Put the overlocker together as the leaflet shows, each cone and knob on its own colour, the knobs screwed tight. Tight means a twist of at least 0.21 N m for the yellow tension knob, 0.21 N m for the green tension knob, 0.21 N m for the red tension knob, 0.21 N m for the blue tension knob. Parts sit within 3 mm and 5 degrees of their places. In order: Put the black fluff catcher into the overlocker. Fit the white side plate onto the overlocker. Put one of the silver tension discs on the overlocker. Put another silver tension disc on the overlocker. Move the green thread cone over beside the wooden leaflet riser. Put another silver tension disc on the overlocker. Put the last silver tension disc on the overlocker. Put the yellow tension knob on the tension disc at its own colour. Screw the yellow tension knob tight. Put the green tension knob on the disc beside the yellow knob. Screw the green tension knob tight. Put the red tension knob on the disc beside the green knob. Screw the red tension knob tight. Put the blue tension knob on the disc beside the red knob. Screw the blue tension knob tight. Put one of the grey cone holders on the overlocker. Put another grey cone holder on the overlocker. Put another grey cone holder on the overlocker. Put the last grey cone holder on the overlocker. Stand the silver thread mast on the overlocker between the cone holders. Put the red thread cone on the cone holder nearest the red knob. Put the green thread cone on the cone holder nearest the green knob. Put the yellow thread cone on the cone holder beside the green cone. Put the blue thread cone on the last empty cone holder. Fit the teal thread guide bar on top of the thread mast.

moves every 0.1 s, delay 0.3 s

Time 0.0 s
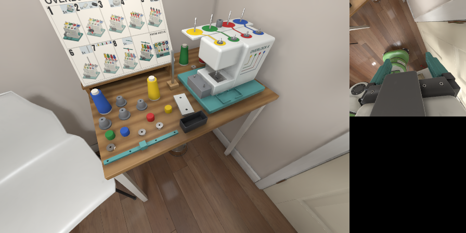C552 R626513279500600500599500517094e634483199

hold
B502497505
B507490519
B514481536
B520474550
B524469559
B525467562
B523469559
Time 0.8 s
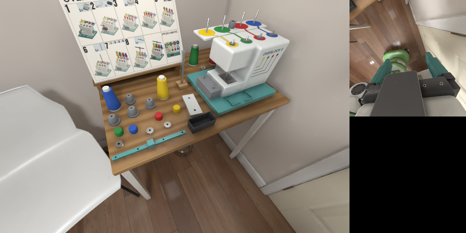C552 R626513279500600500599500517094e635484196

B520474551
B515481538
B508489520
hold
hold
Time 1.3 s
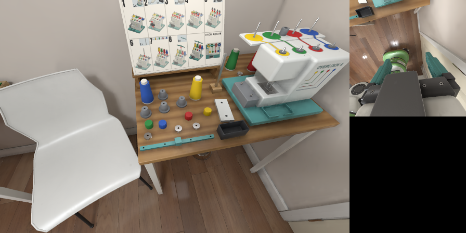C552 R626513279500600500599500517094e634483198

hold
hold
hold
R500493500500502500460
R500489500499505500460
R497498501499507500460
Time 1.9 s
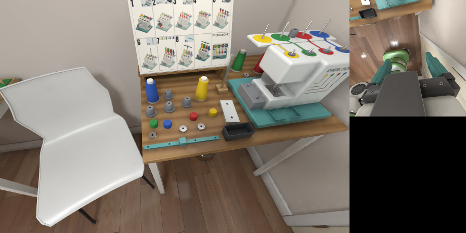C552 R626513279500600500599500517094e634483199

R492514503498510500500
R483528506497517500500e503504507
R474535510496524500460e504506514
R466538514495532501460e507510522
R460538516495537502460e508514530
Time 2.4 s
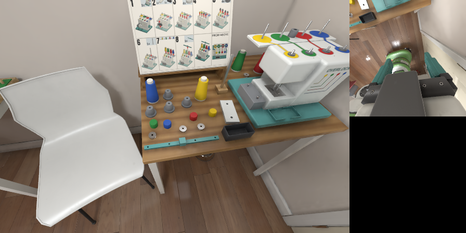C552 R624515280500600498600500504083e633481200

R457536517494540502460e506513532
R457534517495541503464e506517532
R457532518495541504500e508524532
R456531519496540505500e506523530
R454531520497539506500e505525528
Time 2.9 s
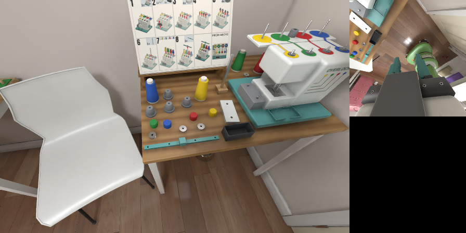C552 R605534288494599490583500445038e636486212

R454530520498536506500e502518525
R461526517499529505500e498509521
R469520514500520503500
R480514510500513502500
R487510506500508501500
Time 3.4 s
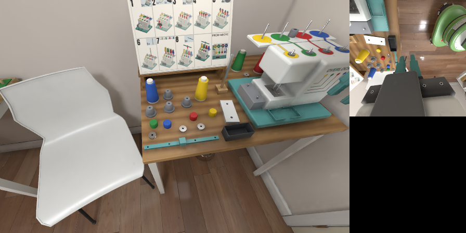C552 R582551298478597493530500405016e639498228

R491507504500505501500
R491506504501503501500
R494505503
R496504502
R498502501500500500500
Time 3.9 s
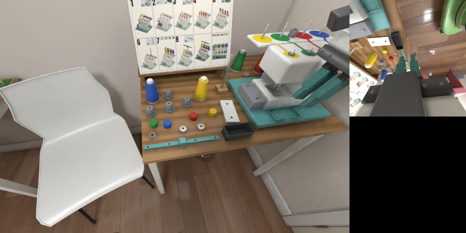C552 R572558302474597496512500401016e638498234

hold
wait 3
R500498500
R499499500
R499510500500500499500
R499524500500499497500
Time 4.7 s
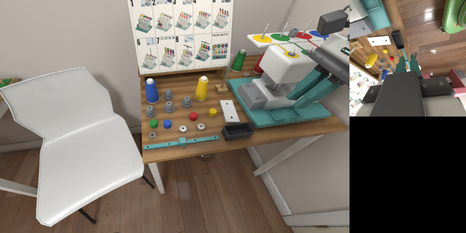C552 R571559303474597497511500401016e637499236

R497538503501498494500
R493546506501498492500e493509524
R487551510502497489500
R483549514502497487500
R485544512502497489500
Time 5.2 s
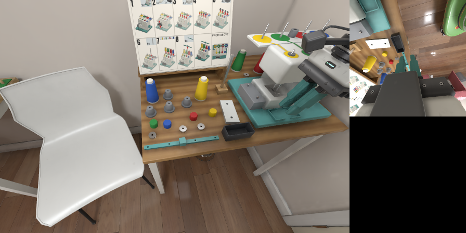C552 R570570304480598497513500401016e636503242

R490538508502498492500
R495529504502498495500
R497522502501499497500e494509512
R500515501501500498500
R500511500
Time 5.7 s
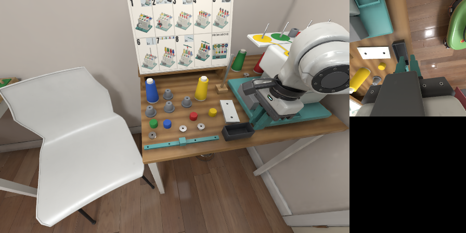C552 R563594309498600499517499402016e629510259

R500508500
R500506500
hold
hold
hold
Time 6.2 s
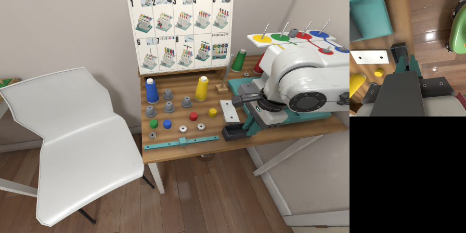C552 R563601310500600500518500402016e628513261

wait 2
R500508500
R500516501
R500517501
R500513500
R500509499
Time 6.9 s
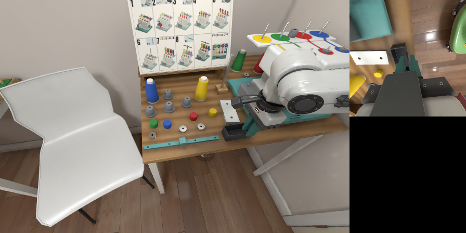C552 R563602310500600500518500402016e628515261

R500507500
hold
R500501500
hold
hold
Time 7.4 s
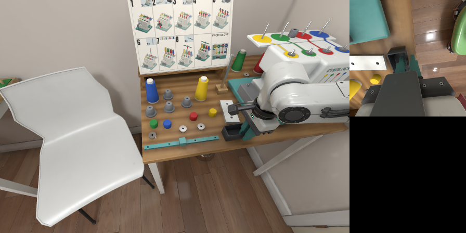C552 R563609310500600500518500402016e628520263

hold
R500499500500500500484
hold
hold
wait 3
R501494500
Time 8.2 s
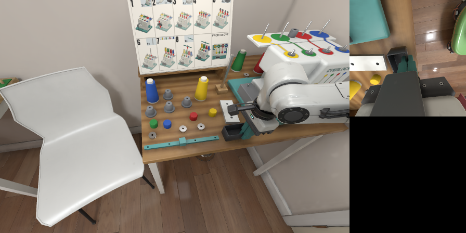C552 R563609310500600500518500402002e628520262

R502483500500501501500e502486495
R511473503
R526467509
R542469514
R554475517e512482473
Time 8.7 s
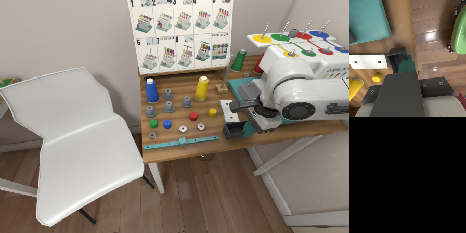C552 R565603310499600500517500401002e629515260

R560483520
R562487523
R559492524
R554497522e503504496
R543503518e501505501
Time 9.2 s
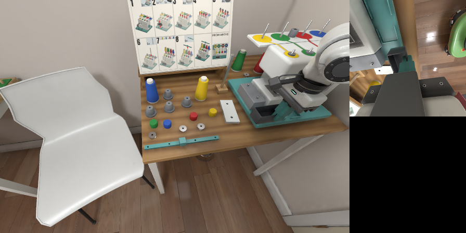C552 R589592318499600500517500401002e634508250

R530510513
R516514507
R506514504
R501511501
R500509500
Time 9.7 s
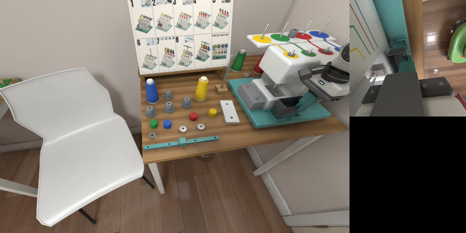C552 R612594328499600500517500401002e636513248

R500504500
R500501500
hold
hold
hold
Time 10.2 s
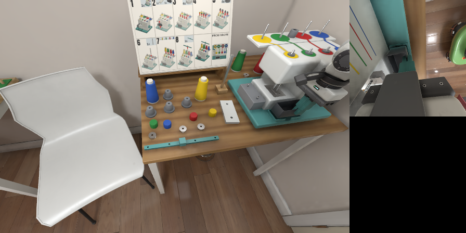C552 R612598328499600500517500401002e636516249

hold
hold
hold
R499499500
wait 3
R500501500502501500500
R500503499507501500500
R500504498510501501500
R500504499511500502500
R499503499508500502500e506503486
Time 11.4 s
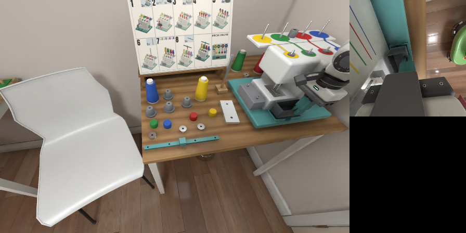C552 R612599328500600504516504401002e637516247

R500503499
R500502499
R500502498
R500501498497500499500
R500501499493500499500
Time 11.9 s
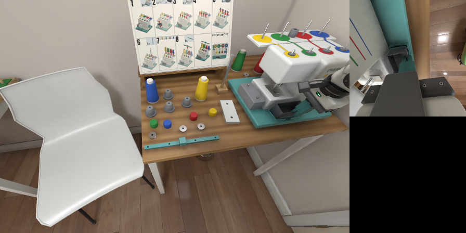C552 R612600328497599515516515402002e640517240

R500501500490500498500
R500502501490500498500
R500503501492500499500
R500503501
hold
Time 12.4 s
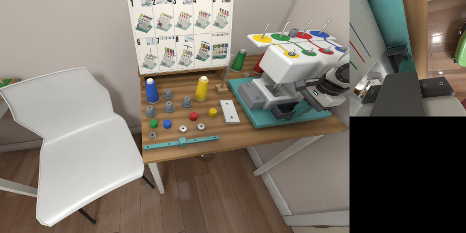C552 R612601328500600505516505401002e638517245

hold
R500500500
hold
hold
hold
R500500500500500500512
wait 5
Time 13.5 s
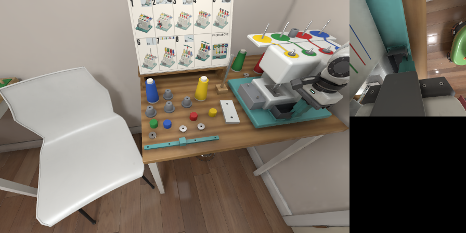C552 R612602328500600500516500401002e636517249

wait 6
R500490500
R499479500500499499540
R494468499501494497540
R486462497502486494540e495471498
R471461495503477490540e491466501
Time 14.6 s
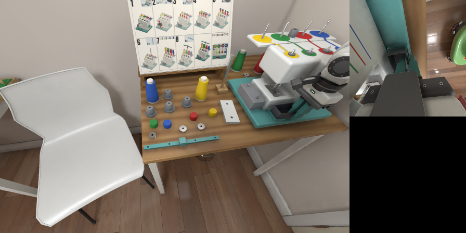C552 R612600328500600500516500401014e636516249

R457466495505470487540e488468505
R449478497508465486535
R447490501510463486500e493500513
R446503504512463487500e496516517
R447512507513464489500
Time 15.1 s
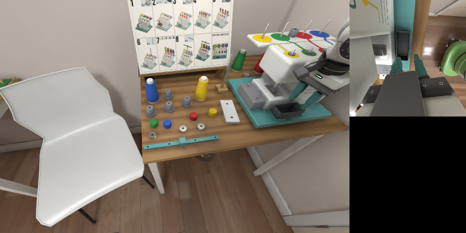C552 R601582326513599507545500411039e633502249

R448521508515463492500
R450529508515464494500
R458534506514469496500e501540511
R468536504512475498500e503541505
R481533502509482500500e505538498
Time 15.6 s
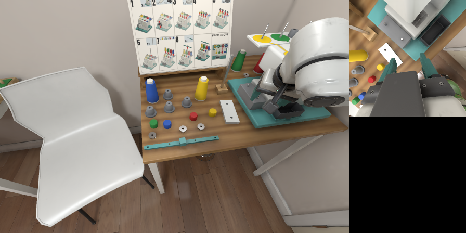C552 R573585329519590540591500458065e630508257

R491527501505489500500
R497519501503494500500
R499514501
R501509500
R500506500
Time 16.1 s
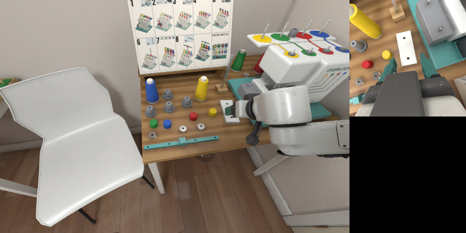C552 R559601331502580560600500498065e630527260

R501503500
hold
hold
R500500500
hold
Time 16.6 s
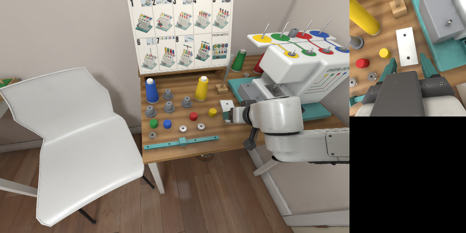C552 R558606331500579561600500500065e631533259

hold
R500503501500499500500
R500507501500499501500
R500509501
R500507500
R500505500
R500504500
Re499501501
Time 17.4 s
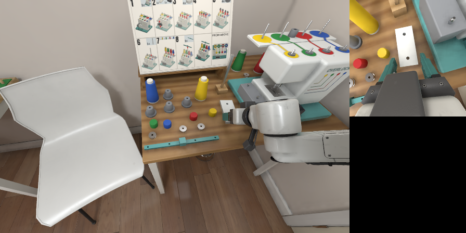C552 R558609331499579561600501501065e631536259

hold
hold
hold
hold
R500499500501500500460
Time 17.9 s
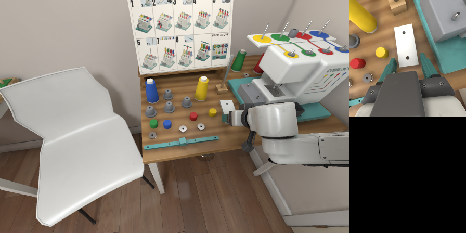C552 R558611331499579561600500501065e631536259

R500499500501500500460
R500500500500500500460
hold
R500500500500500500460
R500500500500500500460
R500500499500500500490
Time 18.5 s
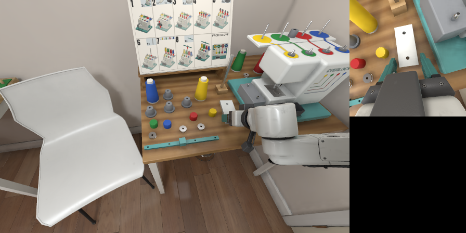C552 R558611331499579562600500501059e631537259

R500500499500500500490
R500494500500500500490
R500483500500499500500e500483502
R503469500500497500500e505468496
R508457500500495500500e507456488
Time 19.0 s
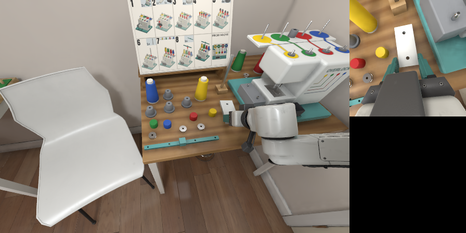C552 R558611331499579562600500501053e631537259

R519452502500492500500e513448474
R532454502500490500500e515445461
R542462503501492500500e512450457
R545474504501495500500
R537487507
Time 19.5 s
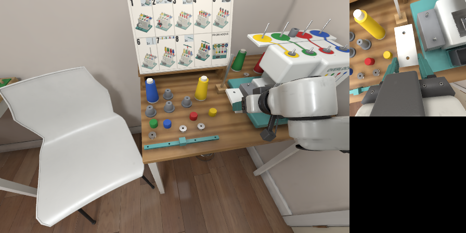C552 R564591332494579561599500510053e634519254

R525497511
R512506514
R504511515
R499512513
R498510510
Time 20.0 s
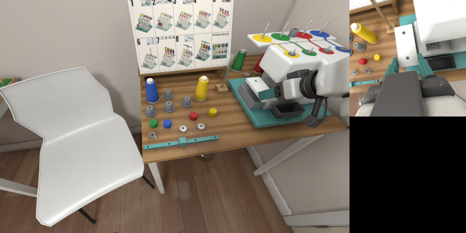C552 R582583335490578561599500516053e637502238

R498507508
R499505506
R499502504
hold
R500500500
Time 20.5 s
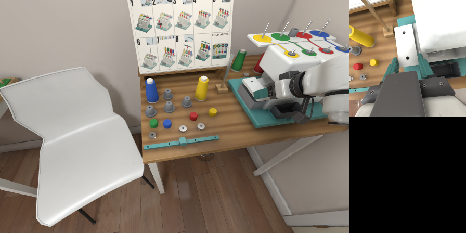C552 R582588341490578561599500516053e637509244

hold
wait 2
R500499501
R500500502499499500500
R500501502
R500502501
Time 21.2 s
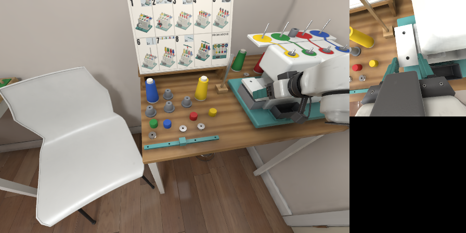C552 R582589342490578561599500516053e637509244

R500503500
R500503500e500501501
Re500500501
R501501499
hold
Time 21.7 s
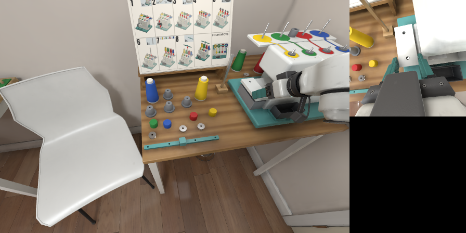C552 R581590343489579560599500517053e636509246

hold
hold
R500500499500500500510
hold
hold
hold
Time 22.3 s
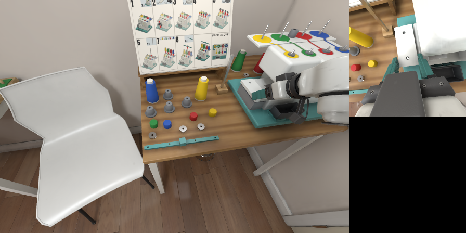C552 R582591343489579561599500517053e636510245

hold
hold
R500495495
R501490490
R503488487
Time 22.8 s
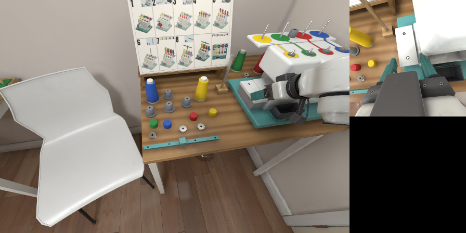C552 R582591342489579561599500517063e637510245

R502488487500500500477
R499488486
R494489485499500500500e498486493
R482494484497500499500e494484503
R467500485494500499500e489489518
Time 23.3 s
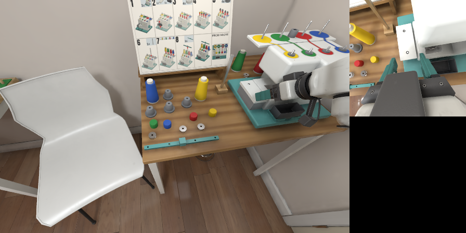C552 R582586337489579561599500517063e637506241

R454508487489500498500e483499536
R446514488483500497500e477509550
R440519488479500496500
R440520489477500496500
R441520490476500496500
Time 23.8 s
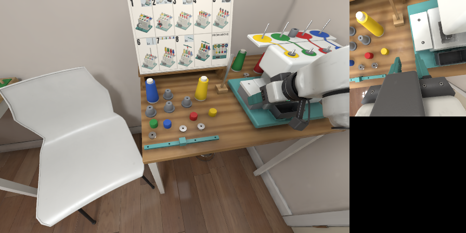C552 R567586330491586551599500517040e634501246

R444521490477500496500
R451522490481500497500e450511544
R461522492486500497500
R474521495491500498500
R485519497494500499500
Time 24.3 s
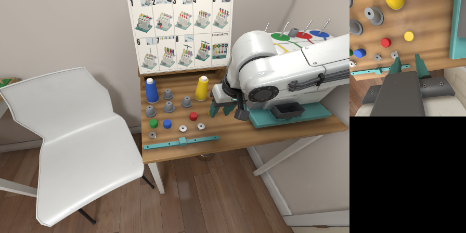C552 R537596324498599513599500517040e610502277

R494515498
R498512499499500500500
R500508500
R500506500
hold
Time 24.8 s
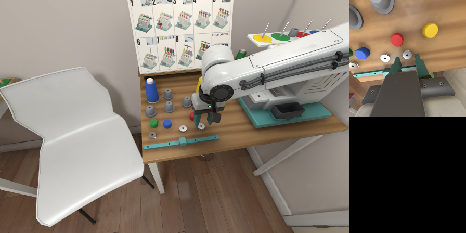C552 R527606322500600500599500517040e597510288

R500501500
hold
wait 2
R500504501
R499509502e498503502
R499510501499501500500
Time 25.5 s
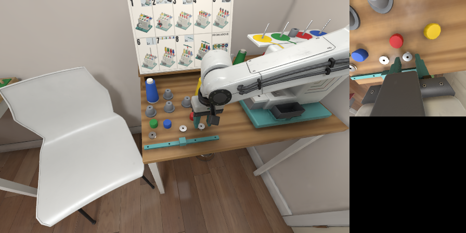C552 R527609322500600500599500517040e597512289

R500508500
R501506500500500500500
R500504500
hold
hold
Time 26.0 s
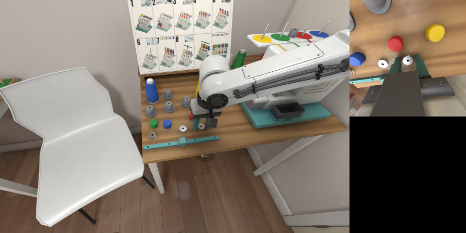C552 R527613323500600499599500516040e595515290

hold
hold
hold
R500500500500500500460
hold
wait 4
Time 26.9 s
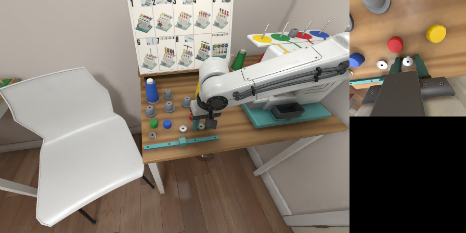C552 R526614323500600500599500516034e595516290

R500493500
R501482500
R506468503
R515457507e511470487
R525451513e516467482
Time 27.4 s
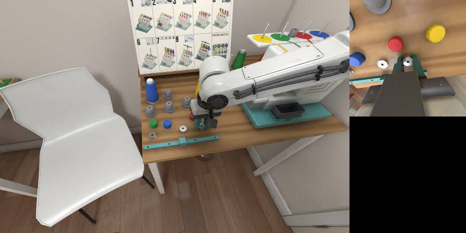C552 R526612323500600500599500516027e596515290

R536451519
R542453523e527489478
R544452524e525493479
R543451523500500500500e522498482
R542450522e518497484
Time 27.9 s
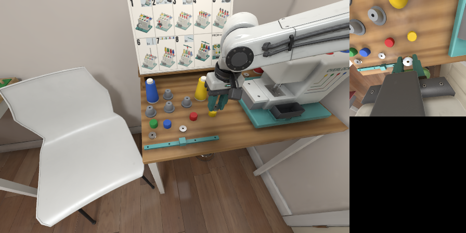C552 R539589329500600500599500516027e602502282

R545454521e513493486
R548457522e508489488
R551461523e506491490
R554464523e503492493
R553469522e500495497
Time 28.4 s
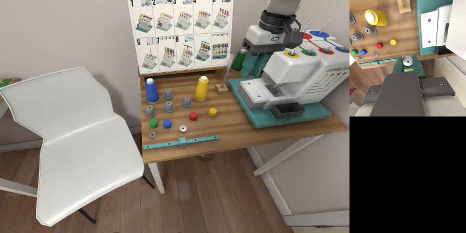C552 R564562342499600500599501517027e614498272

R550475521e498498501
R542485518e497501503
R532495514
R520505509
R509510504
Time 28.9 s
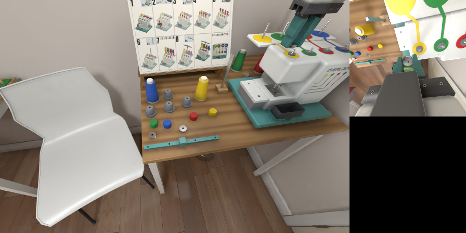C552 R591547353499600500599501516027e614496271

R502511501
R500509500
R500505500
hold
hold
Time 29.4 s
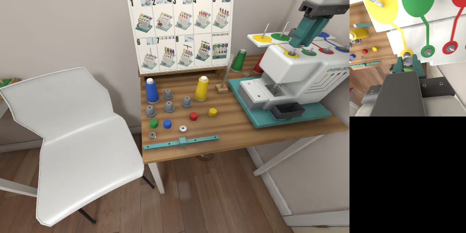C552 R596551355500600500599500516027e614499272

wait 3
R499500499
R497501498
hold
R498503499
R500504500
R500504500
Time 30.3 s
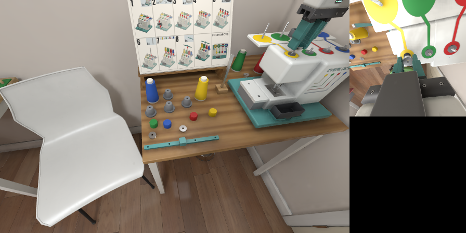C552 R595552355500600500599500516027e615500271

R500504500
R500506500
R500500500
hold
hold
hold
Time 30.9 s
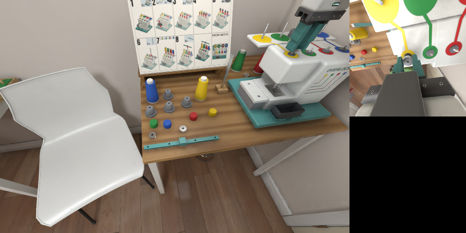C552 R595553355500600500599500516027e615500272

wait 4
R500501500
R500502500
R500502499
R500502499
R500501499
R500501499
R500501499
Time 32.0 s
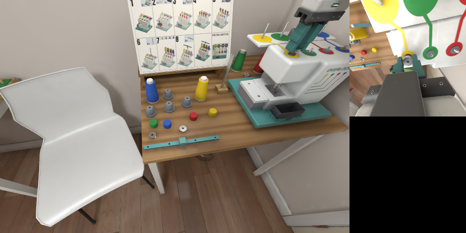C552 R595554355500600500599500516027e615501271

R500501499
R500502499
hold
R500501499
R500501499
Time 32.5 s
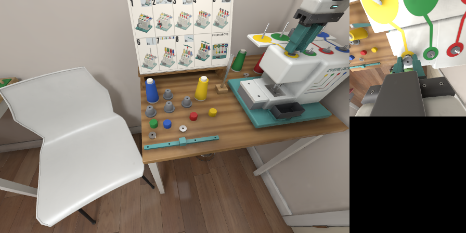C552 R595555355500600500599500516027e616501272

hold
R500501499
R500502499
R500502499
R500502499
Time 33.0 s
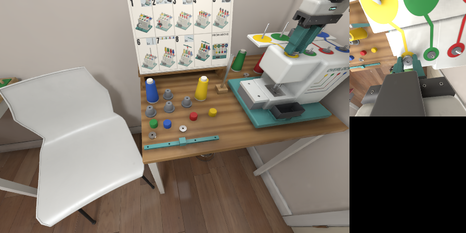C552 R595556355500600500599500516027e616502272

R500502499
R500503499
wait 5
R500502498
hold
R499503499
hold
R499502500
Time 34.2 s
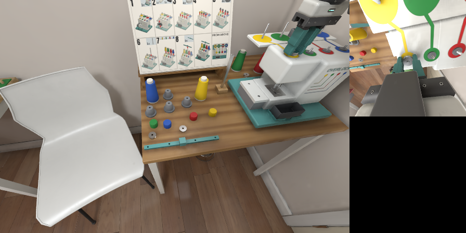C552 R595556355500600500599500516027e616502272

hold
R500503500
R501503501
hold
R501502499
hold
R501503499
R501503498
R500503497
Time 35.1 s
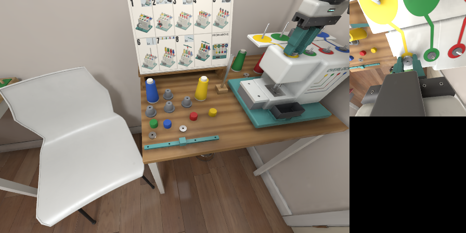C552 R595556355500600500599500516027e616502272

hold
R500502497
R499502496
R498503496
R498503497
R498503498
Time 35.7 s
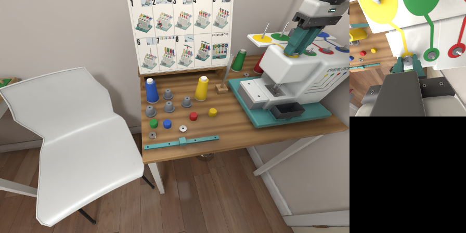C552 R595556355500600501599500516027e616502271

R499503500
R499503501
R500503502
R500503502
R501503501
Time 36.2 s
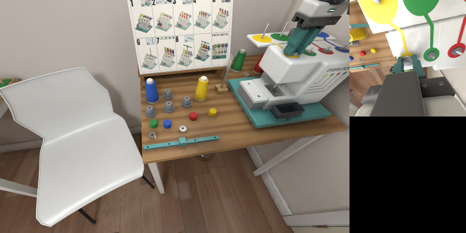C552 R595556355500600500599500516027e616502272

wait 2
R500502501
hold
R500503502
R500503503
R500503504
R500500500500500500500
hold
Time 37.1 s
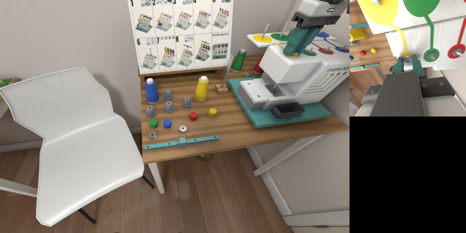C552 R595556356500600500599500516027e615503273

hold
hold
hold
R500500500500500500512
hold
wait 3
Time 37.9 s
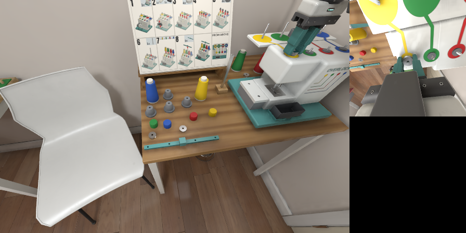C552 R595556356500600499599500516027e615503273

hold
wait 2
R500489500
R499479500
R492475497
R483480494
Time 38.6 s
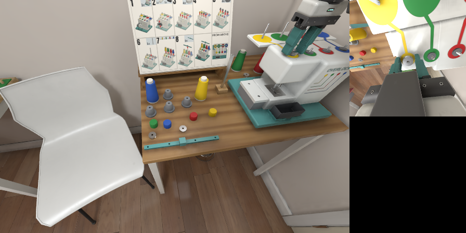C552 R595556356500600499599500516039e615503273

R469490488e498488496
R457502484e498490497
R449514481e499496499
R446525480e498503503
R449534479e497507506
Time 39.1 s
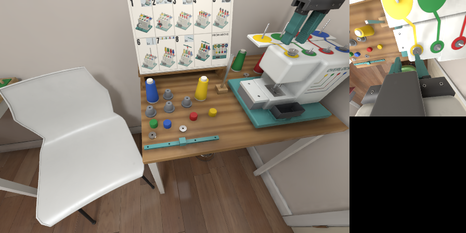C552 R583548352500600499599500516039e613497272

R452539479
R452539479501500501500
R451538479
R451537479e487512515
R450537479
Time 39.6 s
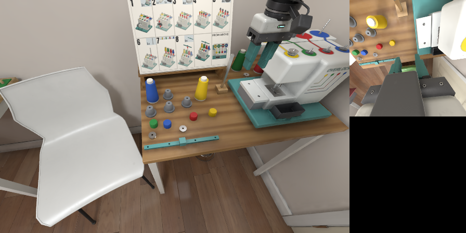C552 R559563342500600499599500516039e612499274

R450536478
R451536478
R452537478e473518521
R453537479e469518521
R458535482
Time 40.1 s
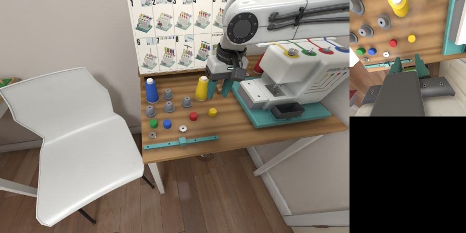C552 R533583331500600500599500516039e605507282

R466532485
R476526489
R485521493
R492516497
R497512499
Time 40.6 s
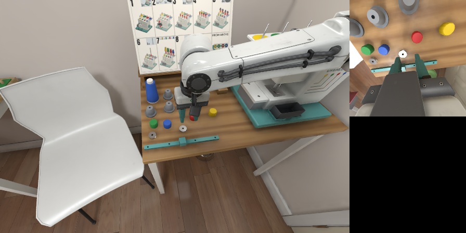C552 R511602321500600500599500516039e589519293

R499509500
R500506500e497499501
R500503500e497498501
Re500499500
hold
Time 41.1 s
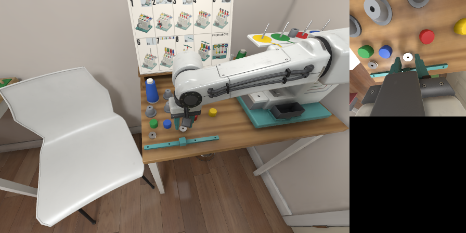C552 R509609320500600500599500516039e587524294

hold
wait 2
R501504500
R501508500500500499500
R501509500
R500507500
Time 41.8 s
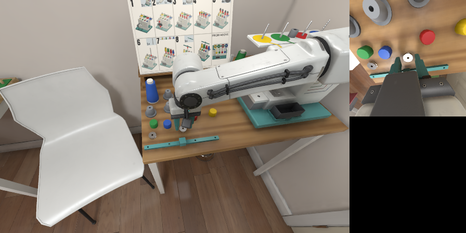C552 R509609320500600500599500516039e587523295

R500506500
R500504499
R500502499
hold
hold
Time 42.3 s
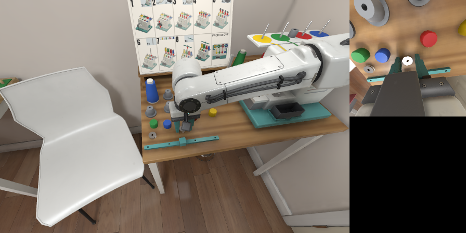C552 R509613321500600500599500516039e586526295

hold
hold
R500499500500500500462
hold
hold
R500500500
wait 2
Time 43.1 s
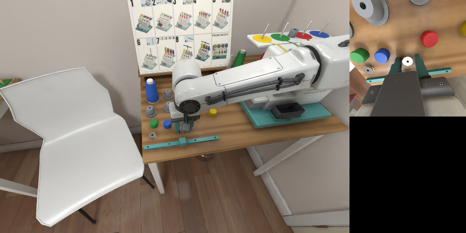C552 R509614320500600500599500516037e586526295

R501494500
R501483500501499501500
R507468502
R516456506500500500500e516471491
R529451511e522465486
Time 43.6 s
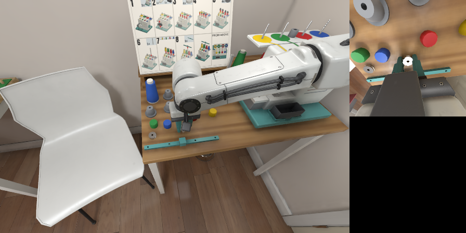C552 R509612320500600500599500516026e586526295

R540452515e528467481
R549456518e533474477
R553461519e533479475
R555463519e530482475
R556464520e527483475
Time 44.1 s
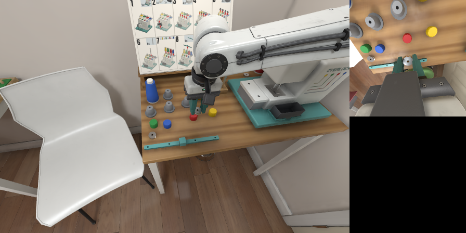C552 R523589325500600501599500517026e596512289

R554461519e522483477
R551458518e517482479
R550456517e513483481
R551457518
R553462520e511503490
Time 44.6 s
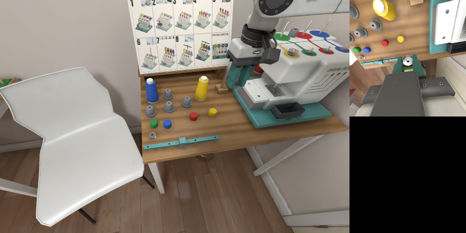C552 R554567336499600500599500517026e613500273

R557470522
R560478524
R562482524
R560487524e497502504
R556493522e493498507
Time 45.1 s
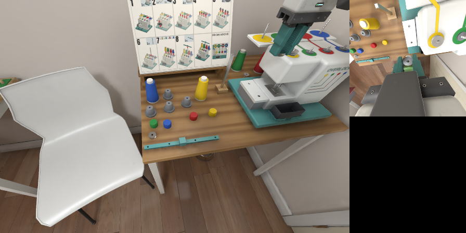C552 R583549347499600500599501517026e618500268

R545499518e492499507
R533506514e494505508
R520510509e497508506
R509513505e500507503
R502512502
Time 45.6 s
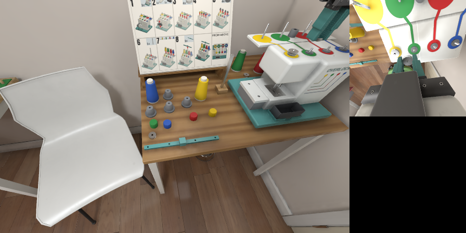C552 R609546357499600500599501517026e615501272

R500509500
R500505499
hold
hold
hold
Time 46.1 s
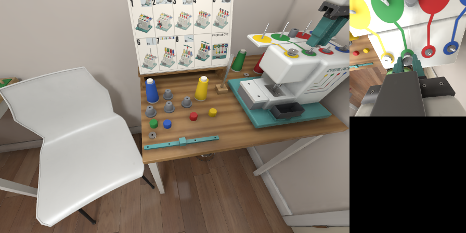C552 R611551358500600500599500517026e616504272

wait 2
R499500500
R499501500
R499503500
R499504500
R499504500
R500504500
R500504500
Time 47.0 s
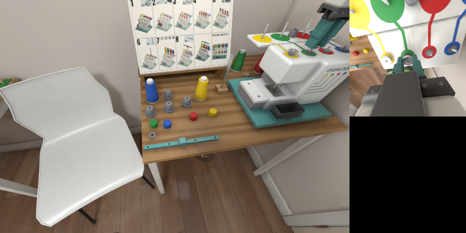C552 R611552358500600500599500517026e616504272

R500504500
R500504500
R500504499
R500503499
hold
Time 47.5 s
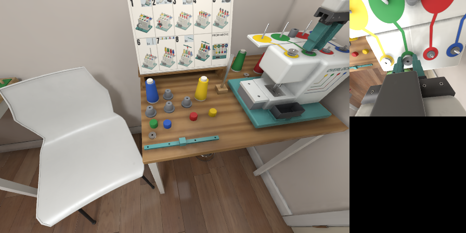C552 R611555358500600500599500517026e616505272

hold
hold
R500499500499500500512
hold
hold
R500500500
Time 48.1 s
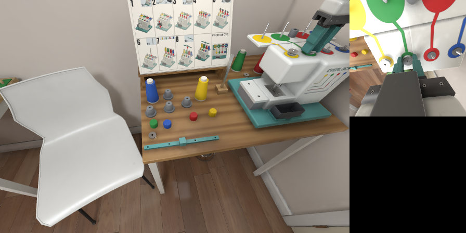C552 R611556358500600500599500517026e617506272

hold
hold
hold
hold
hold
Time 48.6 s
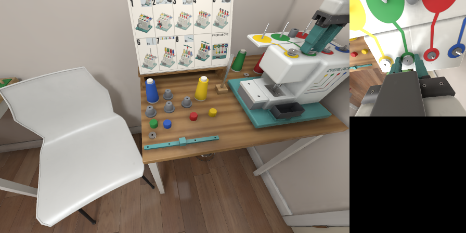C552 R611556358500600499599500517038e616506273

hold
R500490500
R500481499500500500517
R497478494
R495482486e507486486
R490490472e518485474
R486500461500499501500
R485516454500493501500
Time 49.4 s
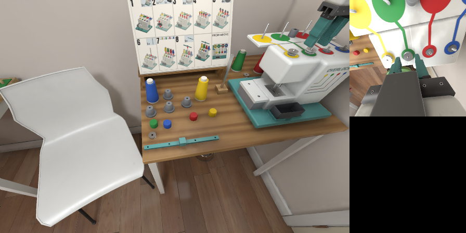C552 R610550357500600500599500517038e616504272

R485529453500486500500
R488542459500479500500e526518469
R492549467500474501500e521524477
R497553476499471501500e517531484
R499551483499471501500e512532491
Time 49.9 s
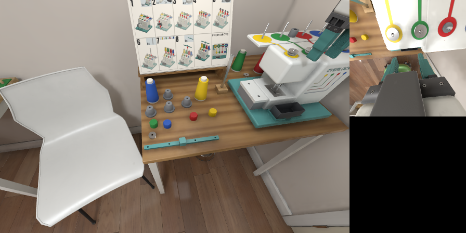C552 R604554338500600500596500526055e629501256

R500543490500475500500e508527494
R501533495500481500500e504520498
R502522498500487500500
R501513499500492500500
R501505499
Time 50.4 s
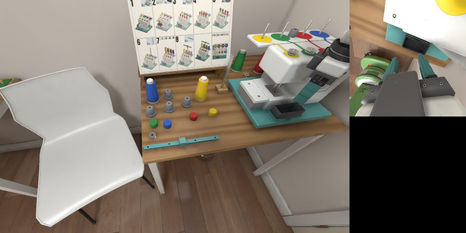C552 R602579326500600500573500568055e637516248

hold
R500500500
hold
hold
R500498500
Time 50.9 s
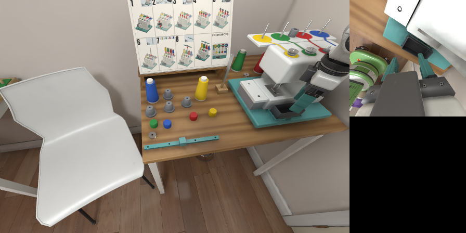C552 R602586326500600500563500577055e637520247

R500495500e500496500
R500491500e500491500
R500486500e500485500
R500482500e500481500
R500478500e500479500
R500475500e500477499
R500475500e500478499
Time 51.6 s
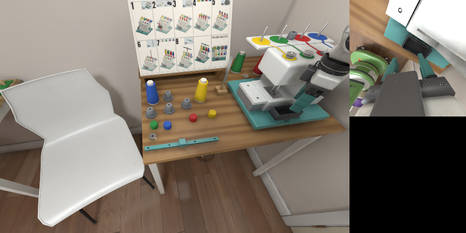C552 R602586326500600500564500577055e637518247

R500479500e500481500
R500481500e501481499
R500478499e500478500
R500478499e500478500
R500478500e500479500
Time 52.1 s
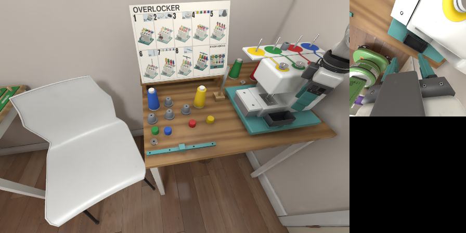C552 R602584326500600500564500577055e637518247

R500478500e500479500
R500478500e500479500
R500480500e500480500
R500481500e500480500
R500480500e500480500
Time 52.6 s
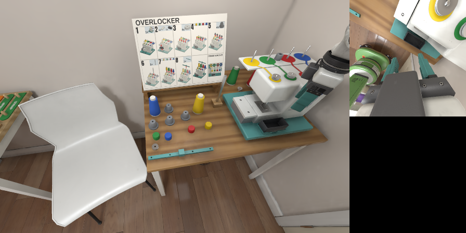C552 R602584326500600500564500577055e637519247

R500480500e500480500
R500480500e500481500
R500481500e500481500
R500481500e500480500
R500479500e500479500
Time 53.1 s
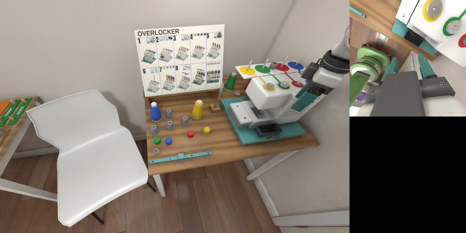C552 R602584326500600500564500577055e637519247

R500478500e500479500
R500478499e500479500
R500480499e501480499
R500478500e500478500
R500478500e500479500
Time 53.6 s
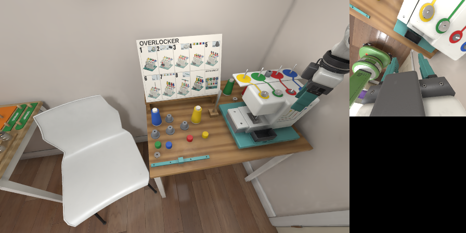C552 R603584326500600500564500577055e637517247

R500479500e500480500
R500480500e500480500
R500481500e500480500
R499483500e500481500
R499487500e501485499
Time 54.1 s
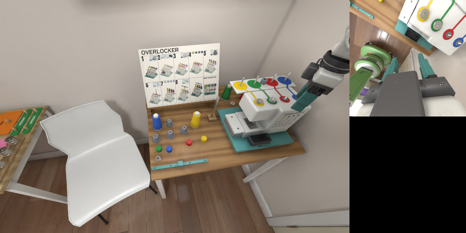C552 R603584326500600500564500577055e637519247

R500491500e500490501
Re500495500
hold
hold
hold
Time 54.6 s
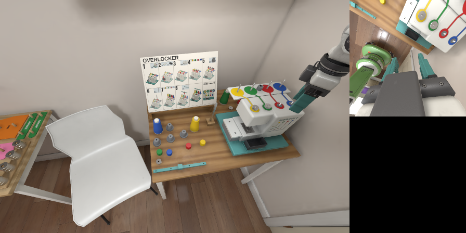C552 R602586326500600500564500577055e637520247

hold
hold
B502500500
B506500500
B510500500
B514500500
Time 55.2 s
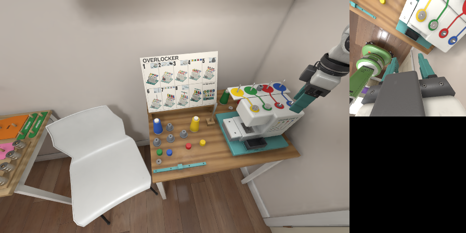C552 R602586326500600500564500577055e637519248

B518500500
B522500499
B526500499
B529500500
B532500500
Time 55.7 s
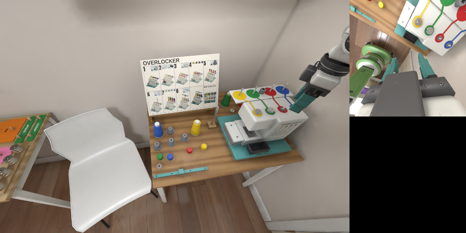C552 R602586326500600500564500577055e637519246

B534501499
B536501499
B538500500
B540500500
B541500499
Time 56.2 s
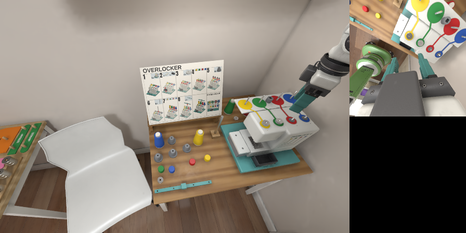C552 R602586326500600500564500577055e637519245

B541500499
B540500500
B540500500
B540501499
B538501499
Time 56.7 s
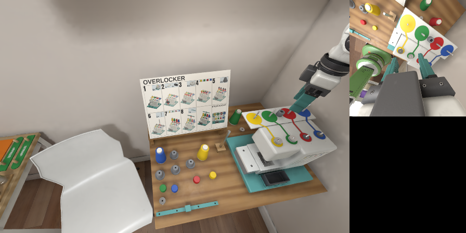C552 R602586326500600500564500577055e637519247

B536500500
R500499499 B534500500
B532500499
B529500499
B526500500
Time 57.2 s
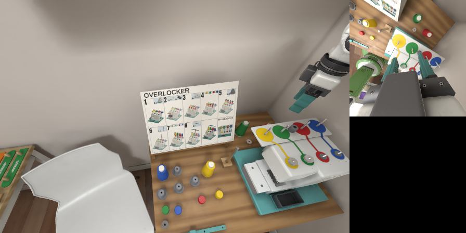C552 R602586326500600500564500577055e637519247

B522500500
B518500500
B514500500
B510500500
B506500500
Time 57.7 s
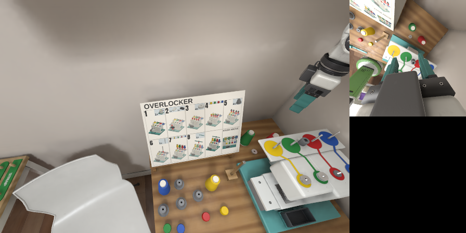C552 R602586326500600500564500577055e637519247

hold
hold
R498511501500493500500
R497524504500485500500
R495539509500477500500
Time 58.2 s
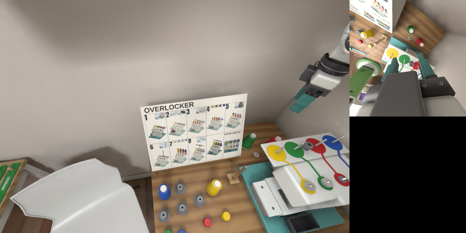C552 R602586326500600500564500577055e637519247

R496548513501471500500
R496558516501467500500e490530518
R498562516500466500500
R499564515500468500500
R499564512501473500500e485536515
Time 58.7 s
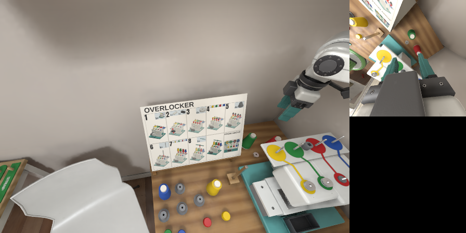C552 R601604330500600500532500595055e636529251

R499559509501481500500e486532510
R499552506501489500500e487528508
R500541503501495500500
R500529501
R500520500
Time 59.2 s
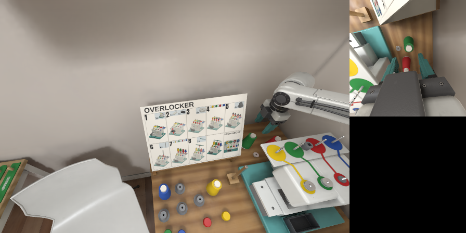C552 R600638337499600499484501599055e627549261

R499514500
R500509500
R500506500
hold
hold
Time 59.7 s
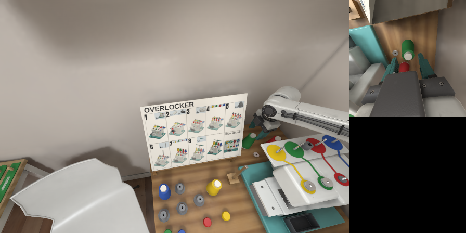C552 R600649337500600500483500598055e624556262

R501500500
hold
R500500500
hold
hold
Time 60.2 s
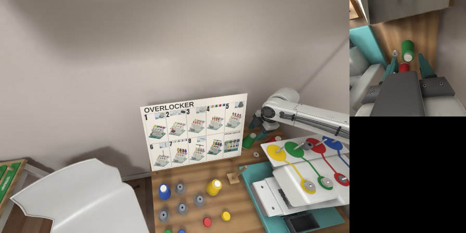C552 R600650337500600500483500598055e624557262

hold
R501507500
R502515501500500499500
R501519501
R500517500
R500513500
R500510500e496503503
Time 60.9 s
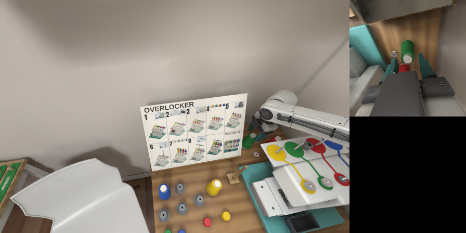C552 R601655337500600500483500599055e622560262

R500507500
R501504500
hold
hold
hold
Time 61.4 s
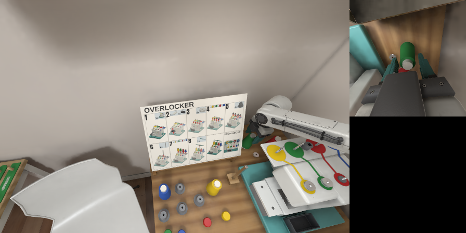C552 R601661337500600500483500599055e620562263

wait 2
R500500500500500500460
R500500500500500500460
R499500499500500500460
hold
R500500500500500500460
R500500500500500500460
R500500500500500500490
R500500500500500500490
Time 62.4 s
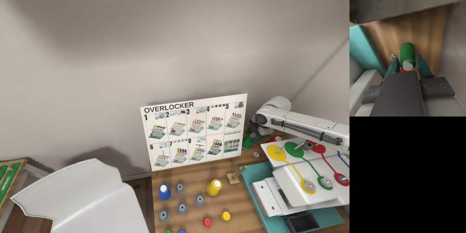C552 R600661337501600500483500598044e620562263

R500496500500500500490
R499489500
R493485505500500501500
R483486511
R476489515499500500500
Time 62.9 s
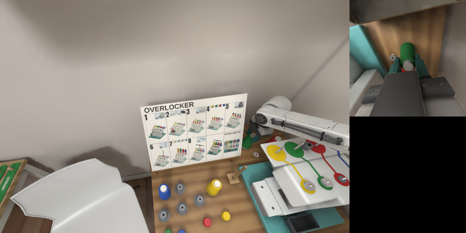C552 R600660337501600500483500598040e620562263

R474493516
R480497514
R488503508
R496506503
R499509501
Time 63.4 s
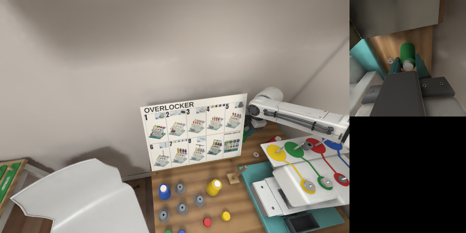C552 R590654344500600499483501598040e614560270

R500508501
R500507500
R499504499
R500502499
hold
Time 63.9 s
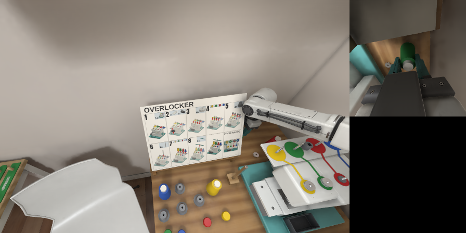C552 R589658345500600499483501599040e612563271

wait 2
R500500500
R500502500e499498502
R499503500501500500500
R500504500
R500503500
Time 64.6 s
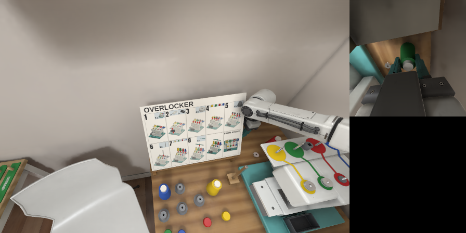C552 R589659345500600499483501599040e611563271

hold
hold
hold
R500500500500500501515
hold
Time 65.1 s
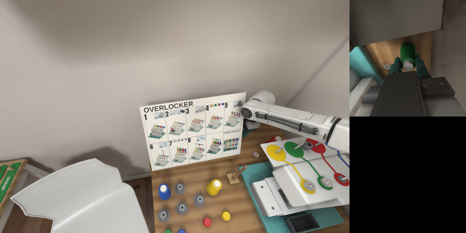C552 R589661345500600500483500599040e611564271

hold
hold
hold
hold
hold
hold
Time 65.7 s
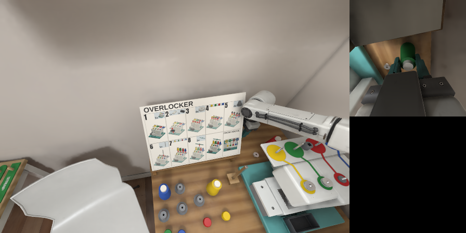C552 R589661345500600500483500599045e611564271

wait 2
R500489500
R500478500
R502471499500497500500
R505471497499493501485
R516474491498485504500
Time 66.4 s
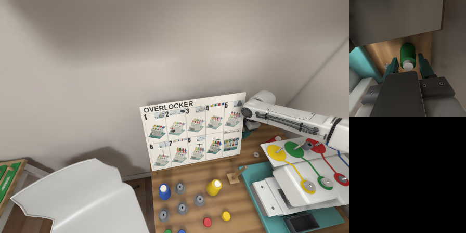C552 R589659345499600500483500598055e612563271

R527479485498476506500e522481485
R533488478497468507500
R532498474495463508500
R525511471493461508500
R518521470493461507500
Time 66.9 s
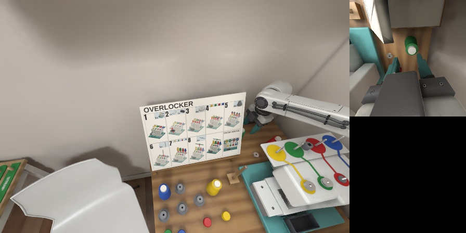C552 R595646342495600498463500593044e620554267

R511530472492461506500e492513503
R508535476491461504500e484516511
R506537482492465503500e478519515
R505536486493470502500e476520515
R505530492495478501500
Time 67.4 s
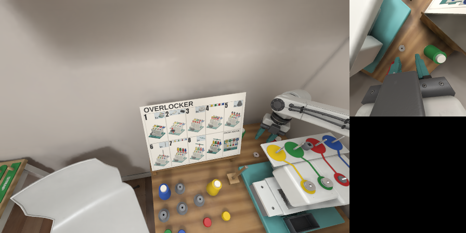C552 R607655326490597478409500542040e621558264

R503524496497485500500
R502517498498491499500
R501513499
R500509500
R500506500500500500500
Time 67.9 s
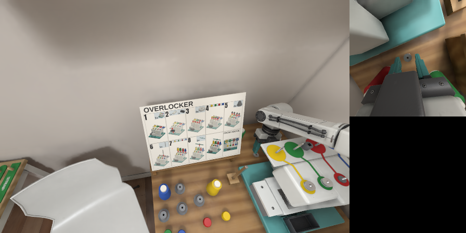C552 R609671321499594466400499501040e610568270

hold
R500501500
hold
hold
hold
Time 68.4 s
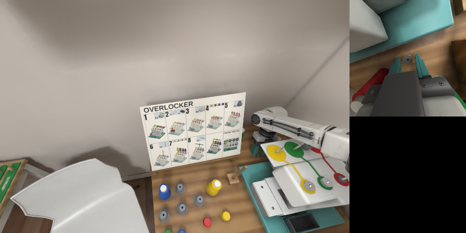C552 R610675321500594465400500499040e608570271

R501504499
R501508498501499500500
R501510499
R501508500
R500506500
R500504499
hold
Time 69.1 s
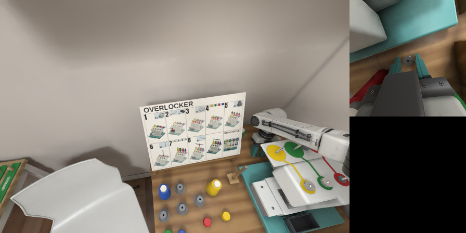C552 R610678321501594466400500498040e606572271

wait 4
R500500500500500500460
hold
hold
R500499500
hold
hold
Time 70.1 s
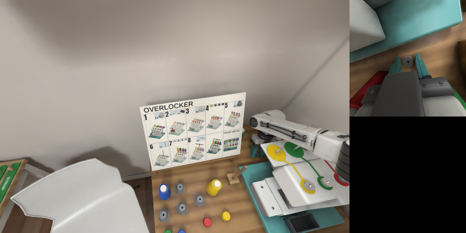C552 R610679320501594466400500498040e605573271

hold
hold
R500494501
R500483501500501499500
R502468503e521477498
R504455506e524469498
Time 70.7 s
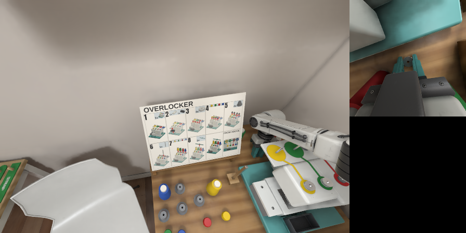C552 R610679320501594466400500498026e605573271

R506444509e523464500
R507438511e520462500
R508435510e519461498
R508434508e517461498
R509434501e519460492
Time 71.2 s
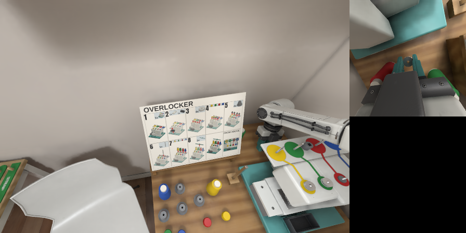C552 R611661323501594467400501499026e615561269

R511435493e521458485
R515441480e525462476
R518450466e528463465
R522462453e530469455
R526473446e528473449
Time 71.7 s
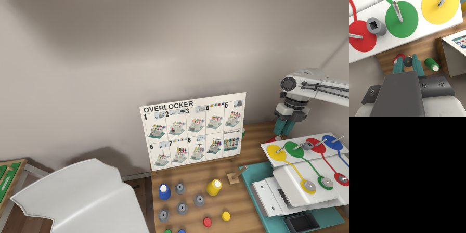C552 R616627325502594467400501499026e626539265

R528484442
R528490440
R526498442e516490446
R524505449e511494453
R519509460e507500464
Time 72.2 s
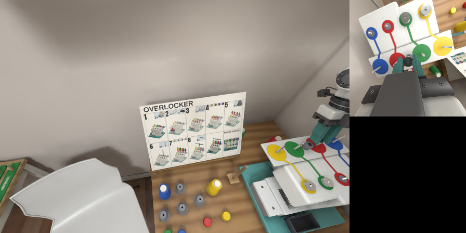C552 R629607298502594467400501498026e642522235

R513514472e504505477
R507515484
R503514493
R501510498
R500508500
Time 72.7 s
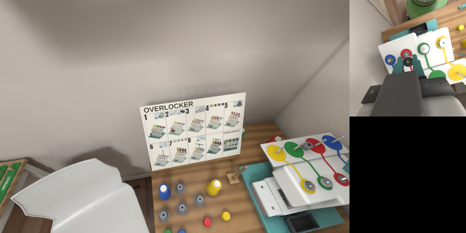C552 R639611278501594466400501499026e646522219

R500505501
hold
hold
hold
hold
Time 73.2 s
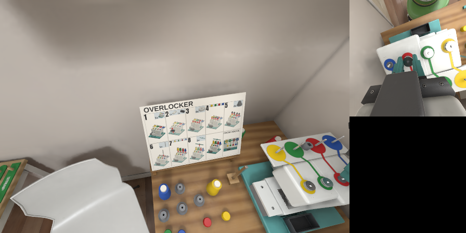C552 R640617276501594466400501499026e646525218

hold
R501501499
R501503499499500501500
R502504499
R501504499
R500504499
R500505500
R500505500
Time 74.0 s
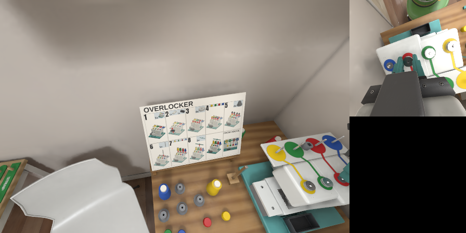C552 R640618275500594465400500499026e646526218

R500504500
R500504500
R500504500
R500504500
hold
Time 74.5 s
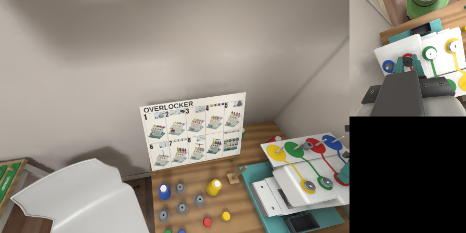C552 R640621275500594465400500499026e646528219

hold
R500500500500500500512
hold
hold
hold
hold
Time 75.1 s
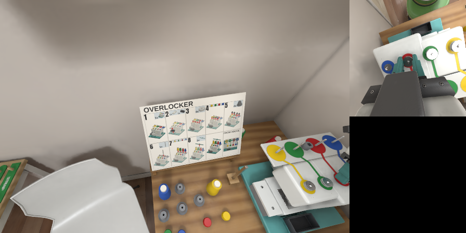C552 R640622276500594465400500499027e646529219

hold
R500490500
R498480500
R492477500e500483497
R482481501500500500503e499483502
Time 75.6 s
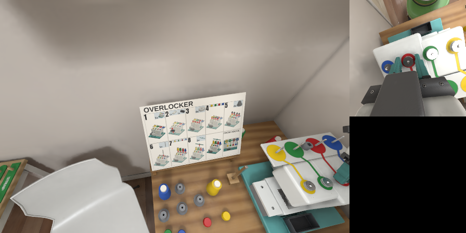C552 R640622275500594465400500499038e646529219

R466486502
R451490502
R441496501
R437502500e497505521
R435508499e495511527
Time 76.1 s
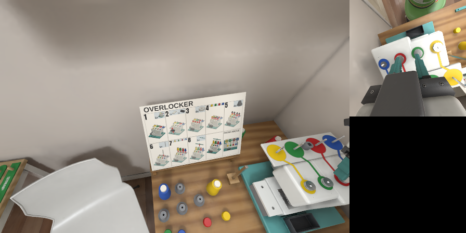C552 R630612276501594465400500499039e646522219

R435512499e494515530
R436517498
R438519498
R438523497501500500500
R440525497503501500500
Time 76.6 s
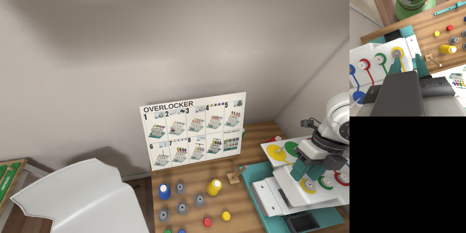C552 R594616276501594465400500498041e643528234

R443527496506502501500
R447528497508502501500
R455524497508502500500
R466520498507502500500
R478514498505502501500
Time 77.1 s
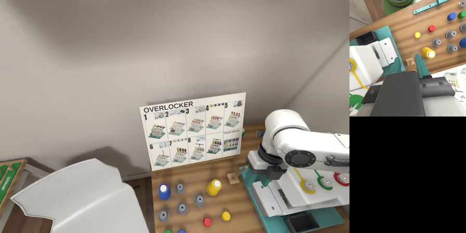C552 R563630275500596472400500500041e634547251

R487509499503501501500
R494504500502501500500
hold
hold
hold
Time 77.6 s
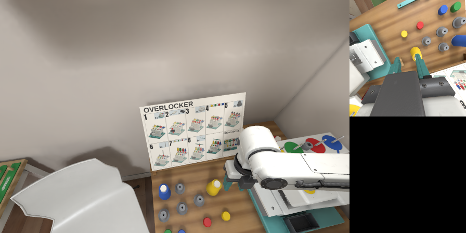C552 R552637274499598479400500503041e629556255

B497500500
B486500500
R500499499 B471501500
B457501500
B449501500
B444501500
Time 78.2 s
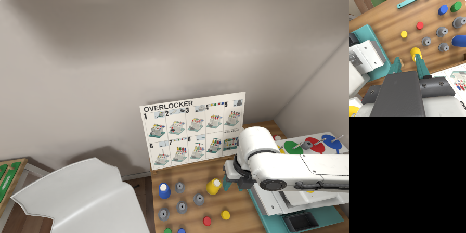C552 R552637274499598480400500503041e629556252

B444501500
B449501500
B459501500
B472501500
B486501500
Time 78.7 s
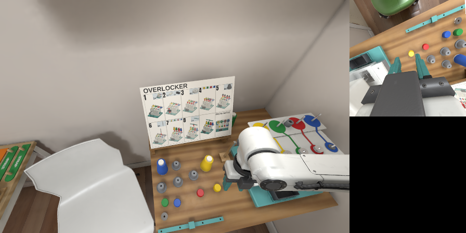C552 R552637274499598480400500503041e629556255

hold
hold
hold
hold
R490504500502501500500
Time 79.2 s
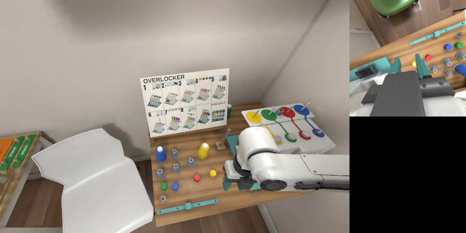C552 R552637274499598480400500503041e629556255

R478510499505501500500
R464516498507502500500
R455520498509503500500
R447524498510503499500
R442526497510502499500e452545518
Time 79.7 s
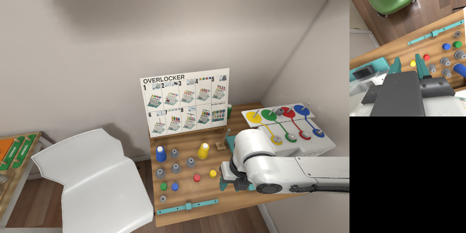C552 R548639274499599483400500504041e626559256

R441528496507502500500
R441528496504501500500
R442529496
R443530495
R450529495501500501500
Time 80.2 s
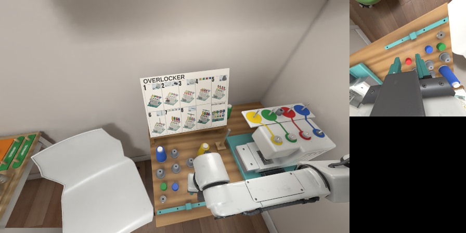C552 R517653273500600498400500509041e598584267

R459526496
R471523498
R481519499
R490515500
R496512500
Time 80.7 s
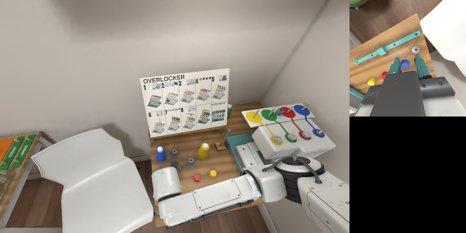C552 R492668270500600500400500509041e574595269

R500509501
R500506500
hold
R500501500
hold
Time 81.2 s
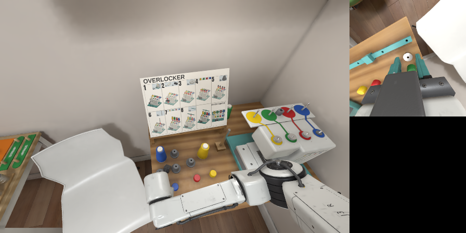C552 R488675270500600500400500509041e571597268

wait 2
R500504501
R500508502
R500509501500500499500
R500508501
R500506500
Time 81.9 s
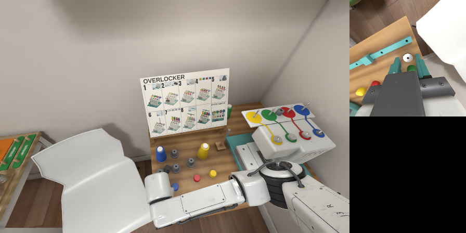C552 R488676271500600500400500509041e571597268

R500504500
hold
hold
hold
hold
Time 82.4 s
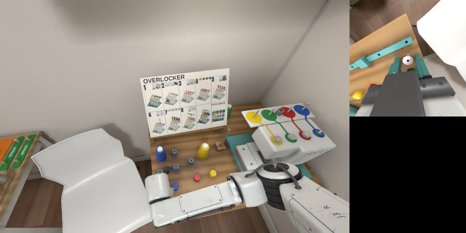C552 R488680271501600500400501509041e569598267

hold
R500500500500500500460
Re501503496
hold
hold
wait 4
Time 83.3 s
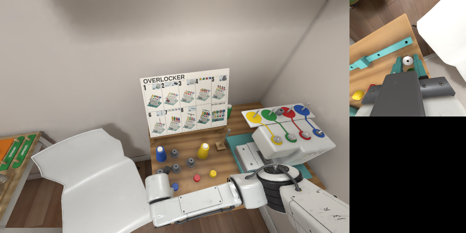C552 R488680271501600500400501509027e570599266

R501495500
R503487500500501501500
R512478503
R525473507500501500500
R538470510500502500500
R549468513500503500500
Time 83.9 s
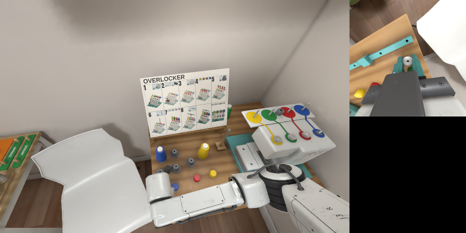C552 R489677271500600500400500510025e571598266

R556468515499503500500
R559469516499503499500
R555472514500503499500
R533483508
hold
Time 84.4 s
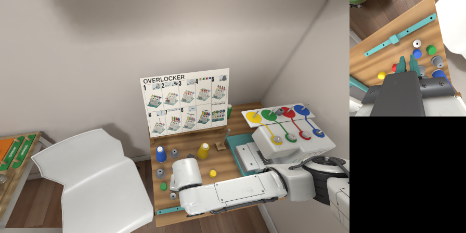C552 R512661277499600500401499514010e593588267

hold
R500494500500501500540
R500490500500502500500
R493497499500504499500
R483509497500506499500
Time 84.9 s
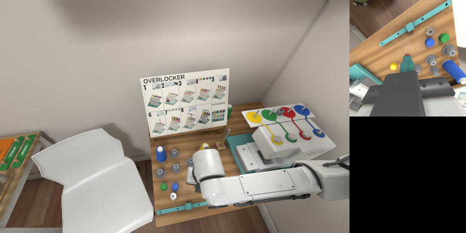C552 R523654280500600500401499516000e606579265

R469519494500510500500
R460524491500513501500
R458528487500510500500
R463529486500505500500
R473526489
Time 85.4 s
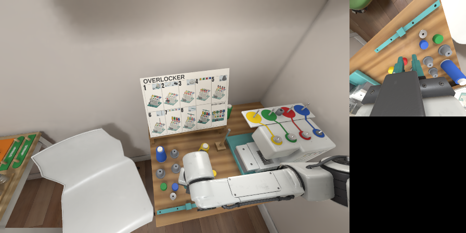C552 R514658278500600500404500528029e600584266

R484522493
R492517497
R497513498
R500509500
R500506500
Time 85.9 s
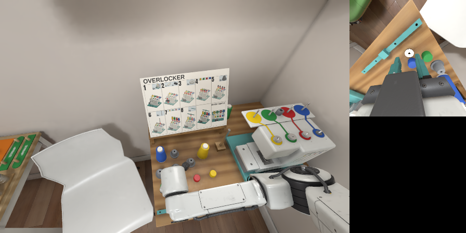C552 R500672273500600500406500534040e584596264

R500503500
hold
hold
hold
hold
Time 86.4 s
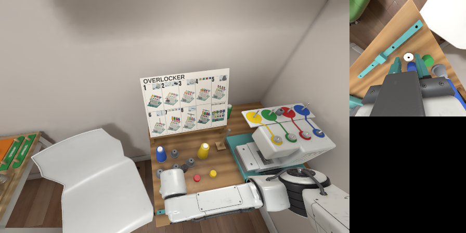C552 R499675273500600500406500534040e582597263

R499504501
R499509502
R499509501
R499507500
R499506499
R500505500
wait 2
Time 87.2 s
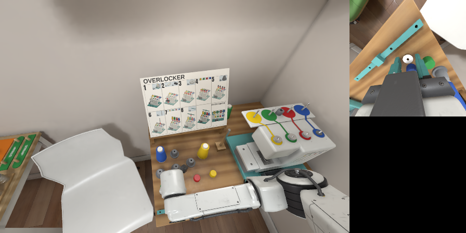C552 R499679274500600500406500534040e581598263

hold
hold
hold
R500500500500500499460
hold
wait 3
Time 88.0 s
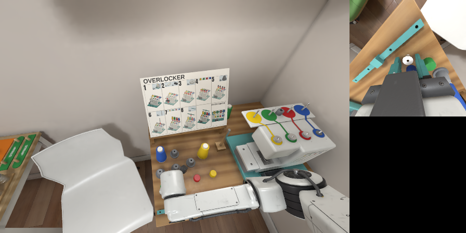C552 R499680274500600500406500534040e580598263

hold
hold
hold
R501494500e503501497
R503484500
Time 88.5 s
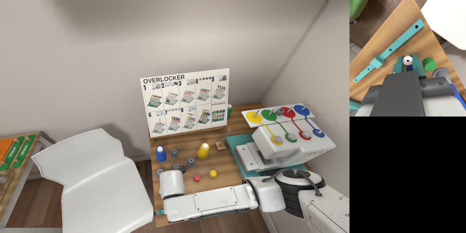C552 R499680274501600500406501534026e580599263

R512474503
R526468508
R540465512
R550463514
R555464515
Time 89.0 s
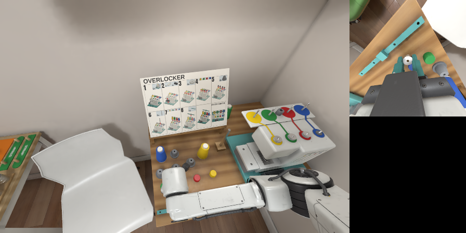C552 R502673274500600500406500534025e583597263

R558465516
R559466516e549463485
R559466516
R558467516
R558467516
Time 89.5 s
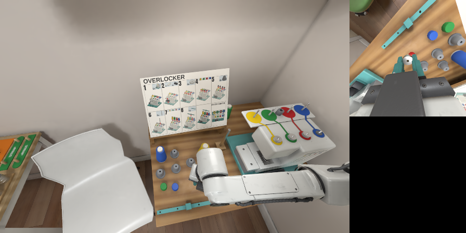C552 R530654282500600500406500534025e608581262

R559466515
R558464514e532458471
R557463513
R555461511
R556464514
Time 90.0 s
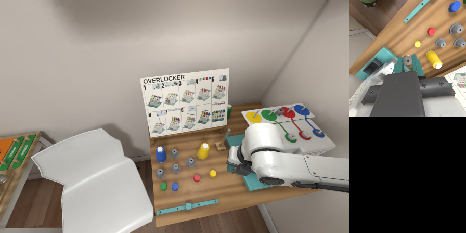C552 R563634291501600500406500534025e634554247

R559471518
R562479522
R563483524
R563486526
R563488526
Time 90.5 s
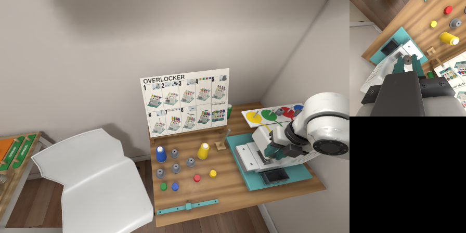C552 R591619298500600500406500534025e642537235

R563490526
R564491526e499493507
R561494525
R556496523
R546501519
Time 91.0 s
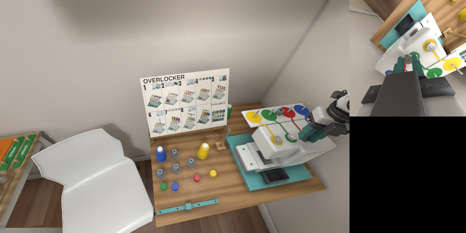C552 R624612311500600500406500534025e644530230

R534506514
R521510509e496507511
R509512504e497504509
R503511501e499505503
R500509500
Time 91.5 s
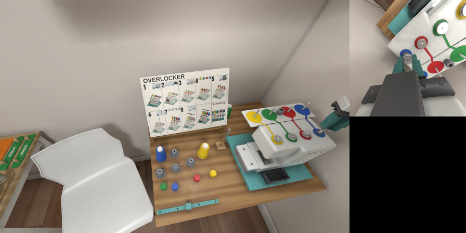C552 R649613321500600500406500534025e641532238

R500506499
hold
hold
hold
hold
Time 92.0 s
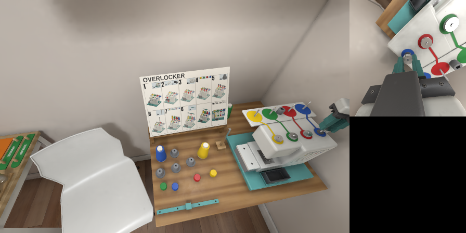C552 R650615321501600500406501534025e641533239

hold
hold
hold
R499500500
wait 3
R500500500
R499503501
R499505501
R499505501
R500504500500501501500
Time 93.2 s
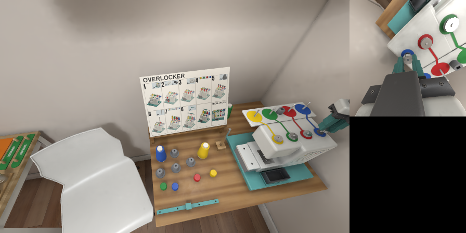C552 R649616322501600500406501534025e641533239

R500505500
R500507500
R500500500
hold
hold
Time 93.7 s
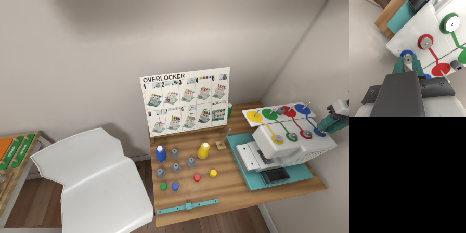C552 R650617322500600500406500535025e641535240

hold
hold
hold
R499500500
R499501500
R499503500
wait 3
R498501500
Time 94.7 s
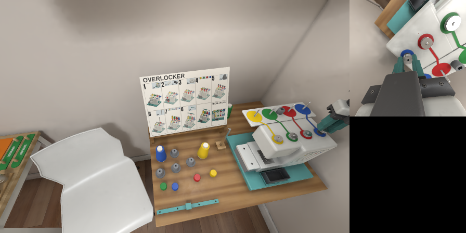C552 R650617322500600500406500535025e641535240

R498502500
R498503500
hold
R498502500
hold
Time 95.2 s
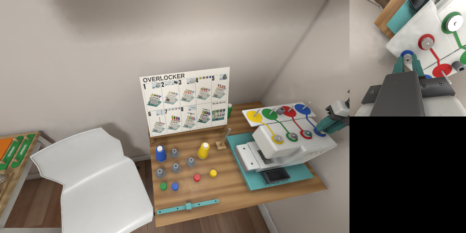C552 R650619322500600500406500535025e640535240

hold
R498501500
R498502500
R498502500
R498502500
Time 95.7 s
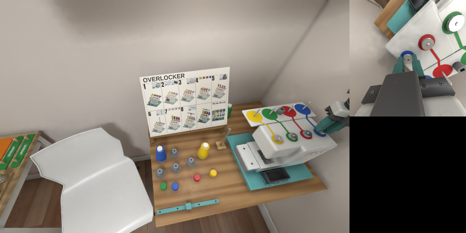C552 R650619322500600500406500535025e640536240

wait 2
R498502500
hold
R498502500
hold
R498503500
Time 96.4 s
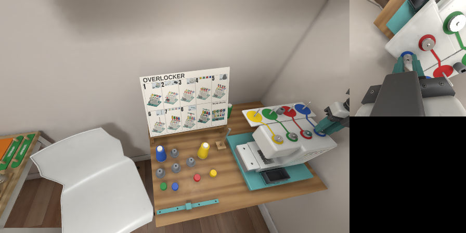C552 R650620322500600500406500535025e640537240

R499503500
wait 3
R500503500
R499503500
hold
R499502499
hold
R498503500
hold
hold
R499502501
hold
R499503501
R500503501500500500500
R501502501
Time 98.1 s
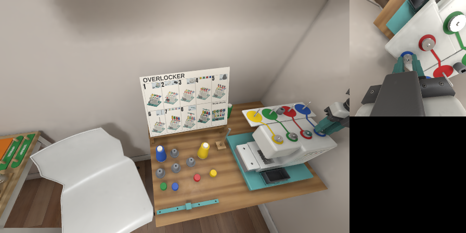C552 R650620322500600500406500535025e640537240

hold
R500503499
R500502498
R500502497
R500503497
R499503497
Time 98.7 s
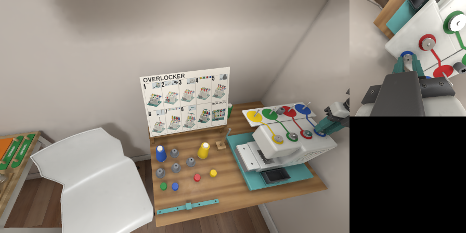C552 R650620322500600500406500535025e640537240

R498503498
hold
R497503497
R496503498
hold
R496503499
R497503500
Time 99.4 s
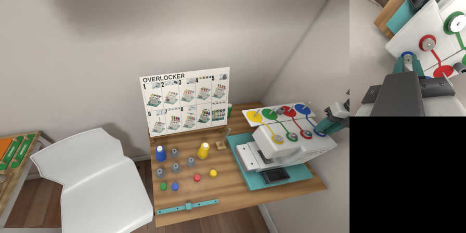C552 R650620322501600501406501535025e640537239

R498504501
R499503501
R500503502
R500503501
R501503500
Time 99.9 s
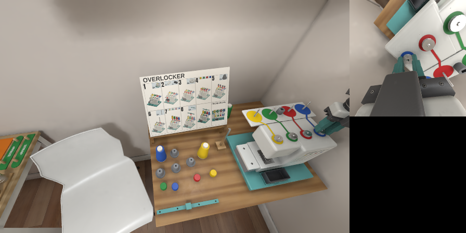C552 R650620322501600500406501535025e640537240

hold
R500503501
R500502502
R501502502
hold
R502502503
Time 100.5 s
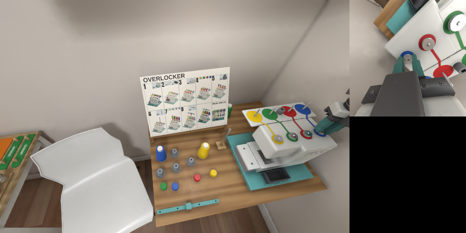C552 R650620322500600500406500535025e640537241

R502502504
R500500500500500500500
hold
hold
hold
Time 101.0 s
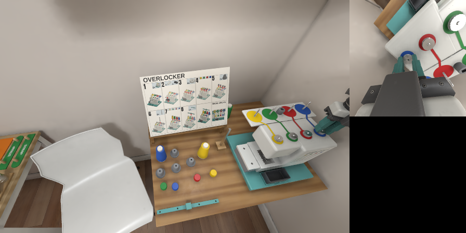C552 R650620322500600499406500535025e640537241

hold
hold
R500501500
R500502501501500500500
R500503501
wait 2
R500500500500500500500
hold
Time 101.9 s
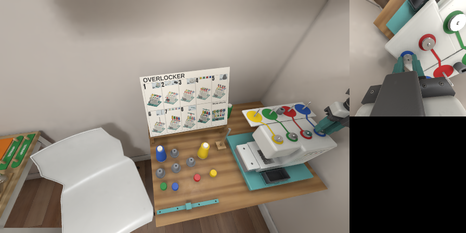C552 R650620322500600499406500535025e640537241

hold
hold
R500500500500500500513
hold
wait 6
R500491500
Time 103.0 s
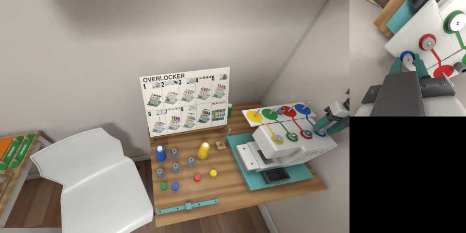C552 R650620322500600499406500535038e640537241

R499483500501499499505
R491479498
R481481494500500500500
R465485490e504485490
R451490486500499500500
R441495483500497500500
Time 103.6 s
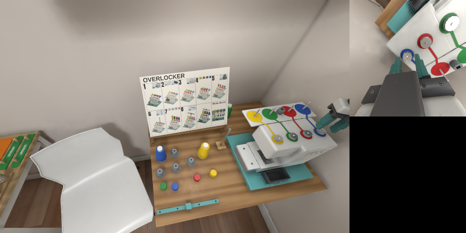C552 R649615322501600500406501534038e641534239

R438499481500496501500e502497495
R436502482500495501500
R435506482499495501500
R436510482499495500500
R437514483500494500500e494513516
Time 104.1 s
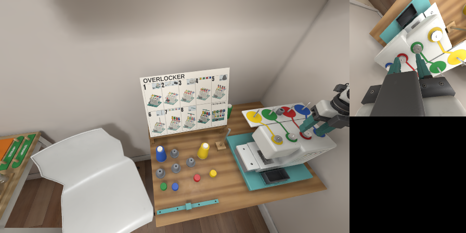C552 R623611315501600500405501531043e643530234

R439521484500494501500e491517521
R443529486500494501500
R449540488500494500500
R454547491500494500500
R455549492500495501500
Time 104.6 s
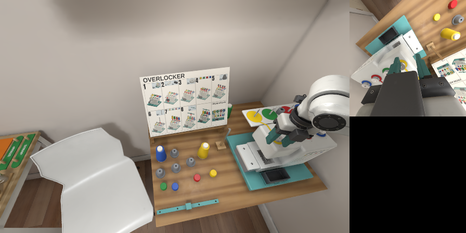C552 R587619305500600500402500521043e639538243

R455547492500495500500
R455547492500496500500
R457548493
R464547494501499500500
R473543495
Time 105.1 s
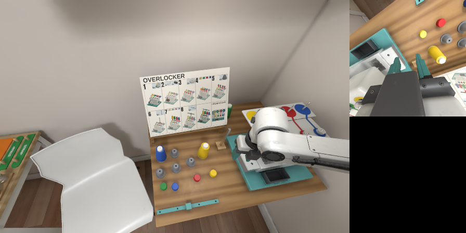C552 R565640301500600500401500512043e630555253

R485536497
R493528498
R497519500
R499514500
R500509500
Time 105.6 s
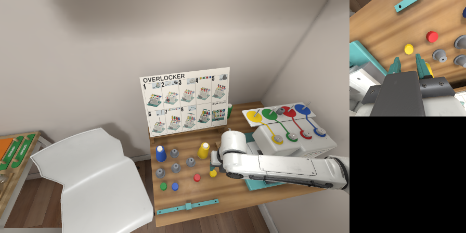C552 R548665298501600500400501510043e616574259

R500506500
R500503500
hold
hold
hold
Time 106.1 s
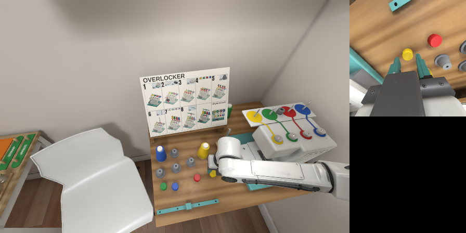C552 R548671298501600500400501510043e614577259

hold
hold
hold
R501499500
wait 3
R500507498499500501500
R500513496
R500514497
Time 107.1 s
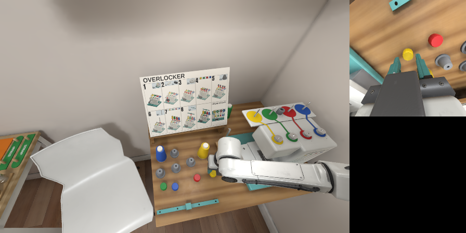C552 R548671298501600500400500510043e615577258

R500511499
R499509500
R499506500
R500503500
hold
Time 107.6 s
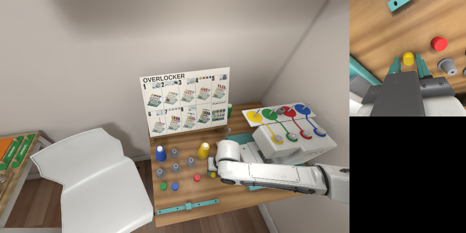C552 R548677297500600499400500510043e613580258

hold
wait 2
R500499500500499500460
R500499500500499500460
R500500500500500500460
hold
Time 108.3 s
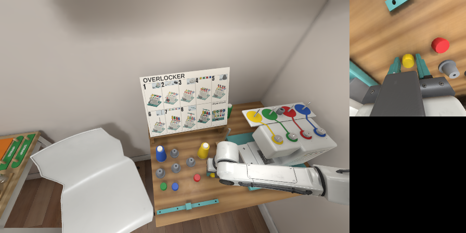C552 R548678297500600499400500509043e613580258

hold
R500499499500500500463
hold
hold
R501493501
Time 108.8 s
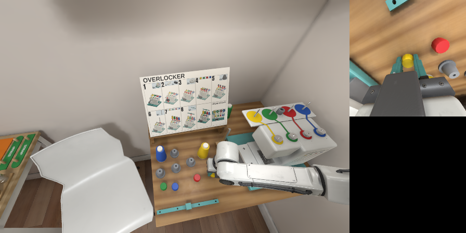C552 R548678297500600499400500509031e613580258

R501482501501500499500
R506467502501499499500
R513455505500497500500e520474500
R524447509500495500500
R531444511500493500500
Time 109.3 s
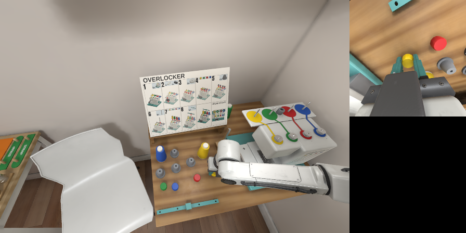C552 R548673297500600500400500509031e614578258

R535442511499491500500
R535442510499489500500
R537443510499488500500
R541447511500488500500
R546451513500488500500
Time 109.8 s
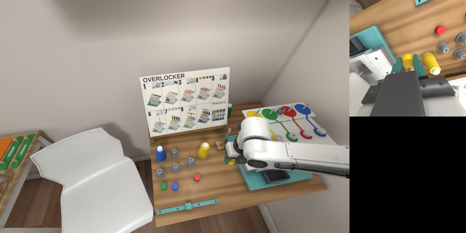C552 R564642303500600501400500495031e629552256

R549454515500488500500
R549458516499490500500
R546465514499492500500
R540476512500494499500
R531488509
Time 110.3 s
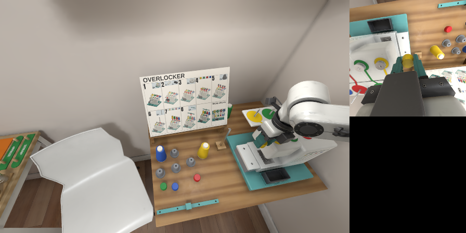C552 R586618309500600501403500475031e637530248

R520499506500499500500
R510508503
R503511501
R500509500
R499505500
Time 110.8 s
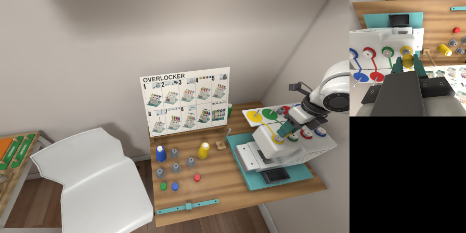C552 R602611314500600500405500468031e640523242

hold
hold
R500500500
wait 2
R500501500
R501503499
R501504499
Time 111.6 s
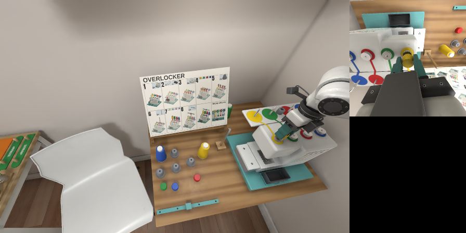C552 R602614314500600500405500469031e640525242

R501504499
R500504500
R500504500
R500504500
R500504500
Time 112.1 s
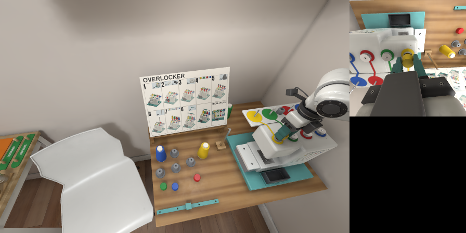C552 R603616314500600500405500469031e640526242

R500504500
hold
hold
R500501500500525500500e501502499
R500501500500550500500
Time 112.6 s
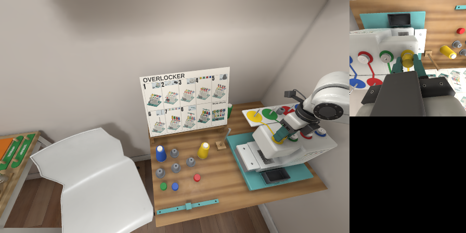C552 R603618314500600500405500469031e640527243

R499502500500561500500
R499502500500562500500e501511497
R499502500500563500500
R500502500500563500500
R500502500500563500500e501512496
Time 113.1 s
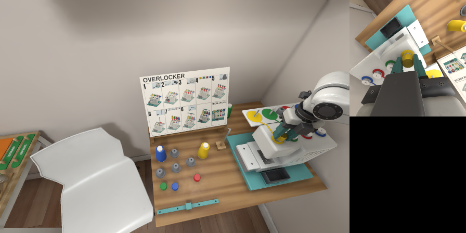C552 R603618314500600500406500534031e640530242

R500502500500563499500
R499502500500563499500
R499502500500563500500
R499502500500563500500e499516497
R500502500500563500500
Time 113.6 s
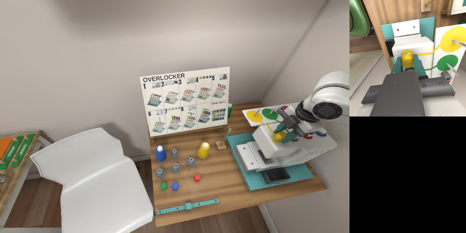C552 R603617314500600500490500599031e640535240

R500502500501563500500e499515496
R500502500501563500500
R500502500501563500500
R500502500501563500500e497519496
R500502500501563500500
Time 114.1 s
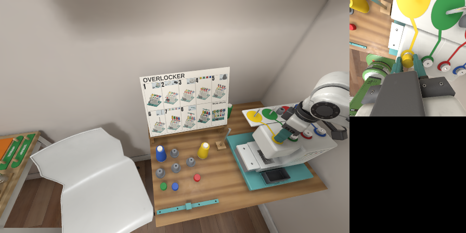C552 R603618314500600500585500553031e640543238

R500502500500563500500e496518497
R500502500500563500500
R500502500501563500500e495519497
R500502500500563500500
R500502500500563500500
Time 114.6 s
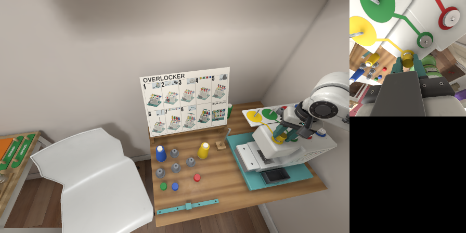C552 R603618314500600500578500437031e638554236

R500502500500563500500e492523497
R500502500500559500510
R500502500500538500509
R500502500500516500500
hold
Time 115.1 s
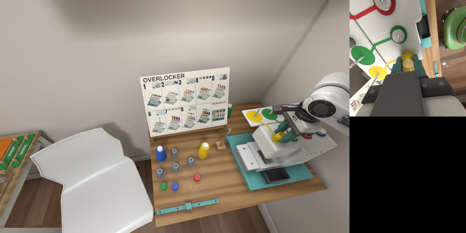C552 R603618314500600500489500401031e636563234

hold
hold
R500499500500495500500e502495500
R499499500500475500500e505488502
R499499500500453500500
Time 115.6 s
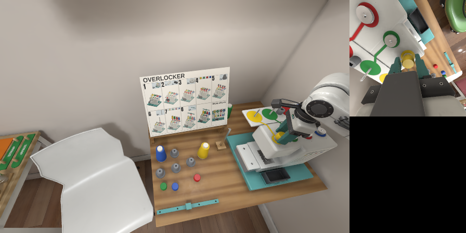C552 R603619314500600500466500406040e634567234

R500500500500441500500e508479502
R500500499500438500500
R500499500500438500500e507478503
R500499500500438500500
R500499500500438500500e505480503
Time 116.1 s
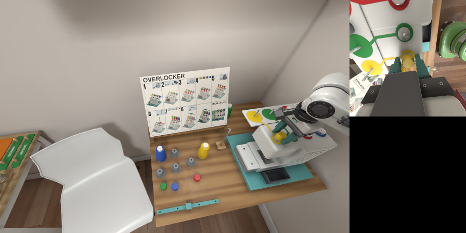C552 R603619314500600500532500405040e636561235

R500500500500438500500
R500500500500438500500
R500500500500438500500e503481504
R500499499499438500500
R500499500499438500500
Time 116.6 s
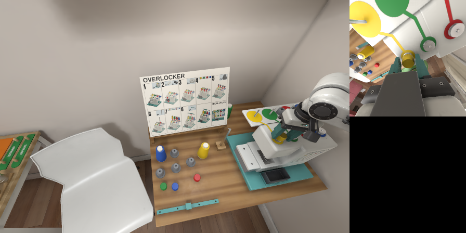C552 R603619314500600500599500488040e639550236

R500500500500438500500e501485504
R500500500500438500500
R500500500500438500500
R500500500500438500500e500487504
R500499499500438500500
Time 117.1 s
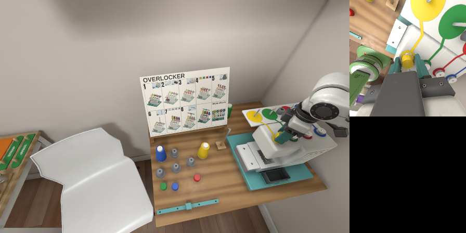C552 R602619314500600500554500584040e640542239

R500499500500437500500e500486503
R500500500500437500500
R500500500500438500500e499485505
R500500500500438500500
R500499500500438500500
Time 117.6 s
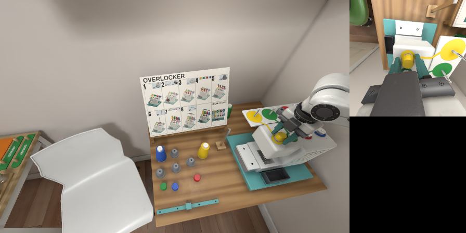C552 R603619314500600500447500585040e640535240

R500499499500438500500
R500499500500442500460e499489503
R500499500500463500500
R500500500500486500500
hold
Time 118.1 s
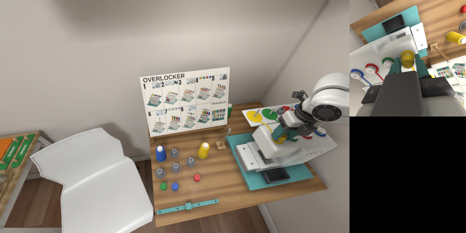C552 R602619314500600500402500481040e640528243

R500500500500500500500
hold
R500499500500504500500
R500499500500525500500
R500499500500547500500
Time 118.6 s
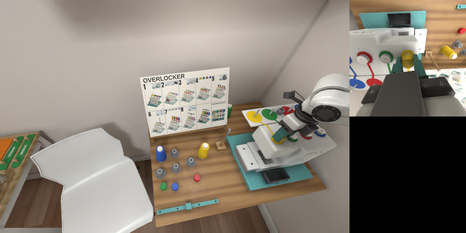C552 R603619314500600500405500468031e639527243

R500499500500559500500e501509498
R500499500500562500500
R500499500500562500500
R499499500500562500500e501511496
R500500500500562500500
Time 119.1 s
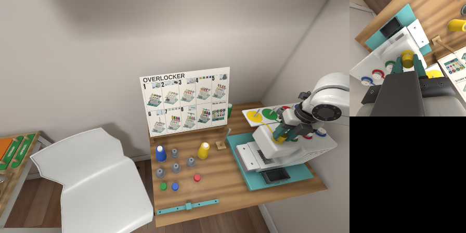C552 R603618314500600500411500545031e640530242

R500500500501562500500e501510495
R500500500501562500500
R499500500501562500500
R499500500501563500500e500514496
R499500500501562500500
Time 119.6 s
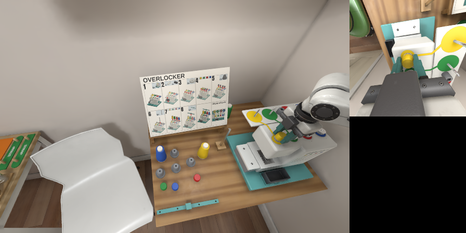C552 R603619314500600500501500600031e640537240

R500500500501562500500
R500500500501562500500e499515495
R500500500501562499500
R500500500501562499500
R499500500501562499500e497518496
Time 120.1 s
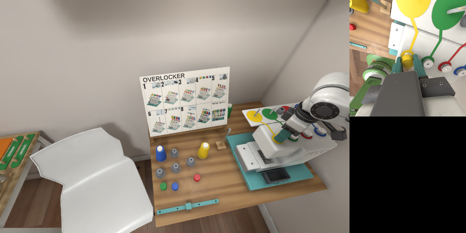C552 R603619314500600500590500543031e640545238

R500500500501562499500
R500500500500562499500e496517497
R500500500500562500500
R500500500500562500500e495518498
R500500500500558500500
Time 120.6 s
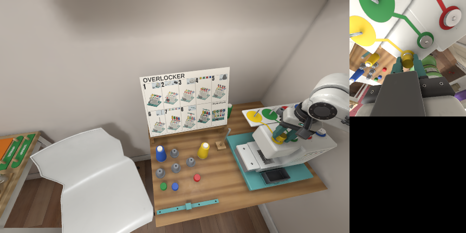C552 R603619314500600500578500437031e638554235

R500500500500538500500
hold
R500500500500503500500
hold
hold
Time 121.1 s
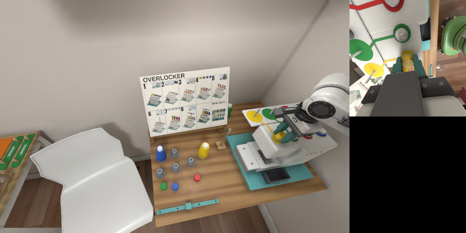C552 R603619314500600500511500401031e636562234

R500500500500500500510
hold
hold
hold
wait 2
R499499500500486500500
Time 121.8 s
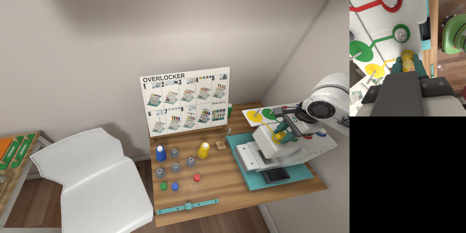C552 R603619314500600500511500401041e636562234

R499499500500463500500e504485504
R500499500500445499500
R501500500500439500500e506478503
R500500499500438500500
R500499500500438500500
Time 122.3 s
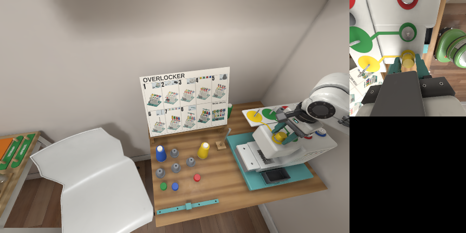C552 R603619314501600500553500415041e637557235

R499500500499438500500e504481504
R500500500499438500500
R500500500500438500500
R500499500500438500500e502482504
R500499500500438500500
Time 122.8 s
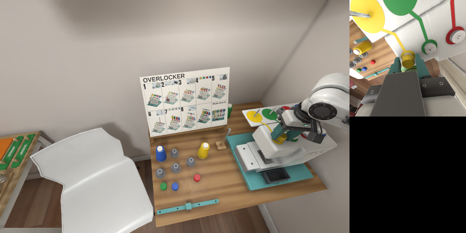C552 R603619314500600500600500500041e639549237

R500499500500438500500
R500500499500438500500e501485503
R500500499500438500500
R500499500500438500500
R500500500500438500500e499485506
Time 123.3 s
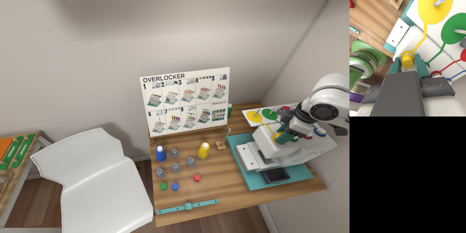C552 R603619314500600500534500594041e640539239

R500499500500438500500
R500499500500438500500
R500499500500438500500
R500500500500438500500e499488503
R500500500500438500500
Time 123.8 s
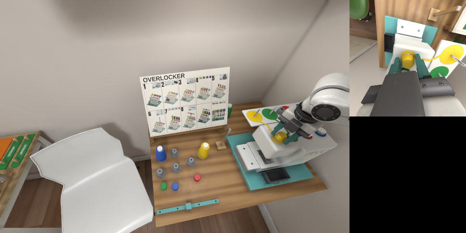C552 R602619314500600500438500579041e640533241

R501500500500438500500
R500500500500451500460
R500499499500475500500
hold
R500500500
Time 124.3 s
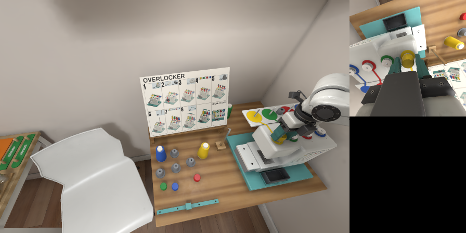C552 R603619314500600500402500481041e640528243

hold
hold
hold
hold
R500500500500513500500e500500500
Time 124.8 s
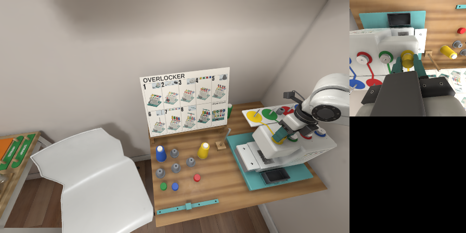C552 R603619314500600500405500469031e639528243

R500500500500537500500
R500500500500555500500e501506499
R500500500500561500500
R500500500500562500500
R499500500500562500500
R499500500500562500500e501511496
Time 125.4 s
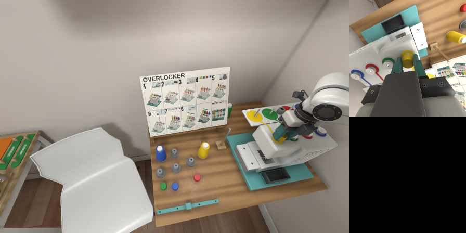C552 R603619314500600500403500524031e640529242

R499500500500562500500
R500500500500562500500
R500500500500562500500e500512497
R499500500500562500500
R499500500500562500500
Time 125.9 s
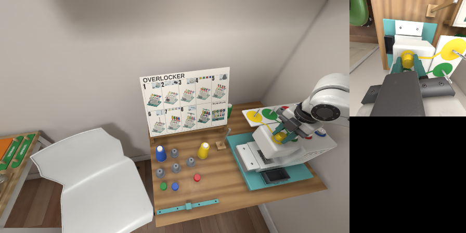C552 R603619314500600500468500595031e640535240

R499500500500562500500e499515497
R499500500500562500500
R499500500500562500500
R499500500500562500500e498516496
R500500500500562500500
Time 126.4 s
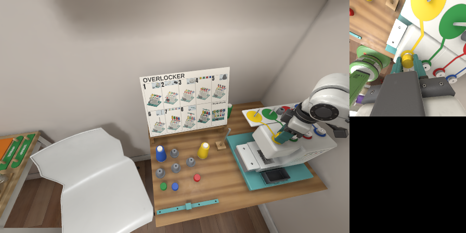C552 R603619314500600500579500562031e640544238

R500500500500562500500e497516497
R500500500500563500500
R499500500500563500500
R500500500500562499500e495519497
R500500500500562499500
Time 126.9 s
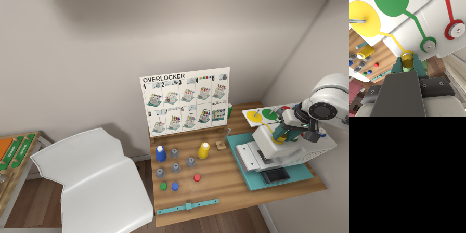C552 R603619314500600500590500456031e639553236

R500500500500549500500e495515498
R500500500500525500500
hold
hold
R500500500500500500510
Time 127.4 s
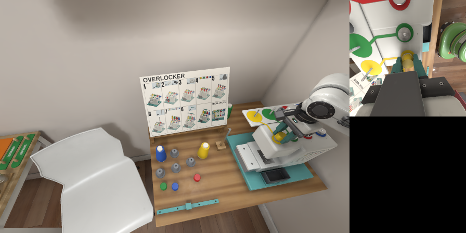C552 R603619314500600500517500401031e636561234

hold
hold
hold
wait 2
R499499500500496500500
R500499500500475500500
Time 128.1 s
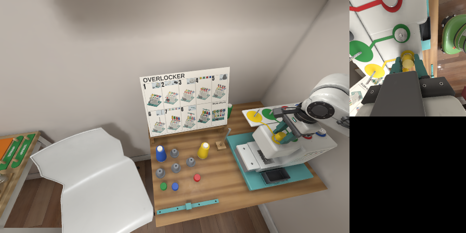C552 R603619314500600500511500401040e636561234

R500500500500452500500e506482503
R500500500500441500500
R500499500500439500500
R500499500500438500500e505480502
R500499500500438500500
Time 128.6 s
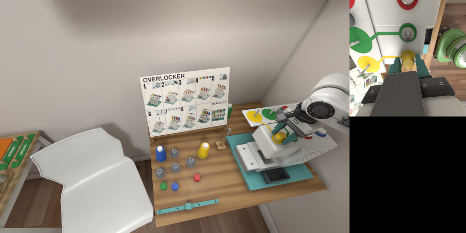C552 R603619314500600500553500416041e638556235

R500500499500438500500e503480505
R499500500500438500500
R500499500500438500500
R500500500500438500500e502483503
R500500500500438500500
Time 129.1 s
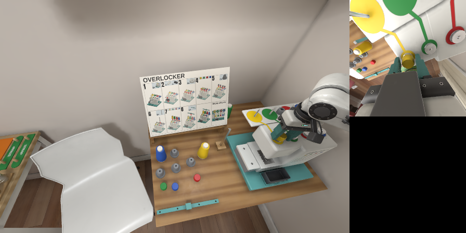C552 R603619314500600500599500511041e640546237

R500499500500438500500
R500500499500438500500e500486505
R500499500500438500500
R500499500500438500500
R500499500500438500500e499487505
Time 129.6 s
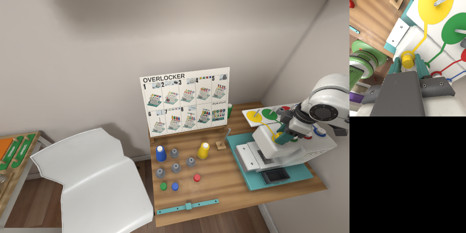C552 R602619314500600500544500590041e640540239

R500500500500438500500
R500500500500438500500
R500500500500438500500e499488504
R501499499500438500500
R500499499500438500500e499487503
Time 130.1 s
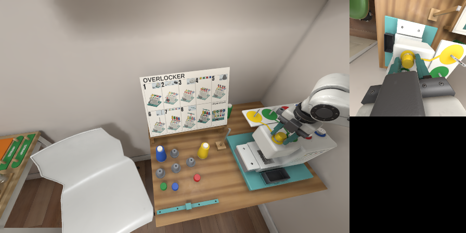C552 R602619314500600500438500579041e640533241

R500499500500442500460
R500500500500463500500
R500501500500485500500
hold
hold
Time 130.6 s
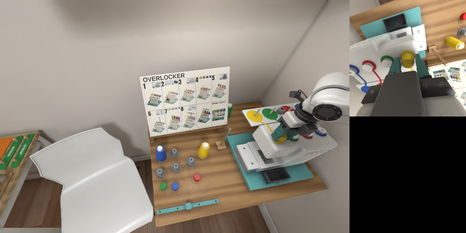C552 R603619314500600500403500474041e639526243

hold
R500499500500504500500
R500499500500523500500
R500499500500544500500e502504498
R500500500500555500500
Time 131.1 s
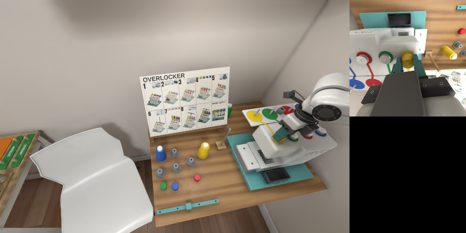C552 R603619314500600500405500468030e639526243

R500500500500557500500
R500500500500557500500
R500500500501557500500e501508497
R500500500501557500500
R500500500500557500500
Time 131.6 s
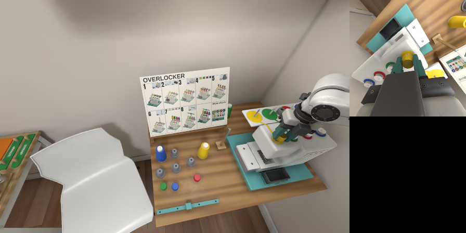C552 R603619314500600500408500539030e640530242

R499500500500557500500
R500500500501557500500e500511497
R500500500501557500500
R500500500501557500500
R500500500501557500500
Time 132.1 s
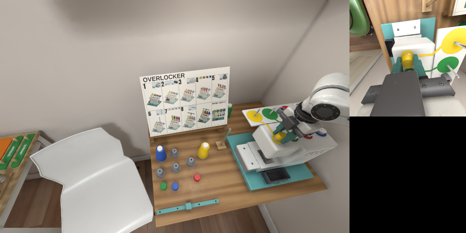C552 R603619314500600500486500599030e640536240

R500500500501557500500e499513497
R500500500501557500500
R500500500501557499500
R500500500500557499500e498515497
R500500500500557499500
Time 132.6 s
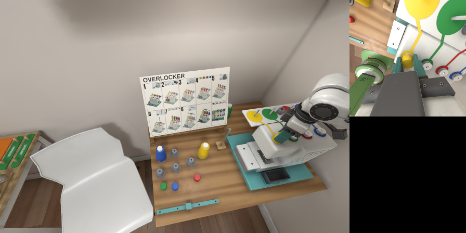C552 R603619314500600500577500563030e640543238

R500500500500557499500
R500500500500558499500e497516497
R500500500501559500500
R500500500501559500500e496517496
R499500499500560500500
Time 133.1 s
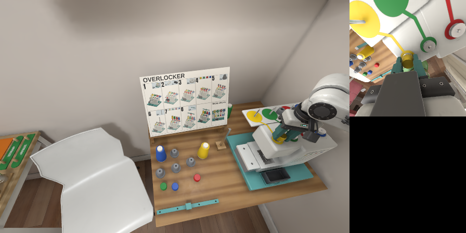C552 R603619314500600500595500467031e639551236

R500500500500558500500e494518498
R500500500500550500500
R500500500500540500500
R499500500500530500500
R500500500500522500500e498506499
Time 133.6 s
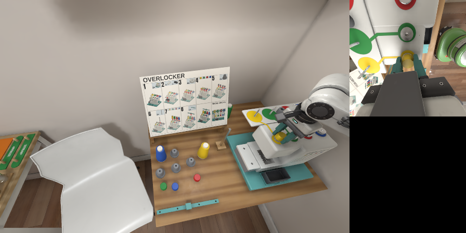C552 R603619314501600500513500401031e636562234

R500500500500516500500
R500500500500513500500
R500500500500508500500
hold
hold
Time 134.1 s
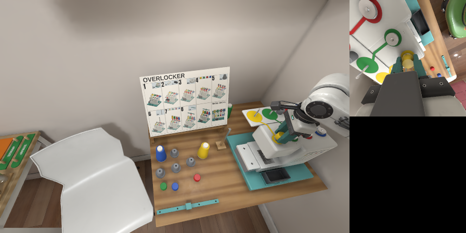C552 R603619314500600500473500404031e635565234

R500500500500502500511
hold
hold
hold
hold
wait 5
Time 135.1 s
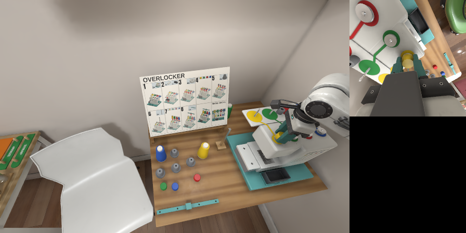C552 R602619314500600500468500405030e634565234

hold
hold
R500490500
R498480499500499500500
R491479497500496500500
R480485495500491500500e502491505
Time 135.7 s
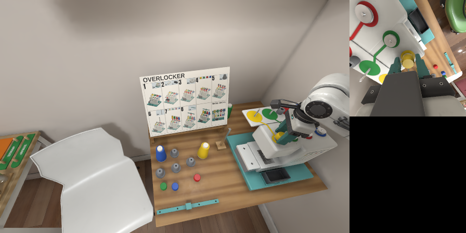C552 R602618314500600500466500406042e635565234

R465493492500484500500e499495509
R451500488500478500500e495500513
R441507486500471500500e491504518
R438511484500465500500e488505523
R437514484499461500500e485505528
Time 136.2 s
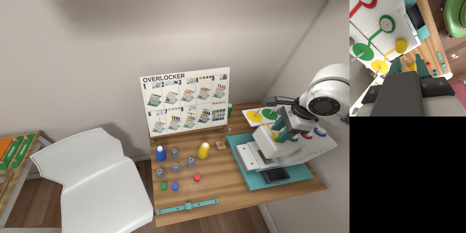C552 R589612310501600500488500401042e634562238

R438515484499459500500e482504531
R441517485500458501500e480503531
R445519486500458501500e478504531
R448522486500459500500e476504531
R450525487500459500500e473505531
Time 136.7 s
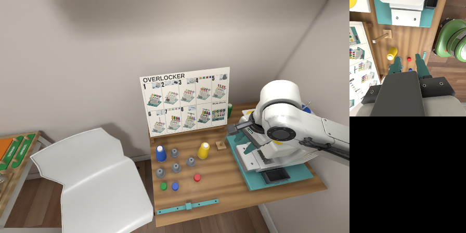C552 R557619303501600500555500416042e626565253

R452528486500458501500e471504530
R453529485499458501500
R451527484500458500500
R449525484500458500500
R447524483500458500500e452504531
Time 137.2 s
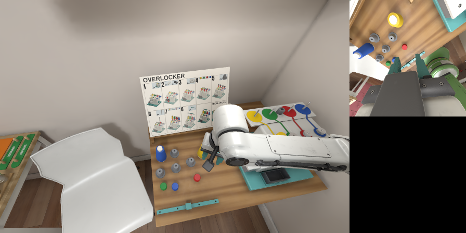C552 R533631296501600500595500470042e615566266

R445526483500459500500e448504529
R446531483500460501500e444506524
R449537484499463501500
R459540487500469501500
R471541490500476500500
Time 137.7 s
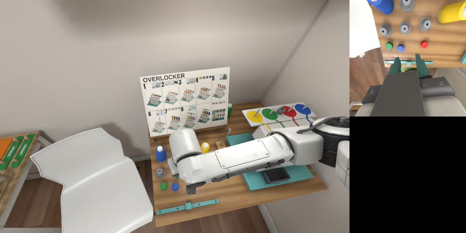C552 R505645288501600500590499544042e592569282

R483535495500483500500
R492528498500489501500e485508498
R497520499500494501500
R499514499500497501500
R500509500
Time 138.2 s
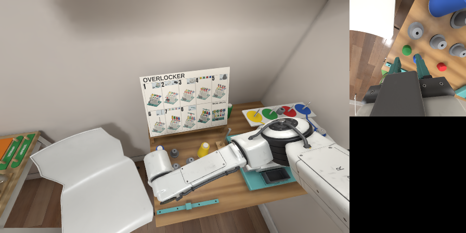C552 R489665283501600500560499580042e569575287

R501506501
R501504501
hold
hold
hold
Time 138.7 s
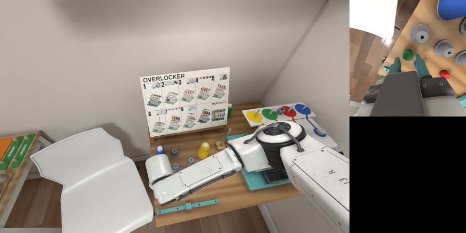C552 R488672283500600500557500582042e567578285

hold
R499505500
R499510501
R499512501
R500510501
R500508500
R500505500
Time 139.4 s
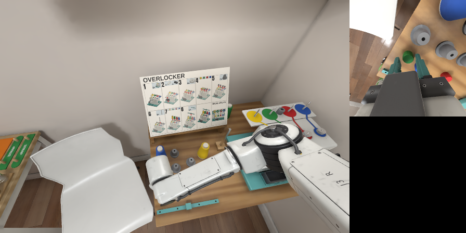C552 R488675283500600500557500582042e566579285

R499502500
hold
R500500500
hold
hold
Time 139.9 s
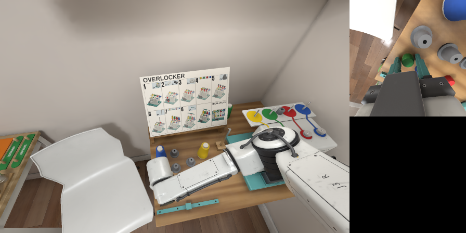C552 R488678283500600500557500582042e565581283

hold
R500499500500500500460
hold
hold
R500500500
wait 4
R500494500500499500500
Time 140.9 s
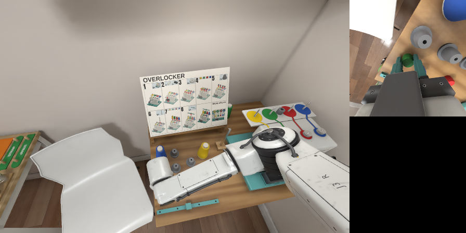C552 R488678283500600500557500582031e565581283

R501483500500498500500e503489507
R507469502500494500500e510478513
R516458504500488500500e519468516
R529454507500481500500e530458516
R542455509500475499500
R551460512500471499500
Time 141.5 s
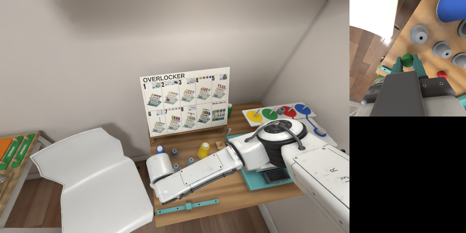C552 R490669284500600500552500586031e567576286

R556466513499468500500
R559469514499466500500e544439498
R560470514499464499500e545444490
R558469514500463499500e545452482
R557467514500462500500
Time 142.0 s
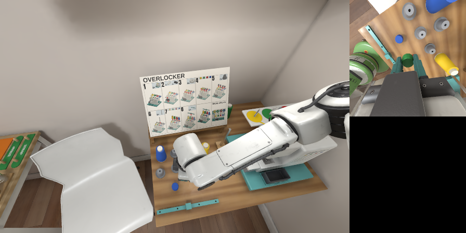C552 R517646290500600500499500600031e592545291

R556465514500461500500e539450473
R554463514500460500500e532446471
R554463514500461500500
R554463515500462499500
R556466516500464499500e516452467
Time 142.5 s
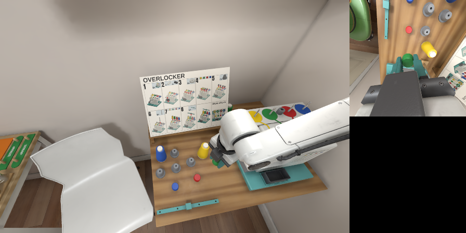C552 R547628297500600500435500576031e613518278

R558470517500466500500e528478459
R561476517500469500500e539504453
R562481517500472500500e541522452
R563485516500477500500e533521457
R565488516500483499500e520511469
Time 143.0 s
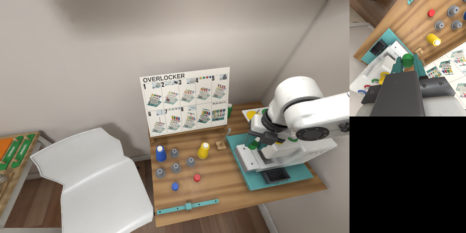C552 R573613305500600500404500529031e621499264

R562493516500489499500e510505482
R555498515e506504489
R545504512e504507495
R532508508
R519512505
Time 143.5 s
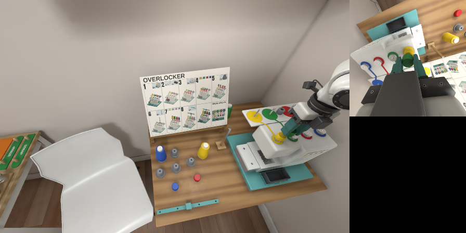C552 R609607314500600500400500498031e636506243

R508512502
R502511501
R500508500
R500505500
hold
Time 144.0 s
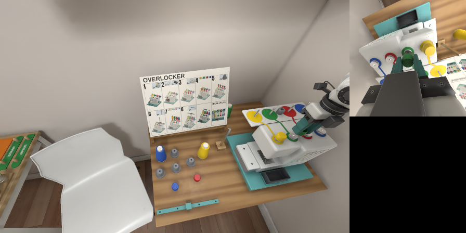C552 R618612316500600500400500498031e638510243

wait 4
R500501500
R499503501
R499505501
R499505501499499500500
R500504500
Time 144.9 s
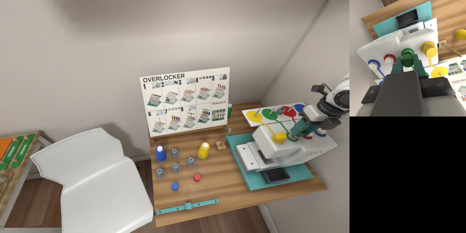C552 R618614316500600500400500498031e638513244

R500503500500500500500
R500503499
R500504499
R500503500
hold
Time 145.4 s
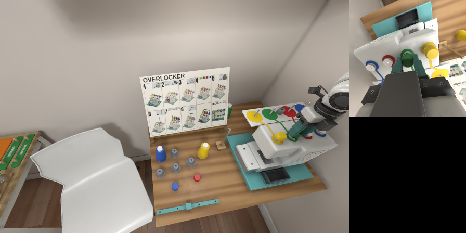C552 R618617316500600500400500497031e638515245

hold
R499502500500525500500e499499502
R499502500500550500500
R499502500500561500500e499499502
R499502500500562500500
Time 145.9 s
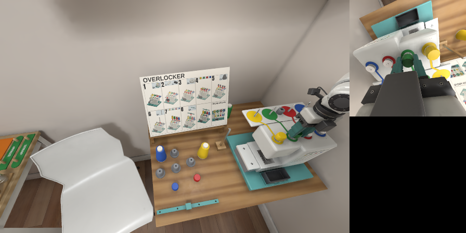C552 R618617316500600500400500497031e638515245

R500502500500563500500e499499502
R500502500500563499500
R500502500500563499500e499500502
R500502500500563500500e499500502
R500502500500563500500
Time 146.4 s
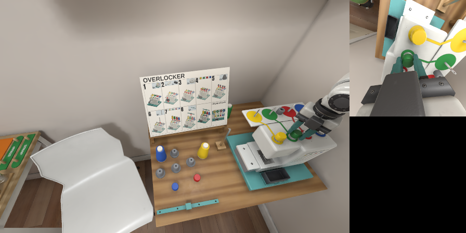C552 R618618316500600500444500583031e637514245

R500502499500563500500e499499502
R500502499500563500500
R500502499499563500500e498499504
R499502499499563500500
R499502499500563500500e499499502
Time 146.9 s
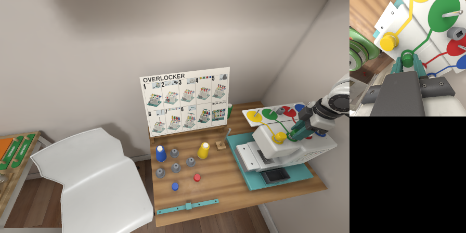C552 R618617317500600500550500586031e637514245

R499502499500563500500
R499502499500563500500e499499502
R499503499500563500500
R499503499500563500500e498498503
R499503499500563500500
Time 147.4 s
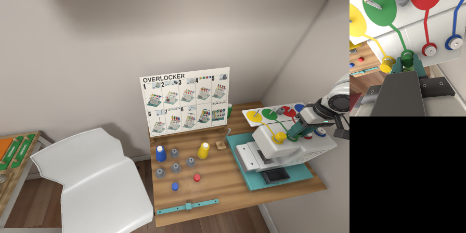C552 R618618317500600500600500492031e637513246

R499503499500562500500e498498503
R499503499500562500500
R499503499500563500500e498497503
R499503499500563500500
R499503499500559500510
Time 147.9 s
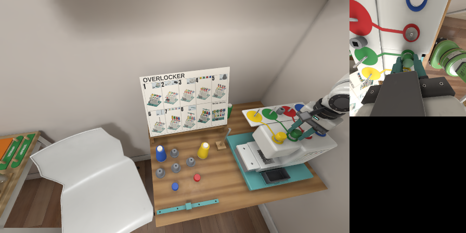C552 R618617317500600500537500407031e636511247

R499503500500538500509e499500502
R499503500500515500500
hold
R500501499500501500500
hold
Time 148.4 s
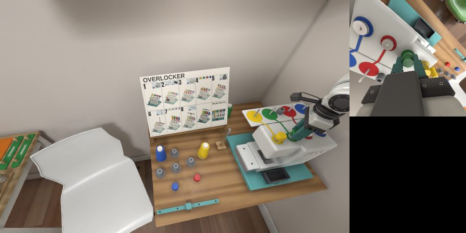C552 R618618317500600500442500419034e635510248

R500499500500496500500
R500499500500475500500
R500500500500452500500e501502499
R500500500500441500500
R500499500500438500500e501502499
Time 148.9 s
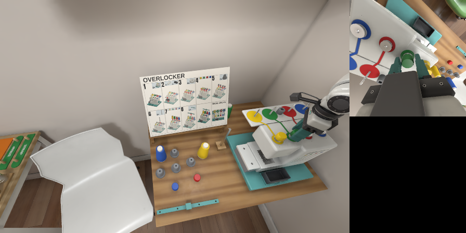C552 R618618316500600500442500418040e635510248

R500500499500438500500
R500499500500438500500e500502501
R499500500500438500500
R499499500500438500500e500502501
R500500500499438500500
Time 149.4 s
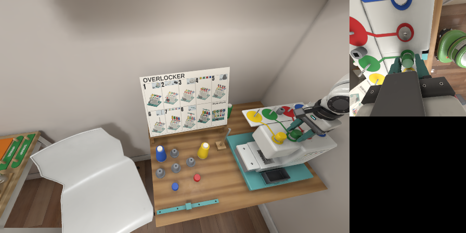C552 R618618316500600500547500412040e636512247

R500500500499438500500e500501500
R500500500500438501500
R500499500500438501500e501501498
R500500500500438500500
R500500500500437500500e500500500
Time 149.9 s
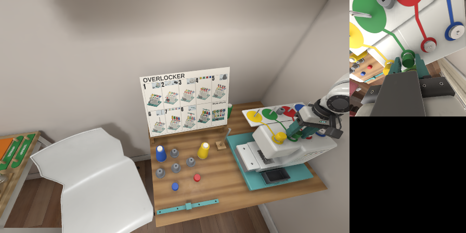C552 R618618316500600500600500492040e637513246

R500500499500437500500
R501499500500438500500e500499500
R500500500500438500500
R500500500500438500500e500500500
R500500499500438501500
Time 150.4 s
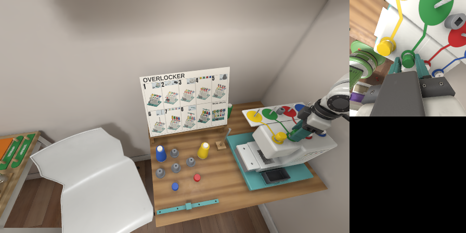C552 R618618316500600500550500587040e637514246

R500499500500438501500e500500500
R500499500500438500500
R500500500501438500500e500500500
R500500500500438500500
R500500500500442500460e500500500
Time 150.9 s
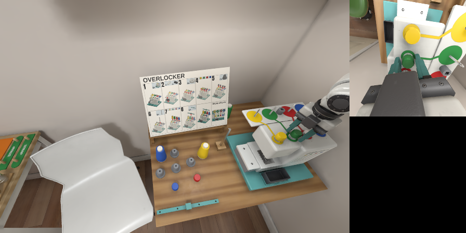C552 R618618316500600499435500576040e637515246

R500500500500463500500
R500500499500485500500
hold
R500499500
hold
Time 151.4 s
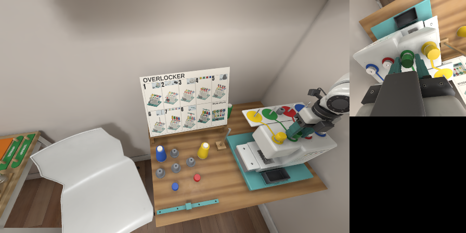C552 R618618316500600500400500499040e637515245

hold
hold
hold
hold
R499500500500504501500
R499500500500525500500
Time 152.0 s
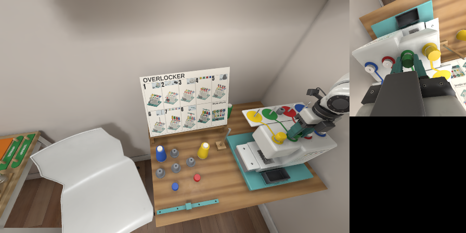C552 R618618316501600500400501497031e637515245

R499500500500548500500e500498499
R499500500500560500500
R499500500500562500500e499498501
R499500500500562500500
R499500500500562500500e499497501
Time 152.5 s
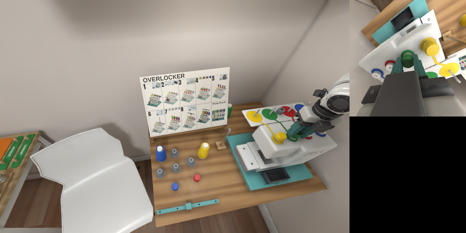C552 R618618316500600499409500541031e637515245

R499500500500562499500
R499500500500562499500e499497501
R499500499500562500500
R499500499500562500500e499499502
R499500499500562500500
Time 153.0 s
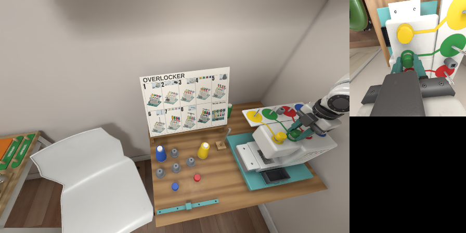C552 R618618316500600500486500599031e637514246

R499500499500562500500e499498502
R499500499500562500500
R499500499500562500500e499499502
R499500499500563500500
R499500499500563500500e498497503
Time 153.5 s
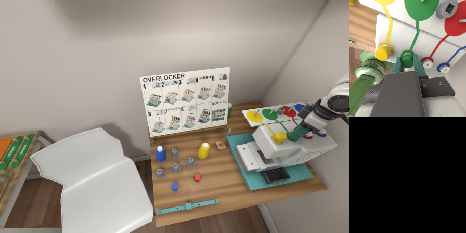C552 R618618316500600500583500556031e637514246

R499500499500562500500
R499500499499562500500e498497503
R499500499499562500500
R499500499499562500500e498497503
R499500499499562500500
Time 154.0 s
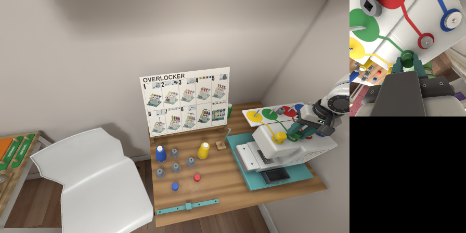C552 R618618316500600500587500450031e637513246

R499500499499558500500
R499500499499538500500e498497503
hold
hold
hold
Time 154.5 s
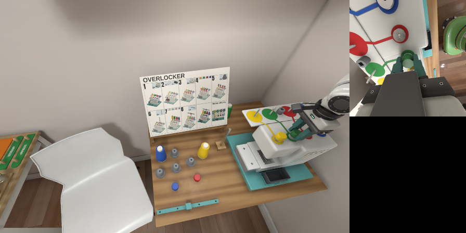C552 R618618316500600501495501400031e636512246

R499500499499500500510
hold
hold
hold
R500500500
hold
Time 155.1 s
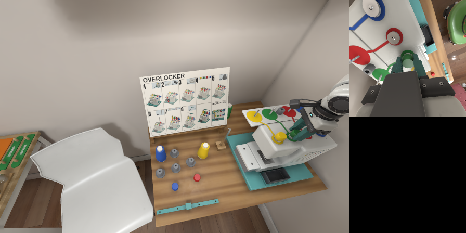C552 R618618316500600501481501402036e636511247

R500500500500486500500
R500499500500463500500
R500499500500445500500e501503499
R500500500500439500500
R500500500500438500500e500500500
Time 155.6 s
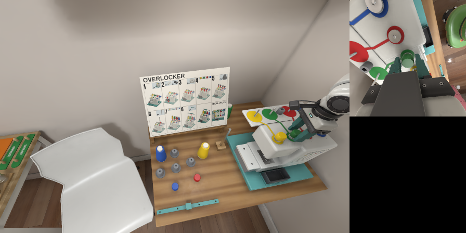C552 R618619316500600500496500400041e636511247

R500500500500438500500
R500499500500438500500e500500500
R500500500500438500500
R500500499500438500500e501502499
R500500499500438500500
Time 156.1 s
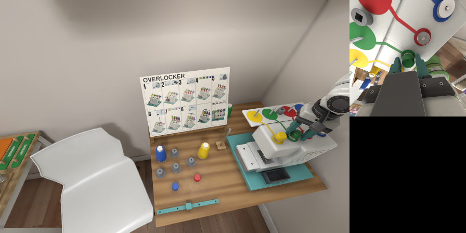C552 R618619316500600500592500460041e637513246

R500499500500438500500e500500500
R500500500500438500500
R500499500500438500500e500501500
R500500500500438500500
R500499500500438500500e500500500
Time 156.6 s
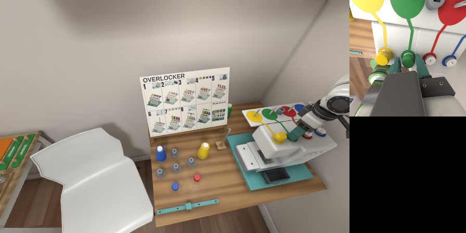C552 R618619316500600500576500565041e637514246

R500500500500438500500
R500499500500438500500e500500500
R500500500500438500500
R500499500500438500500e500500500
R500500499500438500500
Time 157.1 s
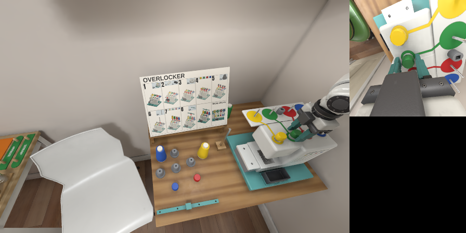C552 R618619316500600500485500599041e637515246

R500500500500438500500e500499500
R500500500500438501500
R500499500500451500460
R500500499500475500500e500499499
hold
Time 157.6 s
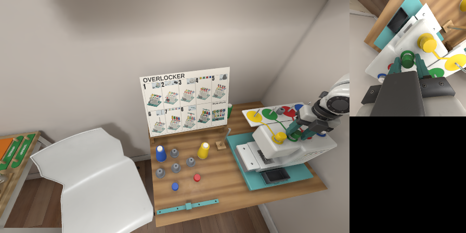C552 R618619316500600500405500530041e637515245

R500500500500499500500
hold
hold
R499500500500514500500
R499500500500537500500e499499502
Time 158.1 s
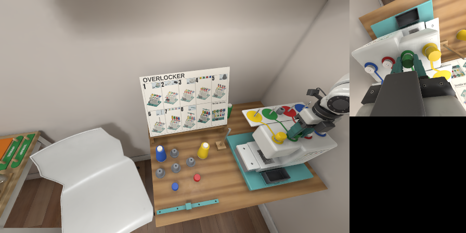C552 R618618316500600500400500497031e637515245

R499500500500555500500
R499500500500562500500e499499502
R499500500500563500500
R499500500500563500500e499499502
R499500500500563500500
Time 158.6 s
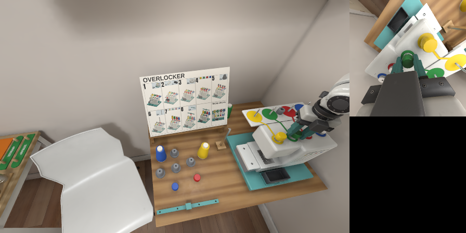C552 R618619316500600500420500560031e637515245

R499500500500563500500e499497501
R499500500500563500500
R499500499500563500500e499499502
R499500499500563500500
R499500499500563500500e499499502
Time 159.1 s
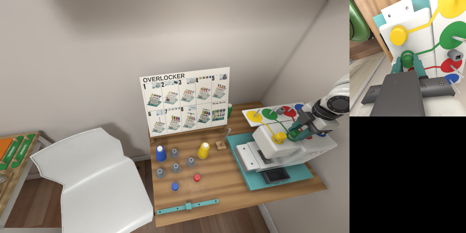C552 R618619316500600500519500598031e637514246

R499500499500562499500
R499500499500562499500e499497501
R499500499500563500500
R499500499500563500500e499497501
R499500499499563500500
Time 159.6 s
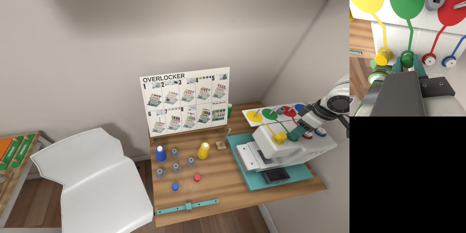C552 R618619317500600500596500527031e637514246

R499500499499563500500e498497503
R499500499499563500500
R499500499499563500500e498497503
R499500499499563500500
R499500499499563500500e498497503
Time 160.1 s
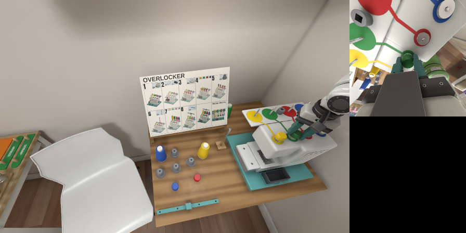C552 R618619317500600500574500432031e637513246

R499500499499549500500
R499500499499525500500
hold
hold
hold
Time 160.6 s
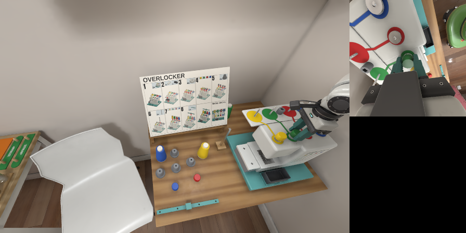C552 R618619316500600501484501401031e636512247

R499500499499500500510
R499500499499500500509
hold
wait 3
R500499501500486500500
R500499501500462500500e500500500
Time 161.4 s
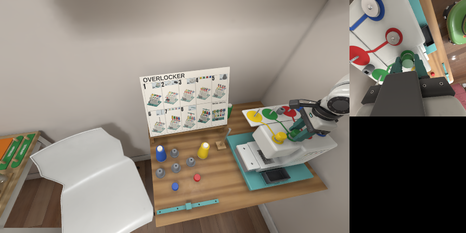C552 R618619316500600500481500402040e636512247

R500500500500445500500
R500500500500439500500e501502499
R500500499500438500500
R500499500500438500500e500500500
R500500499500438500500
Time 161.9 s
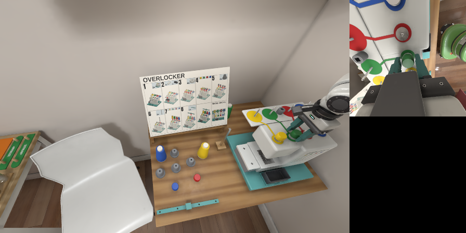C552 R618619316500600500527500404040e636512247

R500500500500438500500e500500500
R500500499499438500500
R500499500499438500500e500501500
R500500500500438500500
R500500500500438500500e501501498
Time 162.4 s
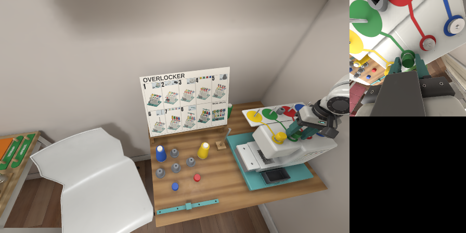C552 R618619316500600500598500482040e637513246

R500500500500438500500e500499500
R500499500500438500500
R500499500500438501500e500500500
R500500500500438501500
R500499500500438500500e500500500
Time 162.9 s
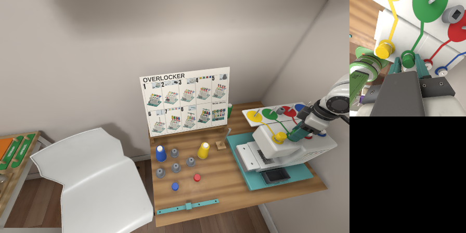C552 R618619316500600500550500587040e637515246

R500499500500438500500
R500499500500438500500e500500500
R500500500500438500500
R500500500500438500500e500500500
R500500500500438501500
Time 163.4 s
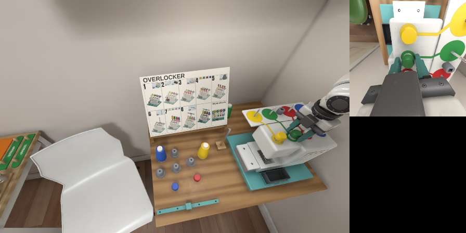C552 R618619316500600500453500589040e637515246

R500500499500451501460e500500500
R500500499500475500500
hold
hold
hold
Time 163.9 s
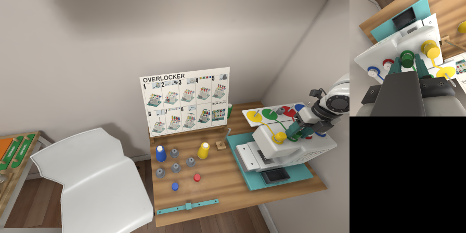C552 R618619316500600499400500499040e637515246

hold
R499500500500512500500
R499500500500534500500
R499500500500551500500e500500500
R499500500500557500500
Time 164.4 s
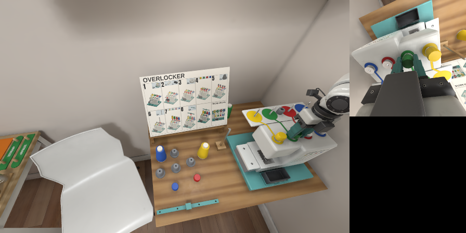C552 R618619316500600499400500497030e637515246

R499500500500557500500e499497501
R499500500500557500500
R499500500500557499500e499497501
R499500500500557499500
R499500500500557499500e499497501
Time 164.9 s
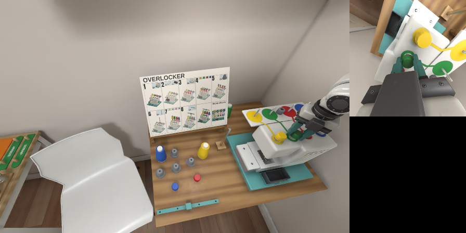C552 R618619316500600499430500571030e637515246

R500500500500557500500
R500500499500557500500e499497501
R499500499500558500500
R499500499500558500500
R499500499499557500500e499499502
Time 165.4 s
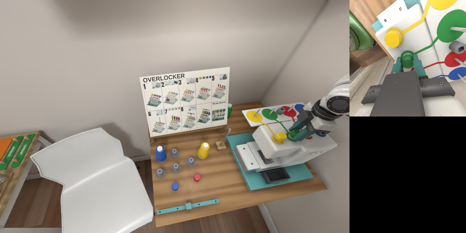C552 R618619316500600500535500594030e637514246

R499500499499557500500
R499500499499557500500
R499500499499557500500e499499502
R499500499499557500500
R499500499499557500500e498497503
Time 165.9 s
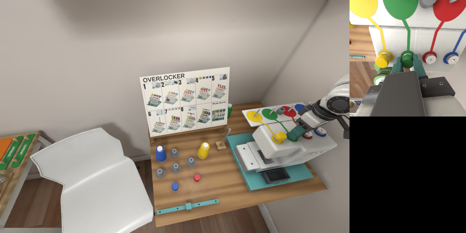C552 R618619317500600500598500518030e637514246

R499500499500558500500
R499500499500558500500e499497501
R499500499500559500500
R499500500500560500500e499499502
R500500500500559500500
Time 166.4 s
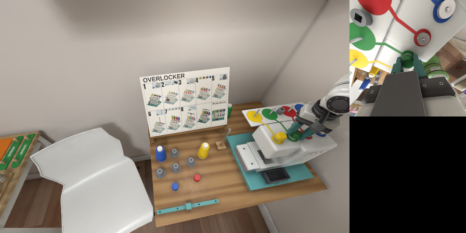C552 R618619316500600500575500433031e637513246

R500500500500553500500e498497503
R500500500500546500500
R500500499500535500500
R501500499500526500500
R501500499500519500500
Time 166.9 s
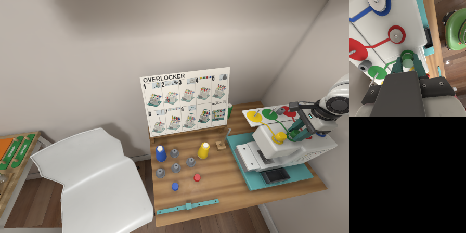C552 R618619316500600500485500401032e636513247

R500500499499515500500e499498501
R499500499499510500500
R500500499500506500500
hold
hold
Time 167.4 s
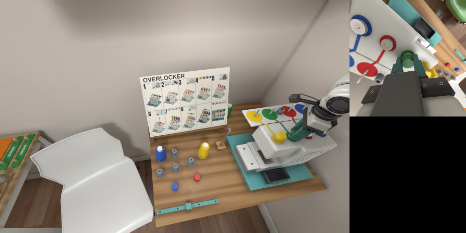C552 R618619317500600500444500417031e636512247

R500500500500500500500
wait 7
R500500500500500500511
hold
hold
hold
hold
hold
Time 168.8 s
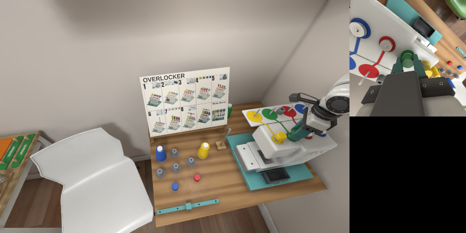C552 R618619317500600500442500418030e636512247

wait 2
R500489499500501500500
R498479498
R490475497500496500500
R479480494499490500500
R464487490500481500500e495485502
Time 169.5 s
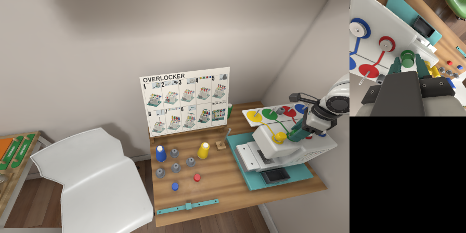C552 R618618316500600500442500419041e636511247

R450494486500473500500e498497503
R442501484500466500500e499512508
R440508484500462501500e496514515
R442515484500460501500
R447520485500459500500
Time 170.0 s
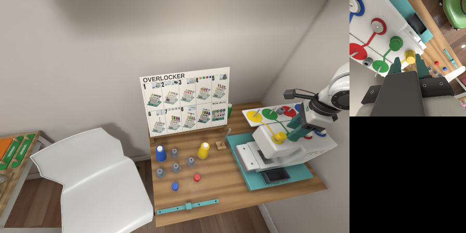C552 R604609313501600500464500407041e635505246

R453526487499459500500e485520530
R458531489499459500500e485521530
R461535490500459501500e483527529
R463537490500459501500e481526529
R463537489500459500500
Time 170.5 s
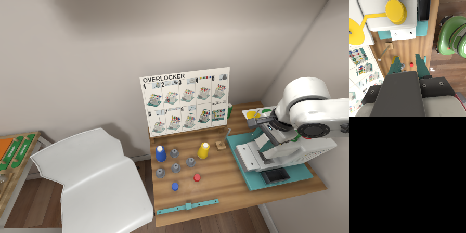C552 R575618305501600500535500406041e630513258

R460534489500459500500
R457532488500459501500e477541522
R454532487500459501500e477550517
R453535486500460500500e472553516
R454539487501462500500e467551515
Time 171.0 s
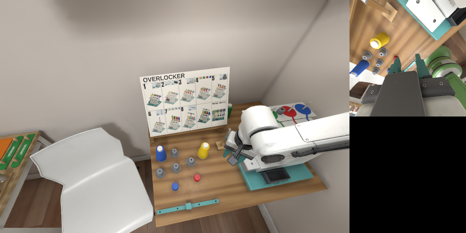C552 R553638299500600499593499462041e617532276

R463541489501468500500e471548508
R473540492500474501500e476542502
R484534495500482500500e483531499
R493527498500489500500e491525495
R498519500500494500500e498520492
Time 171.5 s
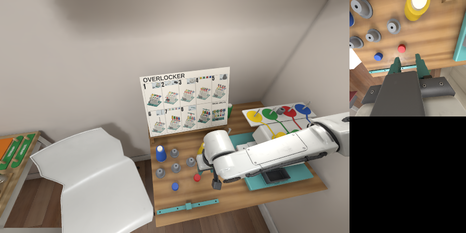C552 R531658293500600500596500527041e602557281

R500514500500497500500e501516491
R500509500
R500506500
R500503500
hold
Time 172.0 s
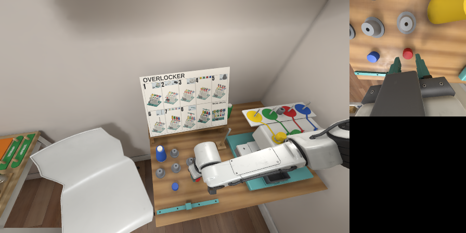C552 R528670292500600499591500542041e599567278

hold
R500499500
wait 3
R500506501500500501500
R500513502
R500514501
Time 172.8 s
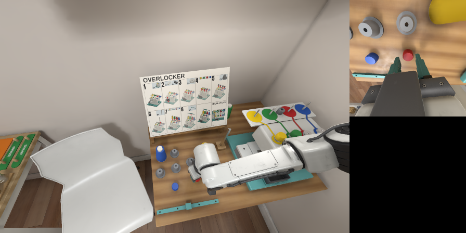C552 R527671292500600500591500542041e599568278

R500511500501500500500e500514492
R500508500e502515489
R500506500e502513490
Re501506495
R500501500
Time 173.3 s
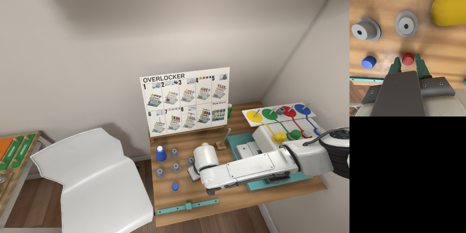C552 R527677292500600500591500542041e599574275

hold
hold
hold
R500499500500500500460
hold
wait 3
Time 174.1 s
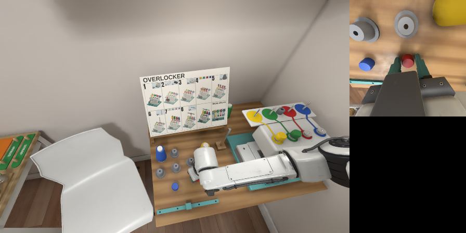C552 R528678293500600500591500542041e599575274

hold
hold
hold
R501494500500499500500
R501483500500497500500
R506469502499492500500
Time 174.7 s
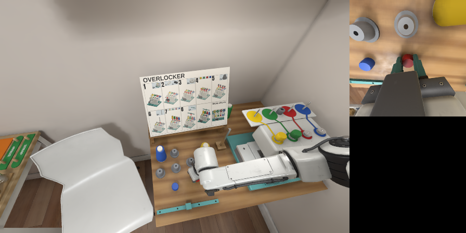C552 R528678293500600500591500542030e599575274

R514458503499486500500
R525452507500479500500e523448510
R536451510500473500500e527439506
R545454512500468500500e533444493
R550457512500465500500e533447485
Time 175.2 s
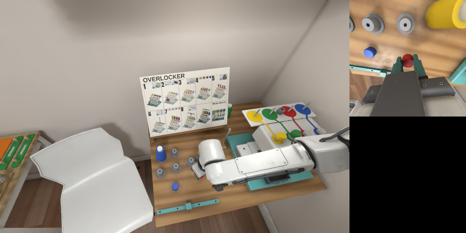C552 R533661294499600500581500559030e606560277

R551459512500462500500e532450479
R551459512500460500500e527444479
R549458510500458500500e519437480
R546455509500458499500
R542455508500458499500
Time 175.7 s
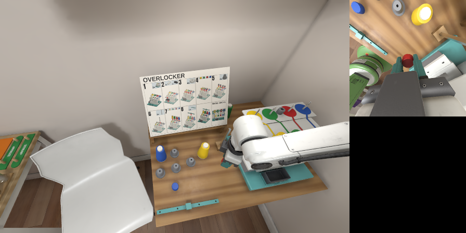C552 R558638300499600500529500596030e623531269

R541457508500460500500
R542462508499461500500e508462472
R545468510500462500500e520488464
R548473512500463500500e526507461
R554479514500463500500e525517463
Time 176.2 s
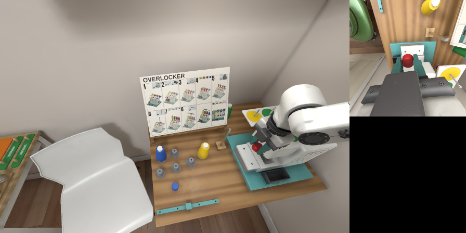C552 R579618304500600500464500593030e626504261

R558485516500463500500e518516472
R561490517500464500500
R562495518500466500500
R558502517501471500500
R550507515501477499500e503515501
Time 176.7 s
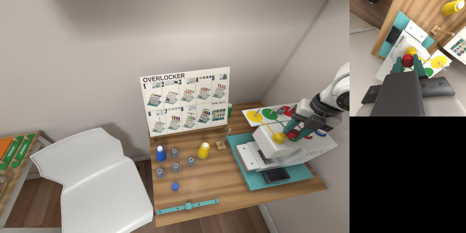C552 R610606312499600499411500546030e637506241

R537511511500483499500e501514504
R524514508500489499500e500513506
R512515504500494499500
R504512502
R500509500500499500500
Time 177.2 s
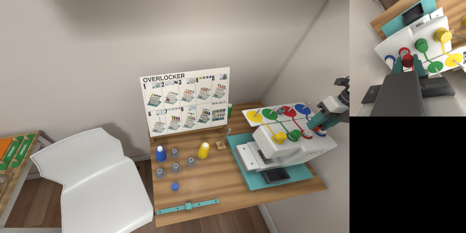C552 R632609318499600499401499511030e639512241

R500507500
hold
hold
hold
hold
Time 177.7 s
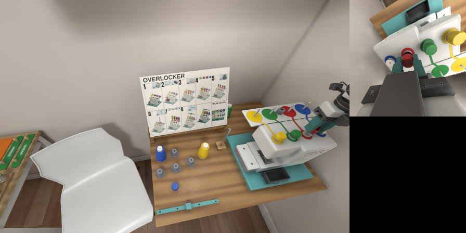C552 R634615319500600499400500508030e639518243

hold
R500500499
R500502498501500500500
R500503498
R500503499
R499504500
R500504500
R500504500
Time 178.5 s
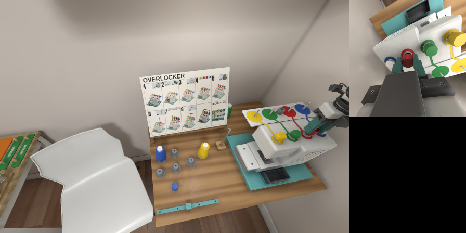C552 R634615319500600500400500508030e639518242

R500503500
R499503500
hold
hold
R499502500500524500500e499498502
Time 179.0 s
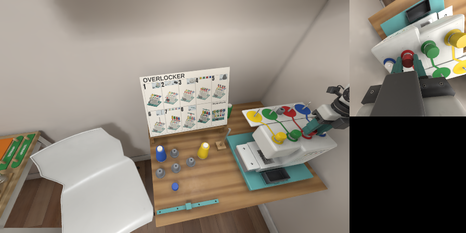C552 R634617319500600500400500508031e639520242

R499502500500549500500
R499502500500562500500e498496504
R499503500500563500500
R499503500500563500500e498497504
R499503500500563500500
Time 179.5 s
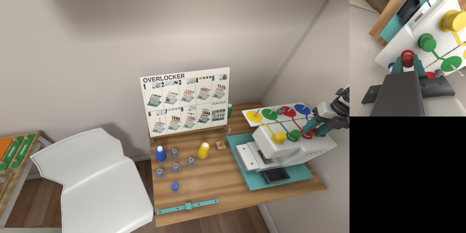C552 R634618319500600500419500559030e639518243

R499503500500563500500e498497504
R499503500500563500500
R500503500500563500500e498496503
R500503500500563500500
R500503500500563500500e497495505
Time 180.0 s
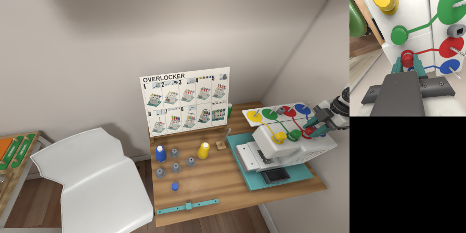C552 R634617319500600500518499598030e638516244

R500503500500563500500
R500503500500563500500e496493505
R500503500500563500500
R500503499500563500500e496493505
R500503499501563500500
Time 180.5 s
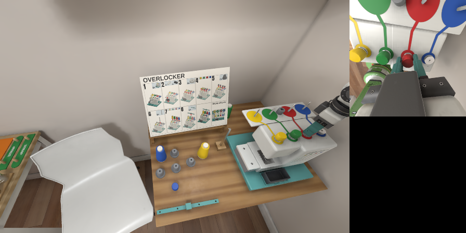C552 R634618320500600500593500537030e637514246

R500503499500563500500e496493505
R500503499500563500500
R500503499500563500500e494491507
R500503499501563500500
R500503499501563500500e494491507
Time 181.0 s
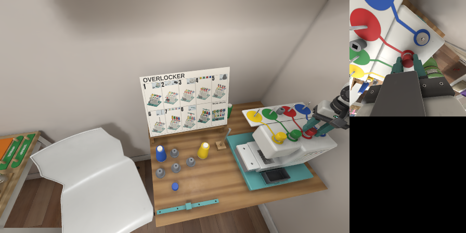C552 R634618319501600500566500425030e635510249

R499503499500563500500e493491508
R499503499501563500500e492490509
R499503499501559500510
R499503499500538500500e494494507
hold
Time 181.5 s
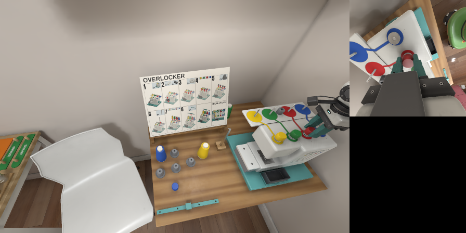C552 R634618319500600500472500404030e632506252

R500503499501503500500
hold
R500500500
R499499500500496500500
R498500501500475500500e515521484
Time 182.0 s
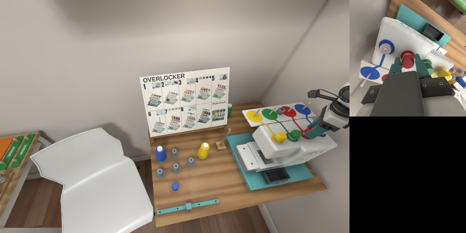C552 R634619319500600501433501426040e630503254

R499500500500453500500e524536473
R501500500500441500500
R501499501500438500500
R500500500500438500500e504509495
R500500499500438500500
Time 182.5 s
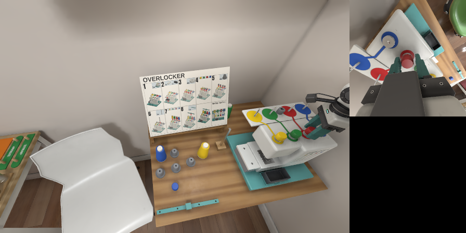C552 R634618319500600500472500404040e635510248

R500499500500438499500e502504497
R500500500500438500500
R499500500500438500500e501503499
R500500500500438500500
R500499500500438499500e501502498
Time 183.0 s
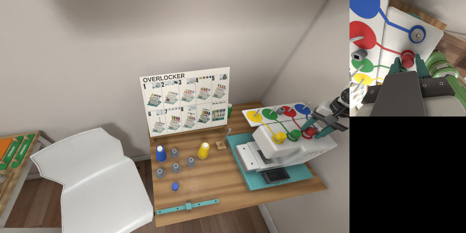C552 R634618319500600500581500441040e638517244

R500500499500438500500
R500500500500438500500e501503498
R500500500500438500500
R500500500500438499500e501503498
R500500499500438499500
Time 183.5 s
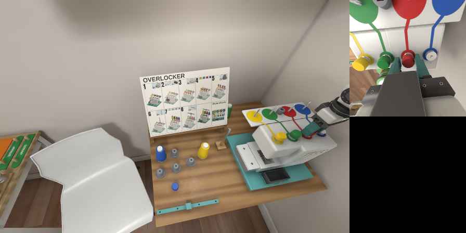C552 R634618319500600501588500547040e639519243

R500500500500438500500e500501500
R500500500500438500500
R500499500500437500500
R500499499500437500500e501503499
R500500500500438500500
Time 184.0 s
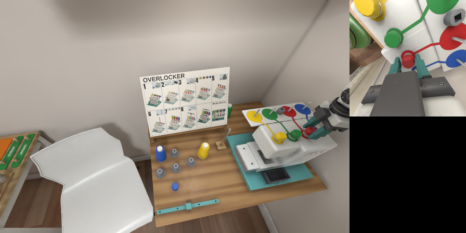C552 R634618319500600500507500600040e639520242

R500500500500438499500e500501500
R500500500500438500500
R500499500500442500460e500500500
R500500500500463500500
hold
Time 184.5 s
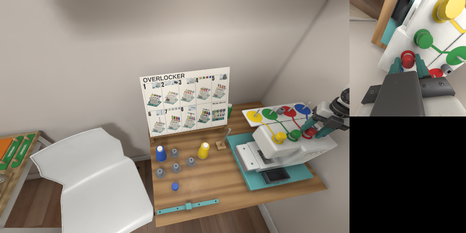C552 R634618319500600500408500539040e640522242

R500500500500498500500
hold
hold
R499499500500504500500
R499499500500525500500
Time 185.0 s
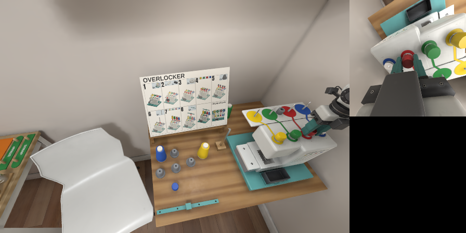C552 R634619319500600500400500508031e640522242

R499500500500547500500e500499499
R500500500500559500500e499496501
R500500500500562500500
R500500500500562500500e499497501
R500500500501562500500
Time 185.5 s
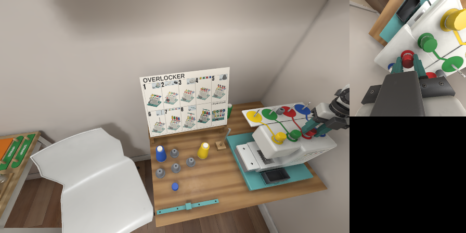C552 R634619319500600500419500559031e640522242

R500500500501562500500e499496502
R500500500501562500500
R500500500501562500500e499495502
R500500500501563500500
R500500499501563500500
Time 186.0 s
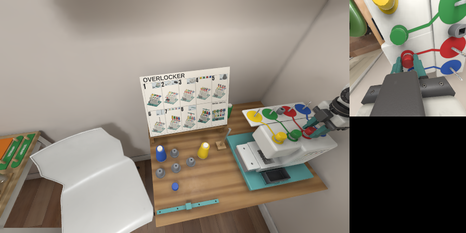C552 R634618319500600500518500598031e639520243

R500500499501562500500e500497499
R500500499500562500500
R500500499500562500500e498494503
R499500499500562500500
R499500499500562500500e498494503
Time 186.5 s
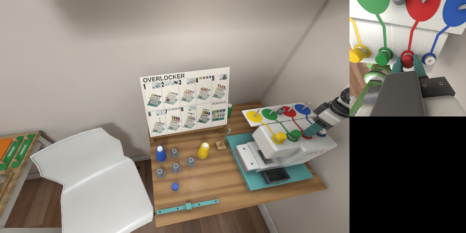C552 R634619319500600500593500537031e639519243

R499500499500562500500
R499500499500562500500e498494503
R499500499500562500500
R499500499500562500500e497493505
R499500499500562500500
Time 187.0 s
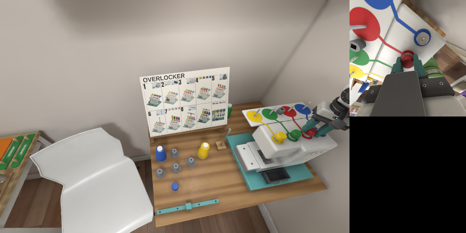C552 R634619319500600501566501425031e638516245

R499500499500558500500e497494504
R499500499500538500500
hold
hold
hold
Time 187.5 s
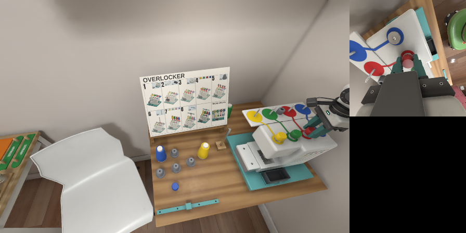C552 R634618319501600501478501403031e637514246

R500500500500500500500
hold
hold
hold
R500500500500500500510
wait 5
R499499500500490500500e504508494
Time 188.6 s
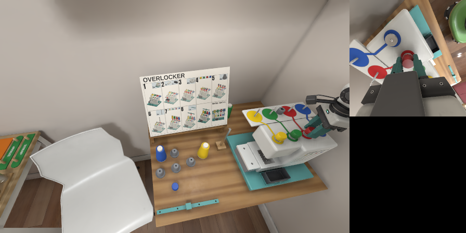C552 R634618319501600500471501404033e637513246

R499499499500467500500
R500500499500448500500
R500500500500440500500
R500500500500438500500e502506497
R500499500500438500500
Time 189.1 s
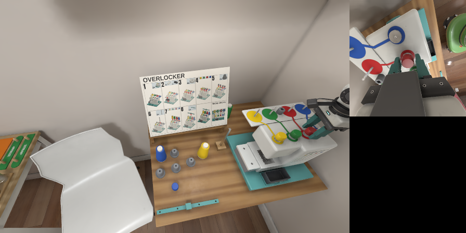C552 R634619319500600501512500401041e638517244

R500499500500438500500e501504499
R500500500500438500500
R500500500500438499500e500501500
R500500500500438499500
R500499500500438500500e500501501
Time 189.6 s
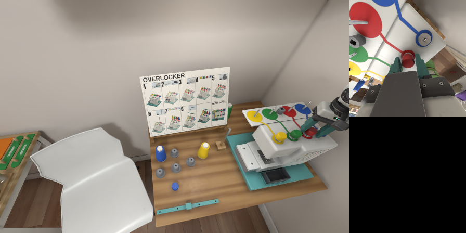C552 R634618319500600501595500468041e639520242

R500500499499438500500
R500499500500438499500
R499500500500438500500e501504498
R500500500500438500500e500500500
R500500500500438500500
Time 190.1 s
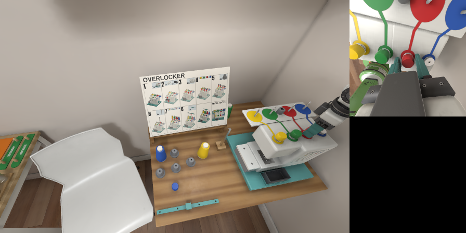C552 R634618319500600500578500563041e639521242

R500499500500438500500e500501500
R500500499500438500500
R500499500500438499500e500500500
R500500500500438500500
R500499500500438500500e500499500
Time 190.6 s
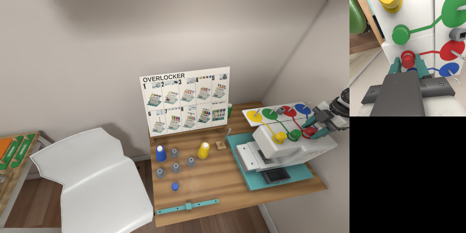C552 R634618319500600500467500594041e640522241

R500500499500438500500
R500499500500447500460
R500500500500470500500
R500500500500490500500
hold
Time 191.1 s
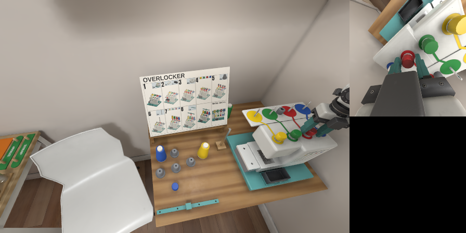C552 R634618319500600500401500516041e640523241

hold
hold
R500500500500509500500e499496502
R500500500500532500500
R500500500500552500500e500499499
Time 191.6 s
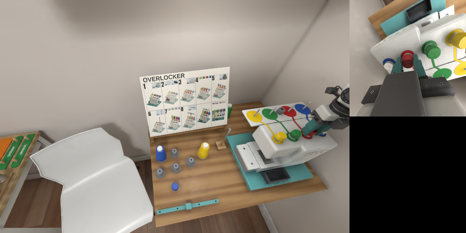C552 R634618319500600500400500507030e640524241

R499500500501561500500e500499500
R499500500501562500500
R499500500500562500500e499498502
R500500500500562500500
R500500500501562500500e500498500
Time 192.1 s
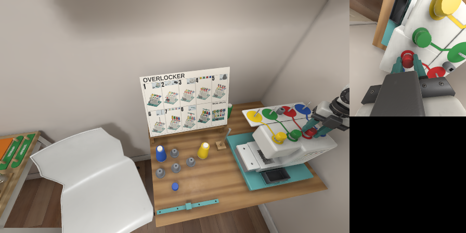C552 R634618319500600500440500580030e640523241

R500500500501562500500e500498500
R500500500501562500500e499495502
R500500499501562500500
R500500499501563500500e500498500
R500500499501563500500
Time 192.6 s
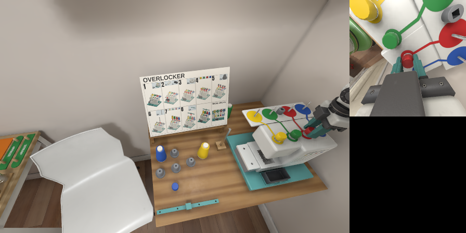C552 R634618319500600500535500594030e640522242

R500500499501562500500e500497500
R499500499501562500500
R499500499500562500500e499495501
R499500499500562500500
R499500499500562500500e499496501
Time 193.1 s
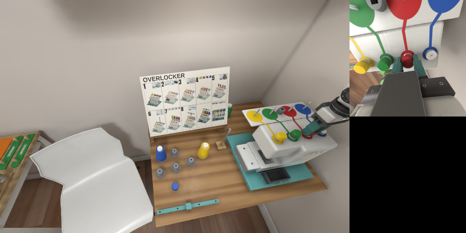C552 R634619319500600500600500498030e639521242

R500500499500562500500
R499500499500562500500e499496501
R499500499500562500500e498495504
R499500499500562500500
R499500499500553500500e499497501
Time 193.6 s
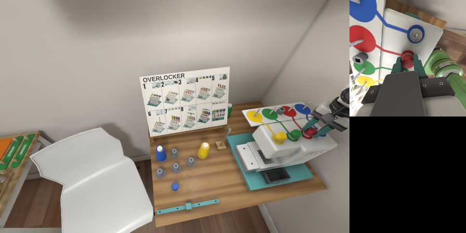C552 R634619319500600500542500409030e639519243

R499500499500530500500
R499500499500510500500
hold
hold
R499500500500500500510
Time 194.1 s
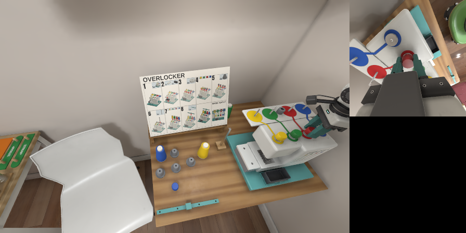C552 R634618319500600500472500404030e638517244

hold
hold
hold
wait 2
R500500499500490500500
R500500499500467500500e501501498
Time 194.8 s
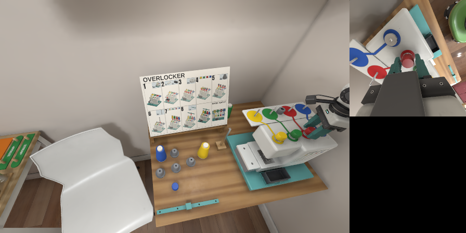C552 R634618319500600500471500404040e638517244

R500500500500448500500
R501499500500440500500e501503499
R501500500500438500500
R500499500500438500500e501503498
R500500500500438500500
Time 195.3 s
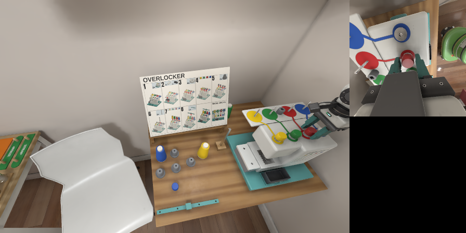C552 R634619319500600500534500406040e639519243

R500499500500438500500e501503498
R500500499500438500500e500500501
R499500500500438500500
R500500500500438499500
R500500500500438499500e501504498
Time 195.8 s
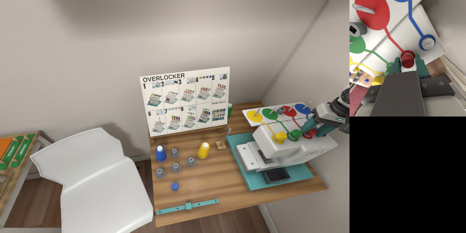C552 R634618319500600500598500478040e639520242

R500499500500438500500e500499499
R500499500500438500500
R500500500500438500500e500501500
R499500500500438500500
R500499500500438500500e500500500
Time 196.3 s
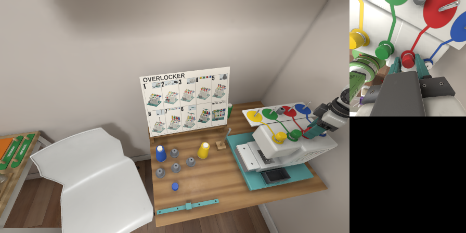C552 R634619319500600500553500585040e640522242

R500500499500438499500
R500500500500438499500
R500500500500438500500e500501500
R501499500500438500500
R500499500500438500500e500500500
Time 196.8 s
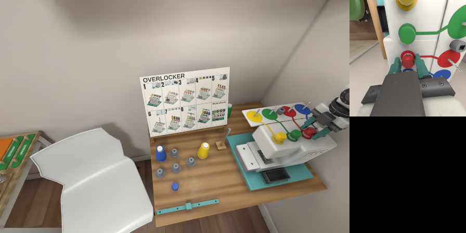C552 R634619319500600500447500585040e640523241

R500500500500447500460
R500500500500470500500
R500500499500490500500
hold
hold
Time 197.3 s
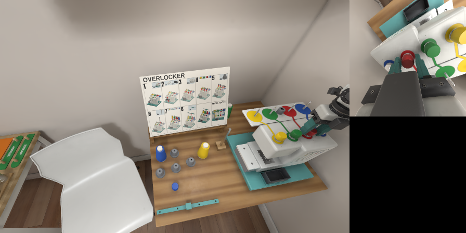C552 R634619319500600500401500511040e640523241

hold
R499499500500509500500
R499500500500530500500e499498502
R500500500500548500500
R500500500500555500500e500499500
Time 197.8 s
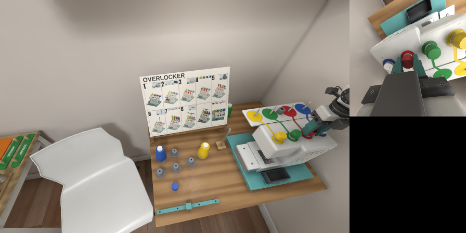C552 R634619319500600500401500512030e640523241

R500500500500557500500e500498499
R500500500500557500500
R500500500500557500500e499498501
R500500500501557500500
R500500500501557500500e500497500
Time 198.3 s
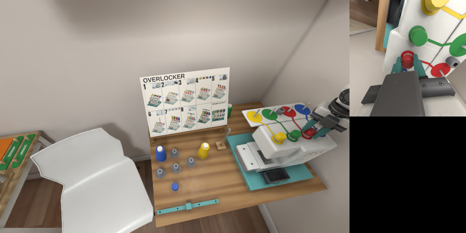C552 R634619319500600500443500582030e640523242

R500500500501557500500
R500500499501557500500e500497500
R500500499501557500500
R500500499501557500500e500496499
R500500499501557500500
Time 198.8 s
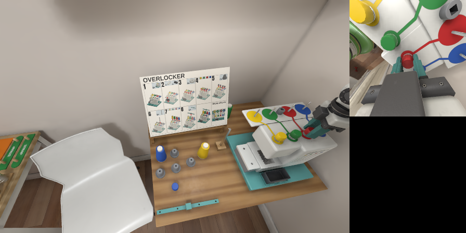C552 R634619319500600500541500591030e640522242

R500500499500557500500e500498499
R500500499500558500500
R500500499500558500500e499495501
R500500499500557500500
R499500499500557500500
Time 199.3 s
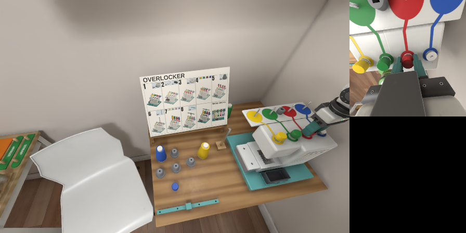C552 R634619319500600500600500502030e639521242

R499500499500557500500e499497502
R499500499500558500500
R499500499500559500500e499496501
R500500500500559500500
R501500500500559500500e498494503
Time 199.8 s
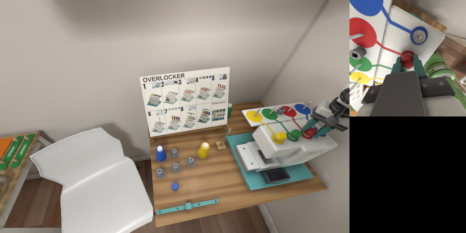C552 R634619319500600500563500422031e639520243

R501500500501556500500
R500499499500547500500
R500499499500537500500
R500499499500528500500e499496501
R499499499500521500500
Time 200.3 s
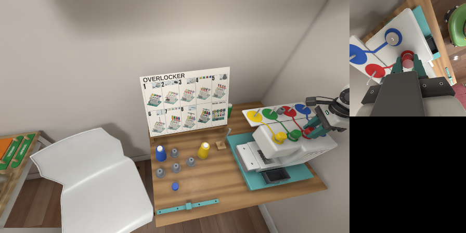C552 R634619319500600501471501404031e638518244

R499499500500516500500
R500499499500512500500
hold
hold
R500500499500502500510
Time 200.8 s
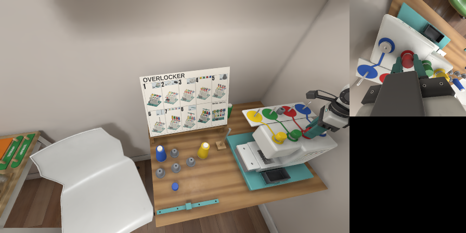C552 R634619319500600500436501423031e638517244

hold
hold
hold
R499499500500500500500
hold
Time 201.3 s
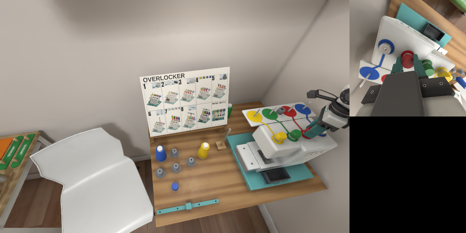C552 R634619319500600500433500426040e638517244

hold
hold
R500489500
R498478500500499500503
R489475497500496500500e498479496
R477480494500491500500
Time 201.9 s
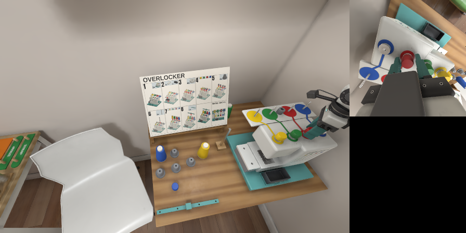C552 R634618319500600500433500426041e638516244

R459486489500485500500
R445491486500480500503
R437497484500476500500e494489507
R434502484500472500500e492493514
R434509484499468500500e491501520
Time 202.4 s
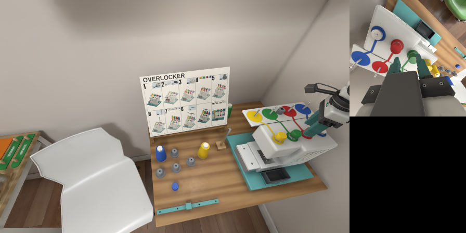C552 R621609316500600501446501416044e637508242

R435515485499466500500e490509525
R438525485500465501500e488518529
R441532485500463501500
R443536484500462500500
R443536484500461500500e478532538
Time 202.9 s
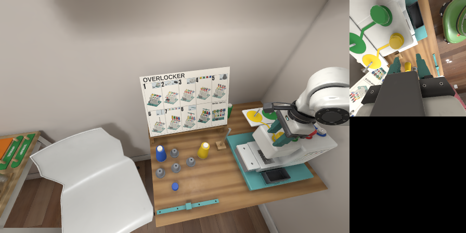C552 R587613308501600500498500400044e633507250

R442535483500461500500e472530540
R442533483500461500500
R442533482500462500500e469547531
R443533482500463500500
R442533482500465500500
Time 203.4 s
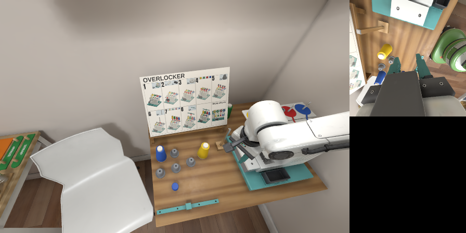C552 R554633299500600501569500427044e619526273

R442533482500466500500e454544525
R443534482500469500500e452544520
R444534483500471501500e446536519
R449533485500475500500
R456531486500480500500
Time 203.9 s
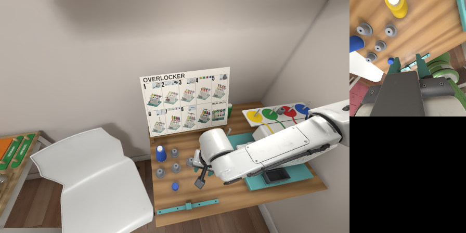C552 R523651290501600500598499482044e597549287

R467526489500486500500e468529500
R478522493500491501500e482528494
R488517497500495501500e492521493
R495513499
R498509499500499500500
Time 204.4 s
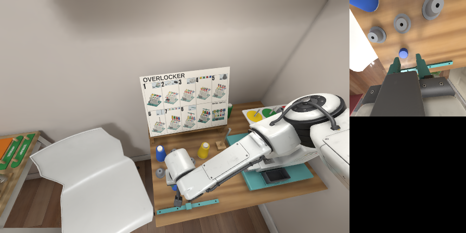C552 R503666283501600500599499515044e576564291

R500507500
hold
R501501500
hold
hold
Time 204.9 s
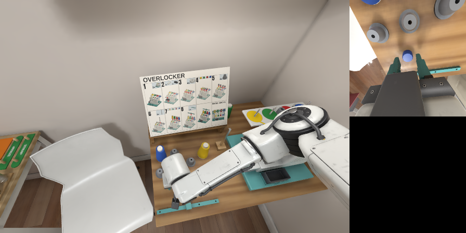C552 R502671283500600500598500518044e574568289

hold
R499505500
R499511499500501501500
R499513499
R500511500e500510491
R500508500e502511489
R500505500e503511490
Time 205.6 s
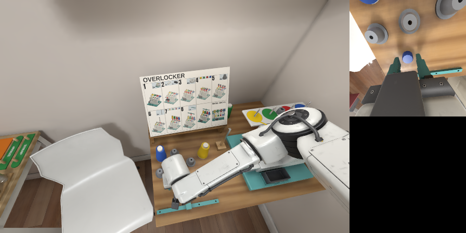C552 R501674283500600500599500517044e574570288

R500503500
hold
hold
hold
hold
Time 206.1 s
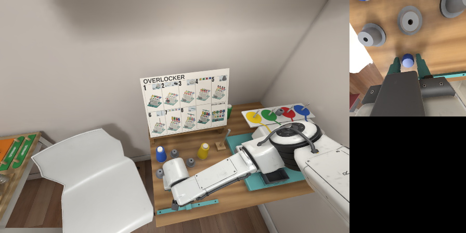C552 R501679283499600500599501517044e575577284

R500500500500500500460
R500500500500500500460
R500500499500500500460
hold
R500499500500500500460
R500499500500500500467
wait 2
R502495500500499500500
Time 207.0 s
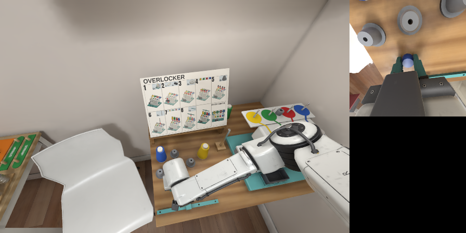C552 R501680283499600500599501517031e575577284

R504485500500497499500
R513475502500493499500
R525469505500488500500
R540466508500482500500e539465504
R551465510499476500500e551466494
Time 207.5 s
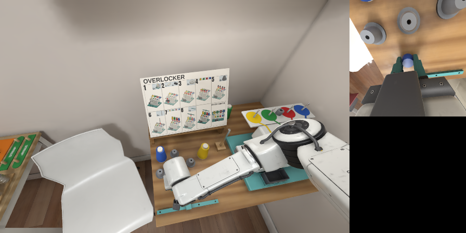C552 R503675283500600500598500520030e576575285

R556464511499471500500e557467485
R558465510500468500500e557466479
R559466510500464499500e553464476
R559467509500462499500e549463472
R559467509500460500500e546460468
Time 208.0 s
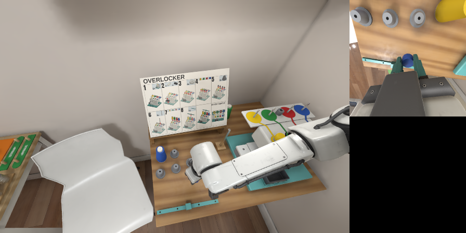C552 R529655288499600500579500562030e604555281

R559466507500459500500e539452469
R558465506500458500500
R557463505500457499500
R558463504500457499500
R558463504500457500500
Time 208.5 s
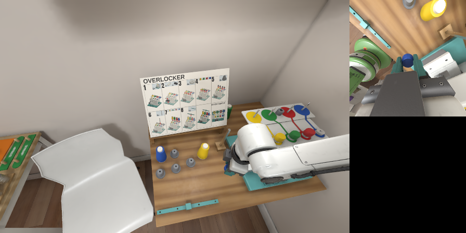C552 R557640292500600500526500597030e623537268

R556466506499460500500
R551470509500464500500
R549475512500467500500e498467480
R550479515500469499500e511490473
R550483518500471499500e521509469
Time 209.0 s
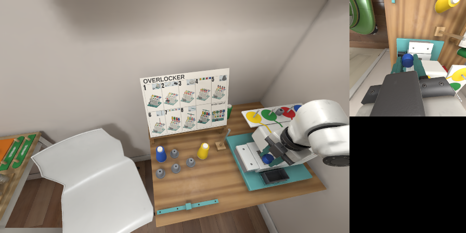C552 R589620295500600500449500586030e626494254

R553485522500471500500e526524467
R558486525500471500500e528538468
R561489528500474500500e520537481
R561492530500479499500
R557496530500487499500
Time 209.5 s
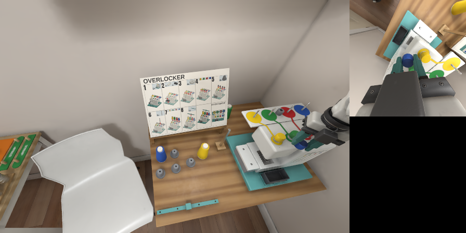C552 R617610305500600500412500548030e637500239

R552500527500494499500
R541505522e498520515
R529509517e497517514
R517512511e497513511
R507513505e498509507
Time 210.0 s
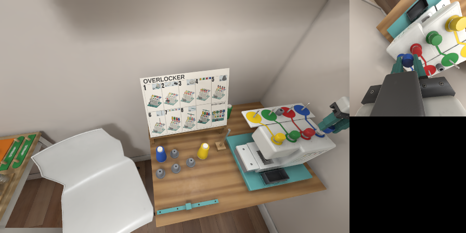C552 R643609318500600500404500529030e639511240

R502511501
R500508500
R500505500
hold
hold
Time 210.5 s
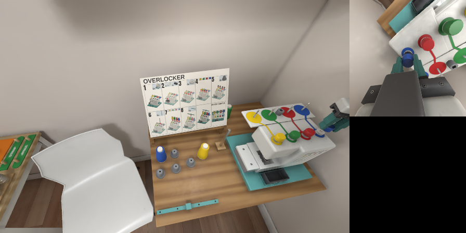C552 R650615321500600500404501529030e638518245

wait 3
R500501501500500501500
R500503502
R500504502
R500504500
R500504499
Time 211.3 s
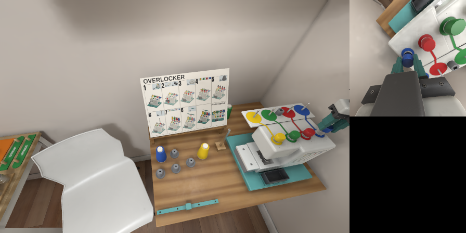C552 R650616322500600500404500529030e638519245

R500504500
R500504500
R500504500
hold
hold
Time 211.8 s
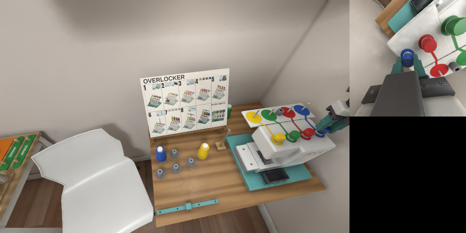C552 R650619322500600500404500529030e638522246

R500500500500524500500e498495504
R500501500500549500500
R500501500500561500500e497493506
R499501500500562500500
R499501500499562500500e496493506
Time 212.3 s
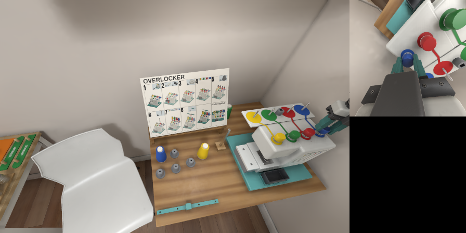C552 R650619322500600500413500550030e638521246

R499501500500562500500e496492507
R499501500500562500500e495490507
R499501500499562500500
R499501500499562500500e494492508
R499501500500562501500e493490510
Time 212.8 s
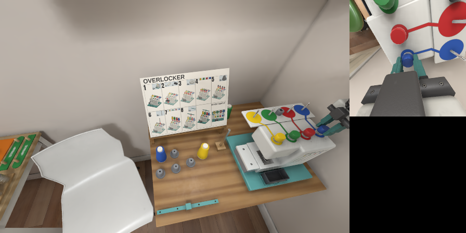C552 R650619322500600501507499600030e636517249

R499501500500563501500
R499501500500563500500e492490511
R499501500500562500500e491490513
R499501500500562501500
R499501501500562501500e489491513
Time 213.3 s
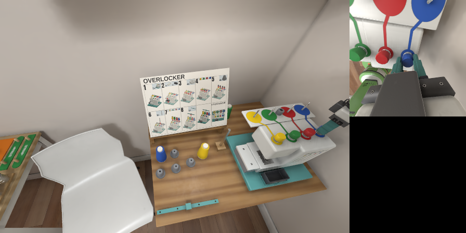C552 R650619322500600500593500537030e633512253

R499501501500562501500
R499501501500562500500e487491515
R499501501500562500500
R499501501500562500500e492496509
R500501501500562500500e497500504
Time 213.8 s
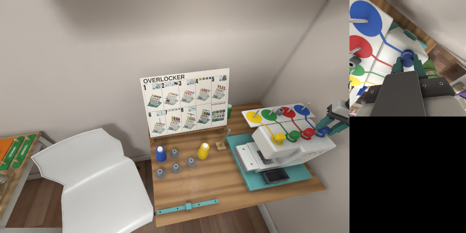C552 R650619322500600500566500425030e626505261

R500501500500562500500e500501500
R500501500500562500500e500501500
R500501500500562500500e500501500
R500501500500558500510e500501500
R500501500500537500500
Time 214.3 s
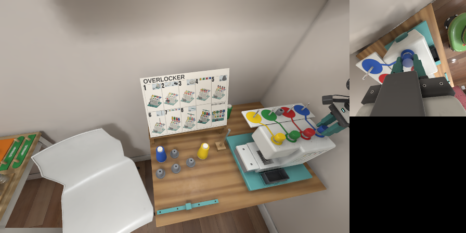C552 R650619322500600500472500404030e624504263

R500501500500515500500
hold
R500500500500496500500e504503497
R499500499500474501500e519514480
R499501499500452501500e532529463
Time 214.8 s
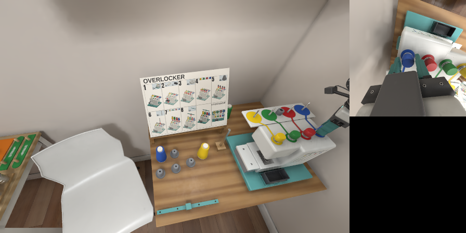C552 R650619322500600500418500443040e624504263

R501500499501441500500e532536461
R501498501501439500500
R501499500501438500500
R500500500500438500500
R500500500500438500500e503508494
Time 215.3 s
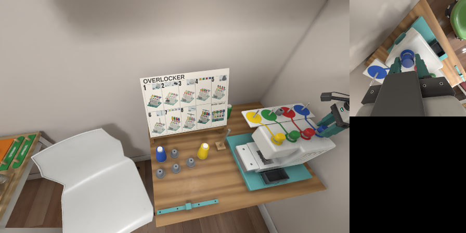C552 R650620322499600500472500404040e634514252

R500500500500438500500
R500500500500438500500e502506495
R499500500501438500500
R499500500500438500500e502506495
R500500499500438500500
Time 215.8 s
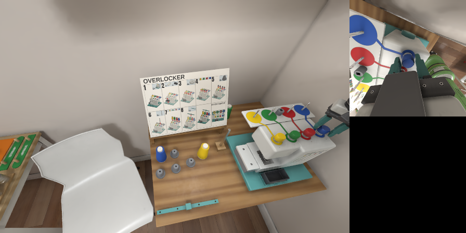C552 R650620322500600500581500442040e638522246

R500499500500438500500e501504498
R500500500500438500500
R500499501500438500500e500503499
R500500500500438500500
R500499500500438500500e501504497
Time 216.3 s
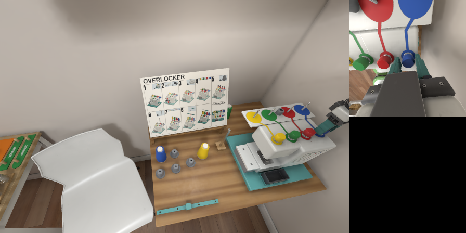C552 R650619322500600500588500548040e639525244

R500500499500438500500
R501500500501438500500e501503498
R500501499500438500500
R500498500500437500500e501502500
R500499500500437500500
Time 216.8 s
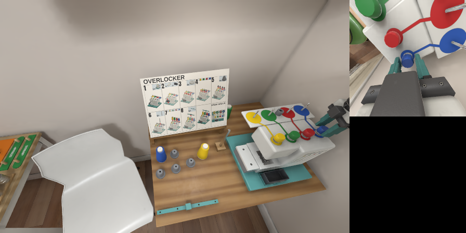C552 R650620322500600500495500600040e639528243

R500500500500438500500e501501499
R500501500500442500460
R500500500500463500500
R500500500500486500500
hold
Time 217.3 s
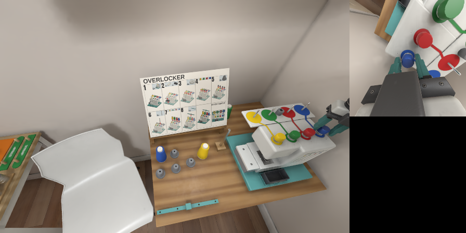C552 R650619322500600500413500549040e640529243

hold
hold
R499499500500504501500
R499499500500525501500e500496500
R499500500500547500500
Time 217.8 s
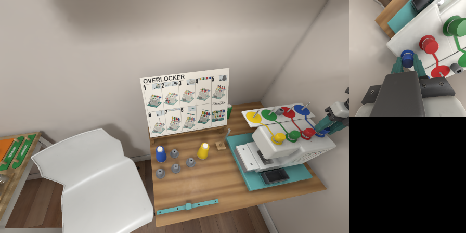C552 R650620322500600500404500529031e640529242

R499500500500559500500e500496501
R499500500500562500500
R499500500500563500500e500496502
R499500500500562500500
R499500500500562500500
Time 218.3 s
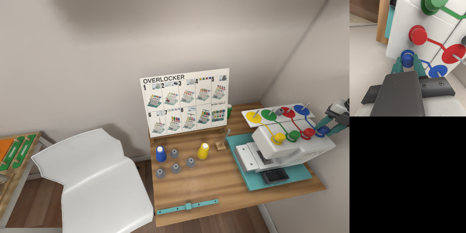C552 R650620322500600500443500582031e639529243

R499500500500562500500
R499500500500563500500
R499500501500563500500
R499500501500562500500
R499500501500562500500
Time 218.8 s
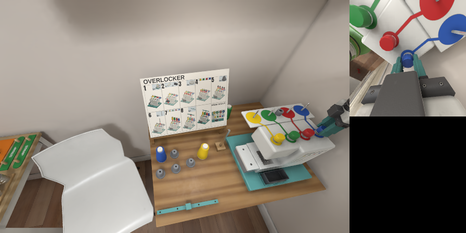C552 R650620322500600500549500587031e639529243

R499500501500562500500
R499500501500563500500
R499500501499563500500
R499500501499562500500
R499500501500562500500
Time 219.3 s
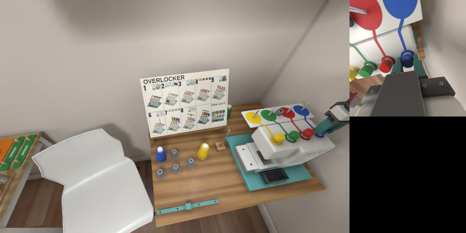C552 R650621322500600500600500494031e640530242

R500500501500562500500
R500500501500563500500
R500500501500563500500
R500500500500562500500
R500500500500558500500
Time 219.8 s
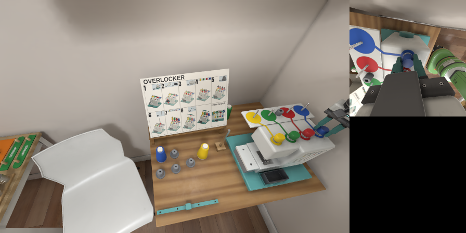C552 R650621322500600500528500404031e640533241

R500500500500538500500
Re489451524
Re489449525
Re489448525
Re481428539
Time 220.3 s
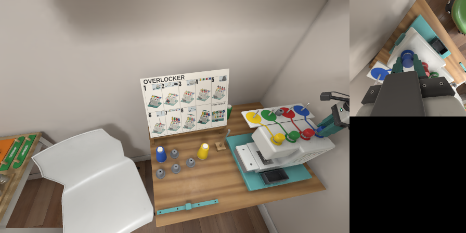C552 R650621322500600500452500412031e640535240

R500500500499501500500
hold
hold
hold
R500500500499500500510
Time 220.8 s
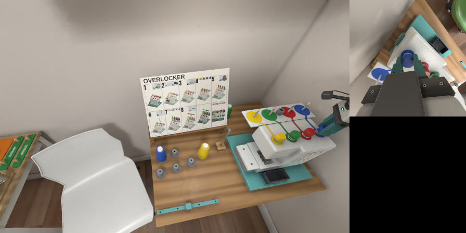C552 R650620322500600501452500412031e636516250

hold
hold
hold
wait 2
R500499499500486500500
R500499499500463500500e503505496
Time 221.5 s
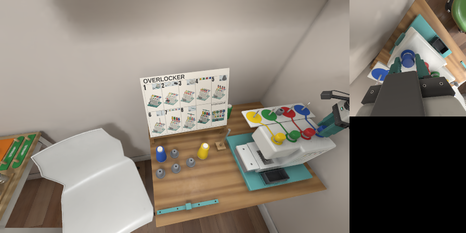C552 R650620322500600500452500412041e635516250

R500500499500445500500
R499500501500439500500e503508496
R500500500500438500500
R500499500501438500500e504508495
R501500499500438500500
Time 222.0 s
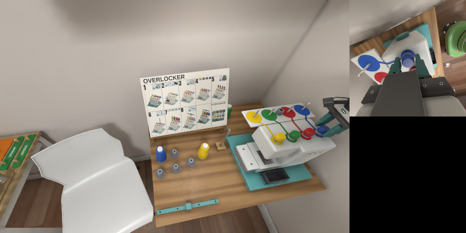C552 R650620322500600500517500401041e637519248

R500499500500438500500e502506496
R500501500500438500500
R500499500500438500500e501503496
R500500500500438500500
R500499500500438500500e501504498
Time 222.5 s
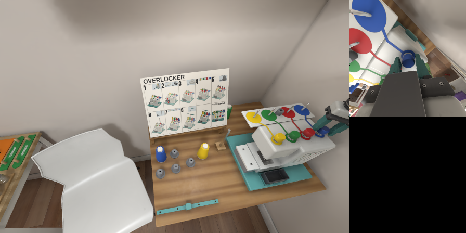C552 R650620322500600500592500462041e638523246

R500500500500438500500
R500500500500438500500e501505498
R500500499500438500500
R500499500500438500500
R500500500500438500500e501503499
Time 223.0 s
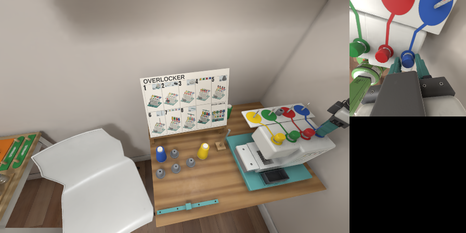C552 R650620322500600500575500566041e639526244

R500500500500438500500
R500500500500438500500e501501499
R500500500500438501500
R500499500500438500500e501500499
R500499499501438500500
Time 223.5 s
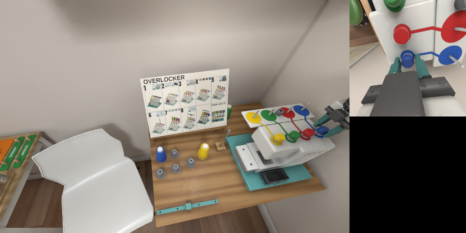C552 R650621322500600500473500596041e639529243

R499500500501451500460
R500500500500475500500
hold
hold
hold
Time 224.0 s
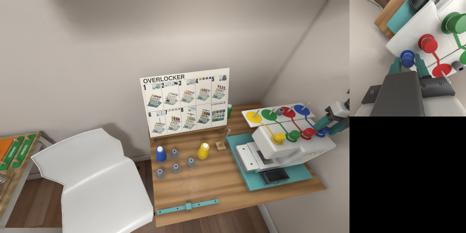C552 R650620322500600500405500531041e640530242

hold
hold
hold
R499500500500513500500
R499500500500537500500e500495502
R499500500500555500500
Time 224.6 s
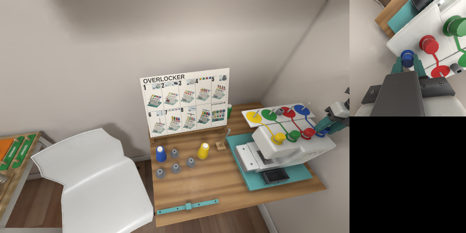C552 R650620322500600500404500529031e640530242

R499500500500561500500e500495502
R499500500500562500500
R499500500500562500500e500496503
R499500500500562500500
R499500500500562500500
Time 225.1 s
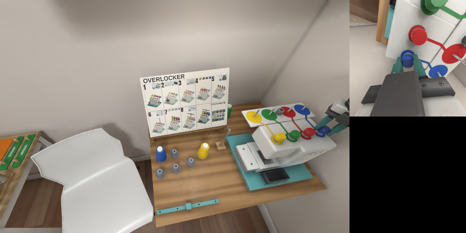C552 R650620322500600500443500582030e640528243

R499500500500563500500
R499500500500563500500
R499500501500562500500
R499500501500562500500
R499500501500562500500
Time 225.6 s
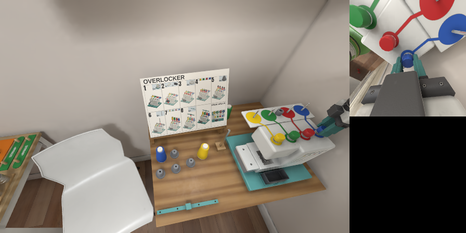C552 R650621322500600500559500581030e640529243

R499500501500562500500
R499500501500562500500
R499500501500562500500
R499500501500562500500
R500500501500562500500
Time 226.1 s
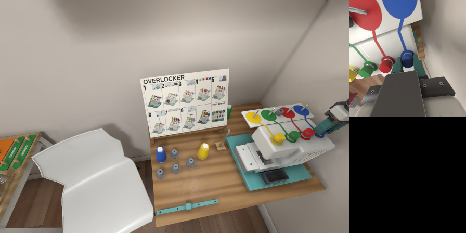C552 R650621322500600500600500494030e640530242

R500500501500563500500
R500500501500563500500
R500500500500562500500
R500500500500562500500
R500500500500549500500
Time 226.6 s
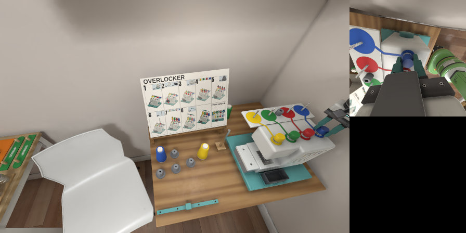C552 R650621322500600500538500408030e640533241

R500500500500525501500
Re489450525
Re489449525
R500500500500500500500e482430537
R500500500
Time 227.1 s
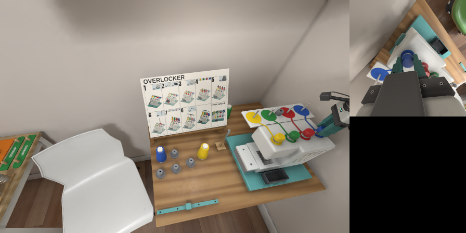C552 R650621322500600500452500412030e640535240

hold
hold
R500500500499500500510
hold
hold
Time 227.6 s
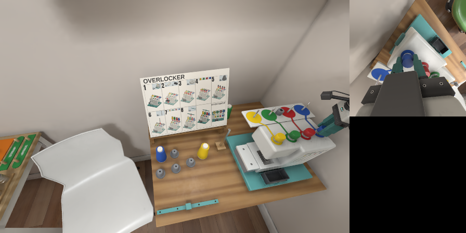C552 R650620322500600501452500412030e636517249

hold
hold
hold
R500499500500496500500
R500500500500475500500
R500500499500452500500e503506495
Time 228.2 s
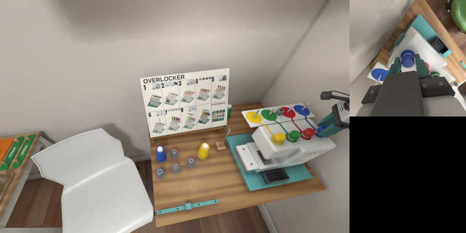C552 R650620322500600500452500412040e636517250

R500500500500441500500
R500499500500439500500e503507494
R500500500501438500500
R500499499500438500500e503507494
R500500500500438500500e502507496
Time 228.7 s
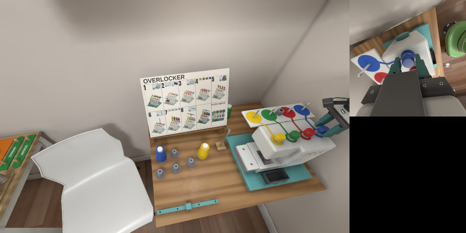C552 R650620322500600500517500401040e637521247

R500500500500438500500e501504499
R500500500500438500500
R500499500500438500500e502507496
R500500500500438500500e501504497
R500499500500438500500
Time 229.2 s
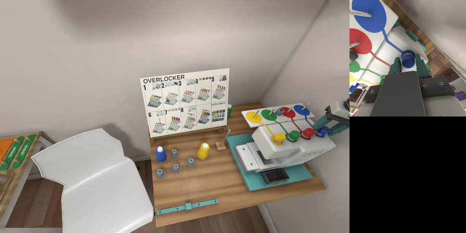C552 R650620322500600500592500462040e638523246

R500500500500438500500e501505498
R500500500500438500500
R500500500500438500500e501505499
R500500499500438500500
R500499499501438500500e502502498
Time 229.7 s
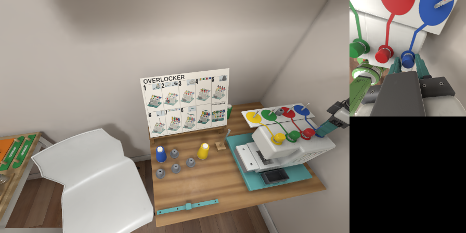C552 R650620322500600500575500566040e639526244

R500500500501438501500
R500499500500438500500e501501500
R500499500500438500500
R500500500500437500500e500502499
R500500500500442500460
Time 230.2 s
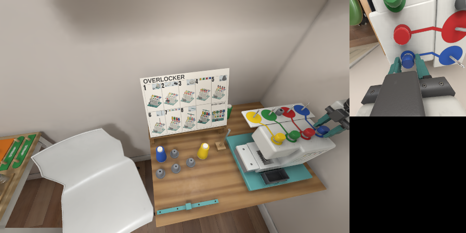C552 R650620322499600500463499593040e640529243

R500500500500463500500
R499500500500485500500
hold
hold
hold
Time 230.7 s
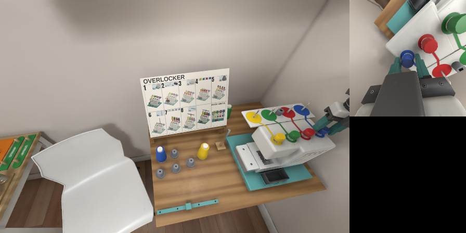C552 R650620322500600500404500529039e640530242

R499499500500504500500
R499499500500523500500e500496501
R499499500500544500500
R499499500500555500500e500495500
R499499500500557500500
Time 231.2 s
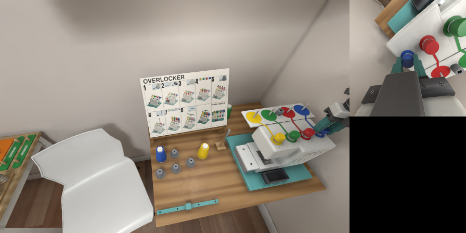C552 R650620322500600500406500533031e640530243

R499499500500558500500e500496502
R499499500500558500500
R499499500500557500500e500496502
R499499500500557500500
R499499500500557500500e499495503
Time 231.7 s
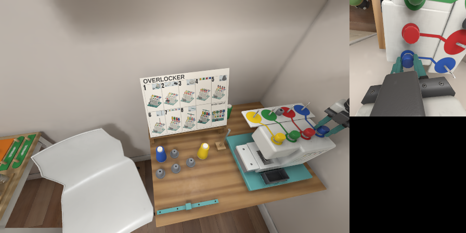C552 R650620322500600500466500594031e639529243

R499499500500558500500
R499499501500558500500e499496504
R499499501499557500500e497493504
R499499501499557500500
R499499501500557500500
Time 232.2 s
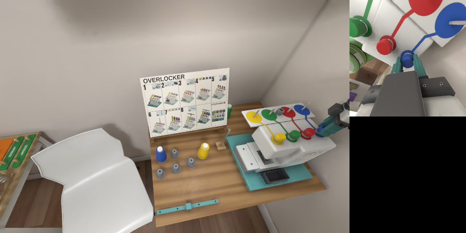C552 R650620322500600500570500571031e639526244

R499500501500557500500e498493503
R499500501500557500500
R499500501500557500500e498494504
R499500501500558500500
R499500501500558500500e497492504
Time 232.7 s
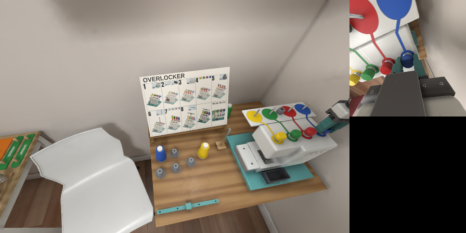C552 R650620322500600500599500487031e638524245

R500500501500557500500
R500499500500558500500e497492505
R499499500500559500500
R499499500500559500500e496490506
R500499501500558500500
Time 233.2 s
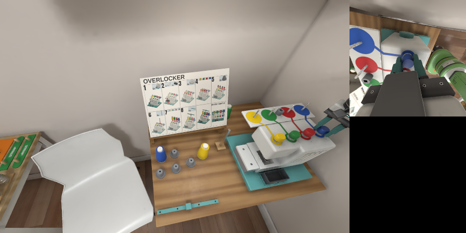C552 R650621322500600500541500409031e637521247

R501499500500550500500
R500499500500540500500
R500499500500529500500e497494505
R500499500500522500500
R500500499500517500500
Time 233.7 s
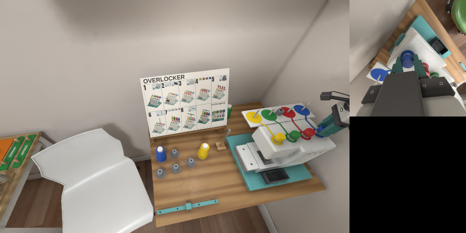C552 R650620322500600500447500415031e636518249

R500500499500514500500
hold
hold
R500500499499503500500
hold
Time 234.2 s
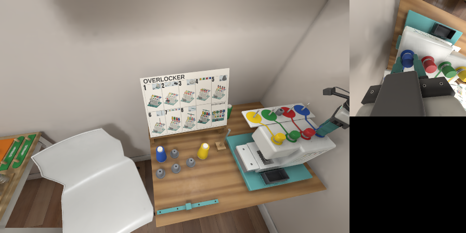C552 R650620322500600501420500440031e635516250

hold
R500500499500502500511
hold
hold
hold
R500499500
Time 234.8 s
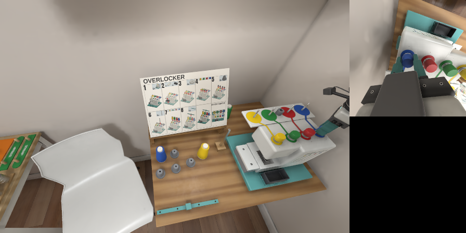C552 R650620322500600500419500441031e635516251

hold
hold
hold
R500489500
R498479500500500500504
R490476499
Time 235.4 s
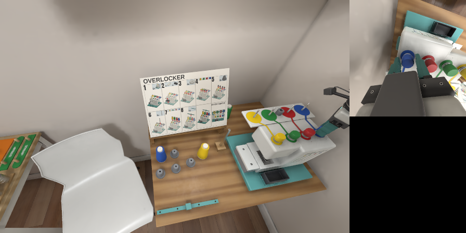C552 R650620322500600500418500442042e635516251

R478480498500499500500e496477498
R461485497500494500500e496479498
R446489495500489500500e499487495
R437494494500484501500
R434498494500481501500e500500500
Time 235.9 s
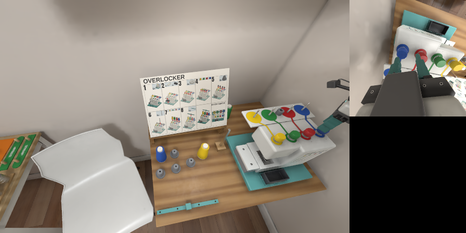C552 R644611321500600500419500441042e634508249

R432502494500478500500e498503506
R433506492500476500500
R434511491500475500500
R436518491500474501500e489510524
R439526491500473501500e486517529
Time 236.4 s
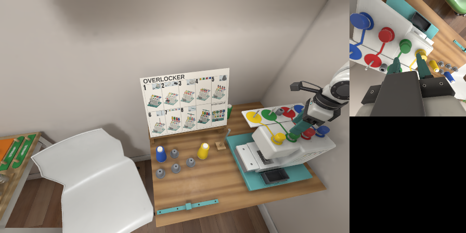C552 R607610318500600500447501416046e633505250

R441531492500472500500e488532528
R441533493500473500500e487545528
R440531495500474500500e486552526
R440530497500475500500
R440530497500476500500e475552526
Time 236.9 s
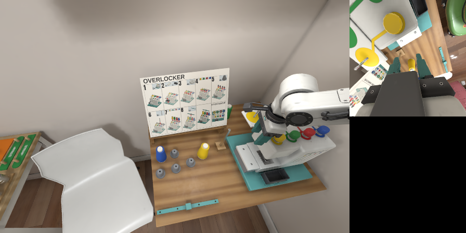C552 R574623314500600500493500400046e626517264

R441531497500478500500e470549525
R442534497500481501500e464544525
R444537498500486500500e462548520
R447540498500490500500e461552514
R456541498e466554503
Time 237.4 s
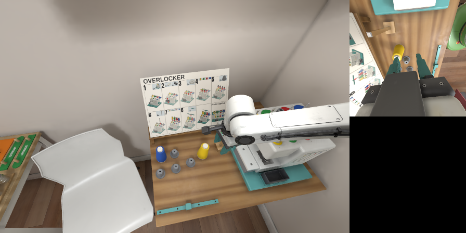C552 R546639313500600500531500405046e616539276

R467540498e471545499
R480534499e478533497
R489527500501500501500e488526493
R496519500e495522490
R499515500e497518491
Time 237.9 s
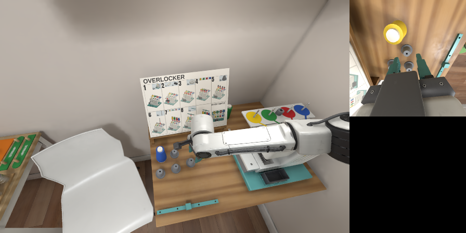C552 R523659312500600499542499409046e597564282

R500510500e498511494
R500506500
R500502500
R500501500
hold
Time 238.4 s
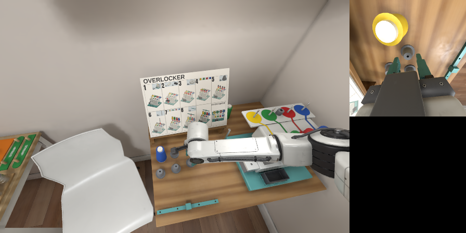C552 R521669312499600500542500409046e593575278

hold
hold
R501508500500500499500
R502517500
R502519500
R501514500
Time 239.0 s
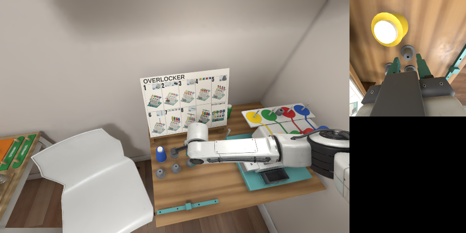C552 R521669312499600500542500409046e592575278

R500510500
R500507500
R500504500
hold
hold
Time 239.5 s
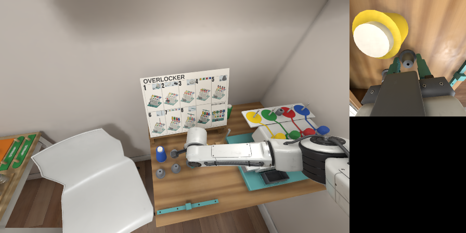C552 R522677312500600500542500409046e590579277

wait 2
R500499500500500500460
R500499500500500500460
R500500500500500500460
hold
R500500499500500500464
hold
R500493499e503495503
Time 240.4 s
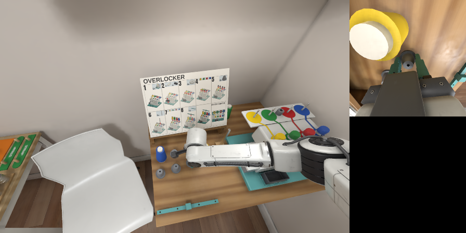C552 R522678312500600500542500409032e589580276

R501483499e507490504
R505469499500501500500e515484503
R510457497e523478501
R518449496e530471500
R524444498e533466498
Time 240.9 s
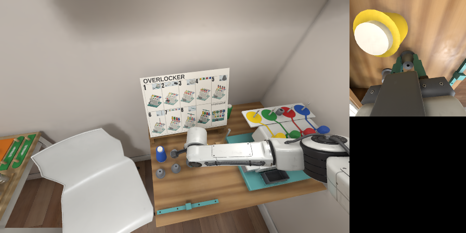C552 R522674312500600500542500409031e591578277

R529443505e533462497
R532445512e530461496
R535448519e528460495
R539452523e526463492
R543456525500500500500e524464490
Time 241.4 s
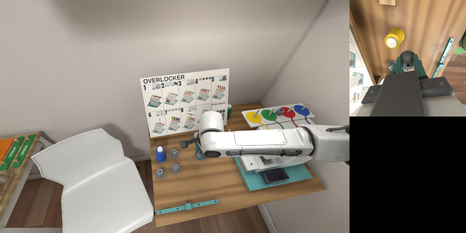C552 R532649311500600501541500409031e606563276

R545459525e522466488
R547461525e519468488
R548463526
R549465527
R550467527
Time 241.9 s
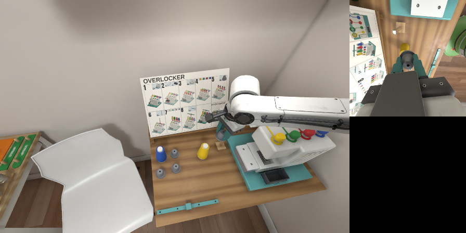C552 R553624323500600500542500409031e619544272

R548471525e508481492
R544477522e505482495
R535485519
R526496514
R516504509
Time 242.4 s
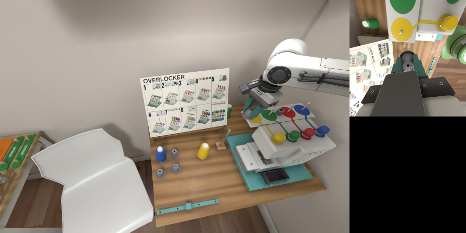C552 R578606336500600500541500409031e626531266

R508509504
R502509501
R500508500
R499505500
hold
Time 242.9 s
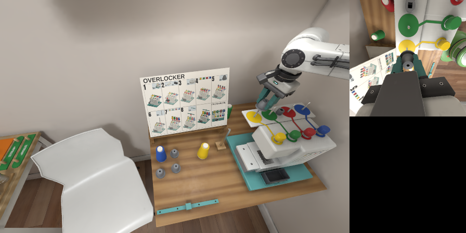C552 R591604342500600500541500409031e626530265

hold
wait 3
R500501500
R500502501500499500500
R500504501
R500505501
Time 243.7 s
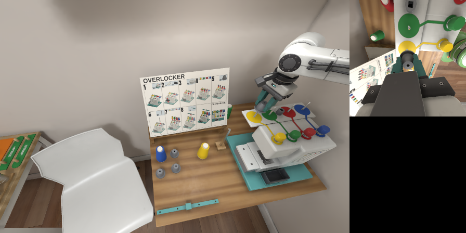C552 R590606343500600500541500409031e626531266

R500505500
R500505500
R500505500
R500506500
R500505500
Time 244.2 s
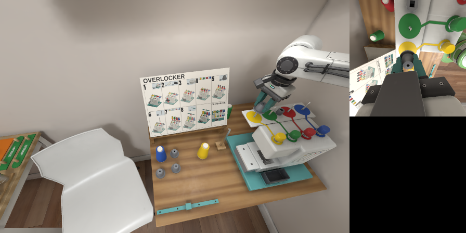C552 R590608343500600500542500409031e626533266

R500505500
R500505500
R500506499
R500505499
R500505500
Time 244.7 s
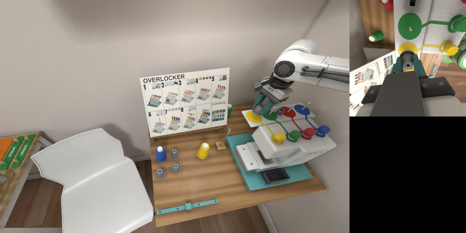C552 R590612343500600500542500409031e625535266

R500505500e499499501
R500506500
R500505500
R500506499
R500505499
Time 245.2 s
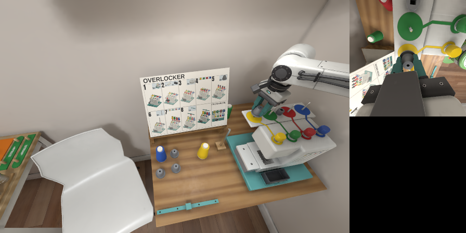C552 R590615343500600500542500409031e625536267

R500505500
R500505500
R500505500
R500505500
R500505500
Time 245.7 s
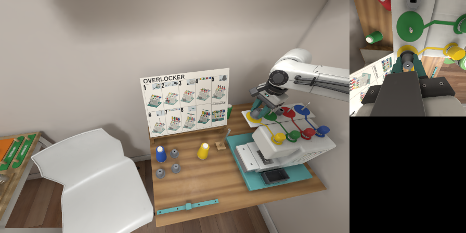C552 R590618343500600500542500409031e625538267

R500504500
hold
hold
hold
R500500499500500500512
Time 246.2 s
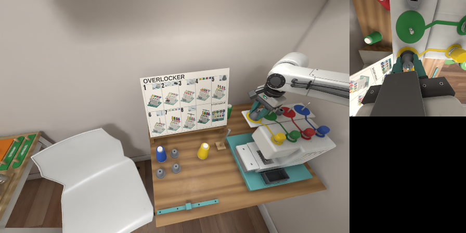C552 R591621343500600500542500409031e624540267

hold
hold
hold
hold
hold
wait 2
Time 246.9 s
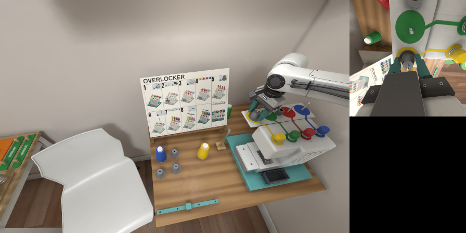C552 R591621343500600500542500409043e624540267

R500489500
R500478500
R500472500e503482499
R498475499500500500503
R490483495
R481495491
R469507486
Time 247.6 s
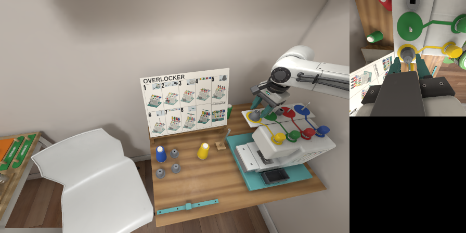C552 R591614343500600500542500409043e625536266

R459516482500499500500e493508508
R452524479500497500500e491512509
R449528477500495500500e488517511
R448531476500494500500e485523512
R448531477500493500500e482523514
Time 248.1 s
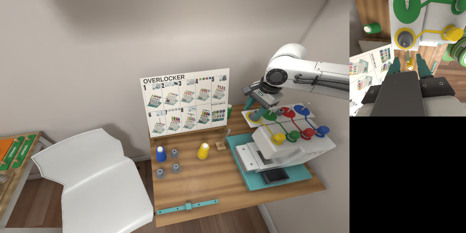C552 R576614337500600500543500410046e624537268

R449532477500492500500e479524515
R449533477500492500500e476525515
R449532476500493500500e473526515
R449532476500493501500e470526515
R449531477500494501500e467527514
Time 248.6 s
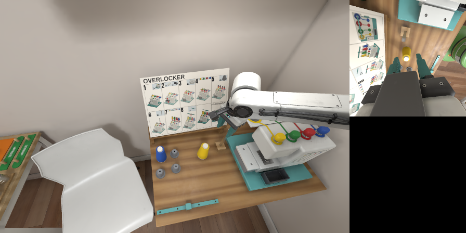C552 R549631325501600500554500416046e613549276

R449531478500494500500e464527513
R449533478500496500500e461529511
R452534478500498500500e461530507
R458532481500499500500e464527504
R466529485e469523501
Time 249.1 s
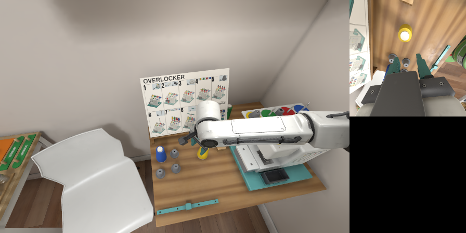C552 R522648313500600500563500423046e595563283

R477525490e477518499
R486521494e485514497
R493516497e492510497
R497512499e496507497
R500509500e498504498
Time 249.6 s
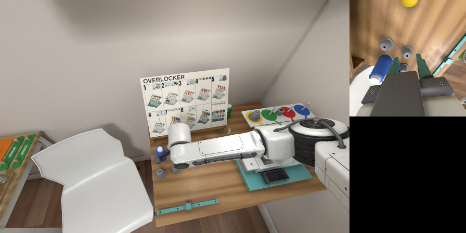C552 R504663305501600500564499423046e580574284

R500506500
R500503500
hold
hold
hold
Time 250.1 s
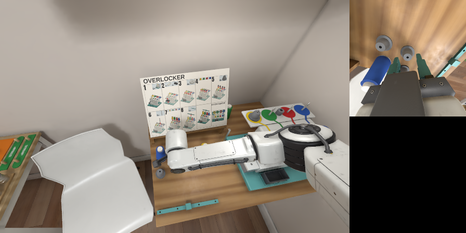C552 R503669304500600500564500423046e578577283

hold
R500508500
R500516500500500501500
R500518499
R501514500
R500511500
R500507500
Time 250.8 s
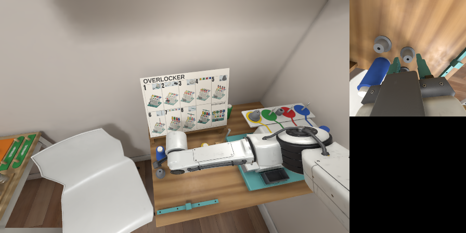C552 R503673304500600500564500423046e578580281

R500503500
hold
hold
hold
hold
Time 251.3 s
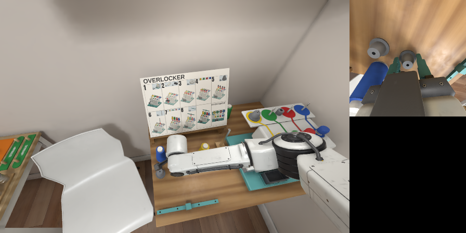C552 R503678304500600500564500423046e576582280

R500500500500500500460
R500500500500500500460
R500499500500500500460
R500499500e500497502
R500499500500500500464
R500500500
R501494500
R501483501
R506469503e513484507
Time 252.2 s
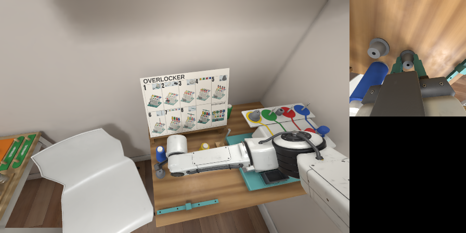C552 R503677304500600500564500423031e576581281

R514458505e522476508
R525452510e531470506
R536452514e537467502
R544454517500500499500e540466498
R549458518e542466493
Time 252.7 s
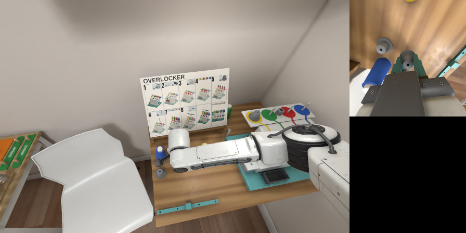C552 R505666306499600500564501423031e582575283

R550459518e541465490
R549458517e538464488
R548456516e536462486
R547455515e533463484
R548456516e530465482
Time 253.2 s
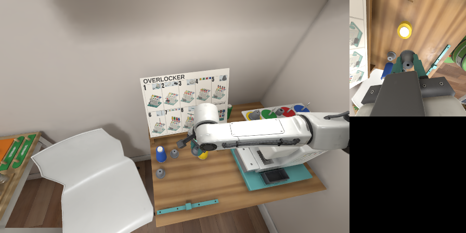C552 R528643314500600501564501423031e603557281

R549458517e527466481
R552461519e524470480
R554466521e520474481
R555471523
R557475524
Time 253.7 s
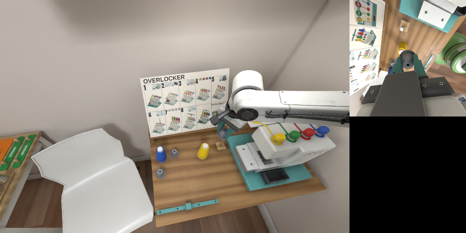C552 R553620322500600501564501423031e620539272

R558478525e511485488
R559481526
R556486525
R551492523e500498500
R542498519e498500503
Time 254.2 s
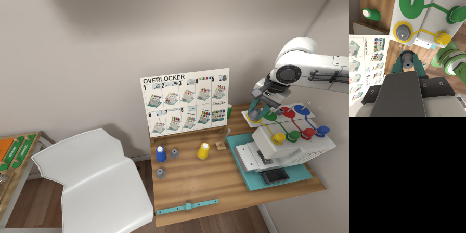C552 R586604336500600500564500423031e629527262

R530504514e499504503
R518510508e498506503
R508512503
R502510501
R499508500
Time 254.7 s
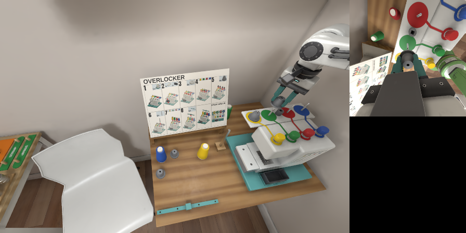C552 R608602345500600500564500423031e628528263

R499505500
hold
hold
hold
hold
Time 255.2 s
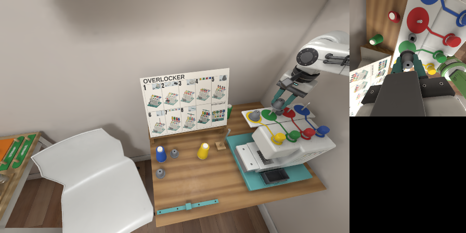C552 R609607346500600500564500423031e628530263

hold
R500500500
R499502501
R499504501
R500505500
R500505500
R500505500
R500505500
R501505499
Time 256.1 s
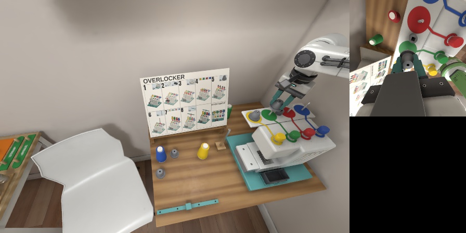C552 R609609346500600500564500423031e627532264

R500506499
R500506500
R500505500
R500505500500500501500
R500505500
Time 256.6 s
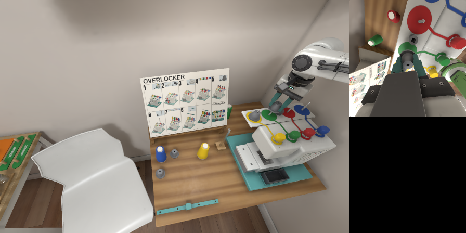C552 R609612346500600500564500423031e627534264

R500505500
R500505500
R500505500
R500505500
R500505500
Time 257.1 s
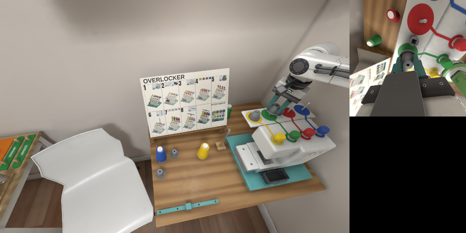C552 R609614346499600500564501423031e627535264

R500505500
R499505499
R499506499e499500502
R500506500
R500505500
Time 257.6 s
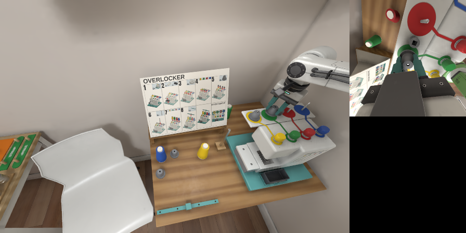C552 R609617346499600500564501423031e627537264

R500505500
R500504500
hold
hold
hold
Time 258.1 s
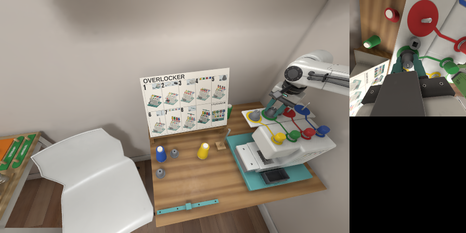C552 R609620346499600500564501423031e626538265

R500499500500500500512
hold
hold
hold
hold
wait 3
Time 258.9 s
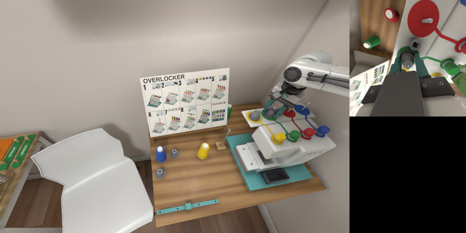C552 R609620346499600500564501423043e626538265

R500489499
R500478499
R499471500
R496473499500501500503
R485478496e502484498
R472486492e500488501
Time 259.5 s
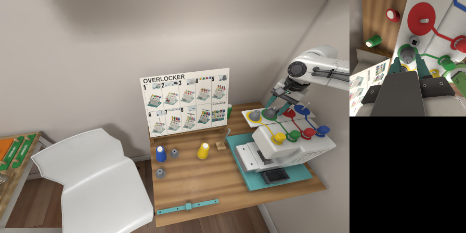C552 R608613346499600500564501423043e627535264

R456495489e497493504
R445503485e494500508
R439507483e492503510
R438514481e489509513
R438516481e485511517
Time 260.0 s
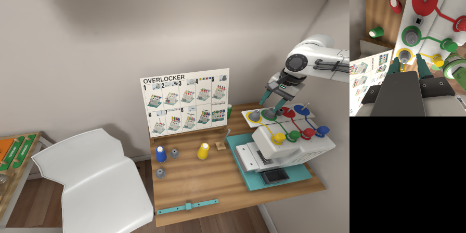C552 R591609342500600501564501423046e627531265

R440518479e483513518
R444526475e484519515
R448530472e484522513
R449532472
R447532474
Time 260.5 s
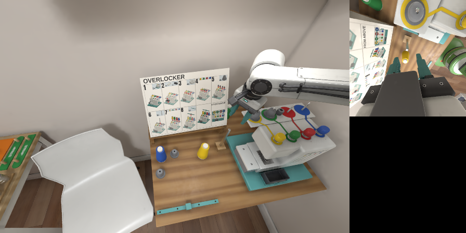C552 R563615333500600500564501423046e621534271

R446531475
R446530476e467527518
R445530477e463525518
R445529478e459527516
R445529478e457529513
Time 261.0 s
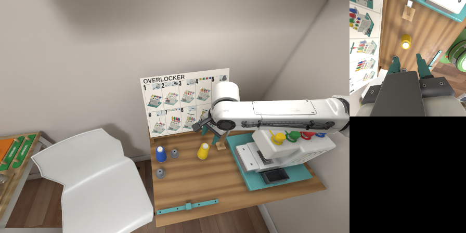C552 R532634318500600500564501423046e606551281

R445530478e455530510
R445531478e452529508
R447531478e450527505
R453530481500499500500
R460528484
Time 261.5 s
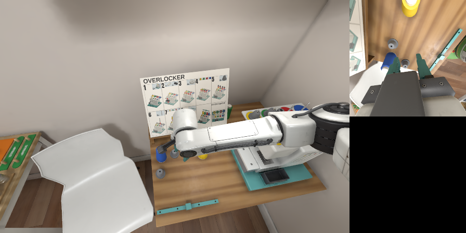C552 R503650307500600500564500423046e583565288

R470524489
R480520492
R490515496e488507497
R496512498e494504498
R499509500e497504498
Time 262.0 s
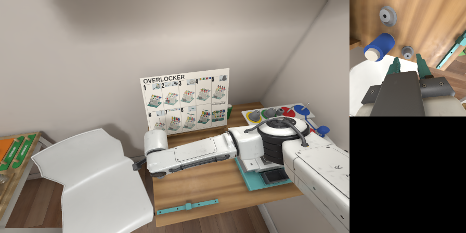C552 R485663299500600500564500423046e566575287

R500507500e499503498
hold
hold
hold
hold
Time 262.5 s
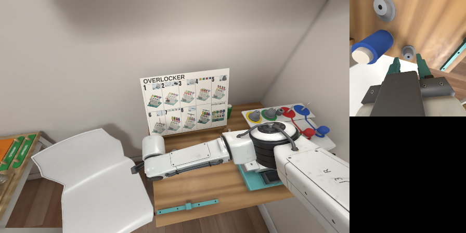C552 R483669299500600500564500423046e562578286

hold
R501509499
R501519499
R501520499
R501515499
R501510500
R500507500
R500503500
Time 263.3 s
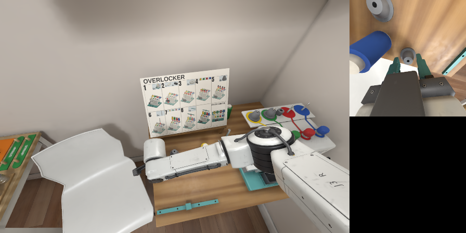C552 R483675299500600500564500423046e561582283

R500501500
R500500500e499498502
Re499497503
hold
hold
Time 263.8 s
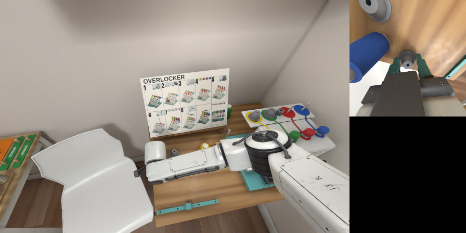C552 R483678299500600500564500423046e560583283

hold
R500500500500500500460
R500500500500500500460
R500499500500500500460
R500499500500500500460
R500499500500501500465
hold
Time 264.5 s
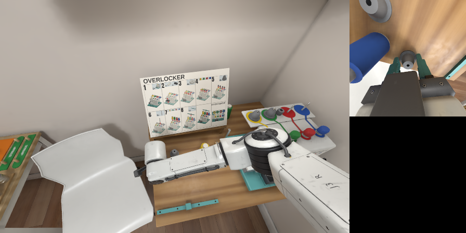C552 R483678299500600500564500423044e560582283

R501495500500500500500
R503485500
R510476503
R522469507e527482508
R535465512e538477508
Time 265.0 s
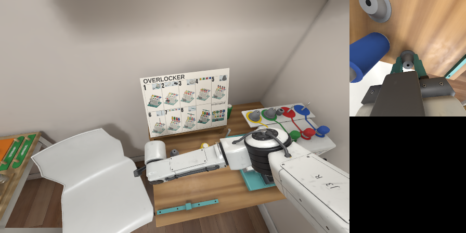C552 R484677299500600500564500423032e560582284

R544463515e546473505
R550463516e549472501
R553464516e549470497
R553465516e548471493
R553465516e545469491
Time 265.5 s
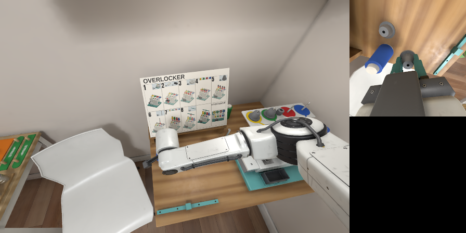C552 R497661303499600501564501423032e576572286

R554465515e544467488
R554464514e543466485
R553464513e540467482
R553463511e538466479
R553462509e535466477
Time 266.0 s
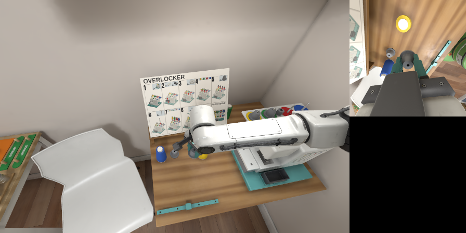C552 R525642311500600500564501423032e601556282

R553462507e533467474
R554465510e529467474
R556469514
R557475518
R558477521
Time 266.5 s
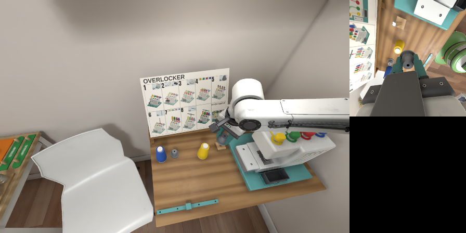C552 R555621317500600500564501423032e624536268

R558481524e511483484
R558482526e507486489
R558484527e504489493
R558486527
R558486528
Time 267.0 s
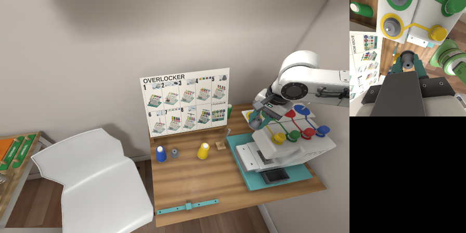C552 R583609326500600500564500423032e631527258

R558489528e496501506
R554492526e493500511
R549496523
R539501519
R528506514
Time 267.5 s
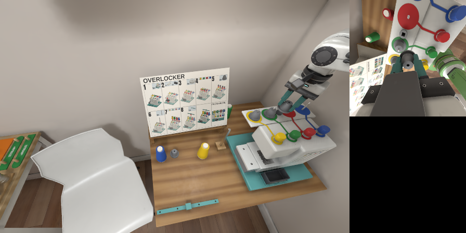C552 R616602342499600500564500423032e631525259

R516509509
R507511504
R502509502
R500508500
R499505500
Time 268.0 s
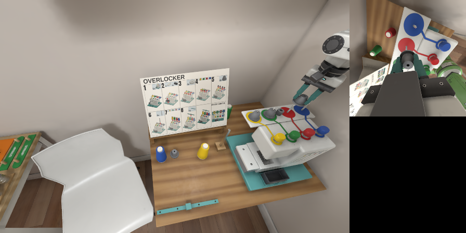C552 R632604349499600500564500423032e627530265

hold
hold
hold
hold
hold
R500500501
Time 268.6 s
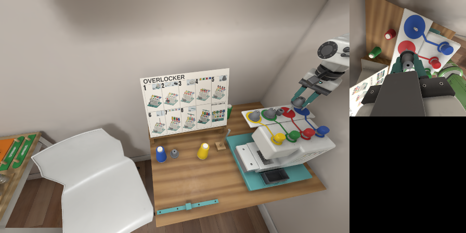C552 R632607349500600500564500423032e627532265

R499502502
R499504503
R499505502
R500505500
R500505499
R500505500
R500506500
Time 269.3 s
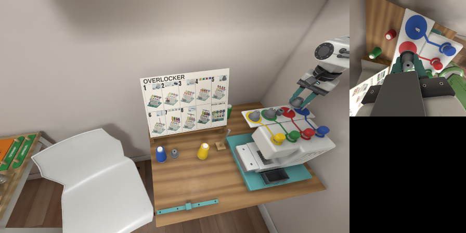C552 R632609350500600500564500423032e626533266

R500506500
R500505499e499498502
R500505500e499499500
R500504500
R500506500
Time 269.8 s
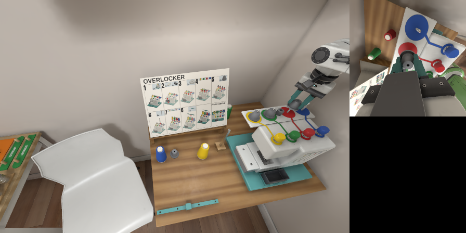C552 R632613350500600500564500423032e625534266

R500504500
R500505500
R500505500
R500506499
R500506499
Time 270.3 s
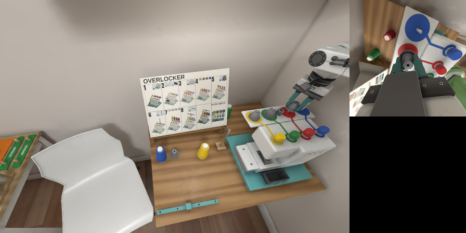C552 R632615350500600500564500423032e625536267

R500505499
R500505500
R500505500
R500505500
R500505500
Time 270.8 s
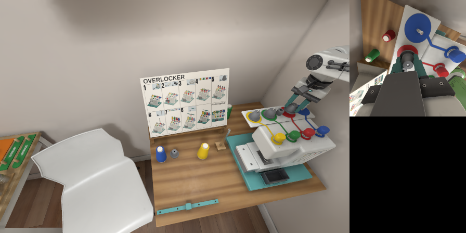C552 R632618350500600500564500423032e624538267

R500505500
R499504500
R499502500
hold
hold
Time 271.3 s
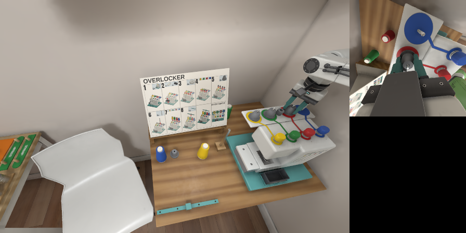C552 R632621350500600500564500423032e624539267

R500500500500500500511
hold
hold
hold
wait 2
R500488500
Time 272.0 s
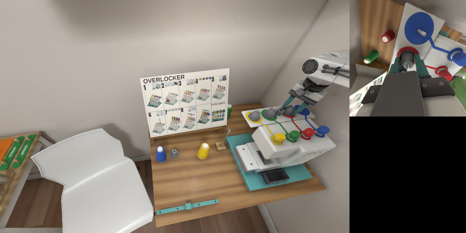C552 R632621350500600500564500423043e624540267

R500477499
R500471499e505481497
R497473498500500500503e505480496
R487478492500499500500
R475484485
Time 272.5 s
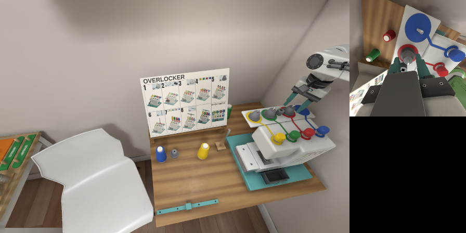C552 R632615350500600500564500423043e625537267

R460490478500498500500
R449495472500497500500
R443500469500497500500
R441504470499497501500
R439510471499496501500
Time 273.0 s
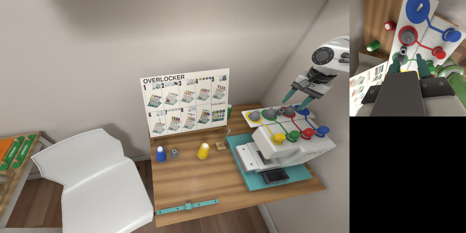C552 R619606343500600501566500425046e630529261

R439515473500496501500e496497507
R441520477500496500500e491500514
R446524481500496500500e489510516
R456525486499496501500e488519516
R468520492500497501500e490515512
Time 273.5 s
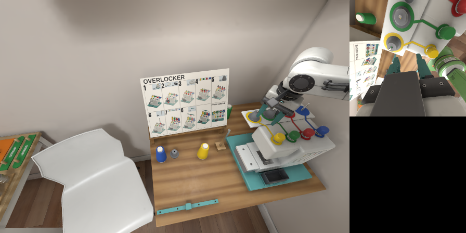C552 R588611329500600501570500429046e632530257

R480516496
R488510498500499500500
R495504499
R499501500
hold
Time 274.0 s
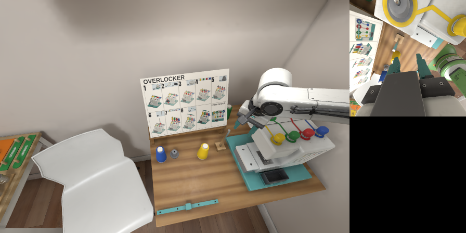C552 R570623323500600500574500433046e626536265

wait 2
B502500500
B509500500
B518500500
B525500500
B529500500
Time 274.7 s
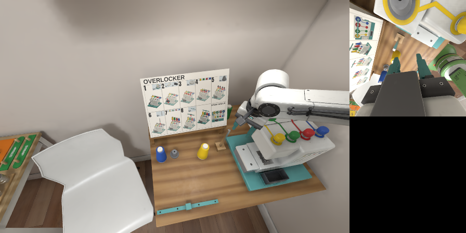C552 R569623323500600500574500433046e626537266

B529500500
B526500500
B520500500
B511500500
hold
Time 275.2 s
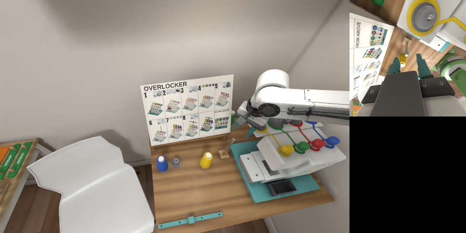C552 R569623323500600500574500433046e626537265

hold
hold
hold
R490505496500499500500
R478512492500498500500
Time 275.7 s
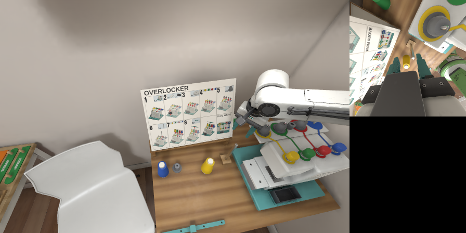C552 R569623323500600500574500433046e626537265

R464520488500497500500
R455525486500497500500e479521519
R447530484500496500500e472525523
R443532483500496500500e467529523
R442534483500496500500e463534521
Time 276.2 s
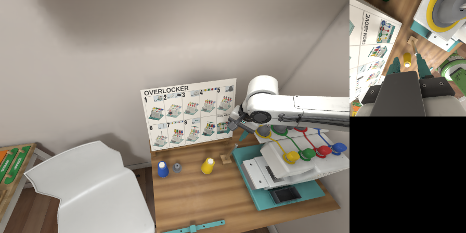C552 R561628321500600500576500435046e623541268

R442535484500496500500e460533520
R443536484500497500500e457533517
R444536484500497501500e455532514
R449535486e457530509
R456533488e460528506
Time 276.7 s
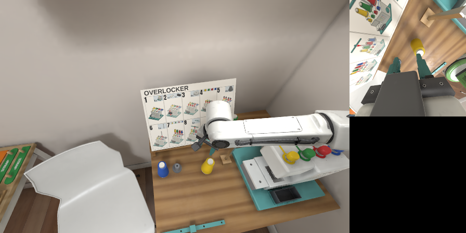C552 R532645312501600500580499440046e605556280

R467527491501500500500
R478522494
R488517497
R495514499
R499509500
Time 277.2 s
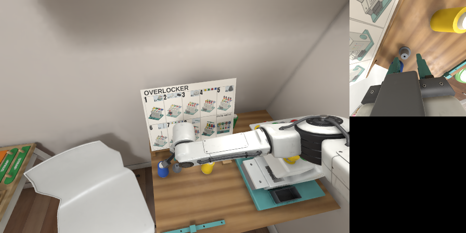C552 R507662306500600499582499442046e584571285

R500506500
R500503500
R500501500
hold
hold
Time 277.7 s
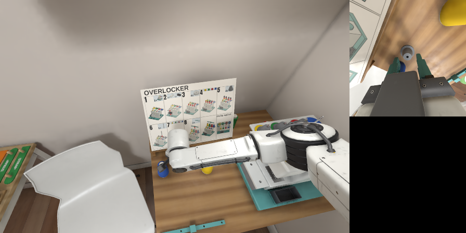C552 R504669305500600500582500442046e580576283

hold
R500508500
R500517501e494505498
R500518500
R501514500
R501510500
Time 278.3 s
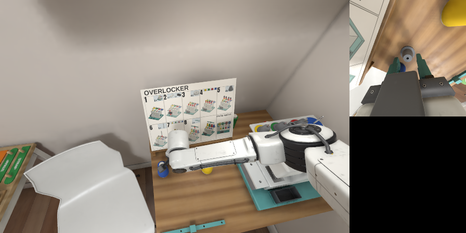C552 R504673305500600500582500442046e578577283

R500507501
hold
R500501499
R500500499
hold
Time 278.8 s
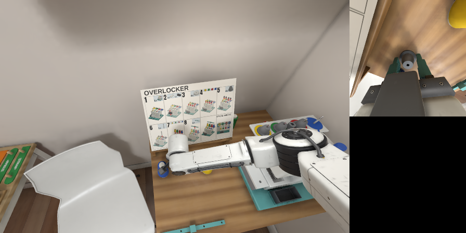C552 R504678305500600500582500442046e576580282

hold
R500499500500500500460
R500499500500500500460
R500500500500500500460
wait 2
R500499500500500500464
hold
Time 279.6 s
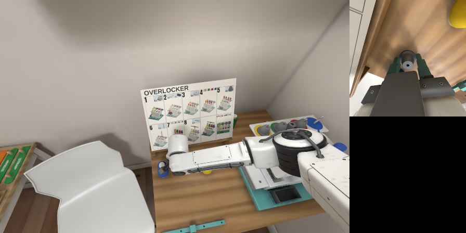C552 R504678305500600500582500442041e577580282

hold
R500494500
R500483500
R505470500e514484506
R514459501e524476507
R526453502e534471504
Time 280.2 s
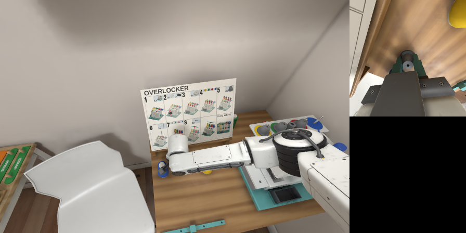C552 R504677305500600500582500442031e577580282

R538453502e543468498
R547457503e548466492
R553461503e549466487
R556464502e549467482
R557467502e547467478
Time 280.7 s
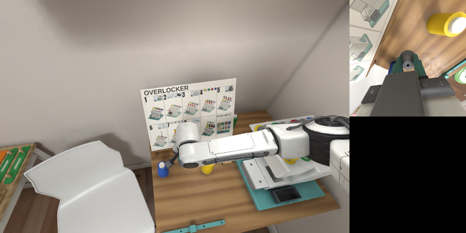C552 R516655306500600500582501442031e596564282

R557468501e544467474
R557468500e541465471
R557467499e539462468
R556465498e535461466
R555464499e531462464
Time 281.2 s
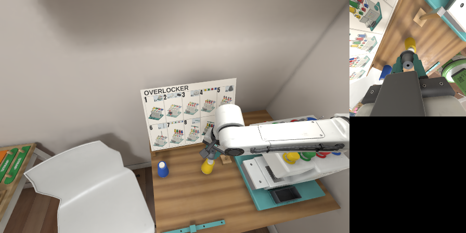C552 R543638307500600500582500442031e616550273

R555465502e526464464
R556468506e521466466
R558471511e516471469
R559475515e511476475
R559478518e507481481
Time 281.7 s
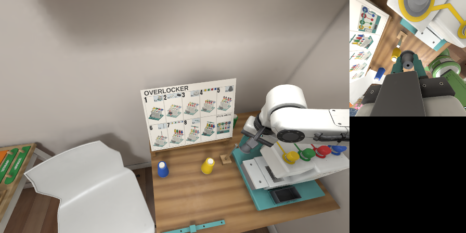C552 R575619307500600500582500443031e636528251

R560482521e505487486
R560485522e503493491
R560486523e501497497
R560488524e499501503
R560490525e497503508
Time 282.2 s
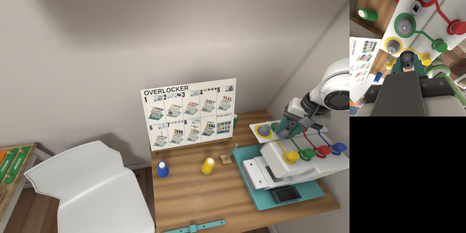C552 R603608314500600500582500442031e639519242

R560492526e495506513
R556495525e493510518
R549499522e491510520
R539503517
R528507512
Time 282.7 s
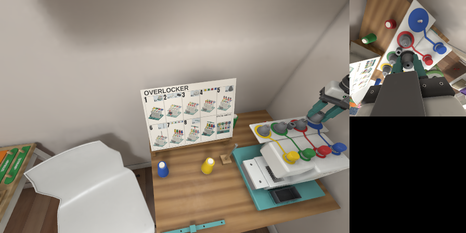C552 R635602327499600500582500442031e639520244

R517511508
R507512504
R502511501
R500508500
R500505500
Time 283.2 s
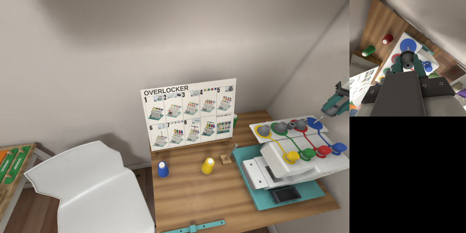C552 R653604335499600500582500442031e635526253

hold
hold
hold
hold
hold
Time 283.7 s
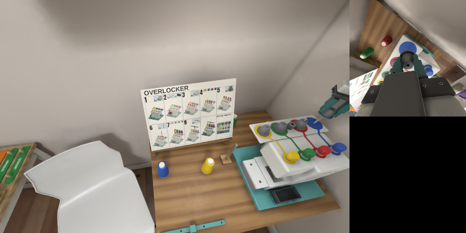C552 R654608335500600500582500442031e634529254

hold
R499501499
R499503498
R499504498
R500505500
R500505500
R500505500
R500505500
R500506500
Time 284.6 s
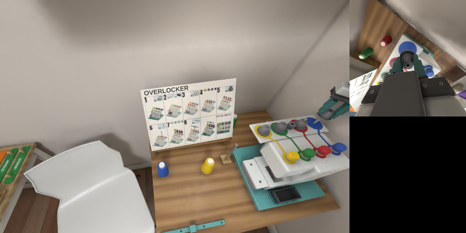C552 R654610335500600500582500442031e634530254

R499506500
R499505500
R500505500
R500505500
R500505500e499501501
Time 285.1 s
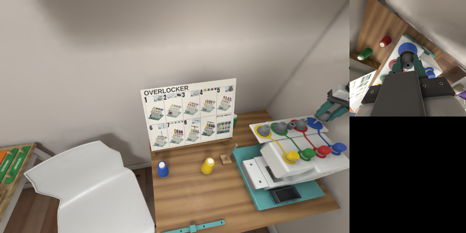C552 R653613335500600500582500442031e634532254

R500505500e499501501
R500505499e500502501
R500505499e500503501
R500505500e499503501
R500504500e499503502
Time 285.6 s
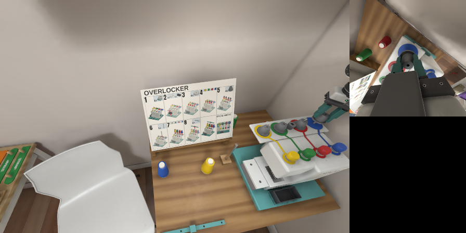C552 R653616335500600500582500442031e634533255

R500506500e499504500
R500506500e499503501
R500505500
R500505500
R499506500
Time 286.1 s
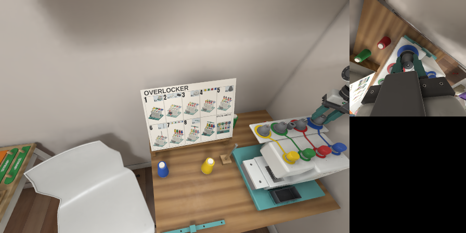C552 R654619335500600500582500442031e633535255

R499504500
hold
hold
hold
R500499500500500500512
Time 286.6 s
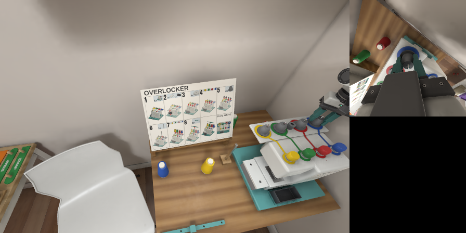C552 R653621335500600500582500442031e633536255

hold
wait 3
R500500499
hold
hold
hold
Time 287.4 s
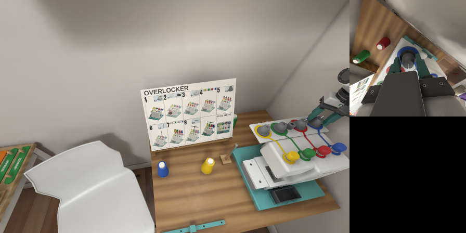C552 R653621335500600500582500442043e633536255

R500488500
R500477500
R499470500500499500500
R496472498500498501482e504480494
R483476494500496501500
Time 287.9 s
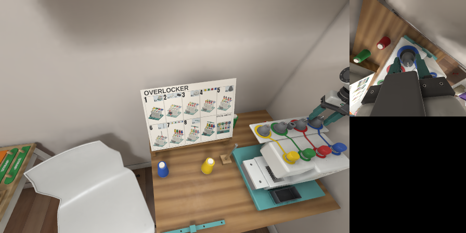C552 R653618335500600500582500442043e633536255

R469482489500494500500
R452490485500489500500
R442494482500485500500e507485485
R436499479500482501500e505486487
R435501478500481501500e503491492
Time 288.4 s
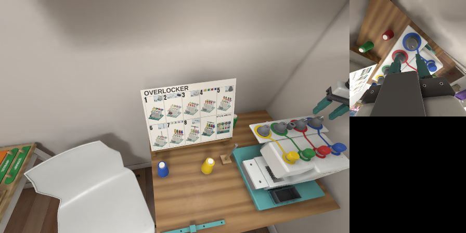C552 R644607332500600500586500449039e636526250

R434503478499480501500e500495499
R434503479499479500500e498497504
R435506480500479500500e496500509
R435509482500480501500e494504514
R436517488500482501500e489512524
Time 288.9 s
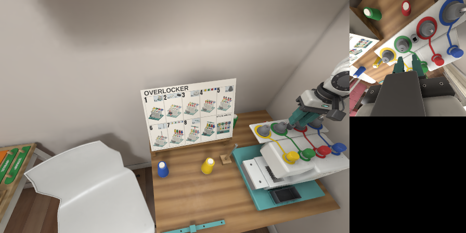C552 R607607320500600500599500484025e638520245

R439525493500484500500e485520530
R447532497500488500500e481525533
R457533499500493500500
R471530501500497501500
R483527500
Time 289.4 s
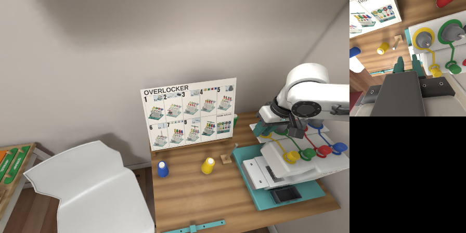C552 R575616315500600500599500514025e632526257

R493520500500500500500
R497514500
R499510500
R501506500
R501503500
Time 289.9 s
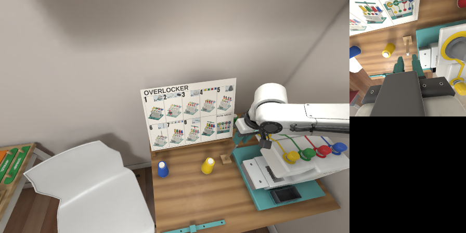C552 R567629315500600500599500517025e627537264

hold
hold
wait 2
R500510501
R501521502e496513502
R501528502e494517503
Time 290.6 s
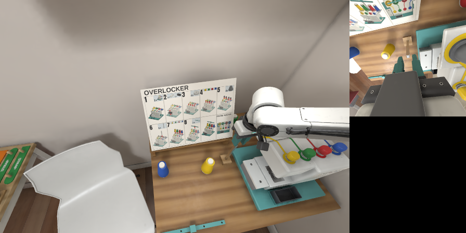C552 R567631315500600500599500517025e627538264

R500528501e494516503
R500527500
R500523500
R500518500
R500513500
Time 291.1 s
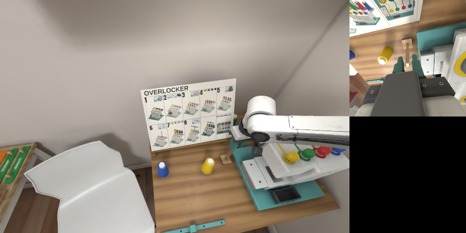C552 R567642316500600500599500517025e625545265

R500508500
R500506500
hold
hold
hold
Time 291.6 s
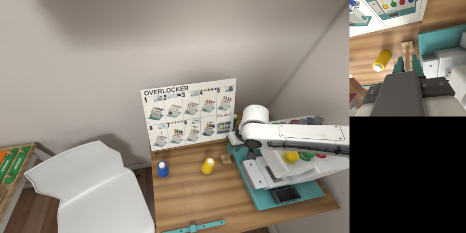C552 R567651316500600500599500517025e623551265

hold
hold
R500500500500500500475
hold
hold
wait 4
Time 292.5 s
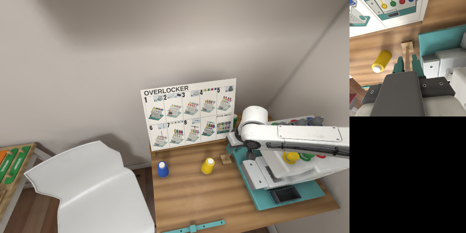C552 R567652316500600500599500517022e623552265

hold
R500494499
R500486499
R500478500
R501474502
R503467507e504475503
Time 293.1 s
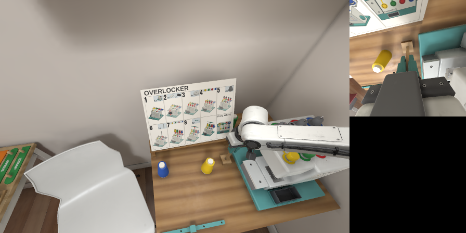C552 R567650316500600500599500517009e624550265

R505458516e502468506
R509452527500499500500e500465507
R514450536e497468508
R521452542
R527455543
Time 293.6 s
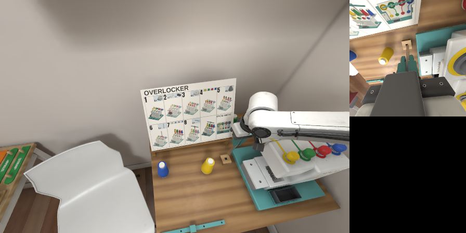C552 R568636319500600500599500517009e625541265

R534458539
R541459533e499477500
R548460521e504477494
R552460508e511478484
R554461493e517479476
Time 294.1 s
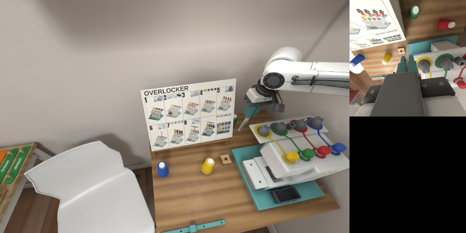C552 R580612339499600500598501518009e623527269

R553463482e520478468
R549467476e520480465
R544474473e518485466
R535484475e514489471
R526496480
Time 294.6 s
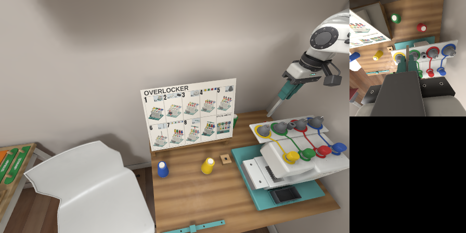C552 R607591341500600500598500518009e630515259

R516505488
R507510494
R501511498
R499508500
R499505500
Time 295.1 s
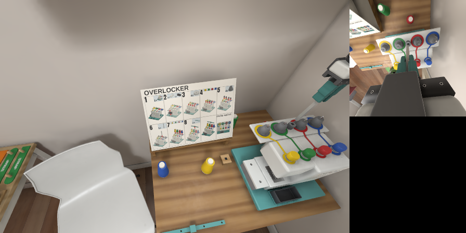C552 R624585330500600500598500518009e637512246

R500502500
hold
hold
hold
hold
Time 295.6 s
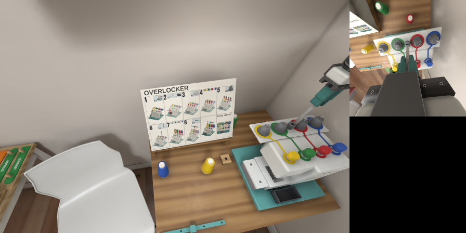C552 R624588330500600500598500518009e637513246

R500500501
R499501502500501500500
hold
R499502500
R500503500
R500505500
R500505500
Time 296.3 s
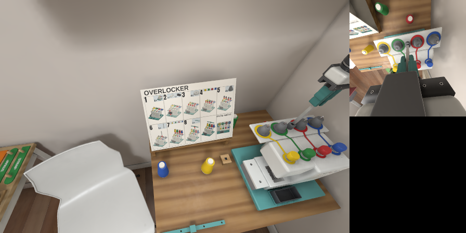C552 R623589330500600500599500517009e637514247

R500505500
R500504500
R500504500
R500505499
R500505499
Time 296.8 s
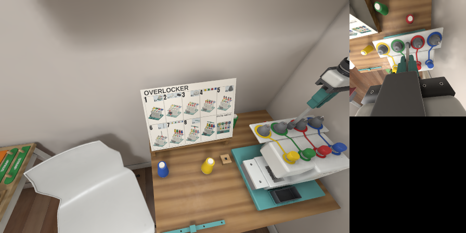C552 R623592330500600500599500517009e637515247

R500505500
R500505500
R500505500e499499502
R500505500
R500503500
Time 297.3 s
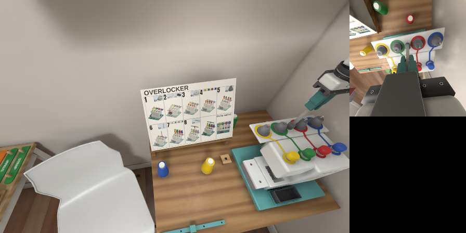C552 R623594330500600500599500517009e637517247

hold
hold
R500500500500500500511
hold
hold
hold
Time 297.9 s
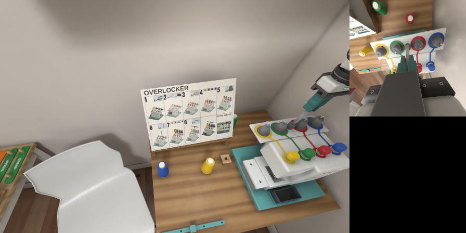C552 R623596330500600500599500517009e637517247

hold
hold
hold
hold
hold
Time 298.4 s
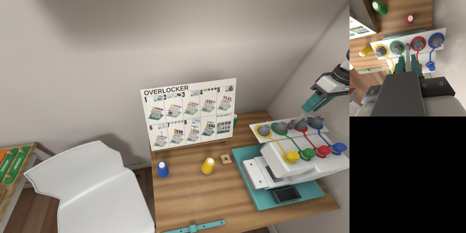C552 R623596330500600500599500517020e637517247

hold
hold
hold
hold
hold
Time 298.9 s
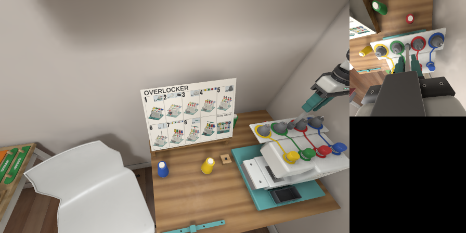C552 R623596330500600500599500517020e637517247

hold
hold
hold
hold
hold
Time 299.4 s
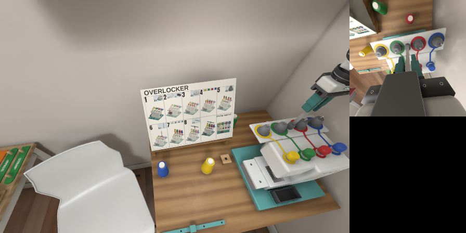C552 R623596330500600500599500517020e637517247

hold
hold
hold
R500497500
R500488500
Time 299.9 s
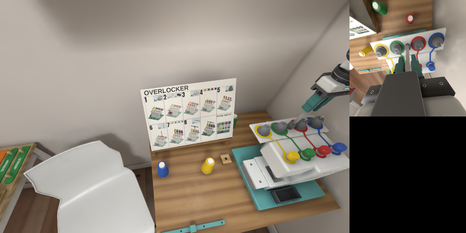C552 R623596330500600500599500517020e637517247

R500478500
R500471499
R500468499
R500468500e497480498
R499473502500500500535
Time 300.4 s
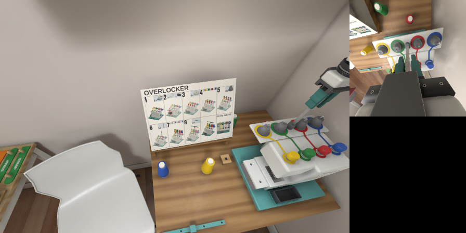C552 R623589330500600500599500517020e637514247

R499485508
R498500515
R496516524
R495528532500502500500
R494538539501511500500e482528537
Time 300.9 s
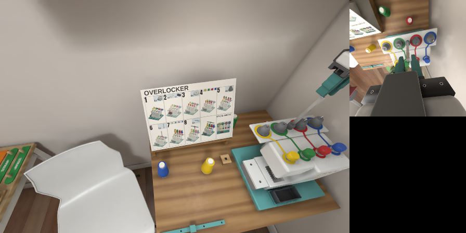C552 R623579333500600500599500517020e635509249

R494545543503522500500e478530538
R494547545506532499500e476529536
R494545545507538498500
R494540542507539498500
R494535537506536498500
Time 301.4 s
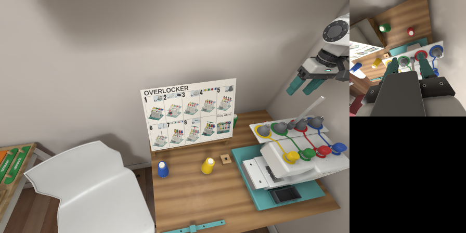C552 R620598353500600503599500489055e625523267

R496524530505529497500
R497515523504523497500
R499509511503517498500
R502507499502513498500e500500501
R507513489502516498500e510500492
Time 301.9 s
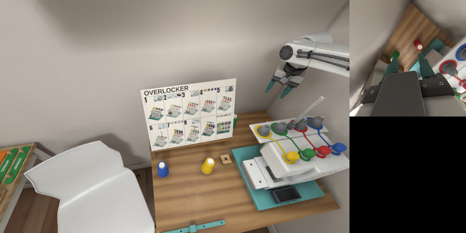C552 R618614371508599510578500437055e610536281

R510523482503523497500e514505490
R514538476503530496500e513515488
R516548474503534495500e507524491
R514551477502530496500e499527496
R511545482501523497500
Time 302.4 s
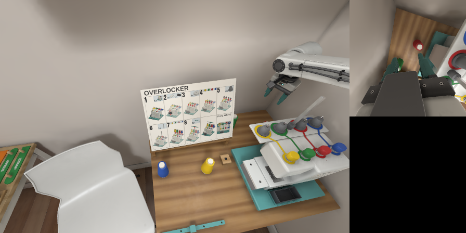C552 R621622367515598510554500416055e612537280

R507535488501513498500
R504527492
R502519496
R501514498
R500509500
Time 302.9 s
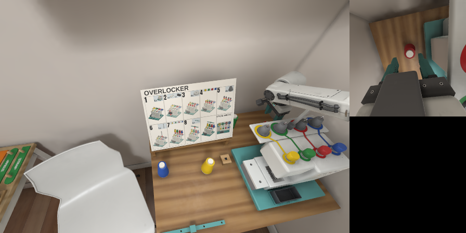C552 R627645357524597504517500401055e612550277

R500506500
hold
R500501500
hold
hold
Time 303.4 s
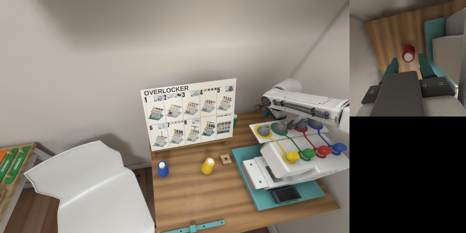C552 R627651356524597504517500401055e610555277

hold
R501506499
R502513499499500500500
R502517499
R501516500
R500514500
R500510500
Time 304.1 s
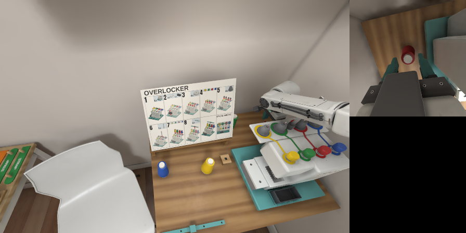C552 R628655356524597504517499401055e608557277

R499507500
R500505500
hold
hold
hold
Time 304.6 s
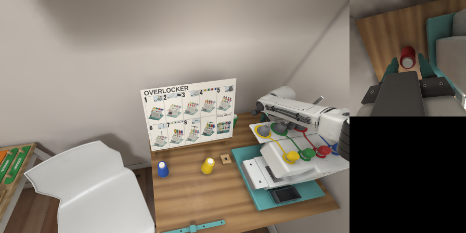C552 R628661356524597504517499401055e602563279

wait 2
R500500500500500500460
R500500500500500500460
R500500500500500500460
hold
R500499499500500500460
R499499499500500500460
R500499500500500500490
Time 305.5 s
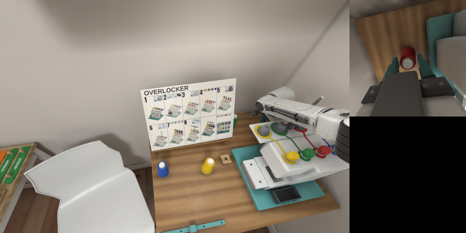C552 R628661356524597504517499401043e601564279

R500500500500500500490
R500494501501500500490e506492500
R499484501
R497471508501497500500
R490461518500491500500
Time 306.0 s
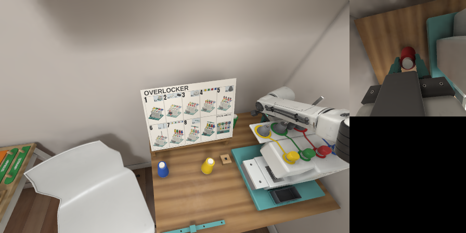C552 R628661356524597504517500401040e602564279

R485454528500482500500
R482449534500472500500e498470511
R485447533500465500500e500468510
R490445530500461500500e503468506
R498446520500460500500e512470497
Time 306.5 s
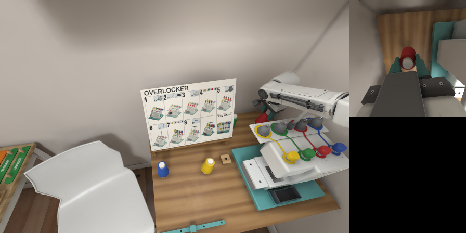C552 R622641367522597510541500409040e606550281

R507447510500459500500e519471491
R513451499500458500500e525471484
R518454491500458500500
R520457483500459500500
R521460476500459500500
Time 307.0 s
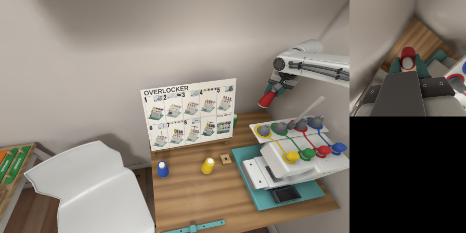C552 R622613375510597523591500459040e613534279

R520462470500458500500e527481471
R519464464500458500500
R516468456499459500500
R512471447499460500500e527487456
R508478444500464500500e526488454
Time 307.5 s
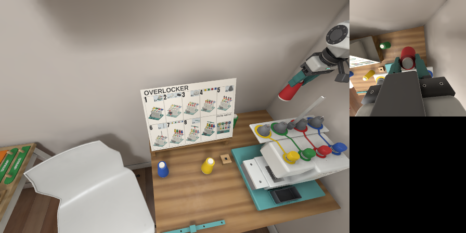C552 R632594364494597524597500525040e625525267

R503488446500470500500e521490456
R500500456499479500500
R498509469499488500500
R499513483499494500500
R499515493
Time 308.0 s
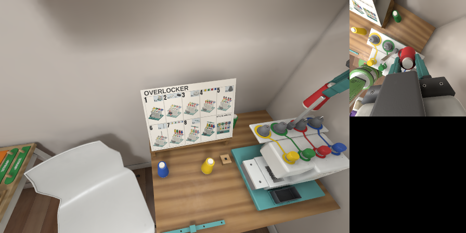C552 R636583336481597516562499579040e640518241

R500511499
R500508500
R500505500
hold
hold
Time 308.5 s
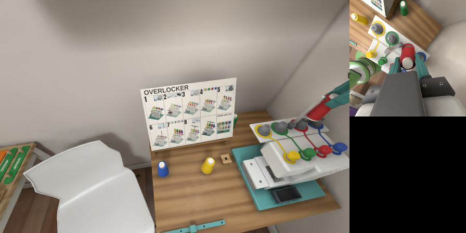C552 R636589332481597514557500582040e641521238

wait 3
R498505499500500501500
R496511499
R497516500
R499518500e500508503
R500517500e501506503
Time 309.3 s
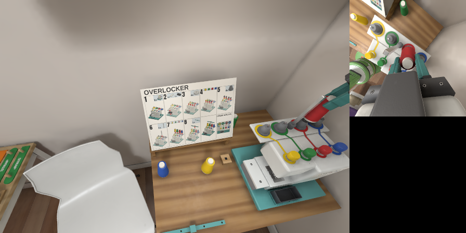C552 R635592332480597514557500582040e641523238

R500514500
R500511500
R500508500
R500506499
R500505499
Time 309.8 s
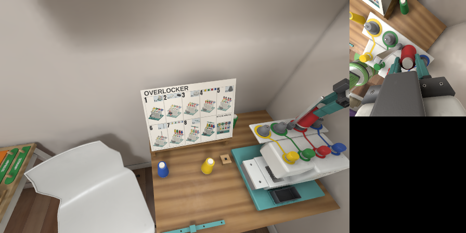C552 R635601332480597514557500582040e641528239

hold
R500500500
hold
hold
R500500500500500500512
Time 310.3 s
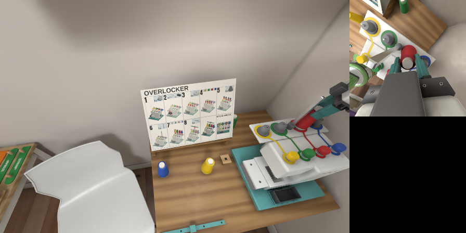C552 R635603332480597514557500582040e641530239

hold
hold
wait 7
R500489500
R500478500
R501469500e500480498
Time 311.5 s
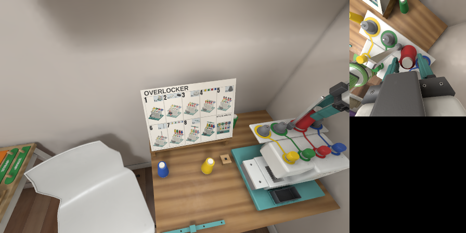C552 R635603332480597514557500582052e641530239

R503468502500500500503
R506474507
R508484514
R501498525
R490509534
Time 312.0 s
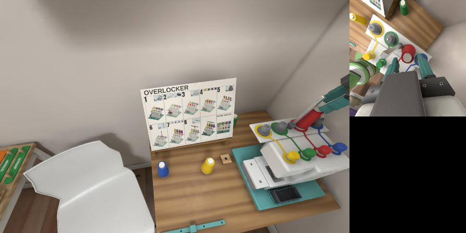C552 R635592332480597514558500582052e641523239

R476519539e481513540
R467525539e479514540
R460531536501500501500e478517535
R457537532e478523530
R456539526502500501500e480525526
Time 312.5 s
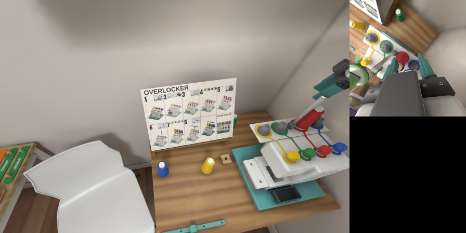C552 R633592346479597514557500582055e635525253

R456541521502500501500e481524520
R456544517502500502500e480526520
R457546515e478528518
R459548513501500502500e476529517
R463549511e474529515
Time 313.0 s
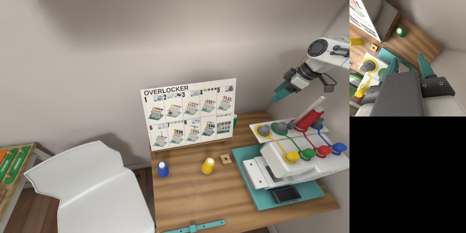C552 R611611362478596515557500582055e623537268

R469545508501500501500e476527511
R476540505e478524509
R485532503e482519506
R491525502501500500500e487515504
R496517501
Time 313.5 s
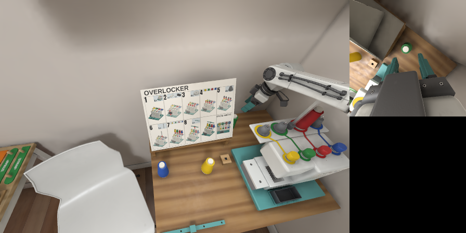C552 R591636368475595517557501582055e611552277

R499512500
R500508500
R499506500
R500503500
hold
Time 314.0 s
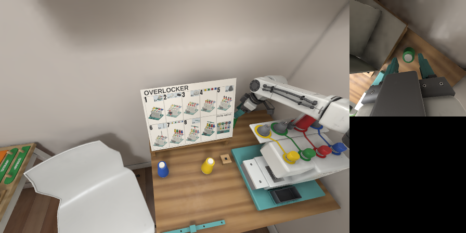C552 R586649369474595518557500582055e603560280

hold
hold
hold
R501508500
R501516499
R500520499
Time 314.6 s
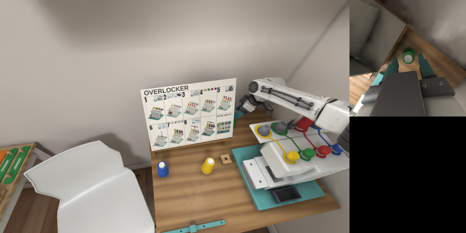C552 R586650369474595518557500582055e603560280

R500517500
R500513500
R500510500
R501506500500501500500
R500504500
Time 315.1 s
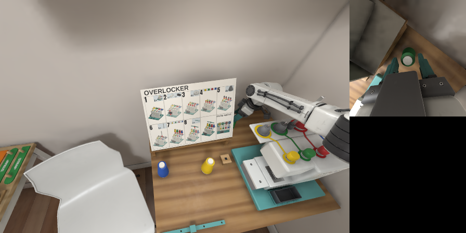C552 R586657369474595517557500582055e598565281

R500502500
hold
R500500500
hold
hold
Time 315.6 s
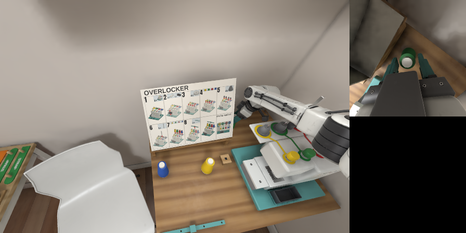C552 R586661369474595518558500582055e594567282

R500499500500500500460
R500499499500500500460
R500500500500500500460
R501500500
hold
R500499499500500500460
R500499500500500500460
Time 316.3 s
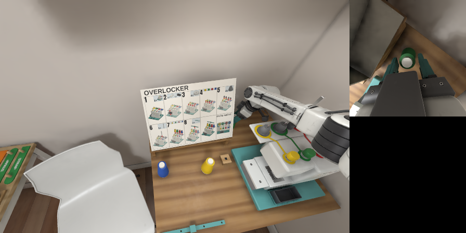C552 R586661369474595518558500582054e594567282

hold
R500494500
R500484500e515488495
R502470501501502500500e526480494
R504457503500506500500e530474492
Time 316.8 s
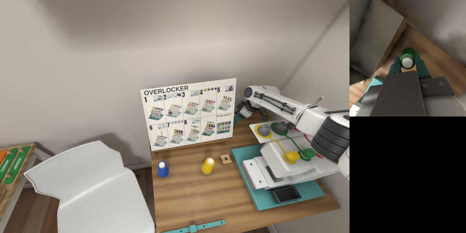C552 R586660369474595517558501582040e595567282

R506448500500513500500e537468488
R507443493500521500500e544461480
R508442484500528501500e545461475
R509443478500532501500e541461471
R511445475500535501500e535463471
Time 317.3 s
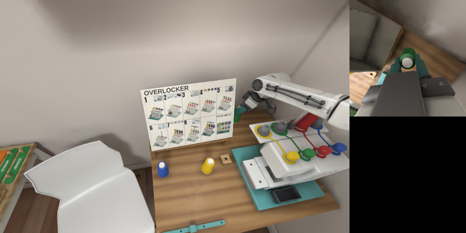C552 R588641370478595521568499573040e607557278

R514446471499538501500e530465470
R517448468499540501500e526469469
R520450465500541500500e523468470
R523453462500539500500
R525455460499537500500
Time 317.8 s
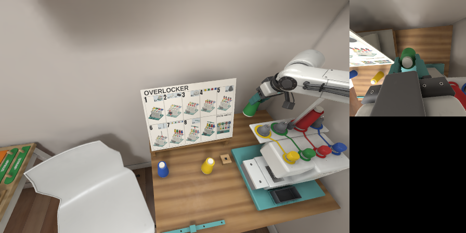C552 R594612357494595530598500520040e628536263

R525459460499532501500
R522468463500525501500e512478470
R519479469500519500500e509484475
R515492478499512500500e506491482
R509503486499507500500
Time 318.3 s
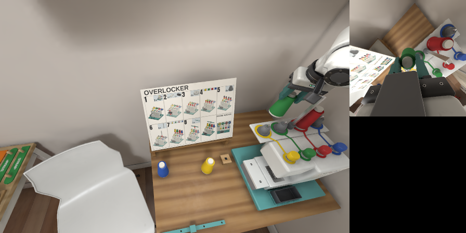C552 R607588335514595528589501454040e639519243

R504508493500504500500
R501509498
R500508500
R500505500
R500502500
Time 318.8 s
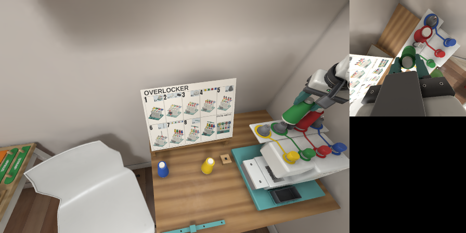C552 R612588328518595526582500443040e641518238

hold
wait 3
R500506500
R500512500
R500517500
R500518500
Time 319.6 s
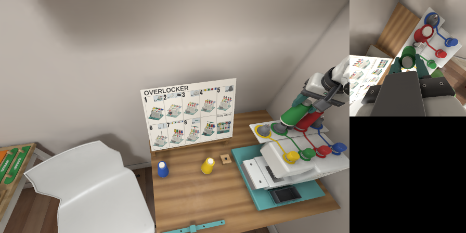C552 R612590328518595526582500443040e641520238

R500516499e500508501
R500513499
R500510500
R500508500
R500506500
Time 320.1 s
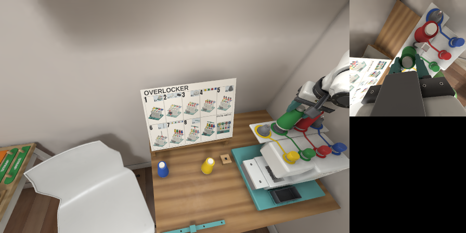C552 R612599328518595525582500443040e641525238

R500504499
hold
hold
hold
R500500500500500500513
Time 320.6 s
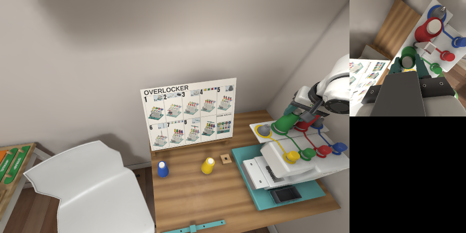C552 R612602328517595525582500443040e641528239

hold
hold
R500499500
hold
hold
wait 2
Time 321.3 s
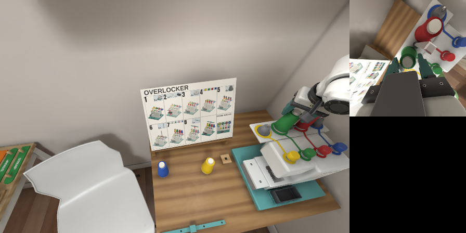C552 R612603328517595525582500443053e641528239

R500489500
R499478500
R498473498e500481498
R494477497500500500503e500482498
R483487492e499489501
R470500487e498499505
R458512482e497508510
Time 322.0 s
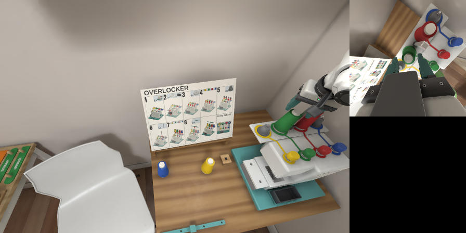C552 R611595327517595526582500443053e641524238

R450521478e496517515
R445528477497500502500e493523523
R445533478495500503500
R446538481492500505500e484529531
R447539484490500507500e481531531
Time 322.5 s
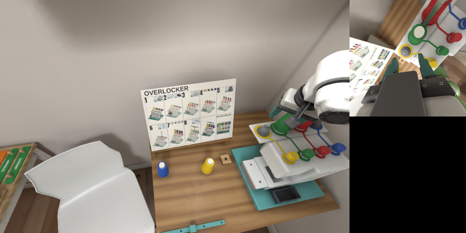C552 R589601318517596524582500443056e639528244

R447542487488500508500e478534531
R446543489489500508500e474537530
R447543488490500507500e473536527
R450542487493500506500e472536522
R460542488496500504500e475535515
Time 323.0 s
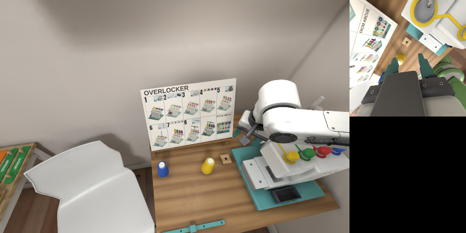C552 R564619311507599509582500443056e631540257

R471541492e478532509
R483535495e484525504
R491527498
R498520499
R500514500
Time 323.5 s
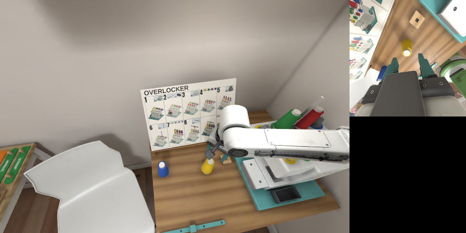C552 R543642305500600500582500442056e618559268

R500509500
R500506500
R500503500
hold
hold
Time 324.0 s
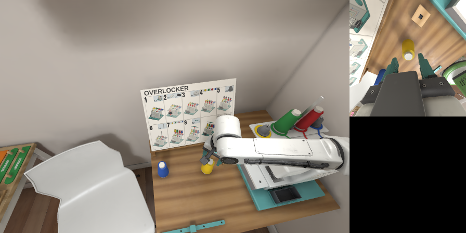C552 R541651305500600500582500443056e614566267

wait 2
R501508499
R501516498
R501519498
R500516499
R500513500500500499500e496504502
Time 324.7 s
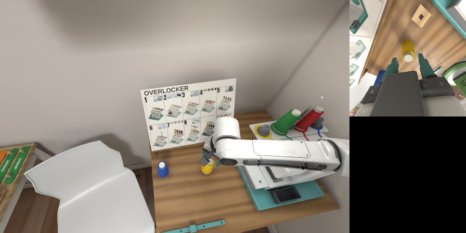C552 R542654305500600500582500443056e614568267

R500510499
R500507500
R499505500
hold
hold
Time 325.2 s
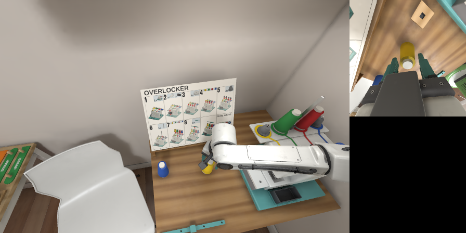C552 R542661304501600500582500442056e612570267

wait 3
R500499500500500500460
R500500500500500500460
R500500500500500500460
hold
R500499500500500500460
R500499500500500500490
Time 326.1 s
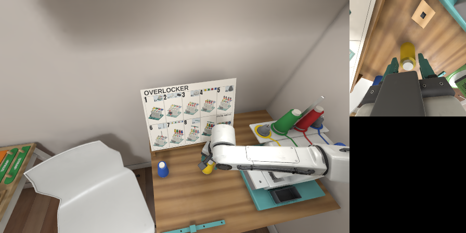C552 R542661305501600500582500442055e611571267

R500493500500500501490
R501483500500500501490
R505470502
R511458504e515473501
R520450508e520464500
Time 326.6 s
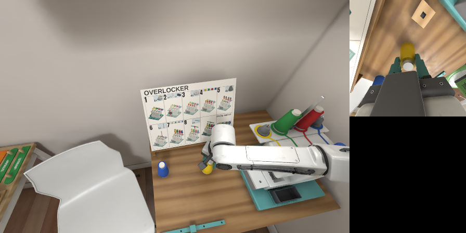C552 R541661305500600500582500442040e612571266

R527447512e522460497
R529445515e522459494
R527442515e519458494
R527442514e517457493
R530443514
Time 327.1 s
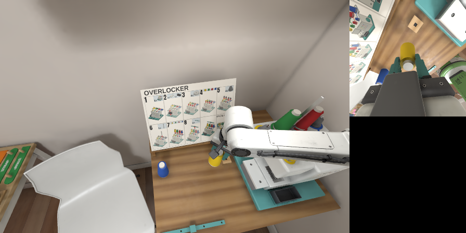C552 R551636309500600500582500442040e623552265

R534445514
R538449514
R542453515
R545456515e510469483
R544461514e509472483
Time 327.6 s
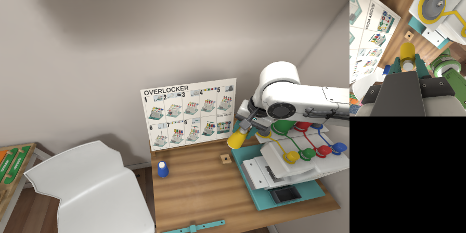C552 R567607316499600500582501443040e631532258

R541469512
R533481510
R525493507
R515503505
R507509502
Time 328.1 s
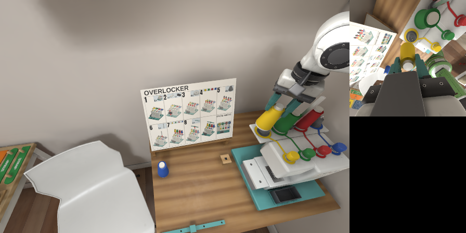C552 R587588322499600500582501443040e635521251

R502510500
R500508500
R500505500
hold
hold
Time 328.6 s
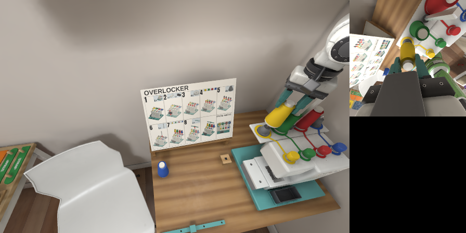C552 R594589325500600500582500442040e636523250

hold
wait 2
R498506500
R497513500
R498517500e498507504
R500517500
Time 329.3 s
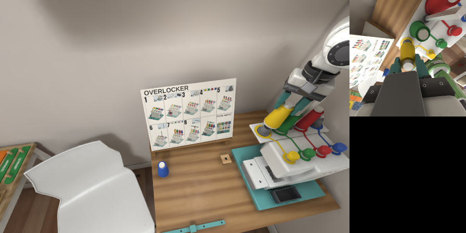C552 R594590325500600500582500442040e636523250

R500515500
R500513500
R499510500
R500507500
R500505500
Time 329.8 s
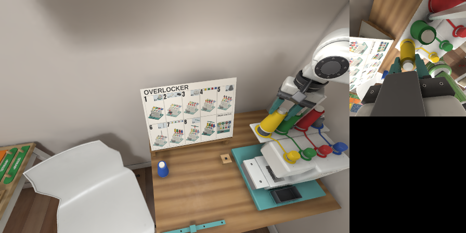C552 R594599325500600500582500442040e636528251

R500504500
hold
R500501500
hold
hold
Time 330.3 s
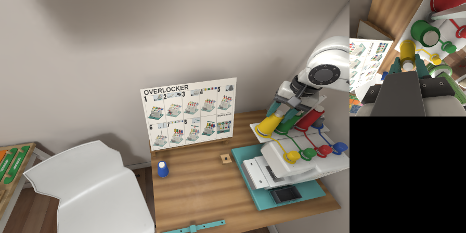C552 R594602325500600500582500442040e636529251

hold
R500499499500499500512
hold
R500499500500500500500
hold
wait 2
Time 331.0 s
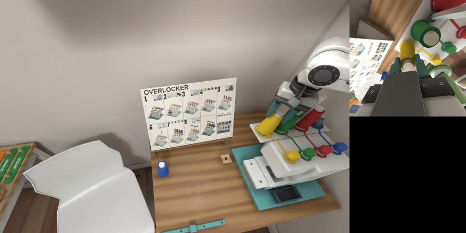C552 R594602325500600500582500443042e636530251

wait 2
R500489500
R500478499
R497472499e501481498
R492475498500500500503e499482501
R479484494e497489505
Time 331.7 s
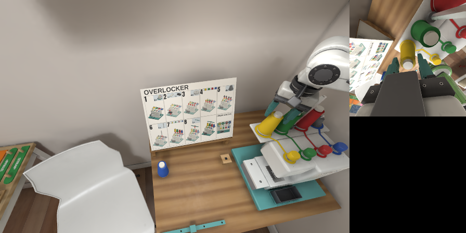C552 R594601325500600500582500443052e636529251

R465494490e495497509
R451504487e491502516
R443514485e486508524
R439521485e483515528
R440525486
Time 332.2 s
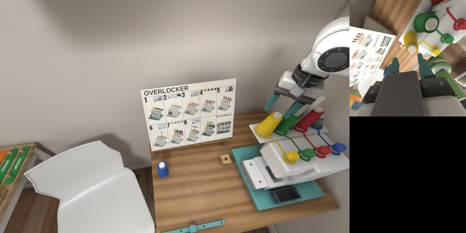C552 R585592323500600500582500443052e635524252

R443533486e474524532
R445534488e471524532
R444535488e468528531
R443534487e464531530
R443531487e460528529
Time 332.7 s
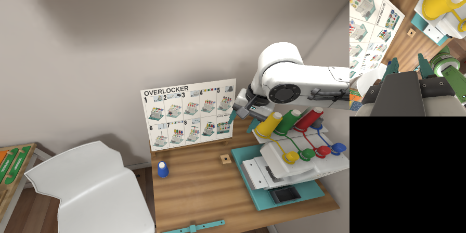C552 R555604315500600500582500443055e625532267

R443532486e457527527
R442532486
R443532486
R444532487
R445533487e449527513
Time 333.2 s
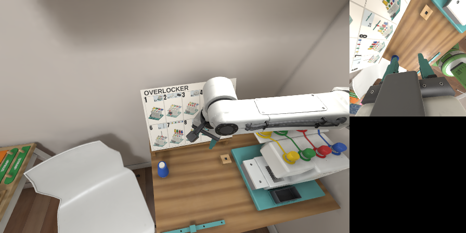C552 R522623308500600500582500443055e601549285

R450532488e452523509
R458530490e458521505
R470525493
R480521495
R490516498
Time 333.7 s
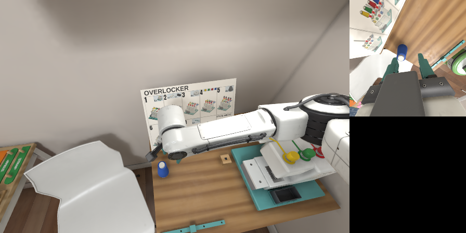C552 R494640302500600500582500443055e575563291

R496513498
R499509500
R500506500
R500503500
hold
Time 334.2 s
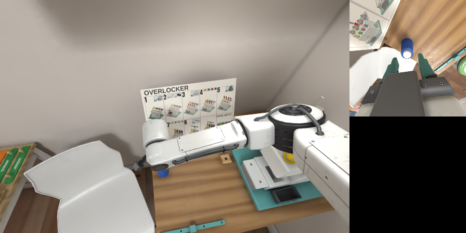C552 R487649300500600500582500443055e569568290

hold
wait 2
R501508501
R501516502500500499500e495505498
R501519502e494506498
R500516501e496506497
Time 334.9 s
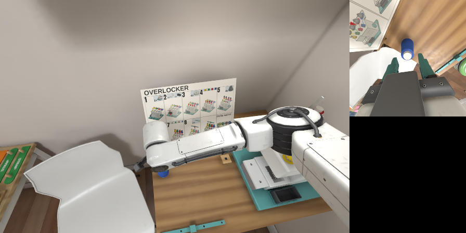C552 R486651300500600500582500443055e569569290

R500513500e498506497
R500510500e498504498
R500507500
R500505500
hold
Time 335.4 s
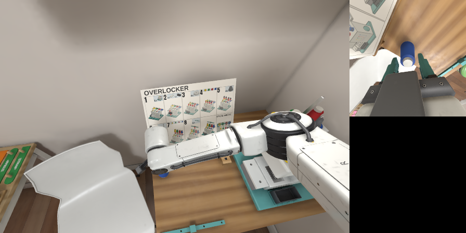C552 R487659301500600500582500443055e567572289

hold
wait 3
R500500500500500500460
R500500500500500500460
R500500500500500500460
hold
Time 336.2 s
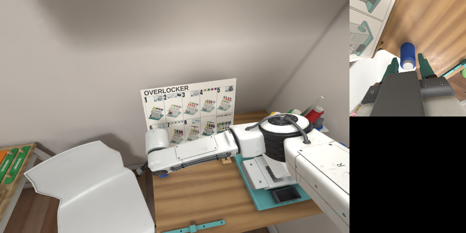C552 R487661301500600500582500443055e566573288

R500499499500500500460
R500499499500500500460
hold
hold
R501494501
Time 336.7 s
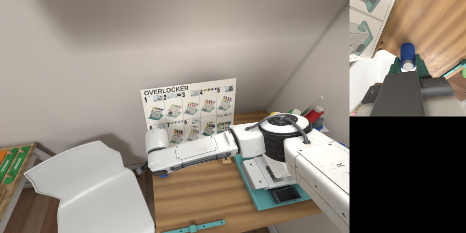C552 R487661301500600500582500443040e566573288

R503485501500501501500
R510474504
R522467509e526479505
R535462514e536473504
R545459518e544470500
R550459519e547469496
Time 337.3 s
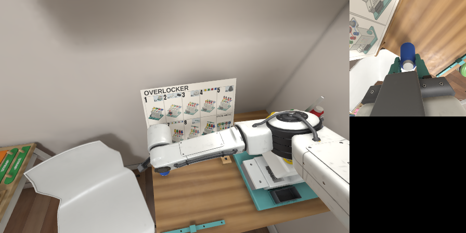C552 R490654302499600500582501442040e570571289

R552461521e546467493
R553463521e544468489
R554463522e542468486
R555464522e540470483
R556466523e537471481
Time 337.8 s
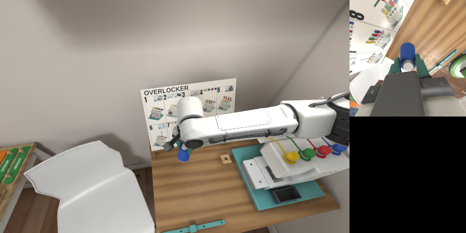C552 R514634311499600500582501442040e592556288

R556467523e533472480
R557468523e530474479
R557469523e527474479
R558471524e523478480
R559473524e520480480
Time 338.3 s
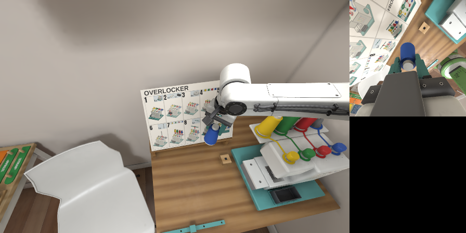C552 R546614324499600500582501442040e616538276

R560475524e516482483
R560477524
R560478524
R561479523e507490491
R562481523e504490494
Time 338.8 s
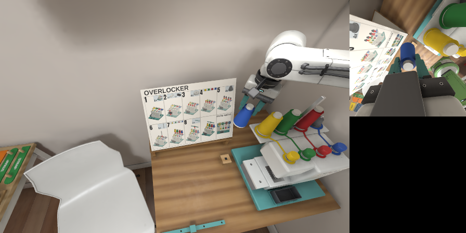C552 R577600337499600500582501442040e626528266

R564483521e502491496
R564484518e500496500
R565483515e499495500
R566486510e498497502
R566487500e502498496
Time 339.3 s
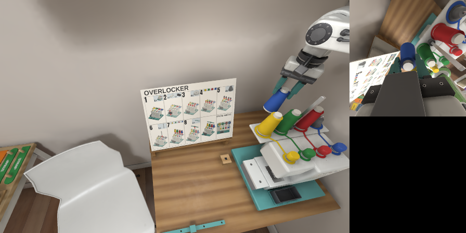C552 R610590348499600500582501442040e628523264

R564485489e507497489
R558488477e513495481
R548494469e517496474
R535501468e517498471
R521507474
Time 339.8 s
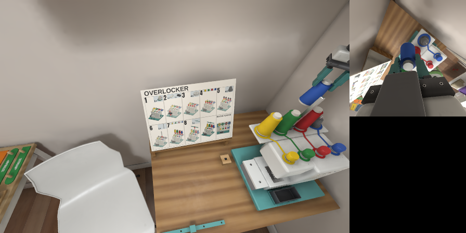C552 R641585347499600500582501442040e628523262

R510513484
R504514493
R501512498
R499508500
R499505500
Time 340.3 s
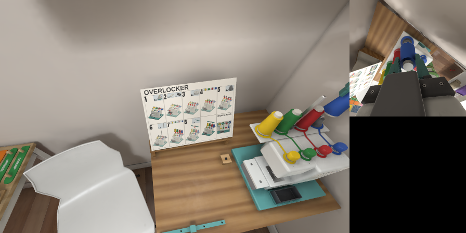C552 R655587334500600500582500442040e636523250

hold
hold
hold
hold
hold
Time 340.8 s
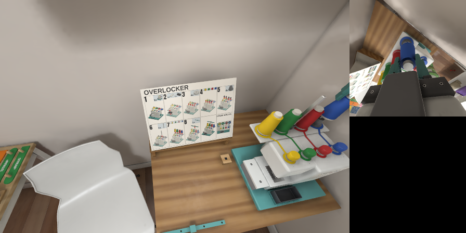C552 R654590334500600500582500442040e636525250

R500506502
R500512504
R499517503
R499517501501499499500
R500516500
R500513500500500500500
R500510500
R500508500e499502502
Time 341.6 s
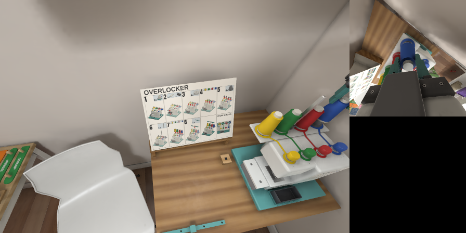C552 R654596335500600500582500443040e635528251

R500505500e499499501
R500503500
hold
R500502500
hold
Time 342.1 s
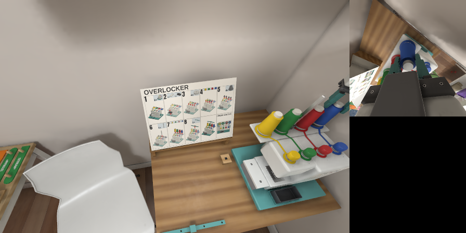C552 R654602335500600500582500443040e635532252

hold
R500499500501500500512
hold
hold
hold
hold
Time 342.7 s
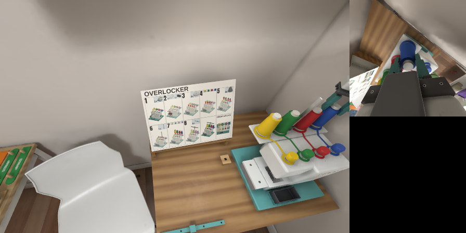C552 R654604335500600500582500443040e635533252

hold
hold
hold
R500489499
R500478500
R498474501
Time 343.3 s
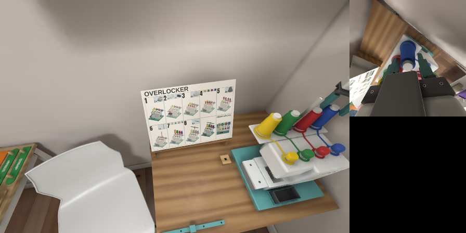C552 R654604335500600501582501443052e635533252

R494478503499500500483
R482482509
R468486515e493489512
R453492518500498500500e492490513
R442497518500495500500
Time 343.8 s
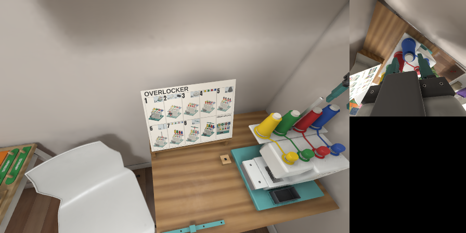C552 R651593337500600500582500442048e635528253

R436503513500491500500
R434507508500486500500e492502512
R435511501500482500500e494502508
R435513496500480500500e494505509
R436515491500478501500e495508508
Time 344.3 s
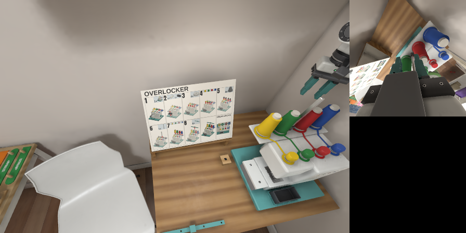C552 R625592345500600500587500450035e631526258

R436519487500476501500e493510510
R439520482500474500500
R440520479500473500500
R441521475500472500500e492512509
R443523473500471500500e491510510
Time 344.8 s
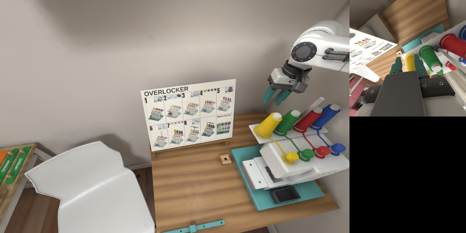C552 R588601340500600501600500493035e627529264

R445523470500470500500e489510512
R447524468499470501500e487515513
R449523466499470501500e486515513
R452523466500471500500e483514515
R459520469500475500500e485512513
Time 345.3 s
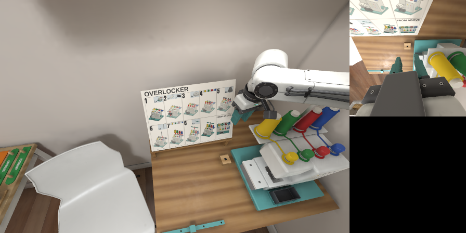C552 R561612327500600501592499540035e623535269

R467516475500480500500e487510511
R478512482500487500500e490507508
R486507488500492500500
R494503494500496500500
hold
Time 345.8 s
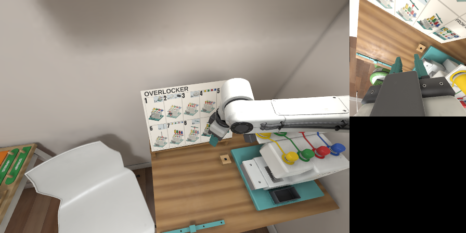C552 R540623312500600501565499576035e615541276

R500500500
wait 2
B498498500
B494491500
B489482500
B484474500
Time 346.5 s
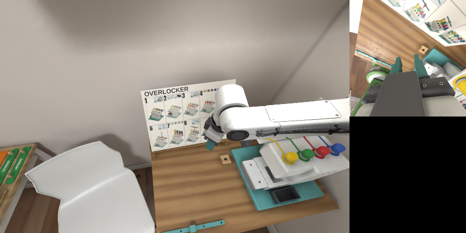C552 R537624310500600501561499579035e614543277

B479468500
B477464500
B477463500
B478465500
B481470500
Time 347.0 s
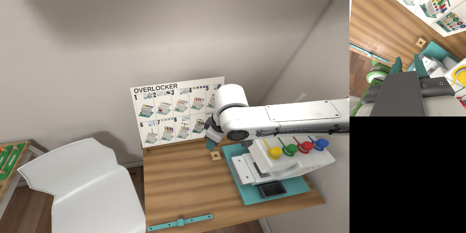C552 R537624310500600501562499579035e614543277

B485477500
B491486500
hold
hold
R499500500
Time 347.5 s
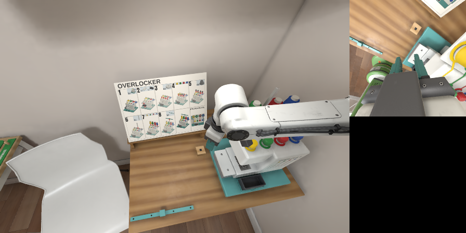C552 R537624310500600501562499579035e613543277

hold
hold
R491503493500495500500
R481507485499489501500
R469512476499483500500
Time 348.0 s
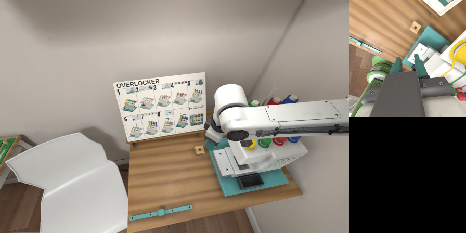C552 R537624310500600501562499579035e614543277

R461516470500479500500
R455519464500476500500e465515520
R454522461500475500500e460517520
R454524459500475500500e456520518
R455526457500477501500e454524514
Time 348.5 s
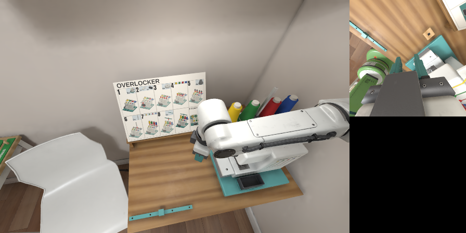C552 R521631297500600500534500594035e602549284

R457527456500479501500
R460530456500481500500
R464535457500485500500
R469540459500489500500
R478543467
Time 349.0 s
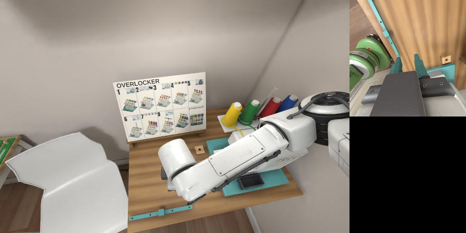C552 R499644277500600500497500600035e583558291

R486542475500498501500
R493535485e488521489
R497528493
R500520498500500500500
R500514499
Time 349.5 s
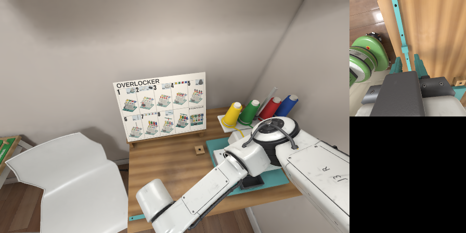C552 R487666259500600500484500599035e563578286

R500509500
R500506500
R500503500
hold
hold
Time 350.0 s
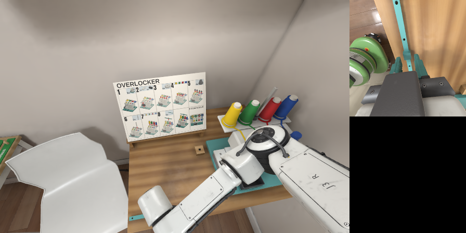C552 R487674259500600500484500599035e561581284

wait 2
R500507499e500508500
R499514498500501500500
R499516498
R499512500
R500510500
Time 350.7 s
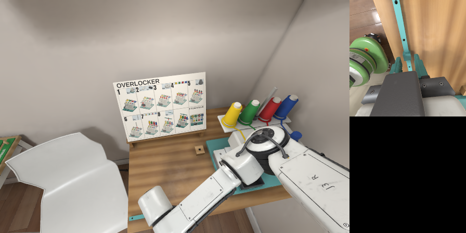C552 R487675259500600500484500599035e561583283

R500506500
R500503500
hold
hold
hold
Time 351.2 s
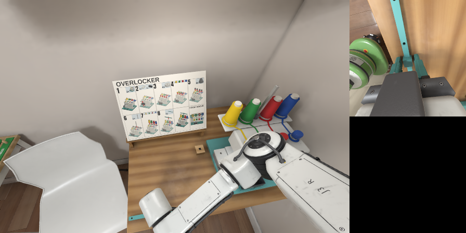C552 R486680258500600500485500599035e560584282

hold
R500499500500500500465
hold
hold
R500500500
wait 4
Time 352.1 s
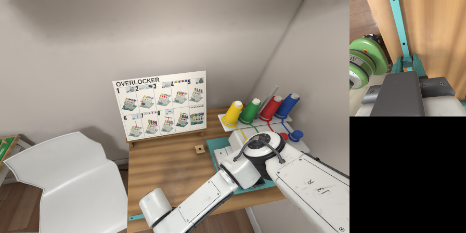C552 R486680259500600500485500599026e560584282

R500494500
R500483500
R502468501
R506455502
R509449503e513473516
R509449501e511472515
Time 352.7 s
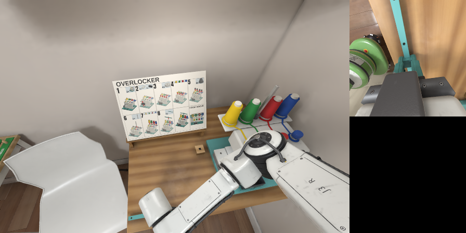C552 R486677259500600500485500599021e561583283

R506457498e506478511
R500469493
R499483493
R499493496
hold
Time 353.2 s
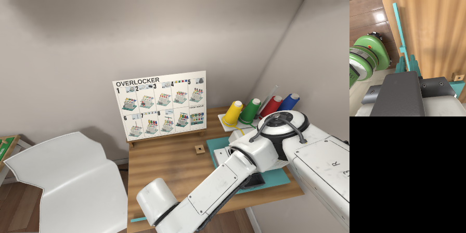C552 R490653259500600500485500599011e567571289

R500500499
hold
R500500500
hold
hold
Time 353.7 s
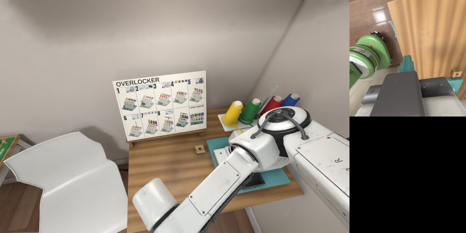C552 R489648257500600500485500599000e566570290

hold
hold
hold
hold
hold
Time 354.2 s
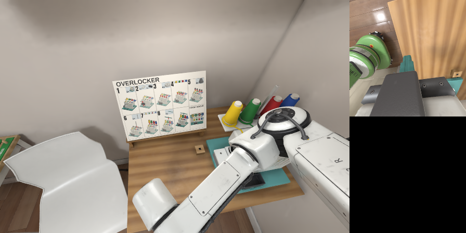C552 R489648257500600500485500599000e566570290

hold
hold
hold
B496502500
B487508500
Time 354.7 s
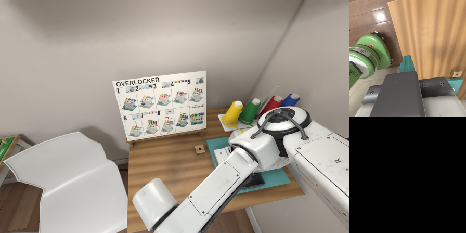C552 R489648257500600500485500599000e566570290

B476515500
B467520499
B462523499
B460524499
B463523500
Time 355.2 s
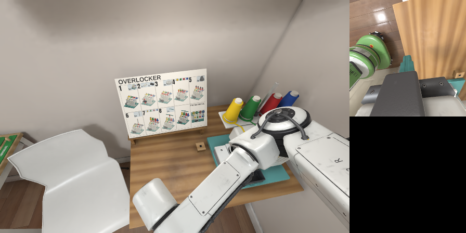C552 R489648257500600500484500599000e565570288

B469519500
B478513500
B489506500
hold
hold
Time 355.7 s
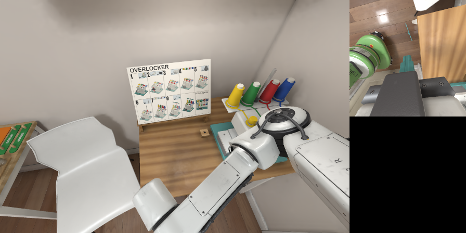C552 R489648257500600500485500599000e566570290

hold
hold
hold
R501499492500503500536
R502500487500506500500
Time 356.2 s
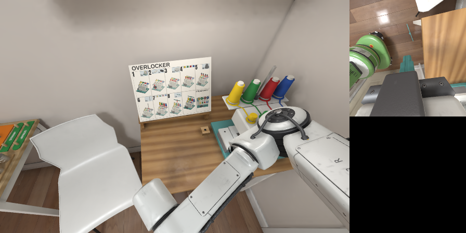C552 R489648257500600500485500599000e566570290

R502505490500507500500
R501512500500508500500
R501523505500514500500
R503534506500522500500
R505544504500530500500
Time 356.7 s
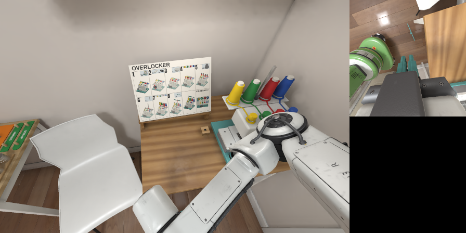C552 R490650254500600500492500600013e566573288

R506549502500536500500
R507550499501539500500e512538463
R508550498501540500500e510536461
R508551496500539500500e509535459
R509550496500537500500e507532458
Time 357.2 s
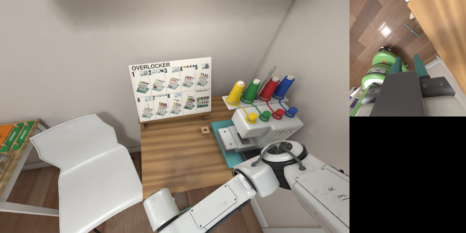C552 R492673256500600500548500588036e573592273

R510545495501531500500e505524463
R510538495501524500500
R507528497500515501500
R503519499500509501500
R501511500500505500500
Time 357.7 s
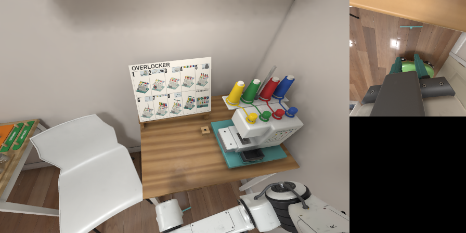C552 R497696254501600500587500548036e575605256

R500507499500503500500
hold
R500501500
R500500500
hold
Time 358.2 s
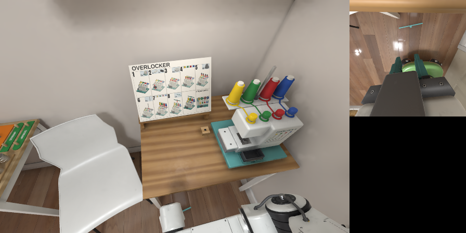C552 R498704253500600500593500536036e575609250

hold
R500500500
R500502500e500503501
R500506500e500507501
R500510500e500511501
R500513500e500513500
R500516500e500516500
R500518500e500519500
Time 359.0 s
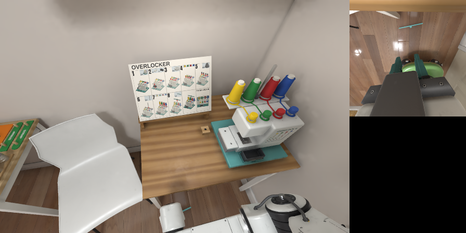C552 R498704253500600500593500536036e575608250

R500522500e499522500
R500525500e499523499
R500526500e498523498
R500523500e499522499
R500521500e499521500
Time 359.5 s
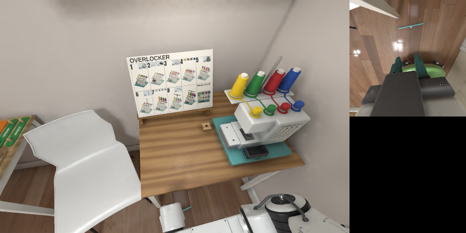C552 R498705253500600500593500536036e575607250

R500520499e500521500
R500521499e500521500
R500521500e499522500
R500520500e500521500
R500520500e500521500
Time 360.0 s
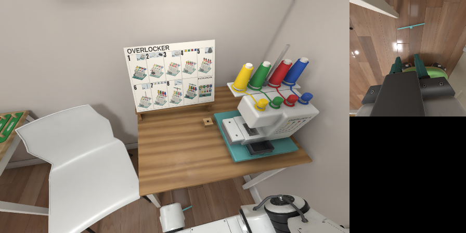C552 R498706253500600500593500536036e574608249

R500520500e500521500
R500520500e500521501
R500521500e500521500
R500521500e499521500
R500520500e500521500
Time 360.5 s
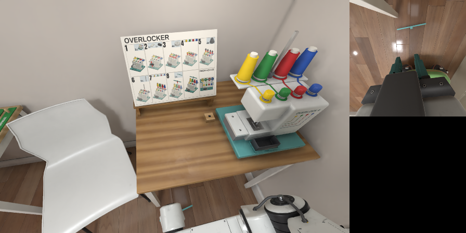C552 R498706253500600500593500536036e574609249

R500520500e500521500
R500520500e500521500
R500520500e500521500
R500522500e499522500
R500522500e500522500
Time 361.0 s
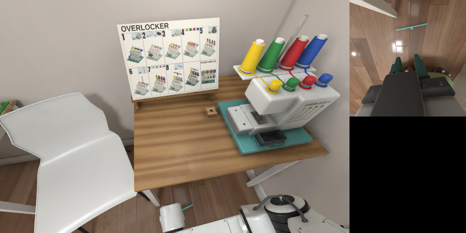C552 R498706253500600500593500536036e574609249

R500521500e500522500
R500521500e500522500
R500521500e500522500
R500522500e499522500
R500521500e500521500
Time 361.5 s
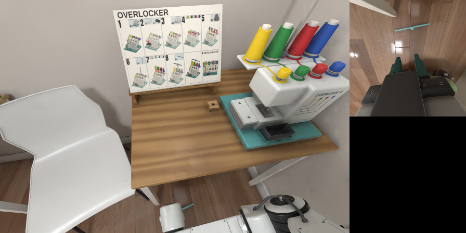C552 R498706253500600500593500536036e574609249

R500520500e500521500
R500520499e500521500
R500521500e499521500
R500520500e500521500
R500520500e500521500
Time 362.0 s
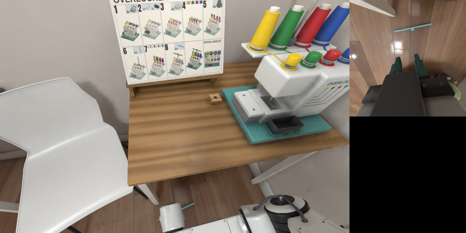C552 R498706253500600500593500536036e574608249

R500520500e500521501
R500521500e500521500
R500521500e499521500
R500520500e500521500
R500521500e500522500
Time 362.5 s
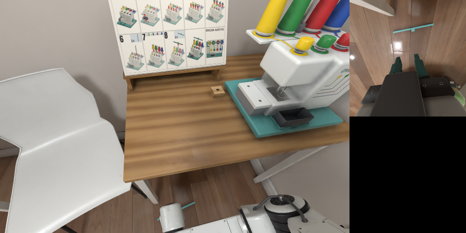C552 R498706253500600500593500536036e574609249

R500521500e500522500
R500522500e500522500
R500521500e500522500
R500518500e501521501
R500514500e502519502
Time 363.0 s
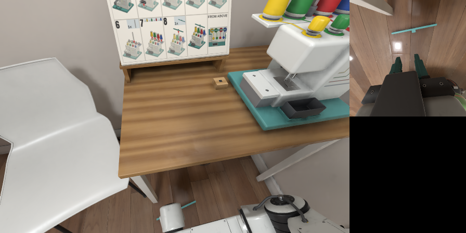C552 R498706253500600500593500536036e574609249

R501512500e501515502
R500509500e500510500
R500505500e499505500
hold
hold
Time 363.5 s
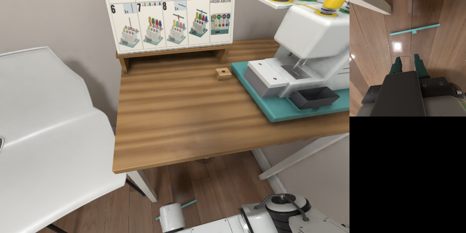C552 R498704253500600500593500536036e575609250

hold
R500503500e500503500
R500510500e500510500
R500518500e500518499
R500524500e499522499
R500527500e498523498
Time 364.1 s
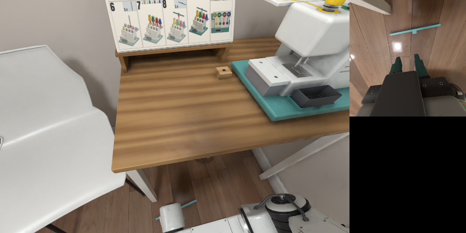C552 R498704253500600500593500536036e575608250

R500525500e498522499
R500521500e499521500
R500520500e500521500
R500520500e500521500
R500520500e500521500
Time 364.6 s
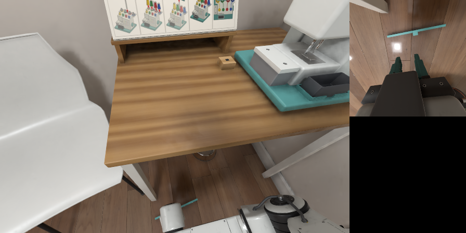C552 R498706253500600500593500536036e574608249

R500519500e500521501
R500515500e502520502
R500508500e502513502
hold
hold
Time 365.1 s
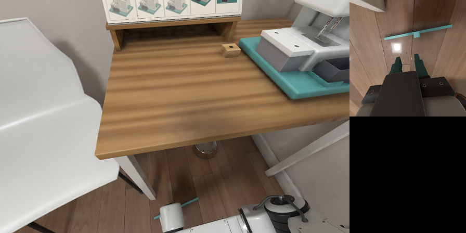C552 R498705253500600500593500536036e574608249

hold
hold
hold
R503508503
R507517507
R510526511500500499500
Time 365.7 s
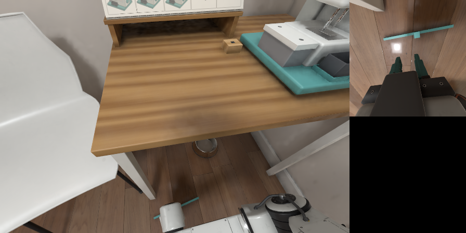C552 R498704253500600500593500536036e575608250

R512530514
R512531515
R512528514
R509523510
R506518507
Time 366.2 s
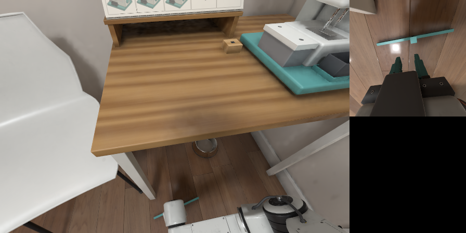C552 R503715258501600500593499536036e572610248

R503513504
R502510503
R501507501
R500505500
R500503500
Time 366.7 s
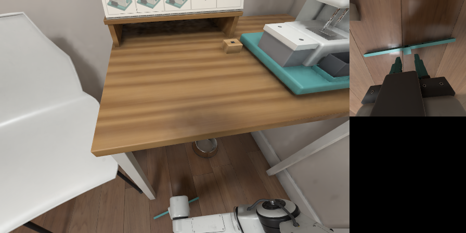C552 R506725263501600500593499536036e569611247

hold
hold
hold
hold
R500507500500500501500
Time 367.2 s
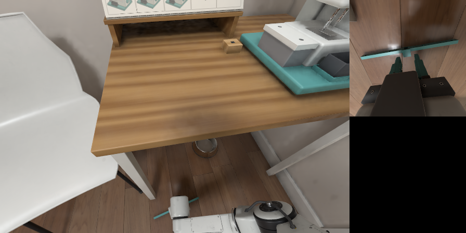C552 R506728263501600500593499536036e567612246

R500513500
R500514499
R499511499
R500509500
R500506500
hold
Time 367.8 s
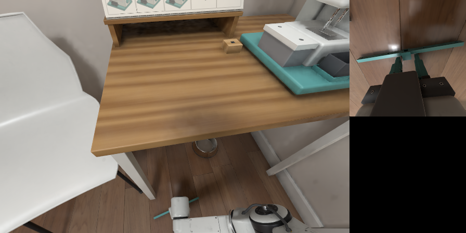C552 R506732263500600500593500536036e564613244

hold
hold
hold
hold
R500500500500500500464
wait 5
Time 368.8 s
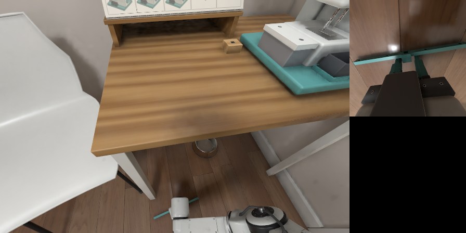C552 R506735263500600500593500536034e562614243

hold
hold
R500495500e504497504
R499487499e511495507
R498480499e516495508
R498477498500501500500e517495507
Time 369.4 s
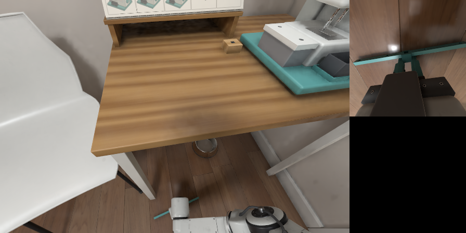C552 R506734263500600500593500536021e562614243

R497472497500502500500e518493507
R495466495500502500500e519492507
R493459493500503500500e520492508
R492452492500503500500e520491508
R492448491500503500500e518491508
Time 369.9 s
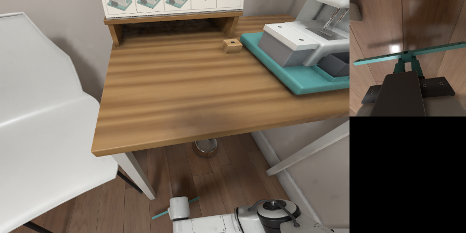C552 R505723262500600500594500535021e569611247

R491447490500504500500e515492506
R491447491500504500500
R491446491500504500500
R491447491500504499500
R491447491500503499500
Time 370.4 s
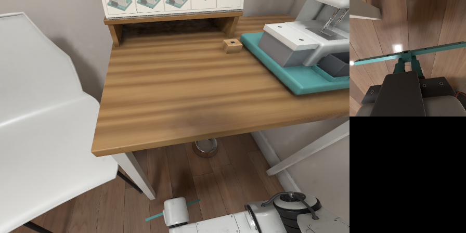C552 R500694257499600501596501528021e581606251

R493450492499503500500
R494456495
R496467496500502500500
R497477497
R499484499
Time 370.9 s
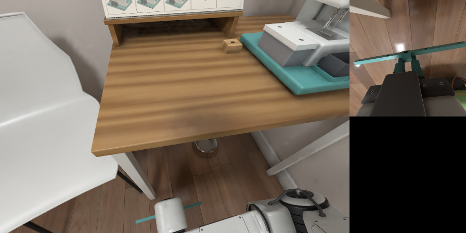C552 R497670253499600500597501523021e582605252

R499489500
R500494500
hold
hold
hold
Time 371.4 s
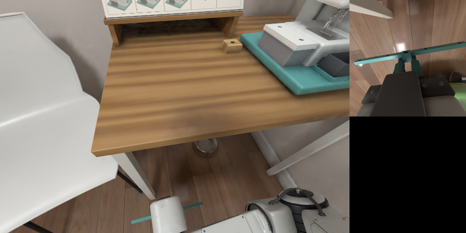C552 R496660252499600501598501522021e581605252

R500499500
R500496500e499496503
R500493500e499492503
R500490500e499488501
R500486500e499486500
R500483500e499483500
R500480500e499481500
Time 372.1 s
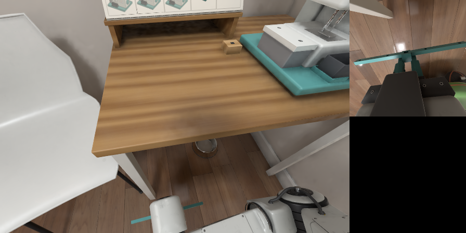C552 R496659252499600500598501522021e581605253

R500477500e499479500
R500473500e499479500
R500475500e499479500
R500478500e499479500
R500479500e499479500
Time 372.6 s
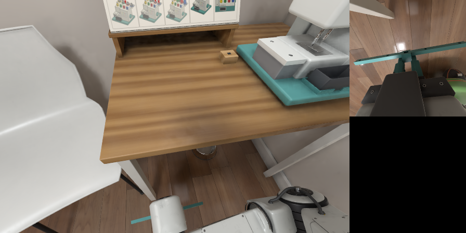C552 R496659252499600500598501522021e581604253

R500479500e499479500
R500480500e499479500
R500480500e499479500
R500478500e499479500
R500479500e499479500
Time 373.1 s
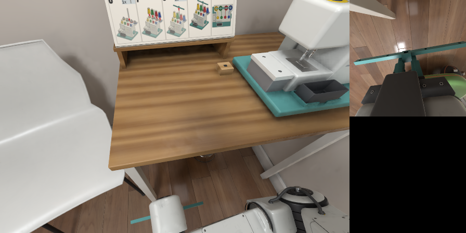C552 R496658252499600500598501522021e581605253

R500478499e499479500
R500479499e499479500
R500479500e499479500
R500480500e500479500
R500480500e500479500
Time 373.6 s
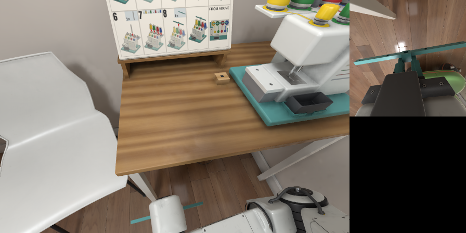C552 R496658252499600500598500522021e581605253

R500480500e500479500
R500477500e499479500
R500477500e499479500
R500478500e499479500
R500480500e500479500
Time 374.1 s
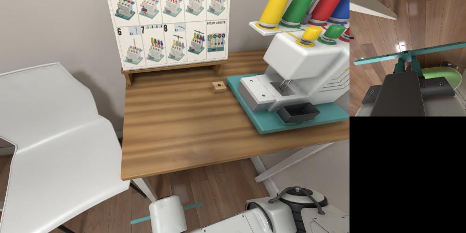C552 R496658252499600500598501522021e581605253

R500480500e500479500
R500478500e500479500
R500478500e500479500
R500479500e500479500
R500479500e500479500
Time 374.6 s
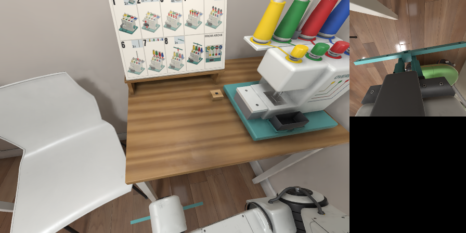C552 R496658252499600500598501522021e581605253

R500479500e500479500
R500479500e500479500
R500479500e500479500
R500479500e500479500
R500479500e500479500
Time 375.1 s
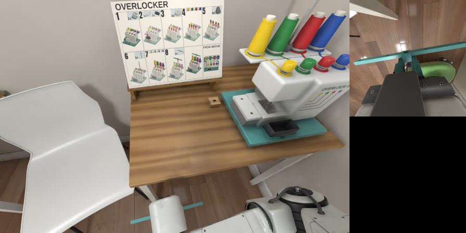C552 R496658252499600500598501522021e581605253

R500479500e500479500
R500478500e500479500
R500478500e500479500
R500478500e500479500
R500479500e500479500
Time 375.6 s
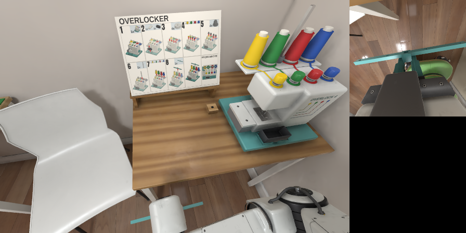C552 R496658252499600500598501522021e581604253

R500479500e500479500
R500481500e500479500
R500484500e500479500
R501487500e500482500
R501490500e500488500
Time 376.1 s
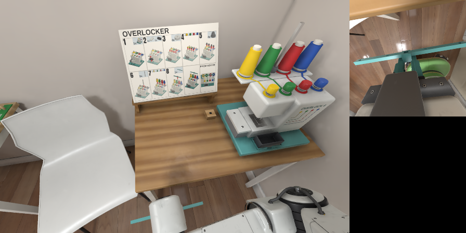C552 R496658252499600500598501522021e581605253

R500494500e500495500
hold
hold
R501487499
R501475500501499499500
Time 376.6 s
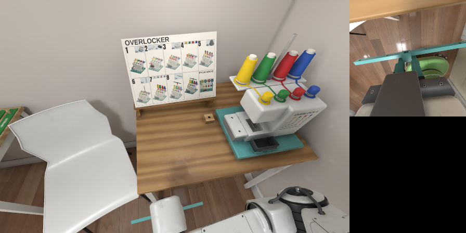C552 R496660252499600500598501522021e581605253

R503462506503493500500
R504455512505486501500e503479529
R504453523504478502500e505463545
R502455533503471501500e506455549
R501458539501468500500e507443552
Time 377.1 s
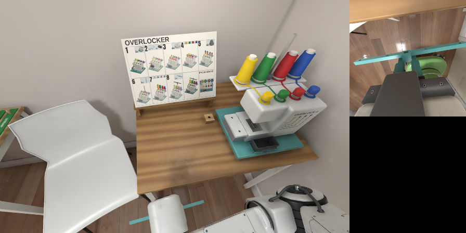C552 R496651253499600502597500525021e581604255

R501459541499467500500e507440546
R501460542498466499500e507444536
R503461542498466498500e507450527
R506461543499465497500e506450523
R508462543499465497500e506452518
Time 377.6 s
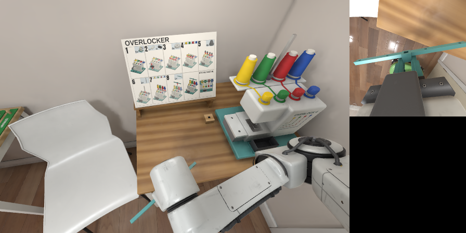C552 R498628269496600505572500569021e584579279

R511463541499464496500
R515465539499464495500
R519466538500464494500
R523467537501465493500
R528469534502465492500
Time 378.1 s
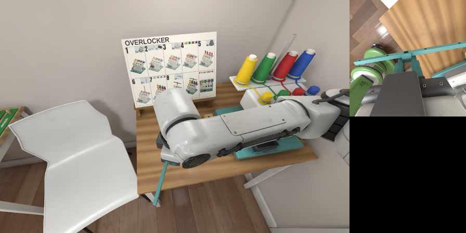C552 R501608291499600500517500599021e588553291

R533471532503465492500
R538472530505465492500e524468491
R542473528506465491500
R545473526508466491500
R547474525510467492500
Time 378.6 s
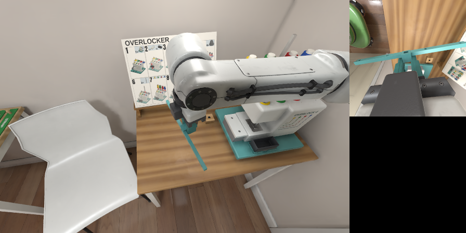C552 R514592310511599505455500589021e593535292

R548474523512468492500e542481469
R548474522514469493500e544482462
R548473521516471494500
R548472521517473495500
R545469521519475497500
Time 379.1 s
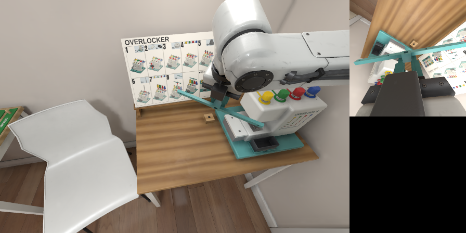C552 R540576325515593532409500542021e616520276

R543467521522477499500
R542465521524479500500
R541463522526481501500
R539461524527484503500
R538461526527487505500
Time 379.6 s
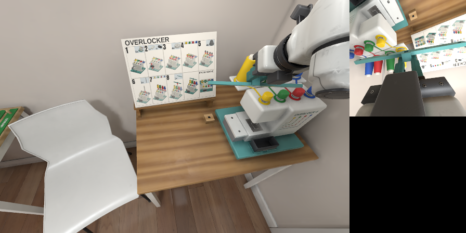C552 R562562335501578562400499502021e634521253

R537463530527490506500
R538466534526494507500
R537473539523498507500
R535481542519502506500
R529492541514505504500
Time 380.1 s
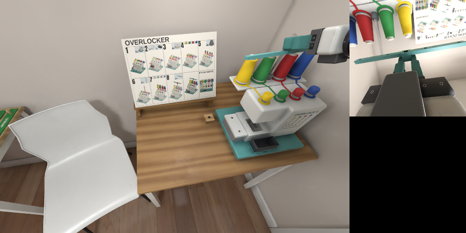C552 R585541349476537590404501473021e643543226

R523500537510506503500
R515506530506505502500
R509509523503504501500
R505509515501503501500
R502509511
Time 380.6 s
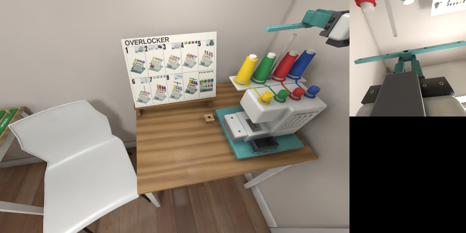C552 R600534367478510597403501478021e638557234

R500507507500501501500
R499505504
R500503501
hold
hold
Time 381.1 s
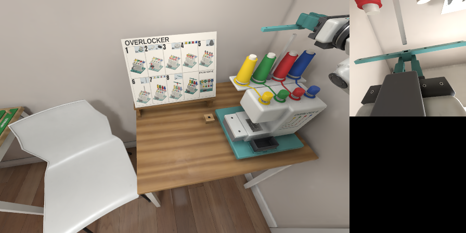C552 R603539375482507598402500482021e633563240

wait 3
R500501498
R499503498
R500505498
R500506499
R500506500
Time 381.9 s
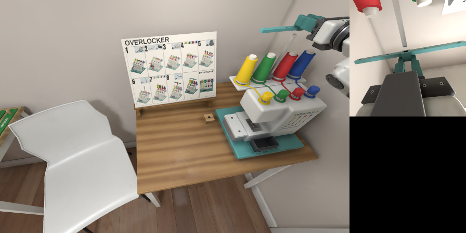C552 R603540375482507598402500482021e633564240

R500505500
R500505500
R500505500
R500506500
R500505500
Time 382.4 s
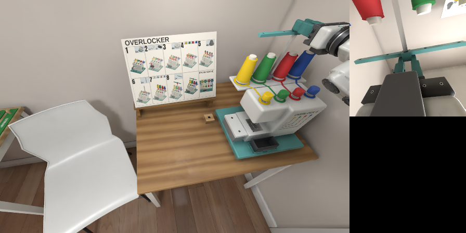C552 R603543375482507598402500482021e632566239

R500505499
R500505499
R500506500
R500506500
hold
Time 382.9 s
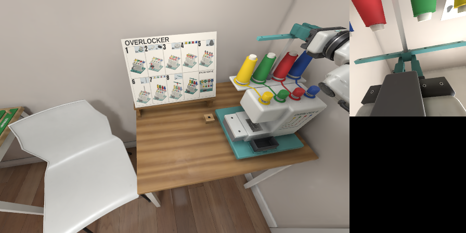C552 R603546375482507598402500482021e631568239

R500500500500500500500
R500500501499500500500
hold
hold
hold
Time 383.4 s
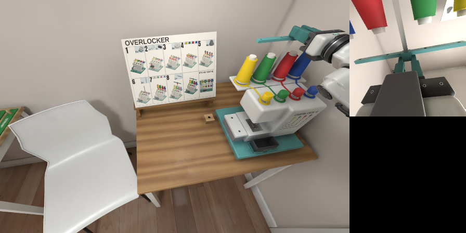C552 R603547375482506598402500482021e631569238

hold
R499500500500500500513
hold
hold
hold
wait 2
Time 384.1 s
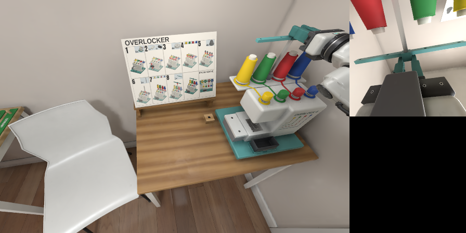C552 R603547375482507598402500482027e631569239

hold
hold
hold
hold
hold
R502497490
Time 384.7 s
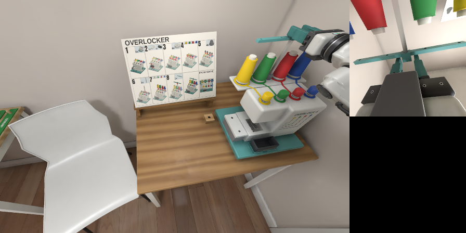C552 R603547375482507598402500482034e631569239

R504493479
R506490472
R506490469499500500540
R507488463500500500540
R508486457500500500540
R508486454500500500540
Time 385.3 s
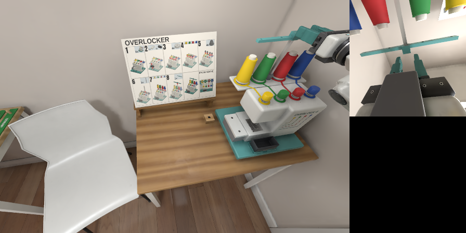C552 R605544365483507598402500483034e635568229

R508486456500499500540e509488457
R506489465500499500539
R504492475
R502495484
R502497491
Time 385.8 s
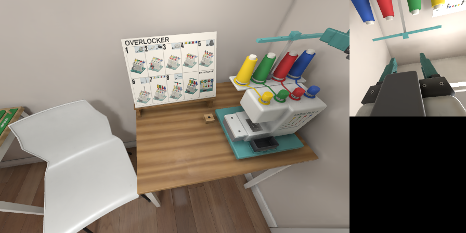C552 R608537344482507598402500482068e639564212

R501499496
hold
hold
hold
hold
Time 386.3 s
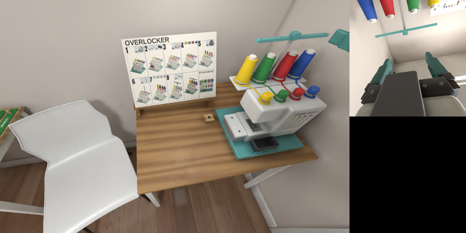C552 R609536338482507598402500482094e640561203

R500499500
hold
hold
hold
hold
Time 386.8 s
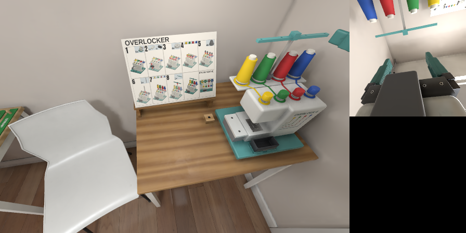C552 R609536338482507598402500482094e640561203

hold
hold
hold
hold
hold
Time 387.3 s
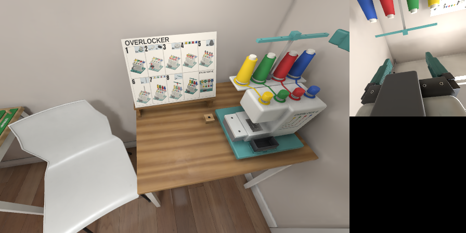C552 R609536338482507598402500482094e640561203

done
